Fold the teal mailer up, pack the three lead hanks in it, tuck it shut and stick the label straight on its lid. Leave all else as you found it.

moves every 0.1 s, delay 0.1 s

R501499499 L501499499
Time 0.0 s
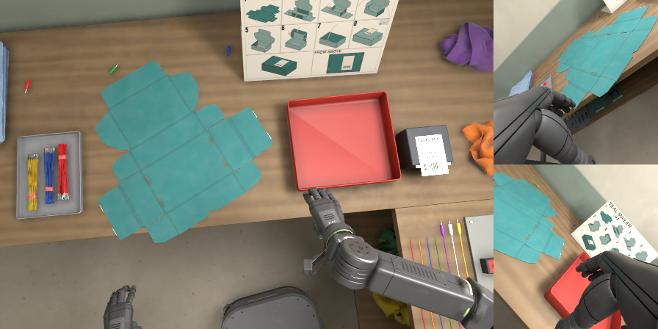C581 R538703252500600500474500596081t513490603i518589604m503590605r489590602l476588586e616659201 L432720195500600500526500403081t513510603i518411604m503410605r489410602l476412586e401683107

Lm500501500
Li498500500m500516499r500509501l500502501
Li497500500m500537488r500536496l502520506
Li496500500m501548468r502554473l505545497
Li497500500m502537463r502545457l506552474
Li498500500m502517472r502522461l504534460
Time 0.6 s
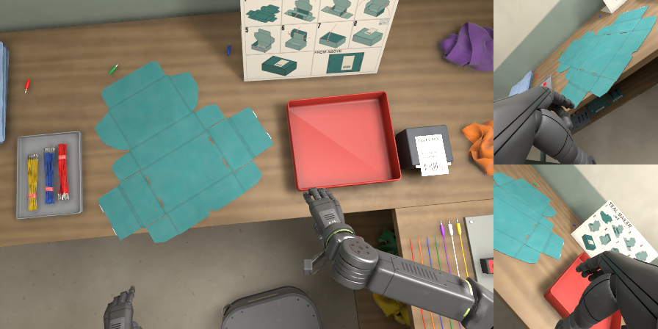C581 R539703252500600500474500596081t513490603i518589604m503590605r489590602l476588586e616659201 L432720195500600500526500403065t513510603i514411604m504455585r490456589l479445590e401683107

Ll502512467
Lm500501494l500501486
Lm500500496r500500498l501500498
Rm500499500 Lr500500498l500500498
Ri498500500m500484499r500491501l500498501 Ll500500499
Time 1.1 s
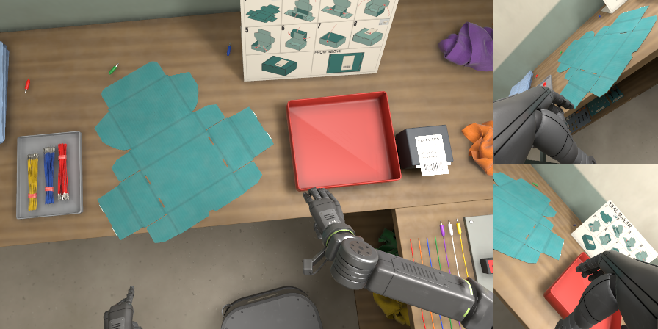C581 R539703252500600500474500596081t513490603i518589604m503590605r489590602l476588586e616659201 L432720195500600500526500403061t513511603i513411604m505463563r491467558l482468552e401683107

Ri496500500m500463488r500464495l502480506 Lr500500498l500500499
Ri496500500m501452468r502446473l505455497 Ll500499499
Ri497500500m502463463r502455456l506448474
Rm502483472l504466460 Lr500499499
Rr501496480l502488467
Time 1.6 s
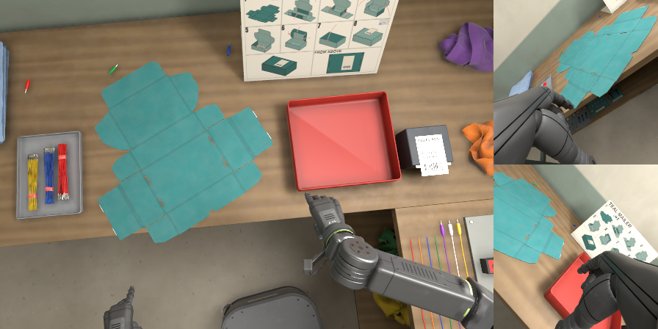C581 R539703252500600500474500596061t513490603i513589604m505538573r491534570l481536575e616659201 L432720195500600500526500403061t513511603i513411604m505463563r491467556l482467550e401683107

Rm500499494l500499487
Rm500500496r500501496l500500496
R501498499r500501496l500501498 L500497499
R501492499l500501498e499493501 L500492499e500492501
R501484499e499484501 L501484499e500483501
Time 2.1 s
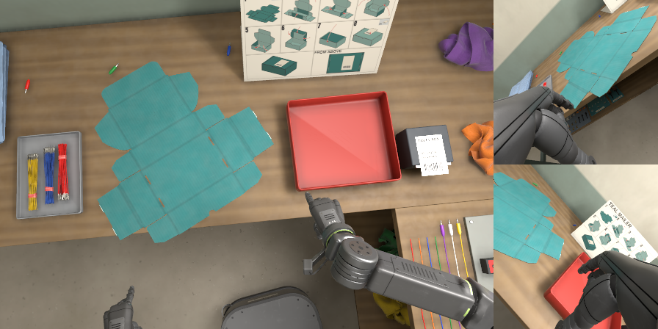C581 R539703252500600500474500596061t513489603i513589604m505537563r492534556l482533551e616659201 L432720195500600500526500403061t513511603i513411604m505463563r491466556l482467550e401683107

R501474499e499475501 L501475499e500474501
R501467499e499470500 L501467499e500469501
R501464499e499469500 L501464499e500468501
R500465499e499469500 L501465499e500468501
R500469499e499471501 L501468499e500470501
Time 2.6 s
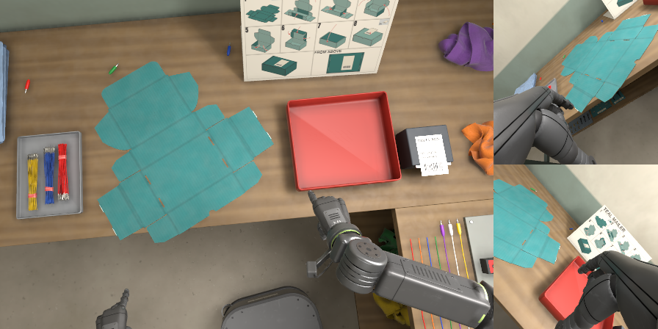C581 R539692252500600500474500596061t513489603i513589604m505537563r492534555l482533550e616650201 L432709195500600500526500403061t513511603i513411604m505463563r491466556l482467550e401674107

R500470499e499471501 L500470499e500470501
R501470499e499471500 L500470499e500470501
R501472499e499472500 L501471499e500471501
R501474499e500474500 L501473499e500472501
R501476499e500475501 L501476499e500474501
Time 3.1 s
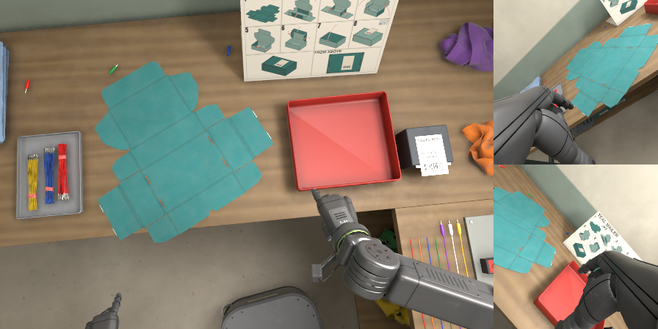C581 R538680253500600500474500596061t513489603i513589604m505537563r492534555l482533550e616638201 L432697195500600500526500403061t513511603i513411604m505463563r491466556l482467550e401662107

R501481499e500477502 L501481499e500476501
hold
hold
hold
hold
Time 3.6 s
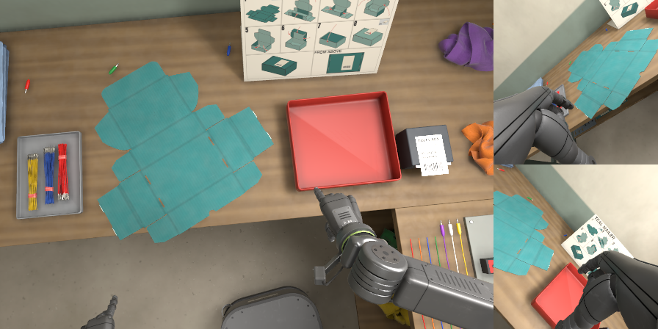C581 R538675252500600500474500596061t513489603i513589604m505537563r492534555l482533550e616630201 L432692195500600500526500403061t513511603i513411604m505463563r491466556l482467550e401655107

hold
R500499498500500501500
R496502494497501505500
R489507488491503511500
R480512480484505519500e501508503
R471514471476508527500e503511503
R463513462467513536500e505514503
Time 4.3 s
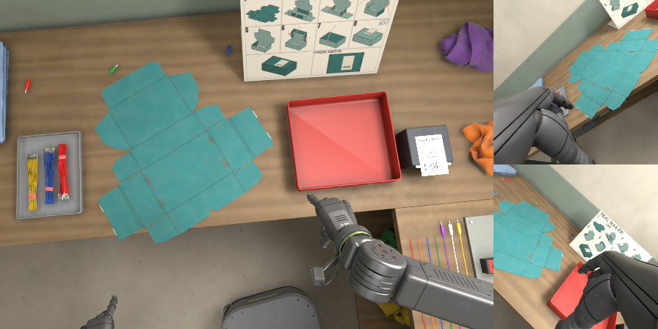C581 R534677248487599489477507597061t513489603i513589604m505537563r492534555l482533550e616632201 L432692195500600500526500403061t513511603i513411604m505463563r491466556l482467550e401655106

R456506455457519543500e507519504
R453496453447525548500e509523504
R453483457437532552500e510528504
R458471467427538553500e512529502
R466462483416544553500e513532501
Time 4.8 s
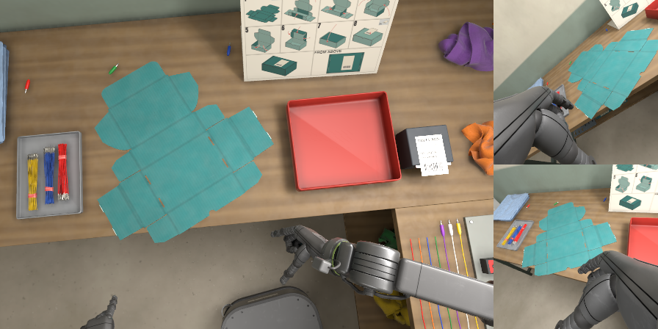C581 R514676230428550452486557581061t513489603i513589604m505537563r492534555l482533550e619639203 L432692195500600500526500403061t513511603i513411604m505463563r491466556l482467550e401655106

R479458504407548551500e514533499
R495465526398551549500e515534497
R511480546392553546500
R527503558388554543500
R540530560386554539500
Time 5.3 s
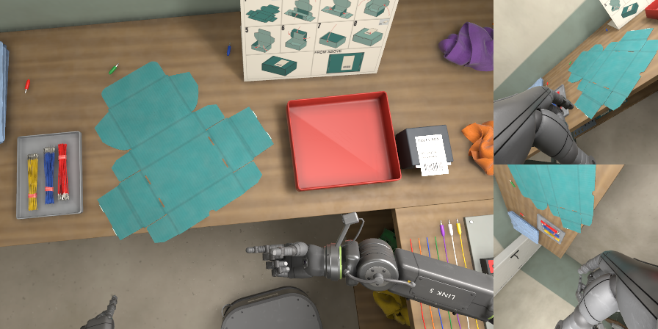C581 R507659238412457519454587485061t513489603i513589604m505537563r492534555l482533550e624651202 L432692195500600500526500403061t513511603i513411604m505463563r491466556l482467550e401655106

R549556552387553536500
R554577537391553533500
R555590517396553529500e515526487
R554595496402552524500e513524487
R550592476410549519500
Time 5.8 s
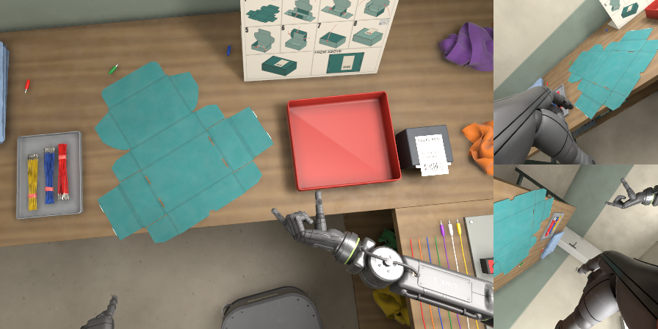C581 R528686258470531590405497470061t513489603i513589604m505537563r492534555l482533550e631662198 L432692195500600500526500403061t513511603i513411604m505463563r491466556l482467550e401655106

R544582462420545513500
R537569453430540509500
R530554452441534505500
R523540455452528502500
R517528463464521500500e504506495
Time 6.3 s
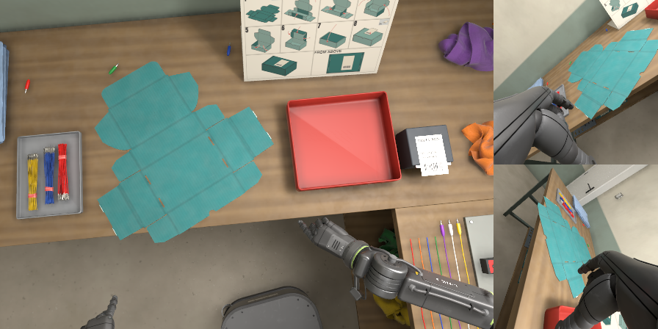C581 R545718241497596527410486542061t513489603i513589604m505537563r492534555l482533550e636668193 L432692195500600500526500403061t513511603i513411604m505463563r491466556l482467550e401654106

R511517474476514500500e503506496
R506509485
R503503493494503500500
hold
hold
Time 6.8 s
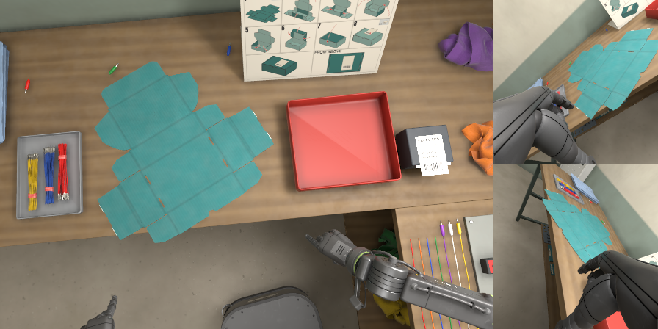C581 R549724232500600500418499557061t513489603i513589604m505537563r492534555l482533550e637670191 L432692195500600500526500403061t513511603i513411604m505463563r491466556l482467550e401655107

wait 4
R501499499
hold
hold
Rt500504501i500496501 L512515505500510500500
R500499499t500508501i500491500 L524531511500519500500
Rt500511496i500488494 L534544515500527500500e499500524
Rt500513490i500486487 L538548517500530500500
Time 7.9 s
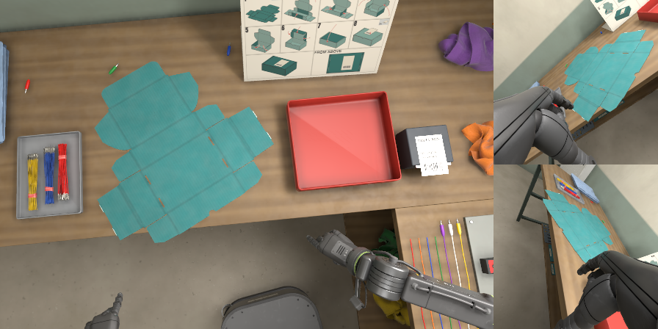C581 R549724232500600500418500557055t513493604i513584605m505537563r492534555l482533550e637670191 L435695197500600500518500402061t513511603i513411604m505463563r491466556l482467550e401654108

Rt500512487i500489487 L540550517501532500500
Rt500509490i500497494 L540550517501532499500e503504541
Ri500497498 L540550517501532499500
Rt500502500i500499499 L539548516501531499500
Rt500504501i501493498m500500498r500500499l501500498 L529535511501523499500
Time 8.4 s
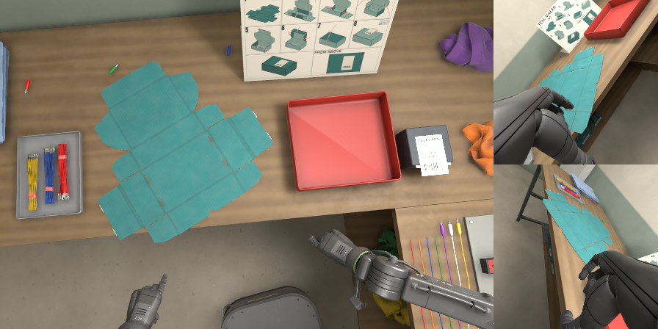C581 R549724232500600500418500557031t513510592i513570593m505537563r492534555l482533550e637669191 L450715204499600499477499403061t513511603i513411604m505463563r491466556l482467550e401654122

Rt500502499i500501500m500500499r500500501l501500500 L517520506
Rt500507498i500497500m500500499r500500499l500500499
Rt500499498i499502500m500500501r500500501l500500501
hold
Rt500496500
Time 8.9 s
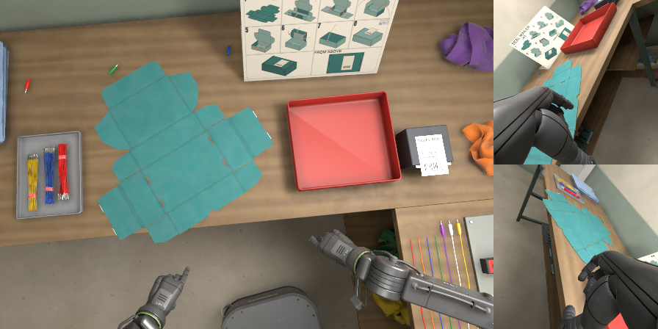C581 R549724232500600500418500557024t513515591i513566591m505537562r492534555l482533550e637669191 L457724207500600500458500409061t513511603i513411604m505463563r491466556l482467550e402655131

Ri500501500 B502499501
B508498505
B517496511
B527494517
R500501502 B535492522
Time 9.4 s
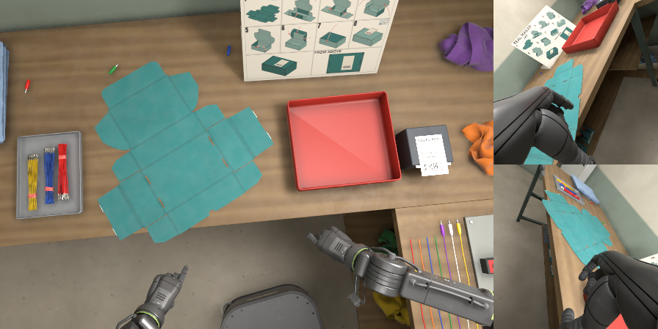C581 R547724235500600500417499556028t513511591i513568591m505537562r492534556l482533550e636670196 L456724209500600501459501409061t513511603i513411604m505463563r491466556l482467550e402655133

B543490526
B548489530
B553489533
B556488534
B557488535
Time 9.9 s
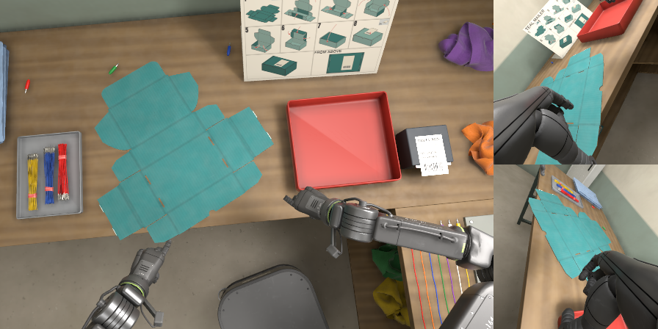C581 R533724260500600500412500547028t513511591i513568591m505537562r492534556l482533550e625670230 L445724225500600500469500405061t513511603i513411604m505463563r491466556l482467550e399655143

B557488536
B556488535
B552488532
B547489529
B541491526
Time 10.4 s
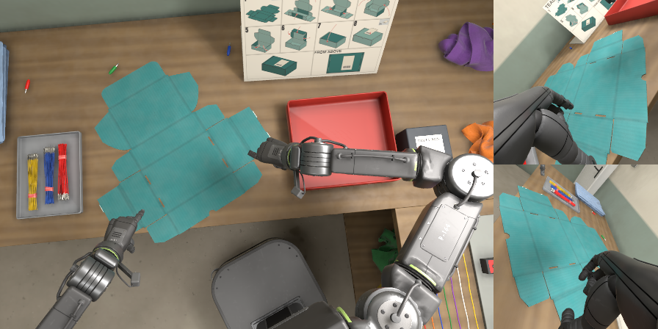C581 R511724290500600500407500536028t513511591i513568591m505537562r492534556l482533550e607669271 L428724244500600500481500402061t513511603i513411604m505463563r491466556l482467550e393656156

B535492522
B526494516
B517496511
B508498505
hold
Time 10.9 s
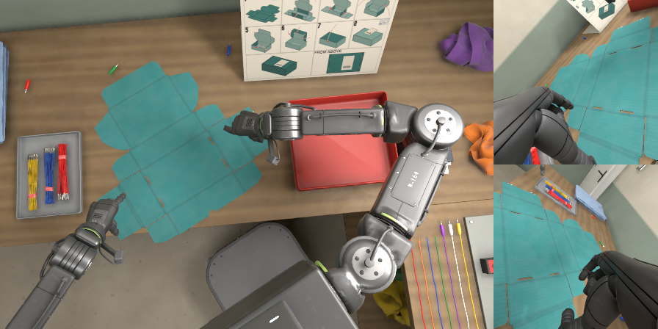C581 R497724305500600500404500529028t513511591i513568591m505537562r492534556l482533550e594669293 L417724253500600500488500401061t513511603i513411604m505463563r491466556l482467550e389656163

hold
hold
hold
hold
hold
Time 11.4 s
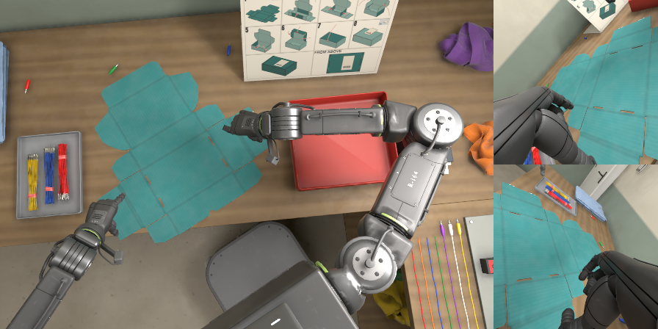C581 R497724305500600500404500529028t513511591i513568591m505537562r492534556l482533550e593669294 L417724253500600500488500401061t513511603i513411604m505463563r491466556l482467550e389655163

hold
hold
R494507478501501502500 L512506518500508500500
R487515457502503504500 L524514538500516500500
R481521440502504505500 L534520554501523500500
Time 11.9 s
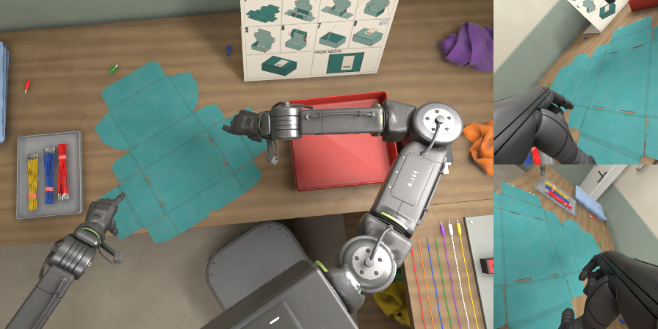C581 R496724304499600500404499529028t513511591i513568591m505537562r492534556l482533550e593670294 L418724254500600500487500401061t513511603i513411604m505463563r491466556l482467550e389655165

R480523434502504506500 L538521560501526500500
R479522432502504507500 L539521561501527500500e517506580
R480522432502504507500 L539521561502527500500e522516576
R481522438502504507500 L538522560502526500500e525528570
R482525446501504506500 L537525557502524499500e529538561
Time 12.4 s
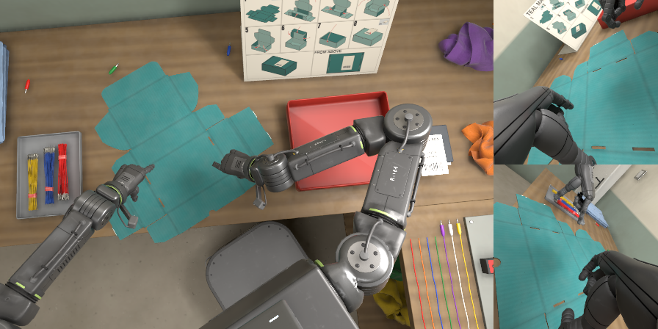C581 R488734279493600504406492534028t513511591i513568591m505537562r492534556l482533550e584682296 L431733277500600499454500411061t513511603i513411604m505463563r491466556l482467550e393657195

R485530458 L530534545502519499500
R487535467501501503500 L522544531502513499500
R489539476 L513549516
R491538482e485526490 L507548506
R494528488500500500500 L503541501501501500500
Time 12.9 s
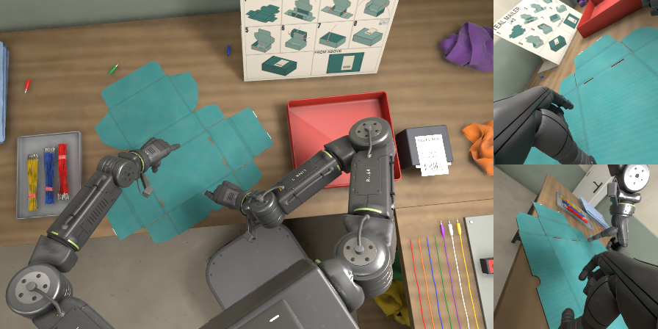C581 R482746263487599505408486537028t513511591i513568591m505537562r492534556l482533550e573699293 L442747294501600500434501425061t513511603i513411604m505463563r491466556l482467550e403673213

L500533499
L500520499
L500512498
Lt500497501
hold
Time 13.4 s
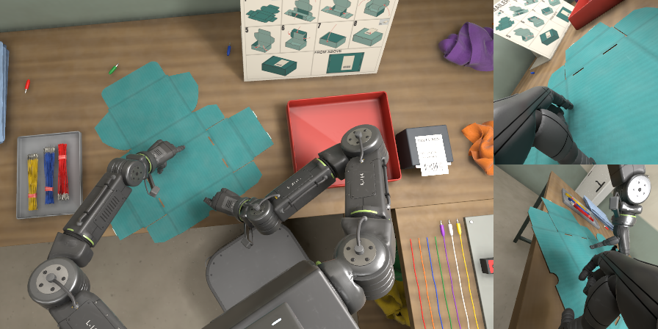C581 R481753260487599505408486537028t513511591i513568591m505537562r492534556l482533550e570703292 L443757295500600501434501425063t512513602i512411604m505463563r491466556l482467550e406680215

Lt501496502
Lt501495502
hold
Lt500494502
R498500501
Lt501493502
hold
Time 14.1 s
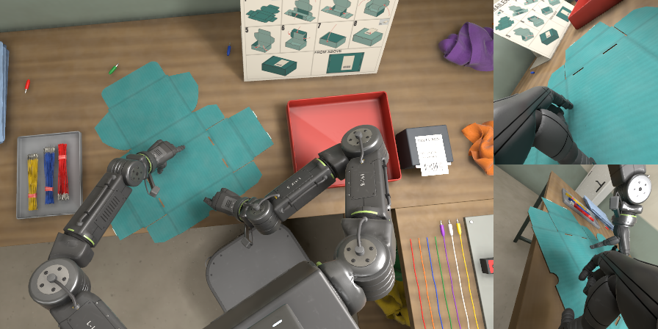C581 R481753260487599505408486537028t513511591i513568591m505537562r492534556l482533550e570703292 L442757295500600501434501425064t512513602i513411604m505463563r491466556l482467550e406681215

Lt501492502
R499500501 Lt501491503
hold
Lt501490503
R499503501 L499510497i500502501
R498509502500501500500 L500509496501501499500t501490503
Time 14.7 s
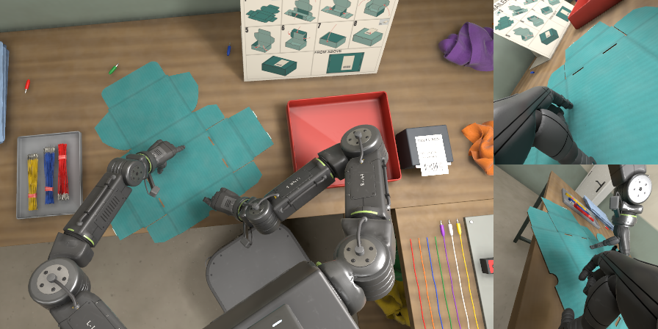C581 R480753260487599505408486537028t513511591i513568591m505537562r492534556l482533550e570703292 L442757295500600501434501425063t513513602i513410604m505463563r491466556l482467550e406680215

R497515502 L500509495t501489503
R497517502
R497515503
R496509505 Lt501489503
R494504507
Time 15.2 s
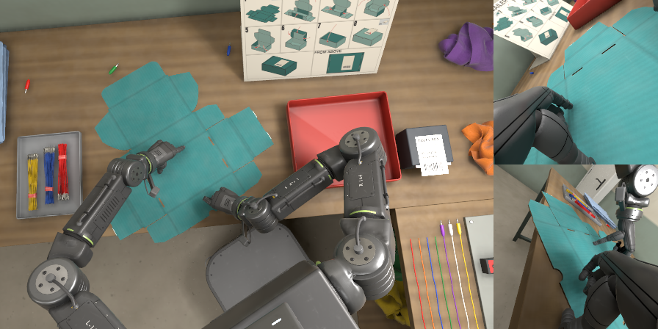C581 R480758261487599505408486538028t513511591i513568591m505537562r492534556l482533550e570705290 L442757295500600501433501426063t512512603i512410603m505463563r491466556l482467550e406680215

R493501509 Li501503501
R493499509 Lt502489503i502503501
R495496508 Lt502488503
R495490507
R494483509501500501500t497502499 Lt503488504i502504502
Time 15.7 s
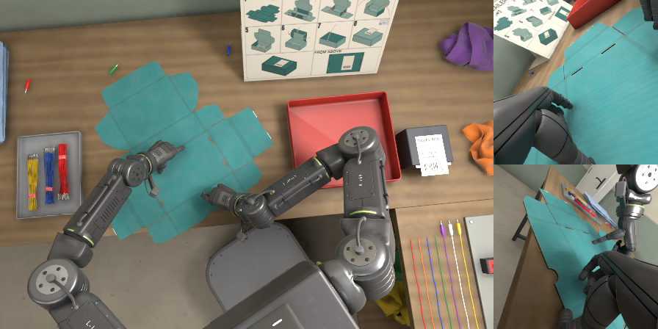C581 R478759263487599505408486538030t515509591i513568591m505537562r492534556l482533550e569704291 L442757294500600501433500426063t512512603i512410603m505463563r491466556l482467550e406680215

R492477511502499504500e501487508
R490473514504497509500t495505498 Li502505502
R490474514506494516500
R491475513508490524500t500501500 Lt504488503i502505502
R491478514508485525500t501499500
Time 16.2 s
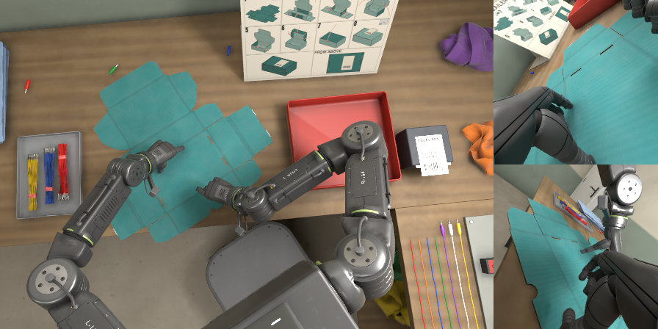C581 R475750268479597508409478535028t512512590i513568591m505537562r492534556l482533550e570700293 L442757295500600501433501426061t512511603i513410603m505463563r491466556l482467550e406680215

R489481518505480519500
R487486525503481510500
R486489532501487502500
R485496536500494498500e488475516
R483504536
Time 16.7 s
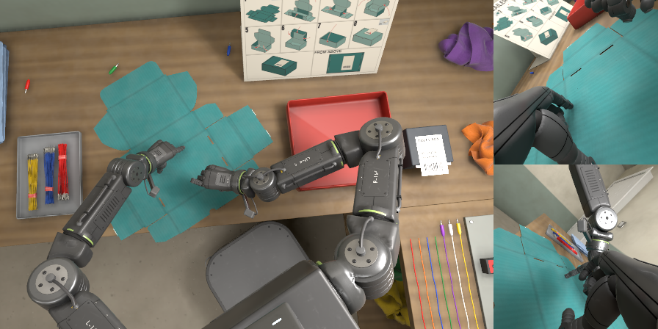C581 R469743276456590507411456513028t513511590i513568591m505537562r492534556l482533550e577694294 L442757295500600501433500426062t512511603i513411604m505463563r491466556l482467550e406680215

R482512533 Lt505488504i502505502
R483520528
R488520520
R493514511
Li501506502
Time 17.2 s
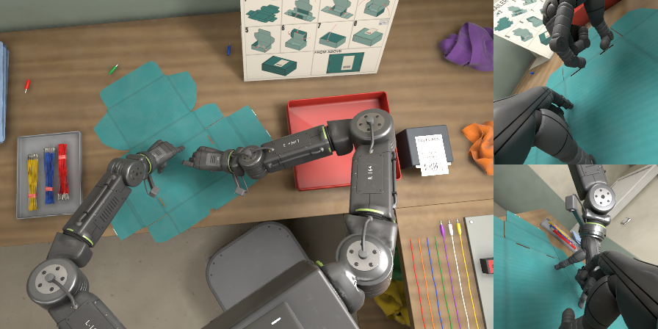C581 R463748289458591505410458511028t513511590i513568591m505537562r492534556l482533550e571692297 L442757295500600501433501426061t512511603i513411604m505463563r491466556l482467550e406680215

Lt505488503
R504495496499500497500
R512486489499500492500
R523483482498501487500
R531487477498503483500
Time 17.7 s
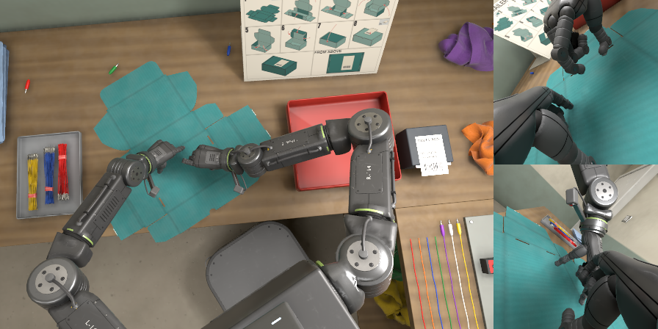C581 R464748289460592505409460512028t513511590i513568591m505537562r492534556l482533550e571690298 L442757295500600501433501426061t512511603i513411604m505463563r491466556l482467550e406680215

R537495479497504482500e508469507
R541502484497504482500
R544509494497504483500 Lt505487504
R546513503497504484500
R547516511497503485500
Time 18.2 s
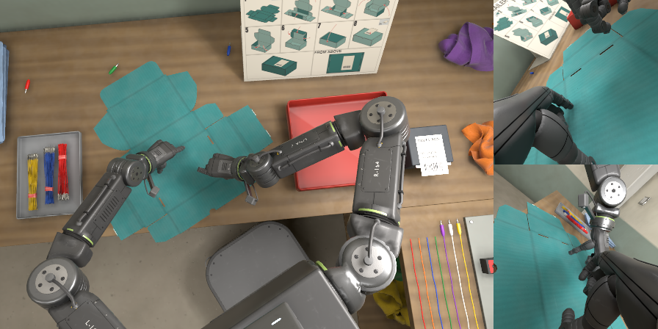C581 R479746282482598504403481517028t513511590i513568591m505537562r492534556l482533550e575679300 L442757295500600501433500426061t512511603i513411604m505463563r491466556l482467550e406680215

R548518516497503486500
R540515515497502489500
R526510509 Lt506487503
hold
R503501501
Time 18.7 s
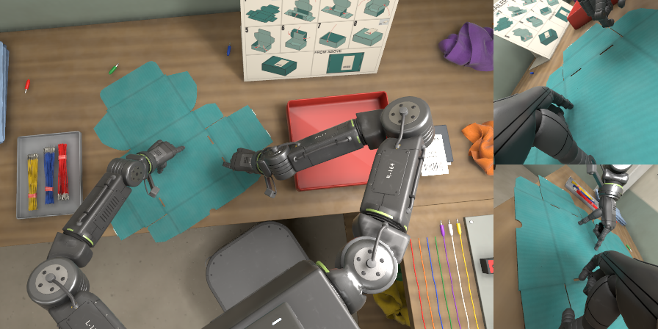C581 R496752287498600500402498521028t513511590i513568591m505537562r492534556l482533550e584674298 L442757295500600501433501426061t512511603i513411604m505463563r491466556l482467550e406680215

hold
hold
R488496482502503504500 Li501507502
R476492465504507509500e486523502 Lt506487503
R466487451505509513500e477536501 Lt506488503
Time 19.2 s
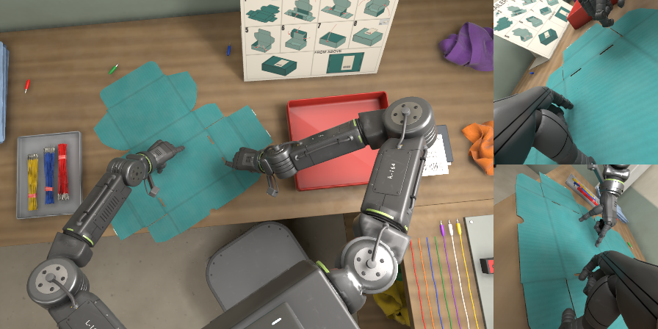C581 R497752286499600500402499522028t513511590i513568591m505537562r492534556l482533550e584674298 L442757295500600501433500426061t512511603i513411604m505463563r491466556l482467550e406680215

R461485447505511515500e469543500
R458486447505511516500e459549497 Lt506489503
R456490448505511516500e449553494 Lt506490503
R453496450505511514500e440556488
R450501452505511513500e433556480 Lt506491502i501508502
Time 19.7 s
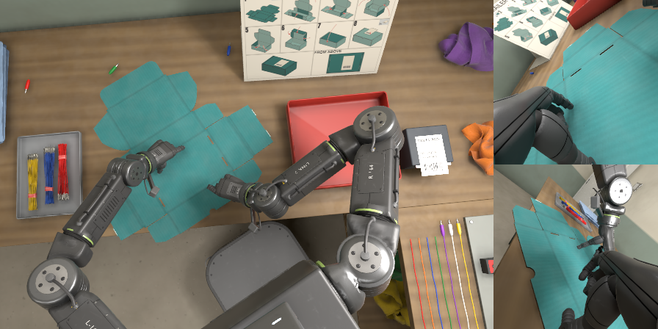C581 R482748267481598509408479534028t513511590i513568591m505537562r492534556l482533550e571690298 L442757295500600501433501426062t512511603i513411604m505463563r491466556l482467550e406680215

R447504454506511512500e437561467 Li501509502
R446505454506510512500e454576442
R446507454506511511500e469582421 Li501510503
R449508457505511510500e476575411 Li501512503
R458513466505509508500e482554421 Li501513503
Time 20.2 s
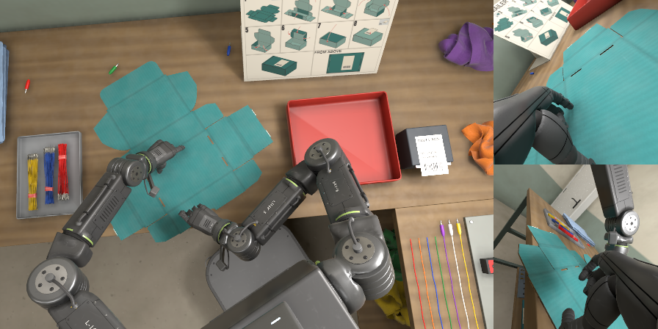C581 R460748248467592519419462544028t513511590i513568591m505537562r492534556l482533550e549717282 L442757295500600501433501426062t512512603i513411603m505463563r491466556l482467550e406680215

R468518476504506506500e489535438
R480525487e498522455 Lt506492502
R488529495e505515468 L500510497
R492527502e507510478
R493521507500500500500e506506485
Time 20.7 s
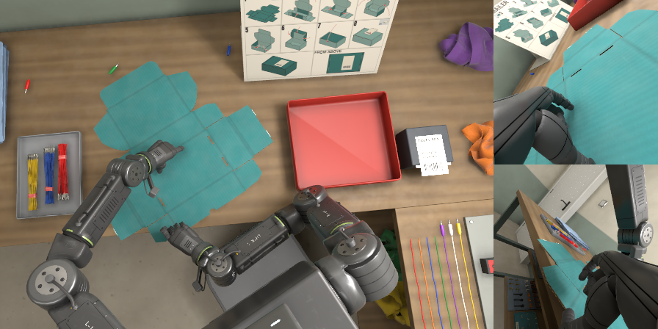C581 R447755239462589526427454550028t513511590i513568591m505537562r492534556l482533550e545733257 L442756295500600502433501426060t512511603i513413604m505463563r491466556l482467550e406680215

R492512511e503504490
R491506514e500502495 Lt506493502
R493502511e499500499
R496500507
R499494504 Li501511503
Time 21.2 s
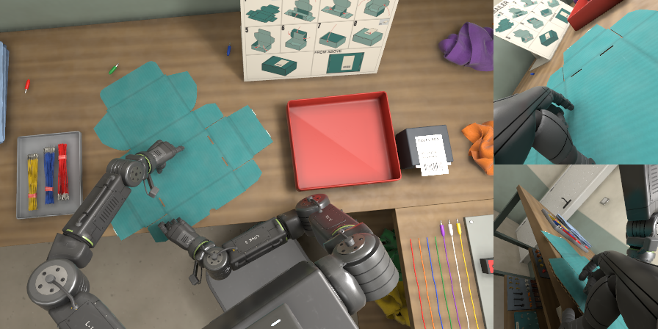C581 R444761243462589526427454550028t513511590i513568591m505537562r492534556l482533550e546735253 L442756295500600502433502426061t512511603i513413604m505463563r491466556l482467550e406680215

R500488504 Lt506493502
R502483507500497500500
R506480512500494500500
R516482519500491500500
R527485525500489500500e534484536 Lt506494501
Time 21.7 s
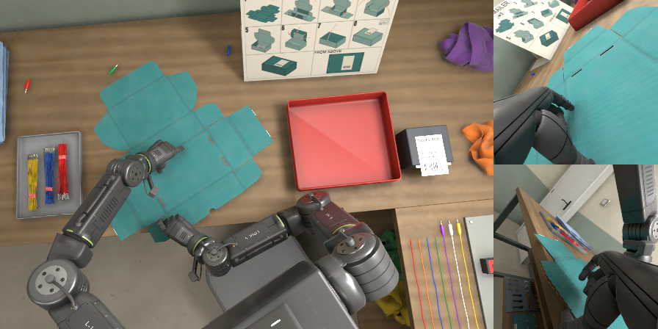C581 R444756245461589525425454548029t514511591i513568591m505537562r492534556l482533550e547734256 L442756295501600502433502426061t513512603i513414605m505463563r491466556l482467550e406680215

R535488530500487500500e545477543
R540488533500485500500e551469547
R541487535500483500500t498502499 Lt508495501
R541486537500481500500t497502499 Lt507495501
R539484538500480500500t496502499 Lt506496500
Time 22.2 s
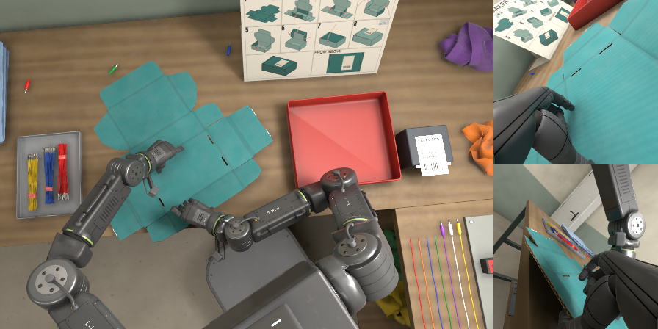C581 R457751256457588518418453534030t516510591i513568591m505537562r492534556l482533550e564725272 L442756295500600501433501426060t513511603i513414605m505463563r491466556l482467550e406680215

R536482538499481500500t495503498 Lt505496500
R530479538499483499500
R523479540499487499500t495503498 Lt506497501
R507483542499491497500 Lt505497501i503509502
R493490542499495495500 Lt504497501
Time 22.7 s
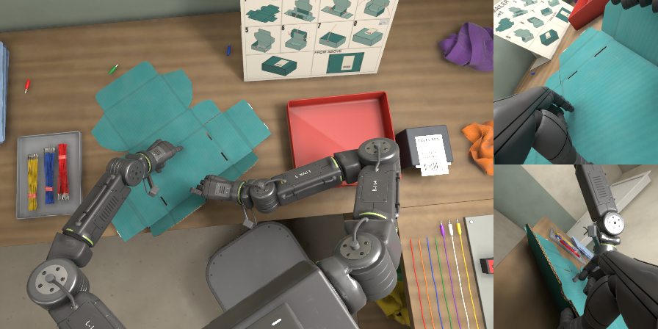C581 R470745270454589508412454513028t514511591i513568591m505537562r492534556l482533550e581705286 L442756295500600502433501426058t513510602i511415605m505463563r491466556l482467550e406680215

R482499542e478474525
R478508540500499496500e475484519 Li504508502
R479518536t496500499e476494512
R482523529
R488519520 Li504509502
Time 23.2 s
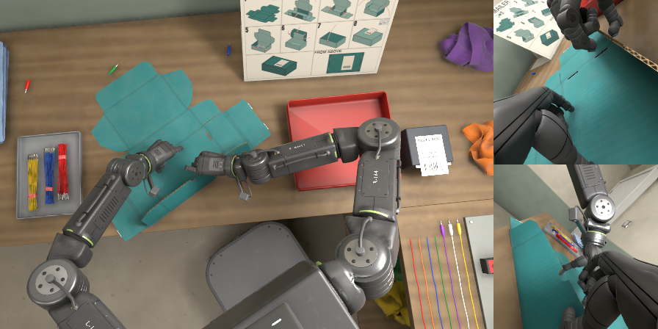C581 R465745285458591505410458510027t513513590i513568591m505537562r492534556l482533550e575696294 L442756295500600502433502426058t513510602i512416605m505463563r491466556l482467550e406680215

R494512511t498499500
Rt497498500 Li504509502
R498506504500500499500
R506498498499500495500
R516491490499500489500t495498500
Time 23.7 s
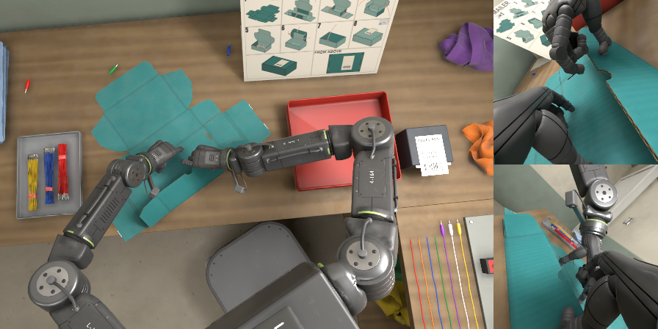C581 R463748289459591505409459510027t514512590i513568591m505537562r492534556l482533550e572696295 L442756295500600502433502426057t511510602i513416605m505463563r491466556l482467550e406681215

R526489483498502485500t495497500 Li503508502
R535492479498503483500t497497500
R540499482497504482500t499498500
R543506489497504483500t500499500
R545511500497504484500t501500499 Li501508501
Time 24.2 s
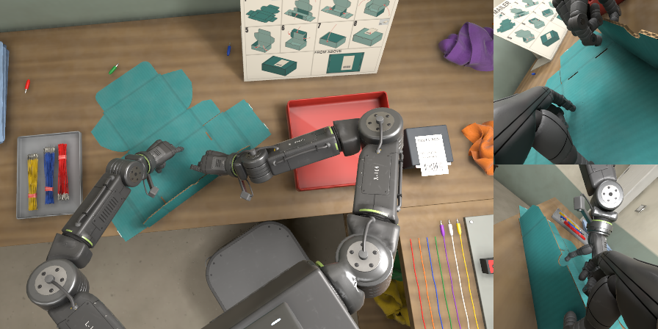C581 R473745284476597504404476513030t509510591i513568591m505537562r492534556l482533550e576688297 L442756295501600502433502426058t513510602i515417606m505463563r491466556l482467550e405680215

R547515509497503485500t503501500e524480497
R548517515498503486500e525479496
R546517517498503487500 Li500508502
R533512513498502491500
R518507507
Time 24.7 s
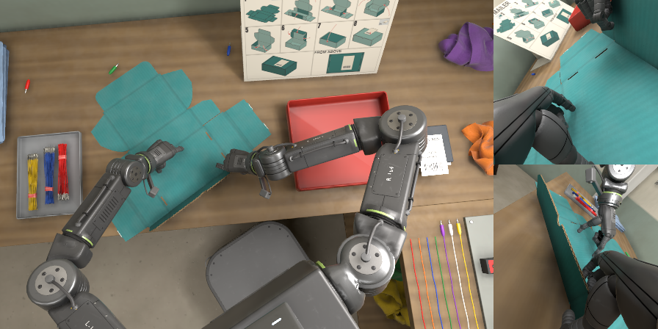C581 R492751287496600501402496519029t512510591i513568591m505537562r492534556l482533550e585681296 L442756295501600502433502426058t512510602i514417605m505463563r491466556l482467550e405680215

hold
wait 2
Li500507501
Li500506501
hold
hold
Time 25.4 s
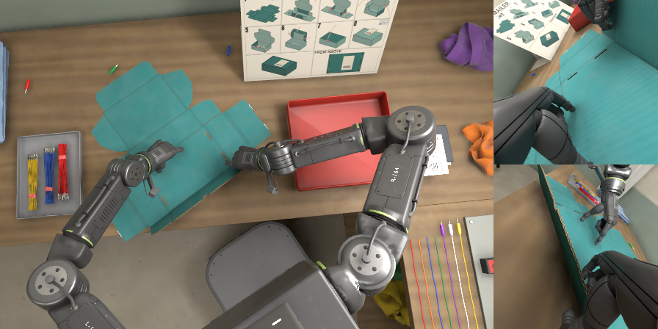C581 R497753288500600500402500519029t512510591i513568591m505537562r492534556l482533550e588679295 L442756295501600502433502426058t512510602i513417605m505463563r491466556l482467550e405680215

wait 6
R499500502500500499500
R495499514500497497500
R489496527499494495500
R478490532499494492500
R468485528498496490500
R459484515499498489500t500501500
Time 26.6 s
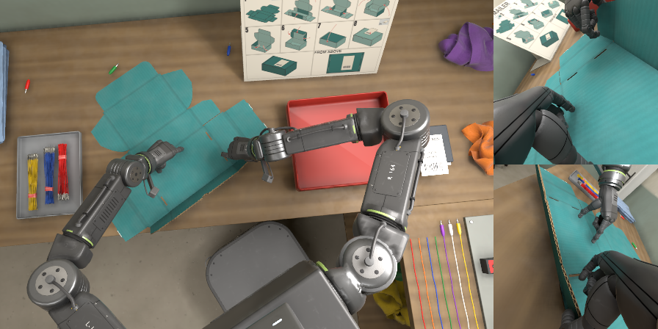C581 R493751296506600499401506515029t513510591i513568591m505537562r492534556l482533550e583677298 L442756295501600502432502426058t512510602i513417605m505463563r491466556l482467550e405681215

R455485503499499490500
R454490489499500491500e444495513
R457496478499500492500t501501499
R465503468
R473509463
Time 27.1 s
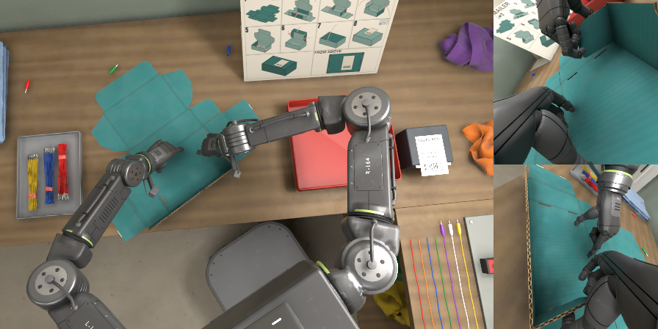C581 R477747294520598498403520513030t509510591i513568591m505537563r492534556l482533550e563674304 L442756295501600502433502426058t512510602i513417605m505463563r491466556l482467550e405680215

R483512461t508503499
R490514464t510504499
R496513473t515504499
Rt518504499m500499499
Rt519504499 Li498502500
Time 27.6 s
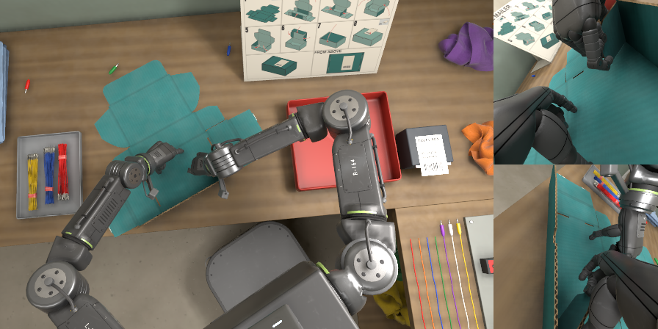C581 R472749283521598499403521512030t498510590i513568591m505537562r492534556l482533550e553678304 L442756294502600503432504427056t512511602i516420606m505463563r491466556l482467550e405681214

R500507496t522505499 Li498501500
R500502508t524505498m500498501
R500495522t526505498 Li497500500
R498483533499503504500t525505497
R496471537500503507500t522505496m499499500 Li496499499
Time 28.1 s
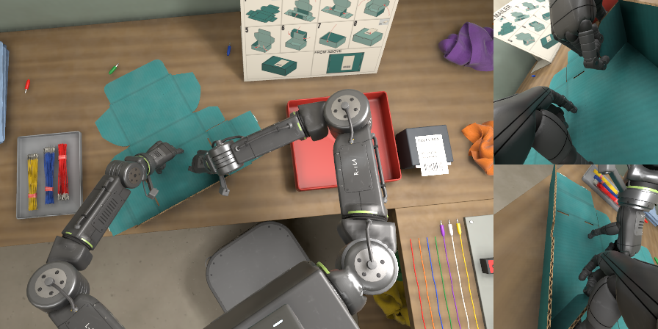C581 R473749286522598499403522511027t508512591i513568591m505536563r492534556l482533550e553677304 L442756294502600503432504427056t512510602i515421607m505463563r491466556l482467550e405681214

R496462541501501510500t514505495e521479502 L500512498498499501500i497499499
R499463544501499511500t509502496 Li497498499
R502474553501496512500t499496500m500501500
R505486561500492513500t492494503
R507497567501490513500t489493503m501501500
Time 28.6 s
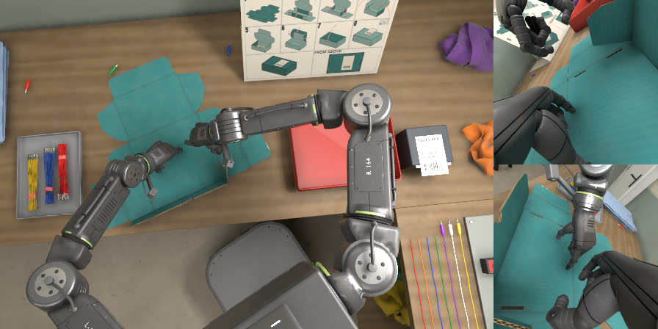C581 R471737303509600499401509509023t526516588i513568591m505536563r492534556l482533550e561670305 L442756294501600502432503427055t510509602i512419606m505463563r491466556l482467550e405681214

R507505569501489513500
R505517565501490512500t493498501
R502528559501491511500 Li499500500
R499542552501492509500t497500500
R497549544501494508500
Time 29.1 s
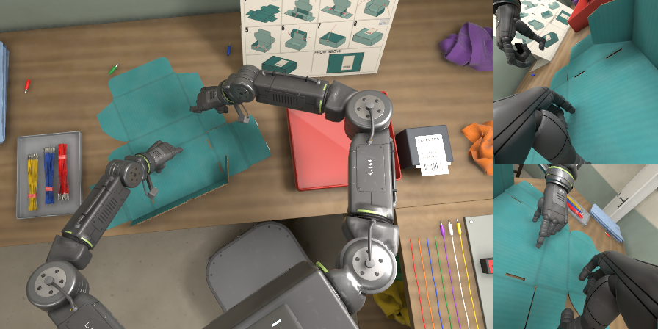C581 R472741328493600499400493495029t513511591i513568591m505537563r492534556l482533550e564677303 L442756294501600502432503427056t510509602i512419606m505463563r491466556l482467550e405681214

R497540529501496506500
R498525515 Li500501500
hold
hold
Li500501500
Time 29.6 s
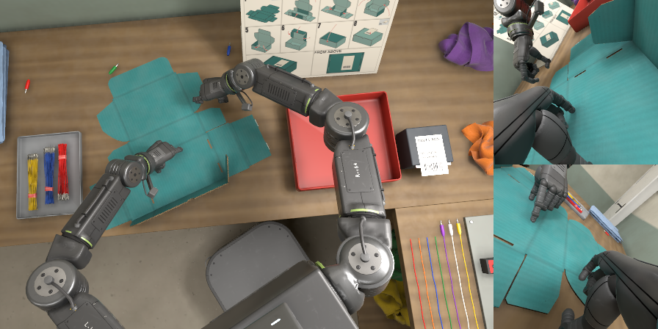C581 R471753338486599499401486491028t513511591i513568591m505537563r492534556l482533550e555689301 L442756294501600502432503426056t510510602i512419605m505463563r491466556l482467550e405681214

hold
hold
Li501502501
hold
Li501503501
hold
hold
hold
hold
hold
hold
hold
Li501504501
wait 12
Li500503500
hold
hold
Li500504501
hold
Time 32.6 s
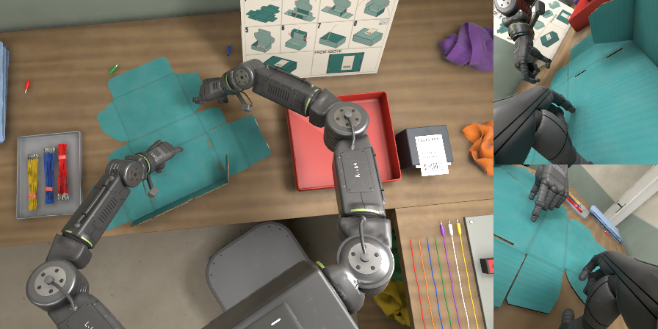C581 R471753338486599499401486491028t513511591i513568591m505537563r492534556l482533550e555689301 L442756294501600502432503426056t511510602i513419605m505463563r491466556l482467550e405681214

Li501505501
hold
Li501506501
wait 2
R506487487500506498500 L501502496e500496501
R512473473500512496500 L500495496e498491501
R518462460499516496500e545451508 L501493497
R520459452499518496500e541449505 L500493497500501500500t503498500
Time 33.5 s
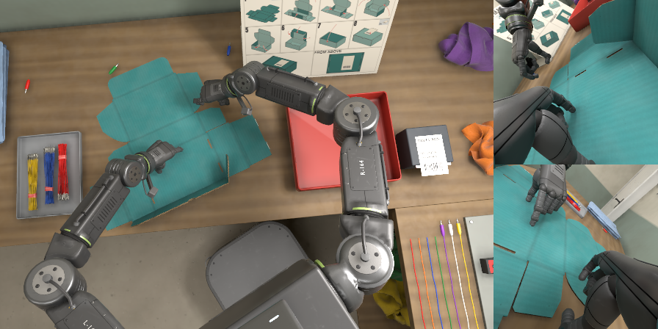C581 R473749334489599501401489498028t513511591i513568591m505537563r492534556l482533550e560685302 L442756294501600502433502426054t515508603i513420606m505463563r491466556l482467550e405679214

R519463447498517495500e533457501 L496497499501507499500t499501501i500501501
R517471445498516494500 L492504500502513498500t497503501i499490499
R514481444497514492500 L492512501502512498500i499488497
R512489443497512491500 L495516500t498501500
R512494441497511491500 L498513499
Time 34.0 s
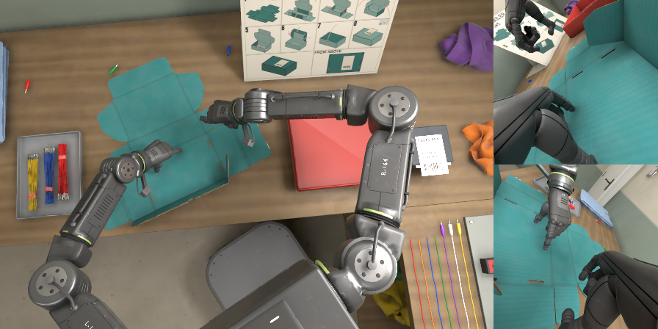C581 R480737314498600500402498520028t513511591i513568591m505537563r492534556l482533550e574670302 L440756295503600503425504434060t515511603i513415605m505463563r491466556l482467550e405683214

R511497443498510491500 L498513498t496498500i500498499
R508503451498509491500 Lt496497501i500499500
R504511461498507493500 Lt496495501i500499500
R502523475498505495500 Lt495494502
R500531487e490515500 Lt494494502
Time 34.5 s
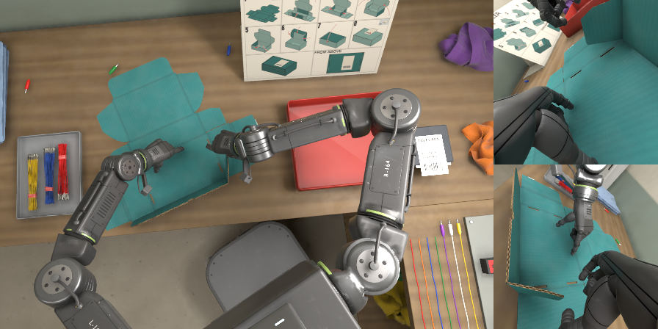C581 R485737294508600497406509532028t513511591i513568591m505537563r492534556l482533550e575671302 L441757295501600502424502435064t516514602i513411604m505463563r491466556l482467550e407684215

R495532495499501497500e486512502 Lt493494502
R488527499499500497500e481511503 Lt493493502
R479516500499500496500e472506505 Lt492493502
R471507499498500495500 Lt492492502
R467502496498500494500 Lt491492502
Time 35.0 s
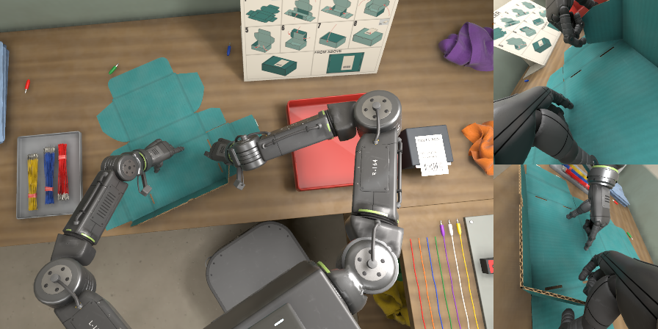C581 R482747292513599495407514534028t513511591i513568591m505537563r492534556l482533550e568676303 L441757295501600501424502434063t515513603i513411603m505463563r491466556l482467550e407684215

R465500491498500494500 Li499502500
R467501485 Lt490491502i499503501
R470503480499500497500 Li499504501
R475506476 Li500505502
R481508474 Lt490490502i500506502
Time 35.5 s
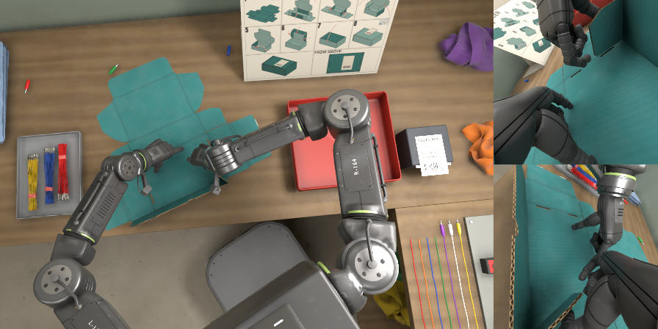C581 R470748287519598493408520533029t513511591i513568591m505537563r492534556l482533550e553677304 L441757295501600501425502434063t515513603i513411603m505463563r491466556l482467550e407683215

R487509472 Lt489489502i499507502
R492509474 Li500508502
R495507481t501500500
Lt489488502i500508502
Li500509502
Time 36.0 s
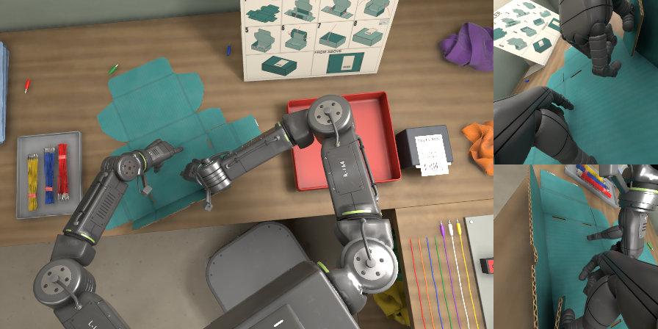C581 R466751277519598493408521533029t512511591i513568591m505537563r492534556l482533550e545681302 L441757295501600502425502434062t514513602i513412604m505463563r491466556l482467550e407684215

Lt488487502i500509502
Li500510502
Lt488486502i500511503
Rt501500500
Lt488485502i501511503
R498501501
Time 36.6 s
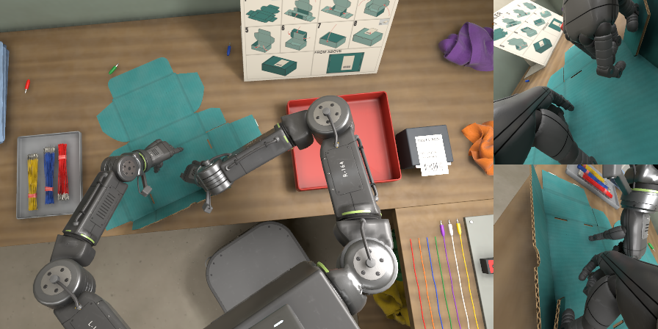C581 R466751276519598493408521533029t513511591i513568591m505537563r492534556l482533550e545682302 L441757295502600502425502434062t514513603i512414605m505463563r491466556l482467550e407684215

Lt488484502i501510502
hold
Lt487483502
Li501509502
Lt487482502
Li501510502
R499498508
R501494521e507487504 Lt487481502i502510502
R503485532501500501500e513483505
R505474537502500504500e522478506
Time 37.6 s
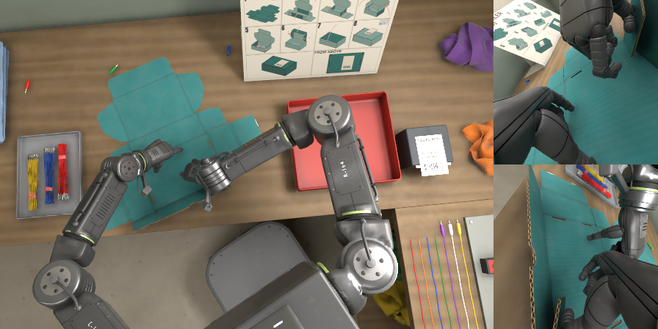C581 R466751278519598493408521533029t513511591i513568591m505537563r492534556l482533550e545681303 L441756295502600502425503434061t513512603i513415605m505463563r491466556l482467550e407684215

R506466537502499507500 Lt486481502
R508462538503498509500 Lt486480502
R511469544503496510500
R514480552503493511500
R518493560503490512500 Lt486480502
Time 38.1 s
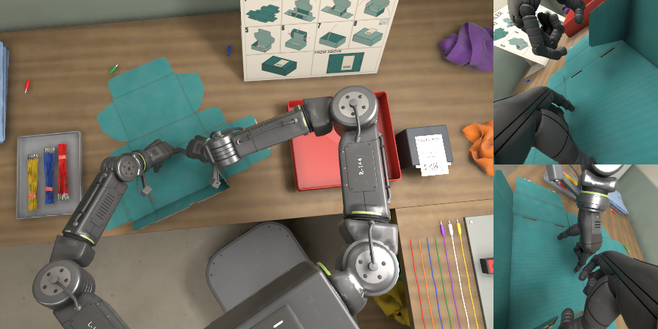C581 R469738294511599496406511532029t514511591i513568591m505537563r492534556l482533550e557673305 L440756295502600502425503434060t513512603i513415605m505463563r491466556l482467550e407684215

R519502564503489512500t499500500 Lt486479502
R518512563503489512500 Lt486480502
R514523559503491511500
R510535554503492510500 Lt486481502i501509502
R506547549503494508500
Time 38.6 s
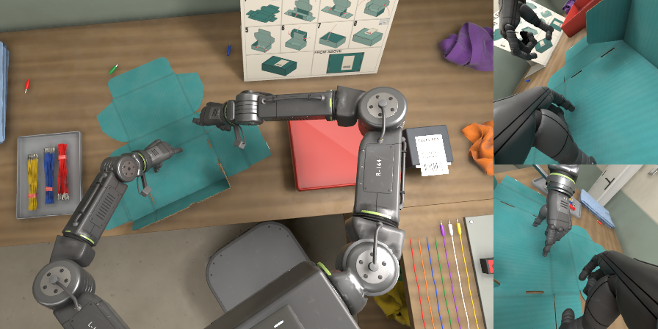C581 R475739317495600499402495518028t513511591i513568591m505537563r492534556l482533550e569672303 L440756295502600502425503434060t513512603i513415605m505463563r491466556l482467550e406684215

R503545538503496506500
R501532524502498504500 Lt486482502
hold
hold
Lt486481502
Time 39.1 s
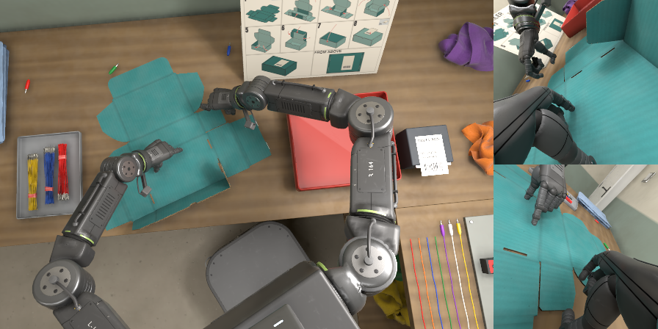C581 R477753331486599501402486512028t513511591i513568591m505537563r492534556l482533550e566683301 L441756295502600502425503434059t513511603i513416605m505463563r491466556l482467550e406684214

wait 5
Lt486481502
hold
Lt486480502
hold
hold
R498506501
R498513501500499499500
R497518501e492508499 L498512499
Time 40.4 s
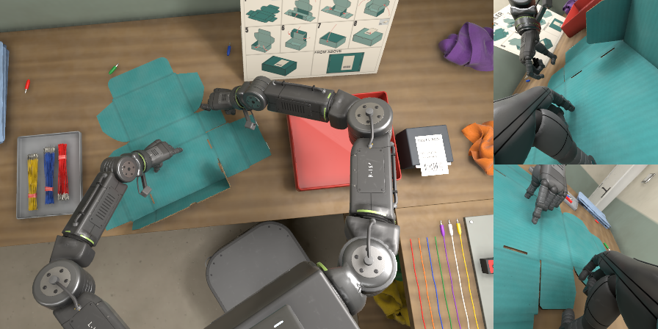C581 R477754331486599502402486512028t513511591i513568591m505537563r492534556l482533550e566683301 L441756295502600502425503434059t512511603i513416605m505463563r491466556l482467550e406684215

R497519500
R495515499 Lt487480502
R492508497
R490504497 Lt488480502
R489503496t501500500
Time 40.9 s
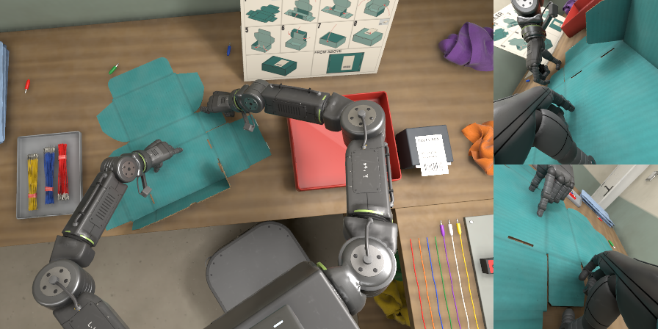C581 R476759331487599502402487511028t512511590i513568591m505537563r492534556l482533550e563686301 L441756295502600502425503434059t512511603i513416605m505463563r491466556l482467550e406684215

R490500497 Lt489480502
R490496496
R488489496500500501500t503501500
R486482494500500502500t504503499
R483476492500500508500t506504498 Lt491479502
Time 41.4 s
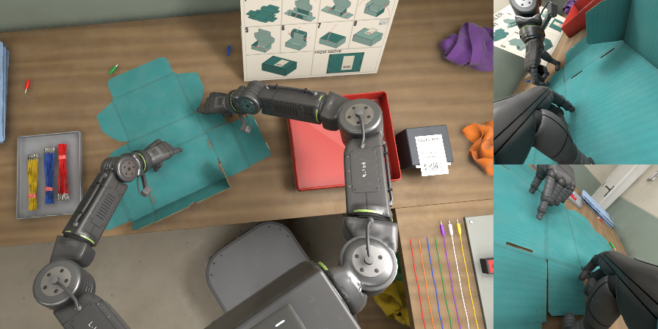C581 R473758330487599502401487511031t509508592i513568591m505537563r492534556l482533550e562685301 L441756295502600502425503434059t511512603i513417605m505463563r491466556l482467550e406684214

R481473490501500515500t507505498 Lt494479503
R479473488502500523500t508506497 Lt497480503
R477476486503500529500t510507497 Lt501481504i503504501
R471483485502499523500t511507497 Lt503482504
R464491482501497512500t512505498e488515497 Lt505484503i504500500
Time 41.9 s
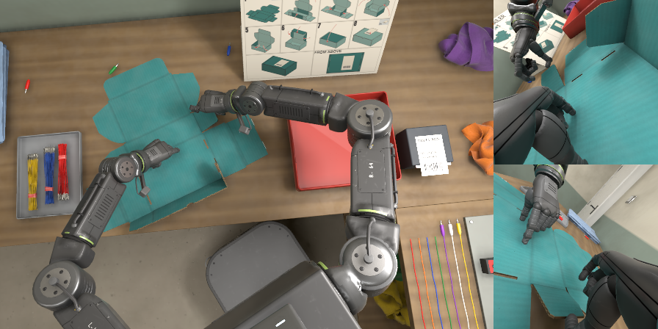C581 R468746327467594504406467509029t507510590i513568591m505537563r492534556l482533550e567686300 L440756295503600504425505434052t502508603i511423606m505463563r491466556l482467550e406684214

R455502479499495500500t512502499e466496507 Li505499500
R452513477498495492500t509496500e452485511 Lt508485504i505498500
R455522479498496491500t506494501e451488507 Lt509486504
R464520484500498494500t504494501 Lt510487504
R473524487t501494501 Lt511488503
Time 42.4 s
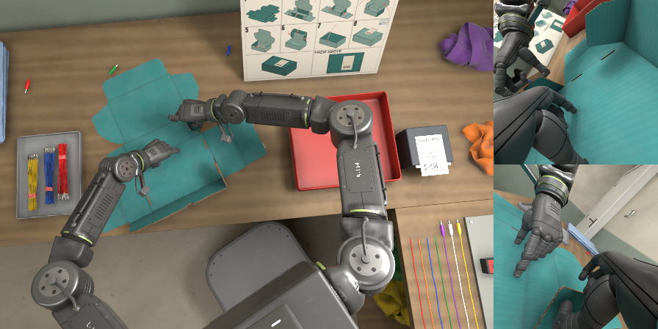C581 R452746319464593501407464505024t520516589i513568591m505537563r492534556l482533550e556686301 L439756295502600503425504434052t504507603i515421606m505463563r491466556l482467550e406684214

R480526491t500494501 Lt512489503i501500500
R488522495t498496500 Lt513490503i501500500
R494514497t497497500 Lt515491503i500499500
Rt496498500 Lt515491503
R500501500500500499500t496499499 Lt515491503i499499500
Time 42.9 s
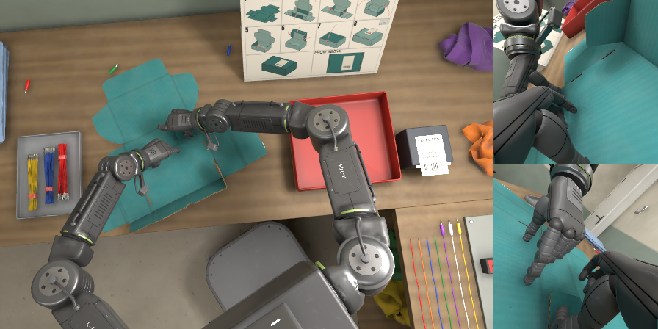C581 R444754316466594501406466504030t520510591i513568591m505537563r492534556l482533550e546691300 L439756295502600503424504435052t505507603i515421606m505463563r491466556l482467550e406684214

R506490503500500495500t496500499 Lt516492503i499499500
R513476508500500490500t495500499
R523462513499500487500t495500499 Lt516493503i499499500
R532453516499500485500t496500499e516445514 Lt516493502
R543457512499499487500t499501500 Lt516494502i499498499
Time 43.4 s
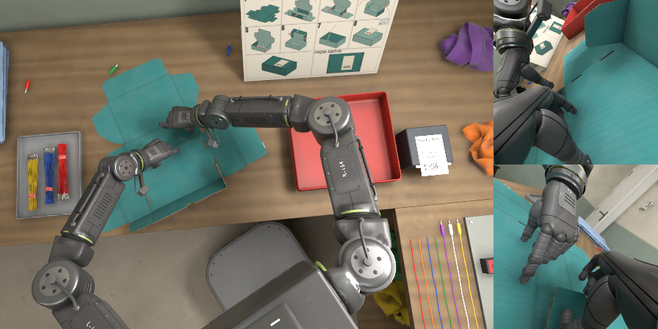C581 R447749317473596501404473504030t513510591i513568591m505537563r492534556l482533550e547682303 L439756295502600504423504436052t506507603i514422606m505463563r491466556l482467550e406684214

R554467506499498490500t501501500 Lt517494502
R563481499499496493500 Lt517495502i499497499
R570491494499494496500 Lt515495502
R572499490499494498500 Lt516494502i498497500
R572505489500493499500e566503482 Lt516494502
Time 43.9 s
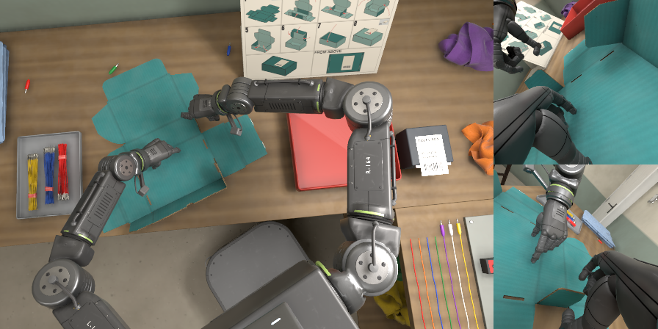C581 R469737320486599500401486501028t513511591i513568591m505537563r492534556l482533550e564669304 L440756295502600504423504436053t508509603i514422606m505463563r491466556l482467550e406684214

R569515490500494500500e558505480 Lt516495502
R564526492499494500500 Lt517495502i499498499
R559538493499495500500 Li499498499
R555545494499496499500
R541538496500497499500 Lt518494502i500498500
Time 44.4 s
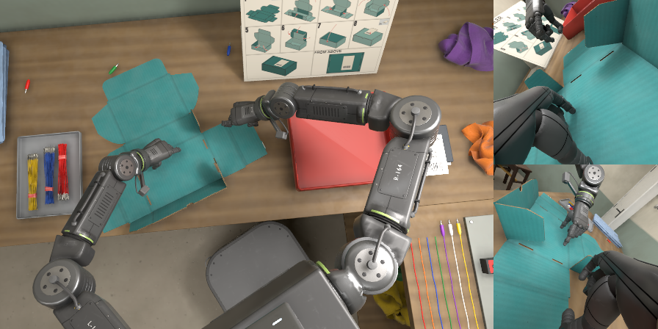C581 R496744317486599499401486493028t513511591i513568591m505537563r492534556l482533550e587672297 L440756295502600503423504436055t508510603i512420606m505463563r491466556l482467550e407684214

R524523498
Lt518495502
R503503500 Lt519495502
hold
hold
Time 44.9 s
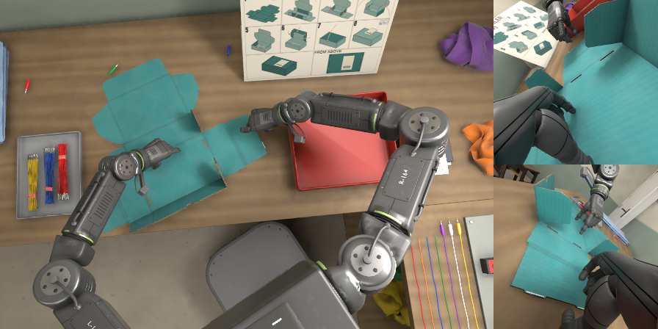C581 R506753316487599499401487490028t513511591i513568591m505537563r492534556l482533550e592676293 L440756295502600504423504436055t509509603i513420606m505463563r491466556l482467550e407684214

Lt520495501i500497499
hold
hold
Lt519494501
hold
hold
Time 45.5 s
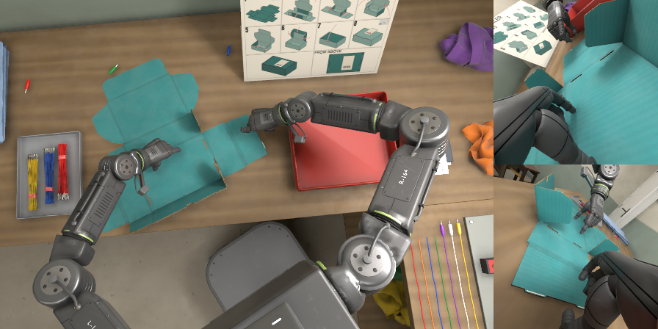C581 R506753316487599499401487490028t513511591i513568591m505537563r492534556l482533550e592676293 L440756295502600503423504436057t514511603i513420605m505463563r491466556l482467550e407684215

R494506500 Li500498500
R490513500500499501500 L501513495501498497500t516493501
R488518500 Li500499500
R489519499 Lt515493502
R490513497 L500512495t515492502
R490507496 L500512495501499497500
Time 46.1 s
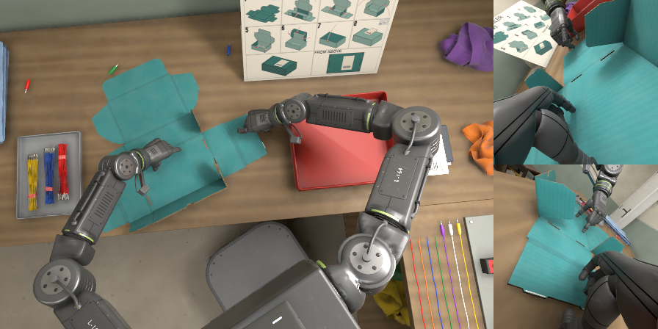C581 R504758316486599498402486489028t513511591i513568591m505537563r492534556l482533550e589679295 L440756296502600503423504436059t514512603i513419606m505463563r491466556l482467550e407684214

R490503495 Lt514491502
R489502494 Lt513491502
R490499494 Li500501500
R491494495t501500500
R489487494t502500500e496492504 Lt512490502
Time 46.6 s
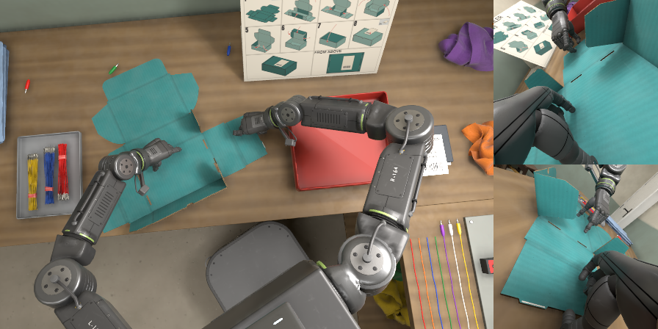C581 R501759315486599499402486489029t511510591i513568591m505537563r492534556l482533550e587680296 L440756296503600503423504436059t515512603i513418605m505463563r491466556l482467550e407685215

R488480494499500502500t503502499e499489503 Li500501501
R491478495499500504500 Lt511489503i500502501
R497481498499500505500t504506497 Lt510488503
R506491503499500507500t504507497 L501512496t510486504
R513502506499500508500t504507497 Lt509486504i500501500
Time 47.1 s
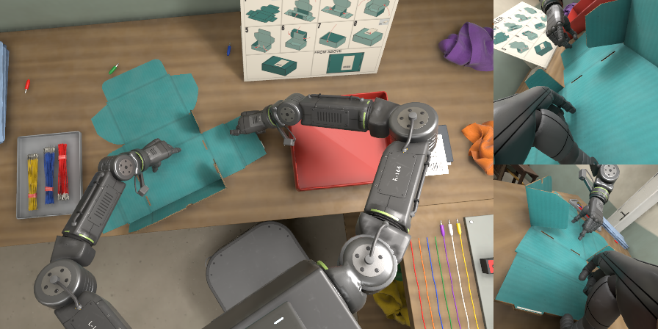C581 R499753314483599498402483489032t512507592i513568591m505537563r492534556l482533550e587677296 L440756295503600504423505436060t515514602i513419606m505463563r491466556l482467550e407685214

R511514504499500510500 Lt509485504
R505519501499500512500 Lt508485504i501500500
R494515496499500512500t499498500
R485506493499500512500t498497501
R481492491499501511500 Lt507485504
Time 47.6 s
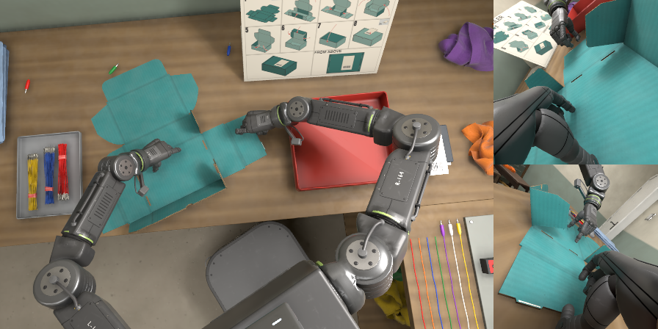C581 R501756315470595496405470489025t515514589i513568591m505537563r492534556l482533550e591684292 L440756295503600503423504436059t515512603i513418606m505463563r491466556l482467550e406685214

R480480490499500511500e504512493
R481470490499500510500t499499500e505507494 Lt506484504
R480465490499500509500e505502496
R476461488499500507500e500493503 Lt505483504
R470460485
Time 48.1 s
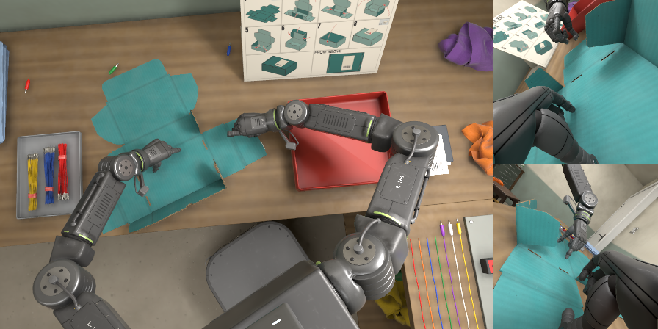C581 R493749311457590495411456490028t513511590i513568591m505537563r492534556l482533550e592688289 L440756295503600503424504436059t515512603i513418606m505463563r491466556l482467550e406684214

R464460483
R459463480500500501500 Lt505482504
R455468478
R452474477 Lt504481504
R449482475500500500500
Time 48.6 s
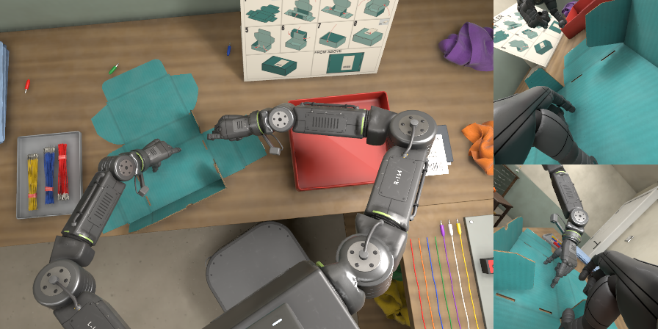C581 R479734304454588495412453490028t513511590i513568591m505537563r492534556l482533550e587682295 L440756295503600503424504435059t514512603i513418606m505463563r491466556l482467550e406684214

R447489473500500497500
R450499474500499489500e411422526 Lt504480504e502511496
R458507480502499480500 Lt503480504
R471510491504501478500
R485507499
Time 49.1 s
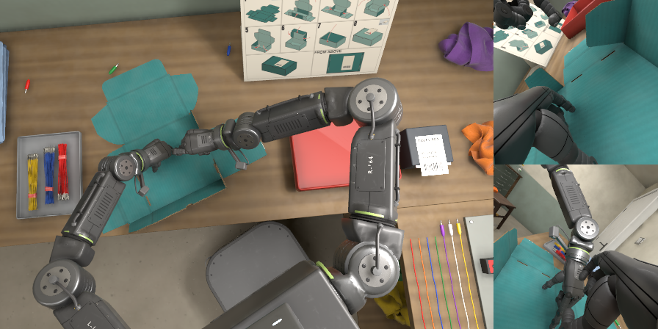C581 R459730292461592493409460489028t513511590i513568591m505537563r492534556l482533550e559660305 L439756295502600503424504435059t514512603i513417605m505463563r491466556l482467550e407684214

R497495504503502489500 Lt502479504
R505480505502501491500
R509467506502501489500
R510461507501503486500 Lt501479504i500502500
R508466506501503487500
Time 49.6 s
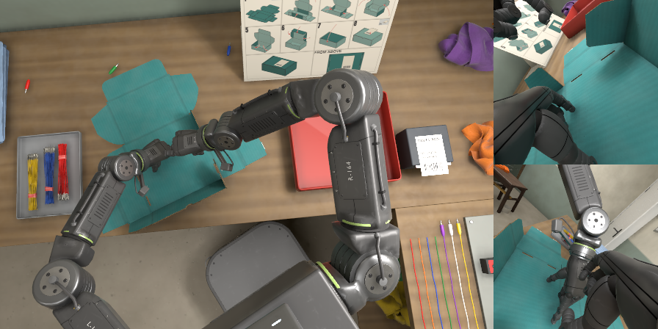C581 R457727293478598498403478490028t513511590i513568591m505537563r492534556l482533550e543640301 L439756295502600502424503435059t514512603i513417605m505463563r491466556l482467550e407684214

R505478504
Li501503501
Lt501479504
Lt501480504i501504501
Lt500480504i501505501
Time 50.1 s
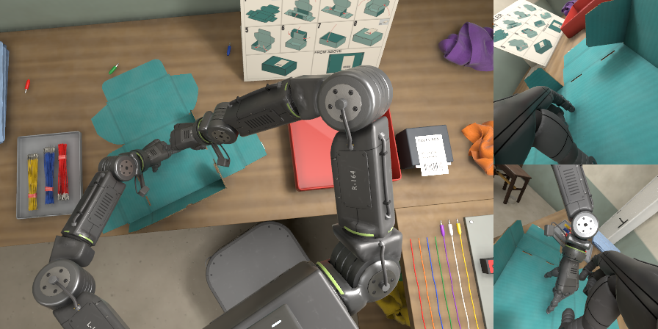C581 R460718294489599499401489492028t513511590i513568591m505537563r492534556l482533550e542628296 L439756295502600502424503435059t514512603i513417605m505463563r491466556l482467550e407684214

Lt500481504
hold
Li501505501
R500501500 Lt499481504
Li501506501
hold
Lt499482504
Li502507502
hold
hold
Lt498482504
hold
Li502506501
Li502505501
Lt498482504
hold
hold
Lt497483504
Li502504501
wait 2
Lt497483504
hold
Lt497482504
Li502504501
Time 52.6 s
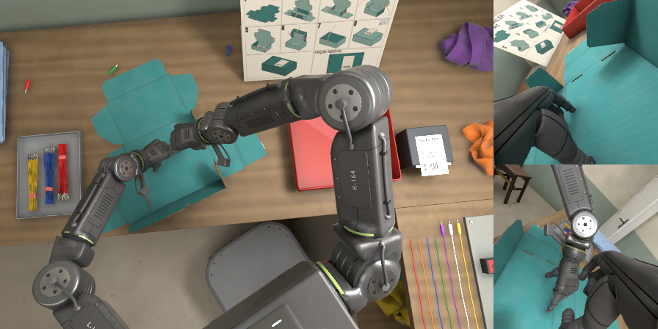C581 R460718294489599499401489492028t513511590i513568591m505537563r492534556l482533550e542628296 L440756295503600503424504435059t512512603i513418606m505463563r491466556l482467550e406684214

hold
Li502503501
hold
Lt498482504
hold
Lt498482504i502503500
Li502502500
Lt498481504
hold
Li502503501
Li502504501
hold
Li502505502
R501501501 Li502506502
R514509507
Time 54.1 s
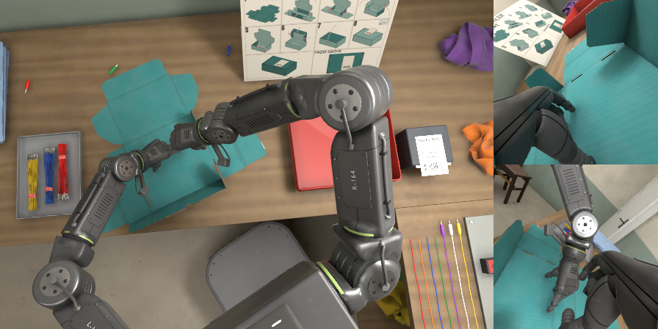C581 R460718294489599499401489492028t513511590i513568591m505537563r492534556l482533550e542628296 L440756295503600503424504435059t513512603i513417605m505463563r491466556l482467550e406684214

R532519515500500501500
R547528522500499501500 Li501505501
R555533526e567548516 Lt498481504i501504501
R556535527499498502500e576558511
R556536527e578568503 Li501503500
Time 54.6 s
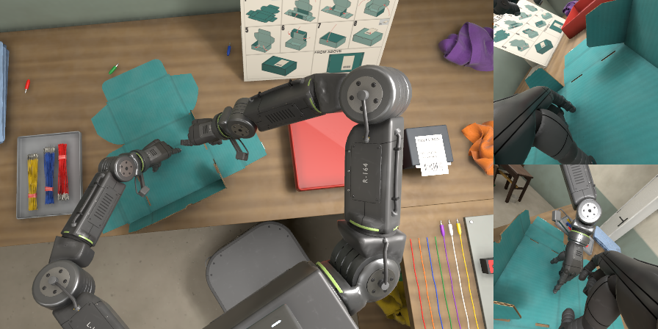C581 R472725300488599499401488491028t513511590i513568591m505537563r492534556l482533550e555636301 L440756295503600503424504435058t513512603i513418606m505463563r491466556l482467550e406684214

R554537526500499501500e574569494 Lt498480504
R552539525e562564487 Li501502500e502511497
R547543523501500500500e546553485
R540546520e529545487
R532546516e517536490 Li501503501
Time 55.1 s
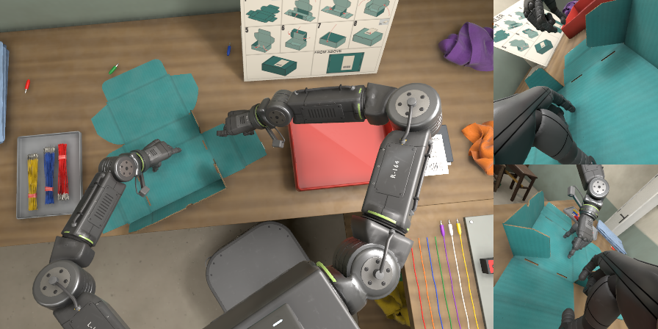C581 R492740310486599498402486489028t513511590i513568591m505537563r492534556l482533550e582662300 L440756295503600503424504435059t512512603i513418605m505463563r491466556l482467550e406684214

R526545513500500500500e508531493
R517539508 Li501504501
R508533504
R502523501 Lt498479504
Li501504501
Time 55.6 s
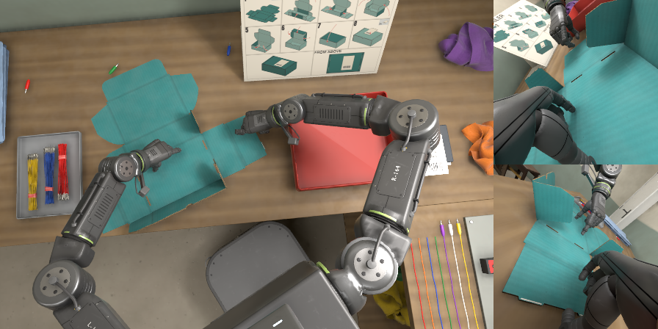C581 R502757315486599498402486489028t513511590i513568591m505537563r492534556l482533550e586674297 L440756295503600503424504435059t512512603i513418605m505463563r491466556l482467550e406684214

hold
Li501505501
Lt499479504
hold
hold
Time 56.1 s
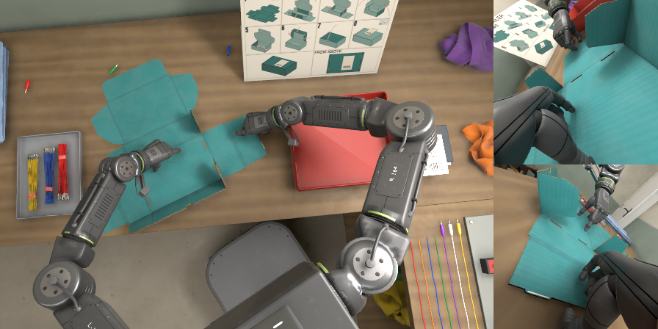C581 R503759315487599499401487489027t513512590i513568591m505537563r492534556l482533550e586676297 L440756295503600503424504435059t512512603i513418605m505463563r491466556l482467550e406684214

Rt501498501 Lt500478504
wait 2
Li502506501
Rt500498500
hold
Lt500477504
Rt500497500 Li501507502
R499504500t500497501
Lt501477504
hold
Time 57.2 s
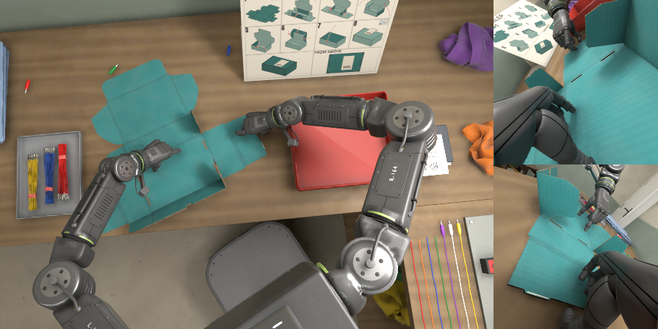C581 R503759315487599499401487489028t513511591i513568591m505537563r492534556l482533550e586676297 L440756295503600503424504435058t512511603i513418606m505463563r491466556l482467550e406684214

Lt501478504i502506501
R497504499 Li501505501
R494504498 Lt501479504i501504501
R491505496t500497500
R490505496
R491505496 Lt501480504i501503500
R493505497t502500500 Li501502500
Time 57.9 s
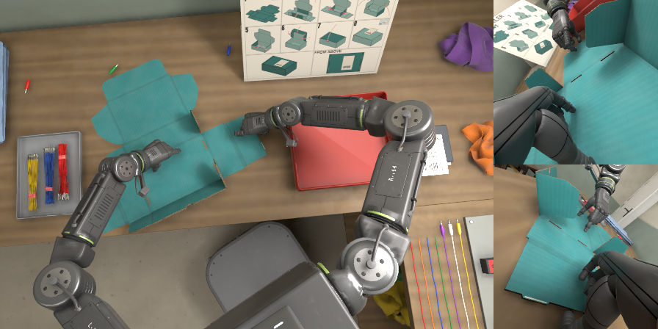C581 R501759314487599499401487490030t512509591i513568591m505537563r492534556l482533550e584675298 L440756295503600503424504435058t512512603i513419606m505463563r491466556l482467550e406684214

R495503497
R495501498t502501500 Li501501500
R495498498t503501500 Lt501481504i501502501
R495496498t503501500
Lt501481504
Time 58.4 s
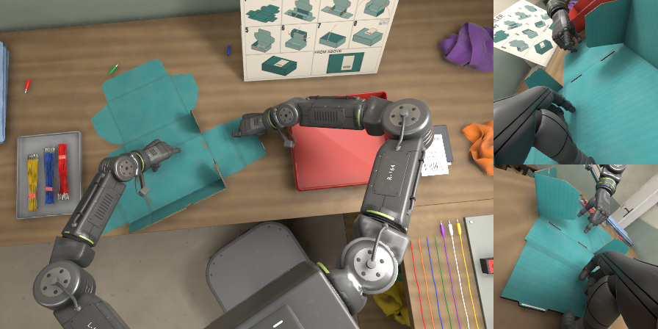C581 R500759314487599499401487489031t512509591i513568591m505537563r492534556l482533550e584675298 L440756295503600503424504435058t512512603i513418605m505463563r491466556l482467550e406684214

R496496498t503503499 Li501502500
Lt501481504i501501500
Rt504504498
Rt504504498 Lt501482504
Rt504505498
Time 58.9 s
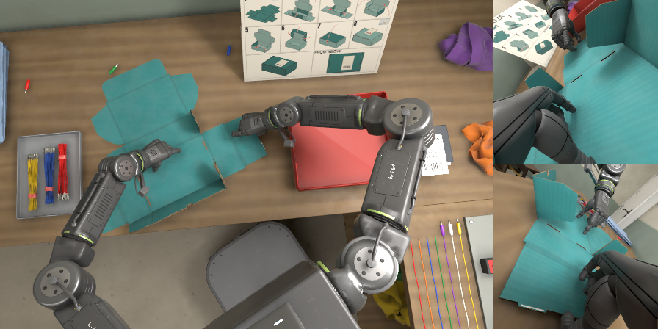C581 R500758314486599499402486489031t512509591i513568591m505537563r492534556l482533550e584675298 L440756295503600503424504435059t513512603i514419606m505463563r491466556l482467550e406684214

Li500501500
hold
R494496497t504505497
R493492497500500502500
R491488496t504505497 Lt501482503
R489485495499500503500
R486483494499500504500t503506496 Lt501482504
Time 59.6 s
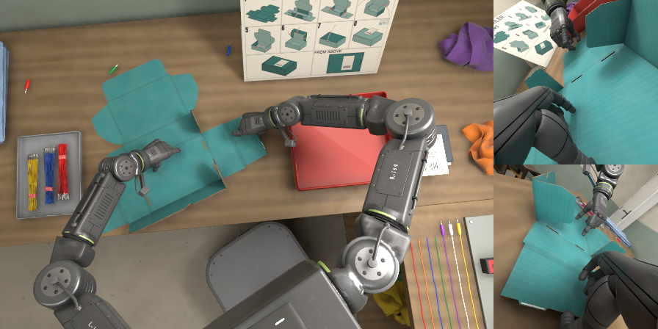C581 R500756314485599499402485489030t513510591i513568591m505537563r492534556l482533550e585674298 L440756295503600503424504435059t512513602i513419606m505463563r491466556l482467550e406685214

R485483493499501505500 Lt502483504i500501500
R486487494499501505500 Lt503484504
Rt501505497 Lt506485504
R492497497t500505497 Lt507485504i503500501
Lt508486504i503501501
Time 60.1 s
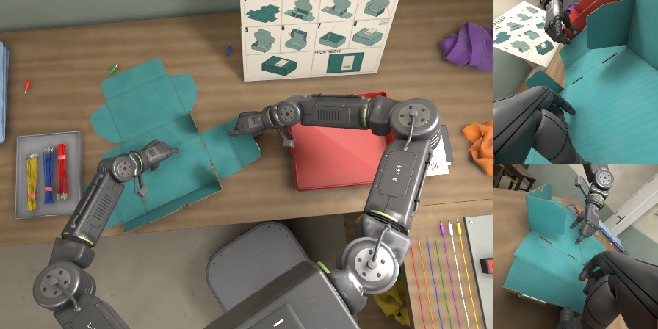C581 R497750312480598498403480489028t515512590i513568591m505537563r492534556l482533550e587673297 L439756295504600504424505435059t508514601i511422605m505463563r491466556l482467550e406685213

Rt499504497 Lt509486504i504500501
Rt499503498 Li504499501
Li504499500
Rt498503498 Li504498500
Li504498500
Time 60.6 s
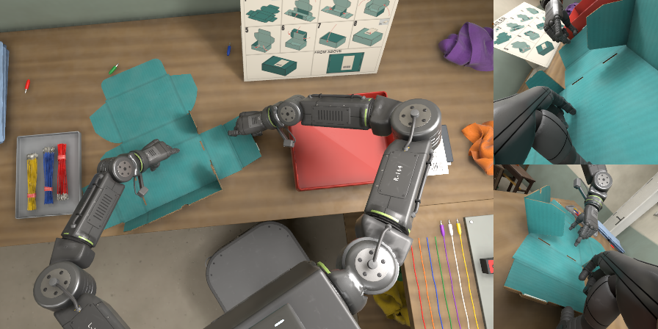C581 R497749312480598498403480489027t515512590i513568591m505537563r492534556l482533550e587673297 L439756295504600505424506435059t509514601i512422606m505463563r491466556l482467550e406685213

Rt498503498 Li504497500
Lt508487504
Rt498502498
Li503498500
R491498497500501502500
R488494494500502503500t498503498 Li502498499
R485490493500502505500t498503498 Li501498499
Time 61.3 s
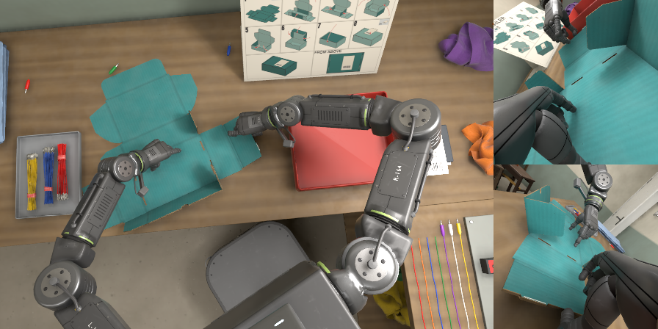C581 R497750312480598498403480490029t514511590i513568591m505537563r492534556l482533550e587673297 L439756295503600504424505435061t508515601i514419606m505463563r491466556l482467550e406685214

R484489492499502507500
R494496497499501505500t499504498 Lt509487504
R508505504500501502500e508505495 Li501499500
R516517508e508510494
R518524509500501501500e509516492 Li500501501
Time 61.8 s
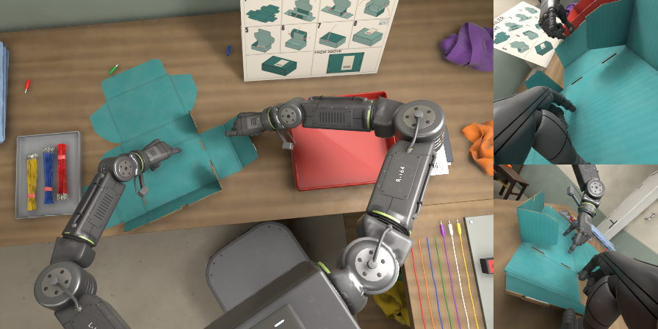C581 R495746311475597498404474492027t512513590i513568591m505537563r492534556l482533550e589673296 L440756295503600504424505436062t508515601i514417605m505463563r491466556l482467550e406685214

R514527506500500503500t501498501
R507527503500500505500t501496501 Li499503500
R502521500500500505500 Li498503500
hold
hold
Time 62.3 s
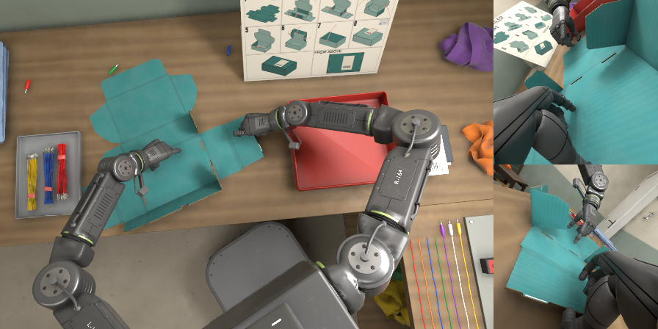C581 R500756313471596497405471492028t513512590i513568591m505537563r492534556l482533550e591681293 L439756295503600503423505436062t509514601i514417605m505463563r491466556l482467550e406685214

hold
Li498504501
Li498505501
hold
Li498505501
Lt509488503
hold
R500501501 Li499505501
Lt509489503
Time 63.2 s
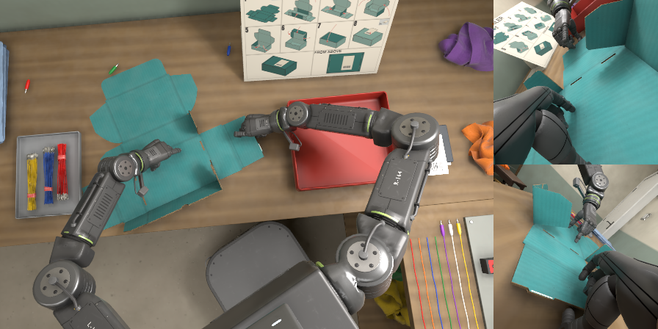C581 R500757313469595498405469492028t513511590i513568591m505537563r492534556l482533550e591683292 L439756295503600503423504436061t508514601i513417606m505463563r491466556l482467550e406685214

hold
R499501500500500501500
R500502500499500502500
R497501499499500503500e502510495
R492498497499500504500e501511495
R488493495500500505500e502510495
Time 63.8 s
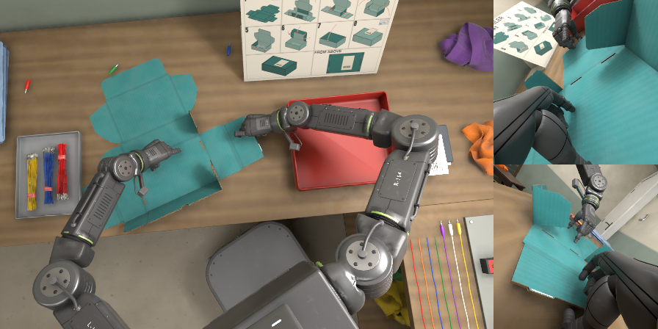C581 R499757313467595497406467492028t513511590i513568591m505537563r492534556l482533550e591684292 L439756295503600503423504436061t508514601i513417606m505463563r491466556l482467550e406685214

R486487494500500506500e503508495 Li499505500
R485481493500500508500e504509494 Li498504500
R483478492499500509500e504509494
R481474491499500509500 Li498505501
R479471490499500508500t501500500 Lt509489503
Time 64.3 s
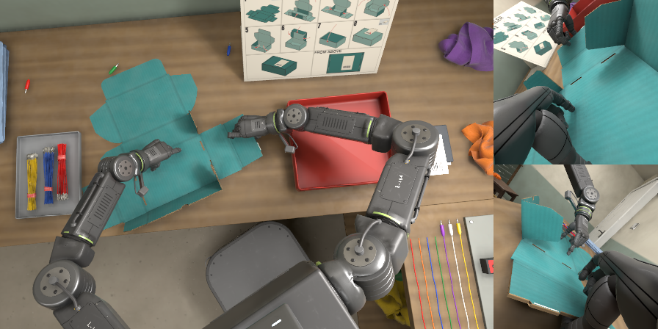C581 R493751310459591497409458493029t512511590i513568591m505537563r492534556l482533550e592688290 L439756295503600503423504436061t508514601i513417605m505463563r491466556l482467550e406685214

R482476492 Li499506501
R488485495 Li499507501
hold
Lt509488503
Li499508501
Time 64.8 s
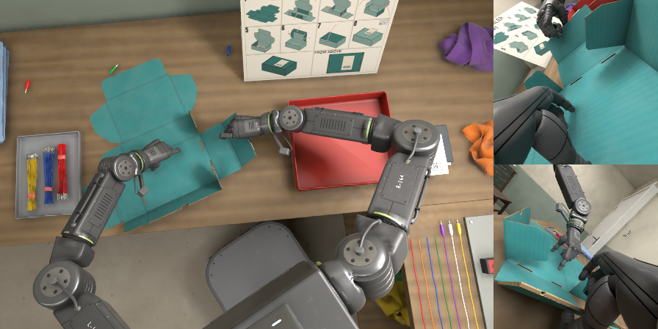C581 R488744308454588496412453493029t513511591i513568591m505537563r492534556l482533550e592687290 L439756295503600503423505436061t508514601i513417605m505463563r491466556l482467550e406685214

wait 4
Rt500501500
hold
Lt509488503
hold
R496496498 Li500506502
R486485494
R474473489 Li501506501
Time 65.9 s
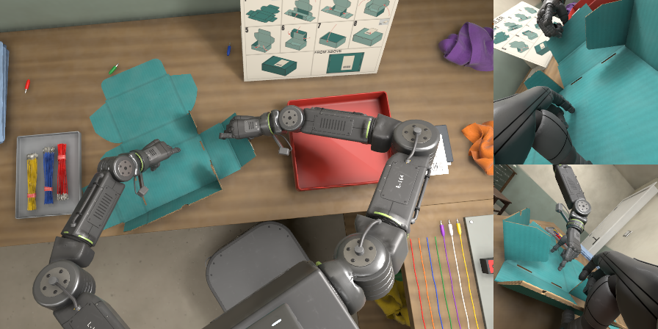C581 R488744307453588496412453493028t513511591i513568591m505537563r492534556l482533550e592687290 L439756295503600504423505436060t509514602i512419605m505463563r491466556l482467550e406685214

R464468484
R458468481 Li501505501
R454473479 Li501505501
R450479477
R448487477500500499500t502502499 Lt509487504
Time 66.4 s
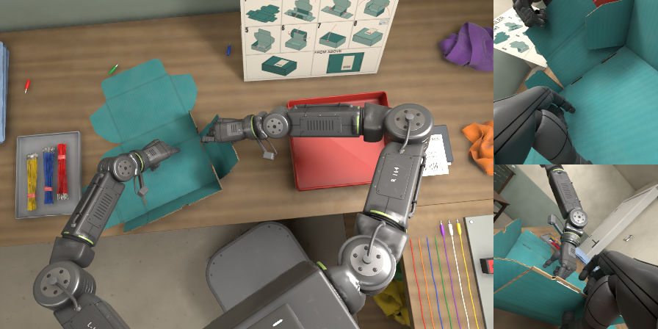C581 R475732302454589496412454493029t512510591i513568591m505537563r492534556l482533550e583678298 L439756295503600504423505436060t509514602i512419606m505463563r491466556l482467550e406685214

R448494476500500495500e422444521 Le502509497
R450504478500500485500l500499500e399427510
R457509483502501478500e392423496 Li501504501
R471508491503502481500t505507497e418440490 Lt508486504
Rt507509496l499498499e453466490
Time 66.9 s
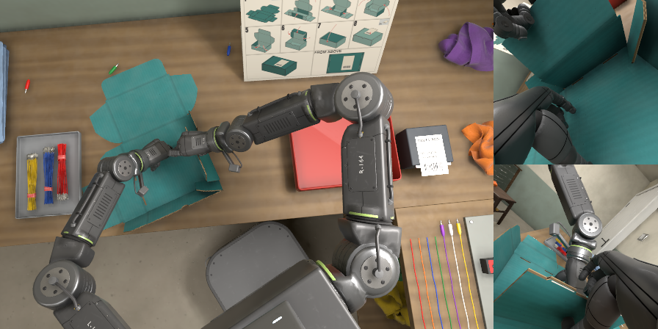C581 R456731292465593495407464491034t509505593i513568591m505537563r492534556l483534551e551654305 L440756295504600504424506436061t509515601i513420606m505463563r491466556l482467550e406685213

Rt508511495
R495496501499502498500t508512494
R500482502499502496500t507513493l499498499 Li502502500
R504469504499502493500t506514492l499497499 Li501502500
R506460505499504490500t504513491 Li500501500
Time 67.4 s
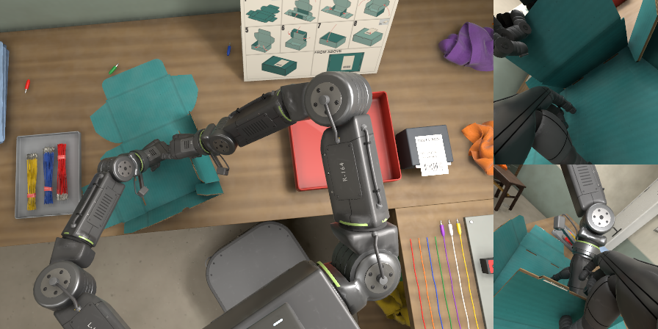C581 R454731292477597499403477490033t513507593i513568591m505537563r492534556l483533551e539643302 L440756295504600504424506436061t509515601i513420606m505463563r491466556l482467550e406685213

R507463506499504489500r500499499l499500500
R505474505498503491500l500501500
Rt498495501
Rt497492504 Li500503501
Rt497491504l500501500 Lt508488504
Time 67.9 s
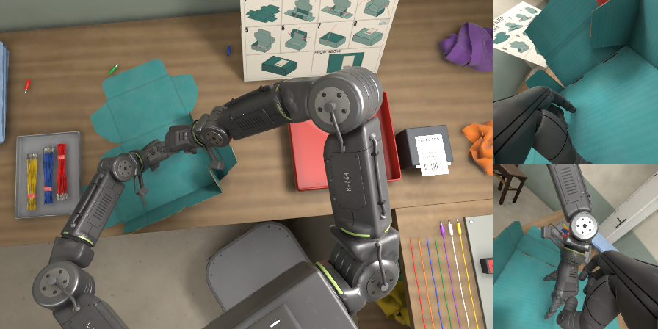C581 R456719293488599498401488494018t517521586i513568591m505537563r492534556l482532550e538628296 L439756295503600504423505436060t509514602i514419606m505463563r491466556l482467550e406685214

R500500500500500500500t497492503
Lt507488503
R501500500
Li499501500
hold
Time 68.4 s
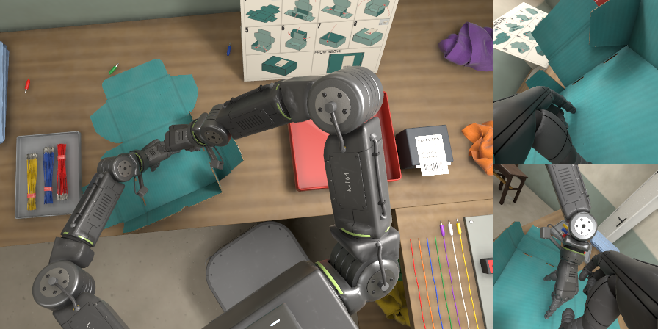C581 R456718293489599498401489494029t513511591i513568591m505537563r492534556l482533550e538627295 L439756295504600504424505436060t509514601i514420606m505463563r491466556l482467550e406685214

Li499501500
Lt507489503i499501500
hold
Li499501500
hold
hold
Li499500500
hold
hold
Lt507490503
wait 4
Li499499499
Lt507490503
Li499498499
Li499499500
hold
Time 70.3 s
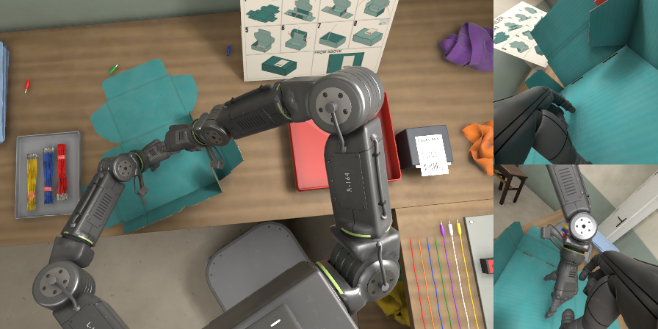C581 R456718293489599498401489494029t513511591i513568591m505537563r492534556l482533550e538627295 L439756295503600503423505436061t509514602i513418605m505463563r491466556l482467550e406685214

Li499500500
hold
Lt507490502i500501500
hold
Lt507491502
Li500502501
Lt507492502i500503501
hold
Lt507493501i500503500
hold
R500500501
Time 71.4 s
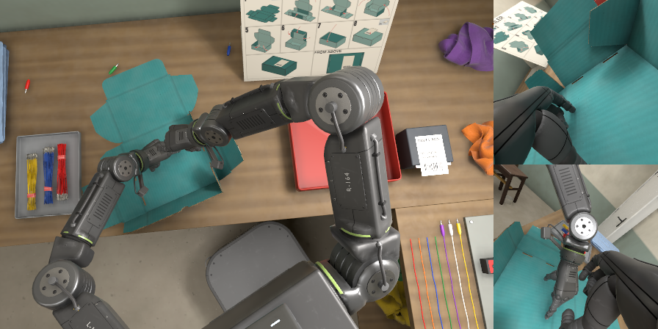C581 R456718293489599498401489494029t513511591i513568591m505537563r492534556l482533550e538627295 L439756295503600503423504436061t510515601i513418605m505463563r491466556l482467550e406685214

Lt507491502i500503501
Lt507491503i500504501
Lt507490503i500505501
Lt507489503
Lt507488504i500505501
Lt507487504
Lt507487504i500506501
Lt507486504
Lt507485504
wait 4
Lt507486504
hold
hold
hold
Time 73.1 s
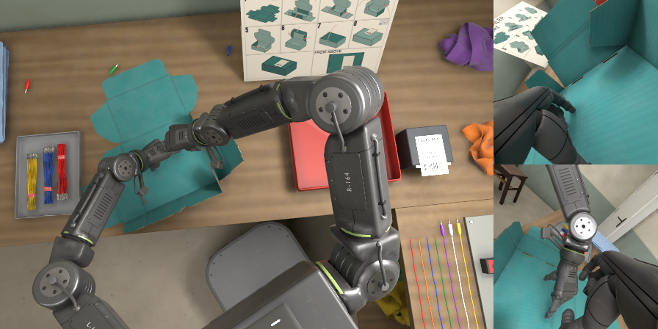C581 R456718294489599498401489494029t513511591i513568591m505537563r492534556l482533550e538627295 L439756295503600504423505436061t509515601i513419605m505463563r491466556l482467550e406685214

hold
Lt507487503
hold
Lt507488503
hold
Lt507490502
Lt507491502
hold
Lt506492502
hold
Lt506493501
Lt507493501
Ri500501500 Lt506491503i500506502
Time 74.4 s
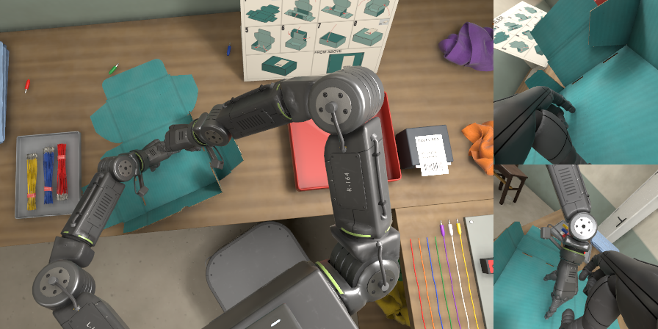C581 R456718294489599498401489494029t513511591i513568591m505537563r492534556l482533550e538627295 L439756295503600504423505436061t509515601i513419605m505463563r491466556l482467550e406685214

Rt501494504i500506505 L499505497t504486503i499506498
Rt500490510i500512512 L495495497500500499500t504481498i500511487
R502501496501498498500t500487513i500516513 L491487497500500500500t504476491i500510487
R505501489502496496500t497484508i500513507e497496498 L492480497t502479489i501507488
R509501484503493494500t501489504e498496498 L492474496500499500500i500501495
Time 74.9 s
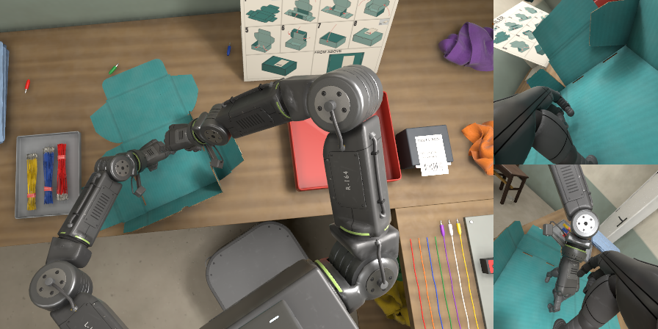C581 R456719294490599498401490494049t513499602i513584604m505537563r492534556l482533550e538627295 L438755295503600503423504436036t513495597i513430594m505463563r491466556l482467550e405684213

R510500481503491493500t500494500i500503499e501501501 L493473493500498500500t500497496i500500499
R509502484502494493500t501497500e500501501 L493472493t501493499i501507498m500500498r500500499l500500499
R506504490502500495500e494499498 L492469492500497500500t500499499i500501500m500500499r500501500l501500500
R504506495501506496500e491497496 L491465491500496500500t500496500i501506498m500500499r500500499l501500499
R502507497500512498500e496504501 L489463487499495500500t500502499i500497500m500500501r500500501l500500501
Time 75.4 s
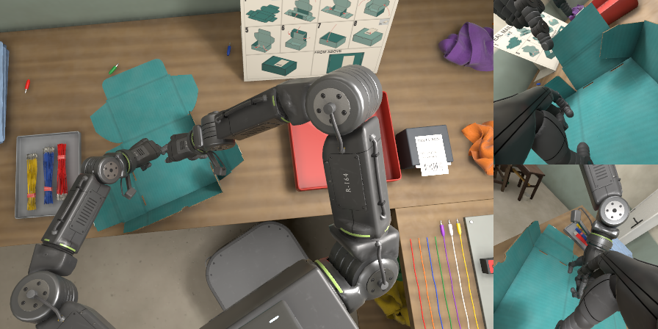C581 R460720288498600501401498487060t513490603i513587604m505537563r492534556l482533550e537625294 L434743292503600503425504434026t513487591i513435591m505463561r492467555l482467550e401677209

R499509502500521500500e515531519 L489465477499491500500
R496511509501531502500e528558531 L489471465499487501500i499496501
R494512517502538504500e524563529 L491484451498483501500
R494511522503542505500e513555520 L492497440498479501500r500500499
R493513522503543505500e497543511 L493507432498477501500
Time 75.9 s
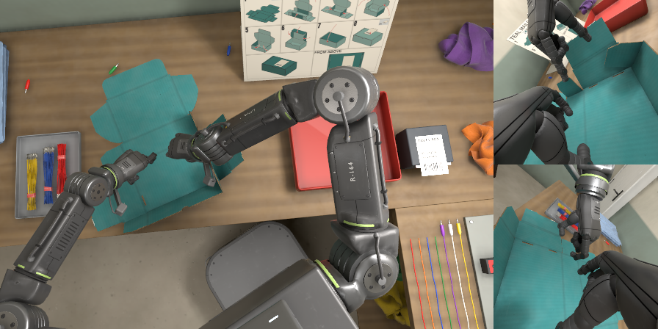C581 R458724291499600502402499521060t513489603i513587604m505537563r492534556l482533550e542637300 L429732280501600502436502423028t513489590i513432591m505463562r492466556l482467550e394666197

R493517519502541505500 L495510431498477501500
R496523515502533504500 L498508449498483500500
R499531511501523503500 L501504471
R503541508501513501500 L502502489
R505550506e490537501 L502501497
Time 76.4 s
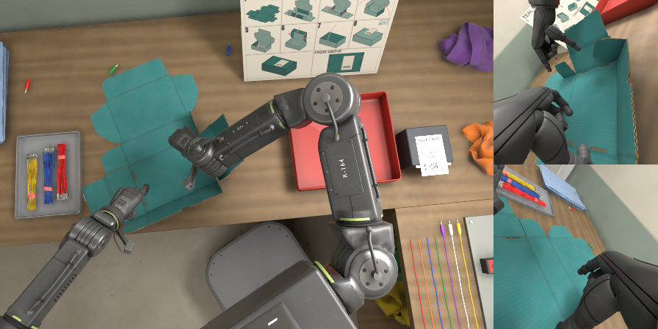C581 R456732298496600505423493563060t513489603i513587604m505537563r492534556l482533550e540652304 L427735260500600501457500410028t513489590i513432591m505463562r492466555l482467550e389661177

R508553504e494536500
R509550502e496534499
R513540503e504527500
R517529506
R521517508e519515502
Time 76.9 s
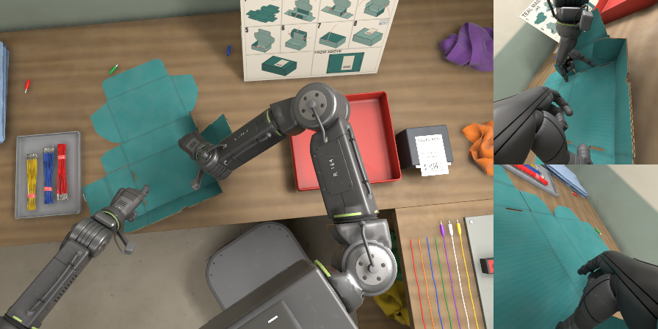C581 R459751300496600506425493565060t513489603i513587604m505537563r492534556l482533550e538666304 L428735260500600500457500410028t513489590i513432591m505463562r492466555l482467550e389661177

R523508510e528512503
R525503511e530507503
R525500512e528504502
R526500512e527498502
R525500511t498500500e523497501
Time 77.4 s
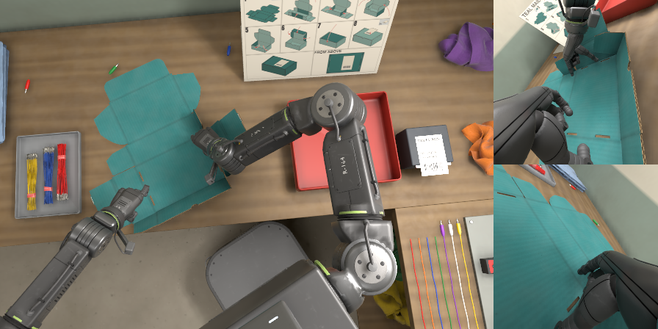C581 R468754304496600506425493565060t514489603i513587604m505537563r492534556l482533550e547670305 L428735260500600500457500410028t513489590i513432591m505463562r492466555l482467550e389661177

R518500508
hold
Rt498500500
Rt498500500
hold
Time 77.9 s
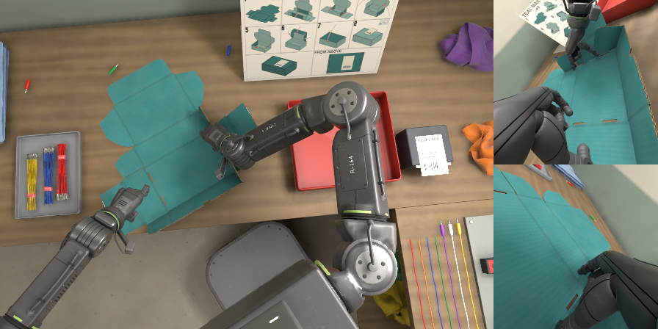C581 R473755307496600506425493565060t513489603i513588604m505537563r492534556l482533550e554669305 L428735260500600500457500410028t513489590i513432591m505463562r492466555l482467550e389661177

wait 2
R501499499
R502498499 L502499499
hold
R502499499t501500500
hold
L501499499
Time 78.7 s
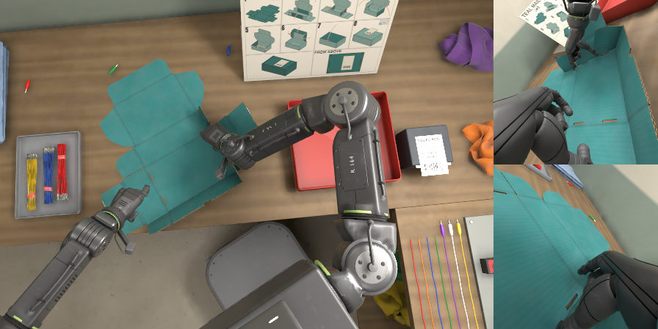C581 R474754307496600506425493565060t512490603i513588604m505537563r492534556l482533550e554669305 L428735260500600500457500410028t513489590i513432591m505463562r492466555l482467550e389661177

hold
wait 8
R497497491500495500500 L511503483500495500500
R493496482500491500500 L521507467500491500500
R490497475499489500500 L529510454500487500500
R489501473499491499500 L531512451501485500500
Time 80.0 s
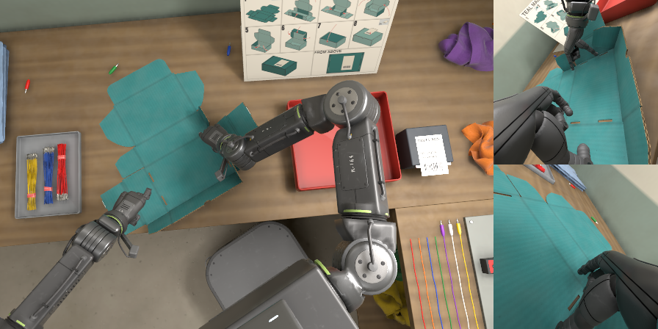C581 R473754305496600506422493562060t513489603i513588604m505537563r492534556l482533550e554669305 L430736256500600499461499408028t513489590i513432591m505463562r492466555l482467550e389663174

R491506476 L526522459501487500500
R493511481499498498500 L520531471501490500500
R496515488e487507499 L512527484
R499516494499500499500e489509498 L507517492
R501513497
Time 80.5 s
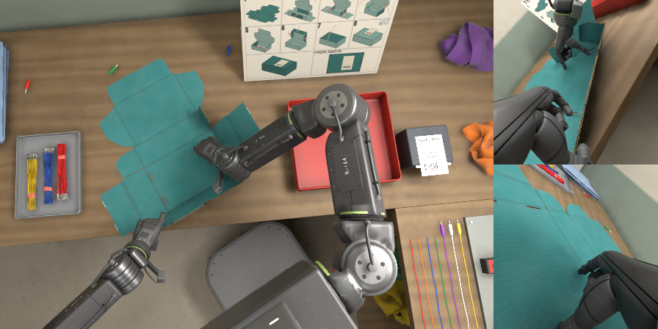C581 R469756296497600504418495556061t511489603i513588604m505537563r492534556l482533550e549671305 L440745241500600500476500403028t513489590i513432591m505463562r492466555l482467550e390673165

Rt504502501
Rt506503502
Rt507504502
R504511499t508504502 L501499501
Rt509504502i501501500
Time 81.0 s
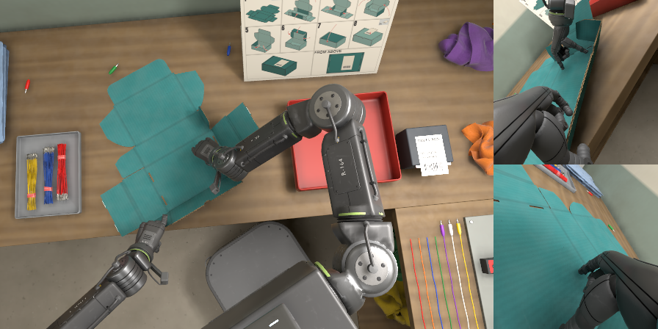C581 R468757296499600503417498556063t508487602i512589604m505537563r492534556l482533550e546670305 L440747240500600500476500403028t513489590i513432591m505463562r492466555l482467550e390674165

hold
Rt510505502
Rt511505502 L500499502
Rt512506502i501500500
Rt512506503
Rt513507503i501500500
Rt513507503
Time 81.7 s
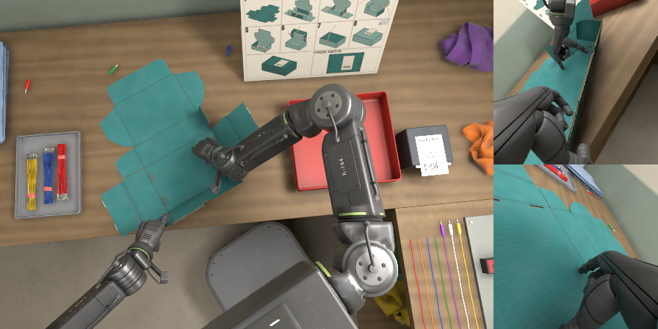C581 R469757296500600502417499556063t509487602i513590604m505537563r492534556l482533550e546670305 L440747241500600500476500403028t513489590i513432591m505463562r492466555l482467550e390674165

Rt514507502
Rt514508503
R503511498t515508503 L498506504
L494516511
Rt515509503i500499501 L489522517499500500500e500505519
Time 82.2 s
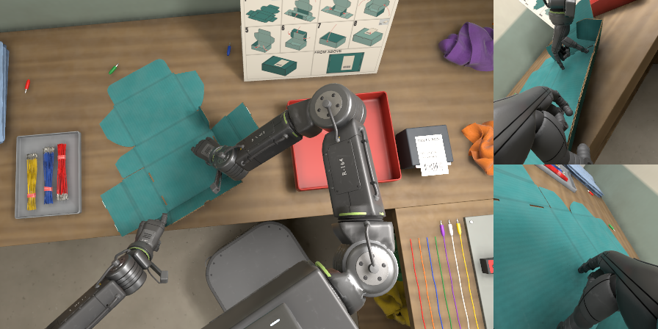C581 R469757296500600502417499556063t510488603i513590603m505537563r492534556l482533550e546670305 L440748241500600500476500403028t513489590i513432591m505463562r492466555l482467550e390674165

Rt516509503 L486520522498500500500e500502524
Ri500498501 L484510527496500501500e499494529
L485496531494500501500e500485535
L489486536492500502500
L495482540490500503500
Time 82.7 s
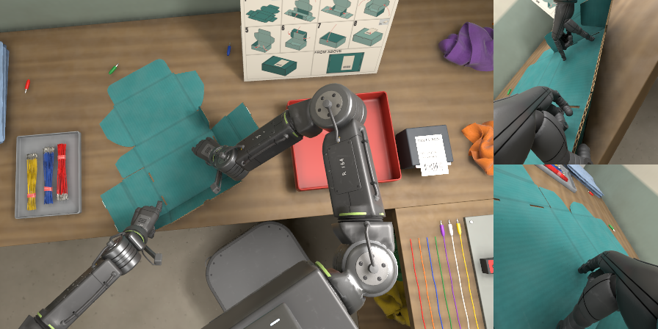C581 R469757296500600502417498556062t511488603i513590604m505537563r492534556l482533550e547670305 L434752251499600495476495403029t513489590i513432591m505463562r492466555l482467550e390674175

Rt516510503 L505484541490500503500
Rt517510503i500498501 L515486540491500503500
L526491535493500502500
Rt516511503i499498501 L534496529494500502500
L539502520495500501500e518503542
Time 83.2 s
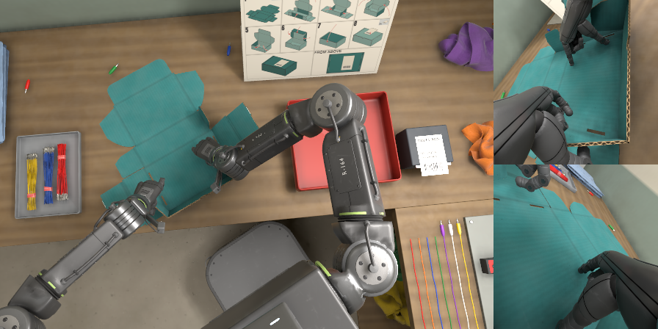C581 R469757296500600502417498555062t511488603i513590604m505537563r492534556l482533550e547670305 L438747265496598483476483404029t513489591i513432591m505463562r492466555l482467550e393667194

L541506510497500501500e518507536
Rt517511502i499498501 L540510502
Rt518512502 L535513494t502499500
L526512492
L516508493
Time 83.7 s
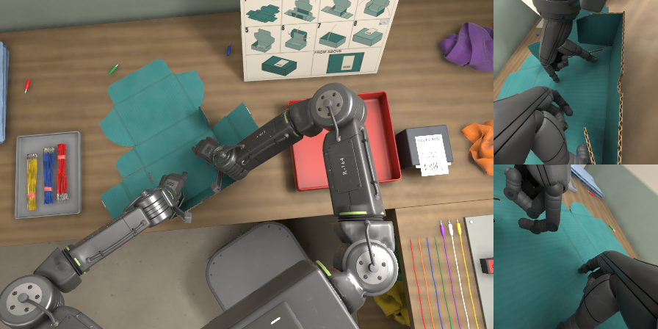C581 R469757296500600502417499555062t512488603i513590604m505537563r492534556l482533550e547670305 L453750268495598479477479405029t512489591i513432591m505463562r492466555l482467550e399670208

Rt518512502
Rt518513502i499497501
L494497502
Rt518513503i499496501 L481490507
Rt517513503 L470481512502500500500
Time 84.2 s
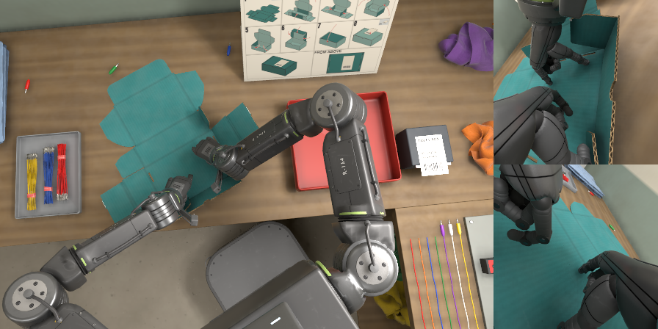C581 R469757296500600502417499555062t512489603i513590604m505537563r492534556l482533550e547670305 L455751267495598480477479405028t513489591i513432591m505463562r492466555l482467550e400672209

Rt518513503 L465472515504500499500
Rt519513502 L464465516507500498500e488477480
L462463517509501497500e487477476
Rt519514502i500496501 L456468518511504497500e487482473
L447480518512507496500e488490474
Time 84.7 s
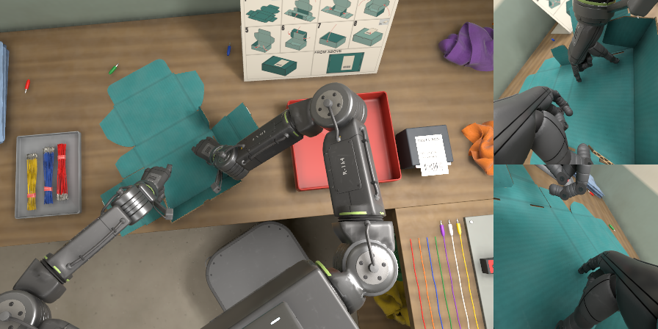C581 R469757296500600502417499555062t513489603i513589603m505537563r492534556l482533550e547669305 L441740274497599487475487404028t513489591i513432591m505463562r492466555l482467550e396665202

L439491519512510496500
L435501519512511496500
Ri500495501 L436510520512511496500
Rt517515503i500494502 L442522520511510497500
Rt516515503i500492502 L449535520510508497500
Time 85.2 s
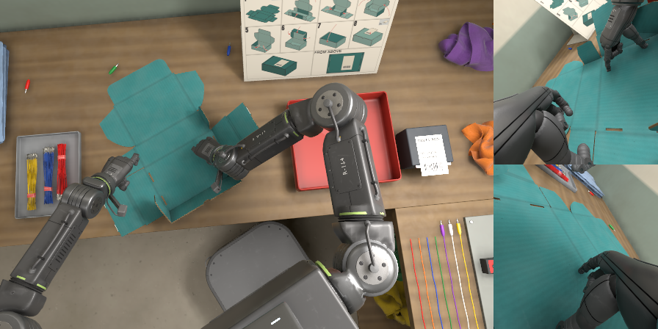C581 R469757296500600502417499555062t513489603i513589603m505537563r492534556l482533550e547669305 L417738282502600502462503407028t513489591i513432591m505463562r492466555l482467550e392665193

Rt515515503i500491503 L456547521509507497500
Ri501490503 L468546516507505498500
Rt515515503i501489503 L482532510
Rt514515504i501488503 L493517504
Ri501488503
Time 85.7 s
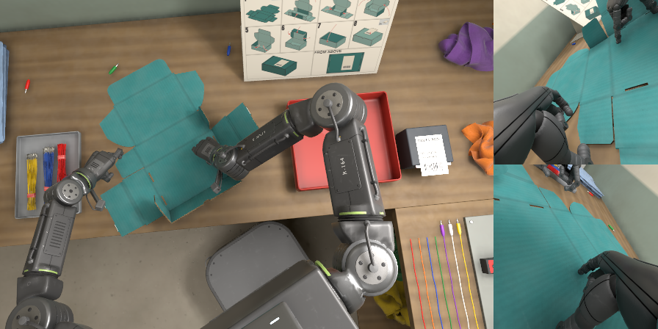C581 R469757296499600503417498555061t512488603i512587604m505537563r492534556l482533550e547670305 L403752289506599511456513411028t513489591i513432591m505463562r492466555l482467550e396684196

Rt513516504
hold
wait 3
Rt514515503i502489502
hold
hold
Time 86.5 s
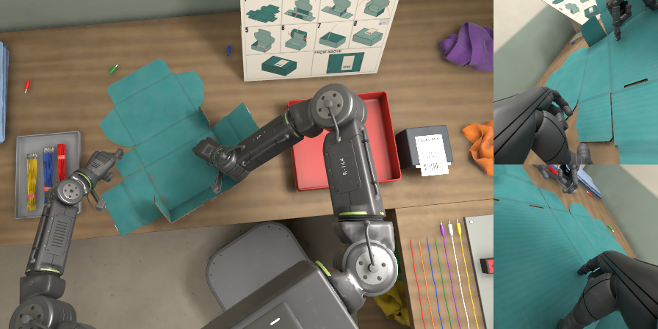C581 R469757296499600503417497556060t512489603i512586605m505537563r492534556l482533550e547670305 L403753289506599512455513411028t513489591i513432591m505463562r492466555l482467550e397685196

hold
Rt514516503 L501507500
L502513500501500499500
Rt514517504 L502519500
L502519501
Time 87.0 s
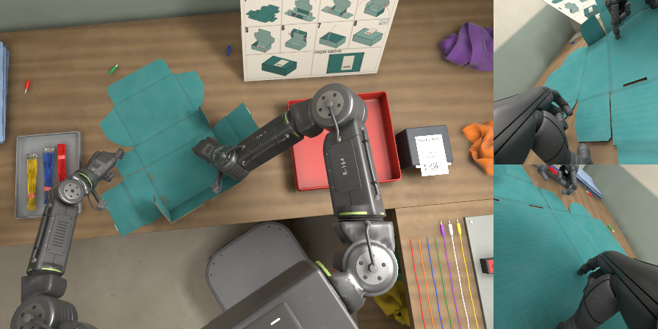C581 R469756296499600503417498556060t512488603i513586604m505537563r492534556l482533550e547670305 L403755289506599512455514412028t513489591i513432591m505463562r492466555l482467550e398686197

L501514501
hold
L503505501t499500500
Rt515516503 L506505503t499501500
L509505505
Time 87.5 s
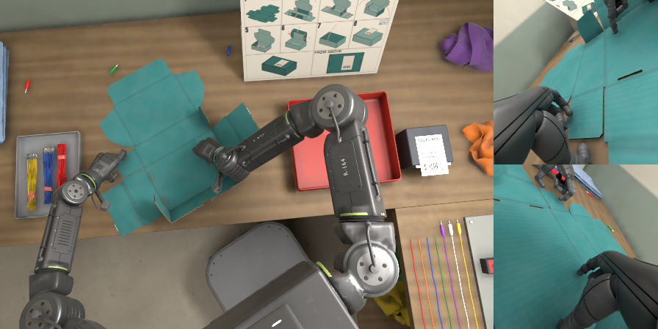C581 R469756296499600503417498556059t512490603i513585605m505537563r492534556l482533550e547670305 L403759289506599513456514412028t513488591i513432591m505463562r492466555l482467550e399689198

L510504506
L509501505t502501500e501497505
L507497504
L507493504t504500500
Ri501491502 L508488504
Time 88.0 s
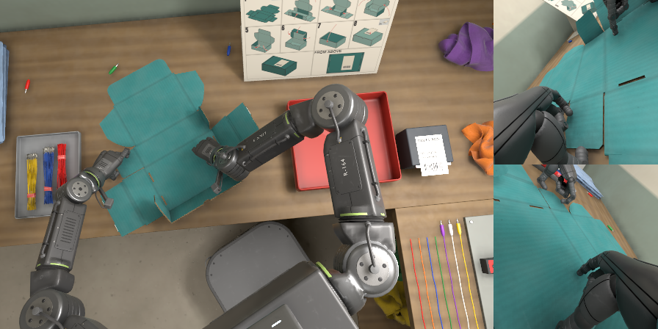C581 R469756296499600503417497555059t512489603i513585605m505537563r492534556l482533550e547670305 L406759291506599512455514412030t510490591i513432591m505463562r492466555l482467550e399688199

L511482505502500499500t505498499
L514478507504500498500t506497499
L518476508511500494500t508496498
L520476510518500490500t509495498
Rt515518504i503492502 L523478510523500487500t511494498
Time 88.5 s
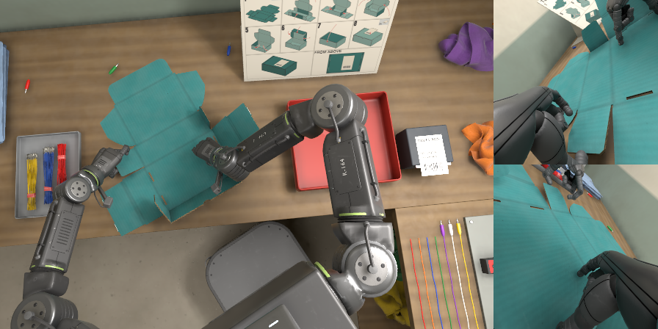C581 R469756296499600504417497555059t512488603i511583605m505537563r492534556l482533550e547670305 L408752292508598517455518412032t507492592i513432591m505463562r492466555l482467550e398685198

Ri504493502 L525482512523500487500t512494498
Rt514519504i505493502 L526485515515502492500t503498499
Rt512519504 L529488517504505497500t497502500e505500514
L534496520496506502500t495503501
Rt510519504 L536505522492505505500
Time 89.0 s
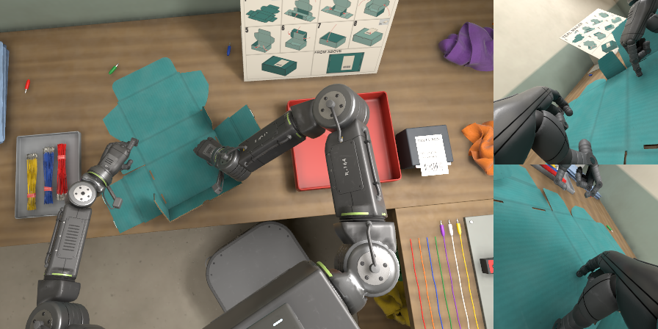C581 R470756296498600503417496556059t516488603i513583605m505537563r492534556l482533550e548670305 L419744298521590538457543421026t516487590i513432591m505463562r492466555l482467550e400694194

L534514521493503504500
Rt509519504 L530521518495501503500
L522525513
Rt508519504 L516526509
L509520505
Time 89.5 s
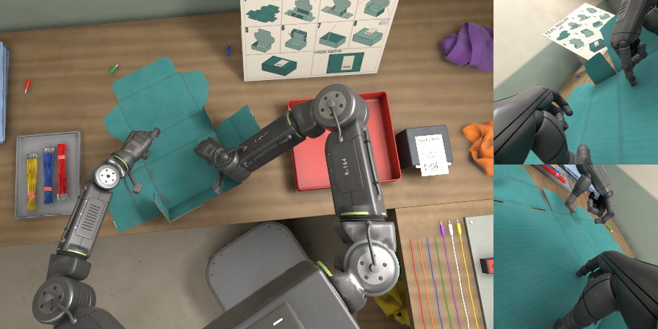C581 R470756296498600503417496556059t515488603i513582605m505537563r492534556l482533550e548670305 L432749306518594530452535420029t513489591i513432591m505463562r492466555l482467550e404692206

hold
Rt507519504
L498499500
Rt507519504 L492487496496500503500e490476503
Rt506519504 L484474492491500506500e483457503
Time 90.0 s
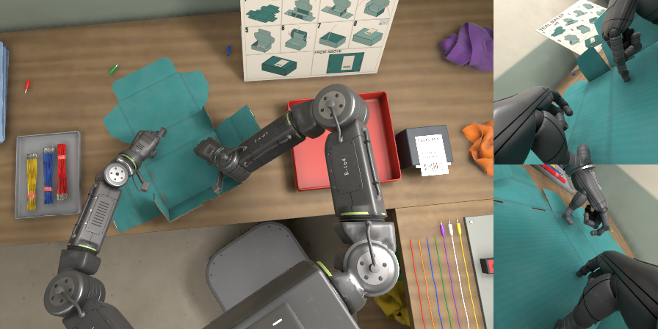C581 R470756296498600503417496556059t515488603i512582605m505537563r492534556l482533550e548670305 L434754307518594530452534419029t513489591i513432591m505463562r492466555l482467550e407695208

L475460487488500507500e479445502
Rt506520504i504493502 L470453483486502508500e480443496
L470453479488509508500e484457494
Rt505520504 L472456476490519507500e489472493
L475462474493529506500e494485496
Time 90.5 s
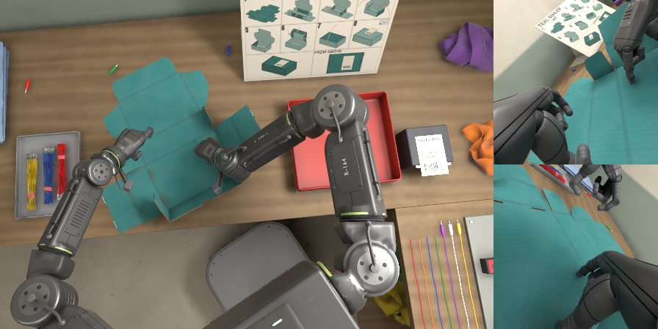C581 R470756296498600503418497557059t514488603i512582606m505537563r492534556l482533550e547670305 L426740302509598516447519417029t513489591i513432591m505463562r492466555l482467550e400677207

Rt505520504i505494501 L479467474495534504500e498491501
L486478481497527502500
Rt505521504i505495501 L492488489498517500500
hold
Rt504521504
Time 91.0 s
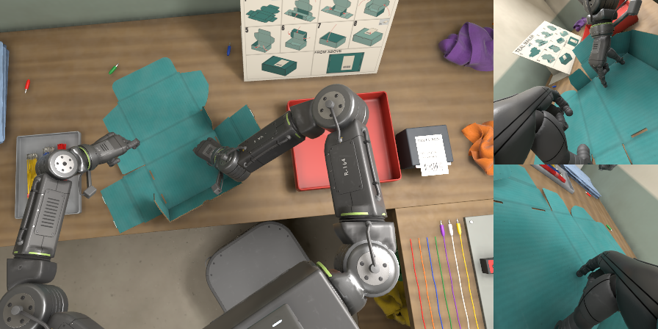C581 R469756296498600503418497557059t514488603i513583605m505537563r492534556l482533550e547670305 L418728293507600507421510440029t513489591i513432591m505463562r492466555l482467550e398672206

hold
Ri504494501
Ri504493502
Rt503522504
Ri504492502
hold
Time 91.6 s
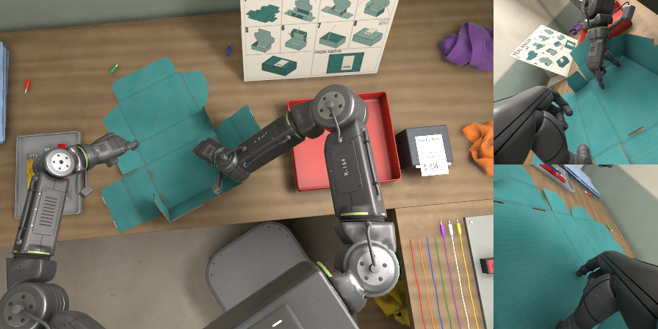C581 R469756296498600503418497557059t513489603i514583606m505537563r492534556l482533550e547670305 L418728292508600506419510442029t513489591i513432591m505463562r492466555l482467550e399672207

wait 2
L488514500501489499500
Ri502493501 L477527500502478498500
L468538499504470497500
L466541499505469496500
Rt504521505i501493502 L470543498506475495500e497523482
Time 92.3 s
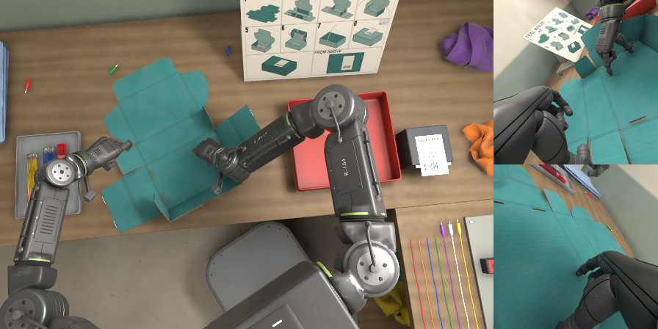C581 R469756296498600503418497556059t512488603i514583605m505537563r492534556l482533550e547670305 L411736292508599510434513426029t513489591i513432591m505463562r492466555l482467550e397675203

L477543498507482495500
L485542498508489495500
Rt505520504 L490540498509494495500
L496536499509497495500
Rt505519504 L500530500508499495500
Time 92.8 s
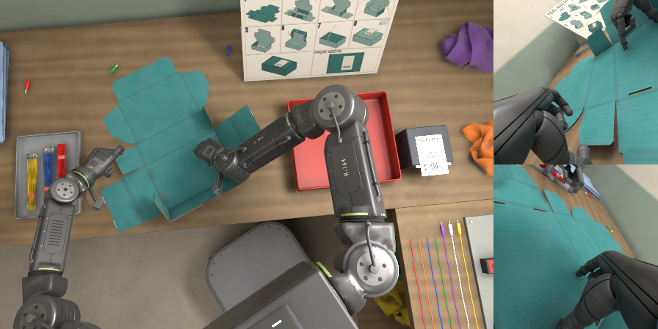C581 R469756295498600503417496556058t512489603i513582606m505537563r492534556l482533550e547671305 L404752292513597522452525416029t513489591i513432591m505463562r492466555l482467550e398687197

Ri501494501 L506519503507500497500
Ri501495501 L510508505505500498500
Rt506520504 L512497507504500498500
Ri501496501 L513490507504500497500
L513484508506500496500
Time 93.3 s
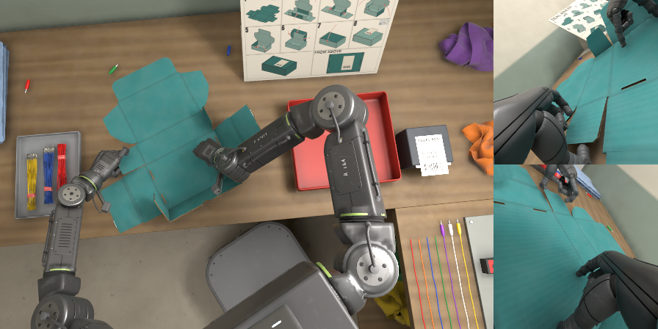C581 R469756295498600503417497556058t512489603i513582606m505537563r492534556l482533550e547671305 L407757293517594530454534418029t513489591i513432591m505463562r492466555l482467550e401695196

L514480508508500495500
L517477508508500495500
Rt507520504i501496500 L518476509508500495500e497497495
Ri501497500 L514482507e497496497
Lt501499500
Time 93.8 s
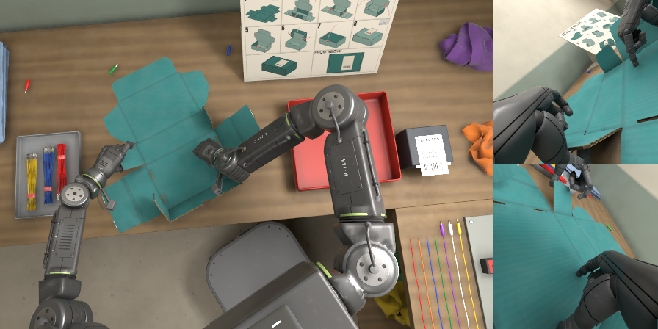C581 R469756295498600503417497556058t512489603i513583605m505537563r492534556l482533550e547670305 L413748297522589539456545422029t513489591i513432591m505463562r492466555l482467550e401696194

hold
Ri501496501
Ri501495501
Ri501494502
Rt508519504i501493502
Ri501492502 Lt500500499
L499502501
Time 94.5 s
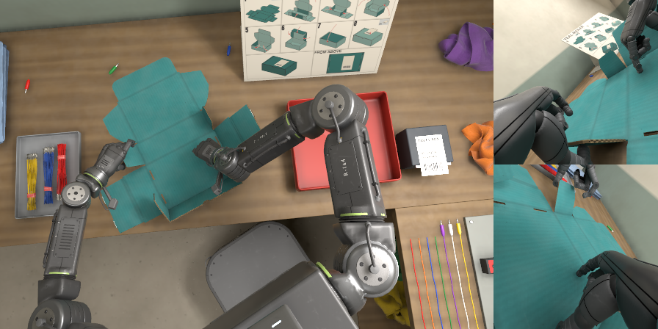C581 R469756295498600503417497556058t512489603i513583605m505537563r492534556l482533550e547670305 L415746297523589540457546423029t513489591i513432591m505463562r492466555l482467550e400695194

hold
Rt508519504
hold
Rt508518504
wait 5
Rt509517504
hold
L501500501t500501500
L507497504
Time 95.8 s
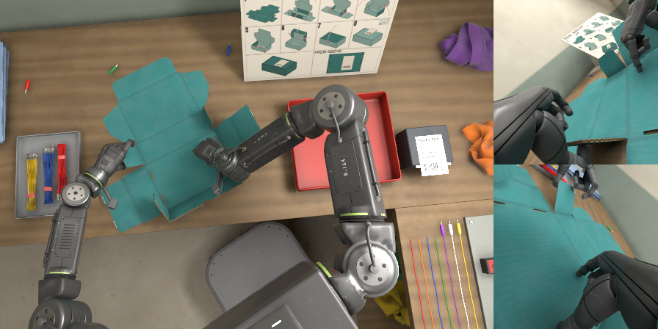C581 R469756296498600503417496556059t512488603i513582606m505537563r492534556l482533550e547671305 L414747297523589540457546423028t513489590i513432591m505463562r492466555l482467550e400695194

Ri500494501 L517492509499501501500
L526491514496504502500
L532494517493506505500
L534501518491506506500
L534508519491504506500e510483534
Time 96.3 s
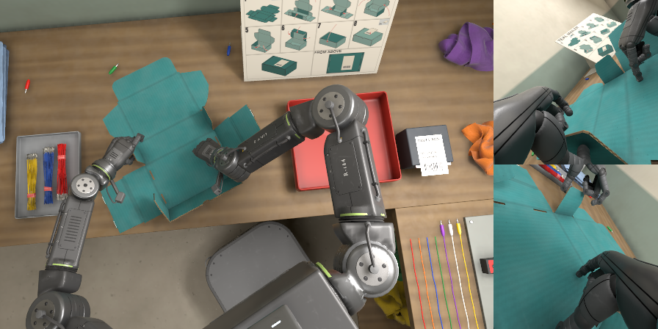C581 R469756295498600503417496556059t512488603i513582606m505537563r492534556l482533550e547671305 L423745301522591535452542423029t513490591i513432591m505463562r492466555l482467550e401692198

L530515517493502504500t501499500e513492530
L525520515e515502524
Rt508517504 L519523511e516512516
L514524508e515515511
L509520505
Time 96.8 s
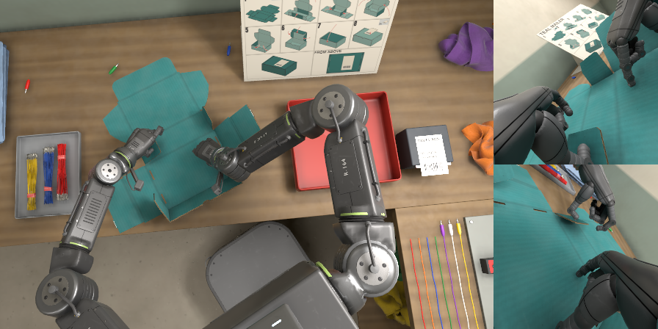C581 R469756295498600503417496556059t512488603i513582606m505537563r492534556l482533550e547671305 L433751307519594528448534421029t513489591i513432591m505463562r492466555l482467550e405690209

hold
hold
L500501500
L494490497497500503500
L486477494492500505500
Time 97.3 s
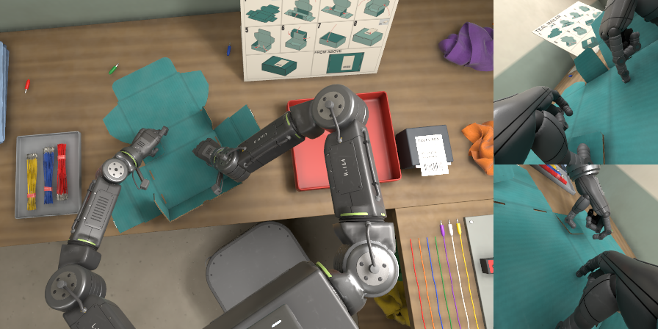C581 R469756295498600503417496556059t512488603i513582606m505537563r492534556l482533550e547671305 L435755308519594528448533421028t513489591i513432591m505463562r492466555l482467550e408693211

L477463490489500508500
L472454486487501508500e480442498
L470452482488508508500t499500500e484450497
Rt508516504 L471454479490517507500
L475460476492527506500
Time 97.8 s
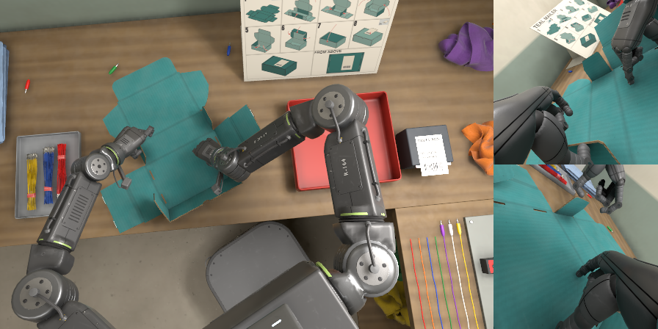C581 R469756295498600503417496556059t512488603i513582606m505537563r492534556l482533550e547671305 L426740302510599514443517420028t513489591i513432591m505463562r492466555l482467550e402676211

L478466475494534505500
L484475481496529503500
L491486488498519501500
L496494495
hold
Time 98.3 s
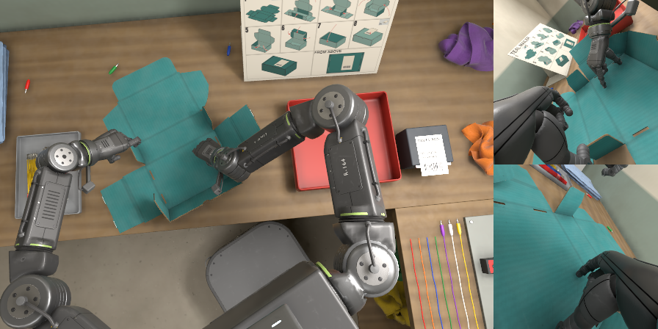C581 R469756295498600503417496556059t512488603i513582606m505537563r492534556l482533550e547670305 L419729294507600505418509443028t513489591i513432591m505463562r492466555l482467550e400671210

hold
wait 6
Lt501501501i500499502m500500501
Lt502505508i500493509m499499513r500501505l501501502
Lt502512513i502485513m498487531r499498525l501502515
Rt507516504 Lt498518511i503484510m498461540r497476544l499488535
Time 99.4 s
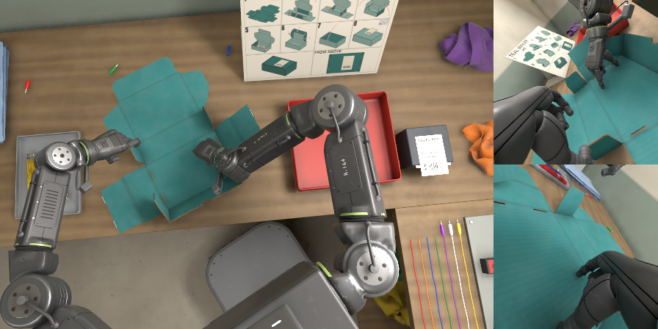C581 R469756295498600503417496556059t512488603i513582606m505537563r492534556l482533550e547670305 L418728294507600505417509445033t514491595i513427598m505464570r492467558l482468552e400671210

Lt500517505i504489504m499450529r498446540l494459537
Lt499510501i504496501m500465514r499446523l493447521
Li502497500m500481501l495456502
Lt499502500m500491500r500486498l500481495
Lm500494499l501494497
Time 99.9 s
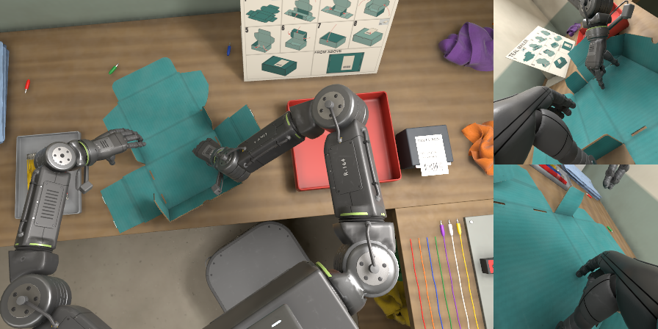C581 R469756295498600503417496556059t512488603i513582606m505537563r492534556l482533550e547670305 L418728294507600505417509445081t513510604i517412604m503415606r490413603l476417588e400671210

L500504501t500496501i500504501m500504499r500503499l501505503
L500513501t500489501i500510501m500511499r500510500l500508504
L501521501t500487501i500512501m500511500r500512500l500514504
L501525501t500488500i500508499m500512500r500512500l500516503
L500524501t500489500i500508499m500512500r500512500l500515501
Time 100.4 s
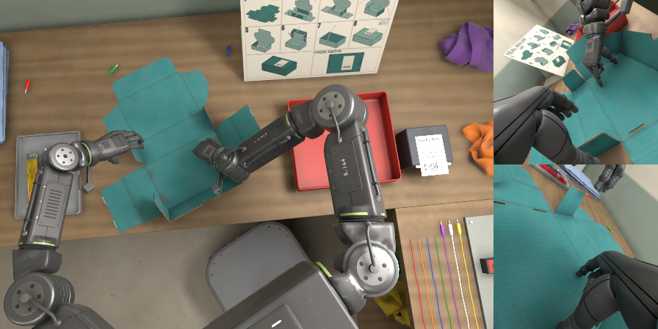C581 R469756295498600503417496556059t512488603i513582606m505537563r492534556l482533550e547670305 L419732294507600504417509445064t513499605i517423606m503422605r489421602l477426591e401673211

L500523501t500488500i500509500m500512500r500512500l500512500e505509504
L500521501t500487500i500512500m500512500r500512500l500510500
L500520500t500489500i500511500m500512500r500512500l500504500
L500517500t500490500i500512500m500511500r500511500l500503500
L500512500t500492500i500506500m500505500r500505500
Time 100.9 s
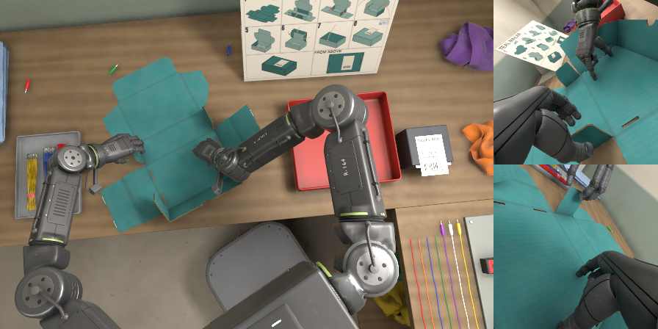C581 R469756295498600503417496556059t512488603i513582606m505537563r492534556l482533550e547671305 L419741294507600504417509445031t513483605i517438606m503440605r489439602l477442592e403677212

Lt500496500i500506500m500503500r500504500
Lt500499500i500502500
Lt500494498i500506499m500503499
Lt500499500i500502500m500501500
hold
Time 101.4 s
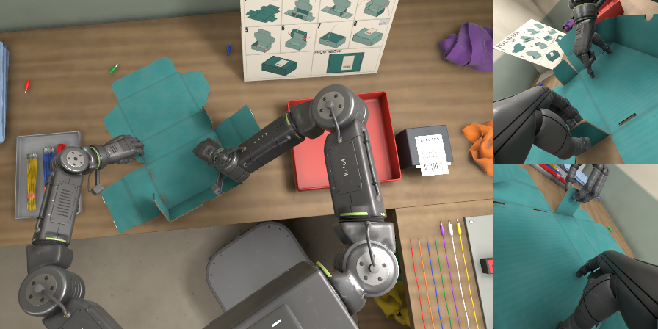C581 R469756295498600503417496556059t512488603i513582606m505537563r492534556l482533550e547671305 L419743294507600504417509444016t513475604i517446605m503446605r490445602l477443592e404679213

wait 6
Lt500495500i500506500m500504500r500505500l500505500
Lm500505500
Lt500494500i500507500m500505500r500505500l500505500
Lt500495500i500507500m500505500r500505500l500506500
Lt500495500i500507500m500505500r500505500l500506500
Lt500495500m500505500r500505500l500506500
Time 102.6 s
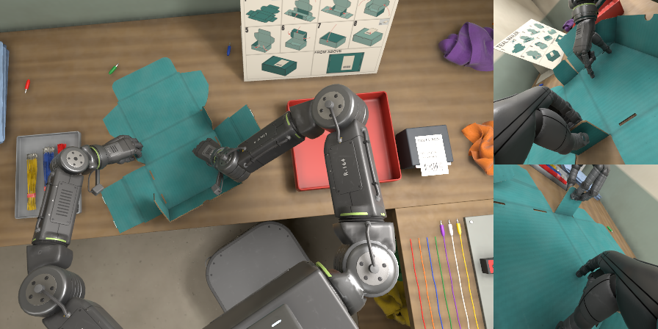C581 R469756295498600503417496556059t512488603i513582606m505537563r492534556l482533550e547671305 L419743294507600505417509444006t513470605i517453606m503451605r489450602l477449592e404679213

Lm500505500r500506500l501504500
Lt501490496i500506498m500502499r500508500l501506500
L500500499501501501500t502479490i499511495m500503497r500503499
L503499495502501502500t504469483i499516493m501505496r501506497l500502499
L507498490504501503500i499514493r502507497l501503499
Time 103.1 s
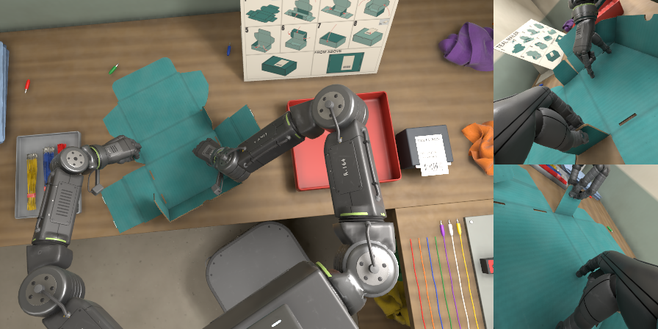C581 R469756295498600503417496556059t512488603i513582606m505537563r492534556l482533550e547671305 L419743294507600505417508445000t513469605i517459605m503456605r489456604l476457593e403679213

L510497483506502503500r501506497
L512499478507502504500i500515493m500504498l502503499
R502513501500501500500i500494501 L514502474508502504500l503503499
R502513501 L516505473508502505500t506470484e485495472
Rt507517504 L517510473508503505500e487495473
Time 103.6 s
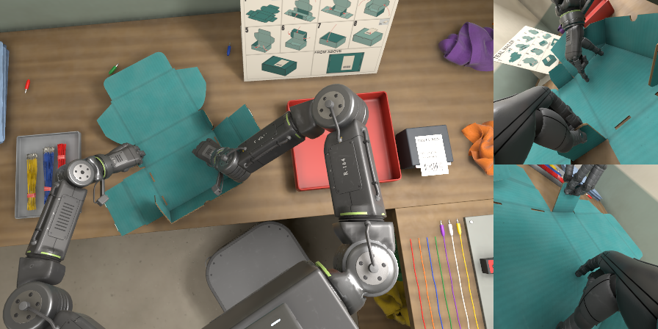C581 R469756295497600503417496555059t512488603i515582606m505537563r492534556l482533550e548671305 L422742289501599513415508448000t511468604i516458605m504457604r489457602l476457592e398677204

Ri498494501 L518516475508503505500
L518521477508503504500t509471485m500503499l500503499
L516525481508503503500
Ri497494501 L512526485506502502500t510471485l498503499
L509526490504502502500
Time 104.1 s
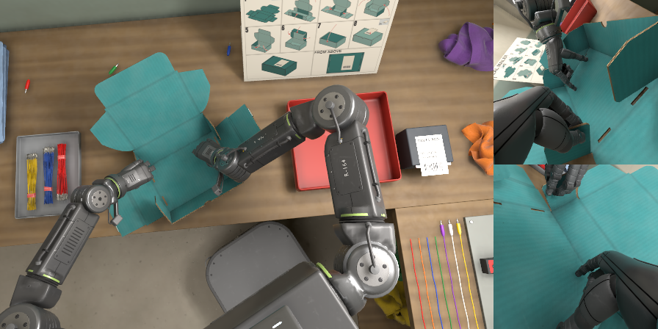C581 R469756295497600503417496555059t511488603i514582606m505537563r492534556l482533550e547671305 L428746280494596526412508452000t510467604i516457606m504457604r489457602l477457592e394676195

Rt507516504 L505525494503501501500i499518491
R502504502 L503522496502501501500
R502483502501503500500t508515503
R502460501501504501500i498494500e508474502 Lt505474486i497520490
R502439500501504501500i499501500e512459502 Le501503500
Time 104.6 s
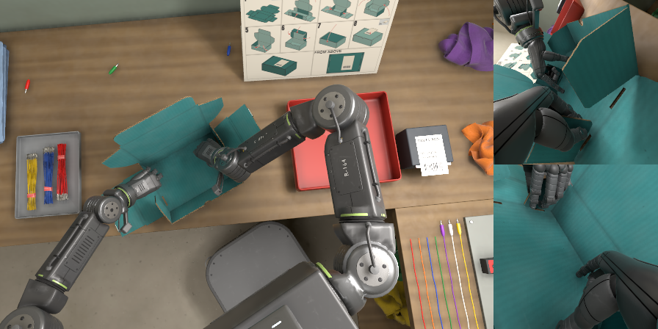C581 R470756295498600503417497556052t514494605i512579606m505537563r492534556l482533550e548670305 L431754277493595532411508455000t515465604i519455606m504456604r489458602l476459592e394680192

R504432492t497493499i501510498e512455500
R505441479500497500500t495488498i502511498e511461499 Lt502475487i497522490m500505498l501502500
R507455465500491500500t495488498i502508498e508471498
R508470449500484500500e501481498
R510481437500480500500t498497499i500502499e496489499 Lm500504498l503502499
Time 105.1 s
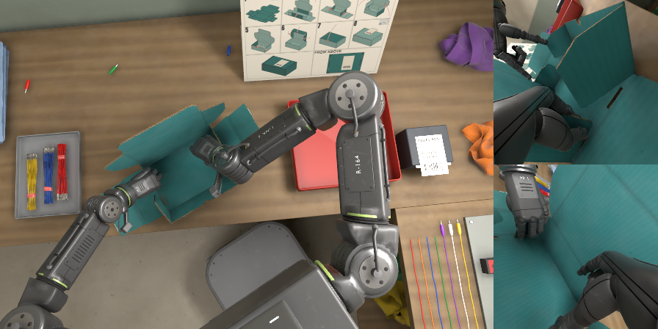C581 R470733291497600504417496556056t514493604i513587605m505537563r492534556l482533550e552655305 L431754277493595532411508455000t515465604i518455606m504456605r489458602l475459592e394680192

R510487430500477500500e489495499
R510490436500479501500e489497500
R507493456499485501500
R504497477
R502499491
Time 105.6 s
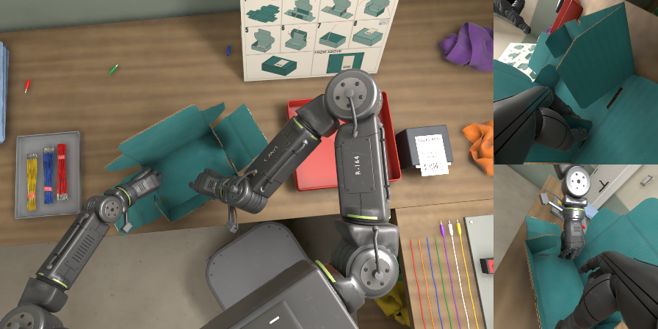C581 R474727267495600503405495532060t513490603i513589604m505537563r492534556l482533550e549652305 L431754277492595531411508455000t514465604i517456606m503456605r489458602l476459592e394680192

hold
hold
Lt502474487l503502499
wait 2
Ri501500500m500500504r500500501
Ri502500501m499502519r500499513l501498506
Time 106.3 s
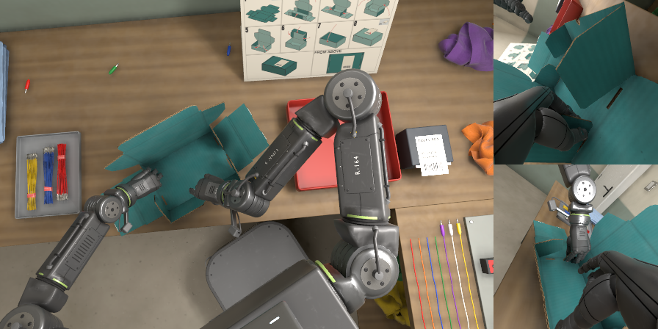C581 R475727265495600502404495529060t513490603i513589604m505537563r492534556l482533550e549652305 L431754277492595531411508455000t514466604i517456606m503456605r489458602l477459592e394680192

Ri504500501m498521537r498509534l501501524
Rm498548537r497538545l497523540 Lt501474487m500503499l502502499
Ri503500500m499550523r496551534l493548533
Rr499546514l493549515
Rm500515500r501526500l497533498
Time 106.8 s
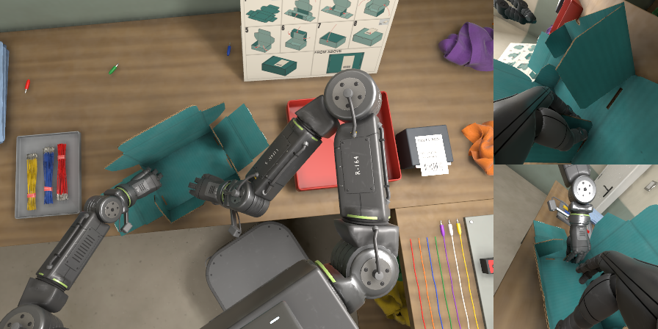C581 R475727265495600502404495529081t513490603i517587605m503581606r488572604l478563593e549652305 L431754277492595531411508455000t514466604i517456606m503456605r489458602l477459592e394680192

Rr501512498l500515494
R500503499t500503501i500498500m500496500r501500498l501496501 L500502499500499500500
R500515499500498500500t500508501i500493500m500489500r500492499l501496502 L499503496503498502500
R500527500500497500500t500511501i500491500m500489500r500489500 L499503493506496503500
R500536500500496500500t500512500m500490500r500490500l500497501 L499503493506497503500e497493495
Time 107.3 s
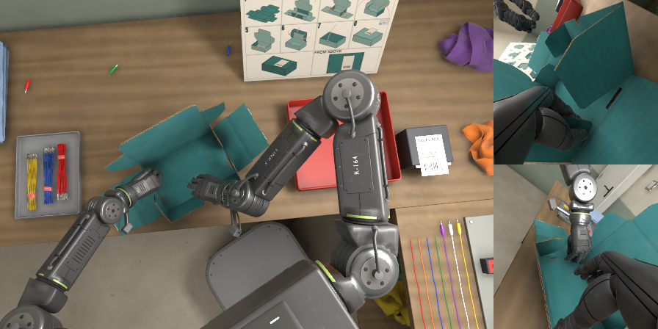C581 R474729265495600502404495528074t513495605i518580607m503582605r490583602l477579590e549653305 L431754277491594533411508454000t513466604i517456606m503456605r489458602l476459592e394679192

R500538501t500504500i500499499m500495500r500495500l500497501 L500502494
R500536501500498500500t500504500i500498500m500496500r500497500
R499531503t500507500i500496500e496520500
R495521508500499499500t500502500i500498500
R491512515499500497500t500505500i500498500m500498500 Lt501475487r502505498
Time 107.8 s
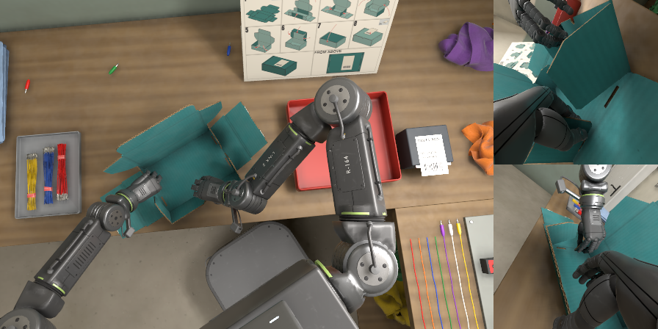C581 R474743266496600502403495525056t513506605i518574606m503574605r489575602l477576591e548664305 L430754276488592537412508453000t513466604i517456606m503456605r489458602l476459592e393677191

R488503520498500493500t500498500i500501500m500500499
R487498522497500489500m500501500e483477498
R486495521497500487500t500497500m500501500e481479497
R487495519497500487500e483483497 L500502498501500501500r500504498
R491497513498500491500 L500503498507499505500
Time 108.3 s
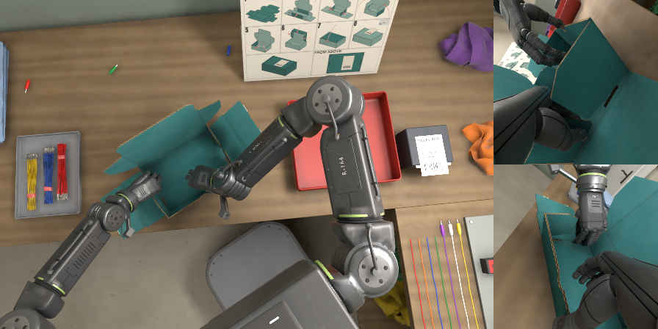C581 R470745274508600499403508525058t513504605i518574606m503575605r489575602l477576591e543659305 L430754276488592537412508453000t513466604i517456606m503456605r490458602l477459592e393677191

R495497507 L502503497513500508500e499496499
Rt499501500 L504503497517501509500e499513485
L506503496518501509500e502537470
L505503497517501508500e505547464
L504503498515500508500e508544468
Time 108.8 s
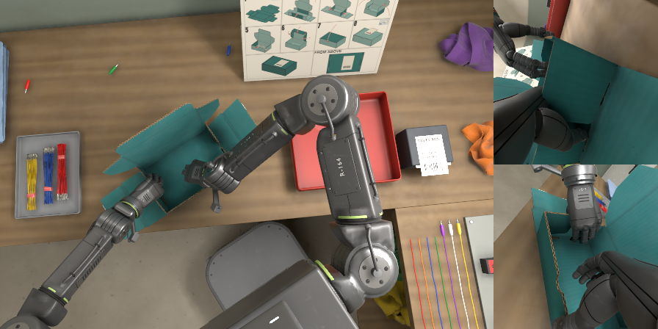C581 R468744276514599497404514524059t513503605i518574606m503574605r489575602l477576591e540657304 L431754276479583552411507454000t513466604i517456606m503457605r489459602l477459592e392679187

Rt499502500 L503503499513499507500t501474487l500502499e509537475
L504504501511499506500
Rt499503500 L505506503509500505500t503472485i499518491m501505496l500501500
L507508505509500505500
Rt498504500 L508509506509500505500
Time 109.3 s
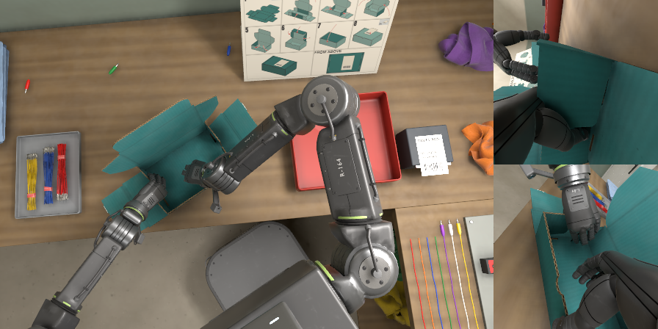C581 R468744276514599498404514525059t513503604i518574606m503574605r489575602l477576591e540657304 L432753277474575560411506454000t515466604i517456606m504458604r489460601l477460592e394690179

L509510506509500505500
R502498497 L508510505509500505500
R506495490e505504501 L505508504509500504500
R508487485t500501500e507501501
R508473487t501499500e509489500
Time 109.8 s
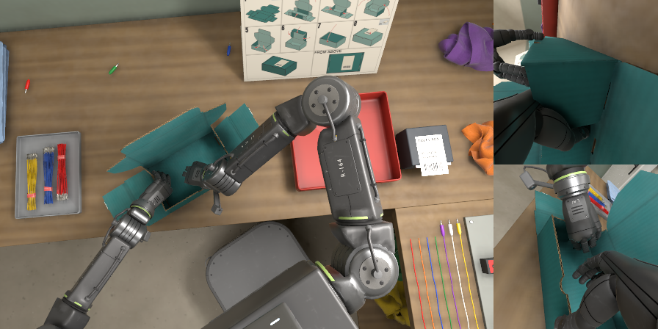C581 R469743275514599498404514525056t511506604i518574606m503574605r489575602l477576591e540657304 L435754279471571564411505454000t517465604i517455606m504458603r490461601l477461592e397696179

R509462493499499500500e514474499
R514460506499495502500
R523466519499490504500
R535477535499483507500e571492497
R545486546499478508500e587506493
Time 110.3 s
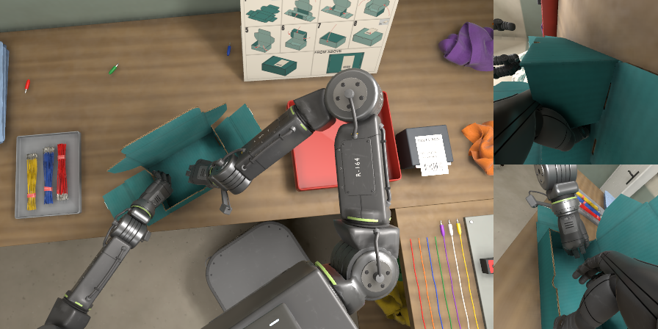C581 R474730276511599498402511518057t512505604i518574606m503574605r489575602l477576591e549649304 L435754279471571564411505454000t517465604i517455606m504458603r490461601l477461592e397696179

R551492553499476510500e592518486
R553494555499475511500e586523479
R552495557500475512500
R551495557500474512500
R551494556500474512500
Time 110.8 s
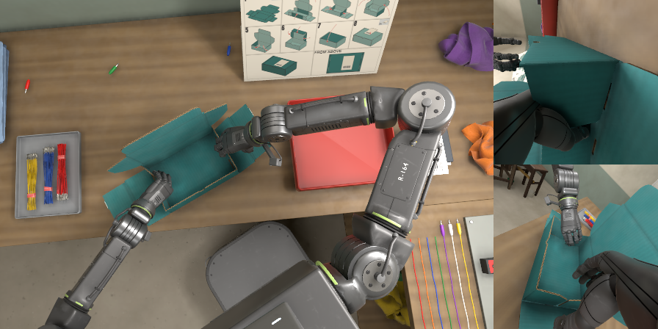C581 R494727297499600498401499486057t512505604i518574606m503574605r489575602l477576591e583655299 L435754279471571564411505454000t517465604i517455606m504458603r490461601l477461592e397697179

R547494550499476511500
R532495534499483509500
R517497517500490505500
R505498506
hold
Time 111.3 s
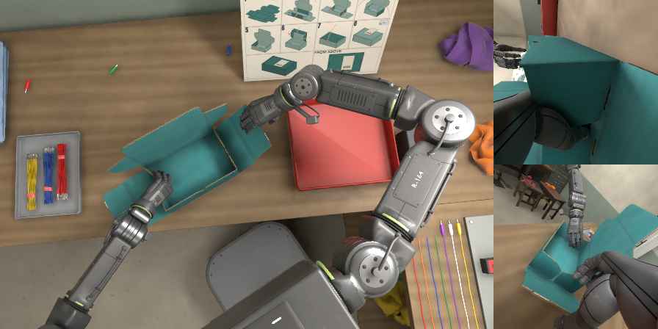C581 R508725313488599495408487462057t512505604i518574606m503574605r489575602l477576591e595663293 L435754279471571564411505454000t517465604i517455606m504458603r490461601l477461592e397697179

hold
R512504513499497501500e500499500
R524508527499495502500
R530515534499494503500
R527521531499495503500
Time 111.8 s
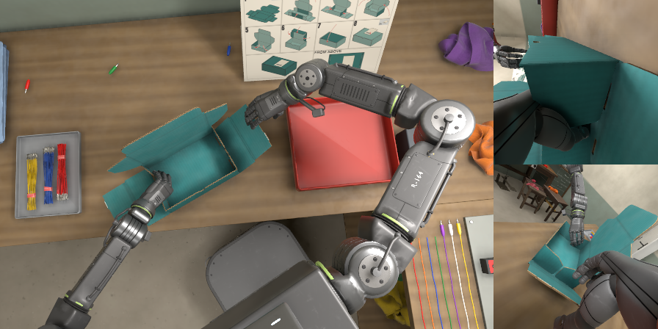C581 R512726318487599494410485458057t512505604i518574606m503574605r489575602l477576591e595663293 L435754279471571564411505454000t517465604i517455606m504458603r490461601l477461592e397697179

R518531520
R508539510500498501500
R500544502
R495543497
R486533491500499499500e482511509
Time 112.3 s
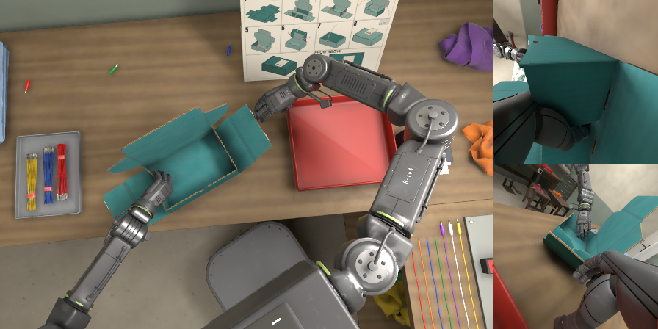C581 R517740324484598492412482455057t512505604i518574606m503574605r489575602l477576591e592668295 L435754279471571564411505454000t517465604i517455606m504458603r490461601l477461592e397696179

R477521486500498499500
R468510482
R464504480501498500500
R464498480501498500500
R465492480500498500500
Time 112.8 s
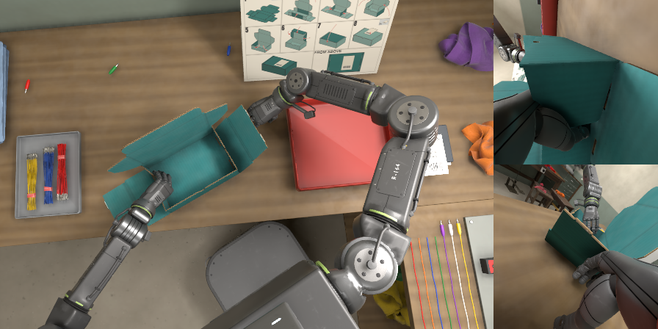C581 R507747318485599492413483453057t512505604i518574606m503574605r489575602l477576591e585671298 L435754279471571564411505454000t517465604i517455606m504458603r490461601l477461592e397696179

R467485482500497500500e483493508
R468481482e485490507
R471481485500498500500e484490507
R474481486501498499500e486489506
R479482489502498497500e488487505
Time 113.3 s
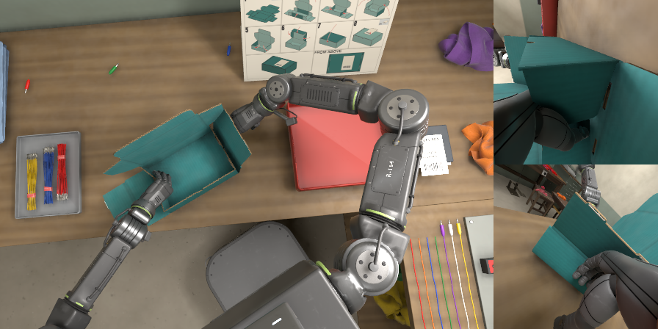C581 R495742312486599492415483450055t512505604i518574606m503572605r489575602l477576591e579669301 L435754279471571565411505454000t517465604i517455606m504458603r490461601l477461592e397697178

R484483491504498495500m500503500e488484505
R487485493505499492500m500504500e486479506
R487488493506499489500m500506499
R488495493506500489500m500507499
R490501494505500491500m500508499
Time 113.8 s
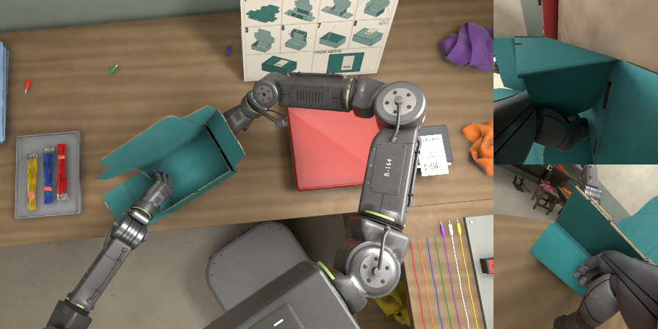C581 R490735309493600497415493449055t512505604i518574606m503570606r489575602l477576591e574663302 L435753279471569566411506455000t516465604i517455606m504459603r490462600l477461592e397697178

R492507496m500508499
R493511496502499495500
R493511496m500507499
hold
hold
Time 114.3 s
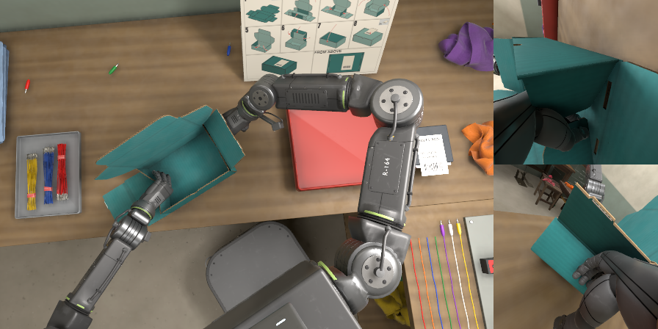C581 R490737309496600499414496449056t512505604i518574606m503573605r489575602l477576591e572661303 L435753279471569566411506455000t516466604i517455606m504459602r490462600l477461592e397697177

Rm500508499
hold
hold
R496505498501499496500m500509500
R499506500501499497500
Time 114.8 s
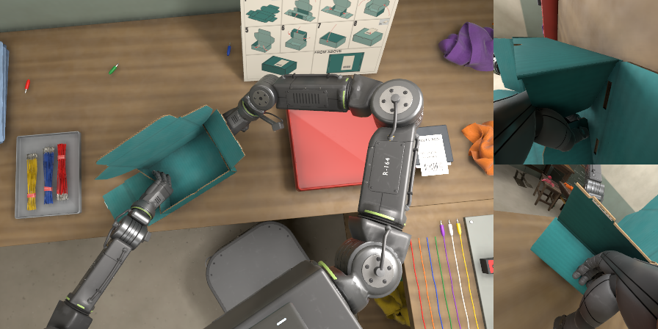C581 R489737308495600499414495449056t512505604i518574606m503572605r489575602l477576591e572662303 L435753279471569566411506455000t516466604i517455606m504459602r490462600l477461592e397697177

R502508501500499498500m501510500
R505508503500499499500
R507509504499499501500 L500510501
R508509505498499503500m501509499
R509509505497500504500
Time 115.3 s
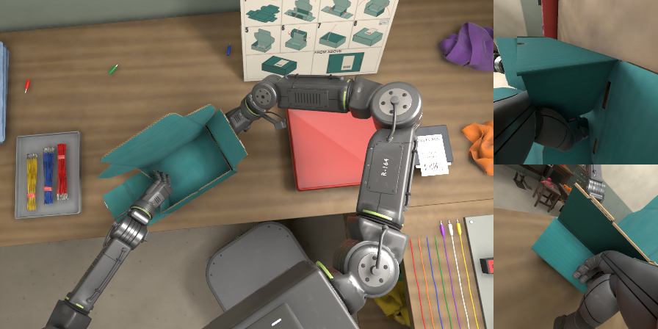C581 R491740309494600497414493449057t512505604i518574606m504576606r489575602l477576591e574664303 L435753279471570566411506455000t516465604i517455606m504459603r490462600l477461592e397697178

R510509505497500505500m500506499
R512508507497501505500m500504499
R513507507498501504500m499501500
R514506508498501503500m499499500
R514505508499501502500m500498500
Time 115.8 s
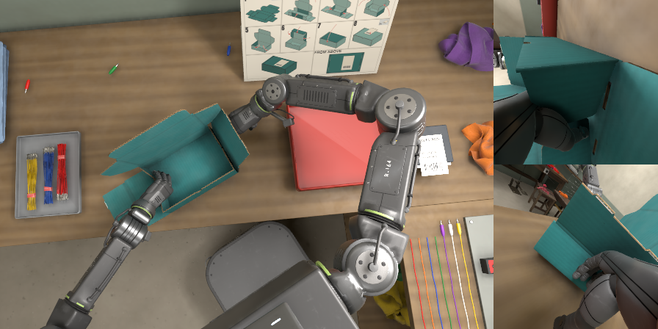C581 R495743312487599493415485450060t512505604i518574606m504580605r489575602l477576591e578669301 L435754279471570565411505454000t517465604i517455606m504458603r490462600l477461592e398697178

R510504505499501502500m500497500
Rm500497500
Rm500496500
hold
hold
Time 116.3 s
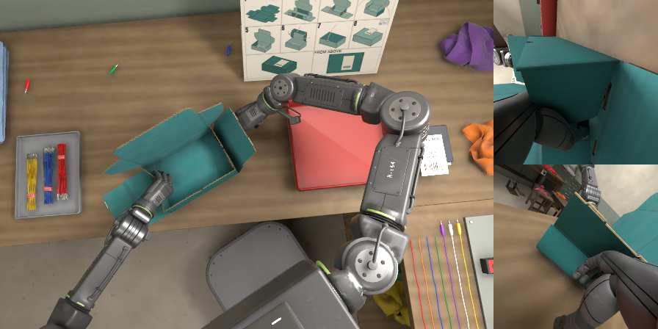C581 R499744314485599492414483451057t512505604i518574606m503576605r489575602l477576591e581671300 L435754279470571564411504454000t517465604i517455606m504458603r490462600l477461592e398697178

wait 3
R498500499
hold
hold
Rm500500501
hold
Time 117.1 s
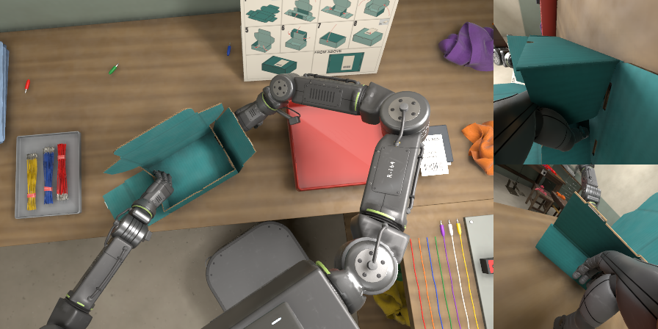C581 R498744314485599492414483451057t512505604i518574606m503575605r489575602l477576591e581671300 L435754279470571564411504454000t517465604i517455606m504458603r490462600l477461592e398697178

hold
L498505500
L498502500
L498499501
L498497501
hold
Rm500500499
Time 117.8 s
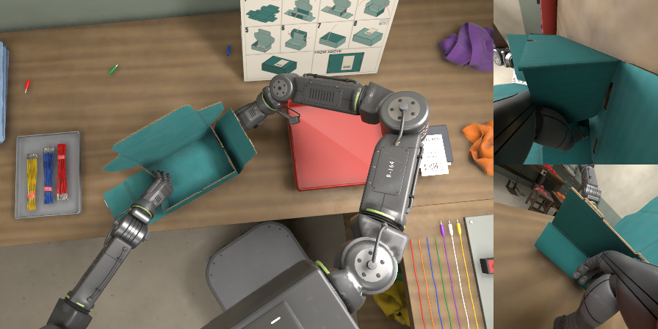C581 R498744314485599492414483451057t512505604i518574606m503574606r489575602l477576591e581671300 L435753279470570565411505454000t517465603i517455606m504457603r490461601l477461592e398697178

L500500500t500475487r501503499
hold
hold
R497497494500501500500
R494494489e499493501
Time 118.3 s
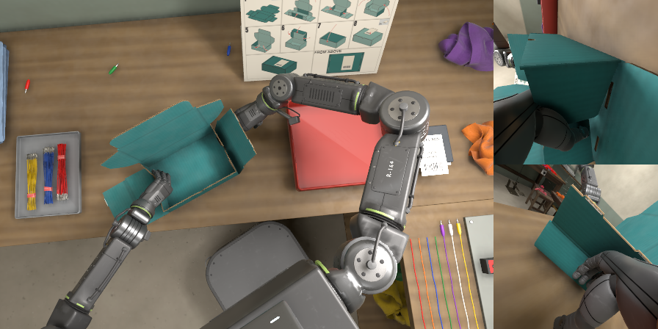C581 R498744314485599492414483451057t512505604i518574606m503574605r489575602l477576591e581671300 L435753280470569566411505455000t517465603i517455606m504457604r490460602l477461592e398697177

R490492486
R489492487
R491494491
R495497495
hold
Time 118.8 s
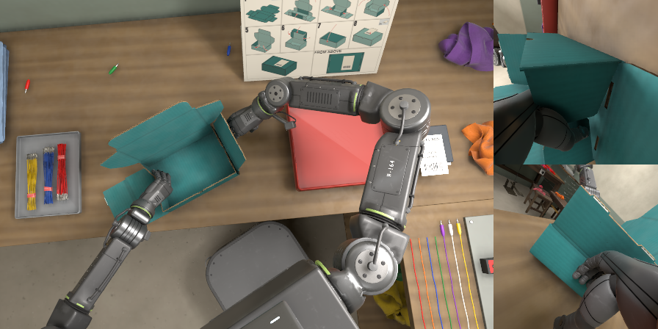C581 R495742310485599492414483452057t512505604i518574606m503574605r489575602l477576591e580668300 L435753280470569567411505455000t517465603i517455606m504457604r490460602l477461592e398697177

hold
Rm500501501 Li498519492r501504498
hold
hold
hold
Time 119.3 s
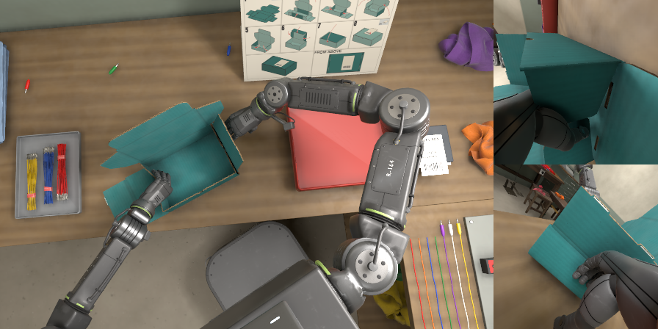C581 R494742309485599492414483452057t512505604i518574606m503574606r489575602l477576591e580668300 L435753280470569566411505455000t517465604i519455606m504457603r490461602l477461592e398697177

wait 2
R501501500m500500499 L500504500
R502502500 L500507500
R503503500 L500509500
R503503500 L500511499
hold
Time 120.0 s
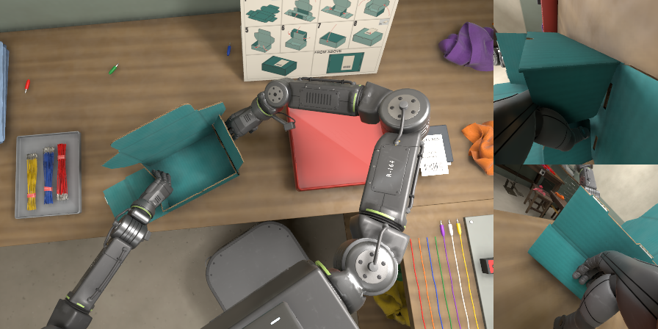C581 R495742309485599492414483452057t512505604i518574606m503574605r489575602l477576591e580669300 L435753280470569566411505455000t517466604i519456606m504458603r491461601l477461592e398697178

L499510499t500473486m500504498r500501499
hold
R499500500
hold
hold
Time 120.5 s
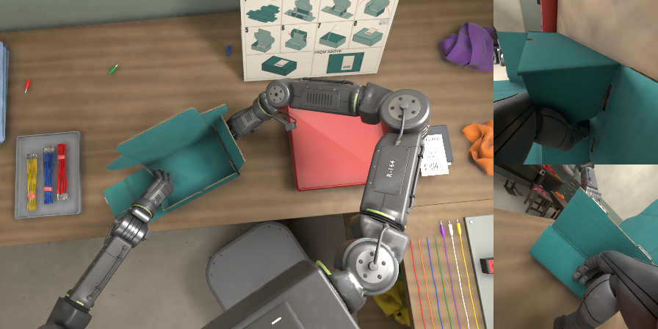C581 R495743310485599492414483452057t512505604i518574606m503574605r489575602l477576591e580669300 L435754280471571565411505454000t517466604i519455606m504458603r490461601l477461592e398697179

R500493497500501500500m499501500
R501486495500502500500
R501480495500503500500
R500478495
R499477497
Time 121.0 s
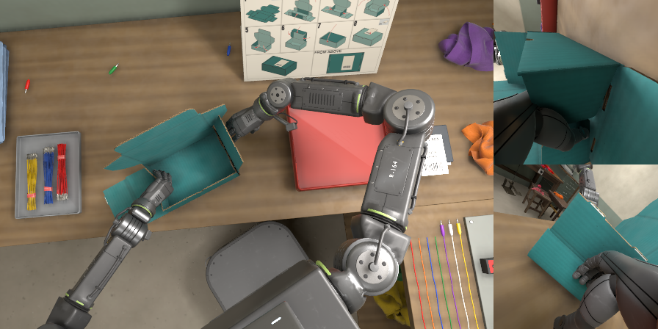C581 R496740309485599492413483453057t512505604i518574606m503574605r489575602l477576591e582667300 L435754280471571564411505454000t517466604i519455606m504458603r490461601l477461592e398697179

R499478498
R499484498
Rm501501501
hold
Rm501501500
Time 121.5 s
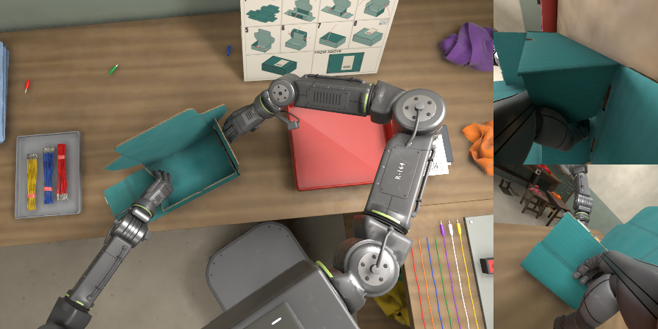C581 R496733308485599492413483454057t512505604i518574606m503574605r489575602l477576591e584664299 L435754280471571564411505454000t517466604i519455606m504458603r490461601l477461592e398697179

hold
hold
R494499497502500497500e492493504
R489500495503500494500e485490507
R485500493505499491500e479484508
R485501492506499489500
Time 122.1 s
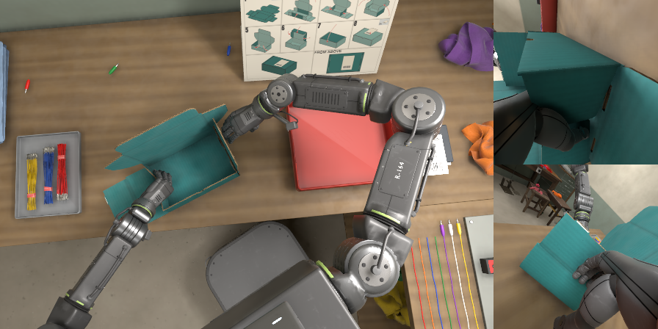C581 R495732308487599494412485454057t512505604i518574606m504575605r489575602l477576591e583663300 L435754280471571564411505454000t517466604i519455606m504458603r490461601l477461592e398697179

R487503493506499490500
R490506494505500491500
R494509496
R496510497
Rm499505500
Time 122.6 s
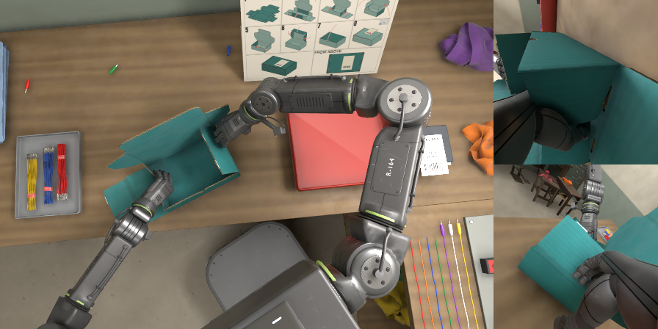C581 R491734306499600500412499453055t512505604i518574606m504572605r489575602l477576591e575658302 L435754280471571564411504454000t517466604i519455606m504458603r490460601l477461592e398697179

R498505498m499506500
Rm499506500
Ri500503499m499506500
Rm499506500
Rm499507500
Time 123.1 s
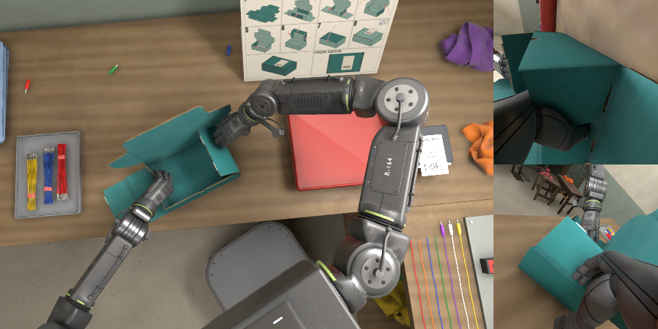C581 R491736306499600501412500453055t512505604i517572605m503572605r489575602l477576591e574659302 L435754280470571564411504454000t516466604i519456606m504458603r490460601l477460592e398697179

Ri500504500
hold
R497502499i501504500
R496503498m500507500
R495505498500499499500i501505500
R495507497
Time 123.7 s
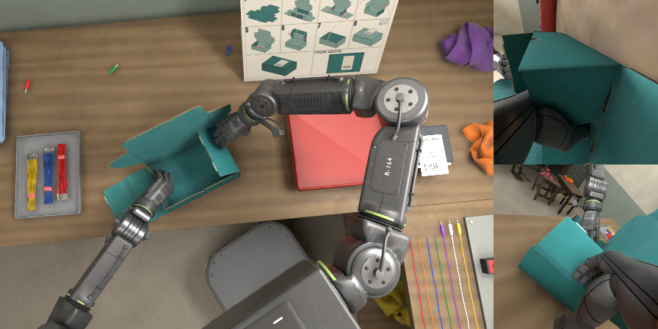C581 R491736306499600501412500453055t512505604i518572605m503573605r489575602l477576591e574659303 L435754280470571564411504454000t516466604i519456606m504458603r490460601l477460592e398697179

R496509497m499508501
Ri500507500
Ri500508500m499508501
hold
R499506499i500508500
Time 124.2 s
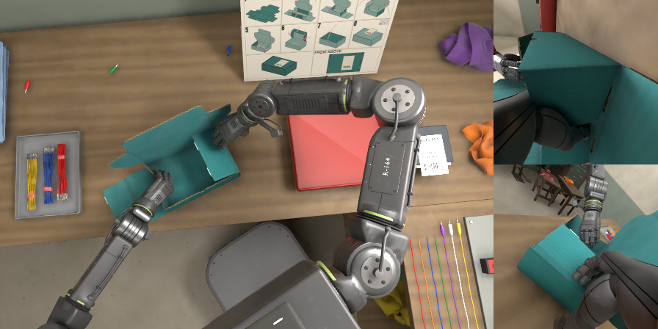C581 R490737305499600500412499452055t512505604i518572605m503574605r489575602l477576591e573660303 L435754280470571564411504454000t516466604i519456606m504458603r490460601l477460592e398697179

Ri500509500
Lt500476489i497516493m500503499r500501499
Lt500490496i498507497m500501499r500501500
Ri500509500m500507501 Lt500501500i501500500m500499500r500499500
Ri500509499 Li501499500l500499500
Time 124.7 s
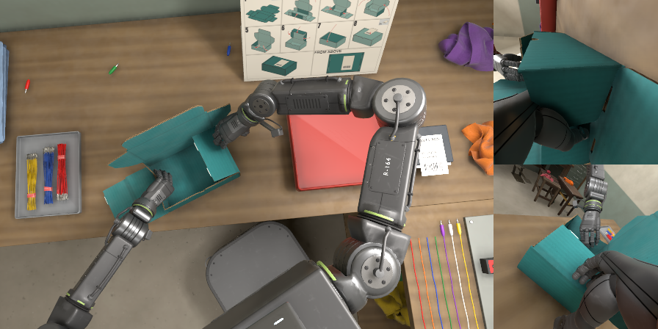C581 R490737305499600500412499452056t512505604i518573606m503575605r489575602l477576591e573660303 L435754280470571564411504454000t516466604i517455606m504457604r490460601l477460592e398697179

Ri500510499 Lt500502500i501498500m500498500r500498500
Lt500501500i500498500m500498500r500497500l500497500
Rm500506501 Lt500504500i501495500m500495500r500495500l500495500
Lt498510500i500489499m500489501r500490500l500483500
Lt497518499i499486499m500488501r500482501l500479500
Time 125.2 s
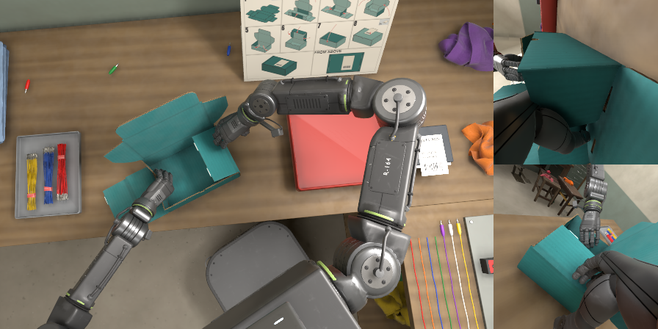C581 R490737305499600500412499452057t512505604i518573606m503575605r489575602l477576591e573660303 L435754280471571564411505455005t516470604i519452606m504454603r490456601l477457592e397697179

Ri500511498 Lt496524498i499485499m500485501r500479501l501482500
Rm500505501 Lt497528497i499482499m500484501r499478500l500481500
Lt498524497i499486500m500483501l500485499
Lt499517497r500491500l500490499
Lt500507498r500496500l501496499
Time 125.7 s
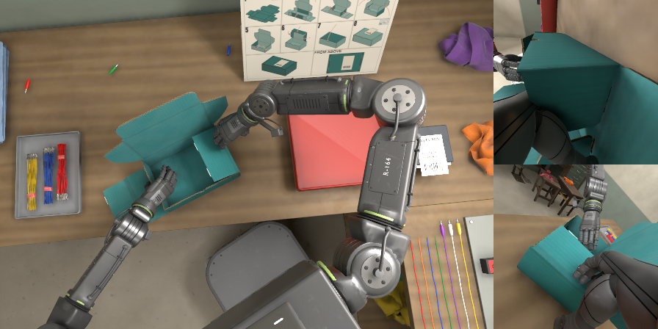C581 R490737305499600500412499452058t512505604i518576605m503575605r489575602l477576591e573660303 L435754280471571564411505455059t512503602i518429605m504432605r490429602l476427592e397697179

Lt500502500
L499501496t500498501
Ri500505500 L500494494t500495502
L501487491t501494501
Ri500502500 L502480490t501493501
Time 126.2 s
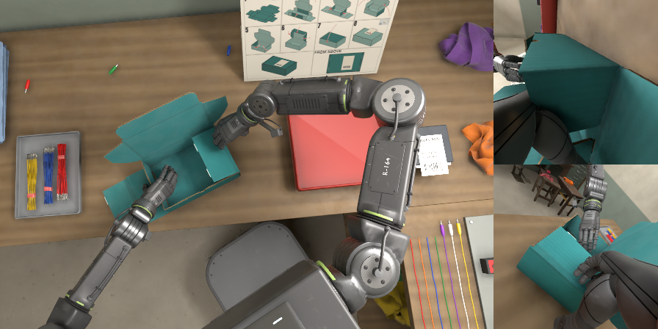C581 R490737305498600500412499452060t512505604i518579605m504575605r489575602l477576591e573660303 L435754279471571565411505455069t511508602i518426605m504426605r490425602l477424591e397697178

Ri500501500m499505501 L504476489501500499500t501494501
Ri500501500 L506474490497500497500t500493502
Ri500499500 L509469490489500492500t500494502
Ri500498500 L514465490480499485500e487463515
L518461490473499480500
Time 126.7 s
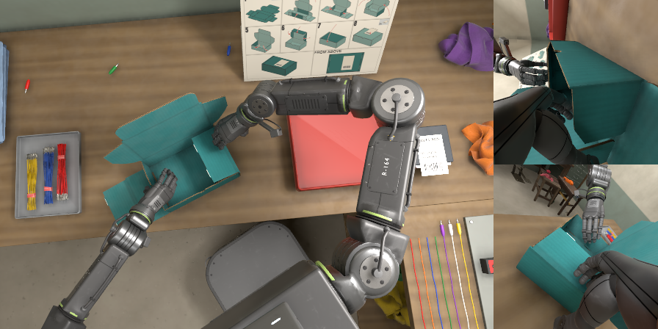C581 R489737305499600500412499452059t512505604i517579605m503574605r489575602l477576591e573660303 L437745275473572564411507455060t512498604i518426605m504426605r490425602l477424591e395693175

Ri500497501 L523460490469500477500
Ri500496501 L531466495467503475500
L540474503468506475500
Ri500495500 L546484511473508476500
Ri500494500 L550493517479508479500
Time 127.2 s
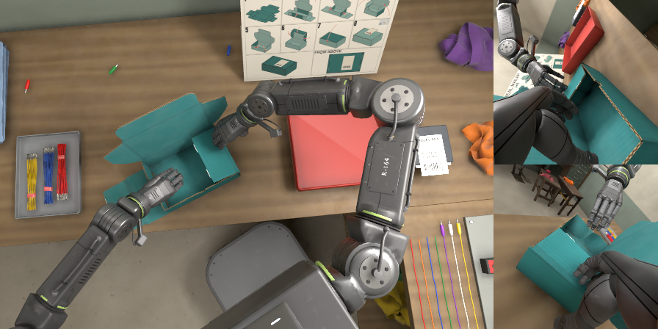C581 R489737305499600500412499452058t512505604i517578605m503574605r489575602l477576591e573660303 L448732272498595530414514451058t512496605i518426605m504426605r490425602l477424591e392680185

Ri500493500 L551502520487506484500
Rm500507501 L549508522
Ri500493501 L537508517498501495500e517510530
L522506510e510505517
Le504502506
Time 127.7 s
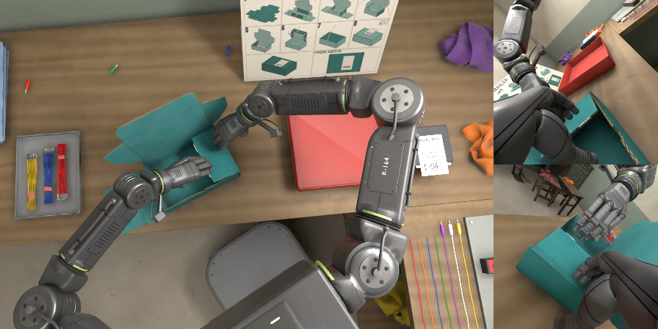C581 R489737305499600500412499452057t512505604i518576605m504574605r489575602l477576591e573660303 L467732279520597511414522454058t512496605i518426605m504426605r490425602l477424591e400685203

Ri500493500
Rm499507501
Ri500492500
hold
hold
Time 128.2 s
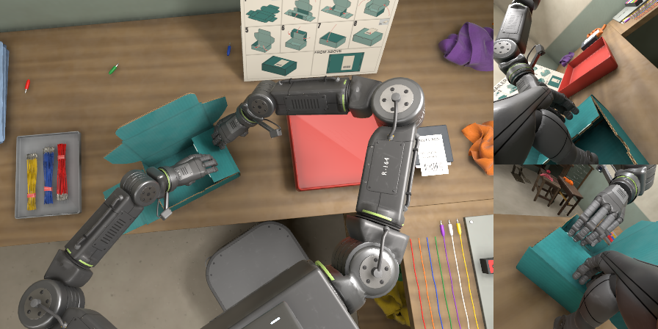C581 R489737305499600500412499452055t512505604i517572605m503574605r489575602l477576591e573660303 L470733280521597511414523454058t512496605i518426605m504426605r490425602l477424591e401685205

Ri500502500
Ri500505500 L499499499
Ri500505500
Ri500504500
Ri500504500m499506502 L500500499
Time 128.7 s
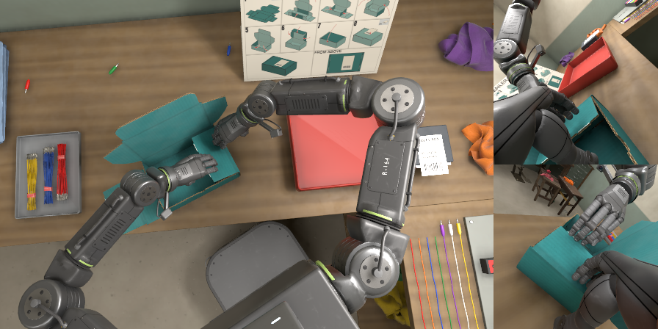C581 R490737305499600500412499452055t512505604i518571605m503575605r489575602l477576591e573660303 L470732280521597511414523454058t512496605i518426605m504426605r490425602l477424591e401685205

Ri500505500
hold
Ri500506500 L500504499
L500513499501500499500
Ri500507499m500505502 L500522499501500498500
L501528498501500497500
Ri500507499 L502530498501500497500
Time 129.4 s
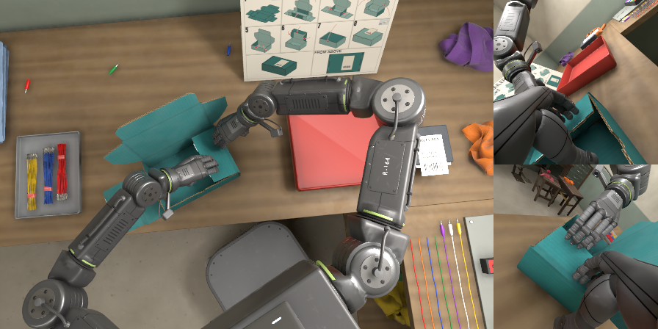C581 R490737305499600500412499452057t512505604i517574605m503575605r489575602l477576591e573660303 L470737280522597512414525455058t512496605i518426605m504426605r490425602l477424591e401687204

Ri500501500 L503529499502500497500
Ri500497501 L506527501e509517501
L508525503502500498500e510516503
Ri500497500m500500501 L508521503501500498500m500501500e509514503
Ri500497500m500498500 L506514502e507510502
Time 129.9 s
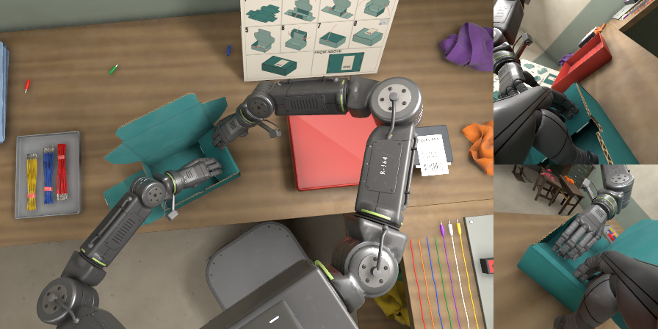C581 R489738305500600500412500452061t512505604i518577605m503580607r489575602l477576591e573660303 L472747281526596514416529455058t512496605i518425605m504425605r490425602l477424591e404695203

Rm500496499 Le504506501
Rm500495498
L501501499
Li500501500
hold
R502495499
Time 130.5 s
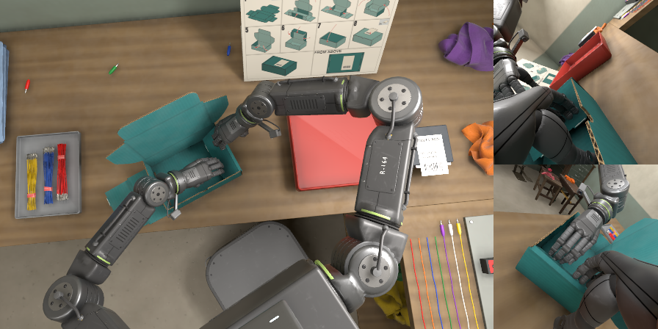C581 R489738305500600500412500452057t512505604i517574605m503575605r489575602l477576591e572660303 L473750281527595514416530455058t512496605i518426605m504426605r490425602l477424591e406697204

R505489499500499501500 L502501500501499500500
R513490498498498504500
R521495496495498509500 L503502500
R525503493494499511500
R526508490494500510500 L503502500500500499500i500499500
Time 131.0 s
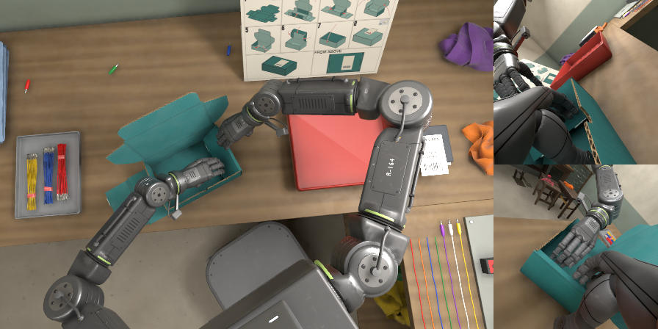C581 R493736305495600498413494451057t512505604i517574605m503575605r489575602l477576591e577661302 L474750281527595515416531455057t512496605i518427605m504426605r490425602l477424591e406698204

R523512485496500508500e525511489
R518514481497500505500e518510491 L502501500
R510514482498500503500e510506495 L502501500500499500500
R503512484 L502501500
R499508490 L502502500
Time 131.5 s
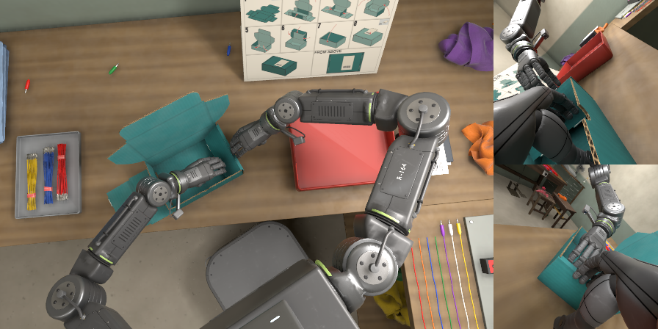C581 R501741299486599492414484452057t512505604i517574605m503574605r489575602l477576591e588666297 L475751282528595515417532454057t512496605i518426605m504426605r490425602l477424591e407699204

R498505493 L502502501i500499500
Ri501500500 L503502502501499499500
Rm501504501 L505502502i500497500
Rm501505501 L508502504
L511503505501500499500m500499500
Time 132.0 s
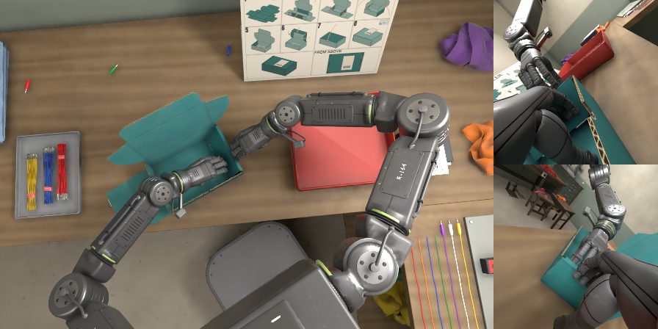C581 R501742298484598492414482452055t512505604i518574605m503571605r489574602l477576591e588667297 L476752283528595516417532454057t512496605i518427605m504426605r490425602l477424591e408699205

Rm501506501 L513502506i500496500
Rm501507501 L513502506
L512501505
Rm501508501 L512501505i500501500m500495501
Rm501509501 L510502504500500499500t500499500m499492501
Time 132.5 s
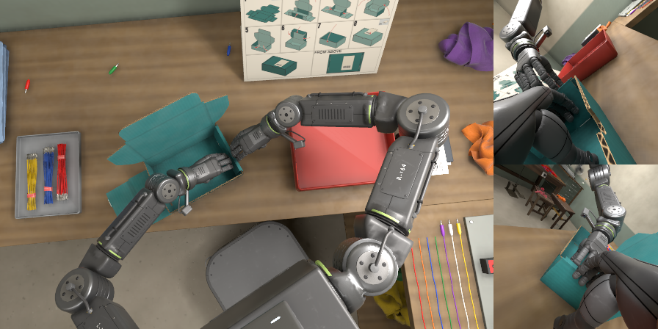C581 R500742297484598492414483452054t512505604i518573605m503570605r489574602l477576591e588667297 L480752285529594517418533454055t513496605i518426606m504432605r490425602l477424591e410700207

Rm501511501 L508502503m499490501
Ri500503500m501512501 Lm499488501
Rm501513501r500503500 Lm499486501
Rm501514501 Lm499485501r500497500
Ri499504500m501515501 Lm499484500
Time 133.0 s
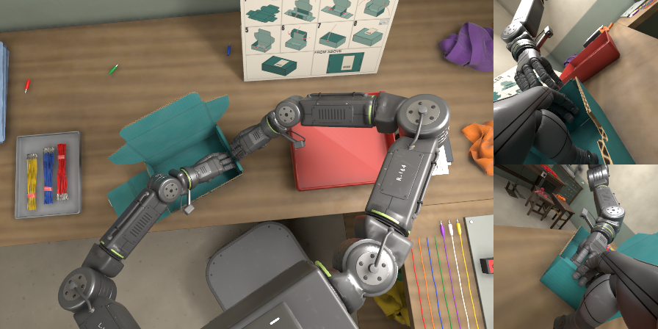C581 R501742298484598492414482452054t512505604i518572605m503570605r490573602l477576591e588667297 L481752286531594518419535454055t513496605i518426605m504432606r490427602l477424591e411702208

Rm501515501r500503499 Lm499484499r500497500
Rm501516500r500503499 L502502499m499483499
R499502496500499499500i500504500m501516500 L501502498m498482499r500497500
Rm501517500r500503500 L500503497m498482498r500497500
Rm501517500 L499503496m498482498e499497501
R498497498501499498500m501517499 L499505497m499482498r500499500
R496491502501499497500m501517499r500501500 L500506498m499483498r500501500
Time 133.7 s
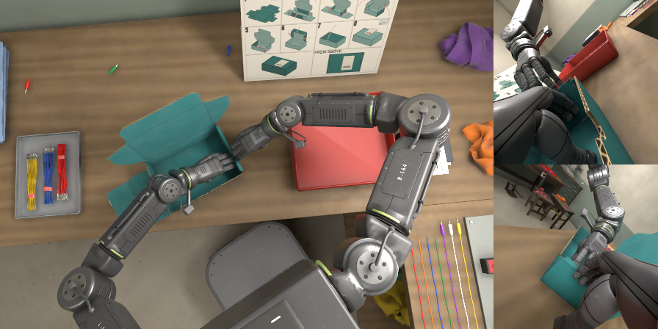C581 R501742298484598492414482452056t512505604i517575606m503572606r490576602l477576591e589667297 L481753285530594517418534454054t512493605i518426605m503427606r490423602l477424591e411701208

R490484508503499495500i500502499r500499500 L501507498t501504500r500502500
R484480515504499493500i500501499 Lt501506500
R476483519505499490500r500498500 Lt502508500m500487498
R471488520507500487500i500498500m499504499 Lt502511500m500490499
R476493515506500489500m499490500 Lt502514500m501494499
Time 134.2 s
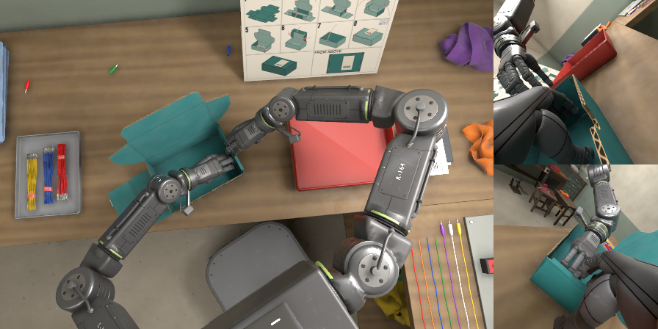C581 R497737301491599495414490451065t512505604i517576605m504588605r490576602l477576591e584663299 L481753285529594516418533454053t512487604i518426605m502419605r490425602l477424591e411700208

R485495509m499487500 Lt502515500m500495500
Lt501517500m500497500
Rm500495500 Lt501519499m500498500
Lt501520499m500499500
Lt502520498m500499500
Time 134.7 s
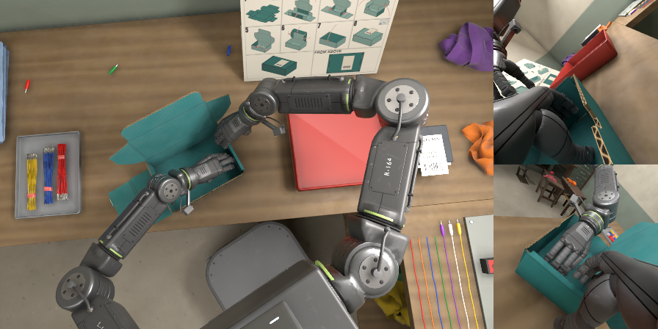C581 R492735305500600500413501451058t512505604i517575605m503576605r490575602l477576591e575659302 L481753285529594517418534454053t513489605i518426605m503420605r490425602l477424591e411700208

R501501500m500499500 Lt502521498m501499500
R504503501 Lt502522498m501500500
R505506502 Lt501508500i500501500m500499500
R504509502 Lt500497500i500504500m500501500
R502511501e496503501 Lt500488499i500507500m500502500
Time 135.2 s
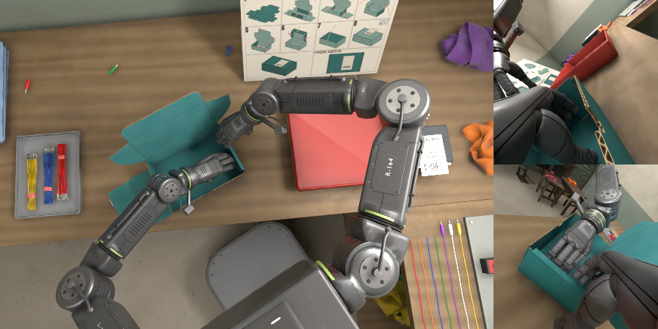C581 R493736306500600500413500451057t512505604i517575605m503574605r490575602l477576591e576660302 L481753285529594516418533454055t513492605i518426605m503423605r490425602l477424591e411700208

R500511500 Lt501486499i500508500m500504500
R500511499 Lt501493500i500504500m500505500
R500510499 Lt500502500i500499500m500503500
R500509498 Lt500509501i500496500m500501500
Lt499511501i500496500m500498500
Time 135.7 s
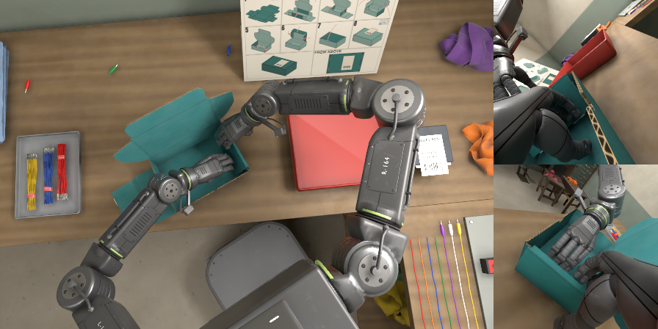C581 R493741306500600500413500451057t512505604i517575605m503574605r490575602l477576591e574661302 L481754285529594516418534454037t513480604i518432606m503429605r490425602l477424591e411701208

Lt499511501i500497500
Lt500512501i500497500
hold
Lt500513501m500497500
hold
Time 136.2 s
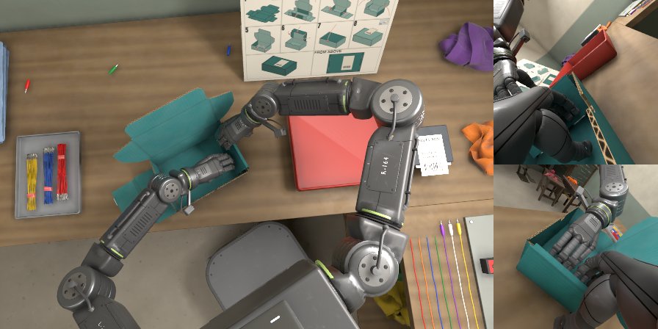C581 R493742306500600500413500451057t512505604i517575605m503574605r490575602l477576591e574662303 L481754285530594517418534454040t513481604i518428606m503429605r490425602l477424591e411701208

R500495499500499500500
R499487499
R501481499500499501500
R504480499499499502500 Li500499500
R512485499498499504500 Lt500513501
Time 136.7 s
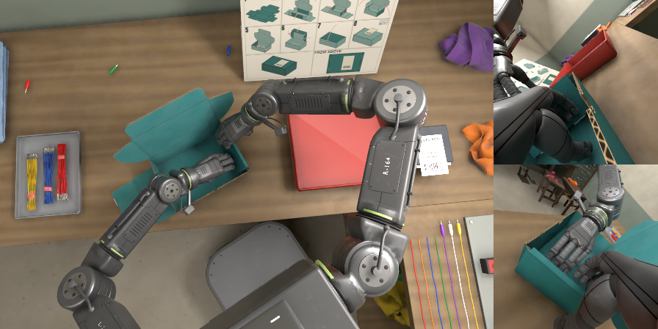C581 R493738306500600500414500450057t512505604i517575605m503574605r490575602l477576591e575661302 L481754285530594517418534454041t513482604i518428606m503428605r490425602l477424591e411701208

R522492500496500507500
R527500498495500509500
R529507495495500509500 Li500499500
R526512490495500508500
R521515484496500506500
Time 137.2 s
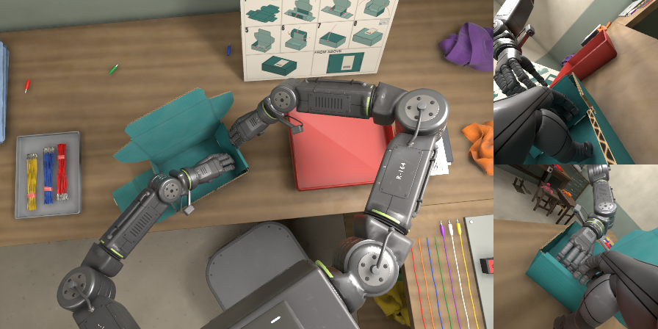C581 R501737305490599495414489450057t512505604i517575605m503574605r490575602l477576591e585664298 L481753285530594517418534454043t513483604i518427606m503428605r490425602l477424591e411701208

R513515482e512508493 L500501498500499500500
R504514483499500502500e503505498 L501498498
R498510488e498502501 L504496500
Re496502502 L508497502500499500500
L511498504
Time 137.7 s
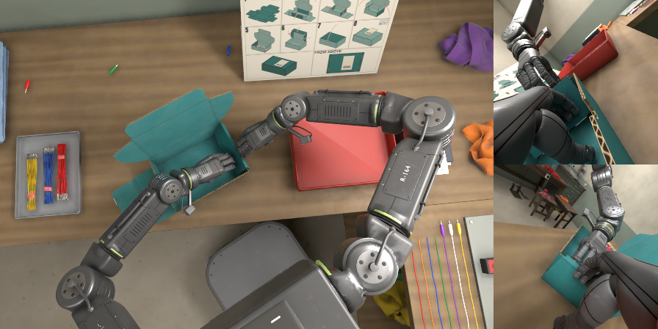C581 R505742300485599492415483450056t512505604i517575605m503573605r490575602l477576591e591667296 L482753285529594517418534453049t513489605i518427606m503428605r490425602l477424591e411700208

L513499506
Rm501504501 L513501506
L512502505
Rm501506501 L509504504
Rm501508501 L507507502
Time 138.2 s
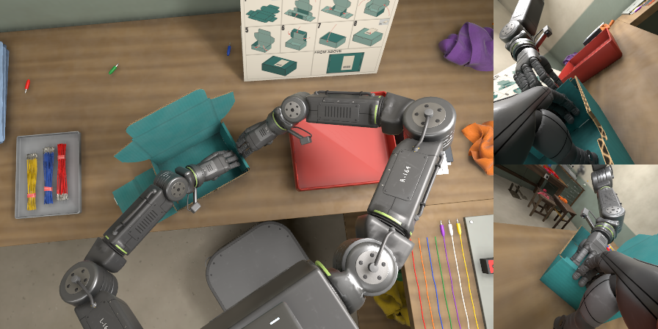C581 R505742300484598492415482451053t512505604i517572605m503569604r490572602l477576591e591667295 L485752287529594517419534452052t513496605i518429606m503435605r490428602l477424591e413700211

Ri501503500m501510502r500503501
Ri501504500m501511502r500504501 L505508501
Ri501505500m501512501
Rm501513501r500505500
Ri500505500m502514501
Ri500505500m502515501r499505499
Ri500505500m502515500r499505499
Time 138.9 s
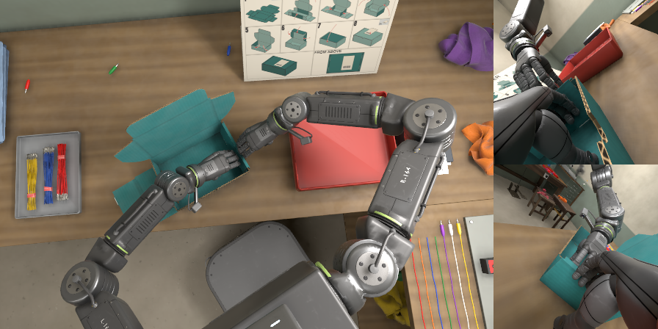C581 R505742300484598492415482451054t512505604i518573606m503570606r490573603l477576591e591667295 L485752287529594517419534452052t513497605i518429606m504435605r490428602l477424591e413700212

R499503497i500505500m502516500r499505499 L504508500
R499503496500500499500i500505500m502516500 L502508500
Ri500505499m502517499r500505500 L501508499
R498501497r500504500 L500508498500502500500
R498496499500499498500m502517499
R496489503501499496500r500502500
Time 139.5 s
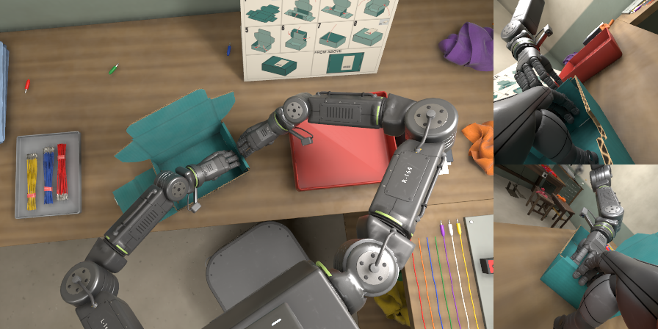C581 R505742300484598492414482452056t512505604i518575605m503573606r489576602l477576591e592667295 L485752287529594517418533453052t513495605i518428606m504434605r490427602l477424591e413700211

R490483510503499494500m502516499
R484481517504499492500m501514499r500499500
R477485522506499489500i500501500m500510499r500497500e467482517 Le504506501
R475490522507499488500i500497500m499498500 L503507500500500499500
R481494516506500490500m498489501
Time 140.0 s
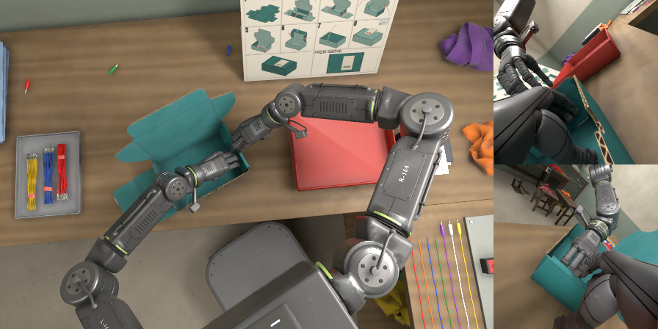C581 R501737304492600495414491451066t512505604i518578605m505588605r489577602l477576591e587663298 L485753287529594517418533453051t513492605i518427606m503431605r490425602l477424591e413700211

Rm498488501r500499500 L503507499
Ri500498500m499491500
hold
hold
hold
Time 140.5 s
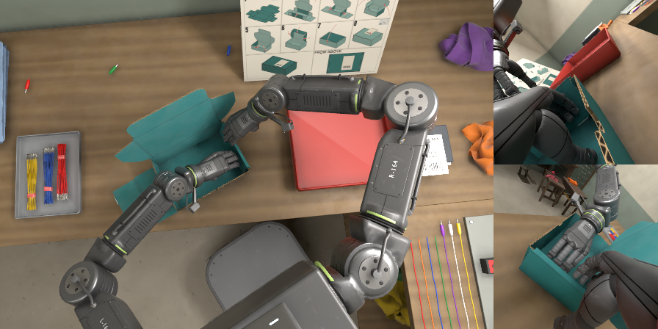C581 R497735308501600501413501450057t512505604i518574605m503575605r489575602l477576591e579660301 L485753287529594517418533453051t513492605i518427606m503431605r490425602l477424591e413700211

hold
hold
R501500501
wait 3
R511502498497500506500
R520504495494500511500
R526508490493500512500
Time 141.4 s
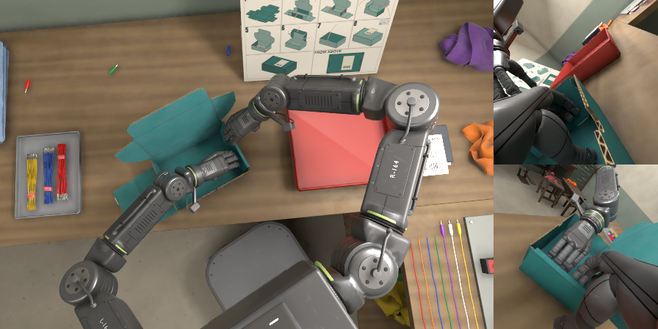C581 R498735308498600499413498450057t512505604i518574605m503575605r489575602l477576591e580660301 L484753287529594517418533453051t513492605i518427606m503430605r490425602l477424591e413700211

R525511486494500510500
R520514483496499507500
R515516482497500505500
R507514483 L503504500
R500511487499500501500 L505502501
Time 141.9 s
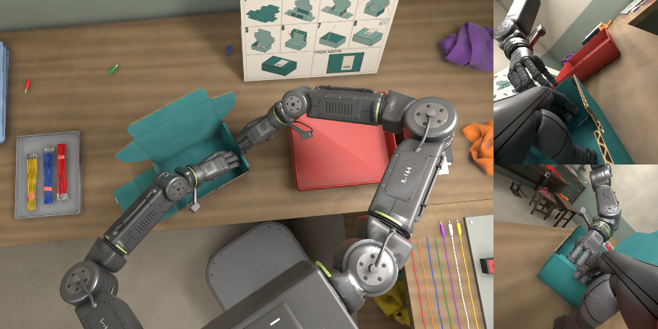C581 R506740302486599493414484451057t512505604i518574605m503575605r489575602l477576591e591666295 L485753287529594517418533453051t513492605i518427606m503430605r490425602l477424591e413700211

R496506492 L506501501
L507500502
L507500502
R499503497m501505501 L508499502
Ri500502501
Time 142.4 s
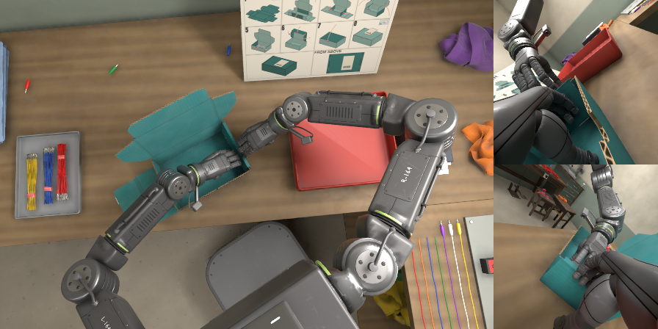C581 R505742300484598492415482451054t512505604i518572605m503570604r489573602l477576591e592668295 L486752288529594516418533453054t513497605i518427606m503434605r490428602l477424591e413700212

Rm501507502
Ri500503501m501508502
Rm501509502r500502501
Ri500504499m501510501r500503501
Rm501510501
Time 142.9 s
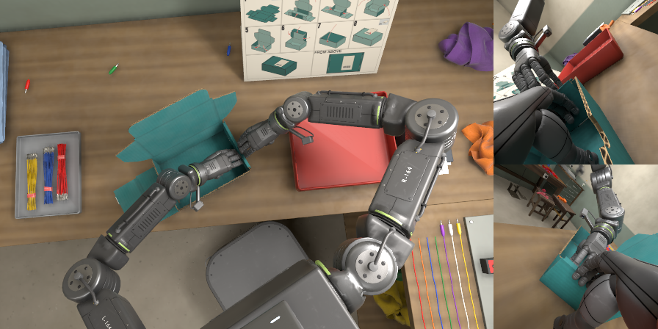C581 R506741300484598492415482451054t512505604i518573606m503571605r489574603l477576591e592668295 L487752288529594517418534453053t513496605i518427606m503434605r490428602l477424591e414700213

Ri500504499m501511501 L502500500
R499503496 L500502498
R499503496500500498500m501512501r500503500 L499504498500501500500
Rm501512500 L499507497
R499500498m501512500r501502499 L499508498
R499495501501499498500e496493503
R496488507502499496500m501512500
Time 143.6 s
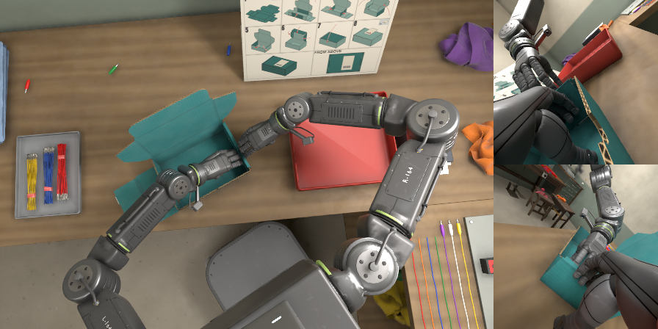C581 R506742300484598492414482452056t512505604i517575605m503573606r490576603l477576591e592667295 L486753288529594516418533453052t513493605i518427606m503431605r490426602l477424591e414700212

R489482514503499494500m501511499r500499500
R482482520505499491500i500499500m500509499r499498500
R476486523507500487500i500498500m500504499
R478491520507500488500m499494500
R485495514m499491500
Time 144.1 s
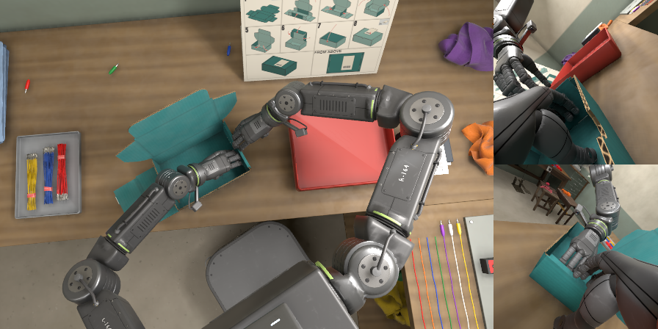C581 R502736305493600496413492450062t512505604i517576605m504584605r490575602l477576591e586663298 L486753288528595516418533453051t513491605i518427606m503429605r490425602l477424591e414700212

hold
R498499502m500496500
hold
hold
R501503500
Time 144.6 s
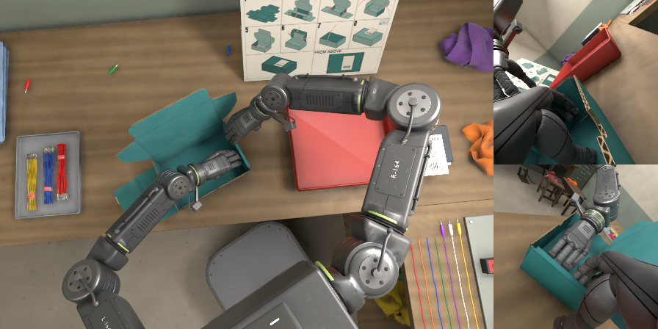C581 R498735309500600501413500451057t512505604i517575605m503575605r489575602l477576591e580660300 L486753288529595516418533453051t514491605i518427606m503429605r490425602l477424591e414700212

R501505500
R500507500
R500507500
R499507499
R499508499
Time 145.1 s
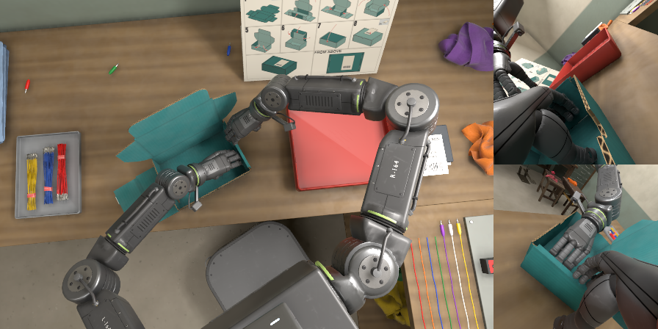C581 R498737309500600501413500450057t512505604i518574605m503575605r489575602l477576591e580661301 L486753288528595516418533453051t513491605i518427606m503429605r490425602l477424591e414700212

R499508499500500499500
hold
hold
R501507500i500501501
hold
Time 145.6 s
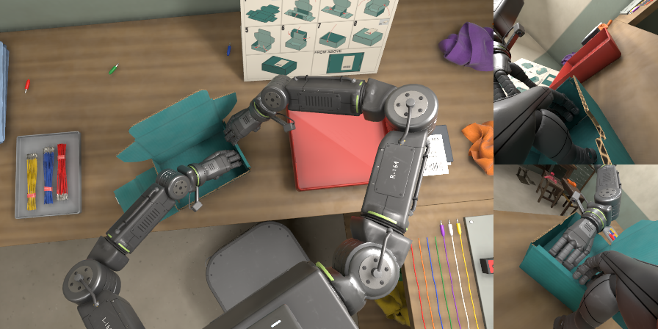C581 R498737309499600500413499450056t512505604i518573605m503574605r489575602l477576591e580662301 L486753287528595516418532453051t513491605i518427606m503429605r490425602l477424591e414700213

hold
hold
R501509500i500502501
R501511500
R501513500
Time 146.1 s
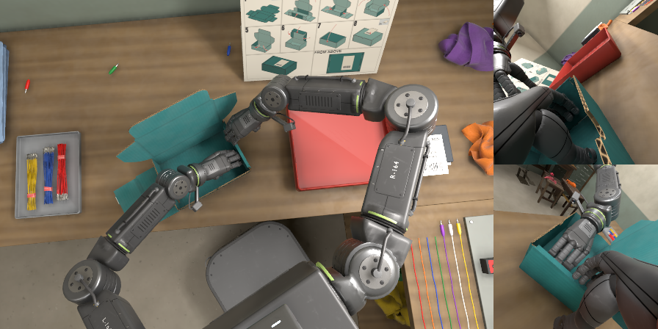C581 R498737309498600500413498450056t512505604i518573606m503574605r489575602l477576591e580662301 L486753287528595516418532453051t513491605i518427606m503429605r490425602l477424591e414700213

R501514500
R501516500i500503500
R501517500
R501518500
R501517500
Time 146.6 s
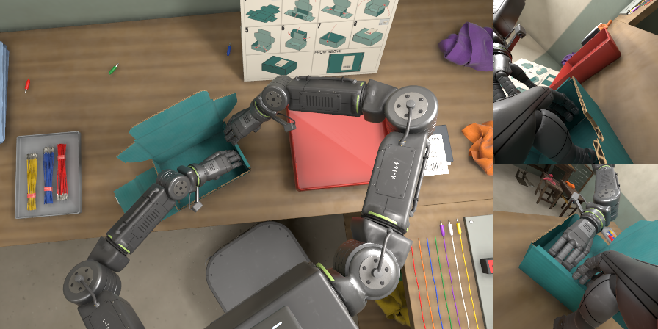C581 R498738308497600499413497450057t512505604i517573605m503574605r489575602l477576591e580663301 L486753287528595516418533453051t512491605i518427606m503429605r490425602l477424591e414700213

Ri500502500m500500502
Rm500500503
hold
Rm500499504
R502509501t500506500i500496500m500494503r500494500l500493501 Lt501490499i500510499m500505499r500506500l500506500
R501502500t500511500i500490500m500489503r500488500l500487501e495493503 Lt502478497i500516499m500508499
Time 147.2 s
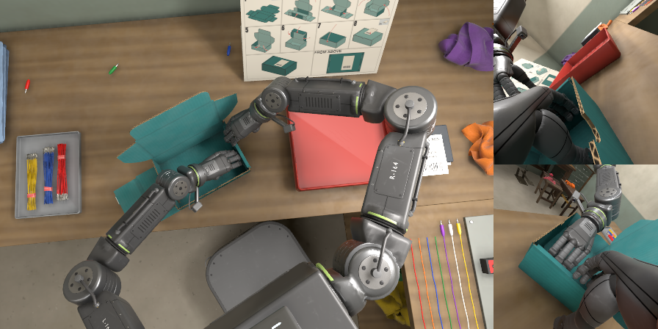C581 R497738308497600500413497450056t512505604i517574605m503574603r489575602l477576591e580663301 L486753287528595516418533453051t512491605i518427606m503428605r490425602l477424591e414700212

R500495499t500512500i500489500m500488503r500488500l500487500e495490501 L501504499t503467492i499520497m500511498
R499488499t500511500i500501500m500488502r500488500l500490500e497488501 L499497498t500505500i500497500m500500501
R500486498t500510500m500489501r500490500e499490500 L496489495500500500500t499519502i500491501r500501500
Rt500502500i500496500m500500499r500496500l500498500e499491500 L493485493500500501500t498522504
Rt501510497i500485498m500499499r500499500l500499500 L494488494t499509501
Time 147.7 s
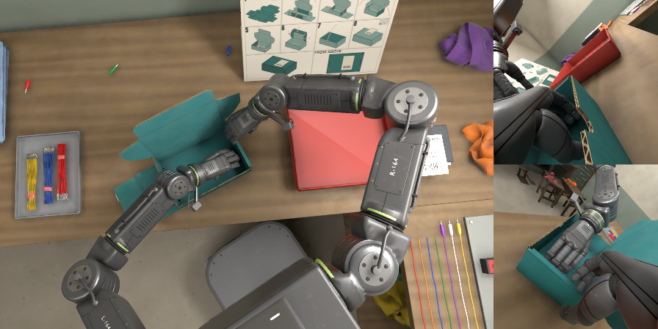C581 R497735309500600500413500450032t513520605i517571606m504559605r489557602l477560592e580660301 L486752287529594516418533453038t513485604i518434605m503433605r490431602l477430591e413700212

Rt500502500i500497500m500496500r500498500l500497500 L496493496500500501500
R499499499t500503500i500498500m500496501
Ri500497500m500496500
Ri500495500m500497500
Ri500495500
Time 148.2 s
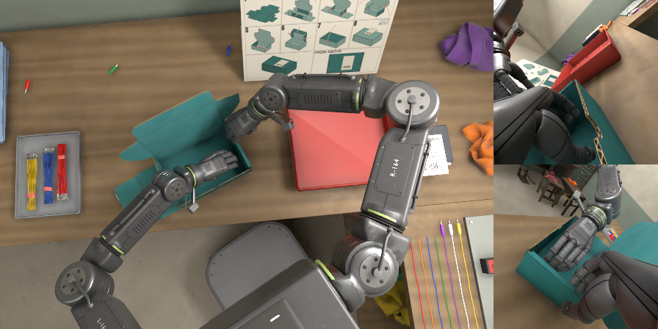C581 R497734308500600500413500450021t513524604i517560605m504556605r489555602l477557592e579659301 L484750286528595516418532453044t512489604i518432605m503432606r490432602l477430591e411698211

R500499498t500499500m499500500 L497494496500500501500
R500499498t501510497i500495499m500498499 L487481490499500503500
R499498496500501500500t500500501i500497500m500499500 L476466484497500505500
R495496491500502500500t500505499i500497500m500498500 L468457480496500506500
R490493486501504499500t499495501i500500501m500501500 L464454478496500507500
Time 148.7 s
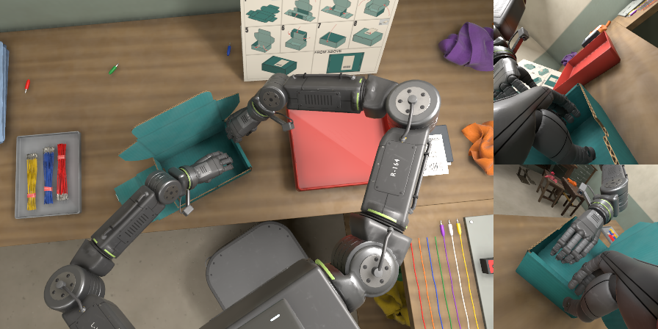C581 R497734308500600500413500451014t513528604i517554605m503554605r489555602l477557592e580659301 L480744283525596514417528453044t512489604i518432605m503432606r490432602l477430591e408694210

R486491483501505498500m500501500 L461455478496499507500e474463479
R484492482501506497500i500501500 L457459478496497507500e475463475
R482496482501506497500e484495505 L450466480496493506500
R482502483501506497500e484499505 L444475481496489505500
R482507483501507497500e480503506 L439483481497486504500
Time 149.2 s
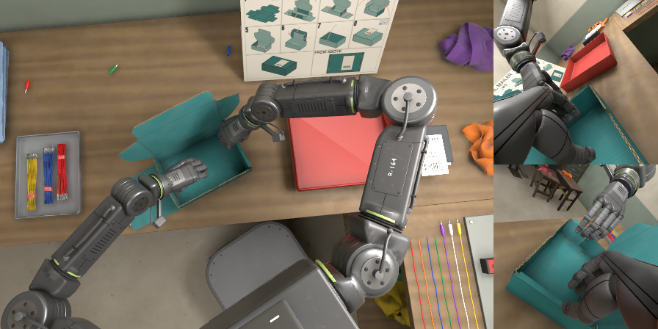C581 R491731302504600502410504457018t512524604i517554605m503554605r489555602l477557592e576655302 L462728275515598510417518448044t512489604i518432605m503432606r490432602l477430591e397679200

R481511484502507497500e477504506 L438491480498485503500
R480513484502508496500e476503506 L438498478498486502500
R480515484502508496500e474507506 L440504476499487501500
R480515485501508496500e473507505 L441507475499488500500
R481516486501507497500e472506505 L448508477500490500500
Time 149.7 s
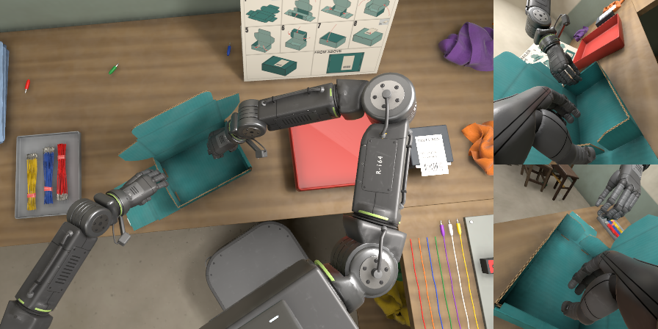C581 R484736296509600503406510467018t512524604i517555605m503554605r489555602l477557592e568656304 L438726267510599510428514432044t512489604i518432605m503432606r490432602l477430591e390674181

R483519487501507497500 L464506484
R486523489501506498500
R492530492
R496534495501502499500
R500534498e489525500
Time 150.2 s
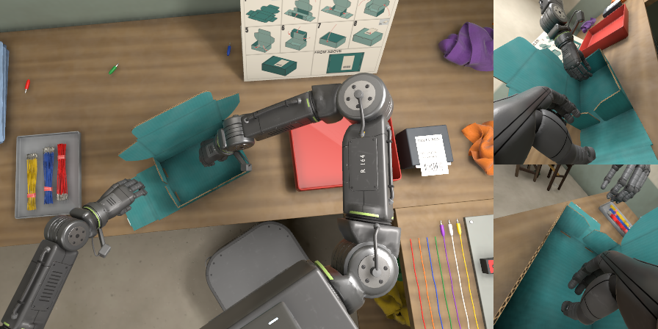C581 R478745292513599503404514475018t512524604i517555605m503554605r489555602l477557592e558659305 L426728262510599511433515427044t512489604i518432605m503432606r490432602l477430591e390673171

R501530499e496527499
R501525499e498524499
R501520499e497518499
Re498508500
hold
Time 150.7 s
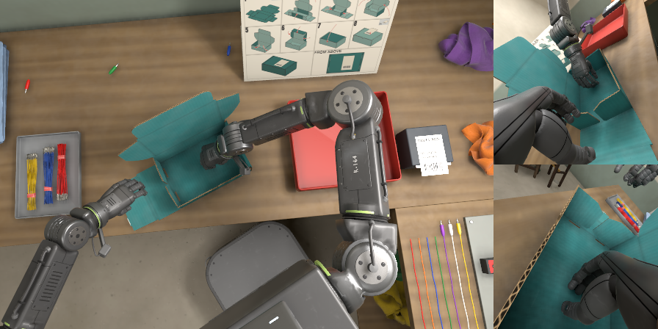C581 R477755291513599504404514475016t512524604i517552604m503553604r489555602l477557592e555668305 L426728262510599511433514427044t512489604i518432605m503432606r490432602l477430591e390673171

hold
R504508500i501505502
Rm500503502
Ri501506502m500504502
Ri501507503
Ri501508503m500505502
Ri501509503m500505503 L502499501
Rm499506503
Ri500510503 L502499501
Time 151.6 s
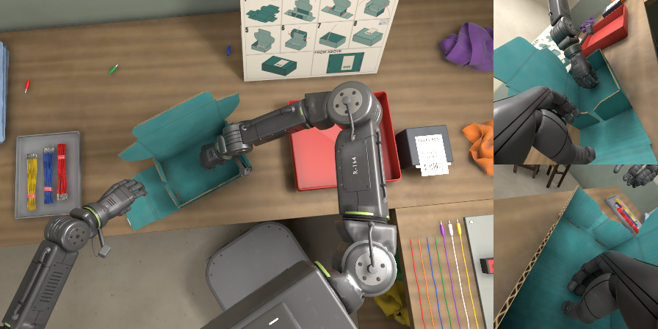C581 R477755291512599503404513475015t512524604i518551604m504553604r489555602l477557592e555668305 L426728262510599511433514427044t512489604i518432605m503432606r490432602l477430591e390674171

Ri500511503m499506503
Ri501512503
Rm500507503
Ri501513503
Lt500501500i500498500m500502499
Ri501514503 Lt500506501i499492501m501513493r500508498l500503500
Ri501514503m499507503 Lt500514500i497485500m501527478r501526486l502519497
Ri501515503 Lt500518499i495484499m501526467r502533469l505535482
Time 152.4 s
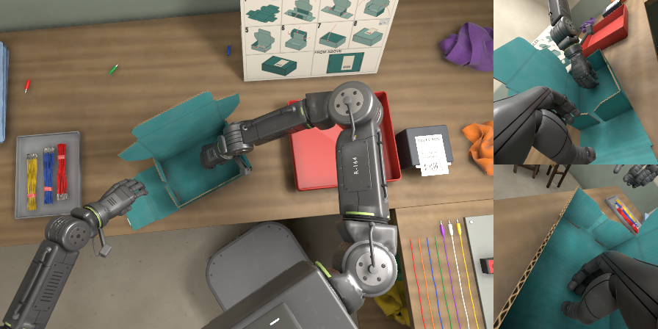C581 R477755291512599504404513475016t512524604i517552605m504554605r489555602l477557592e555668305 L426727262510599511433514427045t512491605i517430606m503436604r490433602l477431591e390674171

Rm499507503 Lt500516498i496486497m501518466r502525458l505532467
Ri501516502 Li498492498m500506478r501510467l502518465
Rm499507502 Li499497499m501502493l501504478
Ri502517502 Li500499500m500500496l500500489
Rm500508502 Lt501499500i500501500
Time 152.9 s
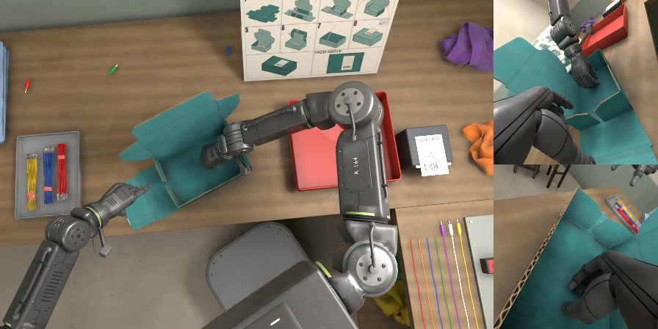C581 R477755291512599503404513475016t512524604i517552605m503554605r489555602l477557592e555668305 L427727262510599511433514427061t512511603i513411604m505463565r491466557l482467555e390674171

L491506499500499500500t500494501i499506501
Ri502518503 L477515497500498500500t500490499i499511497
Rm499507503 L465522496t500487495i500515490
Ri501518502 L461526495499497500500t500486488i500513487
L464527495t500489488i500509490
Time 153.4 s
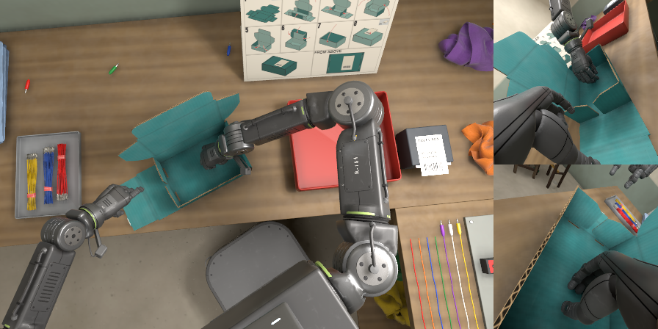C581 R477755291512599503404513475018t512524604i518553605m503556605r489555602l477557592e555668305 L421731261510599511434514426045t513501603i512424602m505463562r491466556l482467551e390676170

L471529496t500496493i500503496
Ri501519502m500506503 L480532497t500497496i500502499
L488535499t500498500i500503499r500500499l500500499e504513505
Ri501520502 L494537499500499501500t500501499i500501499e504513507
Rm500505503 L497536500t500500499e504513508
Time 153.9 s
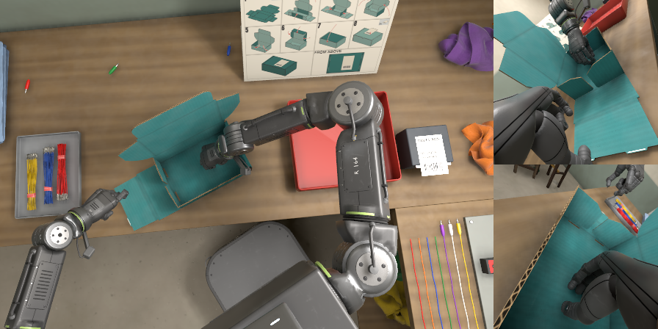C581 R477755291512599504404513475017t512524604i518553605m503555605r489555602l477557592e555668305 L410743260510599510435514425029t513490591i513433592m505463562r491466556l482467550e391681169

L499529500t500499499i500499500
Ri501520502 Lr500500501
Ri501521502 L500507500t500499500
hold
hold
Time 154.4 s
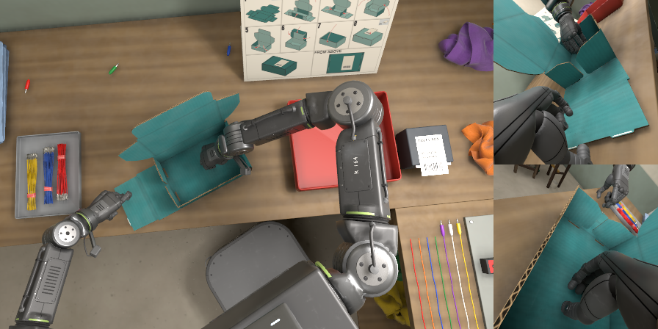C581 R477755291512599504404513475017t512524604i518553605m503555605r489555602l477557592e555668305 L409753260509599510436514424028t513489591i513433591m505463562r491466556l482467550e392684171

Ri501522502
hold
Rm500504503
Ri501522502 L499500500
hold
Ri501523502
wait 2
L501507502
Rm500503503 L503514503500501500500
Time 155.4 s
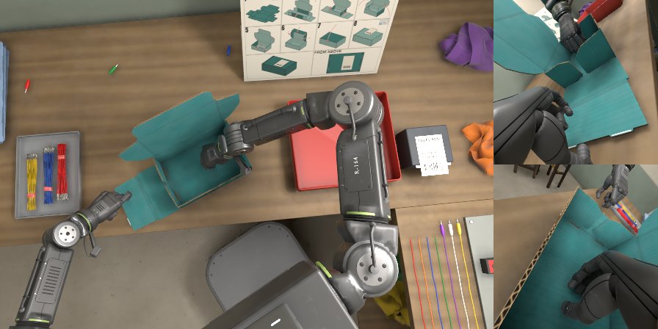C581 R477755291512599504404513475018t512524604i518554605m503555606r489555602l477557592e555668305 L409753259509599510436514424028t513489591i513433591m505463562r491466556l482467550e392685171

L503519503
L502519502
L502514501
L502508501
Rm500503502 L504505501
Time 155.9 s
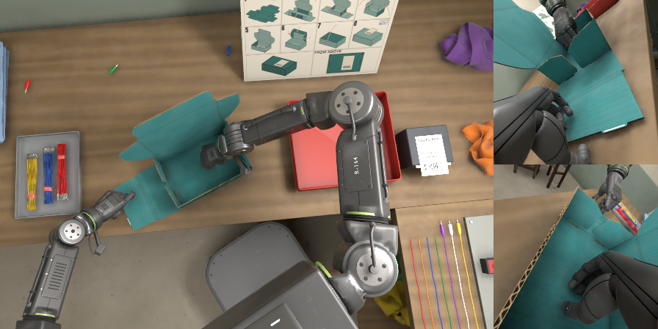C581 R477755291512599504404513475018t512524604i518555606m503555606r489555602l477557592e555668305 L410759260509599510435514425028t513489591i513433591m505463562r491466556l482467550e393688173

L507504503
Rm500503501 L509504505
L510504506
L509501505
L508497504
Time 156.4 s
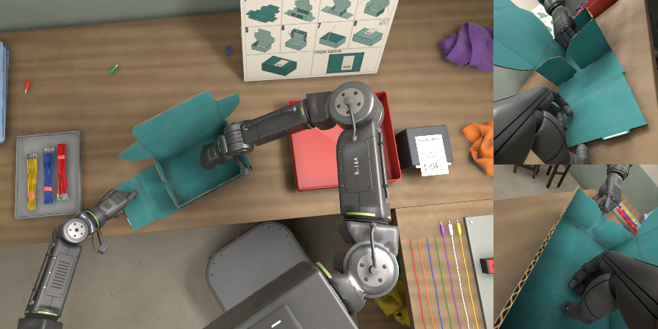C581 R477755291512599504404513475018t512524604i518555606m503555606r489555602l477557592e555668305 L412759261508599510435513425028t512489591i513433591m505463562r491466556l482467550e393688174

Ri501521501 L507492504
Rm500502501 L509486504
L512480506502500498500
Rm500503501 L514478507503500497500t502497498e497491499
L513482507t503496498
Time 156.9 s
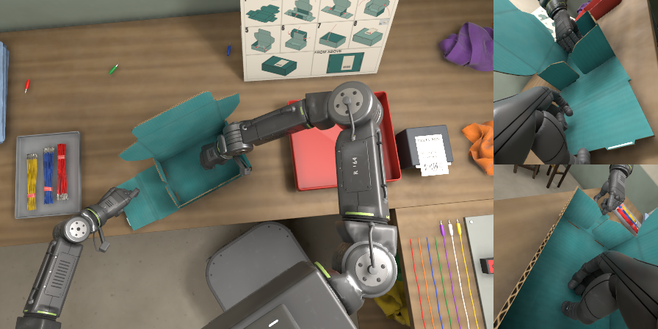C581 R477755291512599503404513475017t512524604i518554605m503554605r489555602l477557592e555668305 L414756262509599510435514425032t510492592i513433591m505463562r491466556l482467550e393687174

Rm500504501 Lt504494497
Lt505493497
Lt505492497
Rm500504501 Lt505492497
Ri501524501 Lt505493497
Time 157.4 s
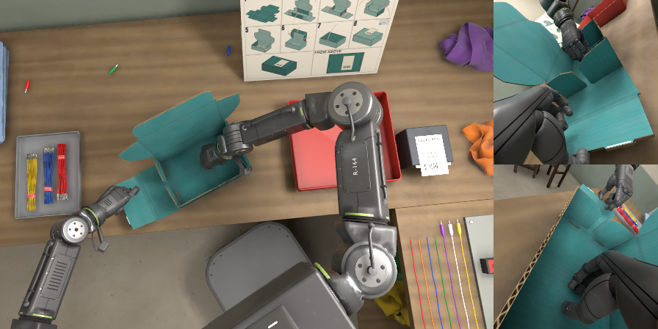C581 R477755291513599504404513475017t512524604i517553605m503554605r489555602l477557592e555668305 L415751263510599513435516425030t511491591i513433591m505463562r491466556l482467550e392684174

Ri501524502
hold
Lt504499499
Ri502524502m500504502 Lt504500499
Ri502525502 L505499502501500498500
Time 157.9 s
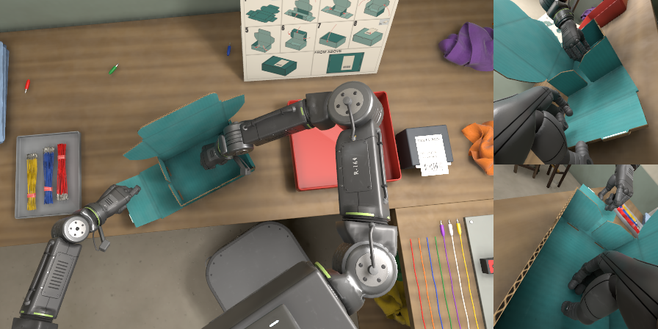C581 R477755291513599503404513475017t512524604i517553605m503554605r489555602l477557592e555668305 L416751264511599513435517426025t513486589i513433591m505463562r491466556l482467550e392685174

L507494502505500495500t504501499
Rm499504502 L508490503508500493500
L511487504510500491500t504501499
L508487502509500491500
L499489497505500495500t504501499
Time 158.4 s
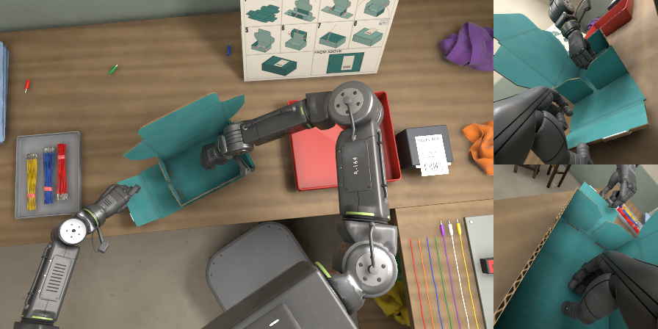C581 R477755291513599504404513475017t512524604i518553605m503554605r489555602l477557592e555668305 L418747265518596521437527428027t513487590i513433591m505463562r491466556l482467550e392686172

Ri502524502 L489495493500500499500
L482504490497499502500t503502499
Rm500504502 L481513489497499503500t501502500
L482522490t498502500
L487527493500500500500t497501500
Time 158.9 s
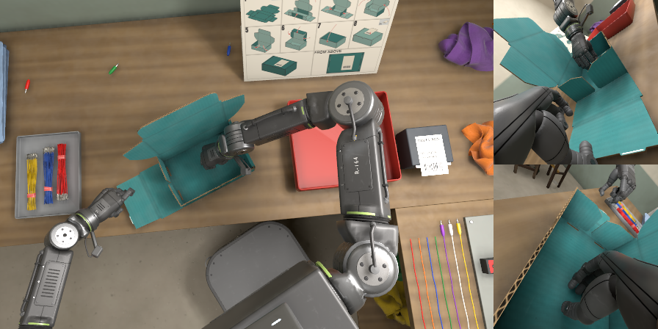C581 R477755291512599503404513475018t512524604i518554605m503555605r489555602l477557592e555668305 L413748262518596521437528427028t517488590i513433591m505463562r491466556l482467550e393687169

L494529497503500497500t497500500
Ri501523502 L499525500504500496500t498500500
L501517500
Rm499503502 L501509500
hold
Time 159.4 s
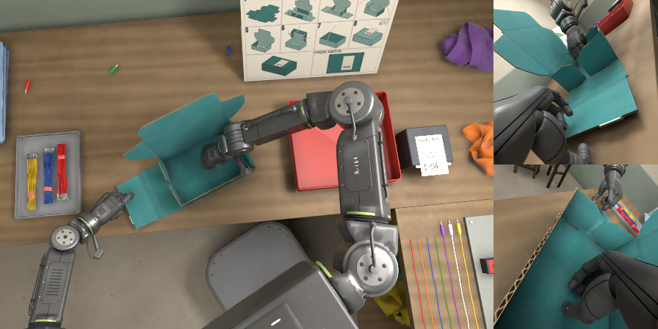C581 R477755291512599503404513475018t512524604i518554605m503555605r489555602l477557592e555668305 L411757261521595524438532429028t514489590i513433591m505463562r491466556l482467550e395693169

hold
Rm500503502
hold
L504501503t499500500e499498504
L509502506501501500500
L512500508501501499500
L513498508502501498500t500501500
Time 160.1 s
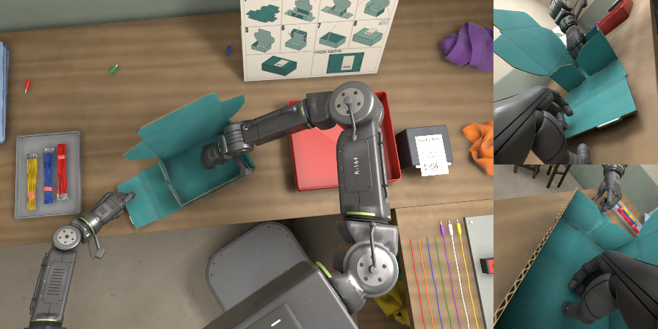C581 R477755291512599504404513475018t512524604i518554605m503555605r489555602l477557592e555668305 L412757261521595524438532429028t513489590i513433591m505463562r491466556l482467550e395693170

L512493507503501497500
L512488506504500496500
L513483506505500495500
L514480507506500494500
L511484506506500495500t501500500
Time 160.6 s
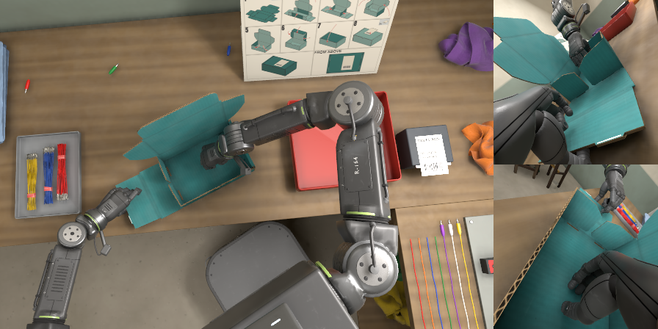C581 R477755291512599503404513475018t512524604i518554605m503555605r489555602l477557592e555668305 L417754264525593528439538431029t512489591i513433591m505463562r491466556l482467550e395694170

hold
L503495502t501499500
Ri502524502
hold
hold
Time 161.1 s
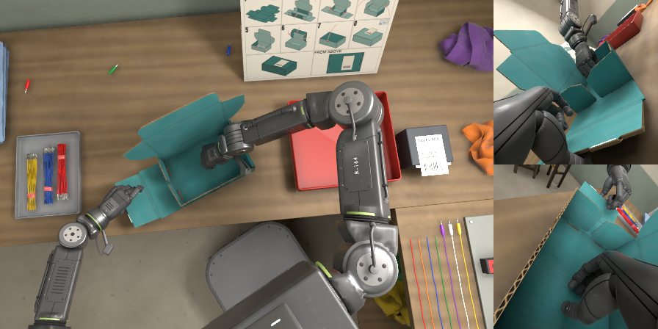C581 R477755291512599504404513475017t512524604i518554605m503554605r489555602l477557592e555668305 L420750266529590533440544433029t513489591i513433591m505463562r491466556l482467550e396694169

L506491503501500499500
Ri501525501 L512481506502500498500
L519472510502500498500
L524468513e495487506
L529467515501500499500e494484511
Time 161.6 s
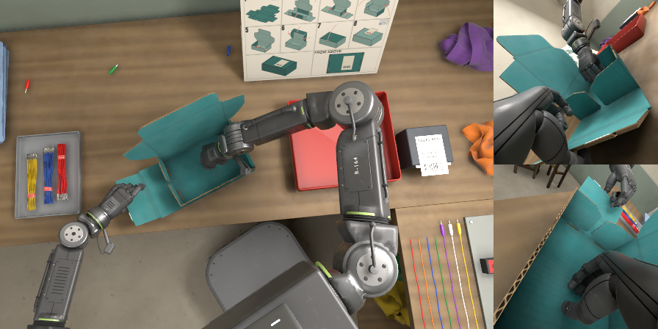C581 R477755291512599503404513475017t512524604i518553606m503554606r489555602l477557592e555668305 L423745267530589534441546433028t513489591i513433591m505463562r491466556l482467550e395693169

L532468517e494483515
Ri501526500m500503501 L535471518
L537475520
L540481521
L542486523l501500501
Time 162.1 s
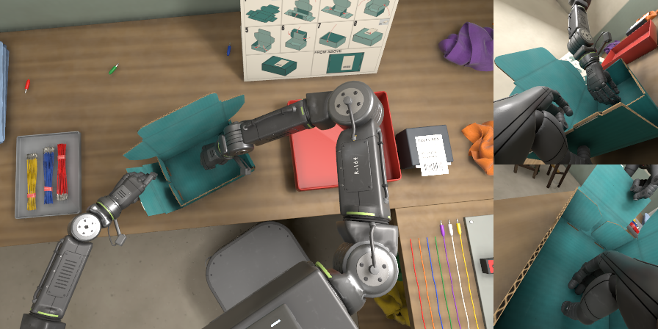C581 R477755291512599504404513475018t512524604i518555605m503554605r489555602l477557592e555668305 L435733274531589535441546434029t513490591i513433591m505463562r491466556l482467549e393687175

Ri501524502 L543492523499500501500t500498499e502483539
L544497523496500503500
Ri501523502 L544504523489500508500
Ri502523502 L543512524484500512500t503492498r500500499l500502500
L533514520487499511500t506488497e521443565
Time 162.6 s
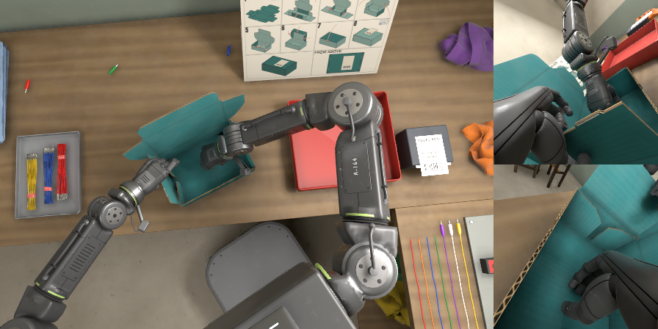C581 R477755291513599504404513475018t512524604i517554605m503554605r489555602l477557592e555668305 L450729282527592530438540432037t508497592i513433591m505463562r492466557l483465551e393677191

L519510513492498507500t508486496
Rm500504501 L505494505494498504500t509484495l499503499
L494478500494498503500t510482494l499503500
L485467495493498503500t509484493l499503500
L476464489493499504500l498503500
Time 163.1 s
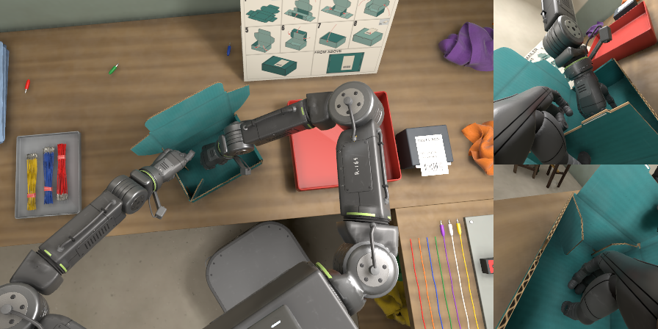C581 R477755291512599503404513475018t512524604i518554605m503555605r489555602l477557592e555668305 L456729285512598516433520428032t511492593i513433591m505463562r492466556l483467551e398658207

Ri502523501m500502501 L464474480494501504500t503496495l499500500
Rm500500501 L457484475495503503500t500501499l500499500e484502463
L464493479t498506502
Ri502520501m500498500 L477497488t496507503
Ri502520501 Lt496508503
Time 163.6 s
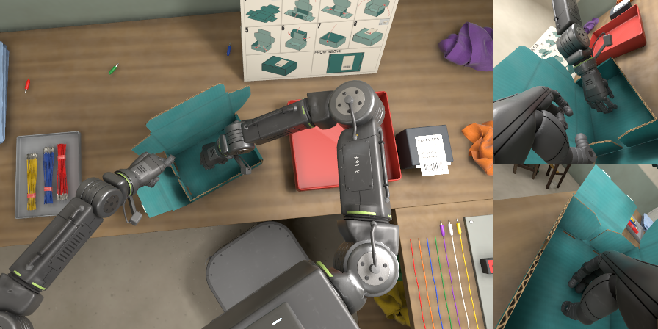C581 R477755292512599503404512475020t512524604i518556606m503557606r489555602l477557592e555668305 L444719278507599508432511428020t517481587i513433591m505463562r492466555l482468550e393655196

Rm500498500
Ri501520501
Rm500498500
Ri501519501
hold
Ri502518502 L500501499
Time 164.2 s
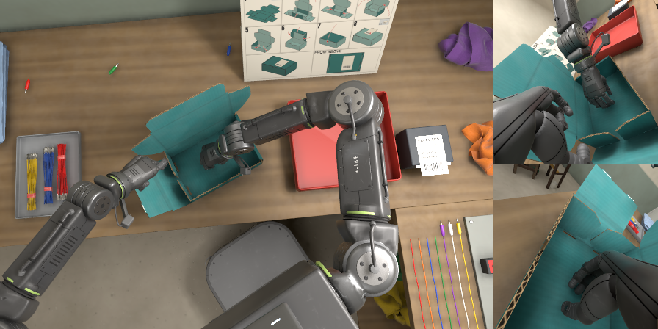C581 R477755291512599503404512475019t512524604i518556605m503554605r489555602l477557592e555668305 L441718277507599508431511428028t513489590i513433591m505463562r492466555l482468550e393655194

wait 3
Ri502517502 L500500500
Lt501502503i500497504m500500503r500500501
Ri501516503 Lt503507509i501490511m499496519r500502510l501501504
Rm500501500 Lt500514513i502483513m499477537r498490535l501500521
Ri501516503 Lt497517510i503484509m499457538r496467545l497480538
Lt499514505i502492503m501457524r497448536l492452533
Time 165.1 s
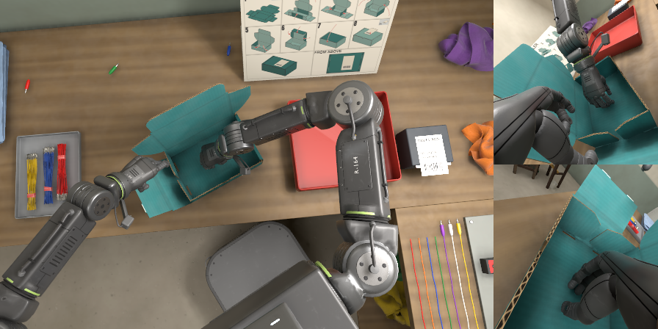C581 R477755291512599503404512475018t512524604i517554606m503554606r489555602l477557592e555668305 L441719277507599508431511428050t514498602i515416604m505455590r491466578l483470563e393655194

Lt500509501i502499501m499471508r498456515l492449517
Ri502517501 Lt500504499i502498499m499484500r502475501l497464500
Lm499490500r501487498l500483494
L499500500t499498501i501501500m499500500r501497499l501497499
R503505499i502516501 L489503492500501500500t500492501i500506500m500510500r500505499l501507503
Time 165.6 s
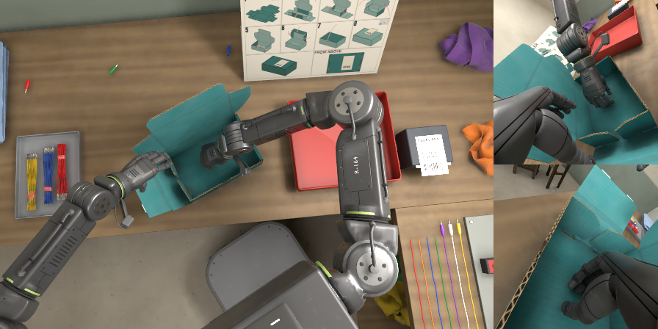C581 R477755291512599503404512475018t512524604i518555606m503555605r489555602l477557592e555668305 L441719277507599508431511428081t513510603i517414605m503412605r489413603l476415587e393655194

R504499499 L475507480501502499500t500487501i500510500r500510499l501507504
R507495502 L462511470502503498500t500488501m500509500r500511499l501507503
R511492504 L454513463502503498500t500496500i500502499r500505500l500503501e489521452
R516492509i500508500 L452513461503504498500i500499500m500501500r500503500l500502501e493519453
R522494513i499495500 L452514460502504498500t500492500i500504500m500502499e496516456
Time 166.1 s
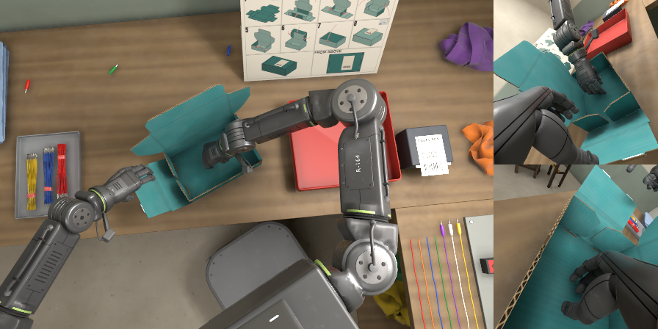C581 R479754293513599503404514475025t512524604i519569607m503555605r489555602l477557592e557667305 L429722268510599509429513430061t512498605i517423605m503425606r490424602l477424591e390661182

R521500513500499500500i498487499 L458517465502504498500t500498500i500503500m500501500r500501500e498514462
R518506510i499487499 L465522471t500493500i500504500m500502500
R511512506 L476531480501502499500t500502500i500499500m500500501
R505515503i500496499 L487539489i500499500m501500500
R502514500 L496545495m500499500
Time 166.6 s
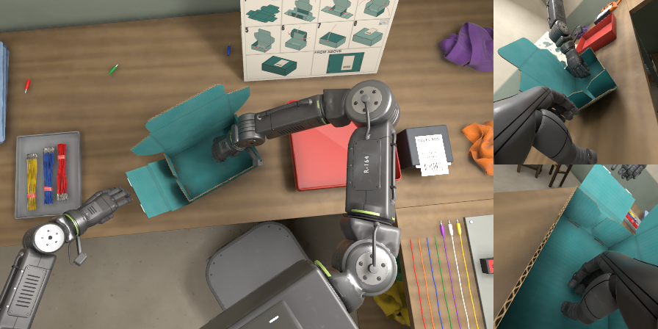C581 R485755297513599503404514474019t512524604i518556606m503555605r489555602l477557592e563667305 L414731256513599511427517434055t512493605i517426605m503426606r490425602l477424591e389667168

L500548499
L508542505500501500500
L516531510500503501500e503514521
R505509501 L525518516500505501500e503508526
Ri500504502m500503501 L532508520500506501500e503503528
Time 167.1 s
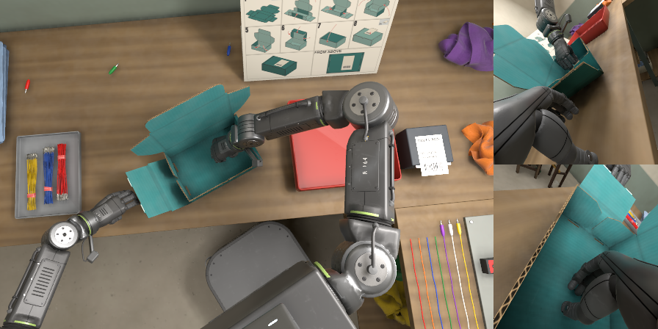C581 R485755297512599503404513475016t512524604i518552604m504553604r489555602l477557592e563668305 L416747257513598511426517435057t512495605i517426605m503425605r490425602l477424591e390675172

L536501523500507500500e504503531
Ri500504502 L537497525500507500500e505502532
Ri500505502m500503502 L534491525500507500500e506499533
Rm500503502 L531484525500507500500
Ri500506502m499504502 L526480524500506500500
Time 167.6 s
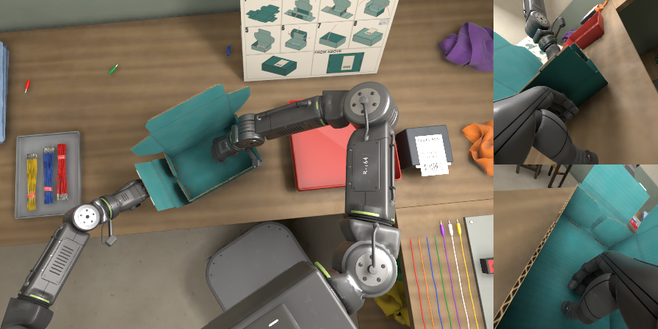C581 R485755297512599503404513474016t512524604i518553604m504553605r489555602l477557592e563668305 L429747266514599510420517443057t512495605i517426605m503425605r490425602l477424591e391676184

L523479523500506500500
L518479520500505501500m500500499
Ri500506502 L515480515499505502500
Ri500507503 L513481512497504504500
Rm500504502 L512483509496503507500
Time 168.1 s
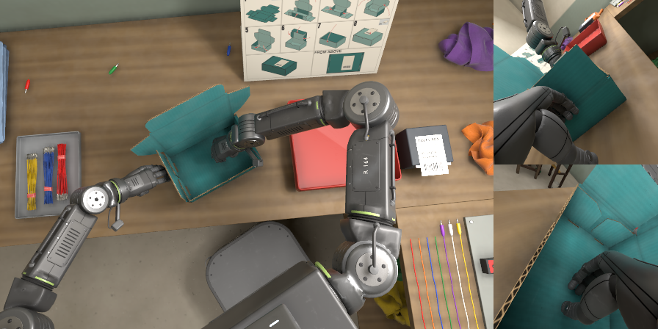C581 R485755297512599503404513474017t512524604i517553605m503554605r489555602l477557592e563668305 L437739274513599508415516449057t512495605i517426605m503426605r490425602l477424591e393673194

L512488508495501509500e506475522
Ri500508502m500504502 L512493508494500511500m500499501e508473524
Ri500509502 L511499507495500510500m500497501e509482522
L509504506496500507500e507490516
L506506504m500494501
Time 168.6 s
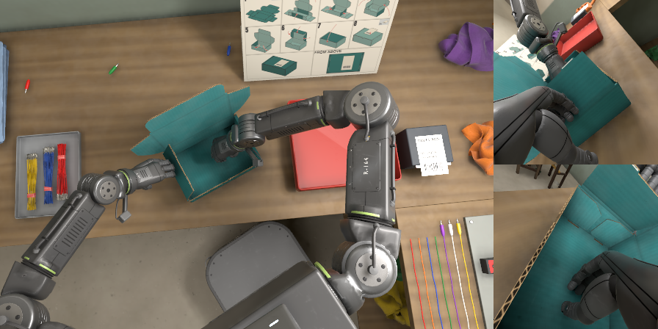C581 R485755297512599503404512474017t512524604i517552606m503555606r489555602l477557592e563668305 L441735276502600501414502450055t512496605i517426605m504430605r490425602l477424591e395664202

Ri500510501 Lm500493501
Rm500504501
Ri500511501 Lm500494500
Ri500511502
Li500497500
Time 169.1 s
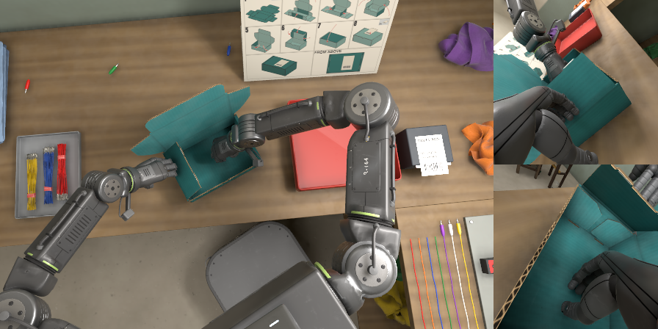C581 R485755297512599503404513474018t512524604i517553604m503555605r489555602l477557592e563668305 L441736277500600500413500450055t512496605i517427605m504427606r490425602l477424591e396663204

Lm499493500
L502504501
Ri500511503 L501506501i501496500
Ri501512503m500503503 L501507502
L501509502m499493500
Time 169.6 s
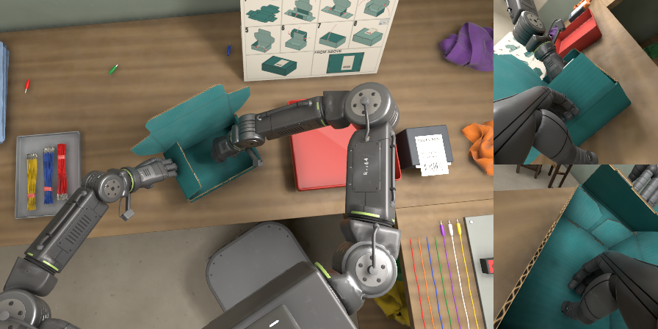C581 R485755297512599503404513474018t512524604i517553605m503555605r489555602l477557592e563668305 L441736277500600501413500450056t512496605i518427605m504427605r490425602l477424591e396664204

L501509503m499493500
Li500495500
Ri501513502
Rm500502502
Lm499493500
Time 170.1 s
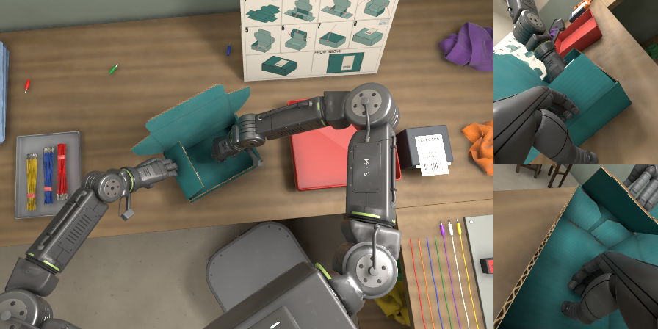C581 R485755297512599504404512474018t512524604i518553605m503555605r489555602l477557592e563668305 L441736277501600501413501450056t512496605i518427605m504426605r490425602l477424591e396665204

Li499495499
Ri500514502 Lm498493500
hold
Li499495500m499494501
Lm499494501
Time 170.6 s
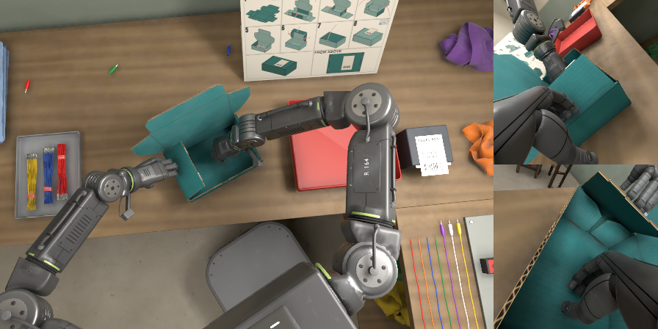C581 R485755297512599504404512474018t512524604i518553605m503555605r489555602l477557592e563668305 L441737277501600501413501450057t512496605i518426605m503425604r490425602l477424591e396665204

R504509501t500497500i501518501m500505501r500503500l500503500
R503501501t500492500i500525500m500512501r500509500l500508500 Lm499494501
R503491501t500486500i500533498m501516501r500513500l500513500
R501480501500500499500t500483500i500539495m501522500r500516500l500514500 Li498494500m499494502
R499471500500499501500i500530493m500518498r500512500e507483500
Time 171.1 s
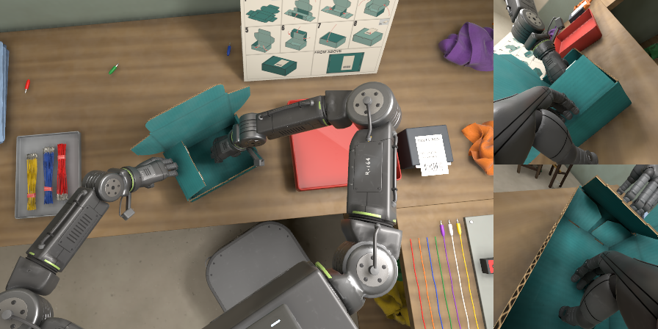C581 R486754297513599503404513474045t512515604i518576605m504567606r489565602l477567592e564668304 L441737277501600501413501450059t512496605i518424605m503424605r490425602l477424591e396665204

R500463494499495504500i500499500m500506499l501505499
R502459489497491507500i500484504m499498500l500503499 L500506498i499500501m500498501
R503455485496488511500i500482504l500502499 Li499501500m500499500
R503454483495486512500i500489502 Li500502501m501500500
R501454481494485513500 Li500503501m501501500
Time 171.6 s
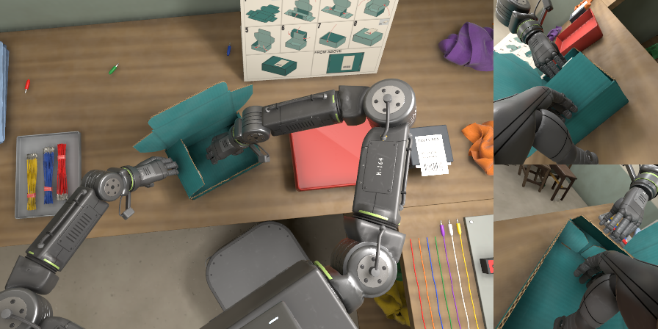C581 R486739294505600502406505465059t512504604i518577605m503575605r489574602l477574592e571662303 L441737278501600501413501450061t512496605i517421605m502422606r490425602l477424591e396665204

R497458480494486513500e518501495 Li500504501m501501500
R486470478494489513500e504503499 Li500504500m501502499
R474483477494493513500e490506503 Li500505500m500503499
R465496476493497512500e480512506
R463505478494499511500e474517506 Li501505500
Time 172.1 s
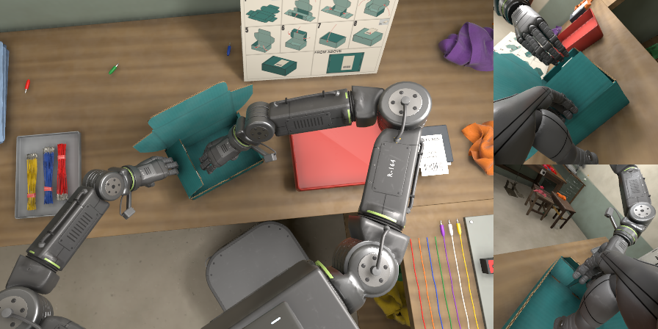C581 R481726285487599493414486451058t512504604i517574605m503575605r489574602l477573592e576662302 L442736278501600501413501450059t512496605i517423605m503425605r490425602l477424591e397664204

R472518484495500508500e479522504 Li501505500
R484529490497500506500e485523502 L499507498i501504500
R494539495498500504500i500505500 Li500498500
R499542500i500504500m500507501 L502505498i501493501m501493501
R502541500499500502500m500507501 L502502498i501489501m501493501
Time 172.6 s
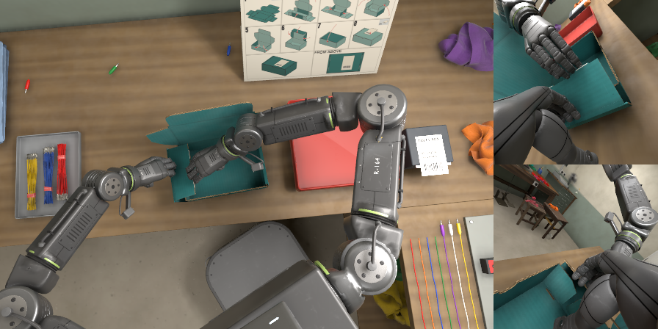C581 R472734280478597487416474452055t512504604i518573605m504570605r489575602l477573592e569670303 L441738278500600500414500450051t512496605i517435605m503429605r489425602l477424591e397664204

R501538499499500502500i500501500m499507500 L501501498i501489500
R498534497498500503500 L499500498m500499500
R495536495498500502500i500499500m499505500r500494502 Li500499500m500502500
R493533494498500499500r501491502 Li500501500
Rm500505501r501485503 Li500502500
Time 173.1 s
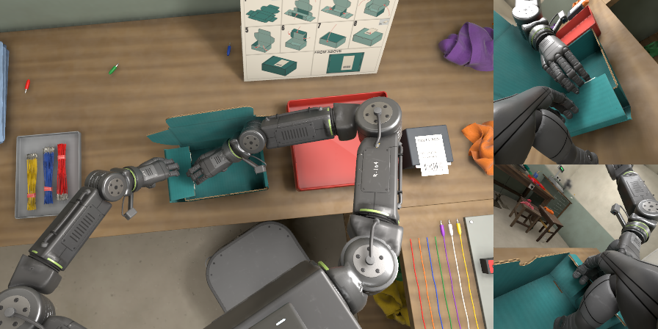C581 R472743280469594486419466453058t512504604i518575605m503575604r488590599l477573592e570681301 L442738277499600500413499450059t512496605i518424605m504425606r489425602l477424591e397664204

Rr502480504
R497500500500500499500r503476505 L497501500
Ri500501500m502495503r504472505
R499500500m502494503r504470505 Li500498500
Rr502473503l500503499
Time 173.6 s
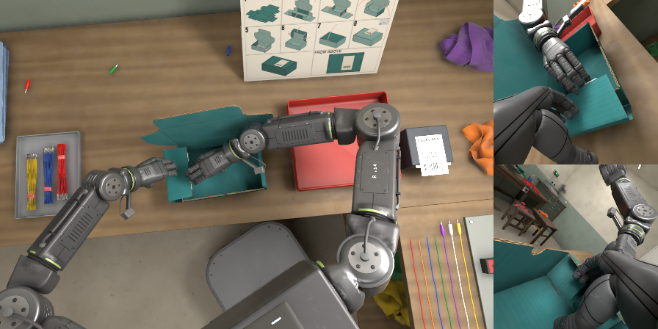C581 R470743280463592484420460454057t512504604i518575605m504574605r489588600l477574592e572686299 L441738277500600500414500450058t512496605i518425605m504425606r489425602l477424591e397665204

Rr501473501
Rm499506500r501471500
Rm499508500r501470499
Rm498510500r501469498
Rm498512500r501469498
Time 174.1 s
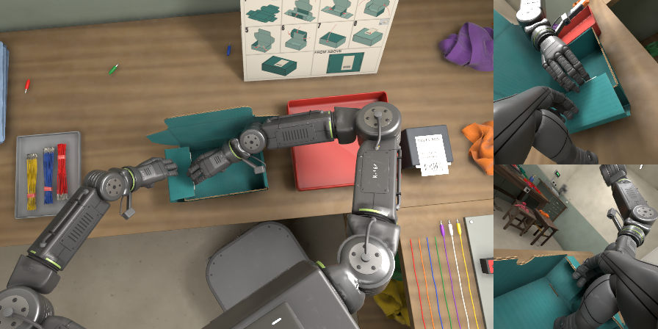C581 R470742280464592485420461453053t512504604i518573606m505567606r490582602l477575592e572685299 L441738277500600500413499450058t512496605i518425605m504425606r489425602l477424591e397665204

Rm498514499r501468497 Li500501500
Ri500504499m497515499r501467496e497504499
Rm497517499e500513495 Lm499500499
Ri500505499m497518500r501467496e502521491
Ri500506500m497520500r501467495e503527488
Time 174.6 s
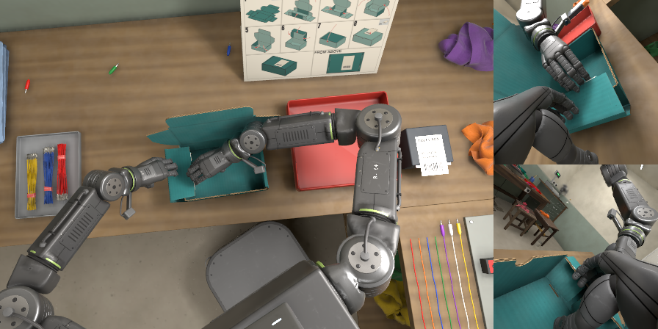C581 R470742280464592485421461453053t512504604i518572605m504567604r490581602l477576591e573687299 L441738277500600500413499450057t512496605i518426605m503426605r489425602l477424591e397664204

Rm497521500r501466495e503530486
R501507501500502496500t500504500i500498500m499504501r500485501l500497500e504529485
R507504501500507496500t500510500i500491500m499494501r500495501l500491500e512519486 L499499499
R514501501500512495500t500513500i500489500m500490501r500498501l499489500 L499497499
R521499502501517492500t500512500i500488500m500489500r500498500l499492499 L500496499
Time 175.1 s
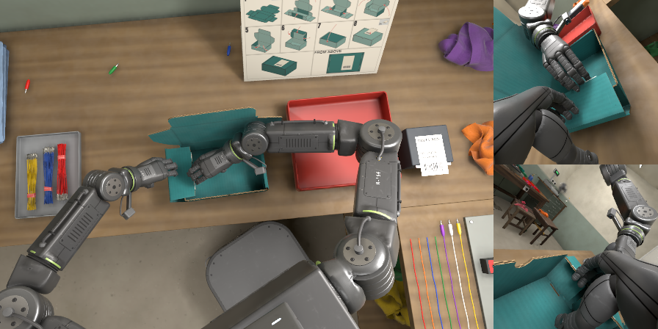C581 R471743280464592486419462456044t512510604i517568605m503566605r490583602l478569593e576697293 L441738277500600500414500450057t512496605i518426605m503425605r489425602l477424591e397664204

R527497502502521488500t500511500i500489500m500495500r500498501l499493499 L501495499
R530498502502524481500t500508500i500494500m500495500l500496500 L502494499
R531501504503526476500t500502500i500496500r500497501l500495500 L501495499
R529506507503526474500t500502500r500496501l500496500
R527511511503524475500i500497499r500493503
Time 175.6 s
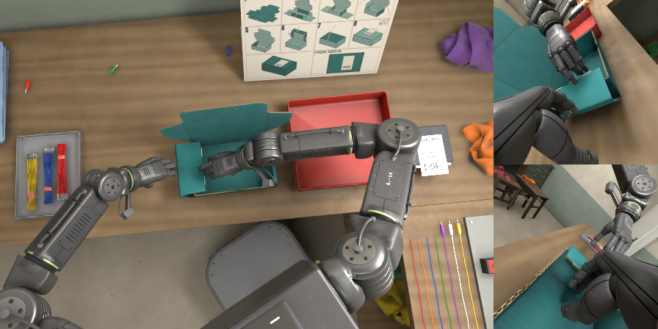C581 R482742281481598497404481480021t512522604i517555606m503555605r490595599l477559592e585692292 L441736277500600500413499450057t512496605i518426605m503425605r489425602l477424591e396663204

R524518513502520477500t501509498i500494498m500498499
R522526513500516478500t502515495i500491497m500496498r499484508 L501500501
R520531512499513479500i500493498r499479511
R519535511498511479500t501508497 L500500501
R515538510498509481500t500501500i500500501
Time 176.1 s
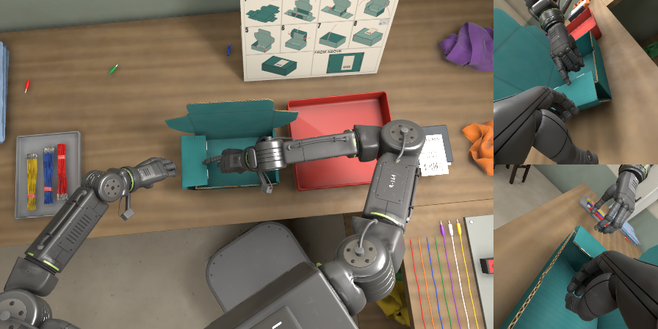C581 R490745285501600502400501502001t514536600i517547603m503551604r499623578l476557592e586691292 L441736277499600500413500450057t512496605i518426605m503425605r489425602l477424591e396663204

R512539509497507483500t499498501r491463528
R508538508t498488504i500508502m500504502r492429539
R506534506r493406541
R506529505t499491503i500506501r495395539
R505527505496504485500m500501500r495397542
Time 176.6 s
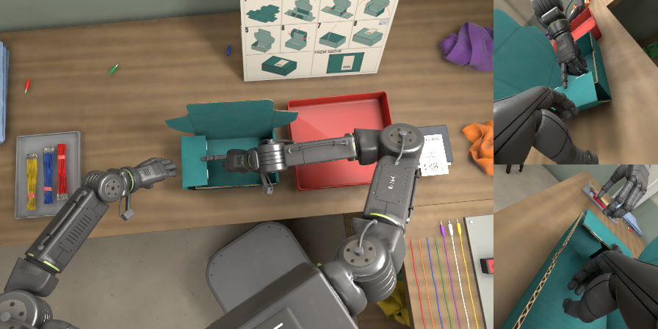C581 R492752287504600503400504506015t512526604i517553605m503554605r496637547l476557592e586694290 L441735277499600500413500450057t512496605i518426605m503425605r489425602l477424591e397663204

Rr496397546
Rr496394545
Rr495396547
Rr495397548
Rr497394546
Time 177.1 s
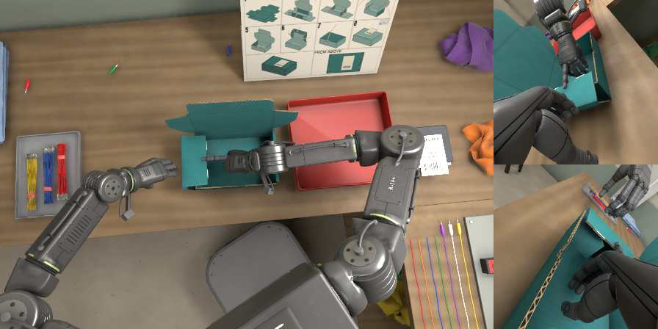C581 R493753286503600504400502506018t512524605i518554605m503555605r494638544l476557592e587694290 L441735276499600500413500450057t512496605i518426605m503425605r489425602l477424591e396663204

Rr498395547
R506520506r505394545 L498502505
L499503506
Rr500396548 L499502505
Rr503393546
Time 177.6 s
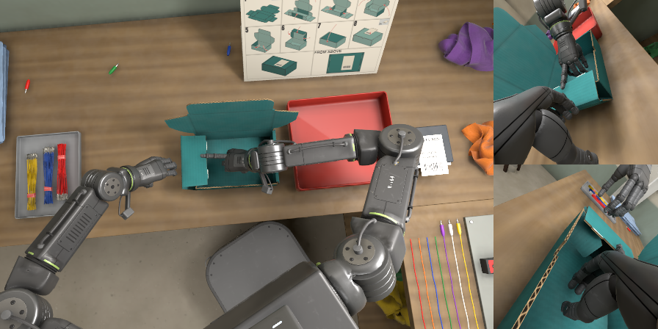C581 R492753287503600505400503506018t512524605i518554605m503555605r489638544l476557592e587694290 L441736277499600500413500450057t512496605i518426605m503425605r489425602l477424591e397664204

Rr505394546
hold
Rr521397548 L500502504
Rr518397547
R505517503r517398548
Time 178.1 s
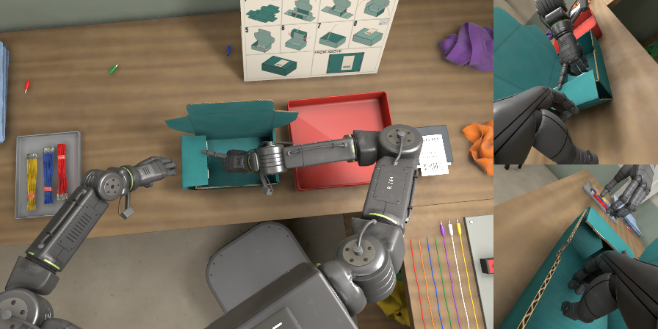C581 R492753287504600506400504506018t512524605i518554605m503555605r470636544l476557592e586694290 L441736278499600500413500450057t512496605i518426605m503425605r489425602l477424591e397664205

R504513504r525398547
R503510504r525399548
R503507504r527397545
R502504503r529400547
R502503502r529401547
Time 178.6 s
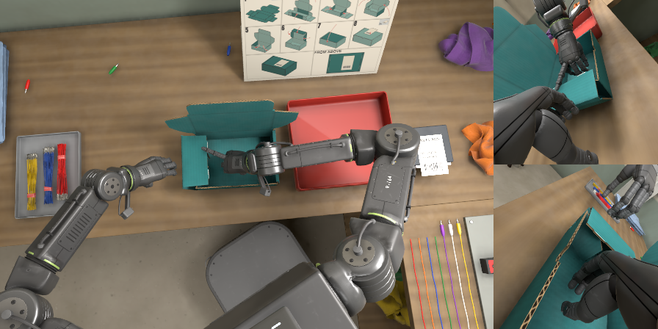C581 R492752286507600506400507505018t512524605i518554605m503555605r462633547l476557592e585695291 L441736278500600500413500450057t512496605i518426605m503425605r489425602l477424591e397664205

R503505502r529401544
R504509502r528399538
Rr526402537
hold
Rr526403533
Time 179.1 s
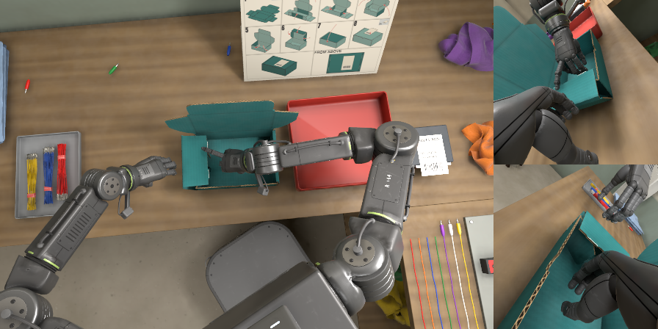C581 R491749286508600506400507507018t512524605i518554605m503555605r463629558l476557592e584694291 L440736278500600500413500450057t512496605i518426605m503425605r489425602l477424591e397664205

Rr529406532
Rr525421540
Rr514456541
Rr509488522
Rr510500506
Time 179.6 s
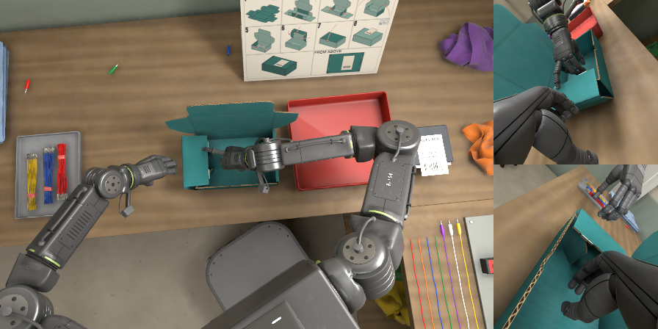C581 R491749288507600504401506510018t512524605i518554605m503555605r475632559l476557592e585693291 L441736278500600500413499450057t512496605i518426605m503425605r489425602l477424591e397664205

Rr510500506
Rr510500506
Rr511498510
Rr511497514
Rr511498514
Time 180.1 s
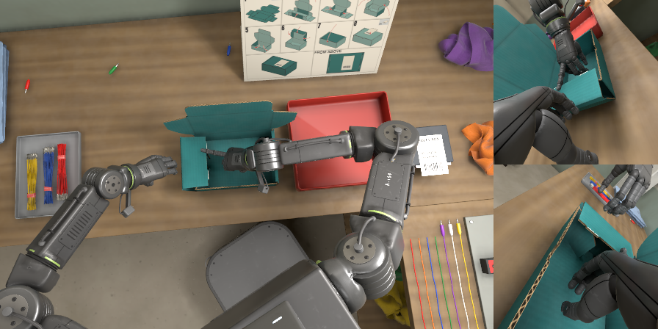C581 R492751287511599502401510510018t512524605i518554605m503555605r481638542l476557592e584694291 L441736278499600500413499450057t512496605i518426605m503425605r489425602l477424591e397664205

Rr510497514
hold
Rr507497514
Rr504497514
Rr501497514
Rr498497514
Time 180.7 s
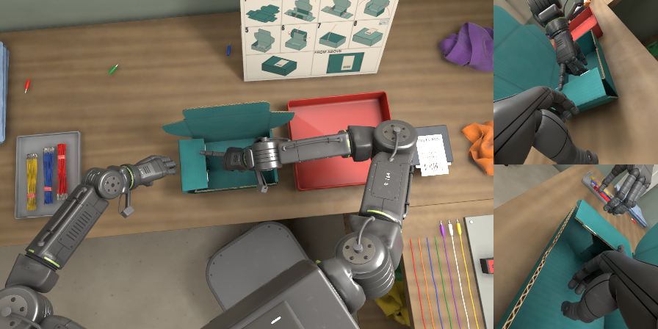C581 R492751287511599501401511510018t512524605i518554605m503555605r486638542l476557592e584694291 L441736278499600500413499450057t512496605i518426605m503425605r489425602l477424591e397664205

R502504498r496497514
R502499498r495497514
R502494499
R501490500r498497514
R503488500r501497514
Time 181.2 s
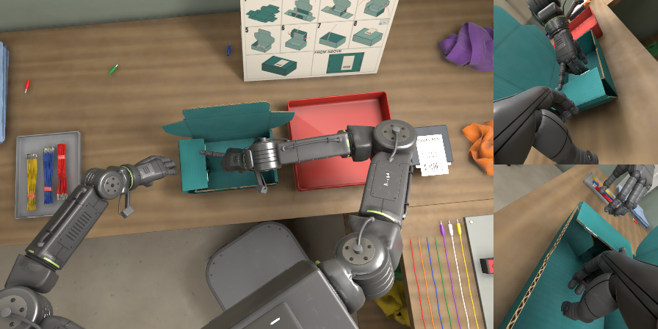C581 R492750287513599501401513509018t512524605i518554605m503555605r481638544l476557592e583694292 L440736278500600500414500450057t512496605i518426605m503425605r489425602l477424591e397664204

R504486500r503497514
R507485500r505496514
R508483500r507495514
R507486500r506495513
R504491499r504494513
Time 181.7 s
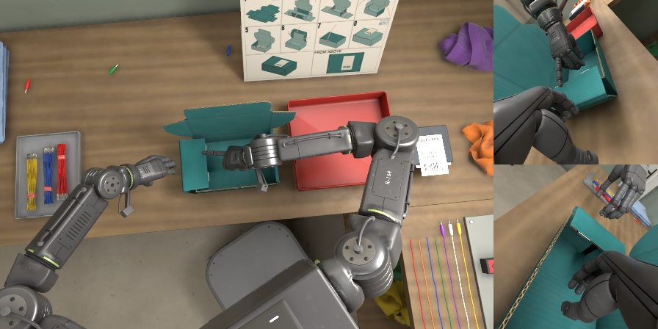C581 R494745287516599500402516509018t512524605i518554605m503555605r485634560l476557592e584691293 L440736278500600500413499450057t512496605i518426605m503425605r489425602l477424591e397664204

Rr499493513
Rr495492513
Rr496491512
Rr498494507
Rr500497503
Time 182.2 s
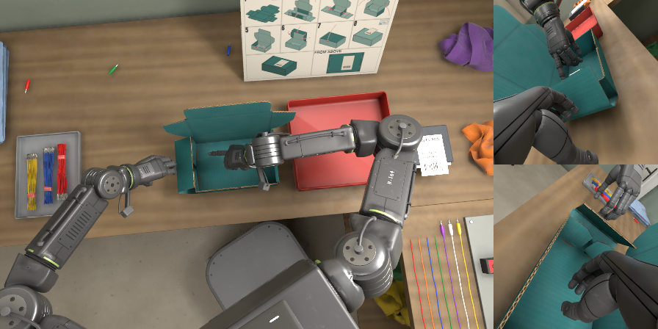C581 R495743287517599499402517509018t512524605i518554605m503555605r485624579l476557592e584690293 L440736278500600500413499450057t512496605i518426605m503425605r489425602l477424591e397664204

Rr501500499
hold
R501499499r500501499
Rr500501500
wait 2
Rr501494506
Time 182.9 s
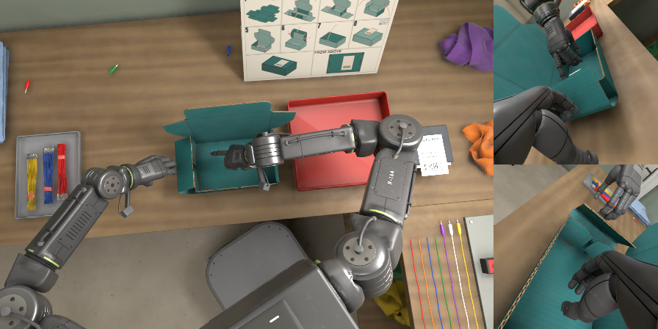C581 R495742287517598499402517509018t512524605i518554605m503555605r485622582l476557592e585690293 L441736278500600500413499450057t512496605i518426605m503425605r489425602l477424591e397664204

R500500499r502490510
Rr503489510
Rr502489509
Rr500488508
Rr498487507
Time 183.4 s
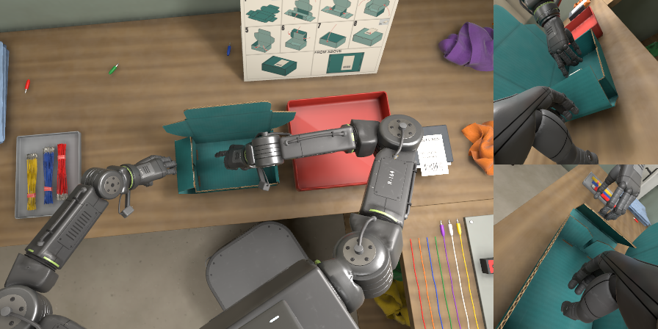C581 R495742287517598499402517509018t512524605i518554605m503555605r488610593l476557592e585690293 L440736278500600500413499450057t512496605i518426605m503425605r489425602l477424591e397664204

Rr498487507
Rr499487506
Rr501486505
Rr501486504
Rr501486503
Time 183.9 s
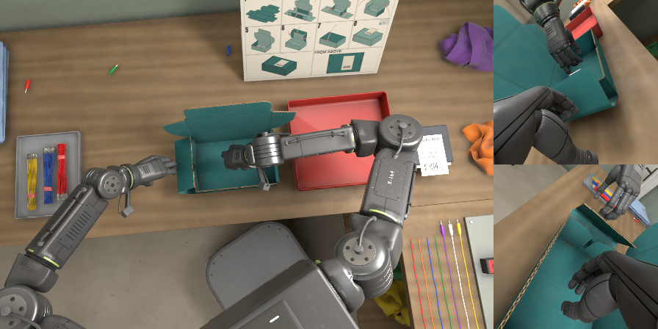C581 R495743287517598499402517509018t512524605i518554605m503555605r486590603l476557592e584690293 L440736278500600500413499450057t512496605i518426605m503425605r489425602l477424591e397664204

Rr501486502
Rr501486501
Rr502486500
Rt500503499i500499500m500499500r502512496 L494496498t500497499i500504500m501505500r500504500l500504500
Rt501500500i500500501m500500501r501488496 L483490497
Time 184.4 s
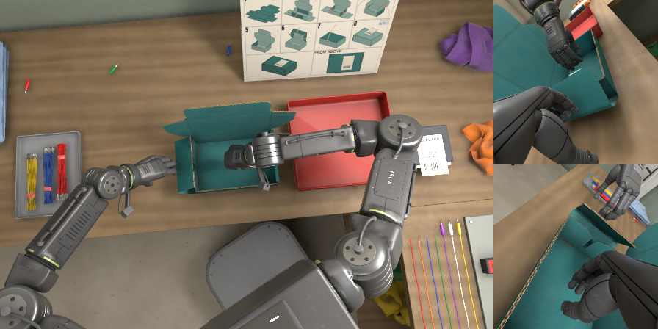C581 R495743287517598499402517509018t512524605i518554605m503555605r488568606l476557592e584690293 L440736278500600500413499450057t512496605i518426605m503425605r489425602l477424591e397664204

Rt500499500i500501500m500500501r501487497 L473486497502500498500t500496499i500504500r500504500
Ri500501500m500501500r500484498 L470486499504501495500t500494500i500505500
R500504500m500500499r500492498 L472489502508501488500t500499500i500501500
R501512504r500497499 L475493507514503479500
R502520506500501500500 L477496511519503472500
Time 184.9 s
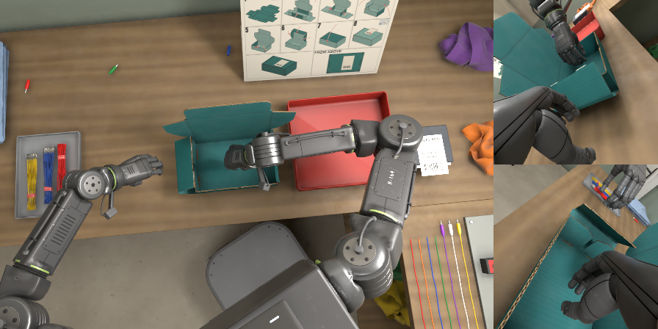C581 R495743287517598499402517509018t513524604i518555605m503555605r489557603l476557592e585690293 L432732278505600503413506451046t513490604i518432605m504430605r490430602l477428591e394666199

R503524508 L478499513523503468500
R502524506 L479500514524503467500e516563497
R502522504 L480502514525502467500e524564508
R502520501 L484503511521502472500e527553514
R502518500
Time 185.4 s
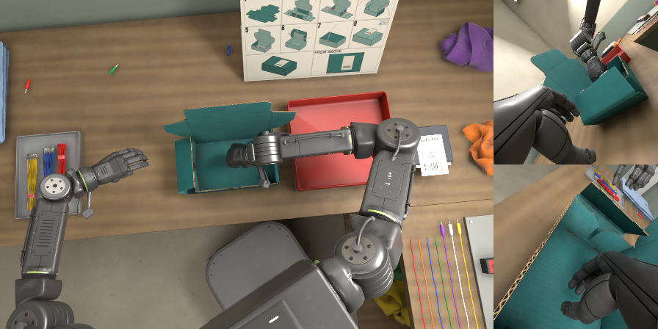C581 R495751290517598499402517510018t513524604i518555605m503554605r489555602l476557592e585693292 L424730284544585529423552463048t512491604i518431605m504430605r490430602l477428591e397687195

R502515499 L497502502507500491500
R501509499
R499507499
R495507499
R489507499m500501501
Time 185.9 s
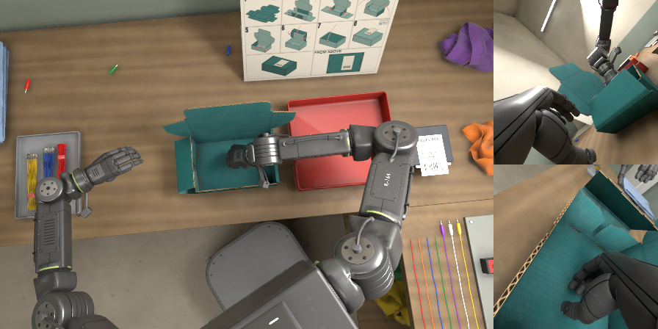C581 R495755290516599499402516510016t513524604i517552604m503553604r489555602l476557592e584694291 L422731286557573538432568471048t512491604i518431605m504430605r490430602l477428591e402695198

R482506498i501506502
R477505497i501510504m500505503
R473505497i501513504m500508504r500502501
R471505498i501516505m499510505r500503501
R471505498i501518505m499511505
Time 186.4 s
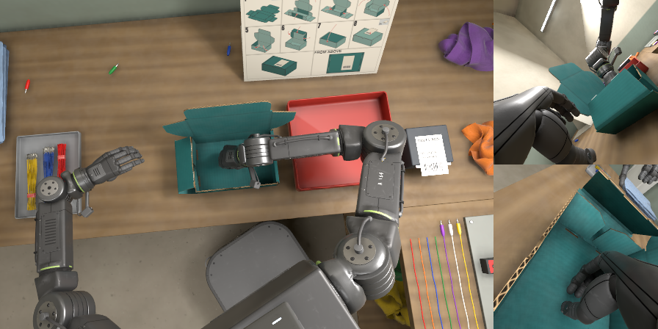C581 R489756290517599499402517510010t513524604i517545602m504548602r490553601l476557592e578697292 L423731286557573538432568471048t512491604i518431605m504430605r490430602l477428591e402695198

R472506498i501520505m499512505r500504501 L499500500
R473506498i501522505m499513505
R475507498i501524504m499514505
R478507498i501525504m500515505
R484509498i501526504m500515505
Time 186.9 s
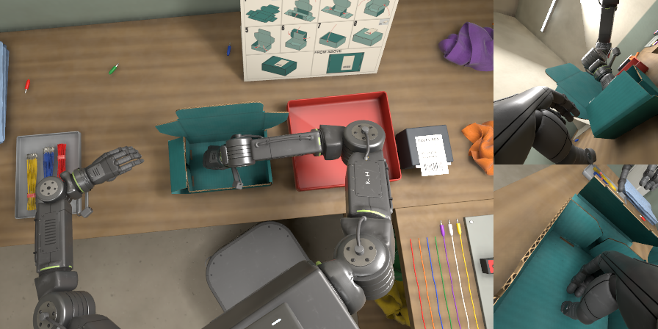C581 R478756289517599499402517510012t513524604i517547603m503550603r490556602l476557592e567701294 L422731286557573538432568471048t512491604i518431605m504430605r490430602l477428591e402695198

R491512498i501526503m500515505r500499500
R496514498i501526503
R500515499i501526503m499514505
Ri502526503
hold
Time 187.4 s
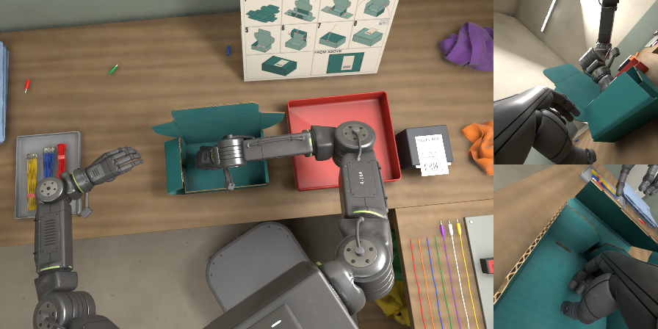C581 R473755289516599500402515510016t513524604i517552604m504554604r490555602l476557592e563702294 L422731286557573538432568471048t512491604i518431605m504430605r490430602l477428591e402695198

Ri502527502m499514505
Ri502527502
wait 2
Rm499514505 L500500500
Ri502528502 L500499500
hold
Rm499515505
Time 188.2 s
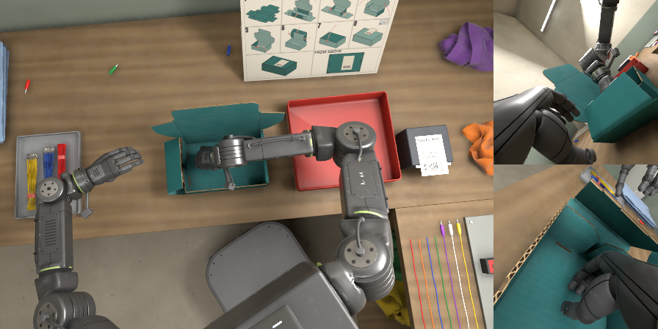C581 R473755289515599500402515510017t513524604i517552604m504554605r490555602l476557592e563702294 L423730286557573538432568471048t512491604i518431605m504430605r490430602l477428591e402695198

hold
Rm498515506
Ri502529502
R502514499
R502508499
R503503500e499497502
R508499500
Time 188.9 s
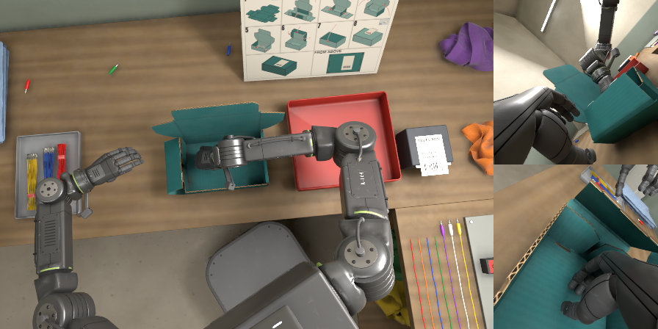C581 R473755289515599500402515510018t513524604i517554605m503554606r490555602l476557592e563702294 L423730286557573538432568471048t512491604i518431605m504430605r490430602l477428591e402695198

R514497500500501498500i502524500
R523498501500502498500i502518499m499512502
R532499500i501506499m499507501 L503500499
R539500501500503499500i499482500m500501500 L514505498e503508497
R542500500i498477499m500495499 L526510498e506515495
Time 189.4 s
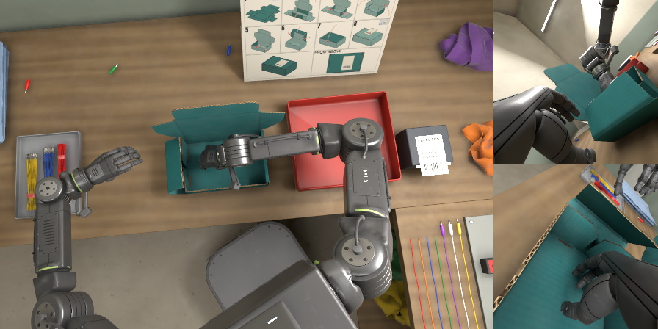C581 R478753289516599499402516511038t513524604i520579606m502569610r490555602l476557592e569699294 L422731286557573538433568471048t512491604i518431605m504430605r490430602l477428591e402695197

R541500500500503499500i498480499m500492498 L534515498e510521493
R537500500i499490499m500491498 L536517498e511522494
R527504500m501491497 L536518498500499500500
R517509500 L535517499
R508513499m501496498 L532514500
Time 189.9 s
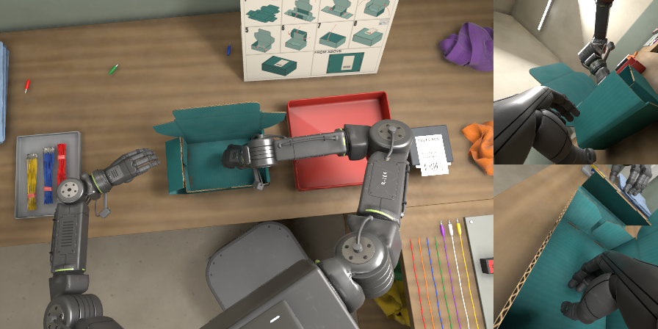C581 R493754290517599499402517514021t513524604i518555606m503559607r490555602l476557592e583695292 L434736286556573538432568471048t512491604i518431605m504430605r490430602l477428591e405702195

R504515499 L529511501
R504514499 L526507501
L524502501
Ri500503501 L523497502
L522493503
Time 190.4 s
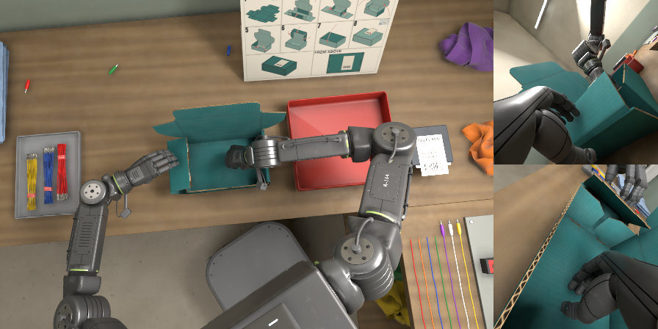C581 R494755290515599499402515514016t513524604i517552604m504553604r490555602l476557592e584695291 L445740286556573539433568470048t512491604i518431605m504430605r490430602l477428591e407706194

R506512499i500505502 L520492503
L520492502e499498502
Ri501506503m500502502 L519493502e499498503
Ri501507503m500503502 L518495502t500499501
L514497502
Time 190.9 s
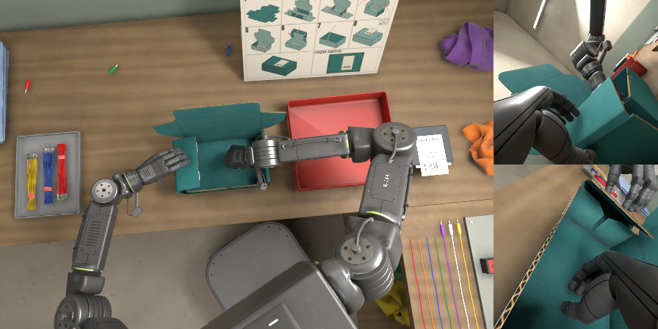C581 R494755290515599499402515514016t513524604i517551604m504553604r490555602l476557592e584695291 L453738287556573539432568470049t512492604i518431605m504430605r490430602l477428591e407706194

Ri501508503 Lt501498501
Ri501509503
Rm499504502
Ri501510503 Lt501498500
Lt501498500
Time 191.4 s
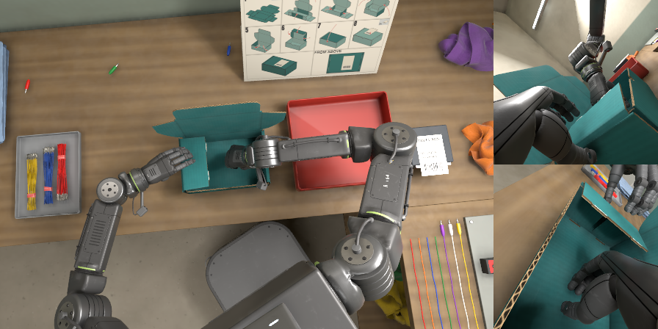C581 R494755290515599499402515514016t513524604i518552605m504554605r490555602l476557592e584695291 L456737288556573539432568470049t512492605i518431605m504430605r490430602l477428591e408706195

Ri501511503
hold
Ri501511503m500504502 L503500500t501498499
Ri501512503
hold
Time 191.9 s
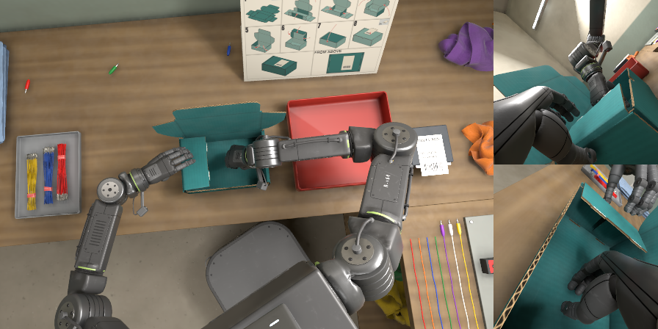C581 R494755290515599499402515514017t513524604i517552605m503554605r490555602l476557592e584695291 L456737288556573539433568471048t512491604i518431605m504430605r490430602l477428591e408707195

Ri501513502m500504502
hold
Ri501514502m500504502
hold
L502500501498501501500i500505500m500505500r500505500l500506500
Ri501514503 L503502503496503505500t501499500i500511500m500510500r500511500
Ri501515503m500504502 L504503504494505508500t501492500i500503500m500501500r500505500
L504504506493507510500t501491500
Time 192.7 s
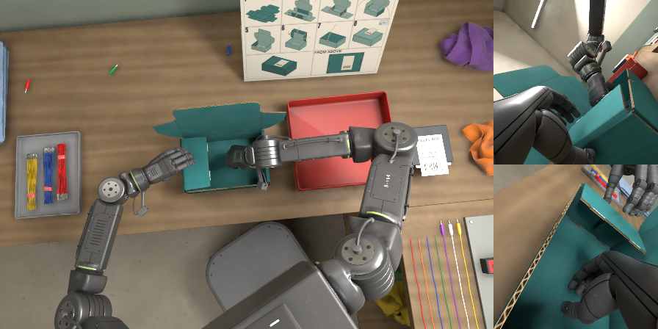C581 R494755290515599499402515514017t513524604i518553605m503554605r490555602l476557592e584695291 L457737288556574537431566470044t512491604i518435605m504435605r490434602l477433591e408706196

L504505506492507511500t501488500i500501500m500499500r500501500l500503500
Ri501516502 L504505506492508512500r500503500l500504500
L503506505492507513500i500503500
L504507505492508513500
Ri501517503 L504508505492507513500
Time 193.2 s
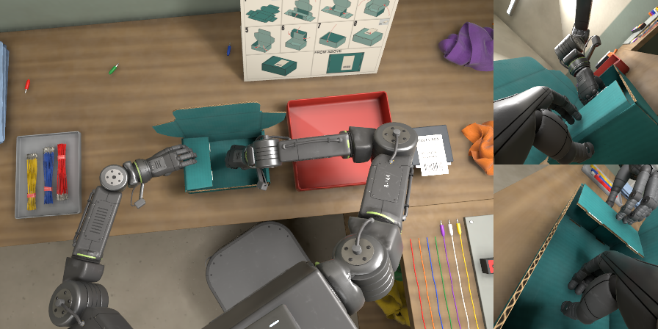C581 R494755290515599499402515514017t513524604i518553605m503554605r490555602l476557592e584695291 L457739289547585524420552471034t513484604i518438605m504436605r490439602l477437591e407700203

L503509505493507513500e505483523
L503509505494507514500
Ri502517503 L503510504495507514500
Ri502518503 L504511504495507514500t500493499i500503500m500503500r500501500l500503500
Rm499504502 L504512504495507514500
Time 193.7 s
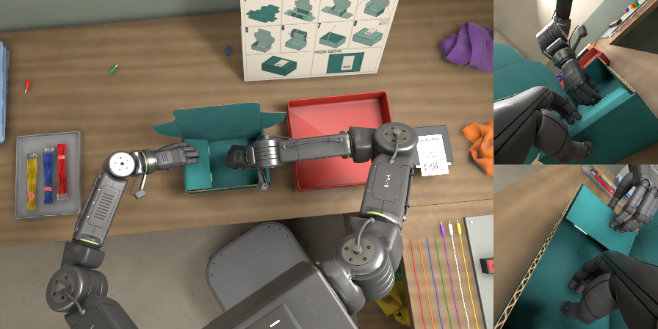C581 R494755290515599499402515514018t513524604i518553605m503555605r490555602l476557592e584695291 L458743290532594511409534476033t513483604i518438605m504436605r490439602l477438591e409693212

L504512504496508514500
L504513504496508514500t500493499r500501500
Ri501519502 L504514504497507513500t501492499i500502500r500502500
Rm500503502 L504514504497507513500t501489498i500504499m500502500l500502500
L504513503498506511500t501488498i500505499m500503500
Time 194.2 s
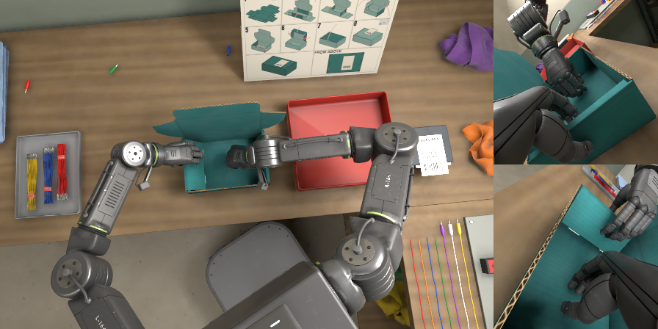C581 R495755290515599499402515514018t513524604i518553606m503555606r490555602l476557592e584695291 L458747291514599503402515484029t513482604i518441605m504439605r490440602l477441591e413690220

Lt501486497i500505499r500502500
Rm500503501 Lt501485496m500502499
Ri502520501 Lt501485496i500504499m500502499r500502500
Lt500486497i500502500
Lt500489498i500501500m499500500
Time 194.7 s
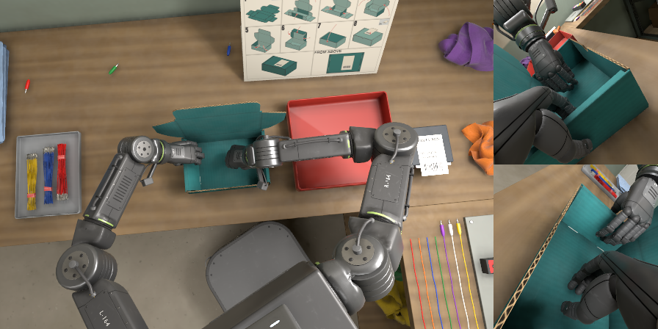C581 R494755290515599499402515514018t513524604i518553605m503555605r490555602l476557592e584695291 L458750292505600501401505488023t514479604i518445604m504442604r490443602l477442591e416688223

Ri502521502 Lt500490498r500501500
Ri501521503 L503503501t501481495i499505499m500501500r500502499
L501506501500500501500t501479494m500502500
Rm500502503 L500507501500500502500t501477493i499508498m500504499r500502500l500502500
L500508501500501503500t501477492i500507498r500501500
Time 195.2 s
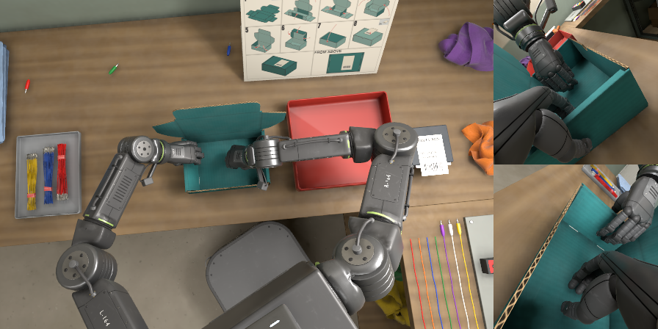C581 R495755290515599499402515514018t513524604i518554604m503555605r490555602l476557592e584695291 L457750292504600501401504488021t514478604i517446604m503443604r490445601l477442591e416688223

L500507501500501503500i500508497m500503499
L499506501499500503500t501477492i500509497r500503499
Rm501501502 L498505500i500510497
L498504500t501477491i500511497m501504499
Lt501476491
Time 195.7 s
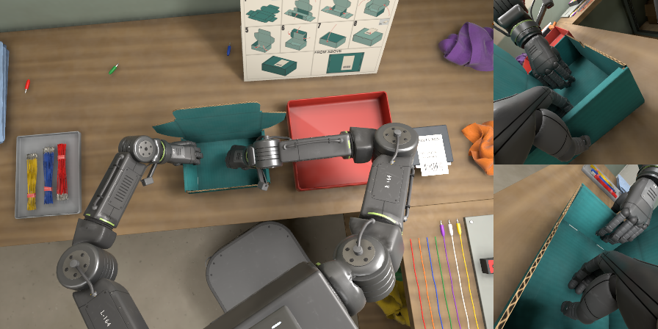C581 R495755290515599500402515514018t513524604i518554605m503556605r490555602l476557592e584695291 L456751292500600500401500489017t514475603i518446604m503445604r489446601l477444591e416688223

Rm500501502 Lt501474490i499514496m500507499l500501500
Rm500500502 Lt502473489i499515495m500507498r501504499l500503500
hold
Ri501520502
R503514499499501497500
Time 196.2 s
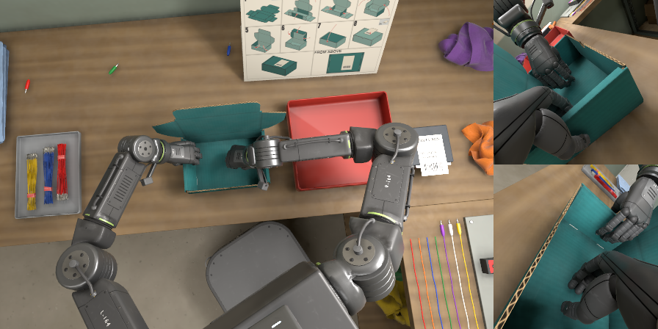C581 R495755290515599500402515514018t513524604i518554605m504555606r490555602l476557592e584695291 L456751291500600500401500489015t514473603i518446604m503445604r490446601l477447591e416687223

hold
hold
Rm500501501
hold
hold
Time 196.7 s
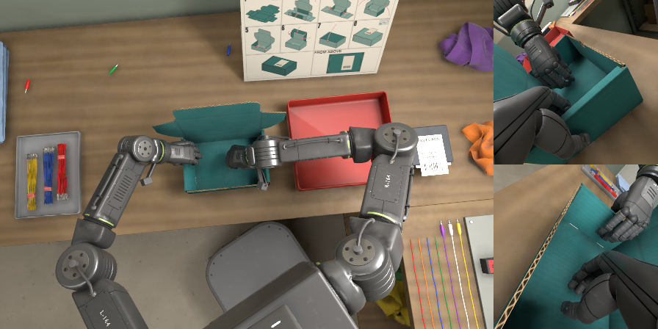C581 R494755290515599499402515514017t513524604i518553605m503554605r490555602l476557592e584695291 L456751291500600500401500489013t514472603i518447604m504446604r490447601l477447591e416687223

hold
hold
hold
hold
hold
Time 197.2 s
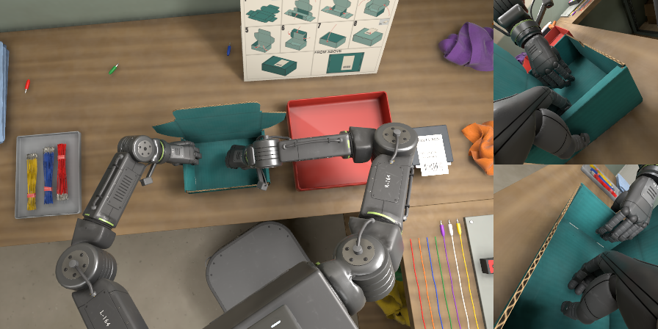C581 R494755290515599499402515514017t513524604i518553605m503554605r490555602l476557592e584695291 L456751291500600500401500489012t514472603i518448604m504447603r490447601l477447591e416687223

hold
hold
Lt501476489i499512496m500505498r500504499
hold
hold
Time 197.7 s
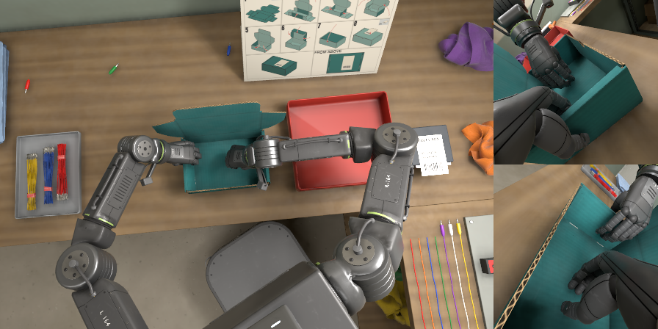C581 R494755290515599499402515514017t513524604i518553605m503554605r490555602l476557592e584695291 L456751291500600500401500489012t514472603i518448604m504447603r490447601l477447591e416687223

hold
hold
R504513499
hold
hold
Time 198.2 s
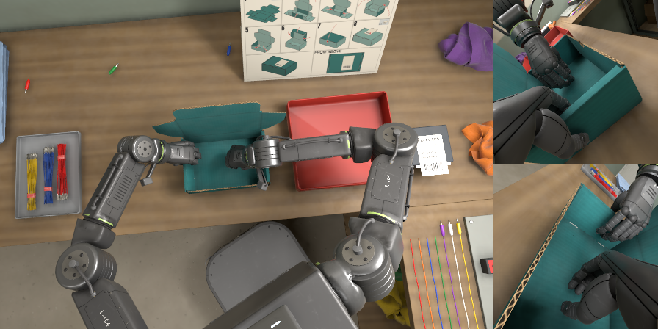C581 R494755290515599499402515514017t513524604i518553605m503554605r490555602l476557592e584695291 L456751291500600500401500489011t514472603i517449604m503448603r490448601l477447591e416687223

L501502501
L501500501
L501499501
L501497501
L501496501t501475489i500513496m500507498r500504499l500502500
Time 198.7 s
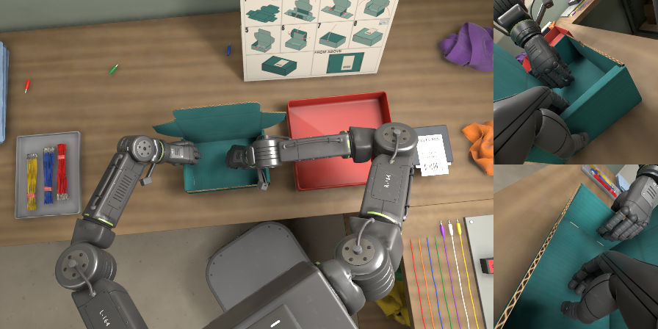C581 R495755290515599499402515514018t513524604i518553605m503554605r490555602l476557592e584695291 L455751291500600500401500489009t514471603i517449604m503448603r490449601l477447591e416687223

Ri502521502 L501494501
Ll500503500
R504513499 Lt501476489i500512496m501506499r500501500l500503500
Lt501475488m501506498
Li499513495m500507498l500502500
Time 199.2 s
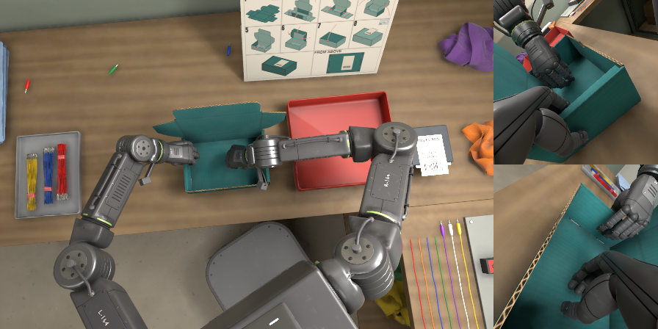C581 R494755290515599499402515514017t513524604i518553605m504554605r490555602l476557592e584695291 L455750291500600499401499489004t514469603i518452604m504451603r490451601l476451592e415687223

Lt501473487m500507497l501503500
Rm499502502 Li499513495l501502500
Ri501521503 Lm501507497r500502500
Ll501502499
L502498501501500498500
Ri501522502 L501500500501500495500
L501502499501500493500e499505497
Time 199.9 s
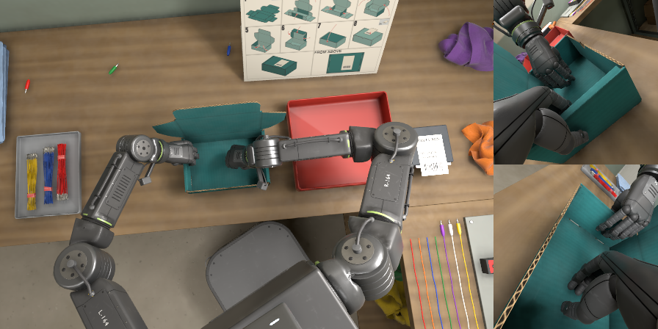C581 R494755290515599499402515514017t513524604i517553606m503554606r490555602l476557592e584695291 L455750291500600500401500489004t514469604i519453605m504452604r490451601l477452592e415687223

L501504499501500491500
Ri502523501m500503500 L501506499501500491500
L502508498501500490500r500503499l501501500
L502510498501500491500
L502512498501500491500
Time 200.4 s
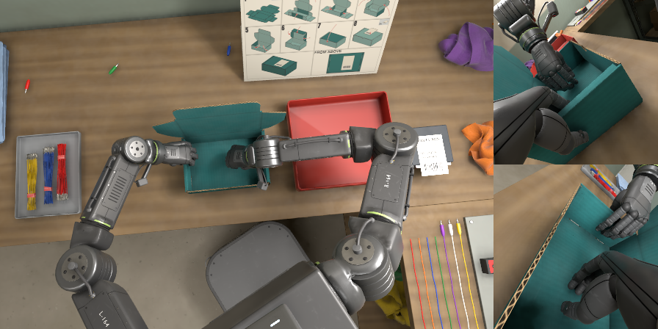C581 R495755290515599499402515514018t513524604i517554605m503555605r490555602l476557592e584695291 L455750291510599501401510489004t514469604i519453605m504452604r490451601l477451592e415689222

Rm500502501 L502514499501500492500t503471485i498514494m500506498r500502500
L502515499500500492500
L502516499500500492500
Ri502523502 L502517499500500492500
Rm500501501 L503517499500500493500
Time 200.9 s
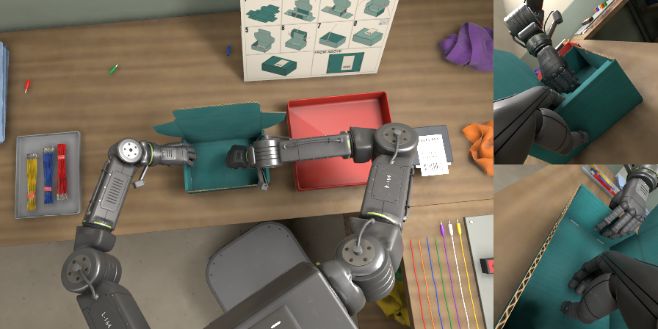C581 R495755290515599499402515515018t513524604i518554605m503555605r490555602l476557592e584695291 L455752291521598503403521489004t513469604i521453605m504452604r489451602l477450592e416693221

hold
L503514499
Lr501503499
Rm501500501
Ri502522502
Lt503477490i496510495m500504498r500502499l500502499
L503513500498499497500t501492498i498503499m500501500r500501500l500501500
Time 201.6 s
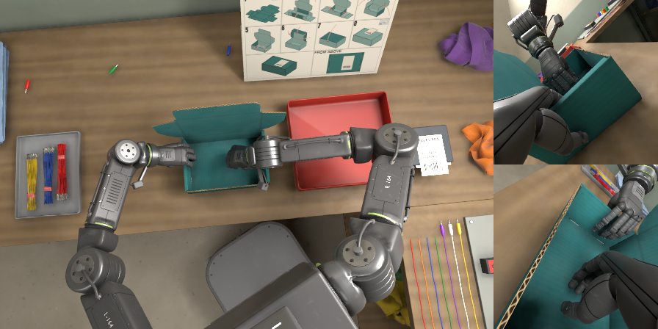C581 R495755290515599499402515515018t513524604i518554605m504555605r490555602l476557592e584695291 L455752291525597504404525490004t513470604i522454605m504453604r490452602l476450592e417695221

Rm500501501 Lt500501500i501500500m500499500r500499500l500499500
Ri502521502 L502512501t500501500i501498500r500498500l500499500
Lt500499499i502497500m500497500r500497500l500498500
Lt500499499i501496500m500497500r500497500l500498500
Rm499501500 Lm500498500l500498500
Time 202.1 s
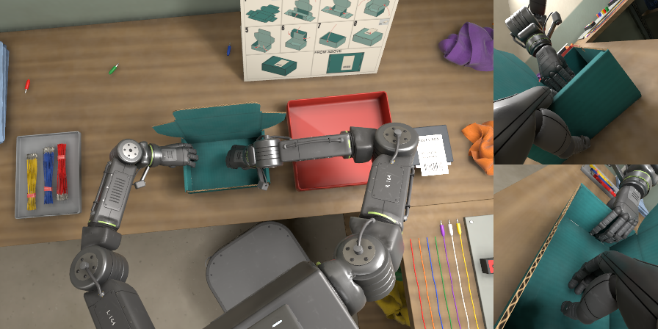C581 R495755290515599499402515514018t513524604i518555605m504555605r490555602l476557592e584695291 L456755291526597504404526491012t512476605i522452604m504451604r490450602l476447592e419696221

Lt500497499l501499500
Ri502520502 Lt501497499r500499500
Lt501496499
Ll501500500
Ri502519502 L500501499499499500500t500503500i499492501m500492501r500493500l500493500
L500495499499499503500t500510500i499487501m500487501r500488501l501488499
Rm500500501 L500488499498499505500t500518500i498482501m500485501r500483501l503483499
L500481499498499506500t500519500i499483500m499483501l502481497
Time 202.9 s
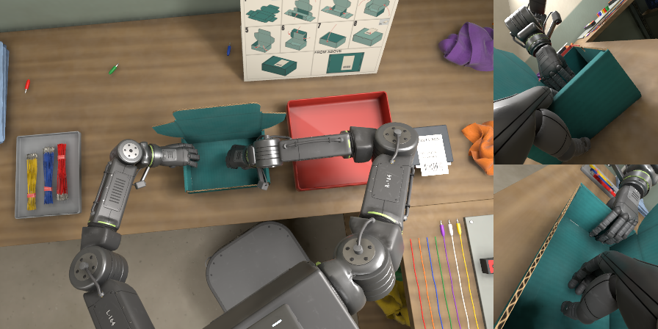C581 R495755290515599499402515514018t513524604i518554605m503554605r490555602l476557592e584695291 L456755291525597504404525490023t512479604i522443605m504443605r490442602l477439592e418696221

Ri501519503 L501476499499499507500t500512500i497488500m499487500r500489500l501491499
L500474499499500508500t500505500r500493499l499499501e488478500
Rm500502501 L500473500499500508500i497498500l499501501e489476501
L499473500499500508500l499502501e491477503
L497473500499500507500l499500500e491478500
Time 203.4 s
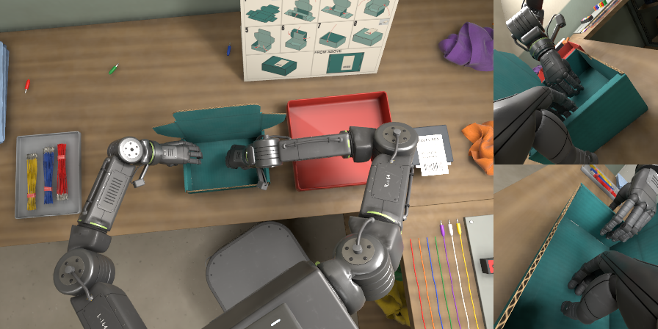C581 R495755290515599499402515514017t513524604i518554605m503554605r490555602l476557592e584695291 L456746291515599502402515489058t512496604i518426606m503426605r490426602l478424591e413689220

L494474499499500507500e492479501
L491477499499500507500
L488481498499500506500l500499500
Ri501520502 L485488497499500505500
L483493496499500504500
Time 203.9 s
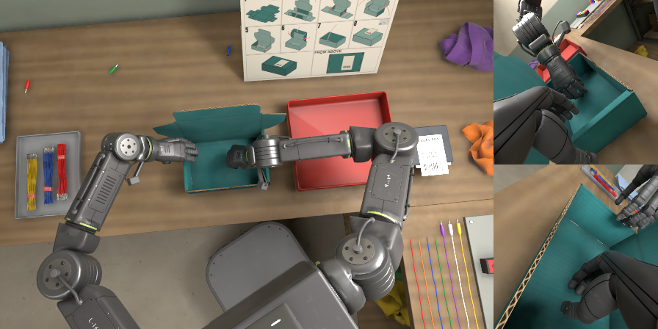C581 R495755290515599499402515514017t513524604i518554605m503554605r490555602l476557592e584695291 L453736291505600501401505488058t512496604i517426606m503426605r490425602l476424591e410680220

L484499495499500504500
L486503496
Rm500502500 L490505497500500502500
hold
hold
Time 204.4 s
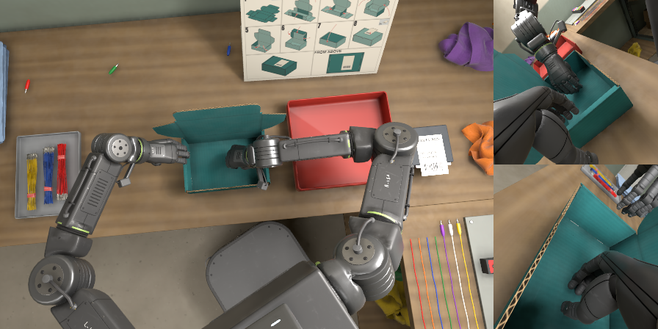C581 R495755290515599499402515514017t513524604i518554605m503554605r490555602l476557592e584695291 L447735289500600500401500488058t512496604i517426606m503426605r490425602l477424591e408679218

hold
Ri501521502
Rm500501501
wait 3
L499500500
hold
hold
L500504501
Rm500500501 L500508502
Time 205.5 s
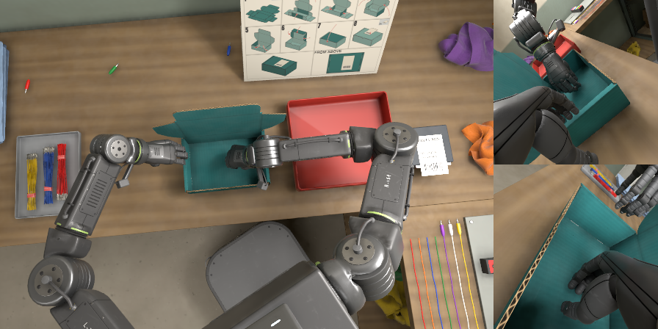C581 R495755290515599499402515514018t513524604i518554605m503555605r490555602l476557592e584695291 L446735289500600500401500488058t512496604i517426606m503426605r490425602l477424591e408679218

L501511502
L501511502500501500500
hold
hold
L500507500i500499500
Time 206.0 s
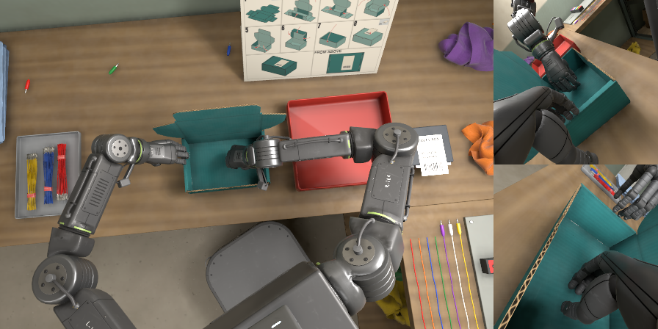C581 R495755290515599499402515514018t513524604i517554605m503555605r490555602l476557592e584695291 L446737289501600501401501489057t512496604i518426606m503426605r490425602l477424591e409680219

hold
Ri502521502 L500507500
Li500499500
L500508500
L500511500
L500513500i500498500
L499516500m500499501
L499517500
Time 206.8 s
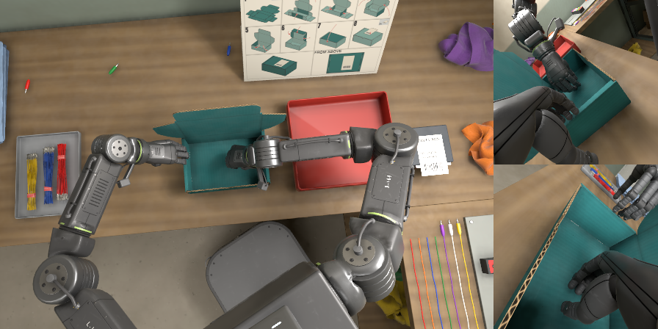C581 R495755290515599499402515514018t513524604i518554605m503555605r490555602l476557592e584695291 L446737289502600501401502489057t512496604i518427605m503426605r490425602l477424591e409681219

hold
Rm501500500
Li500497501
Lm501499502
hold
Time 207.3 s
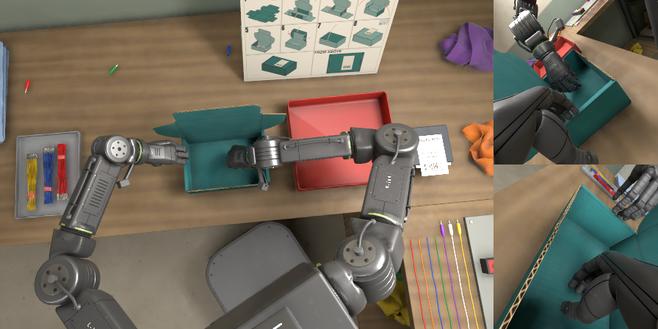C581 R495755290515599499402515515018t513524604i517555605m504555605r490555602l476557592e584695291 L447738289503600501401503489057t512496604i518427605m503426604r490425602l477424591e409682219

R502512500m499500500 L499514500t500497500i500503501m500503502r500503500l500503500
R502505500 L500507500t500495500i500506500m500505501r500506500l500505500
R502496500i503519502 L499498500t500495500m500505501l500505500e498491501
R502484500 L494486500t500495500i500506500m500505501r500505500l500505500e495485500
R502471500 L488474498t500495500i500506500m500505500r500505500l500504500e492480497
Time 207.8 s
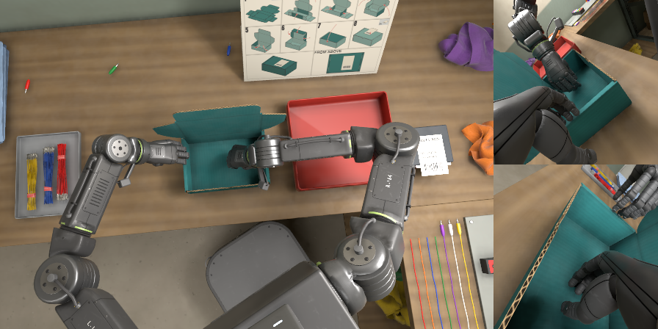C581 R496754290516599498402516515021t513524604i519561607m503555605r490555602l476557592e585695291 L447737289502600501401502489050t513492604i518430605m503429605r490431602l477429592e409681219

R503457499i499500500 L481464492500498502500t500495500m500505500
R507449497i498486499 L475462483500497501500t500493500i500504500m500502500
R509447497i498483498 L465472472500494501500t500499500i500501500m500502500
R510447499 L456484462500492500500t500495500i500503500m500502500
R516453502500499500500i499494499 L450492455500490500500t500501500i500499500m500501500e470494448
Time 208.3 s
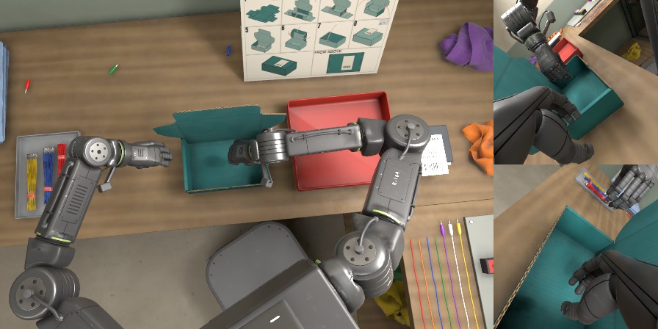C581 R498737290517599499403517515020t513524604i518558606m503555605r490555602l476557592e587688293 L437725284500600500401500485037t513485604i518436605m503434605r490435602l477433592e403674213

R526460505500499501500 L447496451500489500500t500501500e472493443
R543470509500499502500 L447497449499489500500e476492440
R557478513500499503500 L447497448499489500500e481493440
R566484515500499504500 L448497448499488500500
R569486516501499505500 L448497449500488500500
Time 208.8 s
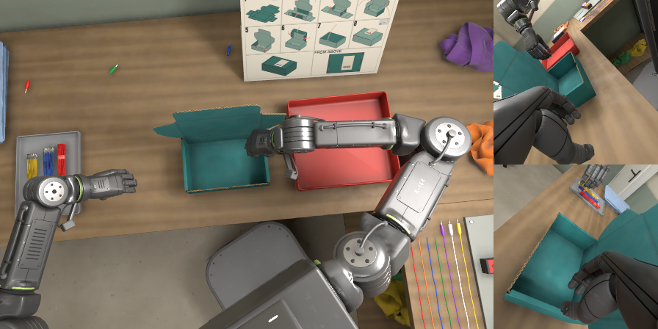C581 R512723294515599499402515513018t513524604i517555606m503555605r490555602l476557592e600676288 L416724265500600501404500470038t513486604i518435605m503435605r490435602l477433592e392671190

R569487517501499505500 L447498449500488500500
R570487517501500504500 L446498449500489500500
R570487518501500504500e530457445 L446497448499489500500
R570487518501499504500 L447497449499489500500
R570487518501499504500 L447497449499489500500
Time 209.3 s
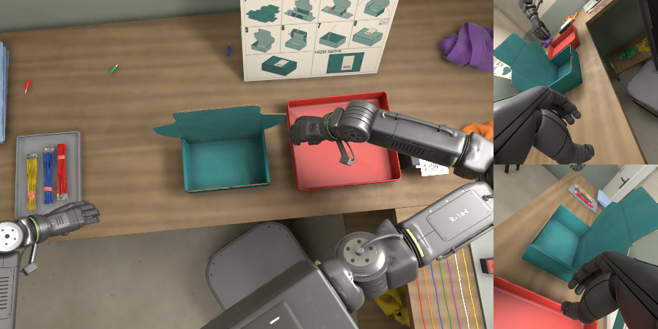C581 R539718301508600500401508512018t513524604i517554606m503555605r490555602l476557592e620654266 L395722245500600501411500455038t513486604i518435605m503435605r490435602l477433592e389670167

R567488517501499504500 L450497452500489501500
R549491511 L464498464500492501500
R528495506500499502500
hold
L498500498499499500500
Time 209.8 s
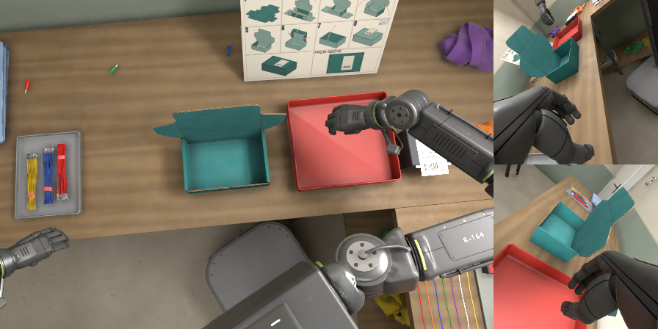C581 R560714306503600501401503511018t513524604i517554606m503555605r490555602l476557592e626647251 L380721230500600501416500445038t513486604i518435605m503435605r490435602l477433592e391668154

hold
hold
B501502496
B503511485
B507523470
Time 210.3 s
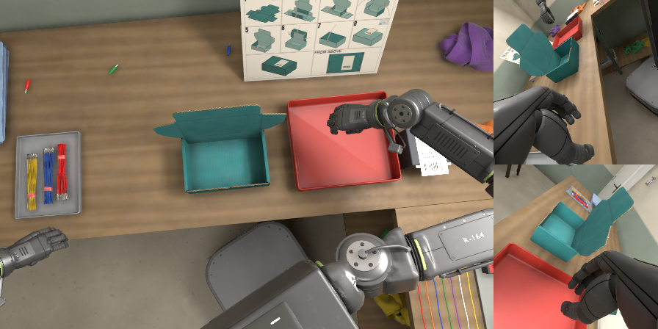C581 R561714306503600501401503512018t513524604i517554606m503555605r490555602l476557592e626647250 L379721231500600500416500445038t513486604i518435605m503435605r490435602l477433592e390668154

B511534456
B515543444
B518551435
B520555429
B520556427
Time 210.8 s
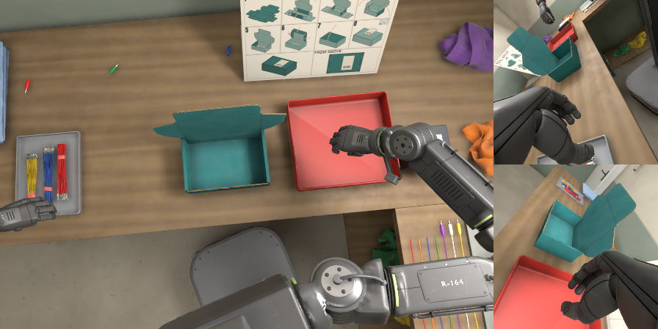C581 R561714291504600500405503531018t513524604i517554606m503555605r490555602l476557592e616647227 L368722252500600500407500463038t513486604i518435605m503435605r490435602l477433592e368668173

B519553430
B517549436
B515542444
B511534456
B507523471
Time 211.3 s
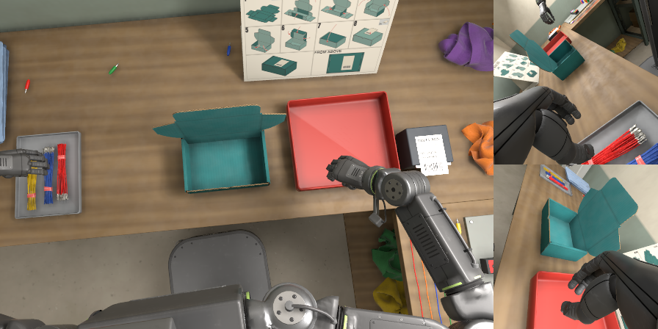C581 R557714273504600499415504552018t513524604i517554606m503555605r490555602l476557592e595647197 L361722281500600500401500486038t513486604i518435605m503435605r490435602l477433592e341668205

B503511486
hold
hold
hold
hold
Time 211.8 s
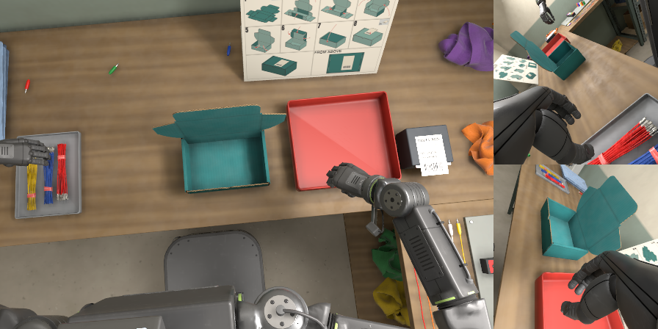C581 R557714270503600499417503555018t513524604i517554606m503555605r490555602l476557592e589647191 L361721285500600500401500489038t513486604i518435605m503435605r490435602l477433592e336668213

hold
L497520499
L498536499
L498535499500501500500
L499522499
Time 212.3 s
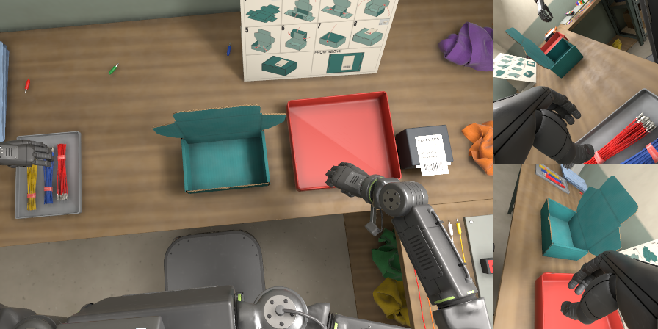C581 R556714270503600499417503555018t513524604i517554606m503555605r490555602l476557592e589647191 L360728285500600500401500489038t513486604i518435605m503435605r490435602l477433592e336669214

hold
hold
hold
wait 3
L499499498
hold
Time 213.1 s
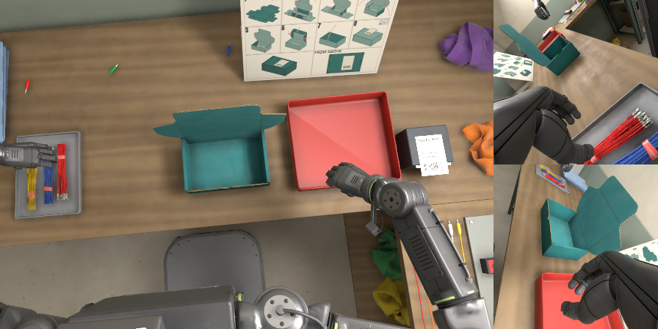C581 R556714270503600499417503555018t513524604i517554606m503555605r490555602l476557592e589647191 L360732285500600500400500490038t513486604i518435605m503435605r490435602l477433592e337671215

hold
L500499499
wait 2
L504518498l500501500
L508536497
L509548495
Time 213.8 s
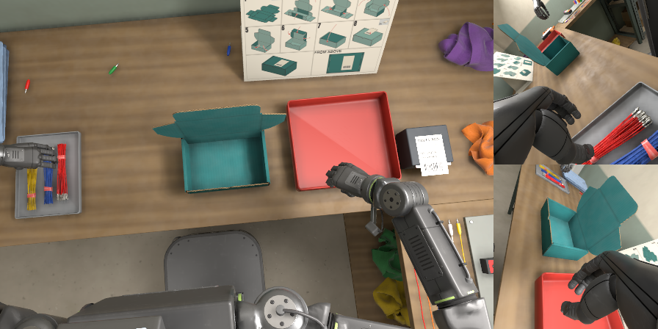C581 R556714270503600499417503555018t513524604i517554606m503555605r490555602l476557592e589647191 L360734285500600500400500490038t513486604i518435605m503435605r490435602l477433592e337671214

L508549496
L506544496500501500500
L505537497e506513510
L506525499e505508508
L508513500
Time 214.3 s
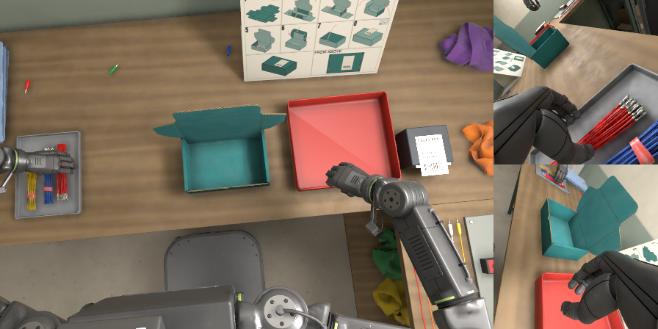C581 R556714270503600499417503555018t513524604i517554606m503555605r490555602l476557592e589647191 L363752284500600499400500491038t513486604i518435605m503435605r490435602l477434592e339678218

L511504500
L512502500t500498500
L509499500t500496500
L504497500
L497496499t500496500
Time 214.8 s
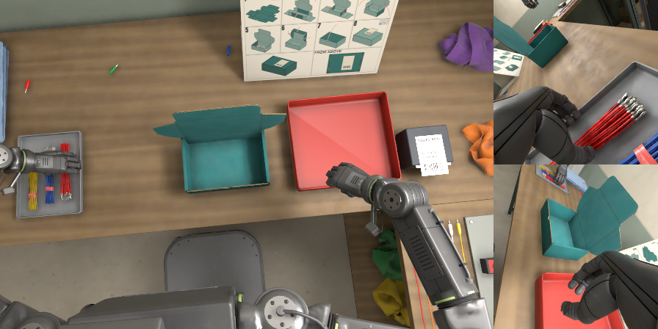C581 R556714270503600499417503555018t513524604i517554606m503555605r490555602l476557592e589647191 L367753284499600500400499491040t512488604i518435605m503436605r490435602l477434592e340679219

L490497498t500496500
L486498497
L485500497t500500501
L489505498t500502500
L494510499
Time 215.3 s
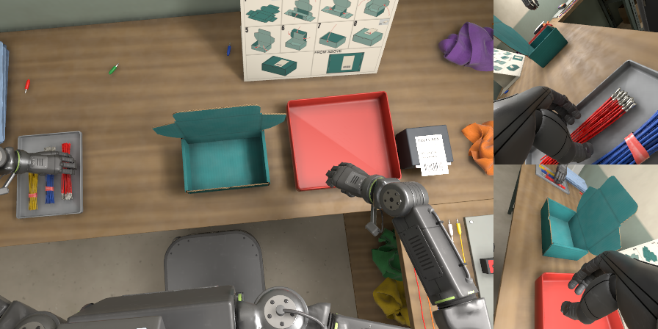C581 R556714270503600499417503555018t513524604i517554606m503555605r490555602l476557592e589647191 L363753284500600500400500491037t512484605i518435605m503435605r490435602l477434592e339678218

L498510500
hold
L500502499
hold
hold
L499503499t500497500i500502500m500502500r500502500l500504500
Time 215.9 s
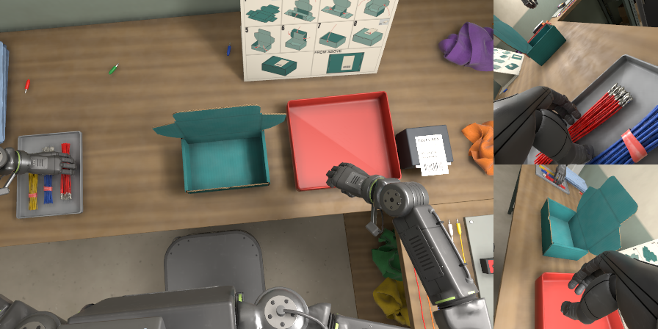C581 R557714270503600499417503555018t513524604i517554606m503555605r490555602l476557592e589647191 L362755284500600500400500491038t513486604i518435605m503436605r490435602l477434592e340680219

Lt500495500i500504500m500504500r500504500l500506500
L499504499r500504500l500506500
Li500504500m500504500r500504500l500506500
Lt500495500i500504500m500504500r500504500l500505500
Li500504500m500504500r500504500l500505500
Lt500495500i500505500m500504500r500504500l500505500
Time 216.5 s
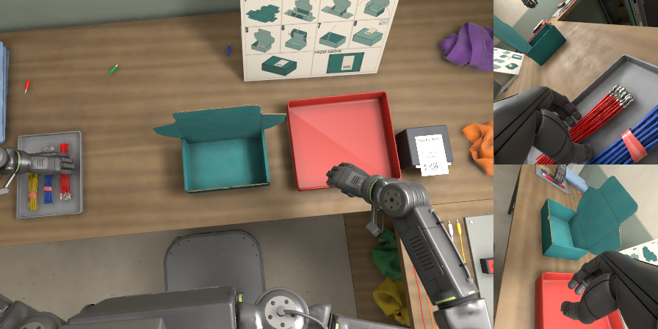C581 R557714270503600499417503555018t513524604i517554606m503555605r490555602l476557592e589647191 L362755284500600500400500491033t513485605i518438605m503440605r490440602l476442592e340680219

L499502499t500495500i500505500m500504500r500504500l501505500
L499492498t500494500m500504500r500504500l501505500
L499479498t500494500i500505500m500504500r500504500l500505500
L500462499t500499500i500505500m500500501r500504500l500505500
L501448499t500495499i500502500m500501500l500498500
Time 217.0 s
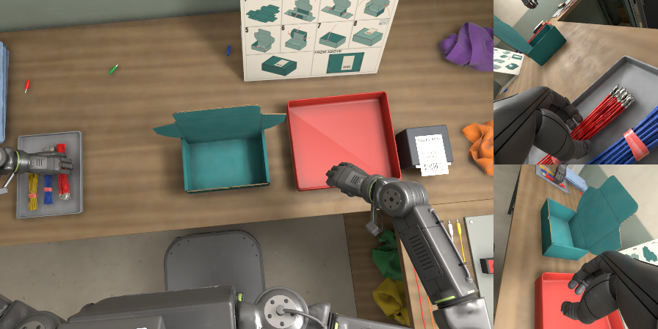C581 R556714270503600499417503555018t513524604i517554606m503555605r490555602l476557592e589647191 L362754284500600500400500491024t513481605i518443605m503445605r490446602l477449592e339679218

L502439499500499500500t501485496i500505498m500503498e492477488
L506437498500497500500t502476493i500508497m500506497e492475486
L517446499500492500500t502476492i499511496r500503499l500499500
L531458499499485500500t501477492i499512496m500507497l500501500
L548474499499478500500i499513496
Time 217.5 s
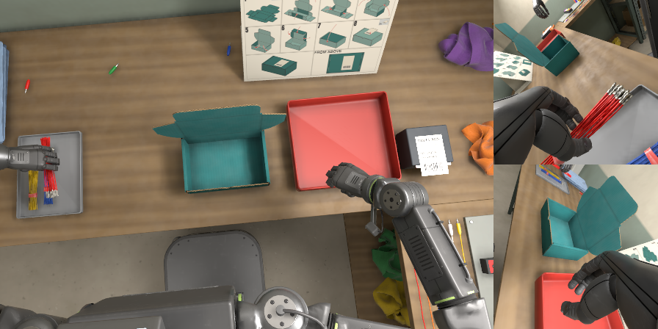C581 R556714270503600499417503555018t513524604i517554606m503555605r490555602l476557592e589647191 L364731284499600500401499488021t514478604i518443605m503445605r490447602l477448592e336670213

L561486499499472500500m501507498
L569495498499468500500
L573498498499467500500
L574499498499466500500
L575498498499466500500
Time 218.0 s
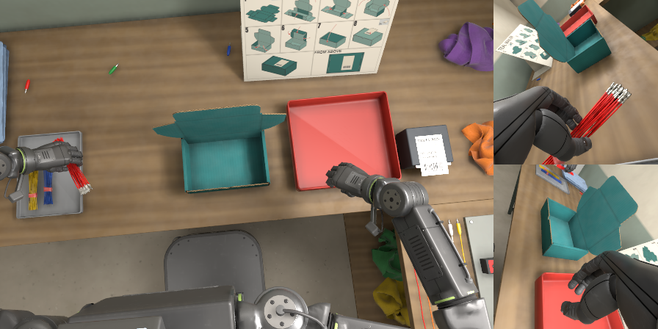C581 R556714270503600499417503555018t513524604i517554606m503555605r490555602l476557592e589647191 L386725284497600497412496453021t514478604i517443605m504445606r490448602l477449592e335668210

L575498499500466500500
L575498499500466500500e520510549
L575499499500465500500t499478493
L574498500500465499500
L574497500501465499500e552515571
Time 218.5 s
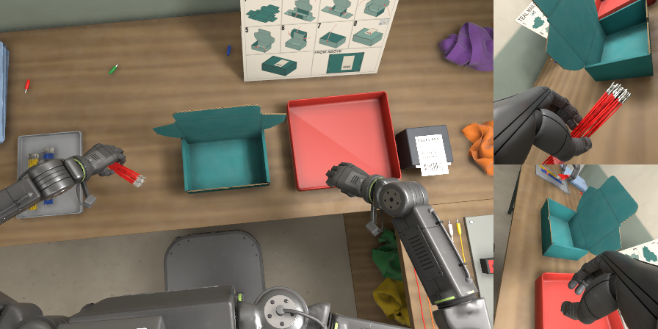C581 R556714270503600499417503555018t513524604i517554606m503555605r490555602l476557592e589647191 L415725284497600494442493419021t514478604i517443605m504445606r490448602l477449592e341672226

L574497500501465499500e565504575
L575498499500465500500e577480578
L574498500500466500500e592451575
L571500503502470501500e602437563
Re500501500 L567502509505475502500e605440546
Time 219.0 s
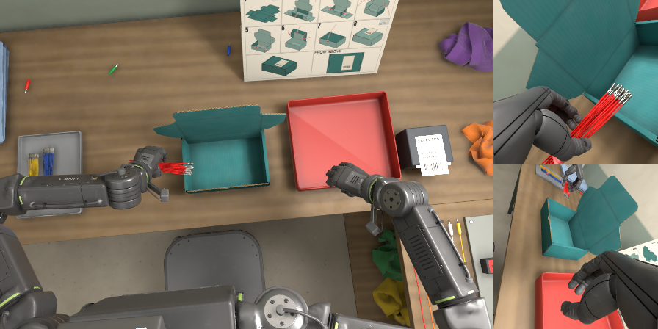C581 R557714270503600499417504555018t513524604i517554606m503555605r490555602l476557592e589647191 L446725284501600492486492401021t513478605i517444605m504445606r490448602l477449592e367670256

L565505516509483501500e601453529
L563508522513490501500e593472516
L563509527516495500500e582496508
L559510528516498500500e569515503
L544507521512500500500
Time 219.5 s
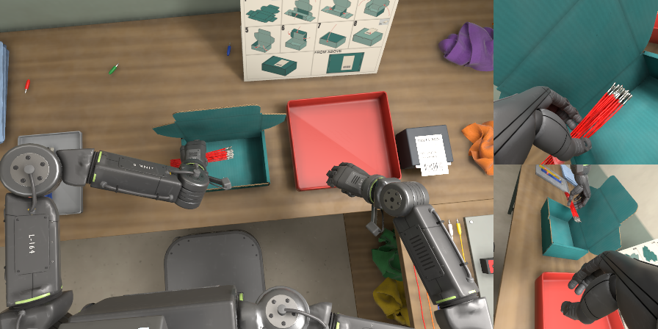C581 R557715270503600499417503555018t513524604i517554606m503555605r490555602l476557592e589647191 L472728292499600504510504401021t513478605i517444605m504445606r490448602l477449592e405653269

hold
hold
hold
hold
L500500499
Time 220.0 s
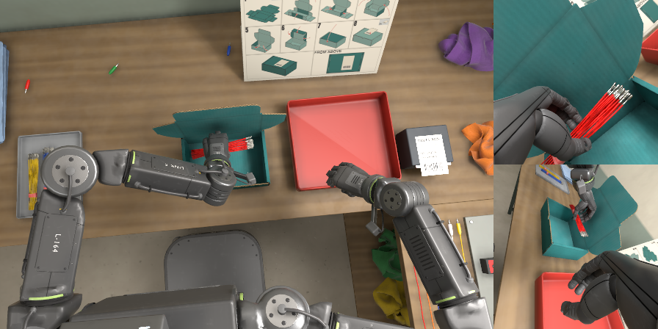C581 R557714270503600499417503555018t513524604i517554606m503555605r490555602l476557592e589647191 L483730298498599514510514402021t513478605i517444605m504445606r490448602l477449592e417657270

hold
L499506502505501500500
L496518509515504501500e512507499
L495530511519505501500e516516499
L497539510517505501500t499478492r500504498e515527498
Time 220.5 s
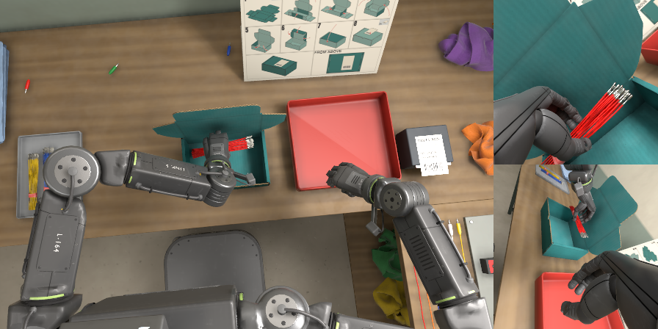C581 R557714270503600499417503555018t513524604i517554606m503555605r490555602l476557592e589647191 L483732299498598519509519402021t513478605i517444605m504445606r490448602l477449592e418658269

L498542505511503500500e510535498
L499543502e504541497
L499539500e500541496
L499534499e498540494
L499525498e497530495
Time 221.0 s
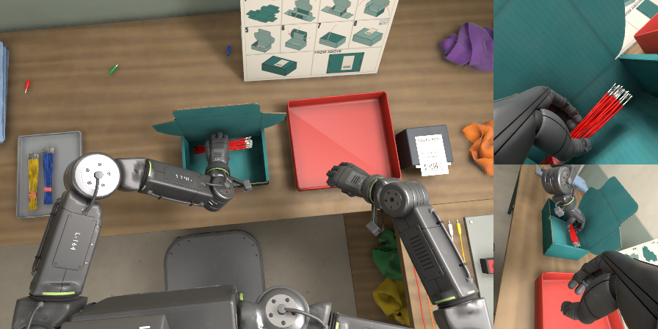C581 R557714270503600499417503555018t513524604i517554606m503555605r490555602l476557592e589648191 L482748303499594534505534406021t512478604i517444605m504446606r489448602l477449592e422671269

L499515498e498519496
hold
hold
hold
hold
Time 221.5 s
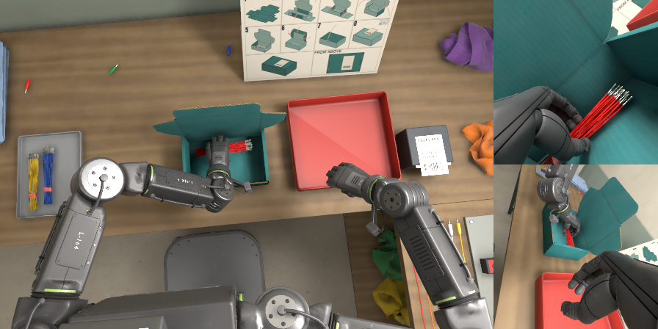C581 R557714270503600499417503555018t513524604i517554606m503555605r490555602l476557592e589647191 L482754302499594534505534406021t512478604i517444605m504445606r489447602l477449592e421679267

Lt499489498i501506499m500504499r501502499
Lt500501500i500501500m500501500r500501500
Li500499500m500499500r500499500l500499500
Lt500502500i499499500m500499500r500498500l500498500
Lt500503500i500498500m500498500r500498500l500497500
Lt500504500i500498499m500497499r500497500l500496500
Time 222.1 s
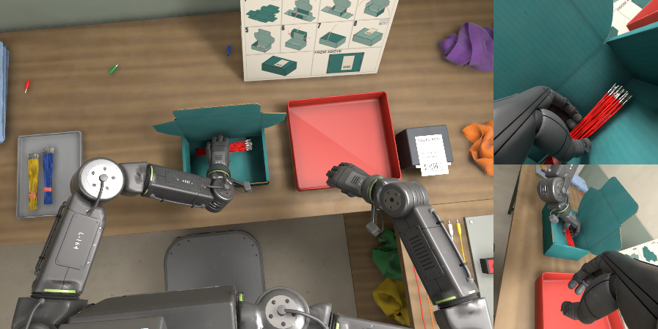C581 R557714270503600499417503555018t513524604i517554606m503555605r490555602l476557592e589647191 L482754303499594534505534406023t513478604i517441606m503443606r489446602l477448592e421679267

Lt499506500i500497499m500497499
Lt499507500m500497499
Lt499509501m500497500l500499500
Lt499509501i500501500
Lt499510501i500502500
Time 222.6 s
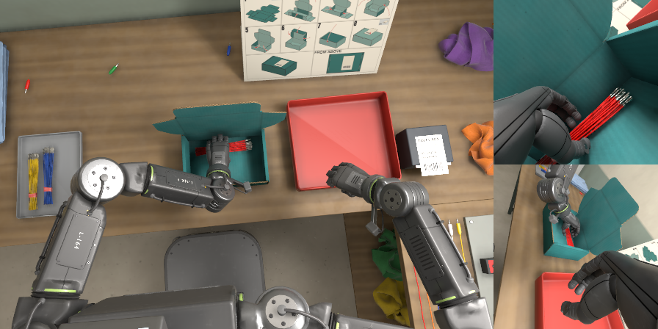C581 R557714270503600499417503555018t513524604i517554606m503555605r490555602l476557592e589647191 L482754303499594534505534406026t512478603i517438605m504441605r489443602l477444592e421679267

Lt500511501m500497500
L499493499t500511502e502491502
L499481498499500500500t500511502e503477504
L499465495495499500500t500506502i501499501r500496500l500493500e501462506
L500449490490497500500t501492499i501501500m500502499e497452506
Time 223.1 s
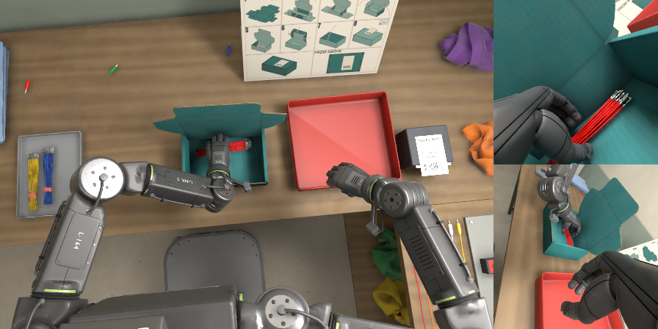C581 R557715270503600499417503555018t513524604i517554606m503555605r490555602l476557592e589647191 L482752302499594534505534406035t512487604i517440605m504439605r489443602l477444592e421677268

Re500500502 L498441484485497499500t502483497i500505499m500504499e488447505
L495438481482497499500t500495500i500501500m500501500e481449503
L484445479483501500500i500499501
L470458479487507500500t499505501e460453498
L454472479491513501500e452452493
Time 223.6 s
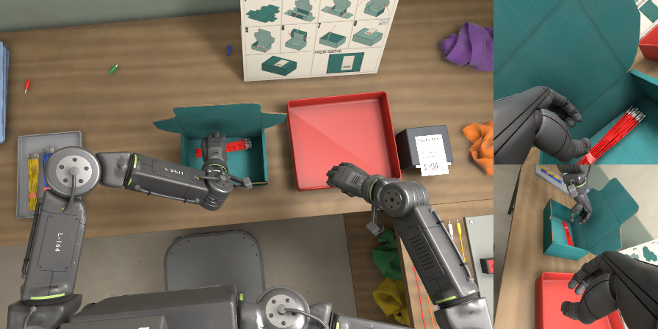C581 R557714270503600499417503555018t513524604i517554606m503555605r490555602l476557592e589647191 L481732297499599517508517402027t513480604i517441605m504440605r489439602l477437592e415658270

L440485479494518501500e436464489
L432493479496520502500e424477484
L428497479497522501500e416486477
L427499479498523501500e416488469
L427500478498523501500e410496458
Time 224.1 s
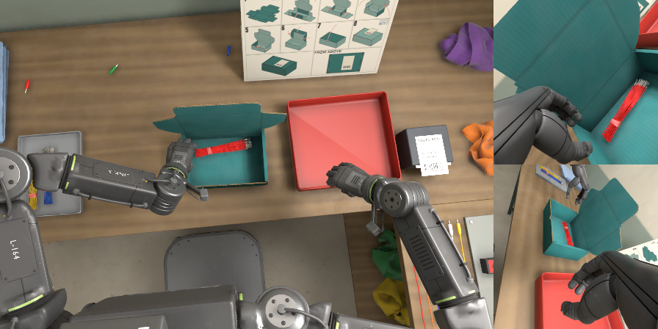C581 R557714270503600499417503555018t513524604i517554606m503555605r490555602l476557592e589647191 L459725289500600509485509401030t512482604i518440606m504440605r489439602l477437592e390644265

L427500478498523501500e406508445
L428500478498523501500e406519432
L428500480499523501500e414522421
L428500482499523501500e426521413
L428500485499524501500e442517412
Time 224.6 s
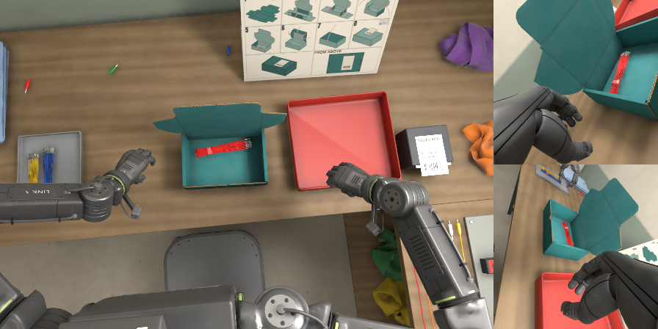C581 R557714270503600499417503555018t513524604i517554606m503555605r490555602l476557592e589647191 L430725281501600506455506411030t512482604i518440606m504440605r489439602l477437592e353647243

L428500490499525501500e457515417
L429500495499525501500e470518427
L430500501499525500500e479523439
L430500505499525500500e487525455
L428500507499526500500e492520470
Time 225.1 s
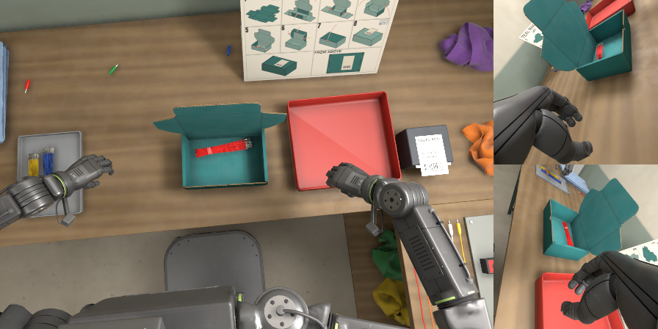C581 R556714270503600499417503555018t513524604i517554606m503555605r490555602l476557592e589647191 L402726277501600503428503431030t512482604i518440606m504440605r489439602l477437592e336655211

L428500507499527500500e496513485
L427500507500528500500
L426500508500529501500
L422501509499530501500
L427505509499529501500
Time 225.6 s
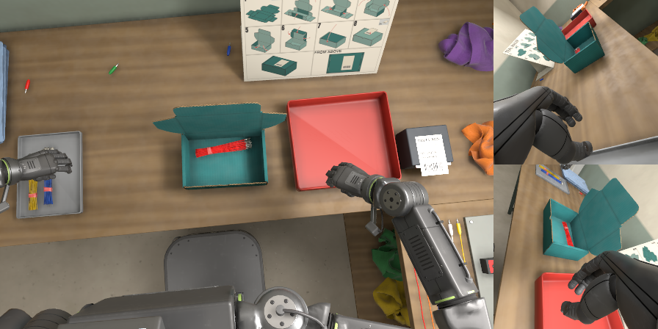C581 R556714270503600499417503555018t513524604i517554606m503555605r490555602l476557592e589647191 L372726280501600502408502460030t512482604i518440606m504440605r489439602l477437592e334661204

L441514507499523501500
L460517504499516501500
L479513501
L491507500
L498502499500502501500
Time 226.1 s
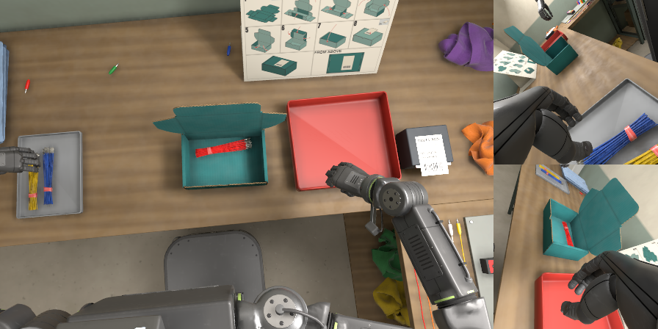C581 R556714270503600499417503555018t513524604i517554606m503555605r490555602l476557592e589647191 L350731282501600500401501488030t512482604i518440606m504440605r489439602l477437592e336662214

hold
hold
L501516498t500502500i500498499m500498500r500498500l500498500
L501531497t500504500i500496499m500496500r500496500l500496500
L502541496i500496500
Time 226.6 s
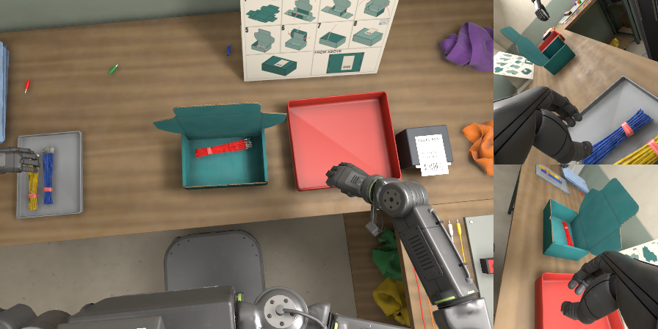C581 R556714270503600499417503555018t513524604i517554606m503555605r490555602l476557592e589647191 L350732282501600500401501490030t512482604i518440606m504439605r489438602l477437592e336662215

L502543497
L501540497
L501536497
L500531498
L500526498
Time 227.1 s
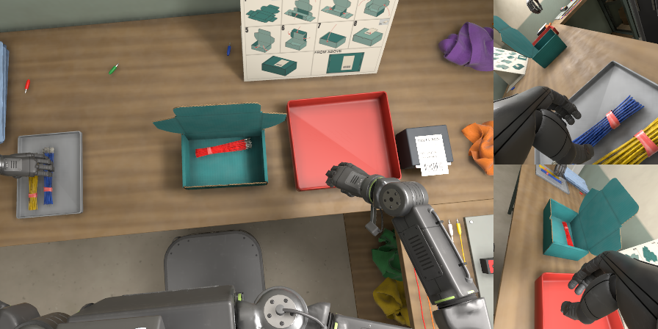C581 R556714270503600499417503555018t513524604i517554606m503555605r490555602l476557592e589647191 L350749281501600500401501490038t512486604i518436606m504436605r489435602l477433592e338668219

L500518499
hold
hold
L500502499
hold
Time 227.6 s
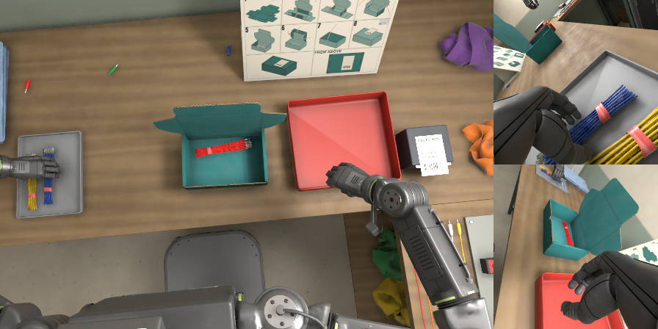C581 R557714270503600499417503555018t513524604i517554606m503555605r490555602l476557592e589647191 L350755281501600500401501490038t512486604i518436605m504436605r489435602l477433592e339672222

hold
Lt500494500i500505500m500505500r500505500l500505500
L499503499
Lm500505500r500505500l500505500
Lt500495500i500506500m500505500r500505500l500505500
Li500506500m500505500r500505500l500505500
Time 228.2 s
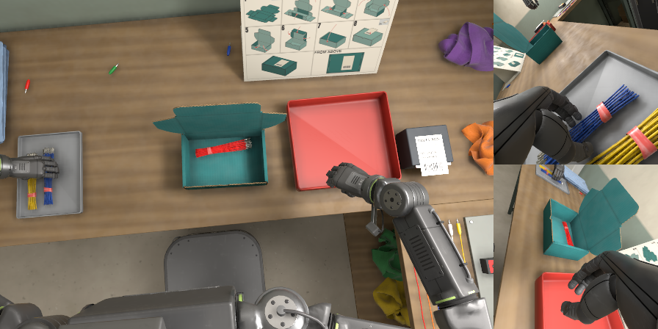C581 R557714270503600499417503555018t513524604i517554606m503555605r490555602l476557592e589647191 L350755281501600500401501490031t512483604i518438606m504441605r489440602l477438592e339672222

Lt500496500i500506500m500505500r500505500l500505500
Lt500495500i500507499m500505500r500505500l500505500
L499502498t500500499i500508499m500499500r500505500l500505500
L499492498i500508500m500499500r501500500l501505500
L499479498i500503500l501505500
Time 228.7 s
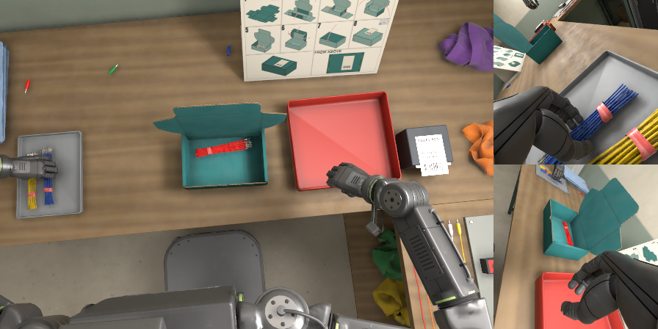C581 R557714270503600499417503555018t513524604i517554606m503555605r490555602l476557592e589647191 L350755281501600500401501490024t513482604i518445605m503445605r489446602l476446592e339672222

L499462499t501489499i500502499m500504499r500501500l500502500
L501449499t502480496i499506497m500506498r500502499
L502440499500499500500t502475493i499510496m500507498r500503499
L505438499500498500500i499512496m500507497r500503499
L516445500499493500500i500513496m500509497l500501500
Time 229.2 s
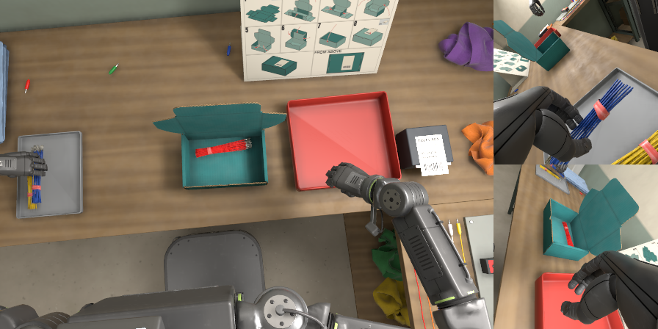C581 R556714270503600499417503555018t513524604i517554606m503555605r490555602l476557592e589647191 L350739281500600500401500489021t513478604i517445605m503444606r490447601l476449592e337666216

L529457500499488500500i500514496
L545473500499482501500
L558485500499477501500
L567493501499473500500
L571497501499471500500
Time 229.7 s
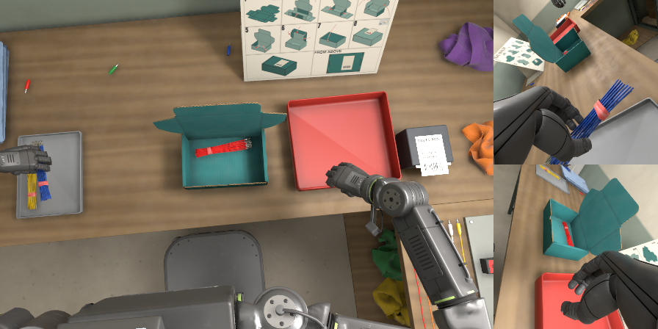C581 R556714270503600499417503555018t513524604i517554606m503555605r490555602l476557592e589647191 L365725282498600499405498469021t513479604i518445606m503445606r489448602l476450592e335662208

Re500499500 L573499501499470500500e501494507
L573500501499470500500
L574499501500470500500
L574499500500471500500
L574499500500471500500
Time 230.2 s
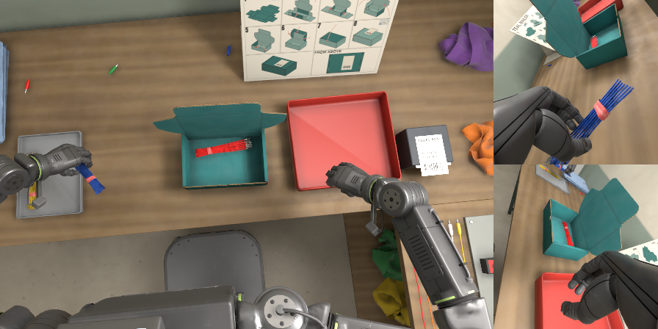C581 R556714270503600499417503555018t513524604i517554606m503555605r490555602l476557592e589647191 L393725283497600496426495433021t513479604i518445606m503445606r489448602l476450592e335660211

L574499500500471499500
L574499501500470499500e530498564
L573498502501470499500t500478493m501509497e542503570
L573498502501469499500e552505573
L573498502500469500500e562504573
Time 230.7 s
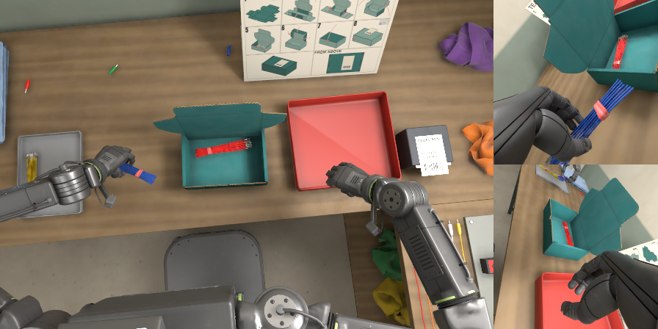C581 R556714270503600499417503555018t513524604i517554606m503555605r490555602l476557592e589647191 L422725284498600493457493410021t513479604i518445606m503445606r489448602l476450592e345659233

L573498501500470500500e577494571
L573499501500471500500e587484564
L572501503501474500500e597473554
Re500502500 L570502505502477500500e598473541
L569505509505484500500
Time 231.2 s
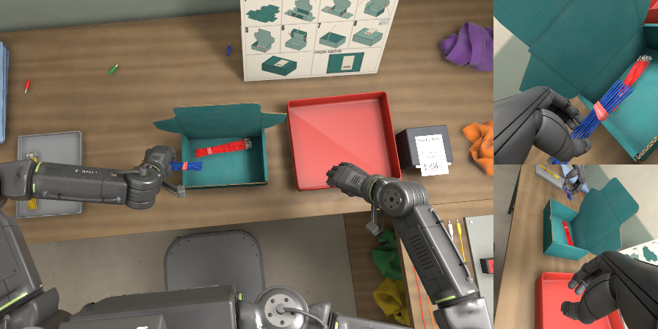C581 R557714270503600499417503555018t513524604i517554606m503555605r490555602l476557592e589647191 L452725286500600492496492400021t512479604i518446606m503445606r489448602l476450592e374656261

L568508512507490500500
L567510515508496500500
L563511516508499500500
L546508512506500499500
L526504506504500499500
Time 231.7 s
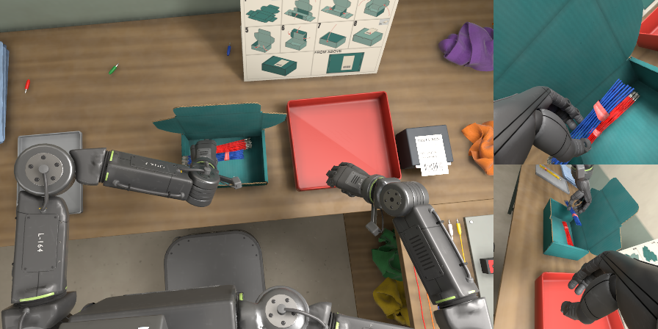C581 R557714270503600499417503555018t513524604i517554606m503555605r490555602l476557592e589647191 L478729292499600501507501400021t512479604i518446606m503445606r489448602l476450592e407656270

hold
hold
hold
hold
hold
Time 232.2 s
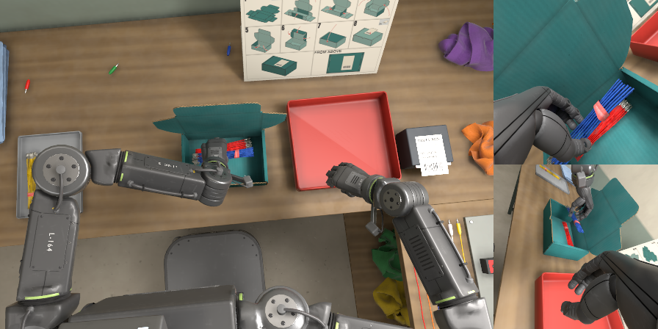C581 R557714270503600499417503555018t513524604i517554606m503555605r490555602l476557592e589647191 L482730293500600503508503400021t512479604i518446606m503445606r489448602l476450592e413658270

Re500501502 L500513499500502500500e498520500
L501527499500504500500e495535500
L501539498e496548498
L500544499e498552495
L500543498e499548493
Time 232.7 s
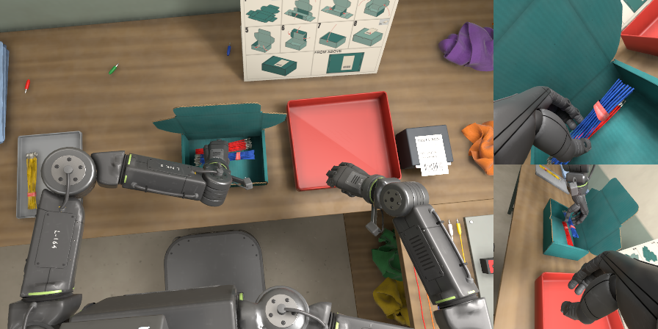C581 R557714270503600499417503555018t513524604i517554606m503555605r490555602l476557592e589647191 L483738293500600503504503400021t512479604i518446606m503445606r489448602l476450592e412667270

L499540498e499546491
L499534498e500539491
L499528498e499533491
L499518498e499523493
hold
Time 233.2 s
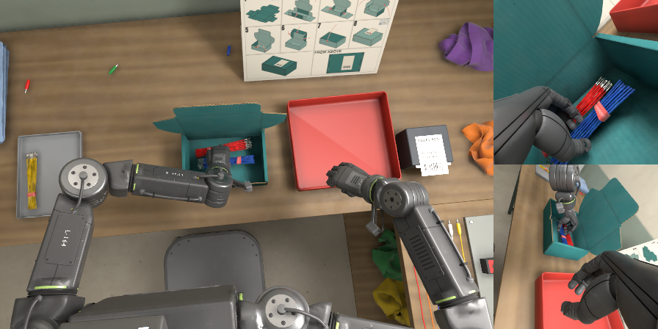C581 R557714270503600499417503555018t513524604i517554606m503555605r490555602l476557592e589647191 L483753293500600503504503400021t512479604i518446606m503445606r489448601l476450592e412684267

L499504499
hold
Lt502480494
hold
Lt501490497i499506498m500504498
Lt500499500i500499500m500499500r500499500
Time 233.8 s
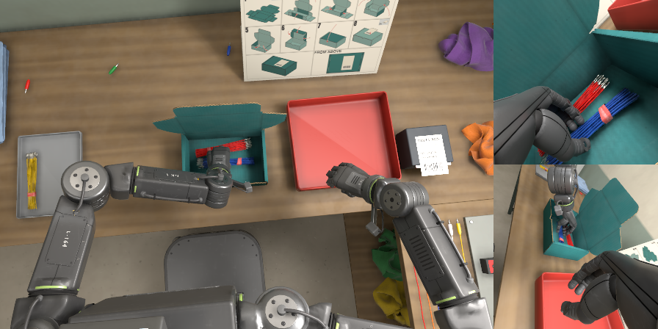C581 R557714270503600499417503555018t513524604i517554606m503555605r490555602l476557592e589647191 L483754293500600503504503400019t512478604i518447605m503446605r489448601l476450592e411687266

Lt500501500l500499500
Lt500501500i500498500m500498500r500498500l500498500
Lt500501500i500498500m500497500r500497500l500497500
Lt500502500i500497500m500497500r500496500l500496500
Lt500503500i500494500m500494500r500493500l500492500
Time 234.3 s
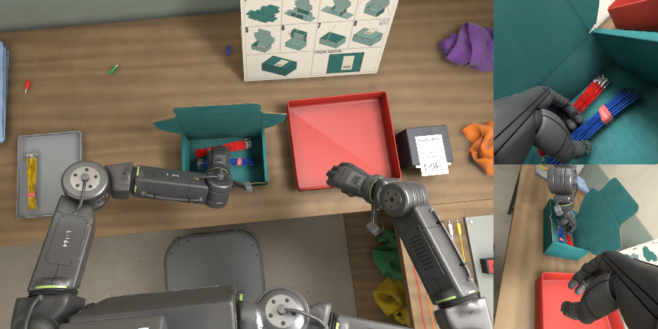C581 R557714270503600499417503555018t513524604i517554606m503555605r490555602l476557592e589647191 L483754293500600503504503400024t512481605i518445605m503444605r489447601l476448592e411687266

Lm500496500r500494501l500492500
Lt501500500l500492500
Li499499500
hold
hold
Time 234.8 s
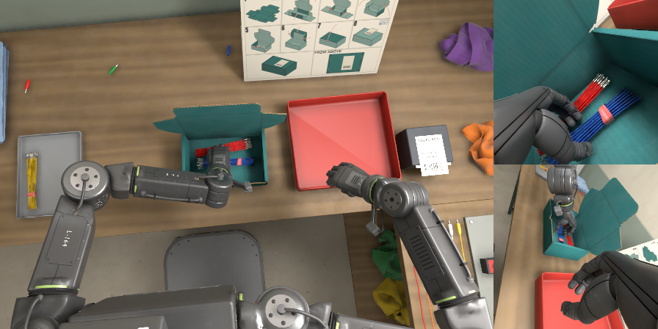C581 R557714270503600499417503555018t513524604i517554606m503555605r490555602l476557592e589647191 L483754293500600503504503400031t512483605i518439605m503439605r489440602l476438592e411687266

L499493499e501491503
L499480499e502477507
L499464499e503458511
L498449499500499500500e505442512
L496441498e501435510
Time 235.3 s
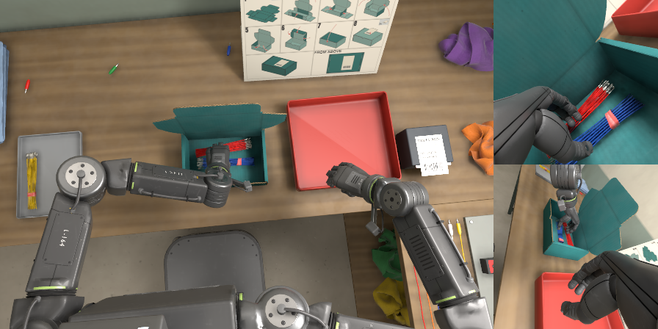C581 R557714270503600499417503555018t513524604i517554606m503555605r490555602l476557592e589647191 L483748293500600503504503400031t513482605i517439605m503439605r489439602l476437592e412681267

Re501503500 L491439498e497432506
L481446497500503500500e486433501
L466459496500508501500e473435496
L451475494499513501500e455450492
L438487493499517501500e436466487
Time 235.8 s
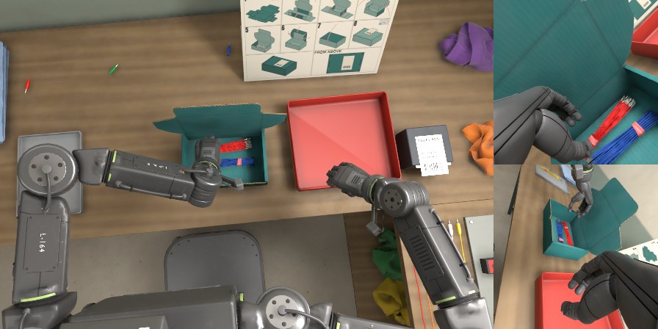C581 R557715270503600499417503555018t513524604i517554606m503555605r490555602l476557592e589648191 L477727292500600504500504400031t513482605i517439605m503439605r489439602l476437592e408655270

Re500498500 L431494492499520500500e421485482
L428498491499521500500
L427500491499522500500
L427501490499522501500
L428500490499522501500e419503448
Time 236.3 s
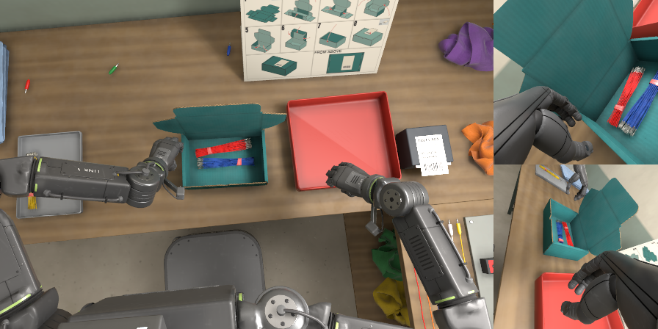C581 R556714270503600499417503555018t513524604i517554606m503555605r490555602l476557592e589647191 L450725290501600503473503404031t513482605i517439605m503439605r489439602l476437592e379647262

L429500490499522501500e421512439
L428500491499522500500e428518432
L427501491500522500500e438519428
L427501492500522500500e449518428
L428501492500522500500e460519431
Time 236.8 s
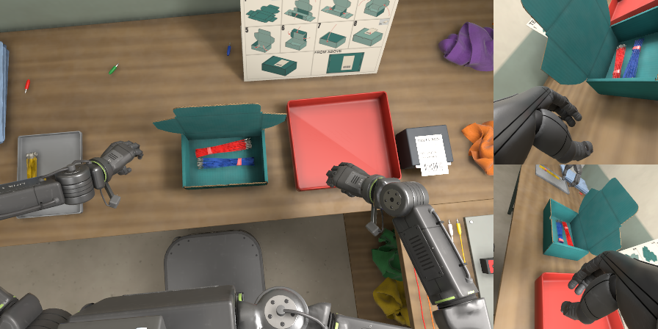C581 R557714270503600499417503555018t513524604i517554606m503555605r490555602l476557592e589648191 L421726286501600501445501417031t513482605i517439605m503439605r489439602l476437592e348651237

L428500493500522500500e469522435
L428500493501523500500e478521443
L428500492500523501500e484518451
L429500492500524500500e490512462
L430499491500524500500
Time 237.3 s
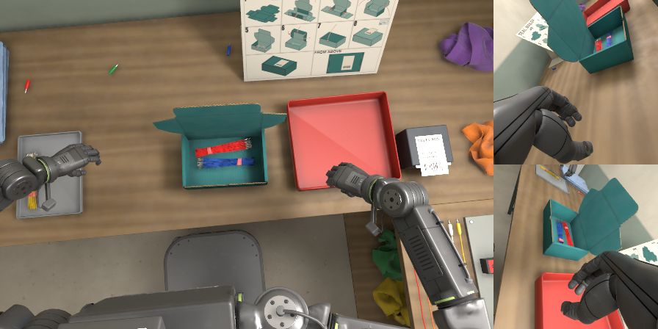C581 R556714270503600499417503555018t513524604i517554606m503555605r490555602l476557592e589648191 L392726283500600500423500437031t513482605i517439605m503439605r489439602l476437592e336659212

L430499492500524500500
L429499492500523500500
L429500492500523500500
L427501491500524500500
L424501491500525501500
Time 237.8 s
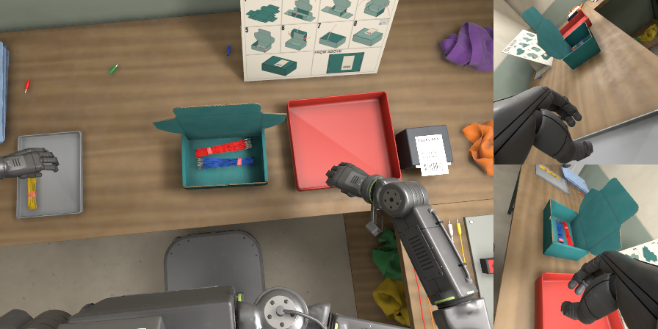C581 R556714270503600499417503555018t513524604i517554606m503555605r490555602l476557592e589648191 L363726280501600501407501463031t513482605i517439605m503439605r489439602l476437592e334662203

L430506492500523501500e503500523
L444514493499519501500e505501526
L463517495499513501500e505501523
L481513497
hold
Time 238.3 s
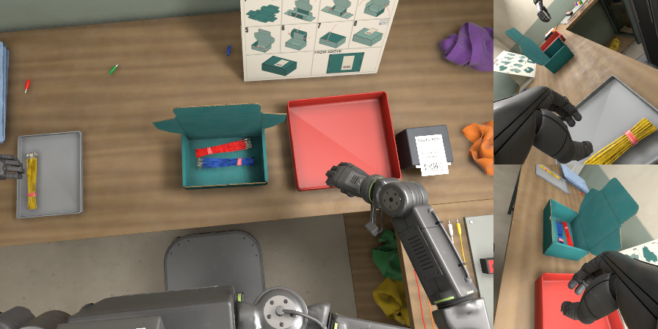C581 R556714270503600499417503555018t513524604i517554606m503555605r490555602l476557592e589648191 L340731277501600501401501488031t513482605i517439605m503439605r489439602l476437592e335663210

hold
hold
hold
L499515500t500502500i500498500m500497500r500497500l501497500
L498530500500499500500t500504500i500496500m500496500r500496500l501496500
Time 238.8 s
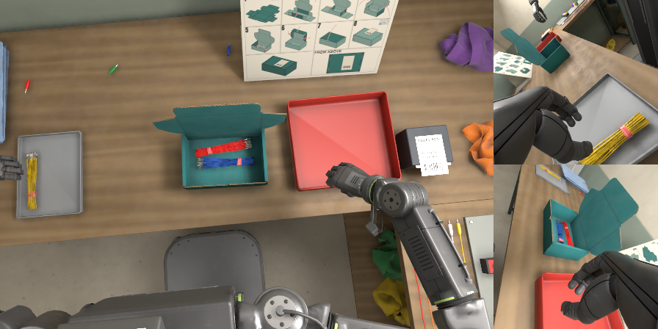C581 R556714270503600499417503555018t513524604i517554606m503555605r490555602l476557592e589648191 L339732277500600500400500490031t513482605i517439605m503439605r489439602l476437592e336663212

L497541500500498500500r500496500
L497543499500497500500l500498500
L497540499t500501500
L498536498
L500531499
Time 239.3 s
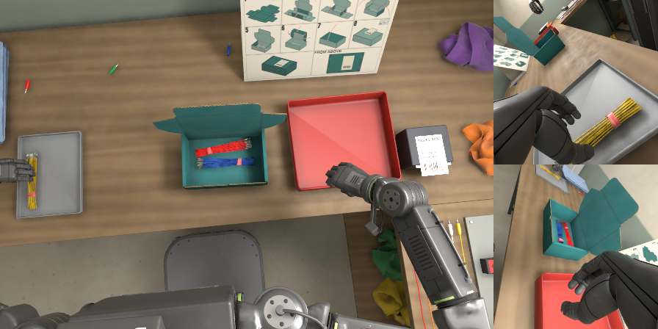C581 R556714270503600499417503555018t513524604i517554606m503555605r490555602l476557592e589648191 L337747277501600500401501487038t513486605i517435605m503435605r489435602l477433592e337668217

L500527499
L500518499
L500510499
hold
hold
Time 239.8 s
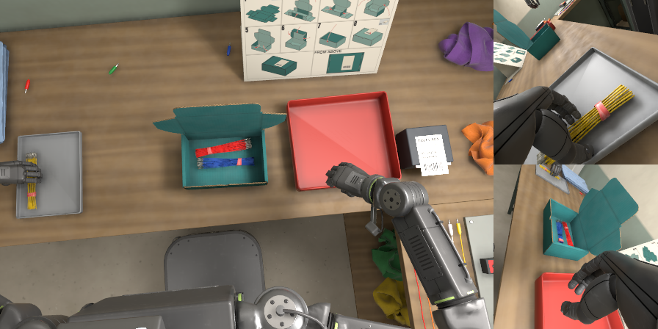C581 R556714270503600499417503555018t513524604i517554606m503555605r490555602l476557592e589648191 L337755277501600500401500487038t513486604i517435605m503435605r489435602l477433592e339673221

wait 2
Lt500495500i500505500m500505500r500505500l500504500
L500503499
Lm500505500r500505500l500504500
Lt500495500i500505500m500505500r500505500l500504500
L499503499500500500500t500495500i500505500m500505500r500505500l500505500
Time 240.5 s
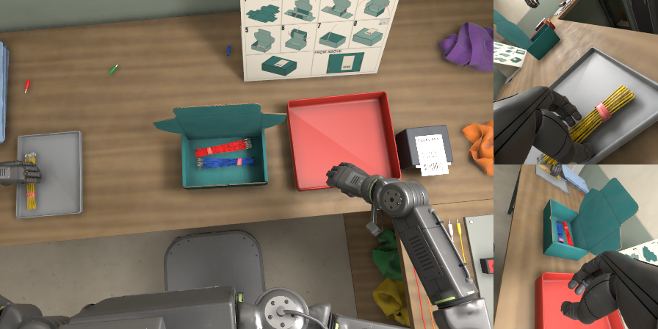C581 R557714270503600499417503555018t513524604i517554606m503555605r490555602l476557592e589648191 L337755277500600500401500487033t513485605i517439605m503440605r489440602l477437592e339673221

Lt500495500i500505500m500505500r500505500
Lt500495500i500506500m500505500r500506500l500505500
L499502498t500497500i500506500m500505500r500506500l500505500
L499492498t500499500i500507500m500500499r500504500l500505500
L499479498i500508499m500499499r500500499l500506500
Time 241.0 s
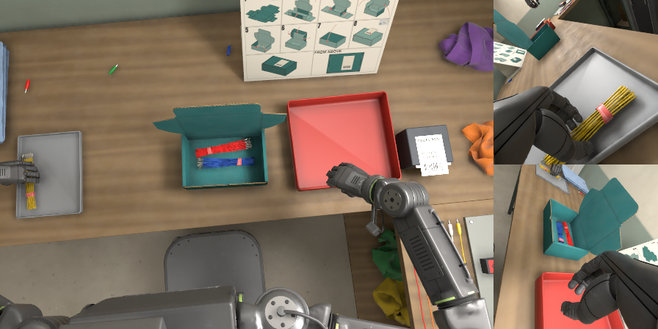C581 R557714270503600499417503555018t513524604i517554606m503555605r490555602l476557592e589648191 L338755278500600500401500487025t513482605i517443606m503446606r489447603l477444592e339673221

L500462499i500507499l500505500
L500448499t500488498i500504499m500503500r501502499l500504500
L503440499t501478494i500507497m500506499r501502500
L506437499500498500500t503472491i500511496m500507498r500502499e492478477
L517446500500494500500t503475492i499513495m500508497r500502499e492482476
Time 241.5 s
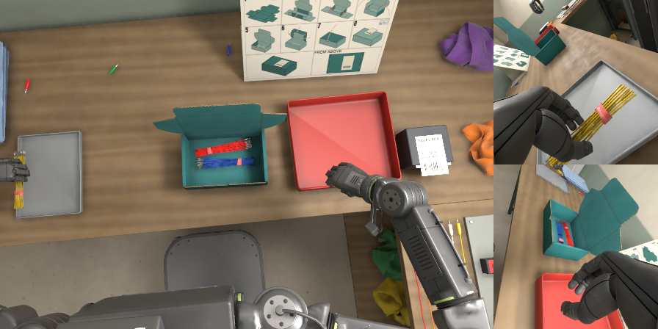C581 R556714270503600499417503555018t513524604i517554606m503555605r490555602l476557592e589648191 L337741277500600500401500487022t513481605i518447606m503446605r490448602l477451592e336667214

L529457501499489500500i499515495m501509497l500501500e493487475
L546474502499484500500t502477493e494494475
L559486502499479500500r500501500e495498477
L567494502499476500500e496500481
L571497502499474500500e497500487
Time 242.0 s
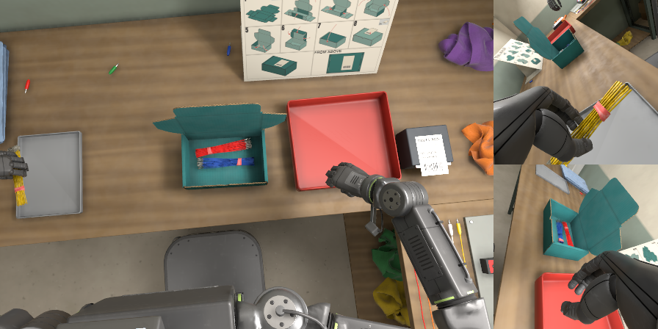C581 R556714270503600499417503555018t513524604i517554606m503555605r490555602l476557592e589648191 L350725278499600499404499472021t514480605i517446606m504446606r490449601l477452592e334662204

L573498503499474500500e499499495
L574499503500474500500e500499503
L574499503500474500500e503497513
L574499503500474500500e504494522
L574499503500474499500
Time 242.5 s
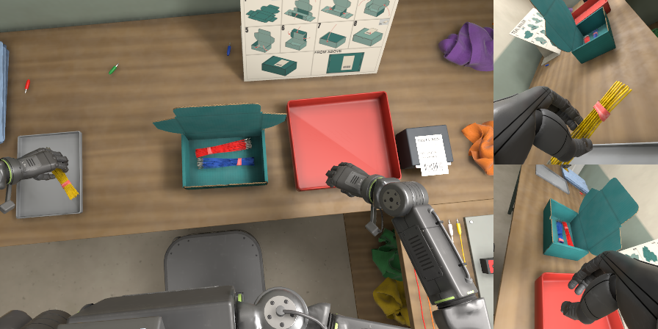C581 R556714270503600499417503555018t513524604i517554606m503555605r490555602l476557592e589648191 L378725280497600496420496440021t514480605i517446606m504446606r490449601l477452592e334662203

L574500502500474500500
L574499502500474500500t501476492m500509496
L574499503500474500500
L574498504500473499500
L574499504500473499500e542501575
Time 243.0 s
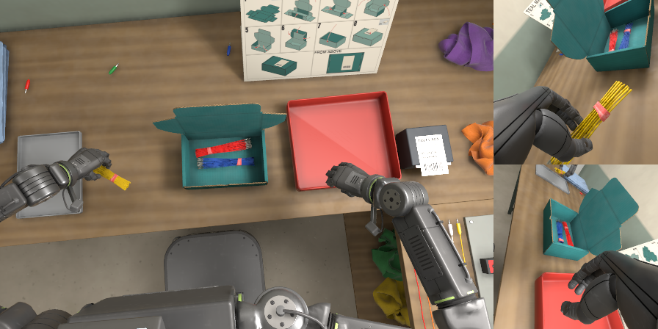C581 R556714270503600499417503555018t513524604i517554606m503555605r490555602l476557592e589648191 L407725282497600494446493416021t514480605i517447606m504446605r490449601l477452592e338659221

L573499504501473499500e554505576
L573499503501473499500e563504574
L573499503500473500500e575494571
L573498503500474500500e586482564
Re500500500 L572500502499477500500e595471554
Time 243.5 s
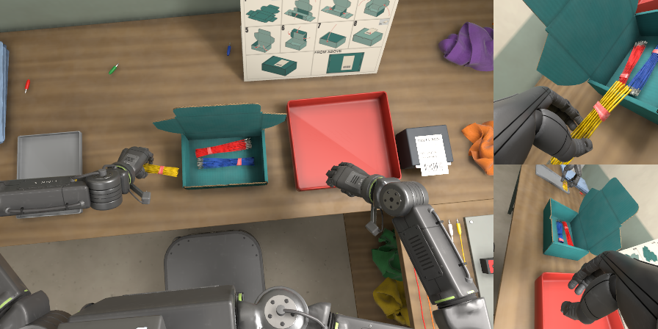C581 R557714270503600499417503555018t513524604i517554606m503555605r490555602l476557592e589647191 L436725284499600493480493402021t514480605i517447606m503447605r490449601l477452592e359660251

L571502502499480500500e597473541
L571505501499485500500e589488530
L570508500498491500500e581504520
L570511499498495500500e574515513
L567511499497498499500e565522507
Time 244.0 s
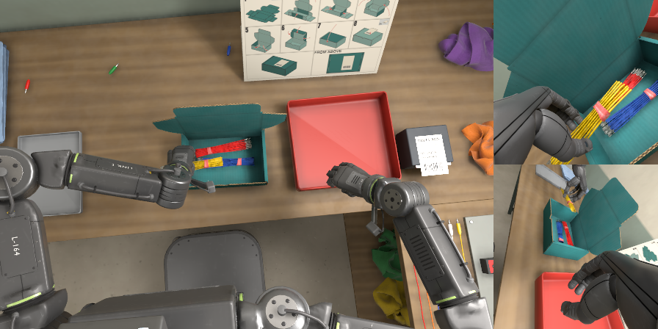C581 R557714270503600499417503555018t513524604i517554606m503555605r490555602l476557592e589647191 L465727286500600490506490401021t514480605i517447606m503447605r490449601l477452592e395653268

L549508499t500477493m500510496e546520503
Le523515501
L509502499500501499500
L501500499
hold
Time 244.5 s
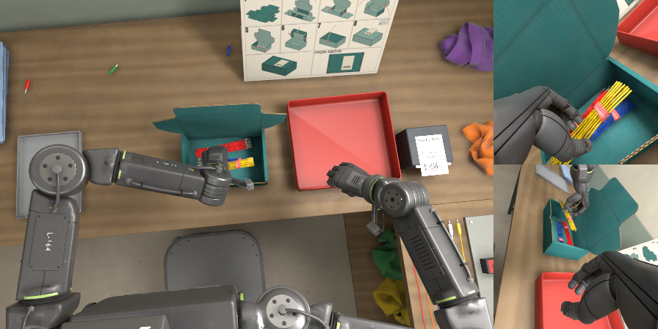C581 R557714270503600499417503555018t513524604i517554606m503555605r490555602l476557592e589647191 L483730286501599487508487401021t513480605i517447606m503447605r490449601l477452592e412659270

hold
hold
Re500501502 L501513498499503500500e498518500
L501526497497505500500e497528500
Re500500501 L500539497497506500500e498538498
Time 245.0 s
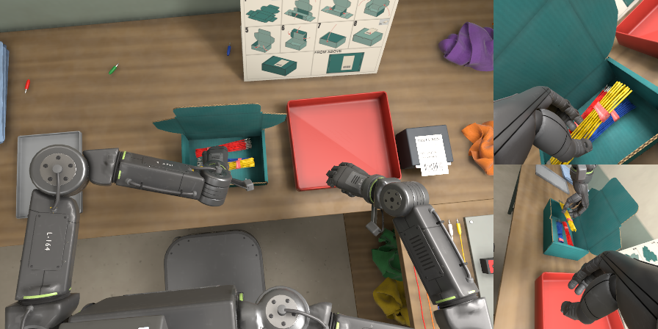C581 R557714270503600499417503555018t513524604i517554606m503555605r490555602l476557592e589647191 L483731286501599487507487401021t513480605i517447606m503447605r490449601l477452592e412660270

L500543498e499545496
L500543498
L499540498e501538494
L499534498e501531494
L499528498e500529493
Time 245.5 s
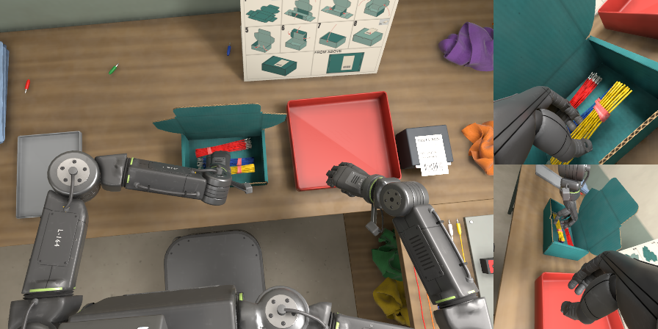C581 R557714270503600499417503555018t513524604i517554606m503555605r490555602l476557592e589647191 L484747285500599484501484401021t513480605i517447606m503447605r490449601l477452592e411676269

L499518499e501520495
Le501511497
L499505499
Lt500475492i500513495m501508496r500499501
hold
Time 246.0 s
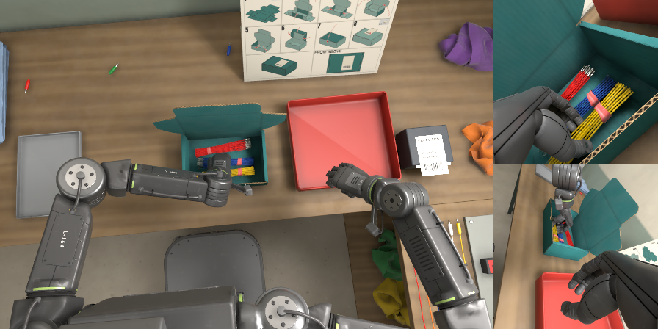C581 R557714270503600499417503555018t513524604i517554606m503555605r490555602l476557592e589647191 L484753285500599485501485401020t513481605i517448606m503448604r490450601l477452592e411683267

hold
Lt500486497i499506498m500503499
Lt500499500i500499500m500499501r500501499
Lt501500500i500498500m500498501r500500499l500499500
Lt500500499i500497500m500497501r500499499l500498500
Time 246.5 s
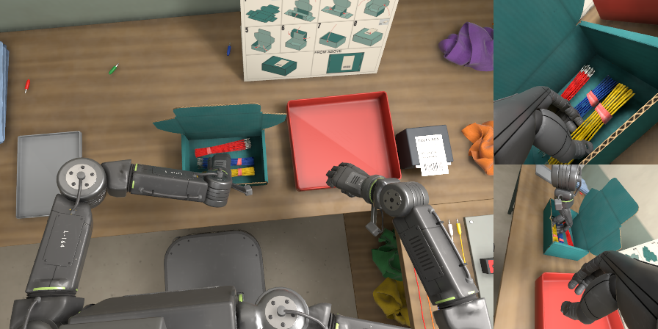C581 R557714270503600499417503555018t513524604i517554606m503555605r490555602l476557592e589647191 L484753285500599486501486401022t513483605i517448605m503449603r490449602l477452592e411683267

Lt500500499i500497500m500496501r500497500l500497500
Lt499501499i500496500m500494501r500496500l500496500
Lt499501500i500490501m500490503r500492501l501493500
Lt499499500i500489501m500487503r500492501l500491500
Lt499498500i500488501m501486504l500492500
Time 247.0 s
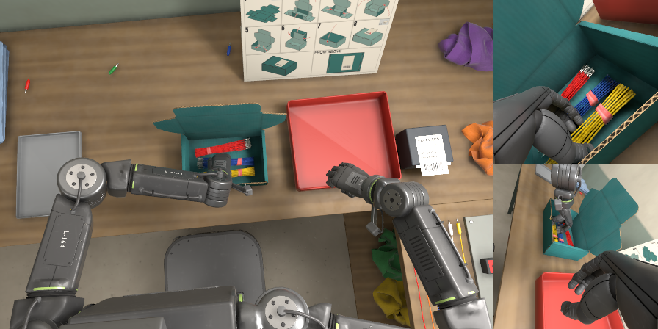C581 R557714270503600499417503555018t513524604i517554606m503555605r490555602l476557592e589647191 L484754285500599486501486401026t513486605i517447604m503448602r490445601l477447592e411683267

Lt500496500i500490501m501487503r500496500l500493500
Lt500497500i500493500m501488503
hold
L498497500m501490503
L498485500i500498500e500484504
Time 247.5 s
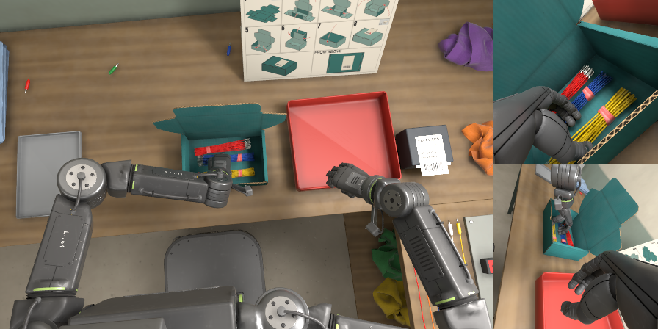C581 R557714270503600499417503555018t513524604i517554606m503555605r490555602l476557592e589647191 L484753285500599486501486401033t513483605i517436605m504439605r490439602l477437592e411683267

L498468500498499500500i500501501m500493502e500469507
L499450499499498499500i500505500m499502500e500452509
L496441498m499507499e499438508
L492438497i500504500m499508498e500427504
R489497503501497501500 L482445496502504500500e486435500
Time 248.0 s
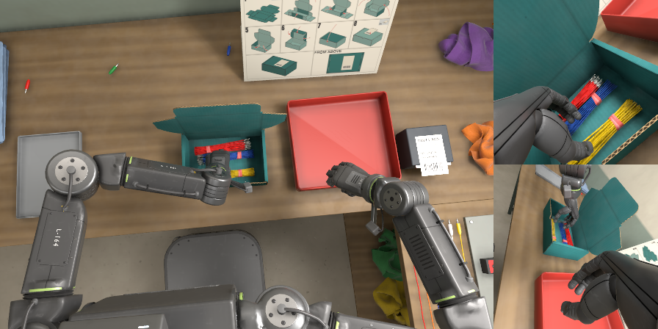C581 R557714270503600499417503555018t513524604i517554606m503555605r490555602l476557592e589647191 L484741285501599485503485401034t513482605i517438605m503434607r490439602l477437592e411671270

R470495511501490504500 L469457495503512500500e466453497
R452492519502484507500 L453471494505520499500e445468492
R441490524502481509500 L441483494507528498500
R437490526503480510500 L433492492508532498500
R437489526503479510500 L430496491508534498500
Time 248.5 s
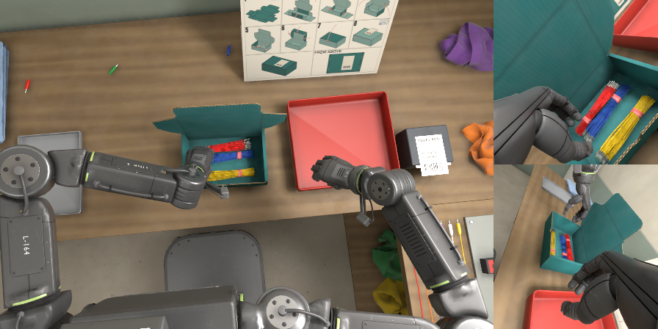C581 R545713275497600500410497544018t513524604i517554606m503555605r490555602l476557592e591652199 L471725284500600490485490402031t513482605i517439606m503439605r490439602l477437592e396651268

R437489525503479510500 L429499491507535498500e413492458
R437489525503479510500 L429502493506535497500e418492449
R437490525503479510500 L429506496504536497500e423494442
R437490526503479510500 L429509498503536497500e434498440
R447492521503483508500 L435509500502533497500e453495449
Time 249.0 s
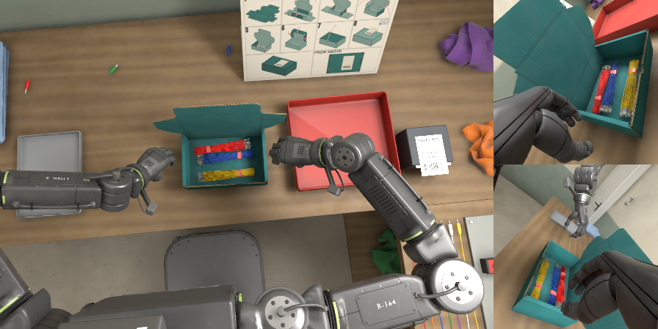C581 R520709286484599501403484516018t513524604i517554606m503555605r490555602l476557592e589664222 L443725282501600500441500420031t513482605i517439606m503439605r490439602l477437592e361648251

R465494513502489505500 L445508501502528496500e471488462
L455506502503523496500e485484475
L460505504503519497500e484499477
L456506506504521498500e474531468
L447509505503526498500e471552463
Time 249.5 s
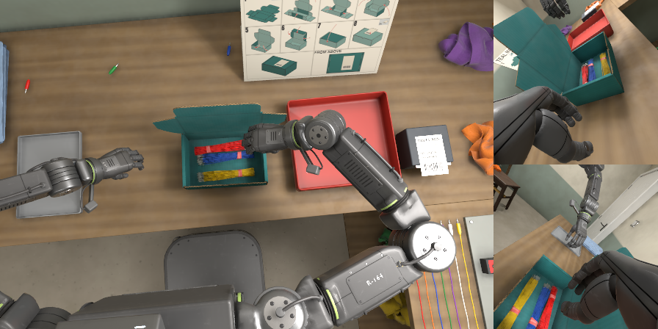C581 R506706291477597500403477500018t513524604i517554606m503555605r490555602l476557592e584670236 L421729282505600501415505448030t513482605i517439606m503439605r490439602l477437592e347645235

L452507502502524497500e477546467
L468504499501517497500
hold
hold
L500499499
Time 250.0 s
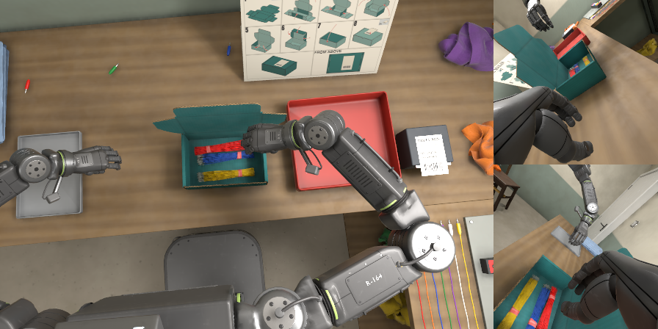C581 R505706291477597500403477500018t513524604i517554606m503555605r490555602l476557592e584671236 L405731283508600502404509472030t513482605i517439606m503439605r490439602l477437592e340659224

hold
hold
hold
hold
B498494499
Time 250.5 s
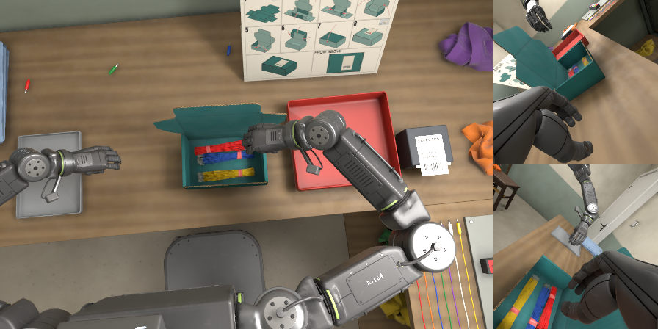C581 R505706291477597500403477500018t513524604i517554606m503555605r490555602l476557592e584671236 L405731283508600502404508473030t513482605i517439606m503439605r490439602l477437592e339659223

B493482496
B487467493
B483457491
B482453490
R503500499500500501500 B483457491
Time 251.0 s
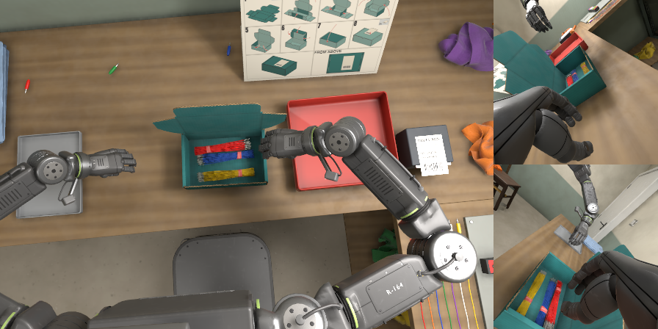C581 R519706287477597500403477502018t513524604i517554606m503555605r490555602l476557592e598670230 L419732281509600502404509474030t513482605i517439606m503439605r490439602l477437592e353659222

B487468494
B494484497
hold
hold
hold
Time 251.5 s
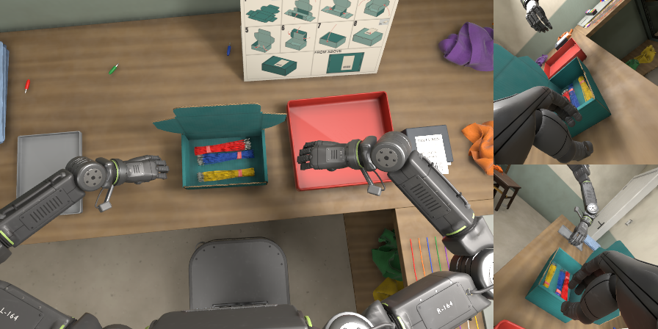C581 R537707282476597501403476504018t513524604i517554606m503555605r490555602l476557592e613671225 L437731278508600502403508476030t513482605i517439606m503439605r490439602l477437592e368660220

hold
L505497497501500500500
hold
hold
hold
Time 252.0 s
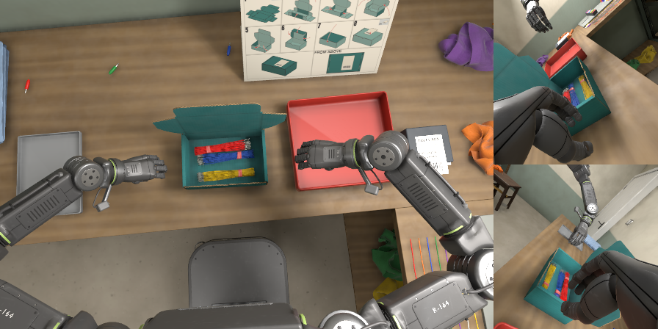C581 R537706282476597501403476504018t513524604i517554606m503555605r490555602l476557592e613671224 L436731278508600502403509476030t513482605i517439606m503439605r490439602l477437592e368659220

hold
hold
hold
R500498499 L500498499
R500493499e499494501 L500493499e501494501
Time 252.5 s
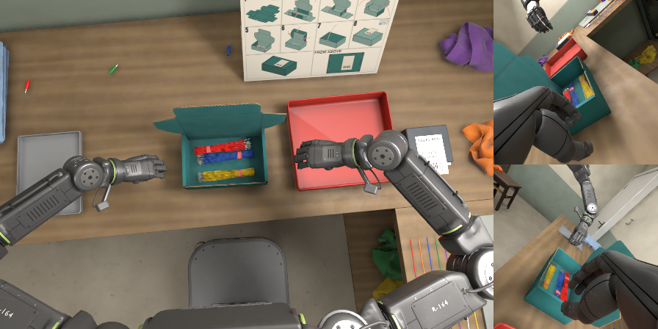C581 R536706282476597501403476504018t513524604i517554606m503555605r490555602l476557592e613671224 L436731278509600502403509476030t513482605i517439606m503439605r490439602l477437592e368660220

R500484499e499485501 L500484499e501485501
R500475499e500475501 L500475499e500474502
R500470498e500472501 L500470499e500471501
R500470498e500472501 L500470499e500472501
R500475499e499475501 L500475499e501475501
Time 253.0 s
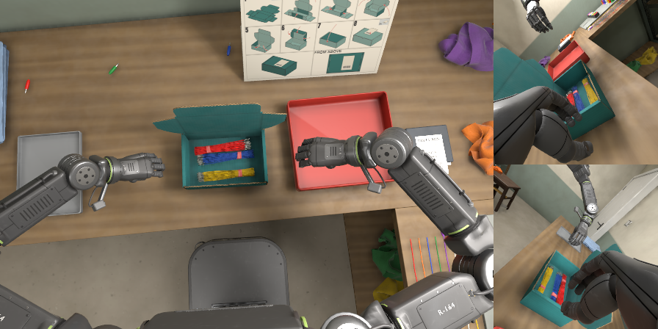C581 R536700282476597501403476504018t513524604i517554606m503555605r490555602l476557592e613664224 L436725278509600502403509476030t513482605i517439606m503439605r490439602l477437592e368653220

L500484499
hold
hold
hold
hold
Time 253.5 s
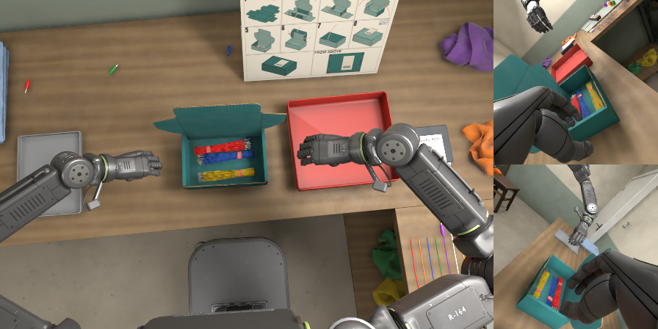C581 R536694283476597501403476504018t513524604i517554606m503555605r490555602l476557592e613658224 L436719278509600502403509476030t513482605i517439606m503439605r490439602l477437592e368647221

hold
Lt512495500i501490500m500496501r500500501
Lt533479494i502469496m500484503r499491501l499497500
Lt543461481i504453486m500455497r498473500l495485497
Lt532449468i504455479m501443485r497454491l492474491
Lt504447461i503472483m501452480r497454483l492467484
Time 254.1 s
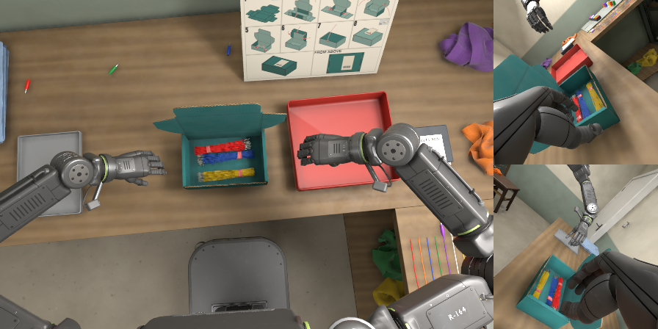C581 R536694282476597501403476504018t513524604i517554606m503555605r490555602l476557592e613658224 L436718278509600502403509476037t543466601i519412603m503421608r489429603l476433592e368647220

Lt494465472m501477486l495476485
Lt489481484i501493494m500491492r499486489
Lt495494496i500495495m500495495r499492492l499496495
Rt500501500 Lt495497499l499496496
Rt512505500i501511501m500504501 Lt497499501l499497497
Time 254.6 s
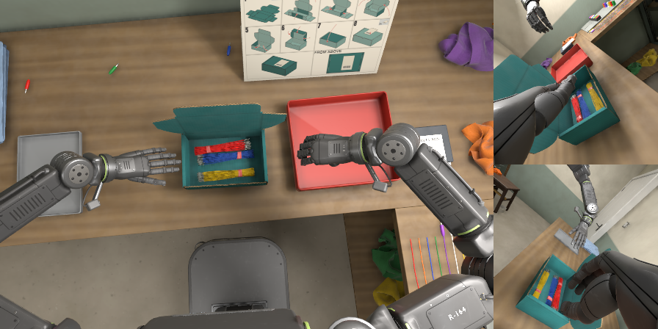C581 R536694282476597501403476504018t513524604i517554606m503555605r490555602l476557592e613658224 L436718278509600502403509476024t550414562i522381583m504374588r485382585l468400575e368647220

Rt532519494i502532498m500524504r499510502l499503500
Rt542534481i504552487m500551497r497536500l495515499 Lm500500499
Rt532546468i504550480m500562485r497550492l492532492
Rt505549462i503534480m501551476r497553478l491537485
Rt494533473i502517486l494528484
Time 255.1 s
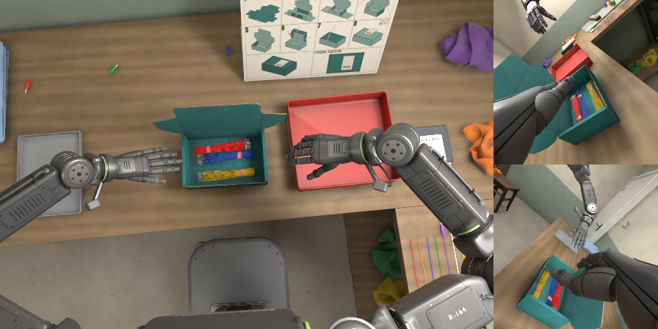C581 R536694282476597501403476504036t556553589i521602597m503601605r487587604l472572591e613658224 L436718278509600502403509476025t547413563i522379581m504371586r485379582l467397572e368647220

Rt488518486i501507492r499517486l498514490
Rt493505498i500504496l500507494
R497499500t496502500m500501499r499503498l500505495 L500503499500501500500m500500501
R485498510498499503500i500501499l500503497 L499521498500504498500
R470497521496499506500i500500499l500502498 L498541497501508497500
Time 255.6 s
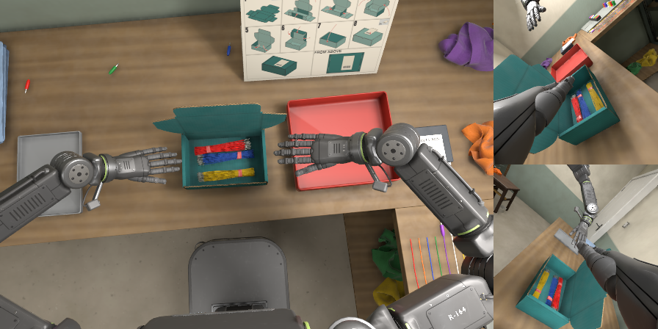C581 R536694283476597501403476504025t548587563i522621581m504629586r485621582l467602574e613658224 L436719278509600502403509476025t547413563i522379581m504371585r485379582l467397572e368647221

R458496530494498509500 L497553497501510496500
R452496534494498510500i500499500l500501498 L497554498501510496500m500500499
R451496534493498510500t501500500e464516547 L498547498501508497500e510527513
R451495533494499510500i500499500 L499539497m500500499
R451495533494499510500i501503496l500501499 L500532497
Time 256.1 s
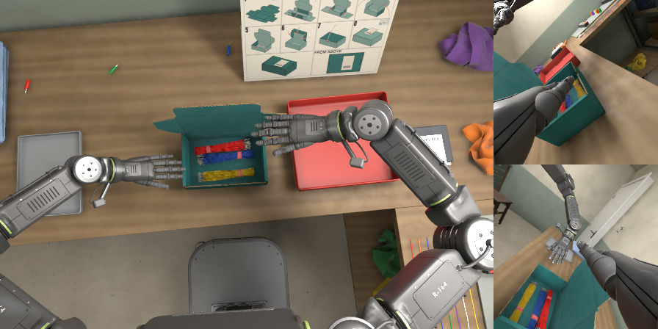C581 R521693293466594492406466504023t547587563i522617586m504629586r485622582l467603572e603665240 L435737278514599501402514488025t547413563i522379581m504371586r485379582l467397572e370658225

R453496532494499510500t499501500l499501498 L500526498
R457499529494499508500 L500517498
R462503524494499506500i500503496 L500509499
R467509519494500504500t498501500
R471513513493500502500t500500499 Lm500500501
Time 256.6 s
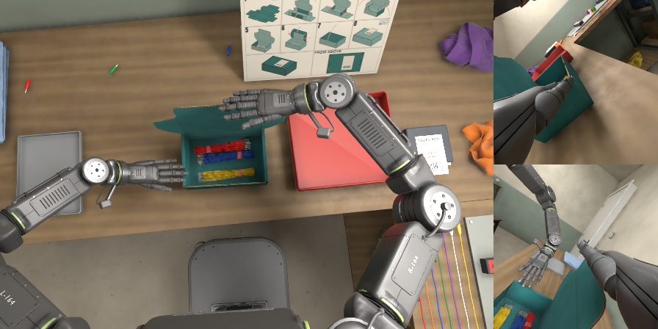C581 R502692305456588483410456505023t547587563i523618585m504629586r485622582l467602574e586670254 L435746277514599502402514490025t547413563i522379581m504371584r485378582l467397572e373663227

R477514506494500501500t501500500 Lm500500501
R484513498495500500500t501500500 Li501500500m500501502
R492510489e499503500 Lr500501501
R497507482 Lm500501501
R501506478t501499500 Lr500501502
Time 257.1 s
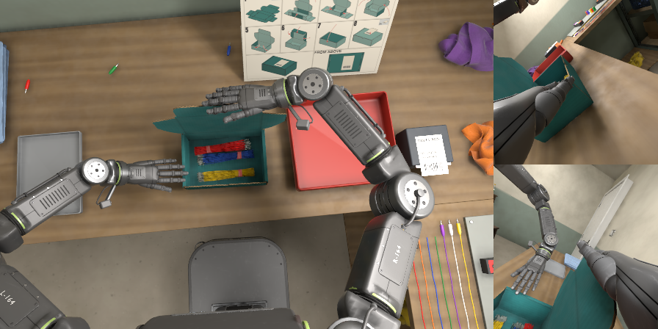C581 R493697308454585475411455509024t547587562i522618585m504629586r485622582l467602574e578673259 L435747277515599502402515490026t547413563i523379580m504369584r485378581l467397572e372663227

R502505476t501500500 Lr500501502
R502505475t499500500 Li500501501m500502502
R502506476501500501500t499500500r501498502 Lm500503503
R502509478504500501500 Lr500502502
R502513481509500501500r501499501 Lm499503503
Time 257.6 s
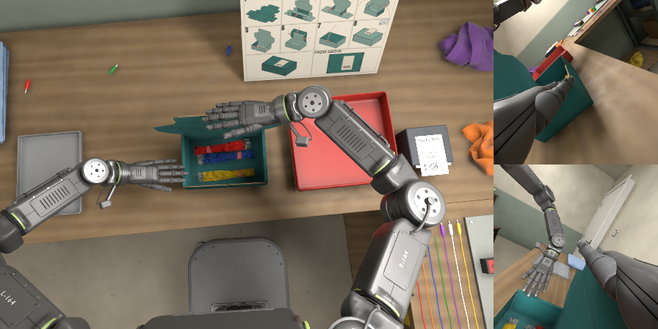C581 R494699299454585476411455509024t547587562i522618585m504629586r485622582l466602573e584674254 L435747277515599502402515490026t547413563i523379581m504370585r485378582l467397572e372663227

R501517484513500500500r501501498
R501521485515500500500r500501498 Lr501500500
R502522482515500500500e514506485 Lm500503503r501500500
R502520480514500500500 Lm501503504
R501517484i500499500
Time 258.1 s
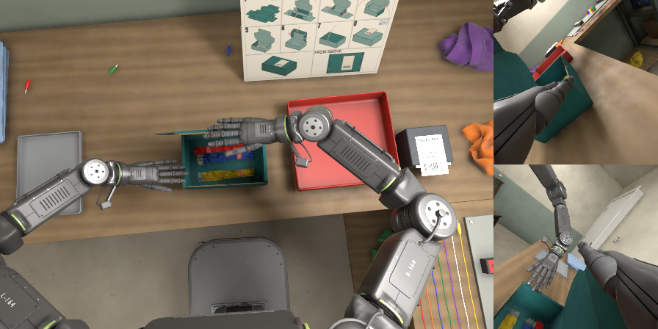C581 R494704292454588492411454501024t547587562i522618585m505629585r485621582l466602573e590676249 L435746277514599502402515490025t547413563i523379581m502371585r485378582l467397572e373664227

Ri500502497m498500500
hold
Rr500501500 Li499500500
R500505500498499501500m499499500 Lm501503503
Rm499499500r501499501
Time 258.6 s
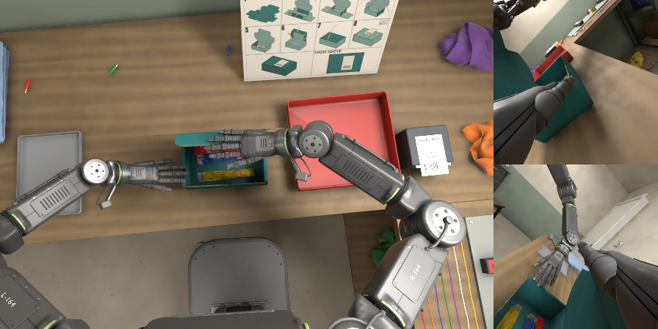C581 R495707288454589500411454497024t547587562i522618585m504629586r485622581l466603573e593676246 L435746277515599502402515490025t547413563i523379581m503371585r486378582l467397572e373664227

Rr501500500 Lr499501501
Rr501500500
R500509499m499501499r501499501 L500502500m501503504
R500518497499500500500m499500501r501499501 L500504502500501501500
R500526497502500500500m500501500 L500505503
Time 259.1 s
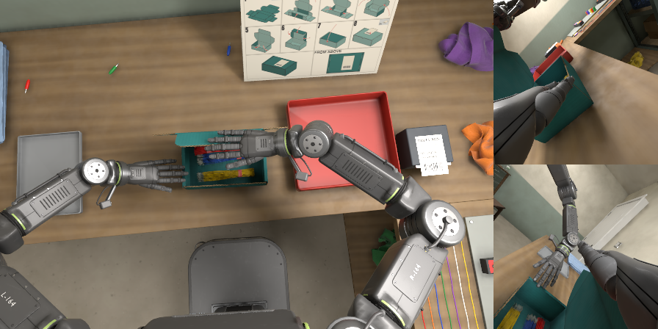C581 R495707288453588499412453496023t547587562i522618585m503628586r485623581l466603572e593677246 L435747277515599502402515490025t547413563i522379581m504371585r485378582l467397572e373664227

R500531500508500500500r501498502 Li500501501
R500531505515500501500r502497504
R500529510521500501500 L500503500499500501500
R500527514527500500500r502496505 Lm499505505
R500526517530500500500i500499500e497516491 Li499502502r498502502
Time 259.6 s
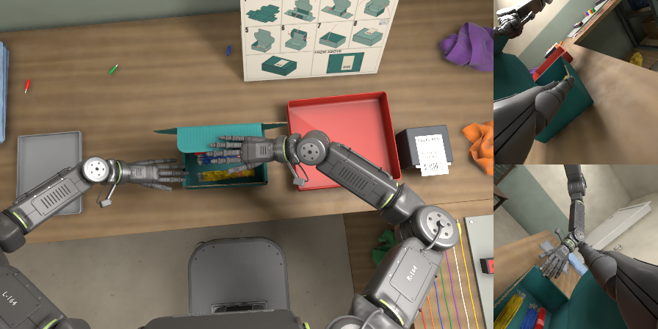C581 R494717289452587512412453490024t547587562i522618585m505629586r485625578l466603571e593682242 L435747278515599502402516491026t547413563i523379580m505370584r486377581l467397572e373665227

R500524520532500500500i500502497m498501499r502495506 Lr498503503
R499521523533501500500r502494507l501500500 Li499502503m499505505
R499518525533501499500i501504495m498501499r502493507
R499515527532501499500m498501498r502493507 Lm499505505
R500512528529501499500m498501499r502494507
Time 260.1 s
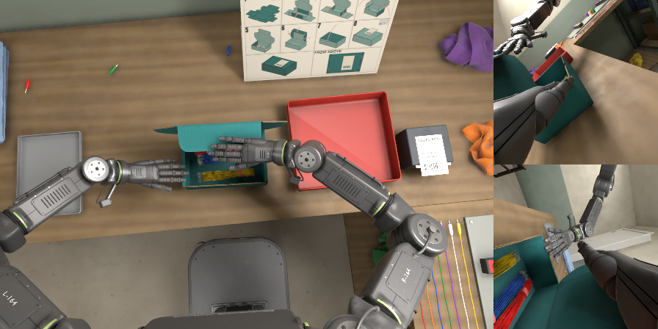C581 R494725298450573547413460471024t547587562i522618585m504629585r485623580l466604571e591690238 L436747278516599502402516491026t547413563i523379581m504371585r485378581l467397572e373665227

R500509529524501500500m500499500r502494506l500500499 Lr499503503
R500507525517501500500m501499501r502494506l500500499 Lm499505506
R500505517510501499500i500499500l500500499 Lm499506506r499503504
Ri500502497r502495505l499501498 Lr499504504
Rr502495505 Li500503502m499505506
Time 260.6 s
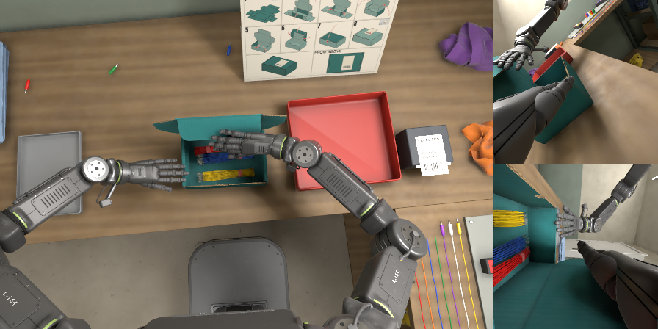C581 R493727308450555567413469460024t547587562i522618585m503629585r485620583l467602573e584699236 L436747278516599502402516491026t547413563i523379581m504371585r485378581l467397572e373665227

Lm498506506r499503504
L499503500r499504504
R500501500l500501498 Lm499505506r499503504
R506501491496500500500r502496504e509493498 Li500501501m499506506
R513500478492500499500 Li500500501m499505506
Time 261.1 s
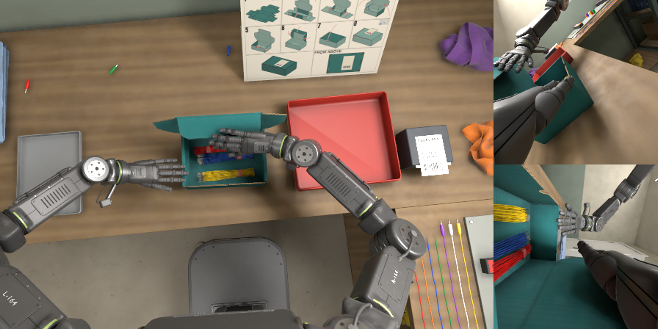C581 R494727309451554568413471460024t547587562i522618585m503629585r485620584l466602573e584699236 L436747278516599502402516491025t547413563i523380581m504371585r485378582l467397572e373665227

R520500468488501499500r502497503 Lr499502503
R523499462486501499500r501498503 L500502500i499501502m499506506
R525500459484501500500r499503498 L500494500i499503504m499506506r499503503
R525500459484500500500r498505495 L499485500r499504504
R530500466483500499500l500501498 L496476501m499505506r499503502
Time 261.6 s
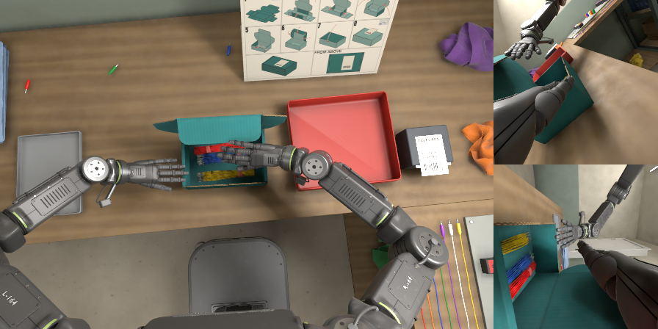C581 R500727297452564560413466465024t547587562i522618585m503629585r487618586l466602573e594693231 L436747278516599502402516491025t547413563i522379581m504372586r485379583l467397572e373664227

R537498475483501497500i500499500 L491471503i500499499r499501500e494481496
R548496488482502495500i500502497 L480471509i500498498m500498498r500497496
R558495501481503493500e521468494 L467474517m501497496
R565494511480503491500 L458478525i500499499r501496495
R569494516479504490500 L454480530i501499498m501497496
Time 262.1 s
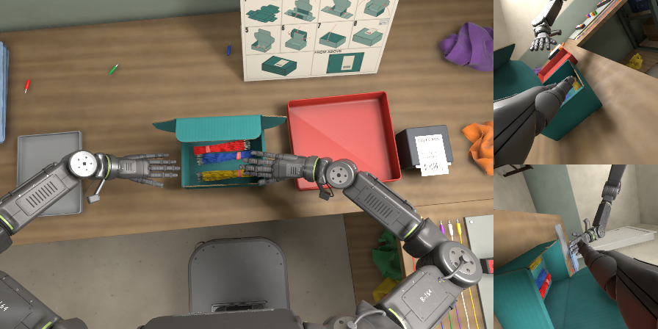C581 R517727288456578544410463476024t547587562i522617586m503629585r485622582l467602574e605683224 L430737280514599501401514491023t547413563i522379582m503374589r485383588l467397572e371659225

R569494518479504490500 L461483537500501500500
R568494520479504490500 L470485545500502501500
R557497528480503489500 L483487553i500499499r500497496
R542500540481502488500 L492489557500503501500
R523505554481500486500e461506559 L498493546
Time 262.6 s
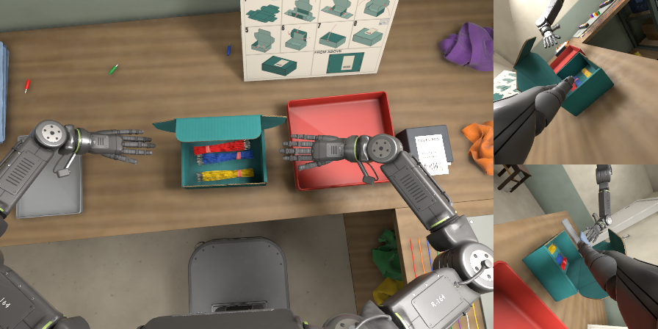C581 R543726295469593521405471490024t547587562i522618585m503629585r485622582l467602574e608675226 L415730296514599501401514492024t547413563i523380583m504371585r486382587l467397572e374659231

R509507563482499485500e445501574 Li500498498
R500505551486499488500
R497500530 L499499502501500500500
R497498511497500495500
hold
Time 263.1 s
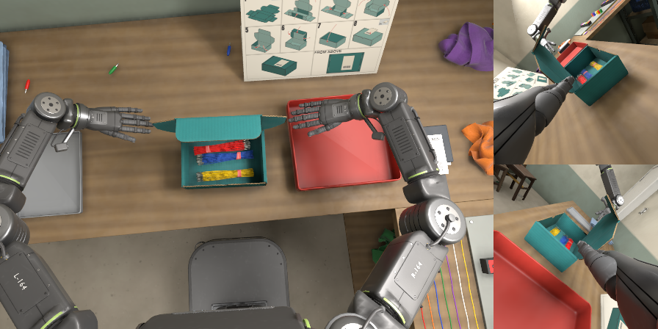C581 R549729315484599499401484494024t547587562i522618585m503629585r485622582l467602573e592676247 L414729308514599500401514494025t547413563i523379581m504371585r486382586l467397572e382661240

Rl500500499 L502499498
hold
R496500500i500499500 L504500500
R488500498i500502497l500500499 L512500501
R479499496l500503497 L520499501500501500500
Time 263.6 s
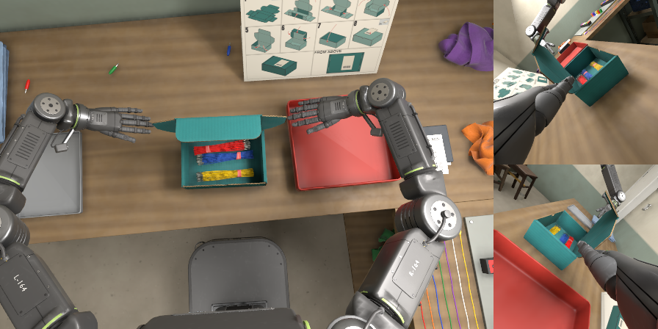C581 R549728316486599499401486494024t547587562i522618585m503629585r485622582l467601575e591675249 L415729308514599501401514494025t547413563i523379581m504371585r486382586l467397572e383662240

R474499495 L526499501
R473499496 L527499500
R473500497 L528499500
R472500497 L528499500
R472499497l500500499 L528499500
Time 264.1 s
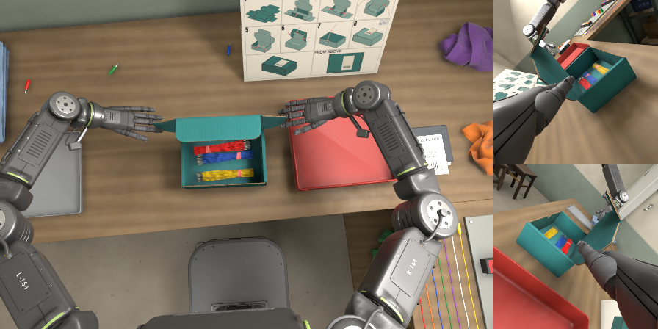C581 R540728315487599499401487494024t547587562i522618585m503629585r485622582l467603572e589676249 L424729309514599500401514495025t547413563i523379581m504371585r486382586l467397572e384662242

R475499498 L524499499
R483499498 L516499499
Rl499500500
Rl499500500 Lm500501501
Lm499500500
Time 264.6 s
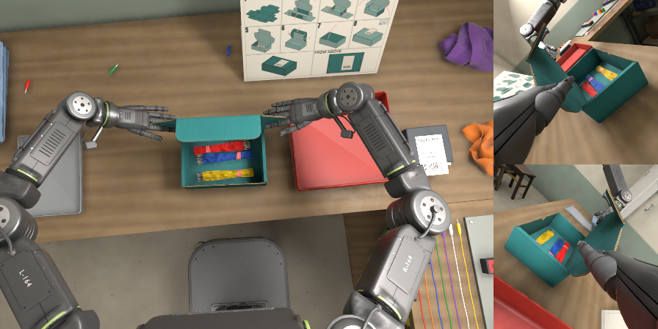C581 R531728314486599499401486494024t547587562i522618585m503629585r485622582l467602574e587677251 L432728309514599500401514495025t547413563i523379581m504371585r486382586l467397572e386662244

Rl500501498
Lm500499500
Ri500499500 Le501511498
Ri501502497 Le501520495
Lm500500499e501527492
L500499499m500501500e503529492
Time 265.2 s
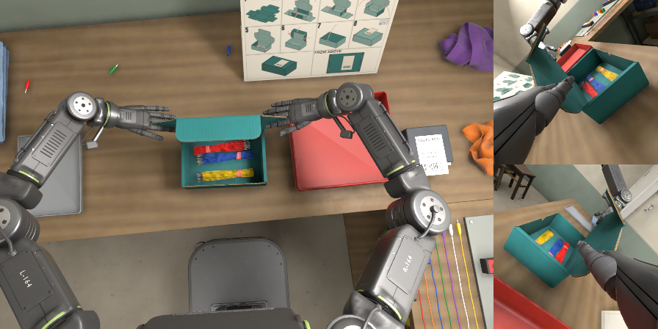C581 R531728314486599499401486494023t547587562i522617586m503629585r485622582l467601574e587678251 L433728309514599500401514495026t547413563i523379581m503371585r486382586l467397572e386664243

Le505531492
Lm500501500e508532493
Lm500501500e510532494
Le512530495
R500499498500501500500 L499500498500499500500m500496495e513530494
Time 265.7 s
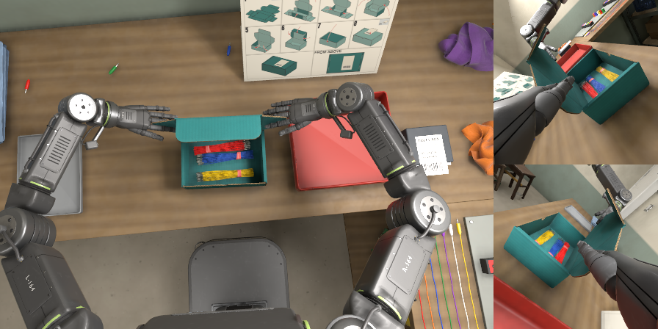C581 R531728314486599499401486494024t547587562i523618585m503629585r485622582l467601574e587678251 L433728309514599500401514495023t547413563i523379581m503375590r486382586l467397572e387676240

R499500492501509501500e511499492 L501501492500491499500
R498501485501519502500e525497479 L502502485501481498500
R497501477501527503500 L504501478501473498500
R496501473501531503500 L506500474501469497500
R494501472501532504500 L509500473502468497500i499500500
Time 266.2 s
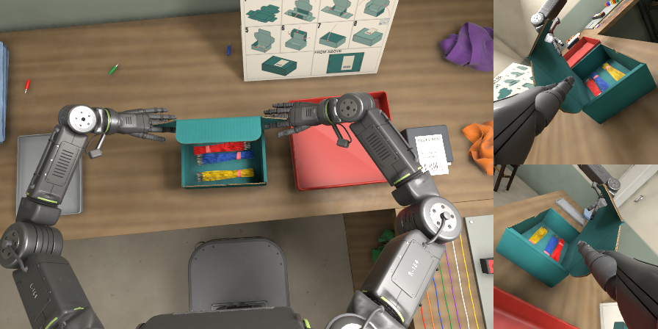C581 R531729311485599502402485510024t547587562i523618585m503629585r485622582l467602574e593677245 L433729306515599503403515480024t547413563i523379581m503374589r486382586l467397572e385685231

R491502474501533504500i499503496 L512501475502467496500m501497495
R488502475502533504500 L514502476502467496500m501497495
R486502475502532504500i498503495 L516502477502467496500m501496494
R483501476502532504500i497503495 L519501478503468496500i497499499m501497494
R480501478503532504500i497503494m501500501l500500499 L521501480503468497500i497500499m500497494
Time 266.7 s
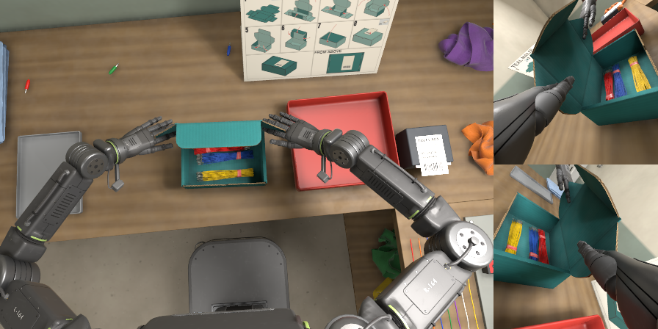C581 R528730302485598511417482552024t547587562i524618584m503629585r485622582l467602573e604673234 L437730297515598512423519439024t547413563i524380582m504373588r486382586l467397572e375685215

R478500482503533504500 L523500483504468497500i497499498m500497494
R478500485504534503500i498502495 L523500485504467498500i498498497m500498494
R478500487505534502500i499501497m501500500l500500499 L523500488504466498500i499500498
R478500489505535501500i499501498l500503497 L523500490504466499500i501500500m500500497
R477500492505535501500i500499501 L524501493504465499500i501501501m500497494r499497497
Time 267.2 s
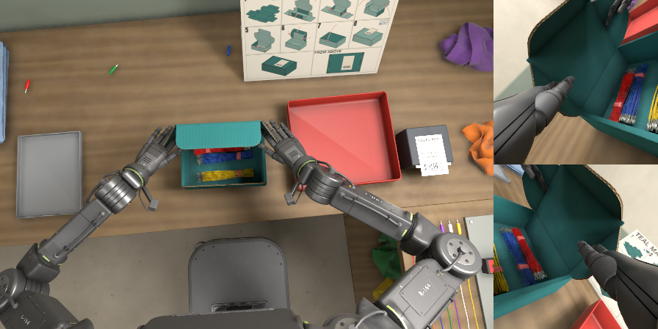C581 R520731294487597520447476582025t547587562i521621579m504629586r485622582l467600575e602684228 L446731291511597522456524413025t547413563i521379580m504371584r486381586l467397572e378695207

R477500493504535501500i501502500 L524501495504465500500i501501502m500499499
R477500495504532501500i501499503 L523501497504468500500
R475499496504528501500i501500502m500500499e431565479 L521501498503471501500m501501502r500498497
R480500498503523500500i501499501l499500499e408579445 L517502498502476501500i500499499m501501502r500498497e551529499
R497502498500508498500i501500501e434560440 L505501498500492501500m501501502e521512497
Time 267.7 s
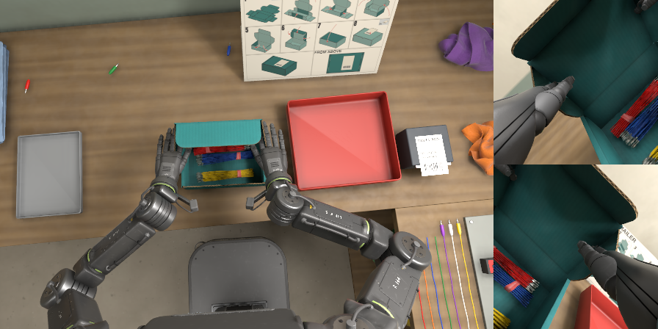C581 R510731292495595530488470595025t547587562i522621581m504629586r485622582l467603572e585704227 L455731289502595530499530405025t547413563i522381583m503369581r485379583l467397572e398713205

R515504498497492497500m502500499l500500499 L492501498498510501500m502501503r500498497
R525504500497478496500m502499500l501500500 L482500499497525502500i500498498
R527501503497470498500i500500499m501500500 L477499502497531502500m502501503
R526499506497468498500i500501498m501501499l500500499 L476498504497533501500m502502502
R525497507496467499500m501502498l499500500 L475497506496533501500m502501502
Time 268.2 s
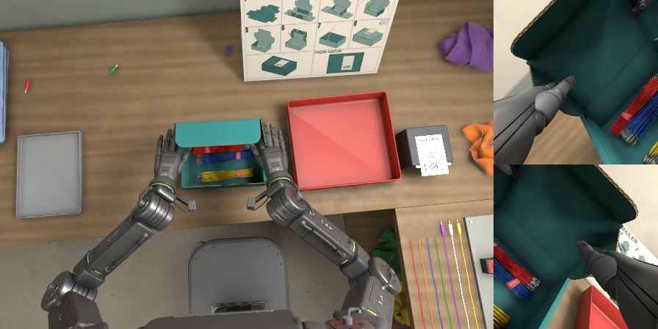C581 R513731292494596528478472593025t547587562i523621582m504628586r485622582l468601574e579714213 L452731289503596528488528405026t547413563i523379581m503370583r485380584l467397572e394711204

R525497509496467499500i500501499m500501499 L475497507496533501500m502502502
R525497511496467499500l499503496 L475496509496533501500m501502502
R525496514497468498500m500501500 L475496511497533501500i500501501m501502502
R525496514497470499500i500502498m500499502 L475495511497531501500
R526496506498477499500 L474495504499522500500
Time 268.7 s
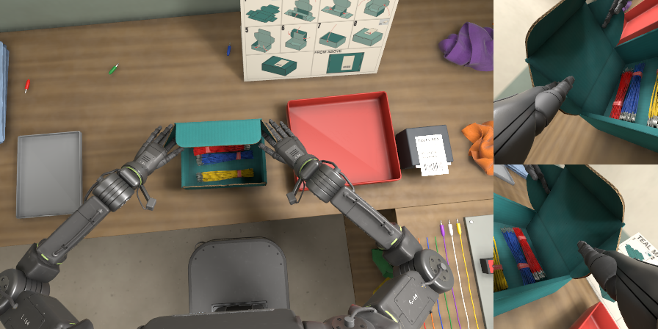C581 R522731296486597518437477574026t547587562i523621582m504630584r485622582l467601574e598695220 L443731292512597519445523419025t547413563i522379581m504372587r485380584l467397572e376691209

R528497497499486500500 L474496494499514500500m499499499
R529497488500492500500 L474498485
R529498483 L474499480499505500500
R528499482500497500500 L474499480
R528500483499497500500 L474499480500503500500
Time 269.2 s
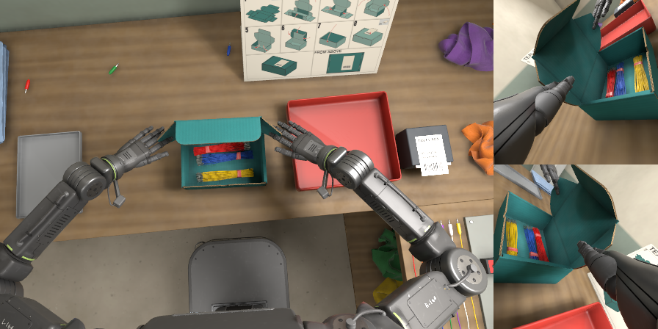C581 R533730295483598513422479559025t547587562i523621581m504629586r485622582l467602574e607683220 L433730290515598515429521433024t547413563i523380582m504372586r485380584l467397572e369680207

R529497484499496500500 L473497481500504500500
R531492484499495499500 L471492481500505500500
R534478486499494499500 L467478483499507500500
R536466489499492499500 L465466485499508501500
R527469492 L473469490
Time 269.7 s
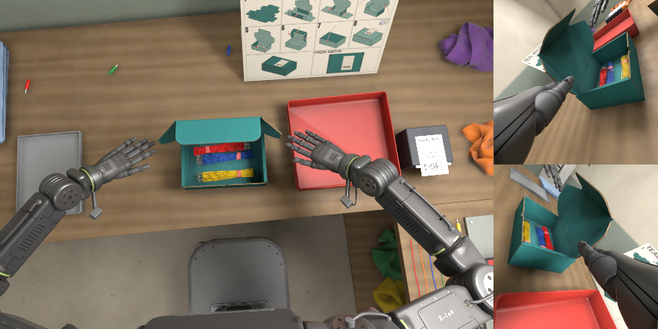C581 R545727289483598512419479555025t547587562i523621581m504629586r485622582l467602574e613672213 L422728282516598514425521437025t547413563i523380582m504372586r485380584l467397572e364671199

R516480496500496500500l500499500
R506492498 L494492498
hold
Rl500503496
hold
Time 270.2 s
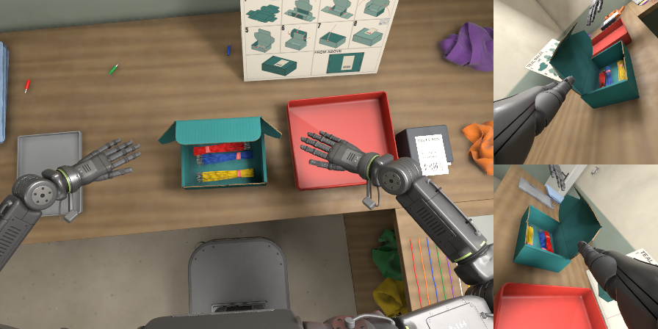C581 R552720287483598511416480550025t547587562i523621581m504629586r485622582l467600576e616664211 L415720280516598512422520441025t547413563i522380582m504372586r485380584l467397572e362664196

Lt502501501i500501501r500497496
Lt515516509i498507508m500505505r500498497
R500499499l499502497 Lt518540525i497515514m500517513r501504504l501502503
Lt501564537i496523518m500524516r503518514l504506507
Lt465578534i497523515m500531514r503523515l507511511
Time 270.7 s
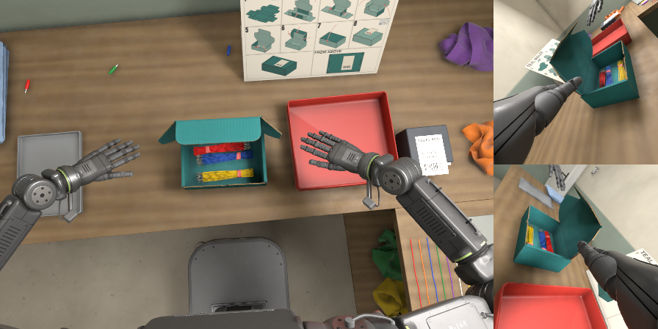C581 R552720287483598511416480550025t547587562i523621581m504629586r485622582l467601574e616664211 L415720280516598512422520441032t559426571i521386589m504377591r486381585l467397572e362664196

Lt453564520m500523508r503523511l508512511
Li499510504m500515503
Lt482518498
Lt492507498l501502502
Rt503499501i499500500l500500499 Lt494503499
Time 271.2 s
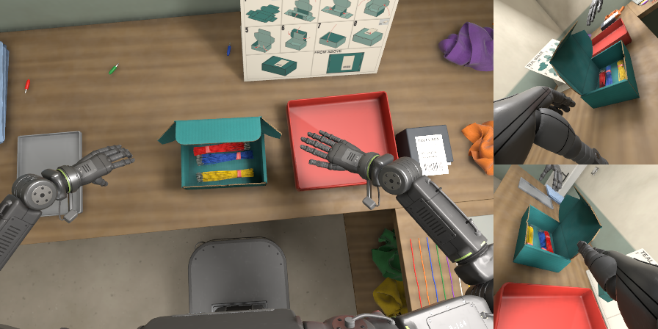C581 R552720287483598511416480550025t547587562i523621581m504629586r485622582l467601574e616664211 L415720280516598512422520441081t519508604i518411604m504410605r490409602l475411585e362664196

Rt516484510i498493508m499495505r500498502 Ll501501501
Rt518460525i497485514m499484512r502491509l501500501
Rt500436537i496477518m499472516r503480516l504496504
Rt464423534i497476515m500471513r504474516l507491508
Rt454437519m500479508r502482510l508489509
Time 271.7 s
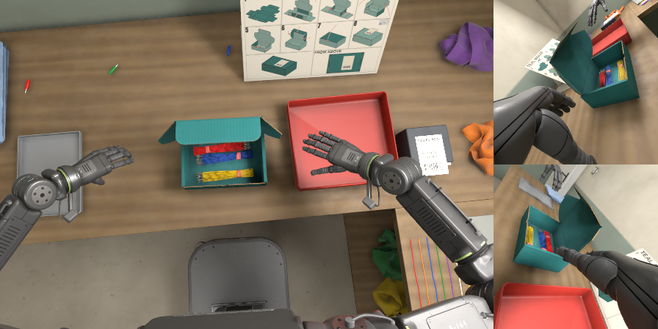C581 R552720287483598511416480550044t564554584i520607594m503614597r487613590l468600576e616664211 L415720280516598512422520441081t513510603i518411604m504410605r490409602l476412586e362664196

Ri499490505m500487504r501487505
Rt482481497r501493503
Rt493492498m500496500l501498502
Rt494501501i500495502m500497500r500497501 L501499499t500499500i500502501m500502500r500502500l500501500
R489493509497500498500t495510501i500490501m500493500r500493500l501495503 L510493509497500501500t500494501i500512501m500508500r500507500l500505503
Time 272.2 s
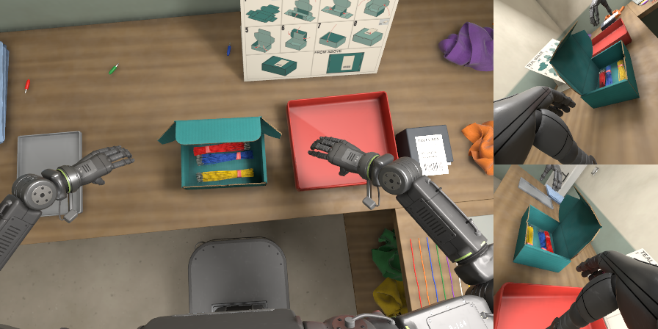C581 R552720287483598511416480550081t518490603i518590604m503590606r490590602l476588585e616664211 L415720280516598512422520441081t513510603i518411604m504410605r490409602l476412586e362664196

R475484523492501496500t497516501i500488501m500488500r500488500l501491505 L523484524492499503500t500488501i500517501m500513500r500513500l500508504
R462476537488502494500t499511500i500489500m500488500r500489500l501490505 L534476539488498505500t500485501m500513501r500513500
R455472544486502492500i500496500m500489500r500489500l501491504 L540471547486497507500i500505500m500507500r500511500l501507503
R452470547486502491500t500502499i500496500m500495500r500496500l500496502 L543469549486497508500t499495500i500502500m500505500l501506502
R450469545486502491500t499502498i500497500m500496500r500496500l500497501e449505577 L544468548486497508500i500502500m500501500e541504578
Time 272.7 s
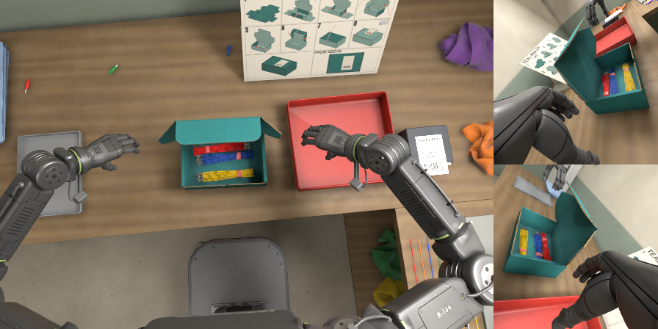C581 R542714296488599500416490553058t513505606i518575605m503576605r490577602l477577591e608675224 L423714290512599501422510438057t513496605i518428605m504424605r490424602l476421590e367673210

R450468543487502491500t500501500i500494500m500497500e448484576 L544468546486497508500t500494500i500504500m500502500l500503501e543486578
R451468543487502491500t500498500i500501500m500499500r500500499e447467572 L544468545486498507500t501500500i500500501m499500500e546470575
R462474534490502493500t500503500i500499500m500499500r500499500e457467554 L535474535489498506500t500499500i500499500m500502500e538469557
R477483521t500513499i500495500m500497499r500499500 L521483522i500498500e525479534
Rt501521497i500490499m500495499 Le512490515
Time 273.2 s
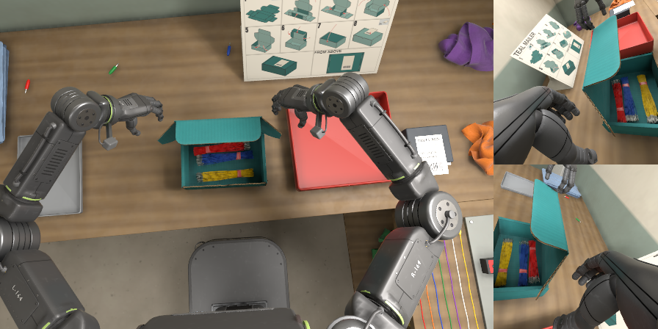C581 R523703313500598480417511555055t513505605i518573606m503572605r490574602l477573592e588671252 L440703308503598481424490436053t513493605i518429606m503426605r490427602l477426592e383669239

Rt500498500i500501500m500501500l499503499 Lm500501500
hold
hold
Rm500501500
hold
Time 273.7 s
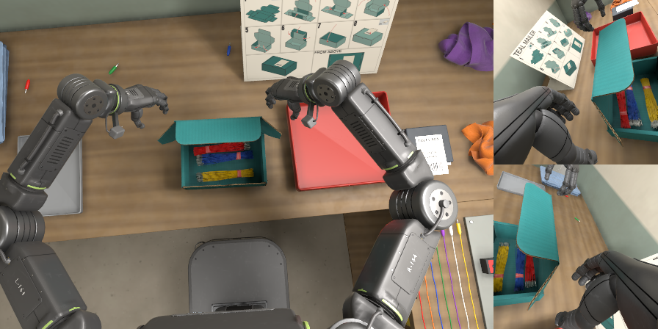C581 R521701315501598479418513555051t513508605i518571606m503572605r490573602l477574592e585668255 L442701310501598479425487435052t513493605i518428605m504428605r490427602l477426592e386666242

hold
R500499499 L499500499
hold
hold
hold
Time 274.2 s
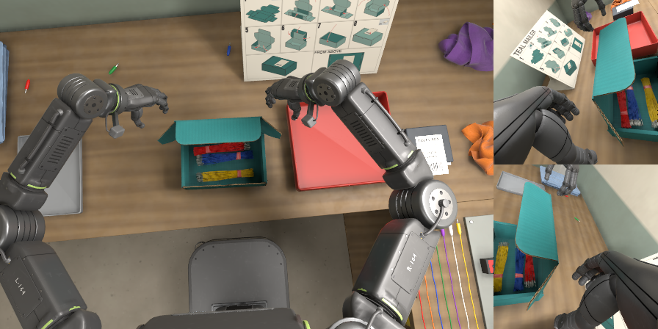C581 R521701316501598479418513555053t513507605i518572606m503572605r490573602l477574592e585668255 L442701311501598479425487435052t513493605i518428605m504428605r490427602l477426592e386666242

hold
hold
R492505497498500499500e493498505 L509505499498500500500e505497506
R484511497496500499500e489496509 L517511499496500500500e510496510
R482520496e489496508 L519519499496500500500e511501510
R485525497497500500500e493498506 L515524498497500500500e511505507
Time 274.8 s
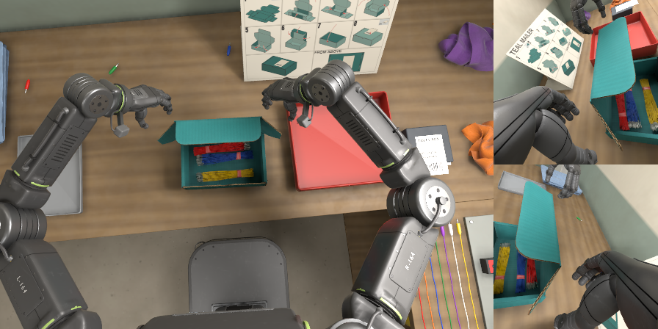C581 R518703315502597476418515555053t513507605i518572606m503572605r490573602l477574592e584668256 L445703311501597477425486436052t513493605i518428605m504428605r490427602l477426592e387666243

R488526495499500500500e495503502 L512525496
R488522493e496505501 L512523494500500500500
R485514491502500500500 L516515493502500500500
R481508490504500501500 L520508492504500500500
R479503488505500501500 L523503490505500500500
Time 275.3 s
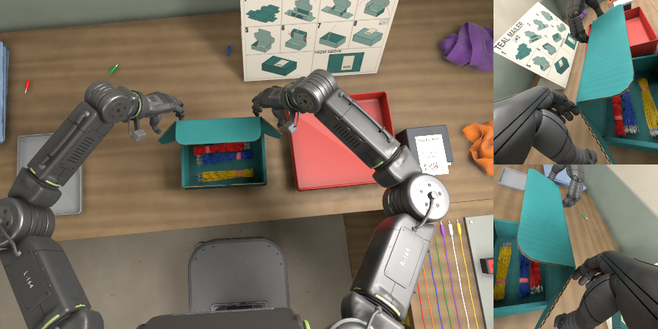C581 R512712313502597476418515555053t513507605i518572606m503572605r490572602l477574592e582668258 L450712310501597476425485436052t513493605i518428605m504428605r490427602l477426592e389668245

R478501486507500501500 L524501488507500500500
R480501483510500500500 L522501485510500500500
R483502480514500501500e507509492 L519502481514500500500t501500500e492509490
R488504474520500501500 L514504475520500501500t502499500e485513481
R492506471524500502500t502503500 L510506471524500501500e480513475
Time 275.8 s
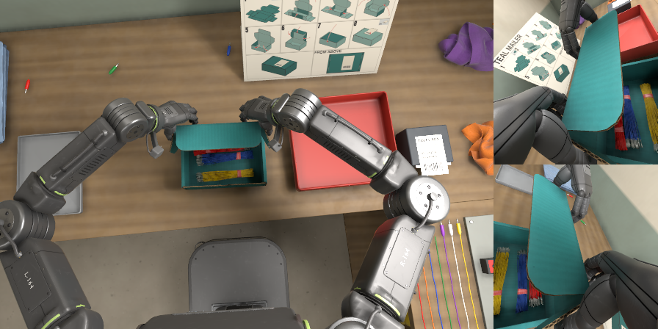C581 R505713308501599488418508556056t511504604i518572606m503572605r490572602l477574592e583670257 L459713305500599488425493434055t511496604i518428605m504428605r490427602l477426592e389670243

R496504476519500502500t502504500 L507504476520500500500t503497500
R497502484t503505500 Lt504496500
Rt503506500 Lt504495500
R499501498501500500500t504506500 L501501499501500500500t505495500
Lt505495501
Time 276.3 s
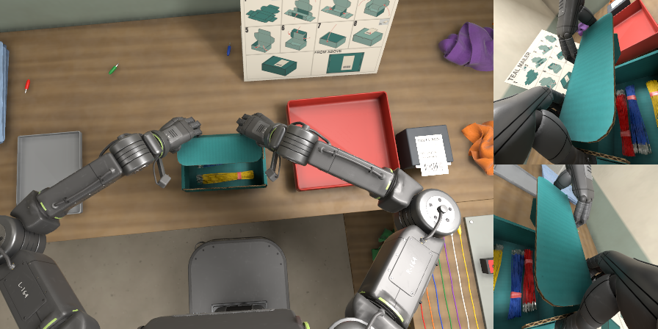C581 R503714302499600508418495557055t511505604i518572606m503572605r490572602l477574592e589673251 L461714299500600509425506434055t511496604i518428605m504428605r490427602l477426592e383674236

Rt504506500 L500500499t505494501
R500500499t504506500
hold
Rt504505501 Lt504495500
Rt504505501 Lt504495500
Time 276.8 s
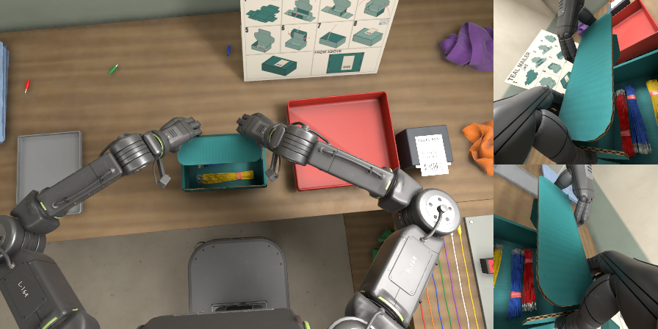C581 R503714302500600508418495556053t512506604i518572606m503572605r490572602l477575592e589673251 L461714299500600509425506434053t512494605i518428605m504428605r490427602l477426592e383674236

R500502495503500500500t504505501 L501502496503500500500
R501506486511500500500t504505500 L501506486511499501500
R501511476520500501500t504505500 L502511475519499501500i500501500
R501516469527500502500 L502516468526499501500
R501519467530500502500 L502519467530500501500
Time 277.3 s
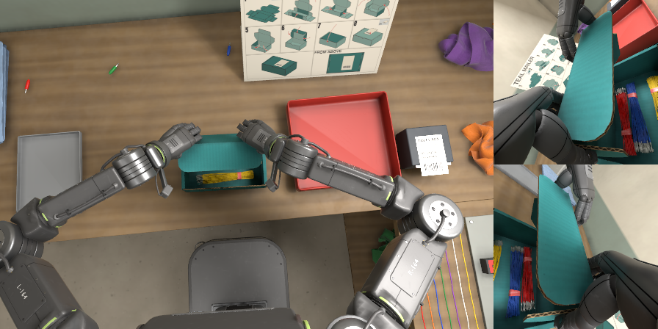C581 R504717298499598521418487555052t513507605i517572606m503572605r490572602l477575592e592675248 L461716295498598521425513435053t513493604i518427605m504428605r490427602l477426592e381676233

R501522468532499502500 L502522469532500501500
R501524471533499502500t503504500 L502524471533500501500
R501526474533500502500t503503500i500499500 L502526474533500502500
R502524478529500502500 L502524477529500502500
R501517484519500501500 L501517484520500502500
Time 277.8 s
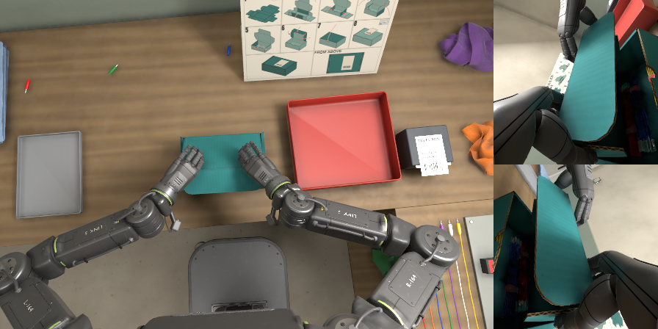C581 R504725288496579561418462544052t513507605i517572605m503572605r490572602l477575592e597689232 L462725285497579561425538446052t513493605i517428605m504428605r490427602l477426592e378689216

R501510491510500500500 Lt502497500
Li501501500
Ri501499499
Rt502503500 L500502500
hold
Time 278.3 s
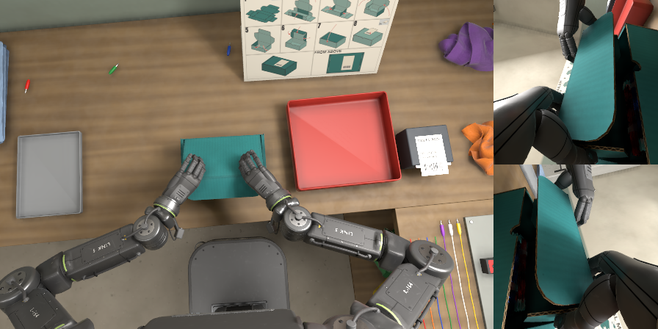C581 R504727286495571570419456538052t513507605i518572605m503572605r490572602l477575592e597695223 L462727283496570571424544452053t513493604i518428605m504428605r490427602l477426592e379696207

L499501500
Rt502502500 L493497500
Ri500499501 L486490500499500500500
L483476500497500500500t501497500i500501500e483474504
Ri500499501 L485462500494499499500i499500500
L494459497490496497500t498502500
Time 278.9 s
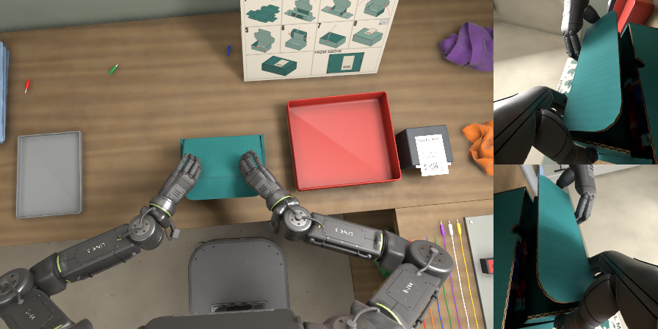C581 R504728286495571570419456538053t513507604i518573605m503572605r490572602l477575592e597695223 L459725283496571570424543452050t515491604i518429605m504428605r490427602l477426592e376692207

Rt502502500 L506465493486492495500
Ri500498500 L519478488481486492500
Rt501502500 L528491485478482490500
Ri500497500 L528499485480482491500
L522502488485486493500t500501500
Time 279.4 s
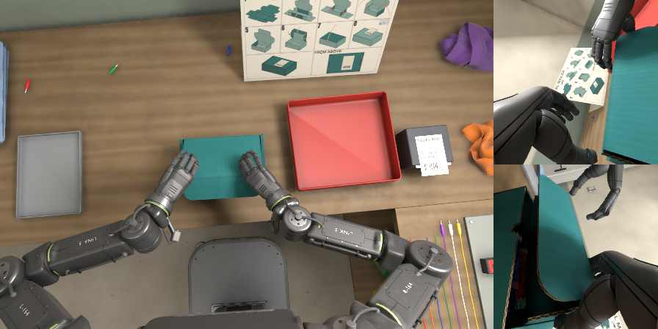C581 R504728286495571570419457538053t513507604i518573605m503572605r490572602l477575592e597695223 L462713280495584554435538434052t513493605i517428605m504428605r490427602l477426592e378689215

L516502490490489495500
L512502492492492495500e517511512
L511502493493492496500e516509511
L516501493493494495500e510486530
L515501493493494495500e503448553
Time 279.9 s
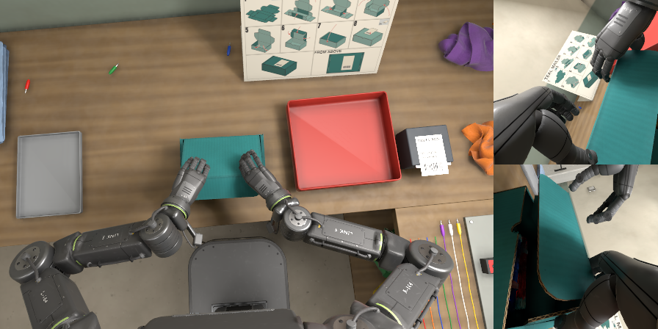C581 R505728286495571570419457539053t513507604i517573605m503572605r490572602l477575592e597695224 L469715276495592538450531419052t513493605i517428605m504428605r490427602l477426592e387697222

Ri500497500 L515502493492494495500e504410574
L507505495491491496500e512394573
L503506497491490497500e521406558
Ri501497500 L502506497491489498500e526427542
L503507498492491498500e524456526
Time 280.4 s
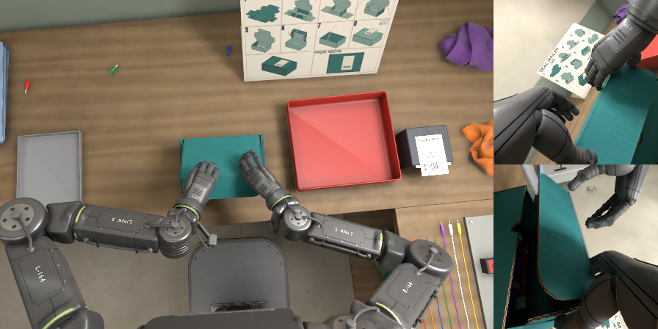C581 R505728286495571570419457539053t513507604i517572605m503572605r490572602l477575592e597695223 L475716273499596528460525412053t513493605i517428605m504428605r490427602l477426592e391669246

Rt501502501i501497500 L504512501e517478516
L502517505497497499500
L501519509
Rt501502500 L499518511
Rt500502500i500497500m500499500r500496500l500497500 L499515514
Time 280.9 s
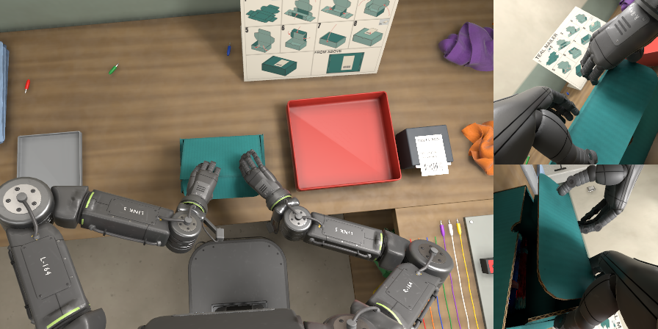C581 R505728286495571570419457539053t513507605i518572605m503572605r490572602l477575592e597695224 L476722274499598521468520407053t513493605i517428605m504428605r490427602l477426592e398659253

Rt500506499i500496500m500498500r500494500l500493500 L499512514
Rt500511499i499495500m500497500 L499508510
Rt500509499l500497499 Lt499497500i501501500
Rt501507500i500495500m500497500r500496500l500498499
Rt502504500m500497500r500496500l500497500 Lt499496500
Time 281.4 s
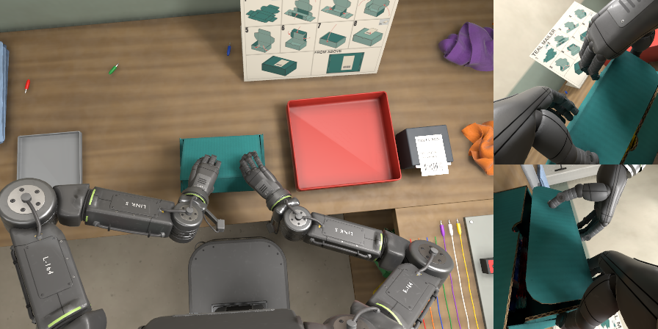C581 R505728286495571570419457539047t512510604i517569605m503570605r490567602l477568592e597695223 L476726278499598521468520407056t513496604i517427605m504428605r490427602l477426592e398661252

Rt502502500i501497500m500498500 Lt499495500
R500499499t501501500i500498500l500499500
R506495500t500501500i500499500m500501500r500501500l500501500 Lt499494500i500501501
R513491501498500500500t499500500i500501500r500502500l500502500
R516486507492497499500t499499500i500502500m500503500r500503500l500503500 Lt499494500i500502501
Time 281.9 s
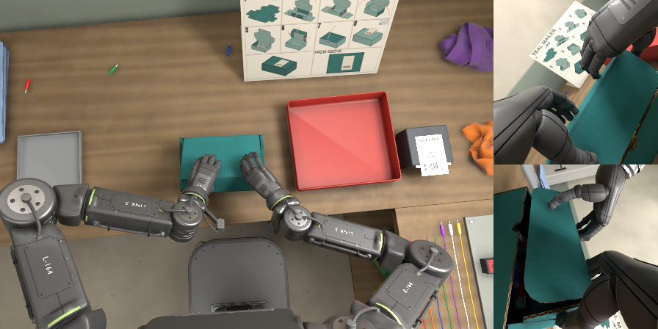C581 R505728286495571570419457539045t512510605i517568605m503567605r490563602l477565592e597695223 L476726279499598521468520407055t513496604i518427605m504428605r490427602l477426592e398661252

R515484514484493498500t500494500i500507500m500507500r500511500l500510500 Lt499494500
R511482520476489497500t500490500i500510500m500510500r500514500l500512498 L500501500499500500500t500494500i501503500
R508480525470487496500t501491500
R504479527467486496500m500505500l500505498e498432549 Li501503500
R502479528466485496500e490432549 L500500499500500500500
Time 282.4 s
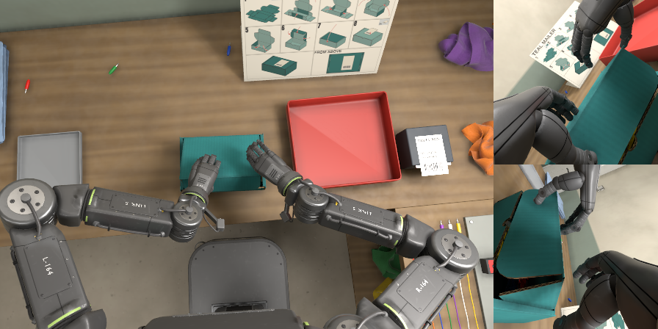C581 R510723291492585552413469539062t512502605i517577606m503577605r490577602l477576591e602680232 L476726279499598521468519407054t512494604i518427606m504428605r490427602l477426592e398661252

R499482529468485497500
R495485529472486498500l500502499 Lt500494500
R489491527478486499500 Li501503500
R482499524483486499500
R476508522489486500500
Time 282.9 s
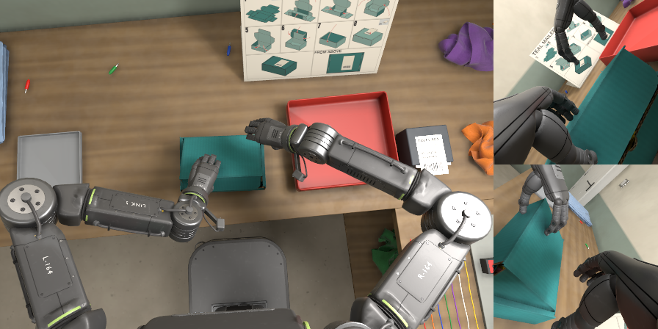C581 R510718301492599512405489529066t513500605i517579605m503578605r490579602l477578591e595661249 L476726279499598521468520407053t512494604i518428605m504428605r490427602l477426592e398661252

R470516522494486500500 Li500503500
R466523522498486500500
R464526523500486500500
R466527521500487500500
R470528518501489500500
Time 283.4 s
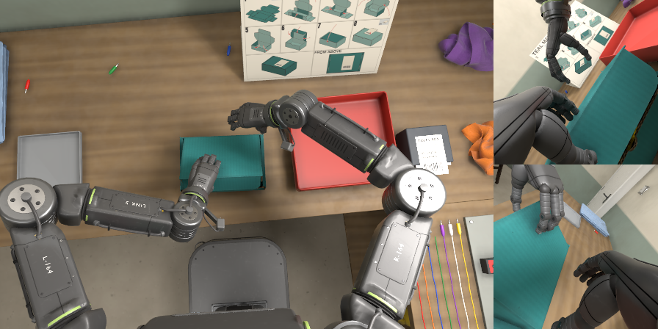C581 R498724311492600500401492511066t513500605i517579605m503578605r490579602l477577591e578667261 L476726279499598521468520407053t512493604i518428605m504428605r490427602l477426592e398661252

R478530511501492500500 Li500504500
R487533504501495500500e472518504
R494534499e481516500
R498534496
R500528493
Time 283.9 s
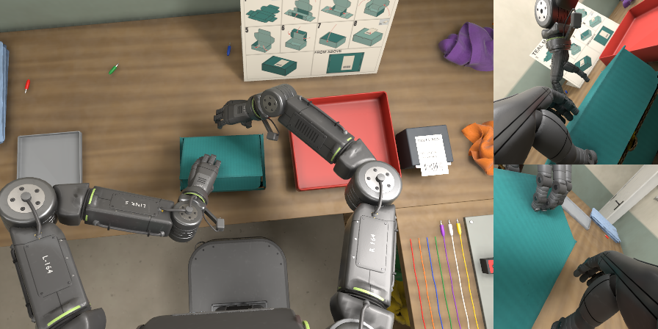C581 R490737315491600499400491500066t513500605i517579605m503579605r490579602l477577591e563675264 L476726279499598521468520407053t513493604i518428605m504428605r490427602l477426592e398661253

R501521489
R501512490
Lt500495501
hold
R500500498
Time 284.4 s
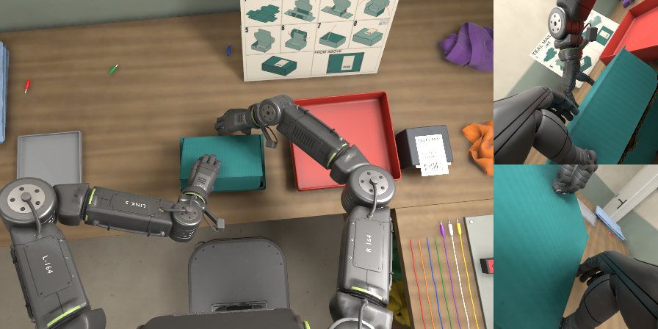C581 R490745313491600500400491499066t513500605i517579605m503579605r490579602l477577591e563679263 L476726279499598521468520407053t513493605i517428605m504428605r490427602l477426592e398661252

Lt500498500
Lt500497500m500501500r500506500l500505500
Lt500494499i500505500m500502500l500506500
Li500504500
hold
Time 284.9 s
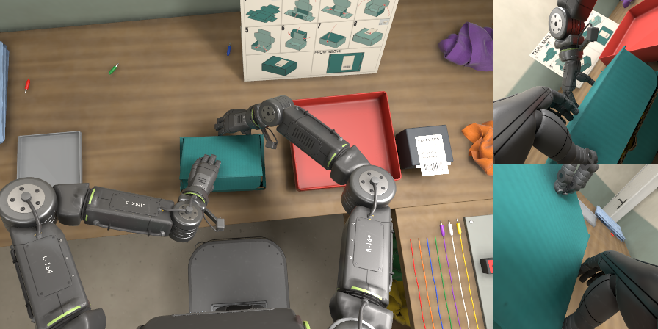C581 R490745312491600500400491500066t513500605i517579605m503579605r490579602l477577591e563679262 L476726279499598521468519407052t513493605i518428605m504429605r490431602l477430592e398661252

R500498499 Lt500493500i500506500m500502500r500503500l500502500
Lm500503500l500502500
Lt500496500i500505500m500502500
Lt500497500
Lt500498500i500504500m500501500
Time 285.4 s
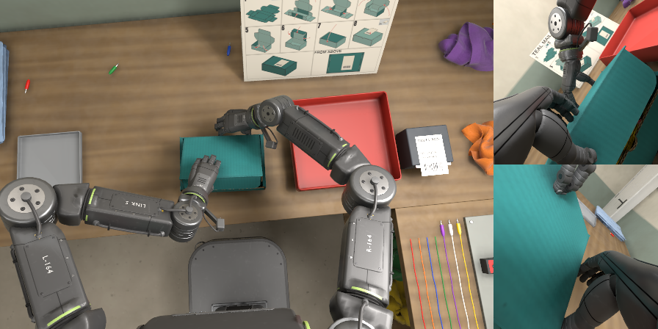C581 R490745312491600500400491500066t513500605i517579605m503579605r490579602l477577591e563679262 L476726279499598521468520407050t513492605i517428605m504431605r490435602l477434592e398661252

Lt500499500i500503500
L500501500
L500503503t499499500m500500499
L499504505t499499500
Li500502500
R500500499
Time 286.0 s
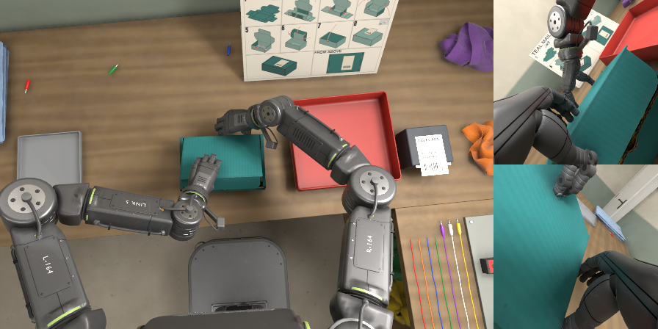C581 R490745312491600500400491500066t513500605i517579605m503579605r490579602l477577591e563679262 L476726280499598521468519407052t513495605i517430605m504431605r490435602l477434592e398661252

Lt499498500m500500501
L500501501
Ri501500500
hold
L500502502
L500504505
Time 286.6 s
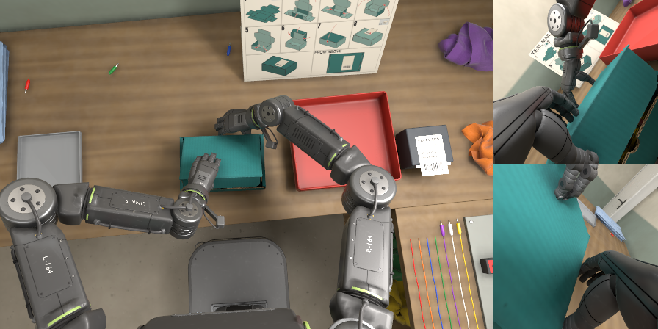C581 R490745312491600500400491500066t513500605i518579605m503579605r490579602l477577591e563679262 L476727280499598521468519407053t513496605i517430605m504431606r490435602l477434592e398662252

L500504506
hold
hold
hold
hold
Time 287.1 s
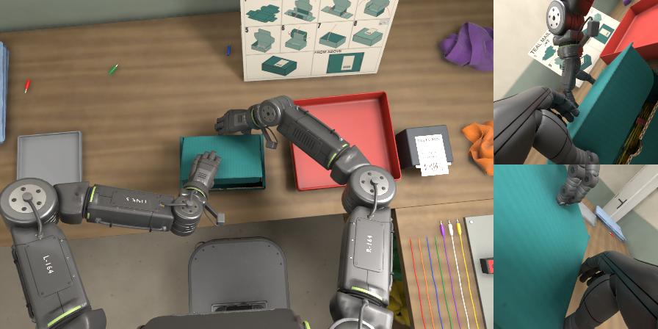C581 R490745312491600500400491500066t513500605i518579605m503579605r490579602l477577591e563679262 L476728282499598521468519407053t513497604i517430605m504431606r490435602l477434592e398662252

L499506497506500500500e503507500
L499512495512500500500e505516499
L500517492517500500500e507526498
L500518492518500500500e506533494
L500514493513500500500e504527494
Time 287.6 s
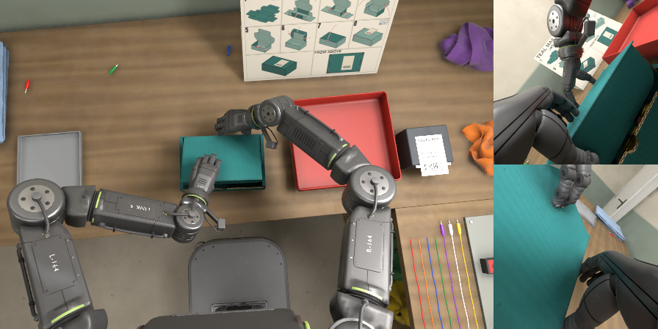C581 R490745312491600500400491500066t513500605i518579605m503579605r490579602l477577591e563679263 L476731281498595532468530410054t513497604i517430605m504431606r490435602l477434592e399665252

Le502517495
Ri501500499 L500504498
hold
hold
hold
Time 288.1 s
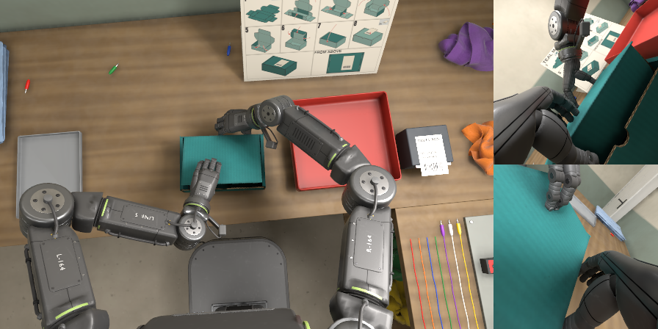C581 R490745312491600500400491500066t513500605i518578605m503579605r490579602l477577591e563679262 L476733280498592540468538413054t513496604i517429605m504431606r490435602l477434592e400672251

L499500497494502498500t500498500i500501500
Ri501501501 L497500495488503496500t501500500i501500500
L496499493483504495500t500501500i500499500m500499500r500499500l500499500
R500498500 L496500491480504495500t499501500i500499500m500499500r500498500l500498500
R500495506500501500500 L500501489477505499500t499501500i500499500m500499500r500497500l500497500e493477502
R500490512500502500500i499500500 L503504487476505503500t499503500i500498500r500496500l500496500e502476508
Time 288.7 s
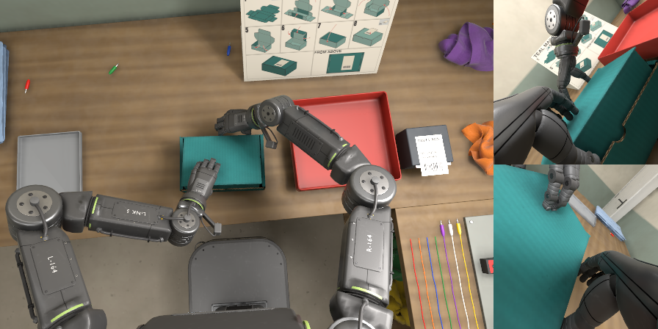C581 R490745312491600500400491500066t513500605i518579605m503579605r490579602l477577591e563679262 L475734278504596526467526409059t514498604i517426605m503427606r490435602l477433592e395669249

R501480513 L505506489480505505500t500504500i500494500m500494500r500490500l500491499e510480511
R501469509 L505510490486504504500t500501500i500495500r500488500l500490498
R504460502500502500500 L503512492492502503500i500497500m501495499
R509455496500503500500 L502514493m501497500l500496499
R523460487500508499500e539473494
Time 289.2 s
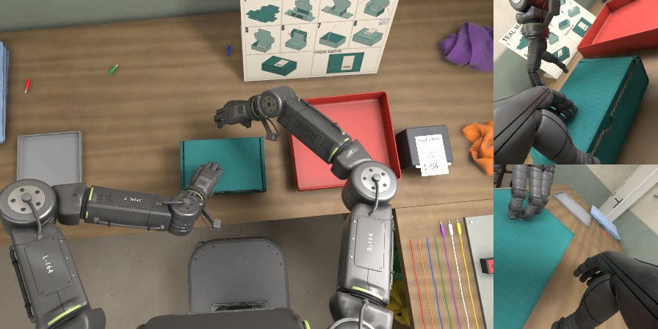C581 R490737317491600500400491502066t513500605i518579605m503579605r490579602l477577591e563675264 L476737273501600502461502408068t513501604i517421605m503420605r490422602l477422590e397663252

R538468478500512498500e552473485 L501507497
R552476471499517497500e562472475 Lm501502501
R560480466498519497500e565474466 Lm502503501
R563481464498520497500e563473460 Lm502504501
R564481463498521497500 Lm502505501
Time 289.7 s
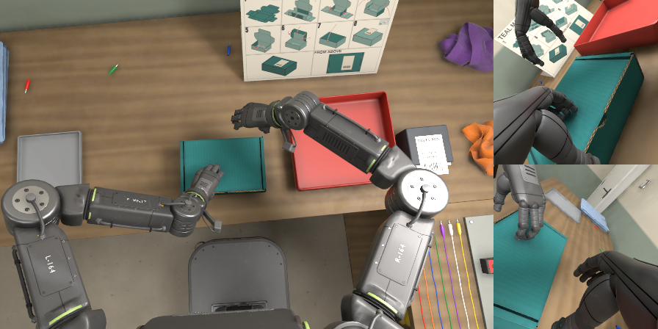C581 R505724309495600501402494518066t513500605i518579605m503579605r490579602l477577591e584664258 L476738272501600502461502408068t513500604i517421605m502417604r490421602l477421590e398664252

R564481463498521496500 Lm502505502
R561483465498520496500 Lm502506502
R545488474498515497500 Li501500500m502506502
R525493485 Lm502507502
hold
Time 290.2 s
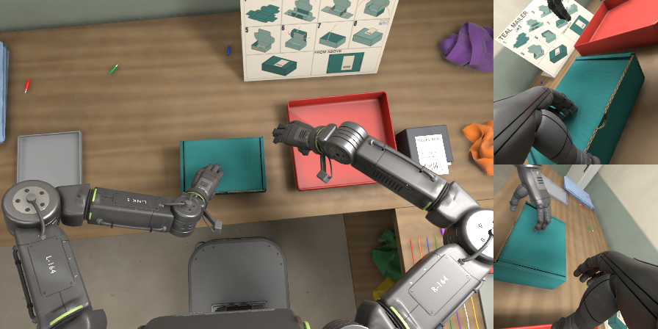C581 R529717296499600501410499544066t513500605i518579605m503579605r490579602l477577591e605656239 L477738273501600502461502408068t513500604i517421605m503419605r490421602l477421590e397664252

Lm503508502
hold
L499504498
R512499494501503501500t500505500i500495500m500494500r500495500l500495501 L499496497m502508501
R534500488503508502500t500510500i500490500m500489500r500489500l500489501 L499481498
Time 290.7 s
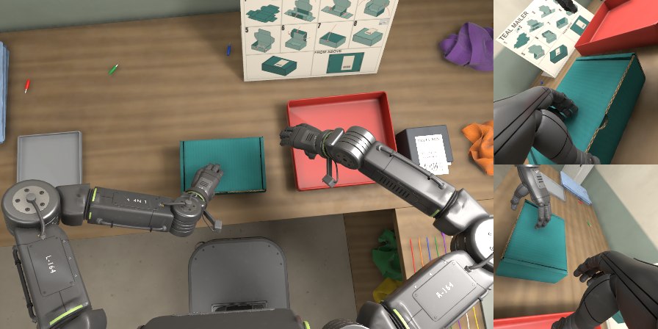C581 R532716294500600499412500547066t513500605i518579605m503579605r490579602l477577591e606655237 L477738273501600502461502408067t513500604i518422605m503420605r490421602l477421590e397664252

R554500481504513502500t500511500i500489500m500488500r500489500l500488500 L496468500497503501500m501508501e492472500
R566499476505516503500t500511500i500489500m500488500r500488500 L490460504498508502500m499499500e485461496
R570499474505517503500t500510500i500488500m500490500r500490500l499498499 L479462510497517503500m498495499e477452489
R570500474504517503500t500509500i500495500m500495500r500495500l499497500 L465469516495527505500
R570500475504517502500t500503500i500495500m500496500r500496500 L455475522494534506500m499496499e472447476
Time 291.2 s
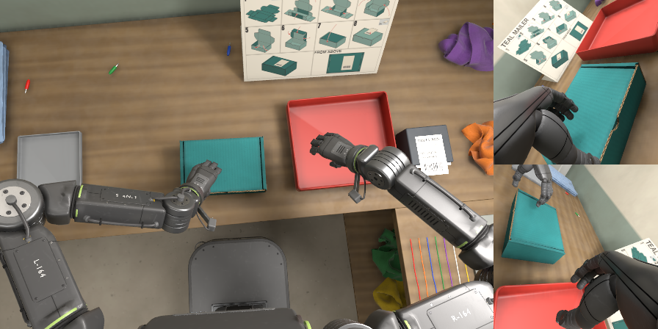C581 R551716288497600505421494561037t513513605i517564606m503563605r490563602l477564591e616653217 L474728274498600499454499411064t513500604i518422605m504425606r490421602l477421590e393654251

R570500475504517502500t500504500l500497500 L450477525493537506500e474454474
R571500475505517502500t500504499i500495499 L449477528494538505500e477471475
R571500475505517503500t500502500i500499500 L449476528494539505500e479488478
R571500475505518503500e496496448 L458479523495533503500e484499484
R571500475505518503500e494501451 L474486513497523502500e493502493
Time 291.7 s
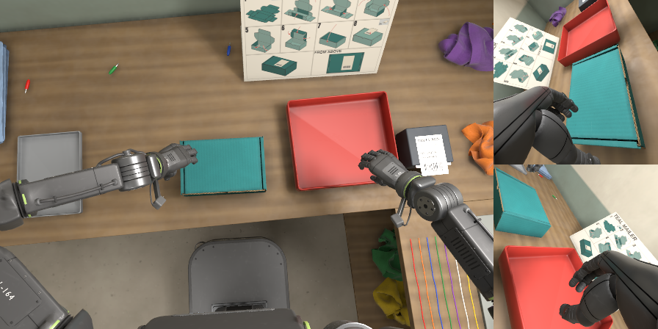C581 R580717279494599512437487577025t513520604i517558605m503559605r490560602l477561592e619649191 L454719283487599493419485444066t513500604i518422605m503421605r490421602l477421590e383638241

R571500475505518503500e491506455 L488493505
R571501474505517503500e490511460
R571501474505517503500
R571501474505517503500
R570501474504517502500
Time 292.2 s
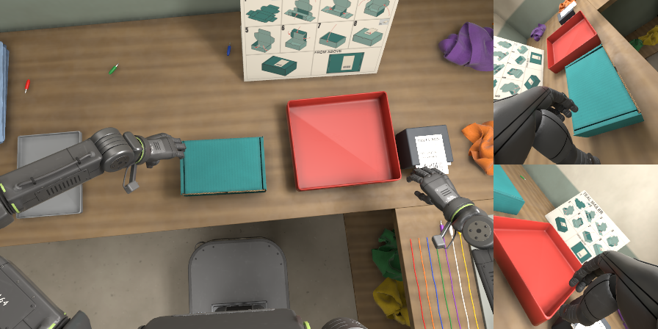C581 R608717270494598521458479588027t513520605i517559606m503559605r490560602l477561592e616651173 L448715287484598494409483461066t513500604i518422605m503421605r490421602l477421590e381639238

R570500475504518502500
R570500475505518502500
R570500475505518503500
R558500478504515502500
R537500485
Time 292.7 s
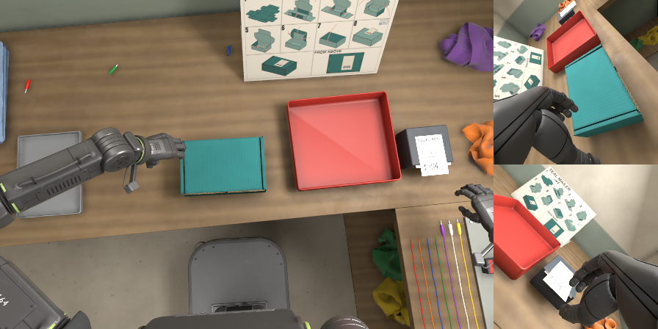C581 R637717261495596528481471594027t513520605i517559606m503559605r490560602l477561592e613659165 L448715287484598493409483461066t513500604i518422605m503421605r490421602l477421590e381639239

hold
hold
hold
hold
hold
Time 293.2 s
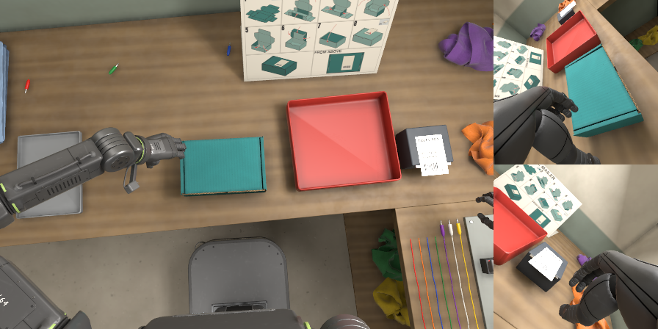C581 R647717258497595530490469595027t513520605i517559606m503559605r490560602l477561592e612661165 L448715287484598493409482461066t513500604i518422605m503421605r490421602l477421590e381639239

hold
L499499498
R498498500
L499499498
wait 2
R492511503512500502500
R486523507523500503500
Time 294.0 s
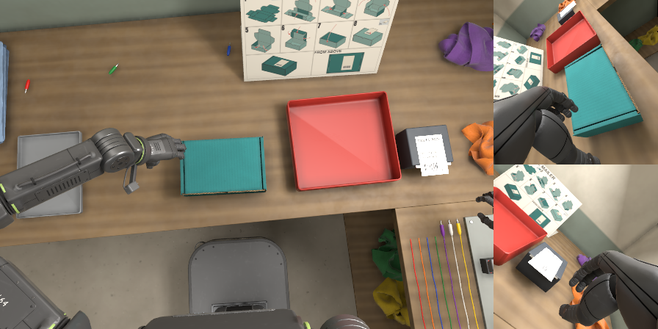C581 R646717258497595530489470595027t513520605i517559606m503559605r490560602l477561592e612661165 L448715286484598493409482461066t513500604i518422605m503421605r490421602l477421590e381639238

R480532511533500504500
R476537515536500503500
R474539518537500503500
R473539521537500504500
R475536524533500503500e460565545
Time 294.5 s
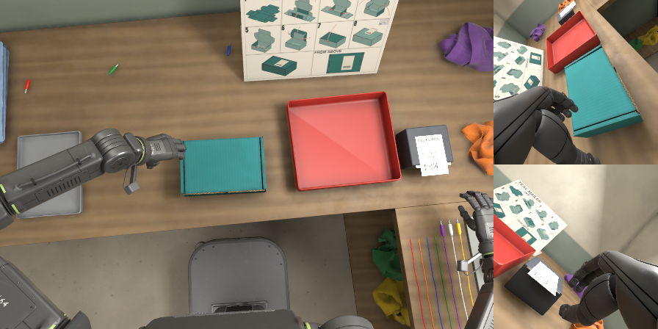C581 R640728263493576564492435576027t513520605i517559606m503559605r490560602l477561592e600690164 L448715286484598494409482461066t513500604i518422605m503421605r490421602l477421590e381639239

R479531525526500503500e474543546
R485522526517500501500e488523539
R491514526e496512532
R495507525503500500500e498508526
R497502523e498506523
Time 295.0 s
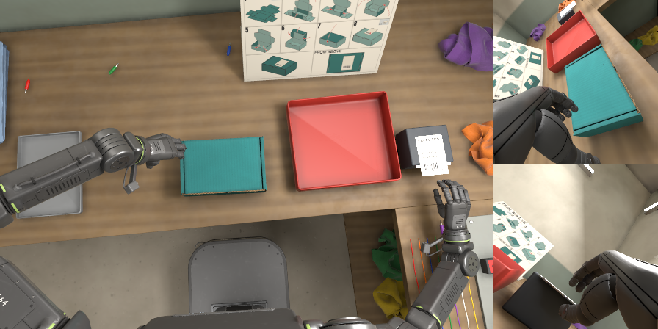C581 R633739274491550586494414550027t513520605i517559606m503559605r490560602l477561592e589709181 L448715286484598493409482461066t513500604i518422605m503421605r490421602l477421590e381638238

R498500522
R497499520
R498499514
hold
R499499502
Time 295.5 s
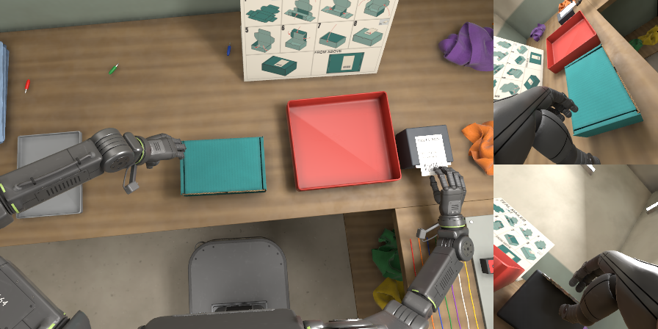C581 R632740282490550586495413550027t513520605i517559606m503559605r490560602l477561592e589710189 L448715286484598493409482461066t513500604i518422605m503421605r490421602l477421590e381638238

hold
hold
hold
Rt500506500i500494500m500495500r500494500l500495500
hold
Ri500494500m500495500r500494500l500495500
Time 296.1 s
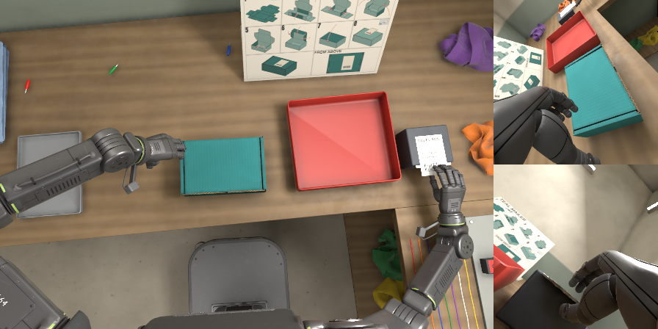C581 R631740283491550586495414550022t513522605i517556606m503557606r490557603l477559592e589710189 L448715286484598493409482461066t513500604i518422605m503421605r490421602l477421590e381638238

Rt500505500i500494500m500494500r500494500l500495500
Rt500505500i500494500m500495500r500494500l500495500
Rt500505500i500494500m500494500r500494500l500495500
Rt500505500i500493500m500494500r500494500l500495500
Rt500506500i500493500m500494500r500494500l500495500
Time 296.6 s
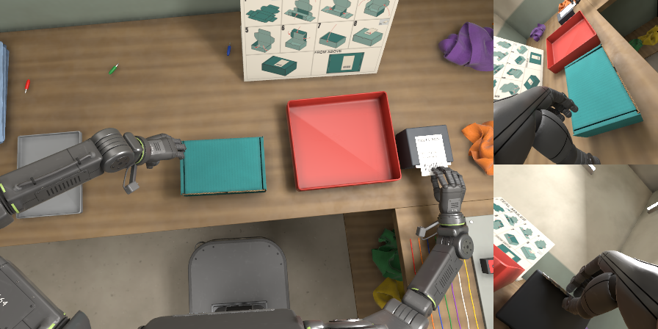C581 R631740283491550586495414550006t513530605i518548606m503548606r490548603l476551592e589710189 L448715286484598493409482461066t513500604i518422605m503421605r490421602l477421590e381638238

Rt500506500i500498499m500494500l501495500
Rt500504499i500497499m500498499r500496499l501494500
Rt500507497i499493498m500497498r500498499l500492500
Rt501513495i499490497m500495497r500497499l500494500
Rt502516494i499488496m500494497
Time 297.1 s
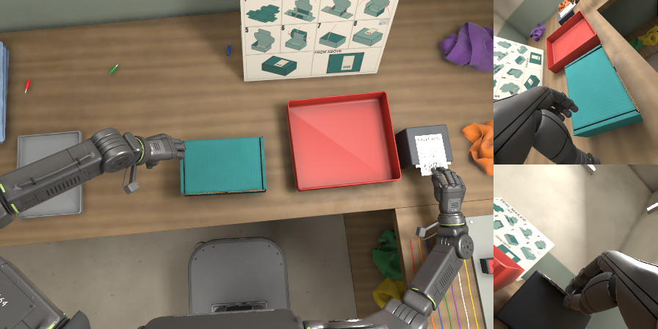C581 R631740283491550586494413550000t513533605i518545606m503546606r489544603l476542592e589710189 L448715286484598493409483461066t513500604i518422605m503421605r490421602l477421590e381638238

R500500499
R500497499t502514494m501494497r501496498
R500492498i499490496
R500486497t501514494
R500481495
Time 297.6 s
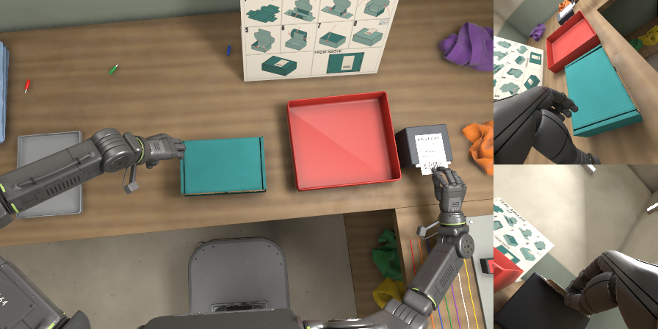C581 R631738284490550586494413550000t513534604i517543606m504544605r489543602l477540592e589710189 L448715286484598493409482461066t513500604i518422605m503421605r490421602l477421590e381638238

R501475492m500498499r500498499
R500470490
R500466491i500494498
R500463491e508489477
R501459490e509486476
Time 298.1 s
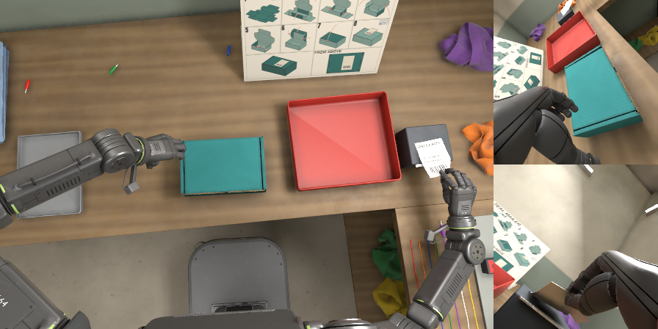C581 R632728281491550586495414550000t512534604i518541605m503544605r489541601l477540592e590708182 L448715286484598493409483461066t513500604i518422605m503421605r490421602l477421590e381638238

R500456489e510484475
R500461490e508486480
Rt502513495m500496498
R499487497
hold
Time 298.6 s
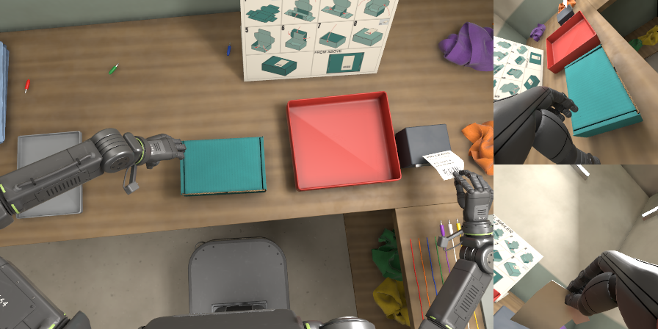C581 R632714278491550586495414550000t512534604i518542605m503544605r489541601l477540592e593703173 L448715286484598493409483461066t513500604i518422605m503421605r490421602l477421590e381639238

hold
hold
R481492507496500500500
R463484515491501499500
R448477522487501499500
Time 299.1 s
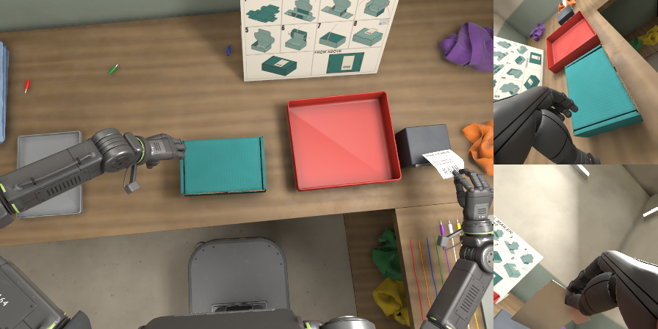C581 R630713279491552585495415552000t512534604i518542605m503544605r489541601l477540592e593702172 L448715286484598493409482461066t513500604i518422605m503421605r490421602l477421590e381639238

R442474523485501499500
R440475522486501499500
R440478521487500499500
R440481518490500500500
R439485515492500500500e539428526
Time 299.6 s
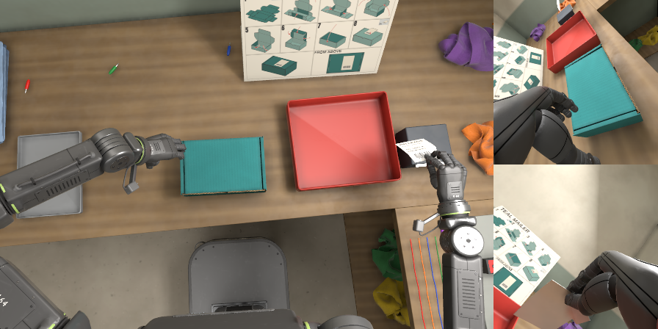C581 R608704288493568573494427568000t512534604i518542605m503544605r489541601l477540592e604685167 L448715286484598493409482461066t513500604i518422605m503421605r490421602l477421590e381639238

R436489511494501500500t503514494e534430535
R433492507e527438545
R431497503e519453551
R431501499501501501500e513467556
R431505496503501501500e508479562
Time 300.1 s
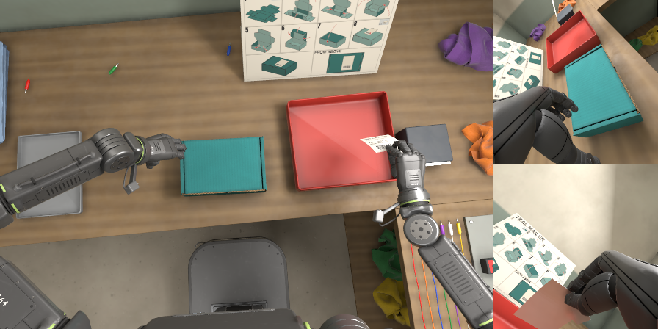C581 R582701291494573568494431572000t513535604i518542606m503544605r489541601l477540592e617659180 L448715286484598493409482461066t513500604i518422605m503421605r490421602l477421590e381639239

R431507493505501501500e503490570
R431508492506501501500e496499576
R432509491506501501500e489511578
R432509491506501501500e481526577
R433509490506501501500e475539569
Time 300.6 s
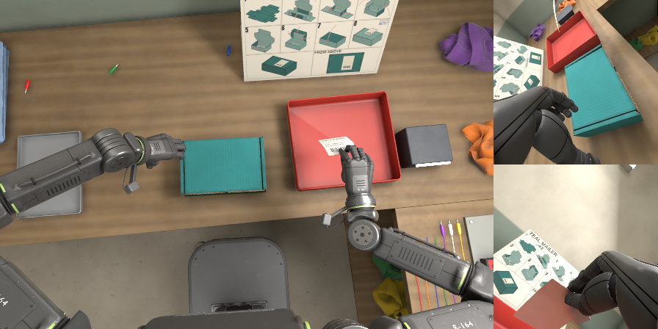C581 R555704289494568573496426568000t513535604i518542606m503544605r489541601l477540592e618655207 L448715286484598493409482461066t513500604i518422605m503421605r490421602l477421590e381638238

R438508491505501501500e473555547
R445507491505501501500e473567523
R450507492504502501500t503513495i499492497e472576503
R449508491505502501500e464583493
R444509491506502501500e453586488
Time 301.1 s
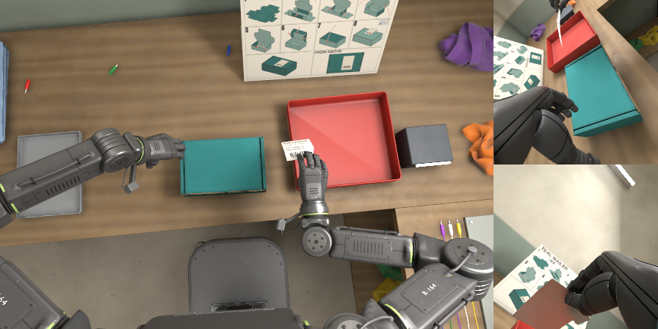C581 R531707286494562578498422562000t513535604i518542606m503544605r489541601l477540592e608675225 L448715286484598493409483461066t513500604i518422605m503421605r490421602l477421590e380638238

R439510491506502502500e442584485
R435510491506502501500e434578481
R434510491506502501500e428570476
R433509491507501501500e424561471
R433509491507501501500e422551466
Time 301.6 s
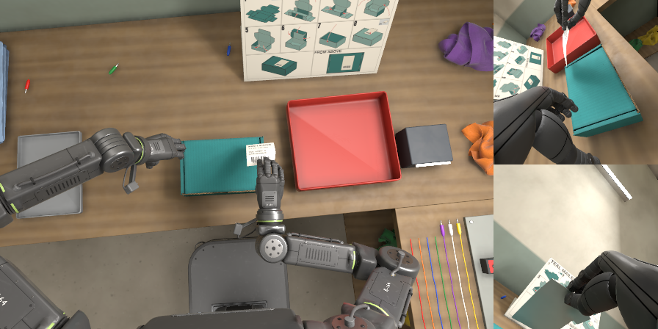C581 R506710283496556583500417556000t513534604i519542606m503544605r489541601l477540592e585708219 L447715286484598493409483461066t513500604i518422605m503421605r490421602l477421590e381638238

R436508491506501501500e424540465
R453506493504500501500e444525474
hold
hold
hold
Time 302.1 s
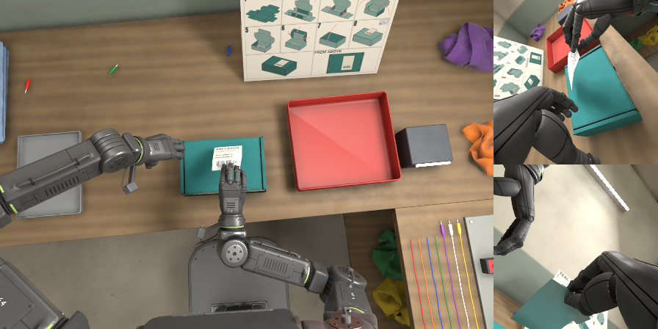C581 R486713281497551586502414551000t513534604i519542606m503544605r489541601l477540592e560723207 L447715286484598493409483461066t513500604i518422605m503421605r490421602l477421590e381638238

hold
hold
hold
hold
R502500499
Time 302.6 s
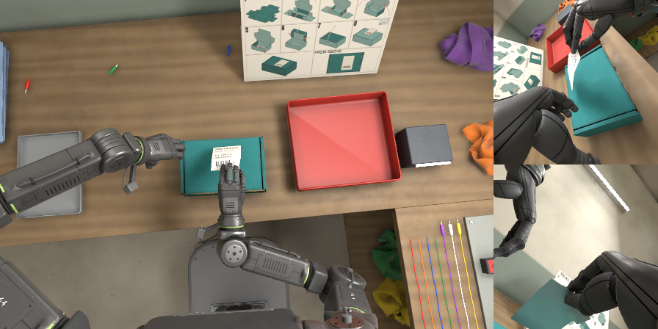C581 R486713281496551586502414551000t513534604i519542606m503544605r489541601l477540592e559724207 L447715286484598493409483461066t513500604i518422605m503421605r490421602l477421590e381639238

hold
hold
hold
hold
R499503504e495502496 L506502499
R499507508e491503492 L512505499
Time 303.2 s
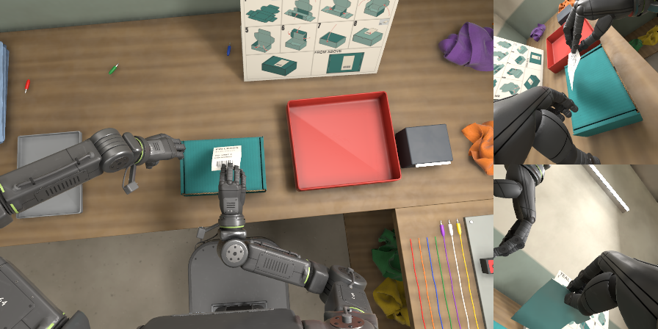C581 R486713281496550586502414551000t513534604i519542606m503544605r489541601l477540592e559723207 L447715286484598493409483461066t513500604i518422605m503421605r490421602l477421590e380639238

R499511508t502513495i498491496e491503492 L517507499
R500514504 L520508500
R500516500 L520509500
R501517498 L520509499
R501518494 L520509499500499499500
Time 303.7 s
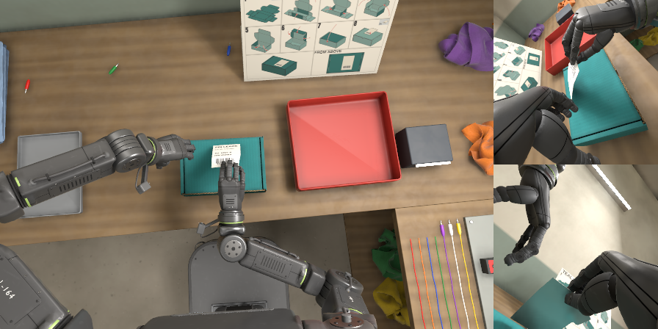C581 R486718283496550586502414550000t513535604i518542606m503544605r489541601l477540592e557724204 L454718287484598493409482461066t513500604i518422605m503421605r490421602l477421590e384639243

R502519490 L520509499
R502520487 L520509499
R502520486 L519508500
R502520487e500501488 L514505500
R502521488e497501483
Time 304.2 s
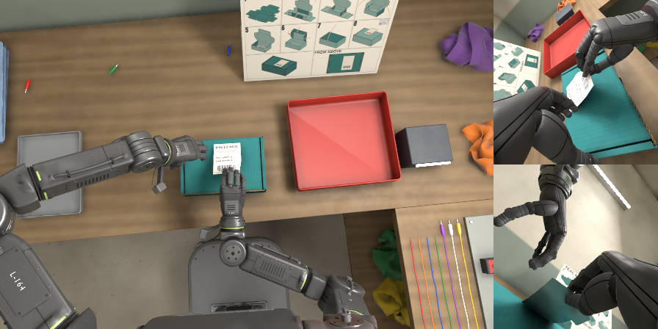C581 R486726280496550586502414550000t513535604i518543606m503544605r489541601l477540592e558724202 L461722287485599493410483461066t513500604i518422605m503421605r490421602l477421590e390641248

R501521490
R501521491 L503501498
R501515494 L514509499e514502510
L528517500e526506518
L538522502e536510523
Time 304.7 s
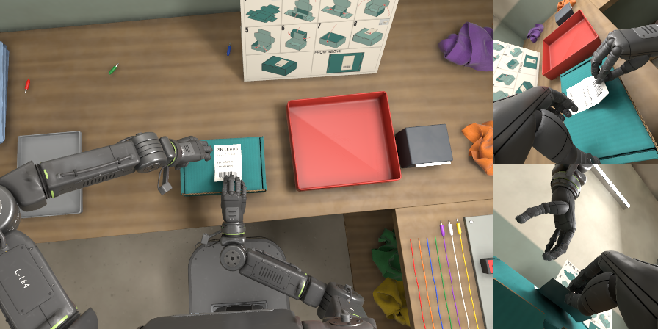C581 R487734276496550586502414550000t513535604i518543606m503544605r489541602l477540592e558725197 L464724287485599493410483461066t513500604i518422605m503421605r490421602l477421590e392641249

R501501499500501500500 L540524502
R501500499t502512495i499491496r501497499 L531524500
L520522499
L510521499
L505519499
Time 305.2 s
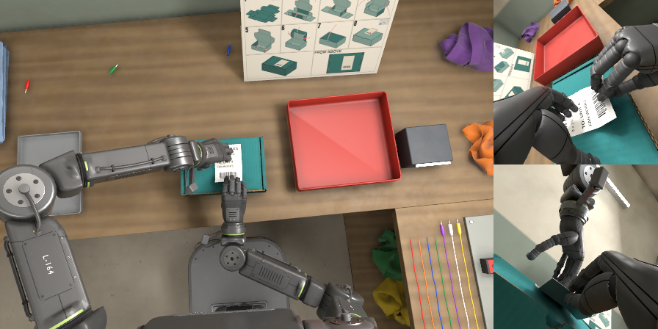C581 R487734276497550586502414550000t513534604i517542605m503544605r490541602l477540592e558725196 L477733288484599493410483461066t513500604i518422605m503421605r490421602l477421590e404646257

L502513499
hold
Rt501513495i500493497m501498499r501496498 Li499497500
Li499496500
hold
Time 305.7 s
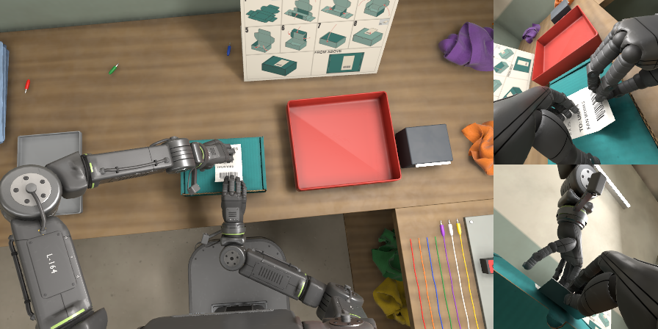C581 R487734276497550586502414550000t513534604i518542605m504544605r490542602l477540592e558725197 L478736288487599494409485461064t513500604i518424605m503422605r490421602l477421590e405649258

Li500495500
Rt500507498i499496499m500499500r500498499 Li500494500
Rt499500500i499500500m499500500r499500500
Rt500499500i500501500m500501500r500501500l500501500 Li500493500
Rt500498500i500502500m500502500r500502500l500502500 Lm501499501
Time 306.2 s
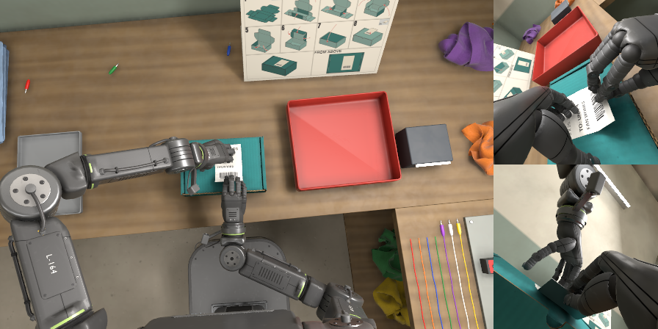C581 R487734276497550586502414550000t513533604i518542605m504544605r489543603l477540592e558725197 L478736288487599494409486461065t513500604i518424605m503422605r490421602l477421590e405649257

Rt500499499i501506501m500503500r501503500l500503500 Li500492499
Rt501499500i500503500m500504500r500504500l500504500
Rt500495500i500509500m500506500r500509500l499510501 Li500491499m500500499
Rt500494500i500506499r500507500l500512501
Rt500494499i500509499m500504500l500509500 Li500490499
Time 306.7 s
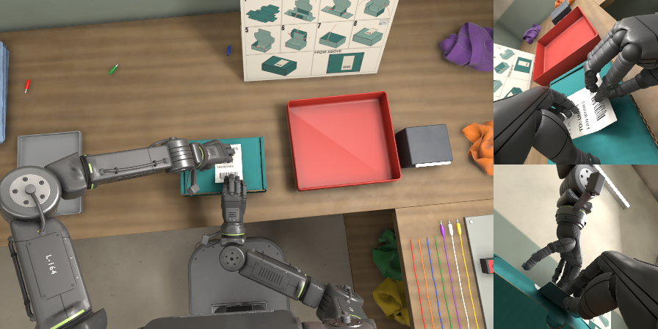C581 R487734276497550586502414550007t513528605i518545606m504549605r490549602l476547592e557725197 L478736288487599494409486461065t513500604i518424606m504421605r490421602l477421590e405649257

Rt500496499i500506500r500502500
Rl500502499 L500507499i500489498m500500501
hold
R501500496
R501500491t501501500 Li500488497
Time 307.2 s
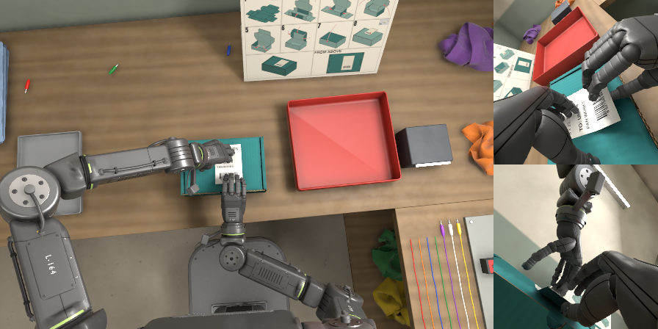C581 R487734276497550586502414550017t512522604i518552605m504552605r490553602l477554592e557725197 L478736288487599494409486461065t513500604i517424606m504421605r490421602l477421590e405649257

R502500485t501502500
R502500479 Li500487497
R502498473t500503500e502499476 Lm499499500
R502497469e502498471 Li500497499
R503495470500499500500t499502500e505497472 Li500501500m498495501
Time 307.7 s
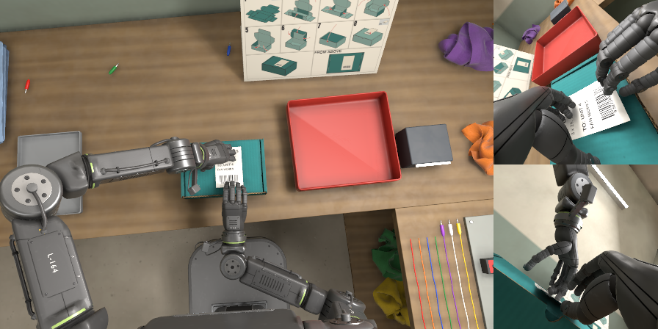C581 R487734270497550586502414550015t513524604i518552605m504552605r490553602l477555591e558725193 L478736288487599494409485461069t513500604i517412603m504425604r490421602l477421590e405649258

R505491473 Li500504501m498495502
R513488485497497499500t500501500 Li500506502m498495502
R524485503495494498500 Li500508502m498494502
R534483523492491498500 Li501509502m498493502
R541480536491488497500e552482522 Li501510502
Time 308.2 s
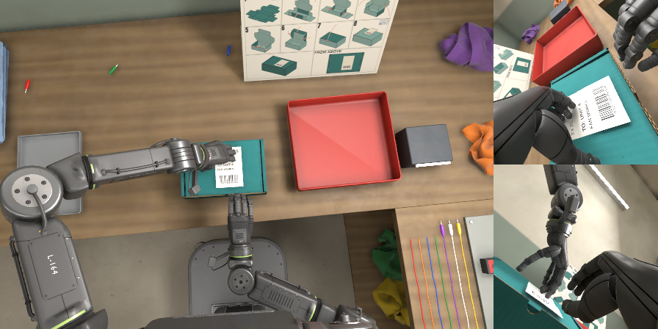C581 R492730263494554584499416554013t513526604i518552605m504552605r490553602l477555591e564723184 L478736288486599494409485461068t513500604i517414604m504424604r490421602l477421590e406649258

R545479544490487497500e557476531 Li501511502m498492502
R546478546489486497500 Li500510502m498492502
R546477547489486497500 Li500510501m499492501
R546477546489486497500e561450546 Li500508501m499492501
R538480538491488497500e551452540 Lm499492501
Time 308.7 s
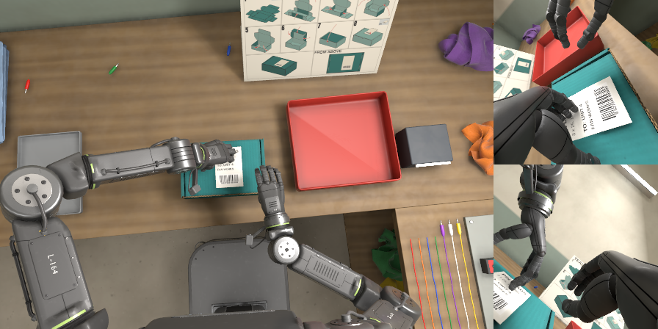C581 R510723281482566573485425564013t513526604i518552605m504552605r490553602l477555591e586713196 L479736288487599494409486461065t513500604i518423606m503421605r490421602l477421590e405649258

R525487525e533465526
R512493511 Li500502500
Lm500495502
Li499500500m500496502
Li500498500m500497502
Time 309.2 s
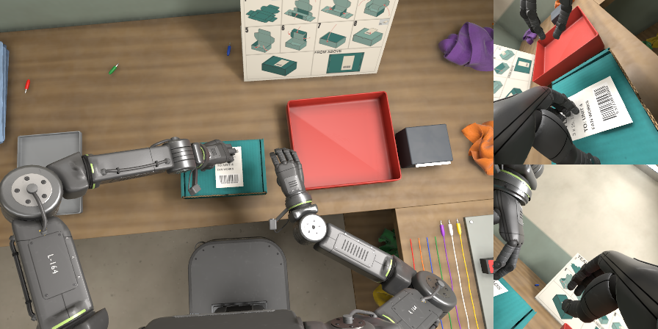C581 R518719288477571567477429567013t513526604i518552605m504552605r490553602l477555591e599700207 L478736288487599495409486461065t513500604i518426606m503418605r490421602l477421590e405649258

R499501499499500500500t500496500i500504500m500504500r500504500l500503500 Li500496500m500498502
R495506490496498498500t500491500i500509500m500509500r500508500l500509500 Lm500499502
R490512480493495497500t500486500i500514500m500513500r500511500l500511500 L497507498498500503500
R486516472490493496500t500486500i500514500m500514500r500514500l500512500 L497507498m501500501
R485518469489492495500i500510500l501508500
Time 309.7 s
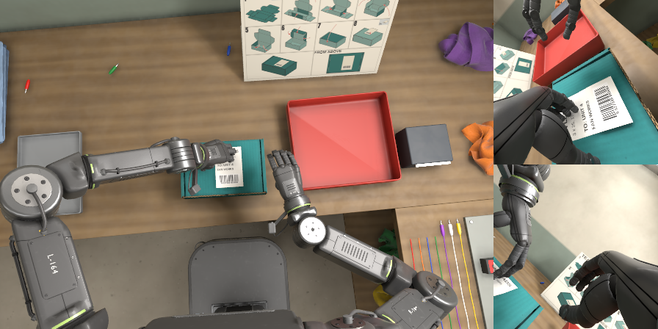C581 R516721285477574563474433569033t513516604i518563605m504562605r490562602l476564592e599700207 L478736288487599495409486461067t513500604i518422606m503419605r490421602l477421590e405649258

R484518468488491495500 Lm501501502
R485519468488491495500l500503500 Li500499499
R486519471489492495500l500502500
R488520476491493496500 Lm501502502
R491522484494495497500 Lm501502502
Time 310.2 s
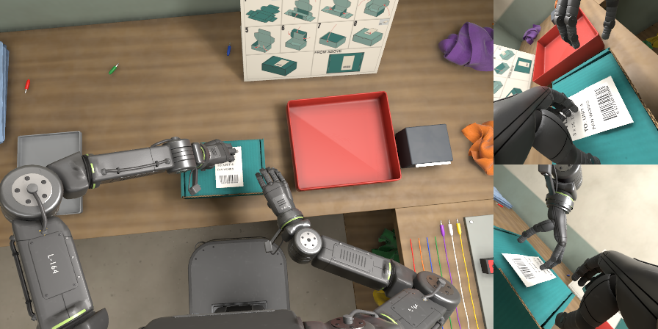C581 R510729272476584548462446575048t513509604i518570605m504570605r490570602l477572592e600698207 L479736288487599495409486461067t513500604i518422605m503419605r490421602l477421590e406649258

R494524492 Lm501503502
R496525498
R498525502
R498523505499500500500 Lm501504502
R499519507 L498507498
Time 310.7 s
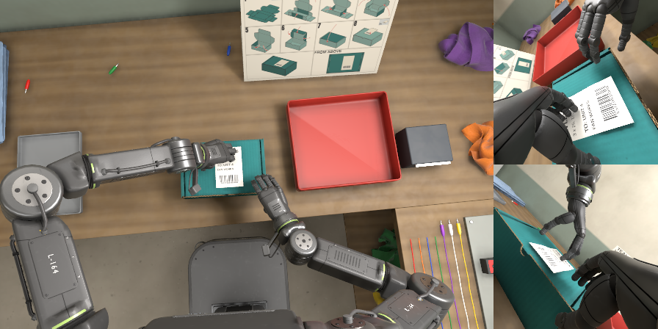C581 R508739270476586544458450576048t513509604i518570605m504570605r490570602l477572592e599701206 L479736288487599495409486461067t513500604i518421605m503419605r490421602l477421590e406649258

R499512506 L504505500
L511504501m501504502
L513504493m501503502
L512503482
Rm499501501 L508503470m501495501e502498501
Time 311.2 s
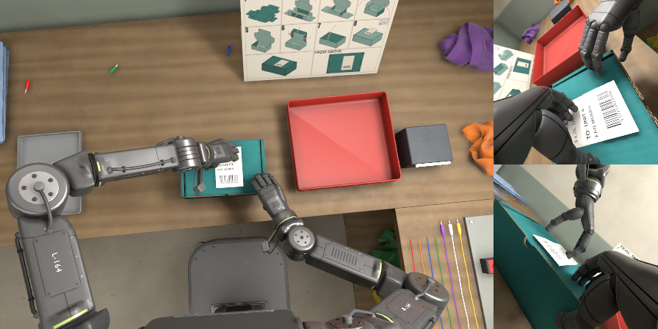C581 R508742271476586544458450576048t513509604i518570605m504569604r490570602l477572592e597702206 L482736288486599494410485460063t513500604i518421605m503428606r490421602l477421590e408649259

Rm499501502 L504503463i500500501m501493501e497499499
L502504458i501500501m501493500e495501499
R500502500 L499504458i501501501m502493500
L492503465
L483503475
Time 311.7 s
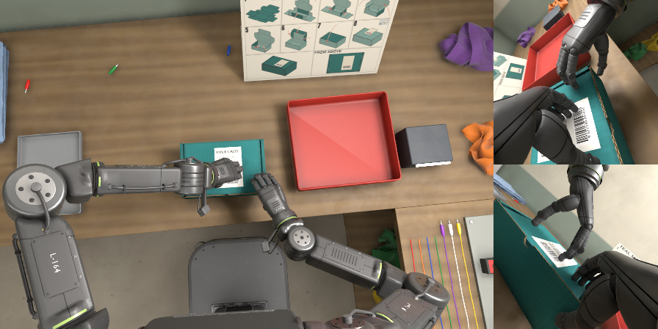C581 R508742271476586544458450576049t513509604i518570605m503570605r490570602l477572592e597702205 L484736275485599494410484460067t513500604i518421606m503421605r490421602l477421590e407649258

L475502486
L471503495
L475503509m501505501e486496492
Rm500499501 L482502522m500507501e493500496
L489502532m499508501
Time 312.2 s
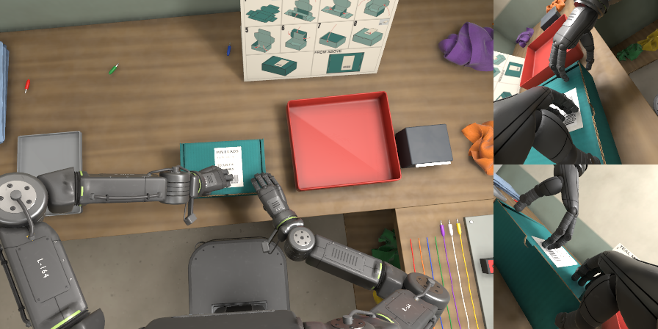C581 R508742271476586544458449576049t513509604i518570605m503571605r490570602l477572592e597702205 L476736272486599494409484461069t513500604i518422606m506416605r490421602l477421590e399649254

L493502538m499507501
Rm500497500 L494503541m496507501
Rm500496500 L495503539
L496502529i499500499m496500501
Rm500495499 L497503517500499501500i498499499
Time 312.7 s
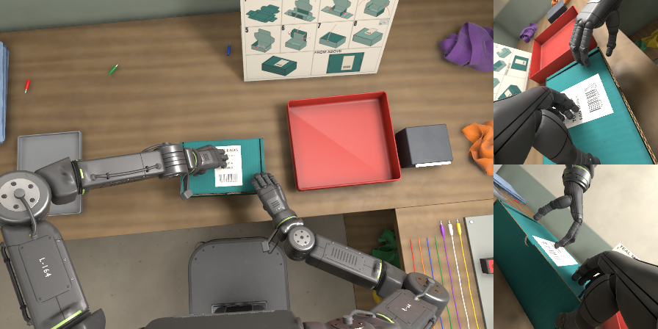C581 R508742272476586544458450576050t513509604i518570605m503572606r490570602l477572592e597702206 L473736286485599493409484461063t513500604i519422606m504426605r490421602l477421590e401649255

Lm498496500
Rm500494499 Lm498495501
Rr499500499 Lm498493501
Rm500493499 Li499499500m499492501
R499496497t500494500i500506500m500500499r499507500l500505499e500501497 L497497501t500502500i499496500m499489500r500498500l500497499
R498487492t500489501i500513500m500506500r500510499l500509498 L496487503m499488500
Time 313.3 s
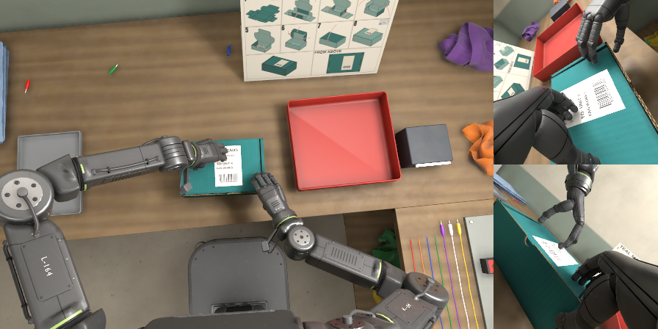C581 R508742272476586544458450576049t513509604i518570605m503572606r489570602l477572592e597702206 L473736289486599494409484461064t513500604i518422605m503426605r490421602l477421590e402649256

R498475486500501500500t500490500i500511500m500509500r500511500 L490478501m499488500
R498463481500501500500i500505500r501506500 L481472496500501501500i501500500m500496500
R502459483m500504500l500502499 L469470488m501503500e469479480
R508459490t500499500 L457470482i501501500m501505500e461480472
R519463508 L450471479m501504500e456482465
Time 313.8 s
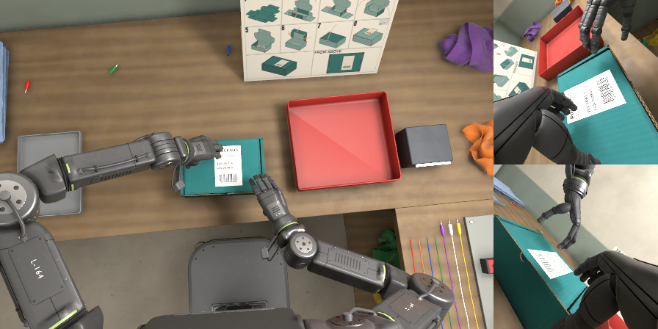C581 R508733267476587544459450576069t513499604i518581606m503580605r490582602l477581589e599700205 L468729288484599494409483461073t513502604i518419605m502415605r490419602l477418589e396645253

R530469527 L447471478e453485458
R535475539e526451524 L449473479
R536479543e525440533 L454475480e460499456
R535482542e521432537 L458477481e464505456
R535483540e516431533 L459479482
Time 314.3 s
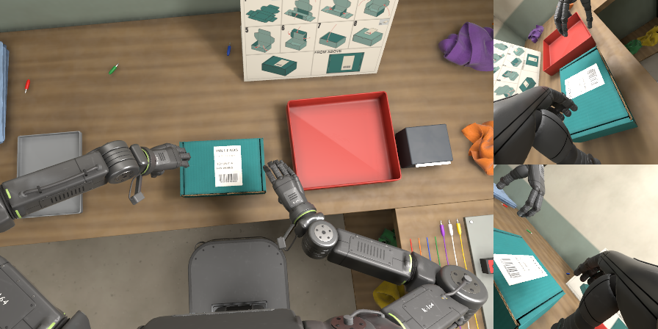C581 R518721276476587544458450576070t512498605i518581606m503580605r490582602l477580590e608684213 L448718281484599494409483461071t513502604i518419605m503419605r490419602l477418589e379639237

R536483540e511436525 L460479482
R535483538e507445517 L462480483
R527486528e504461510 L472485487
hold
R507496506
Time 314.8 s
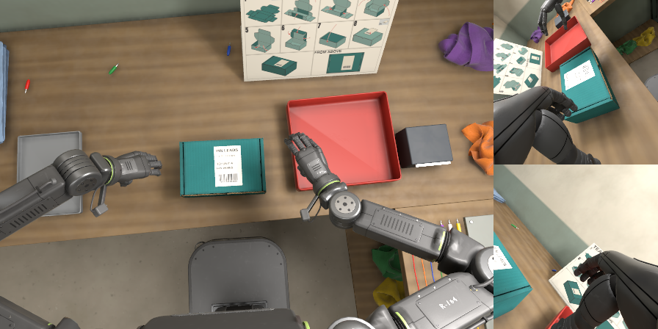C581 R531715292476587544459450576070t512498605i518581606m503580605r490582602l477580590e613660222 L433710274484599494409483461071t513502604i518419605m503419605r490419602l477418589e368641220

R503499502 L498499499
hold
hold
hold
hold
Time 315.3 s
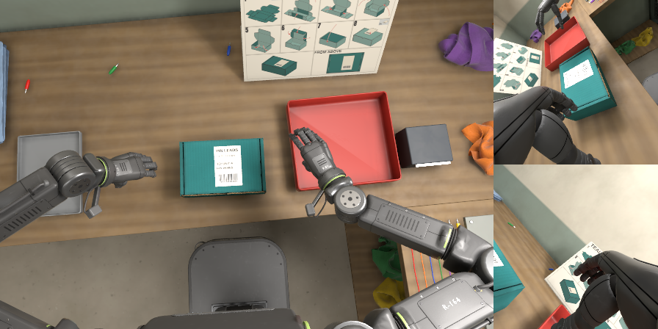C581 R533714294476587544459450576070t512498605i518581606m503580605r490582602l477580590e613658223 L432709274484599493409483462071t513502604i518419605m503419605r490419602l477418589e367641218

hold
hold
hold
hold
hold
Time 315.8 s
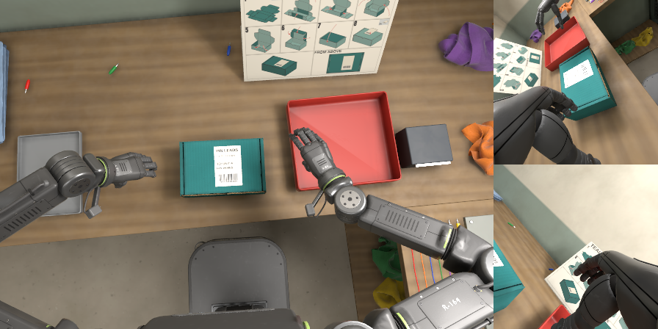C581 R533714294476587544459450576070t512498605i518581606m503580605r490582602l477580590e613658223 L432709274484599493409483462071t513502604i518419605m503419605r490419602l477418589e367641218

done
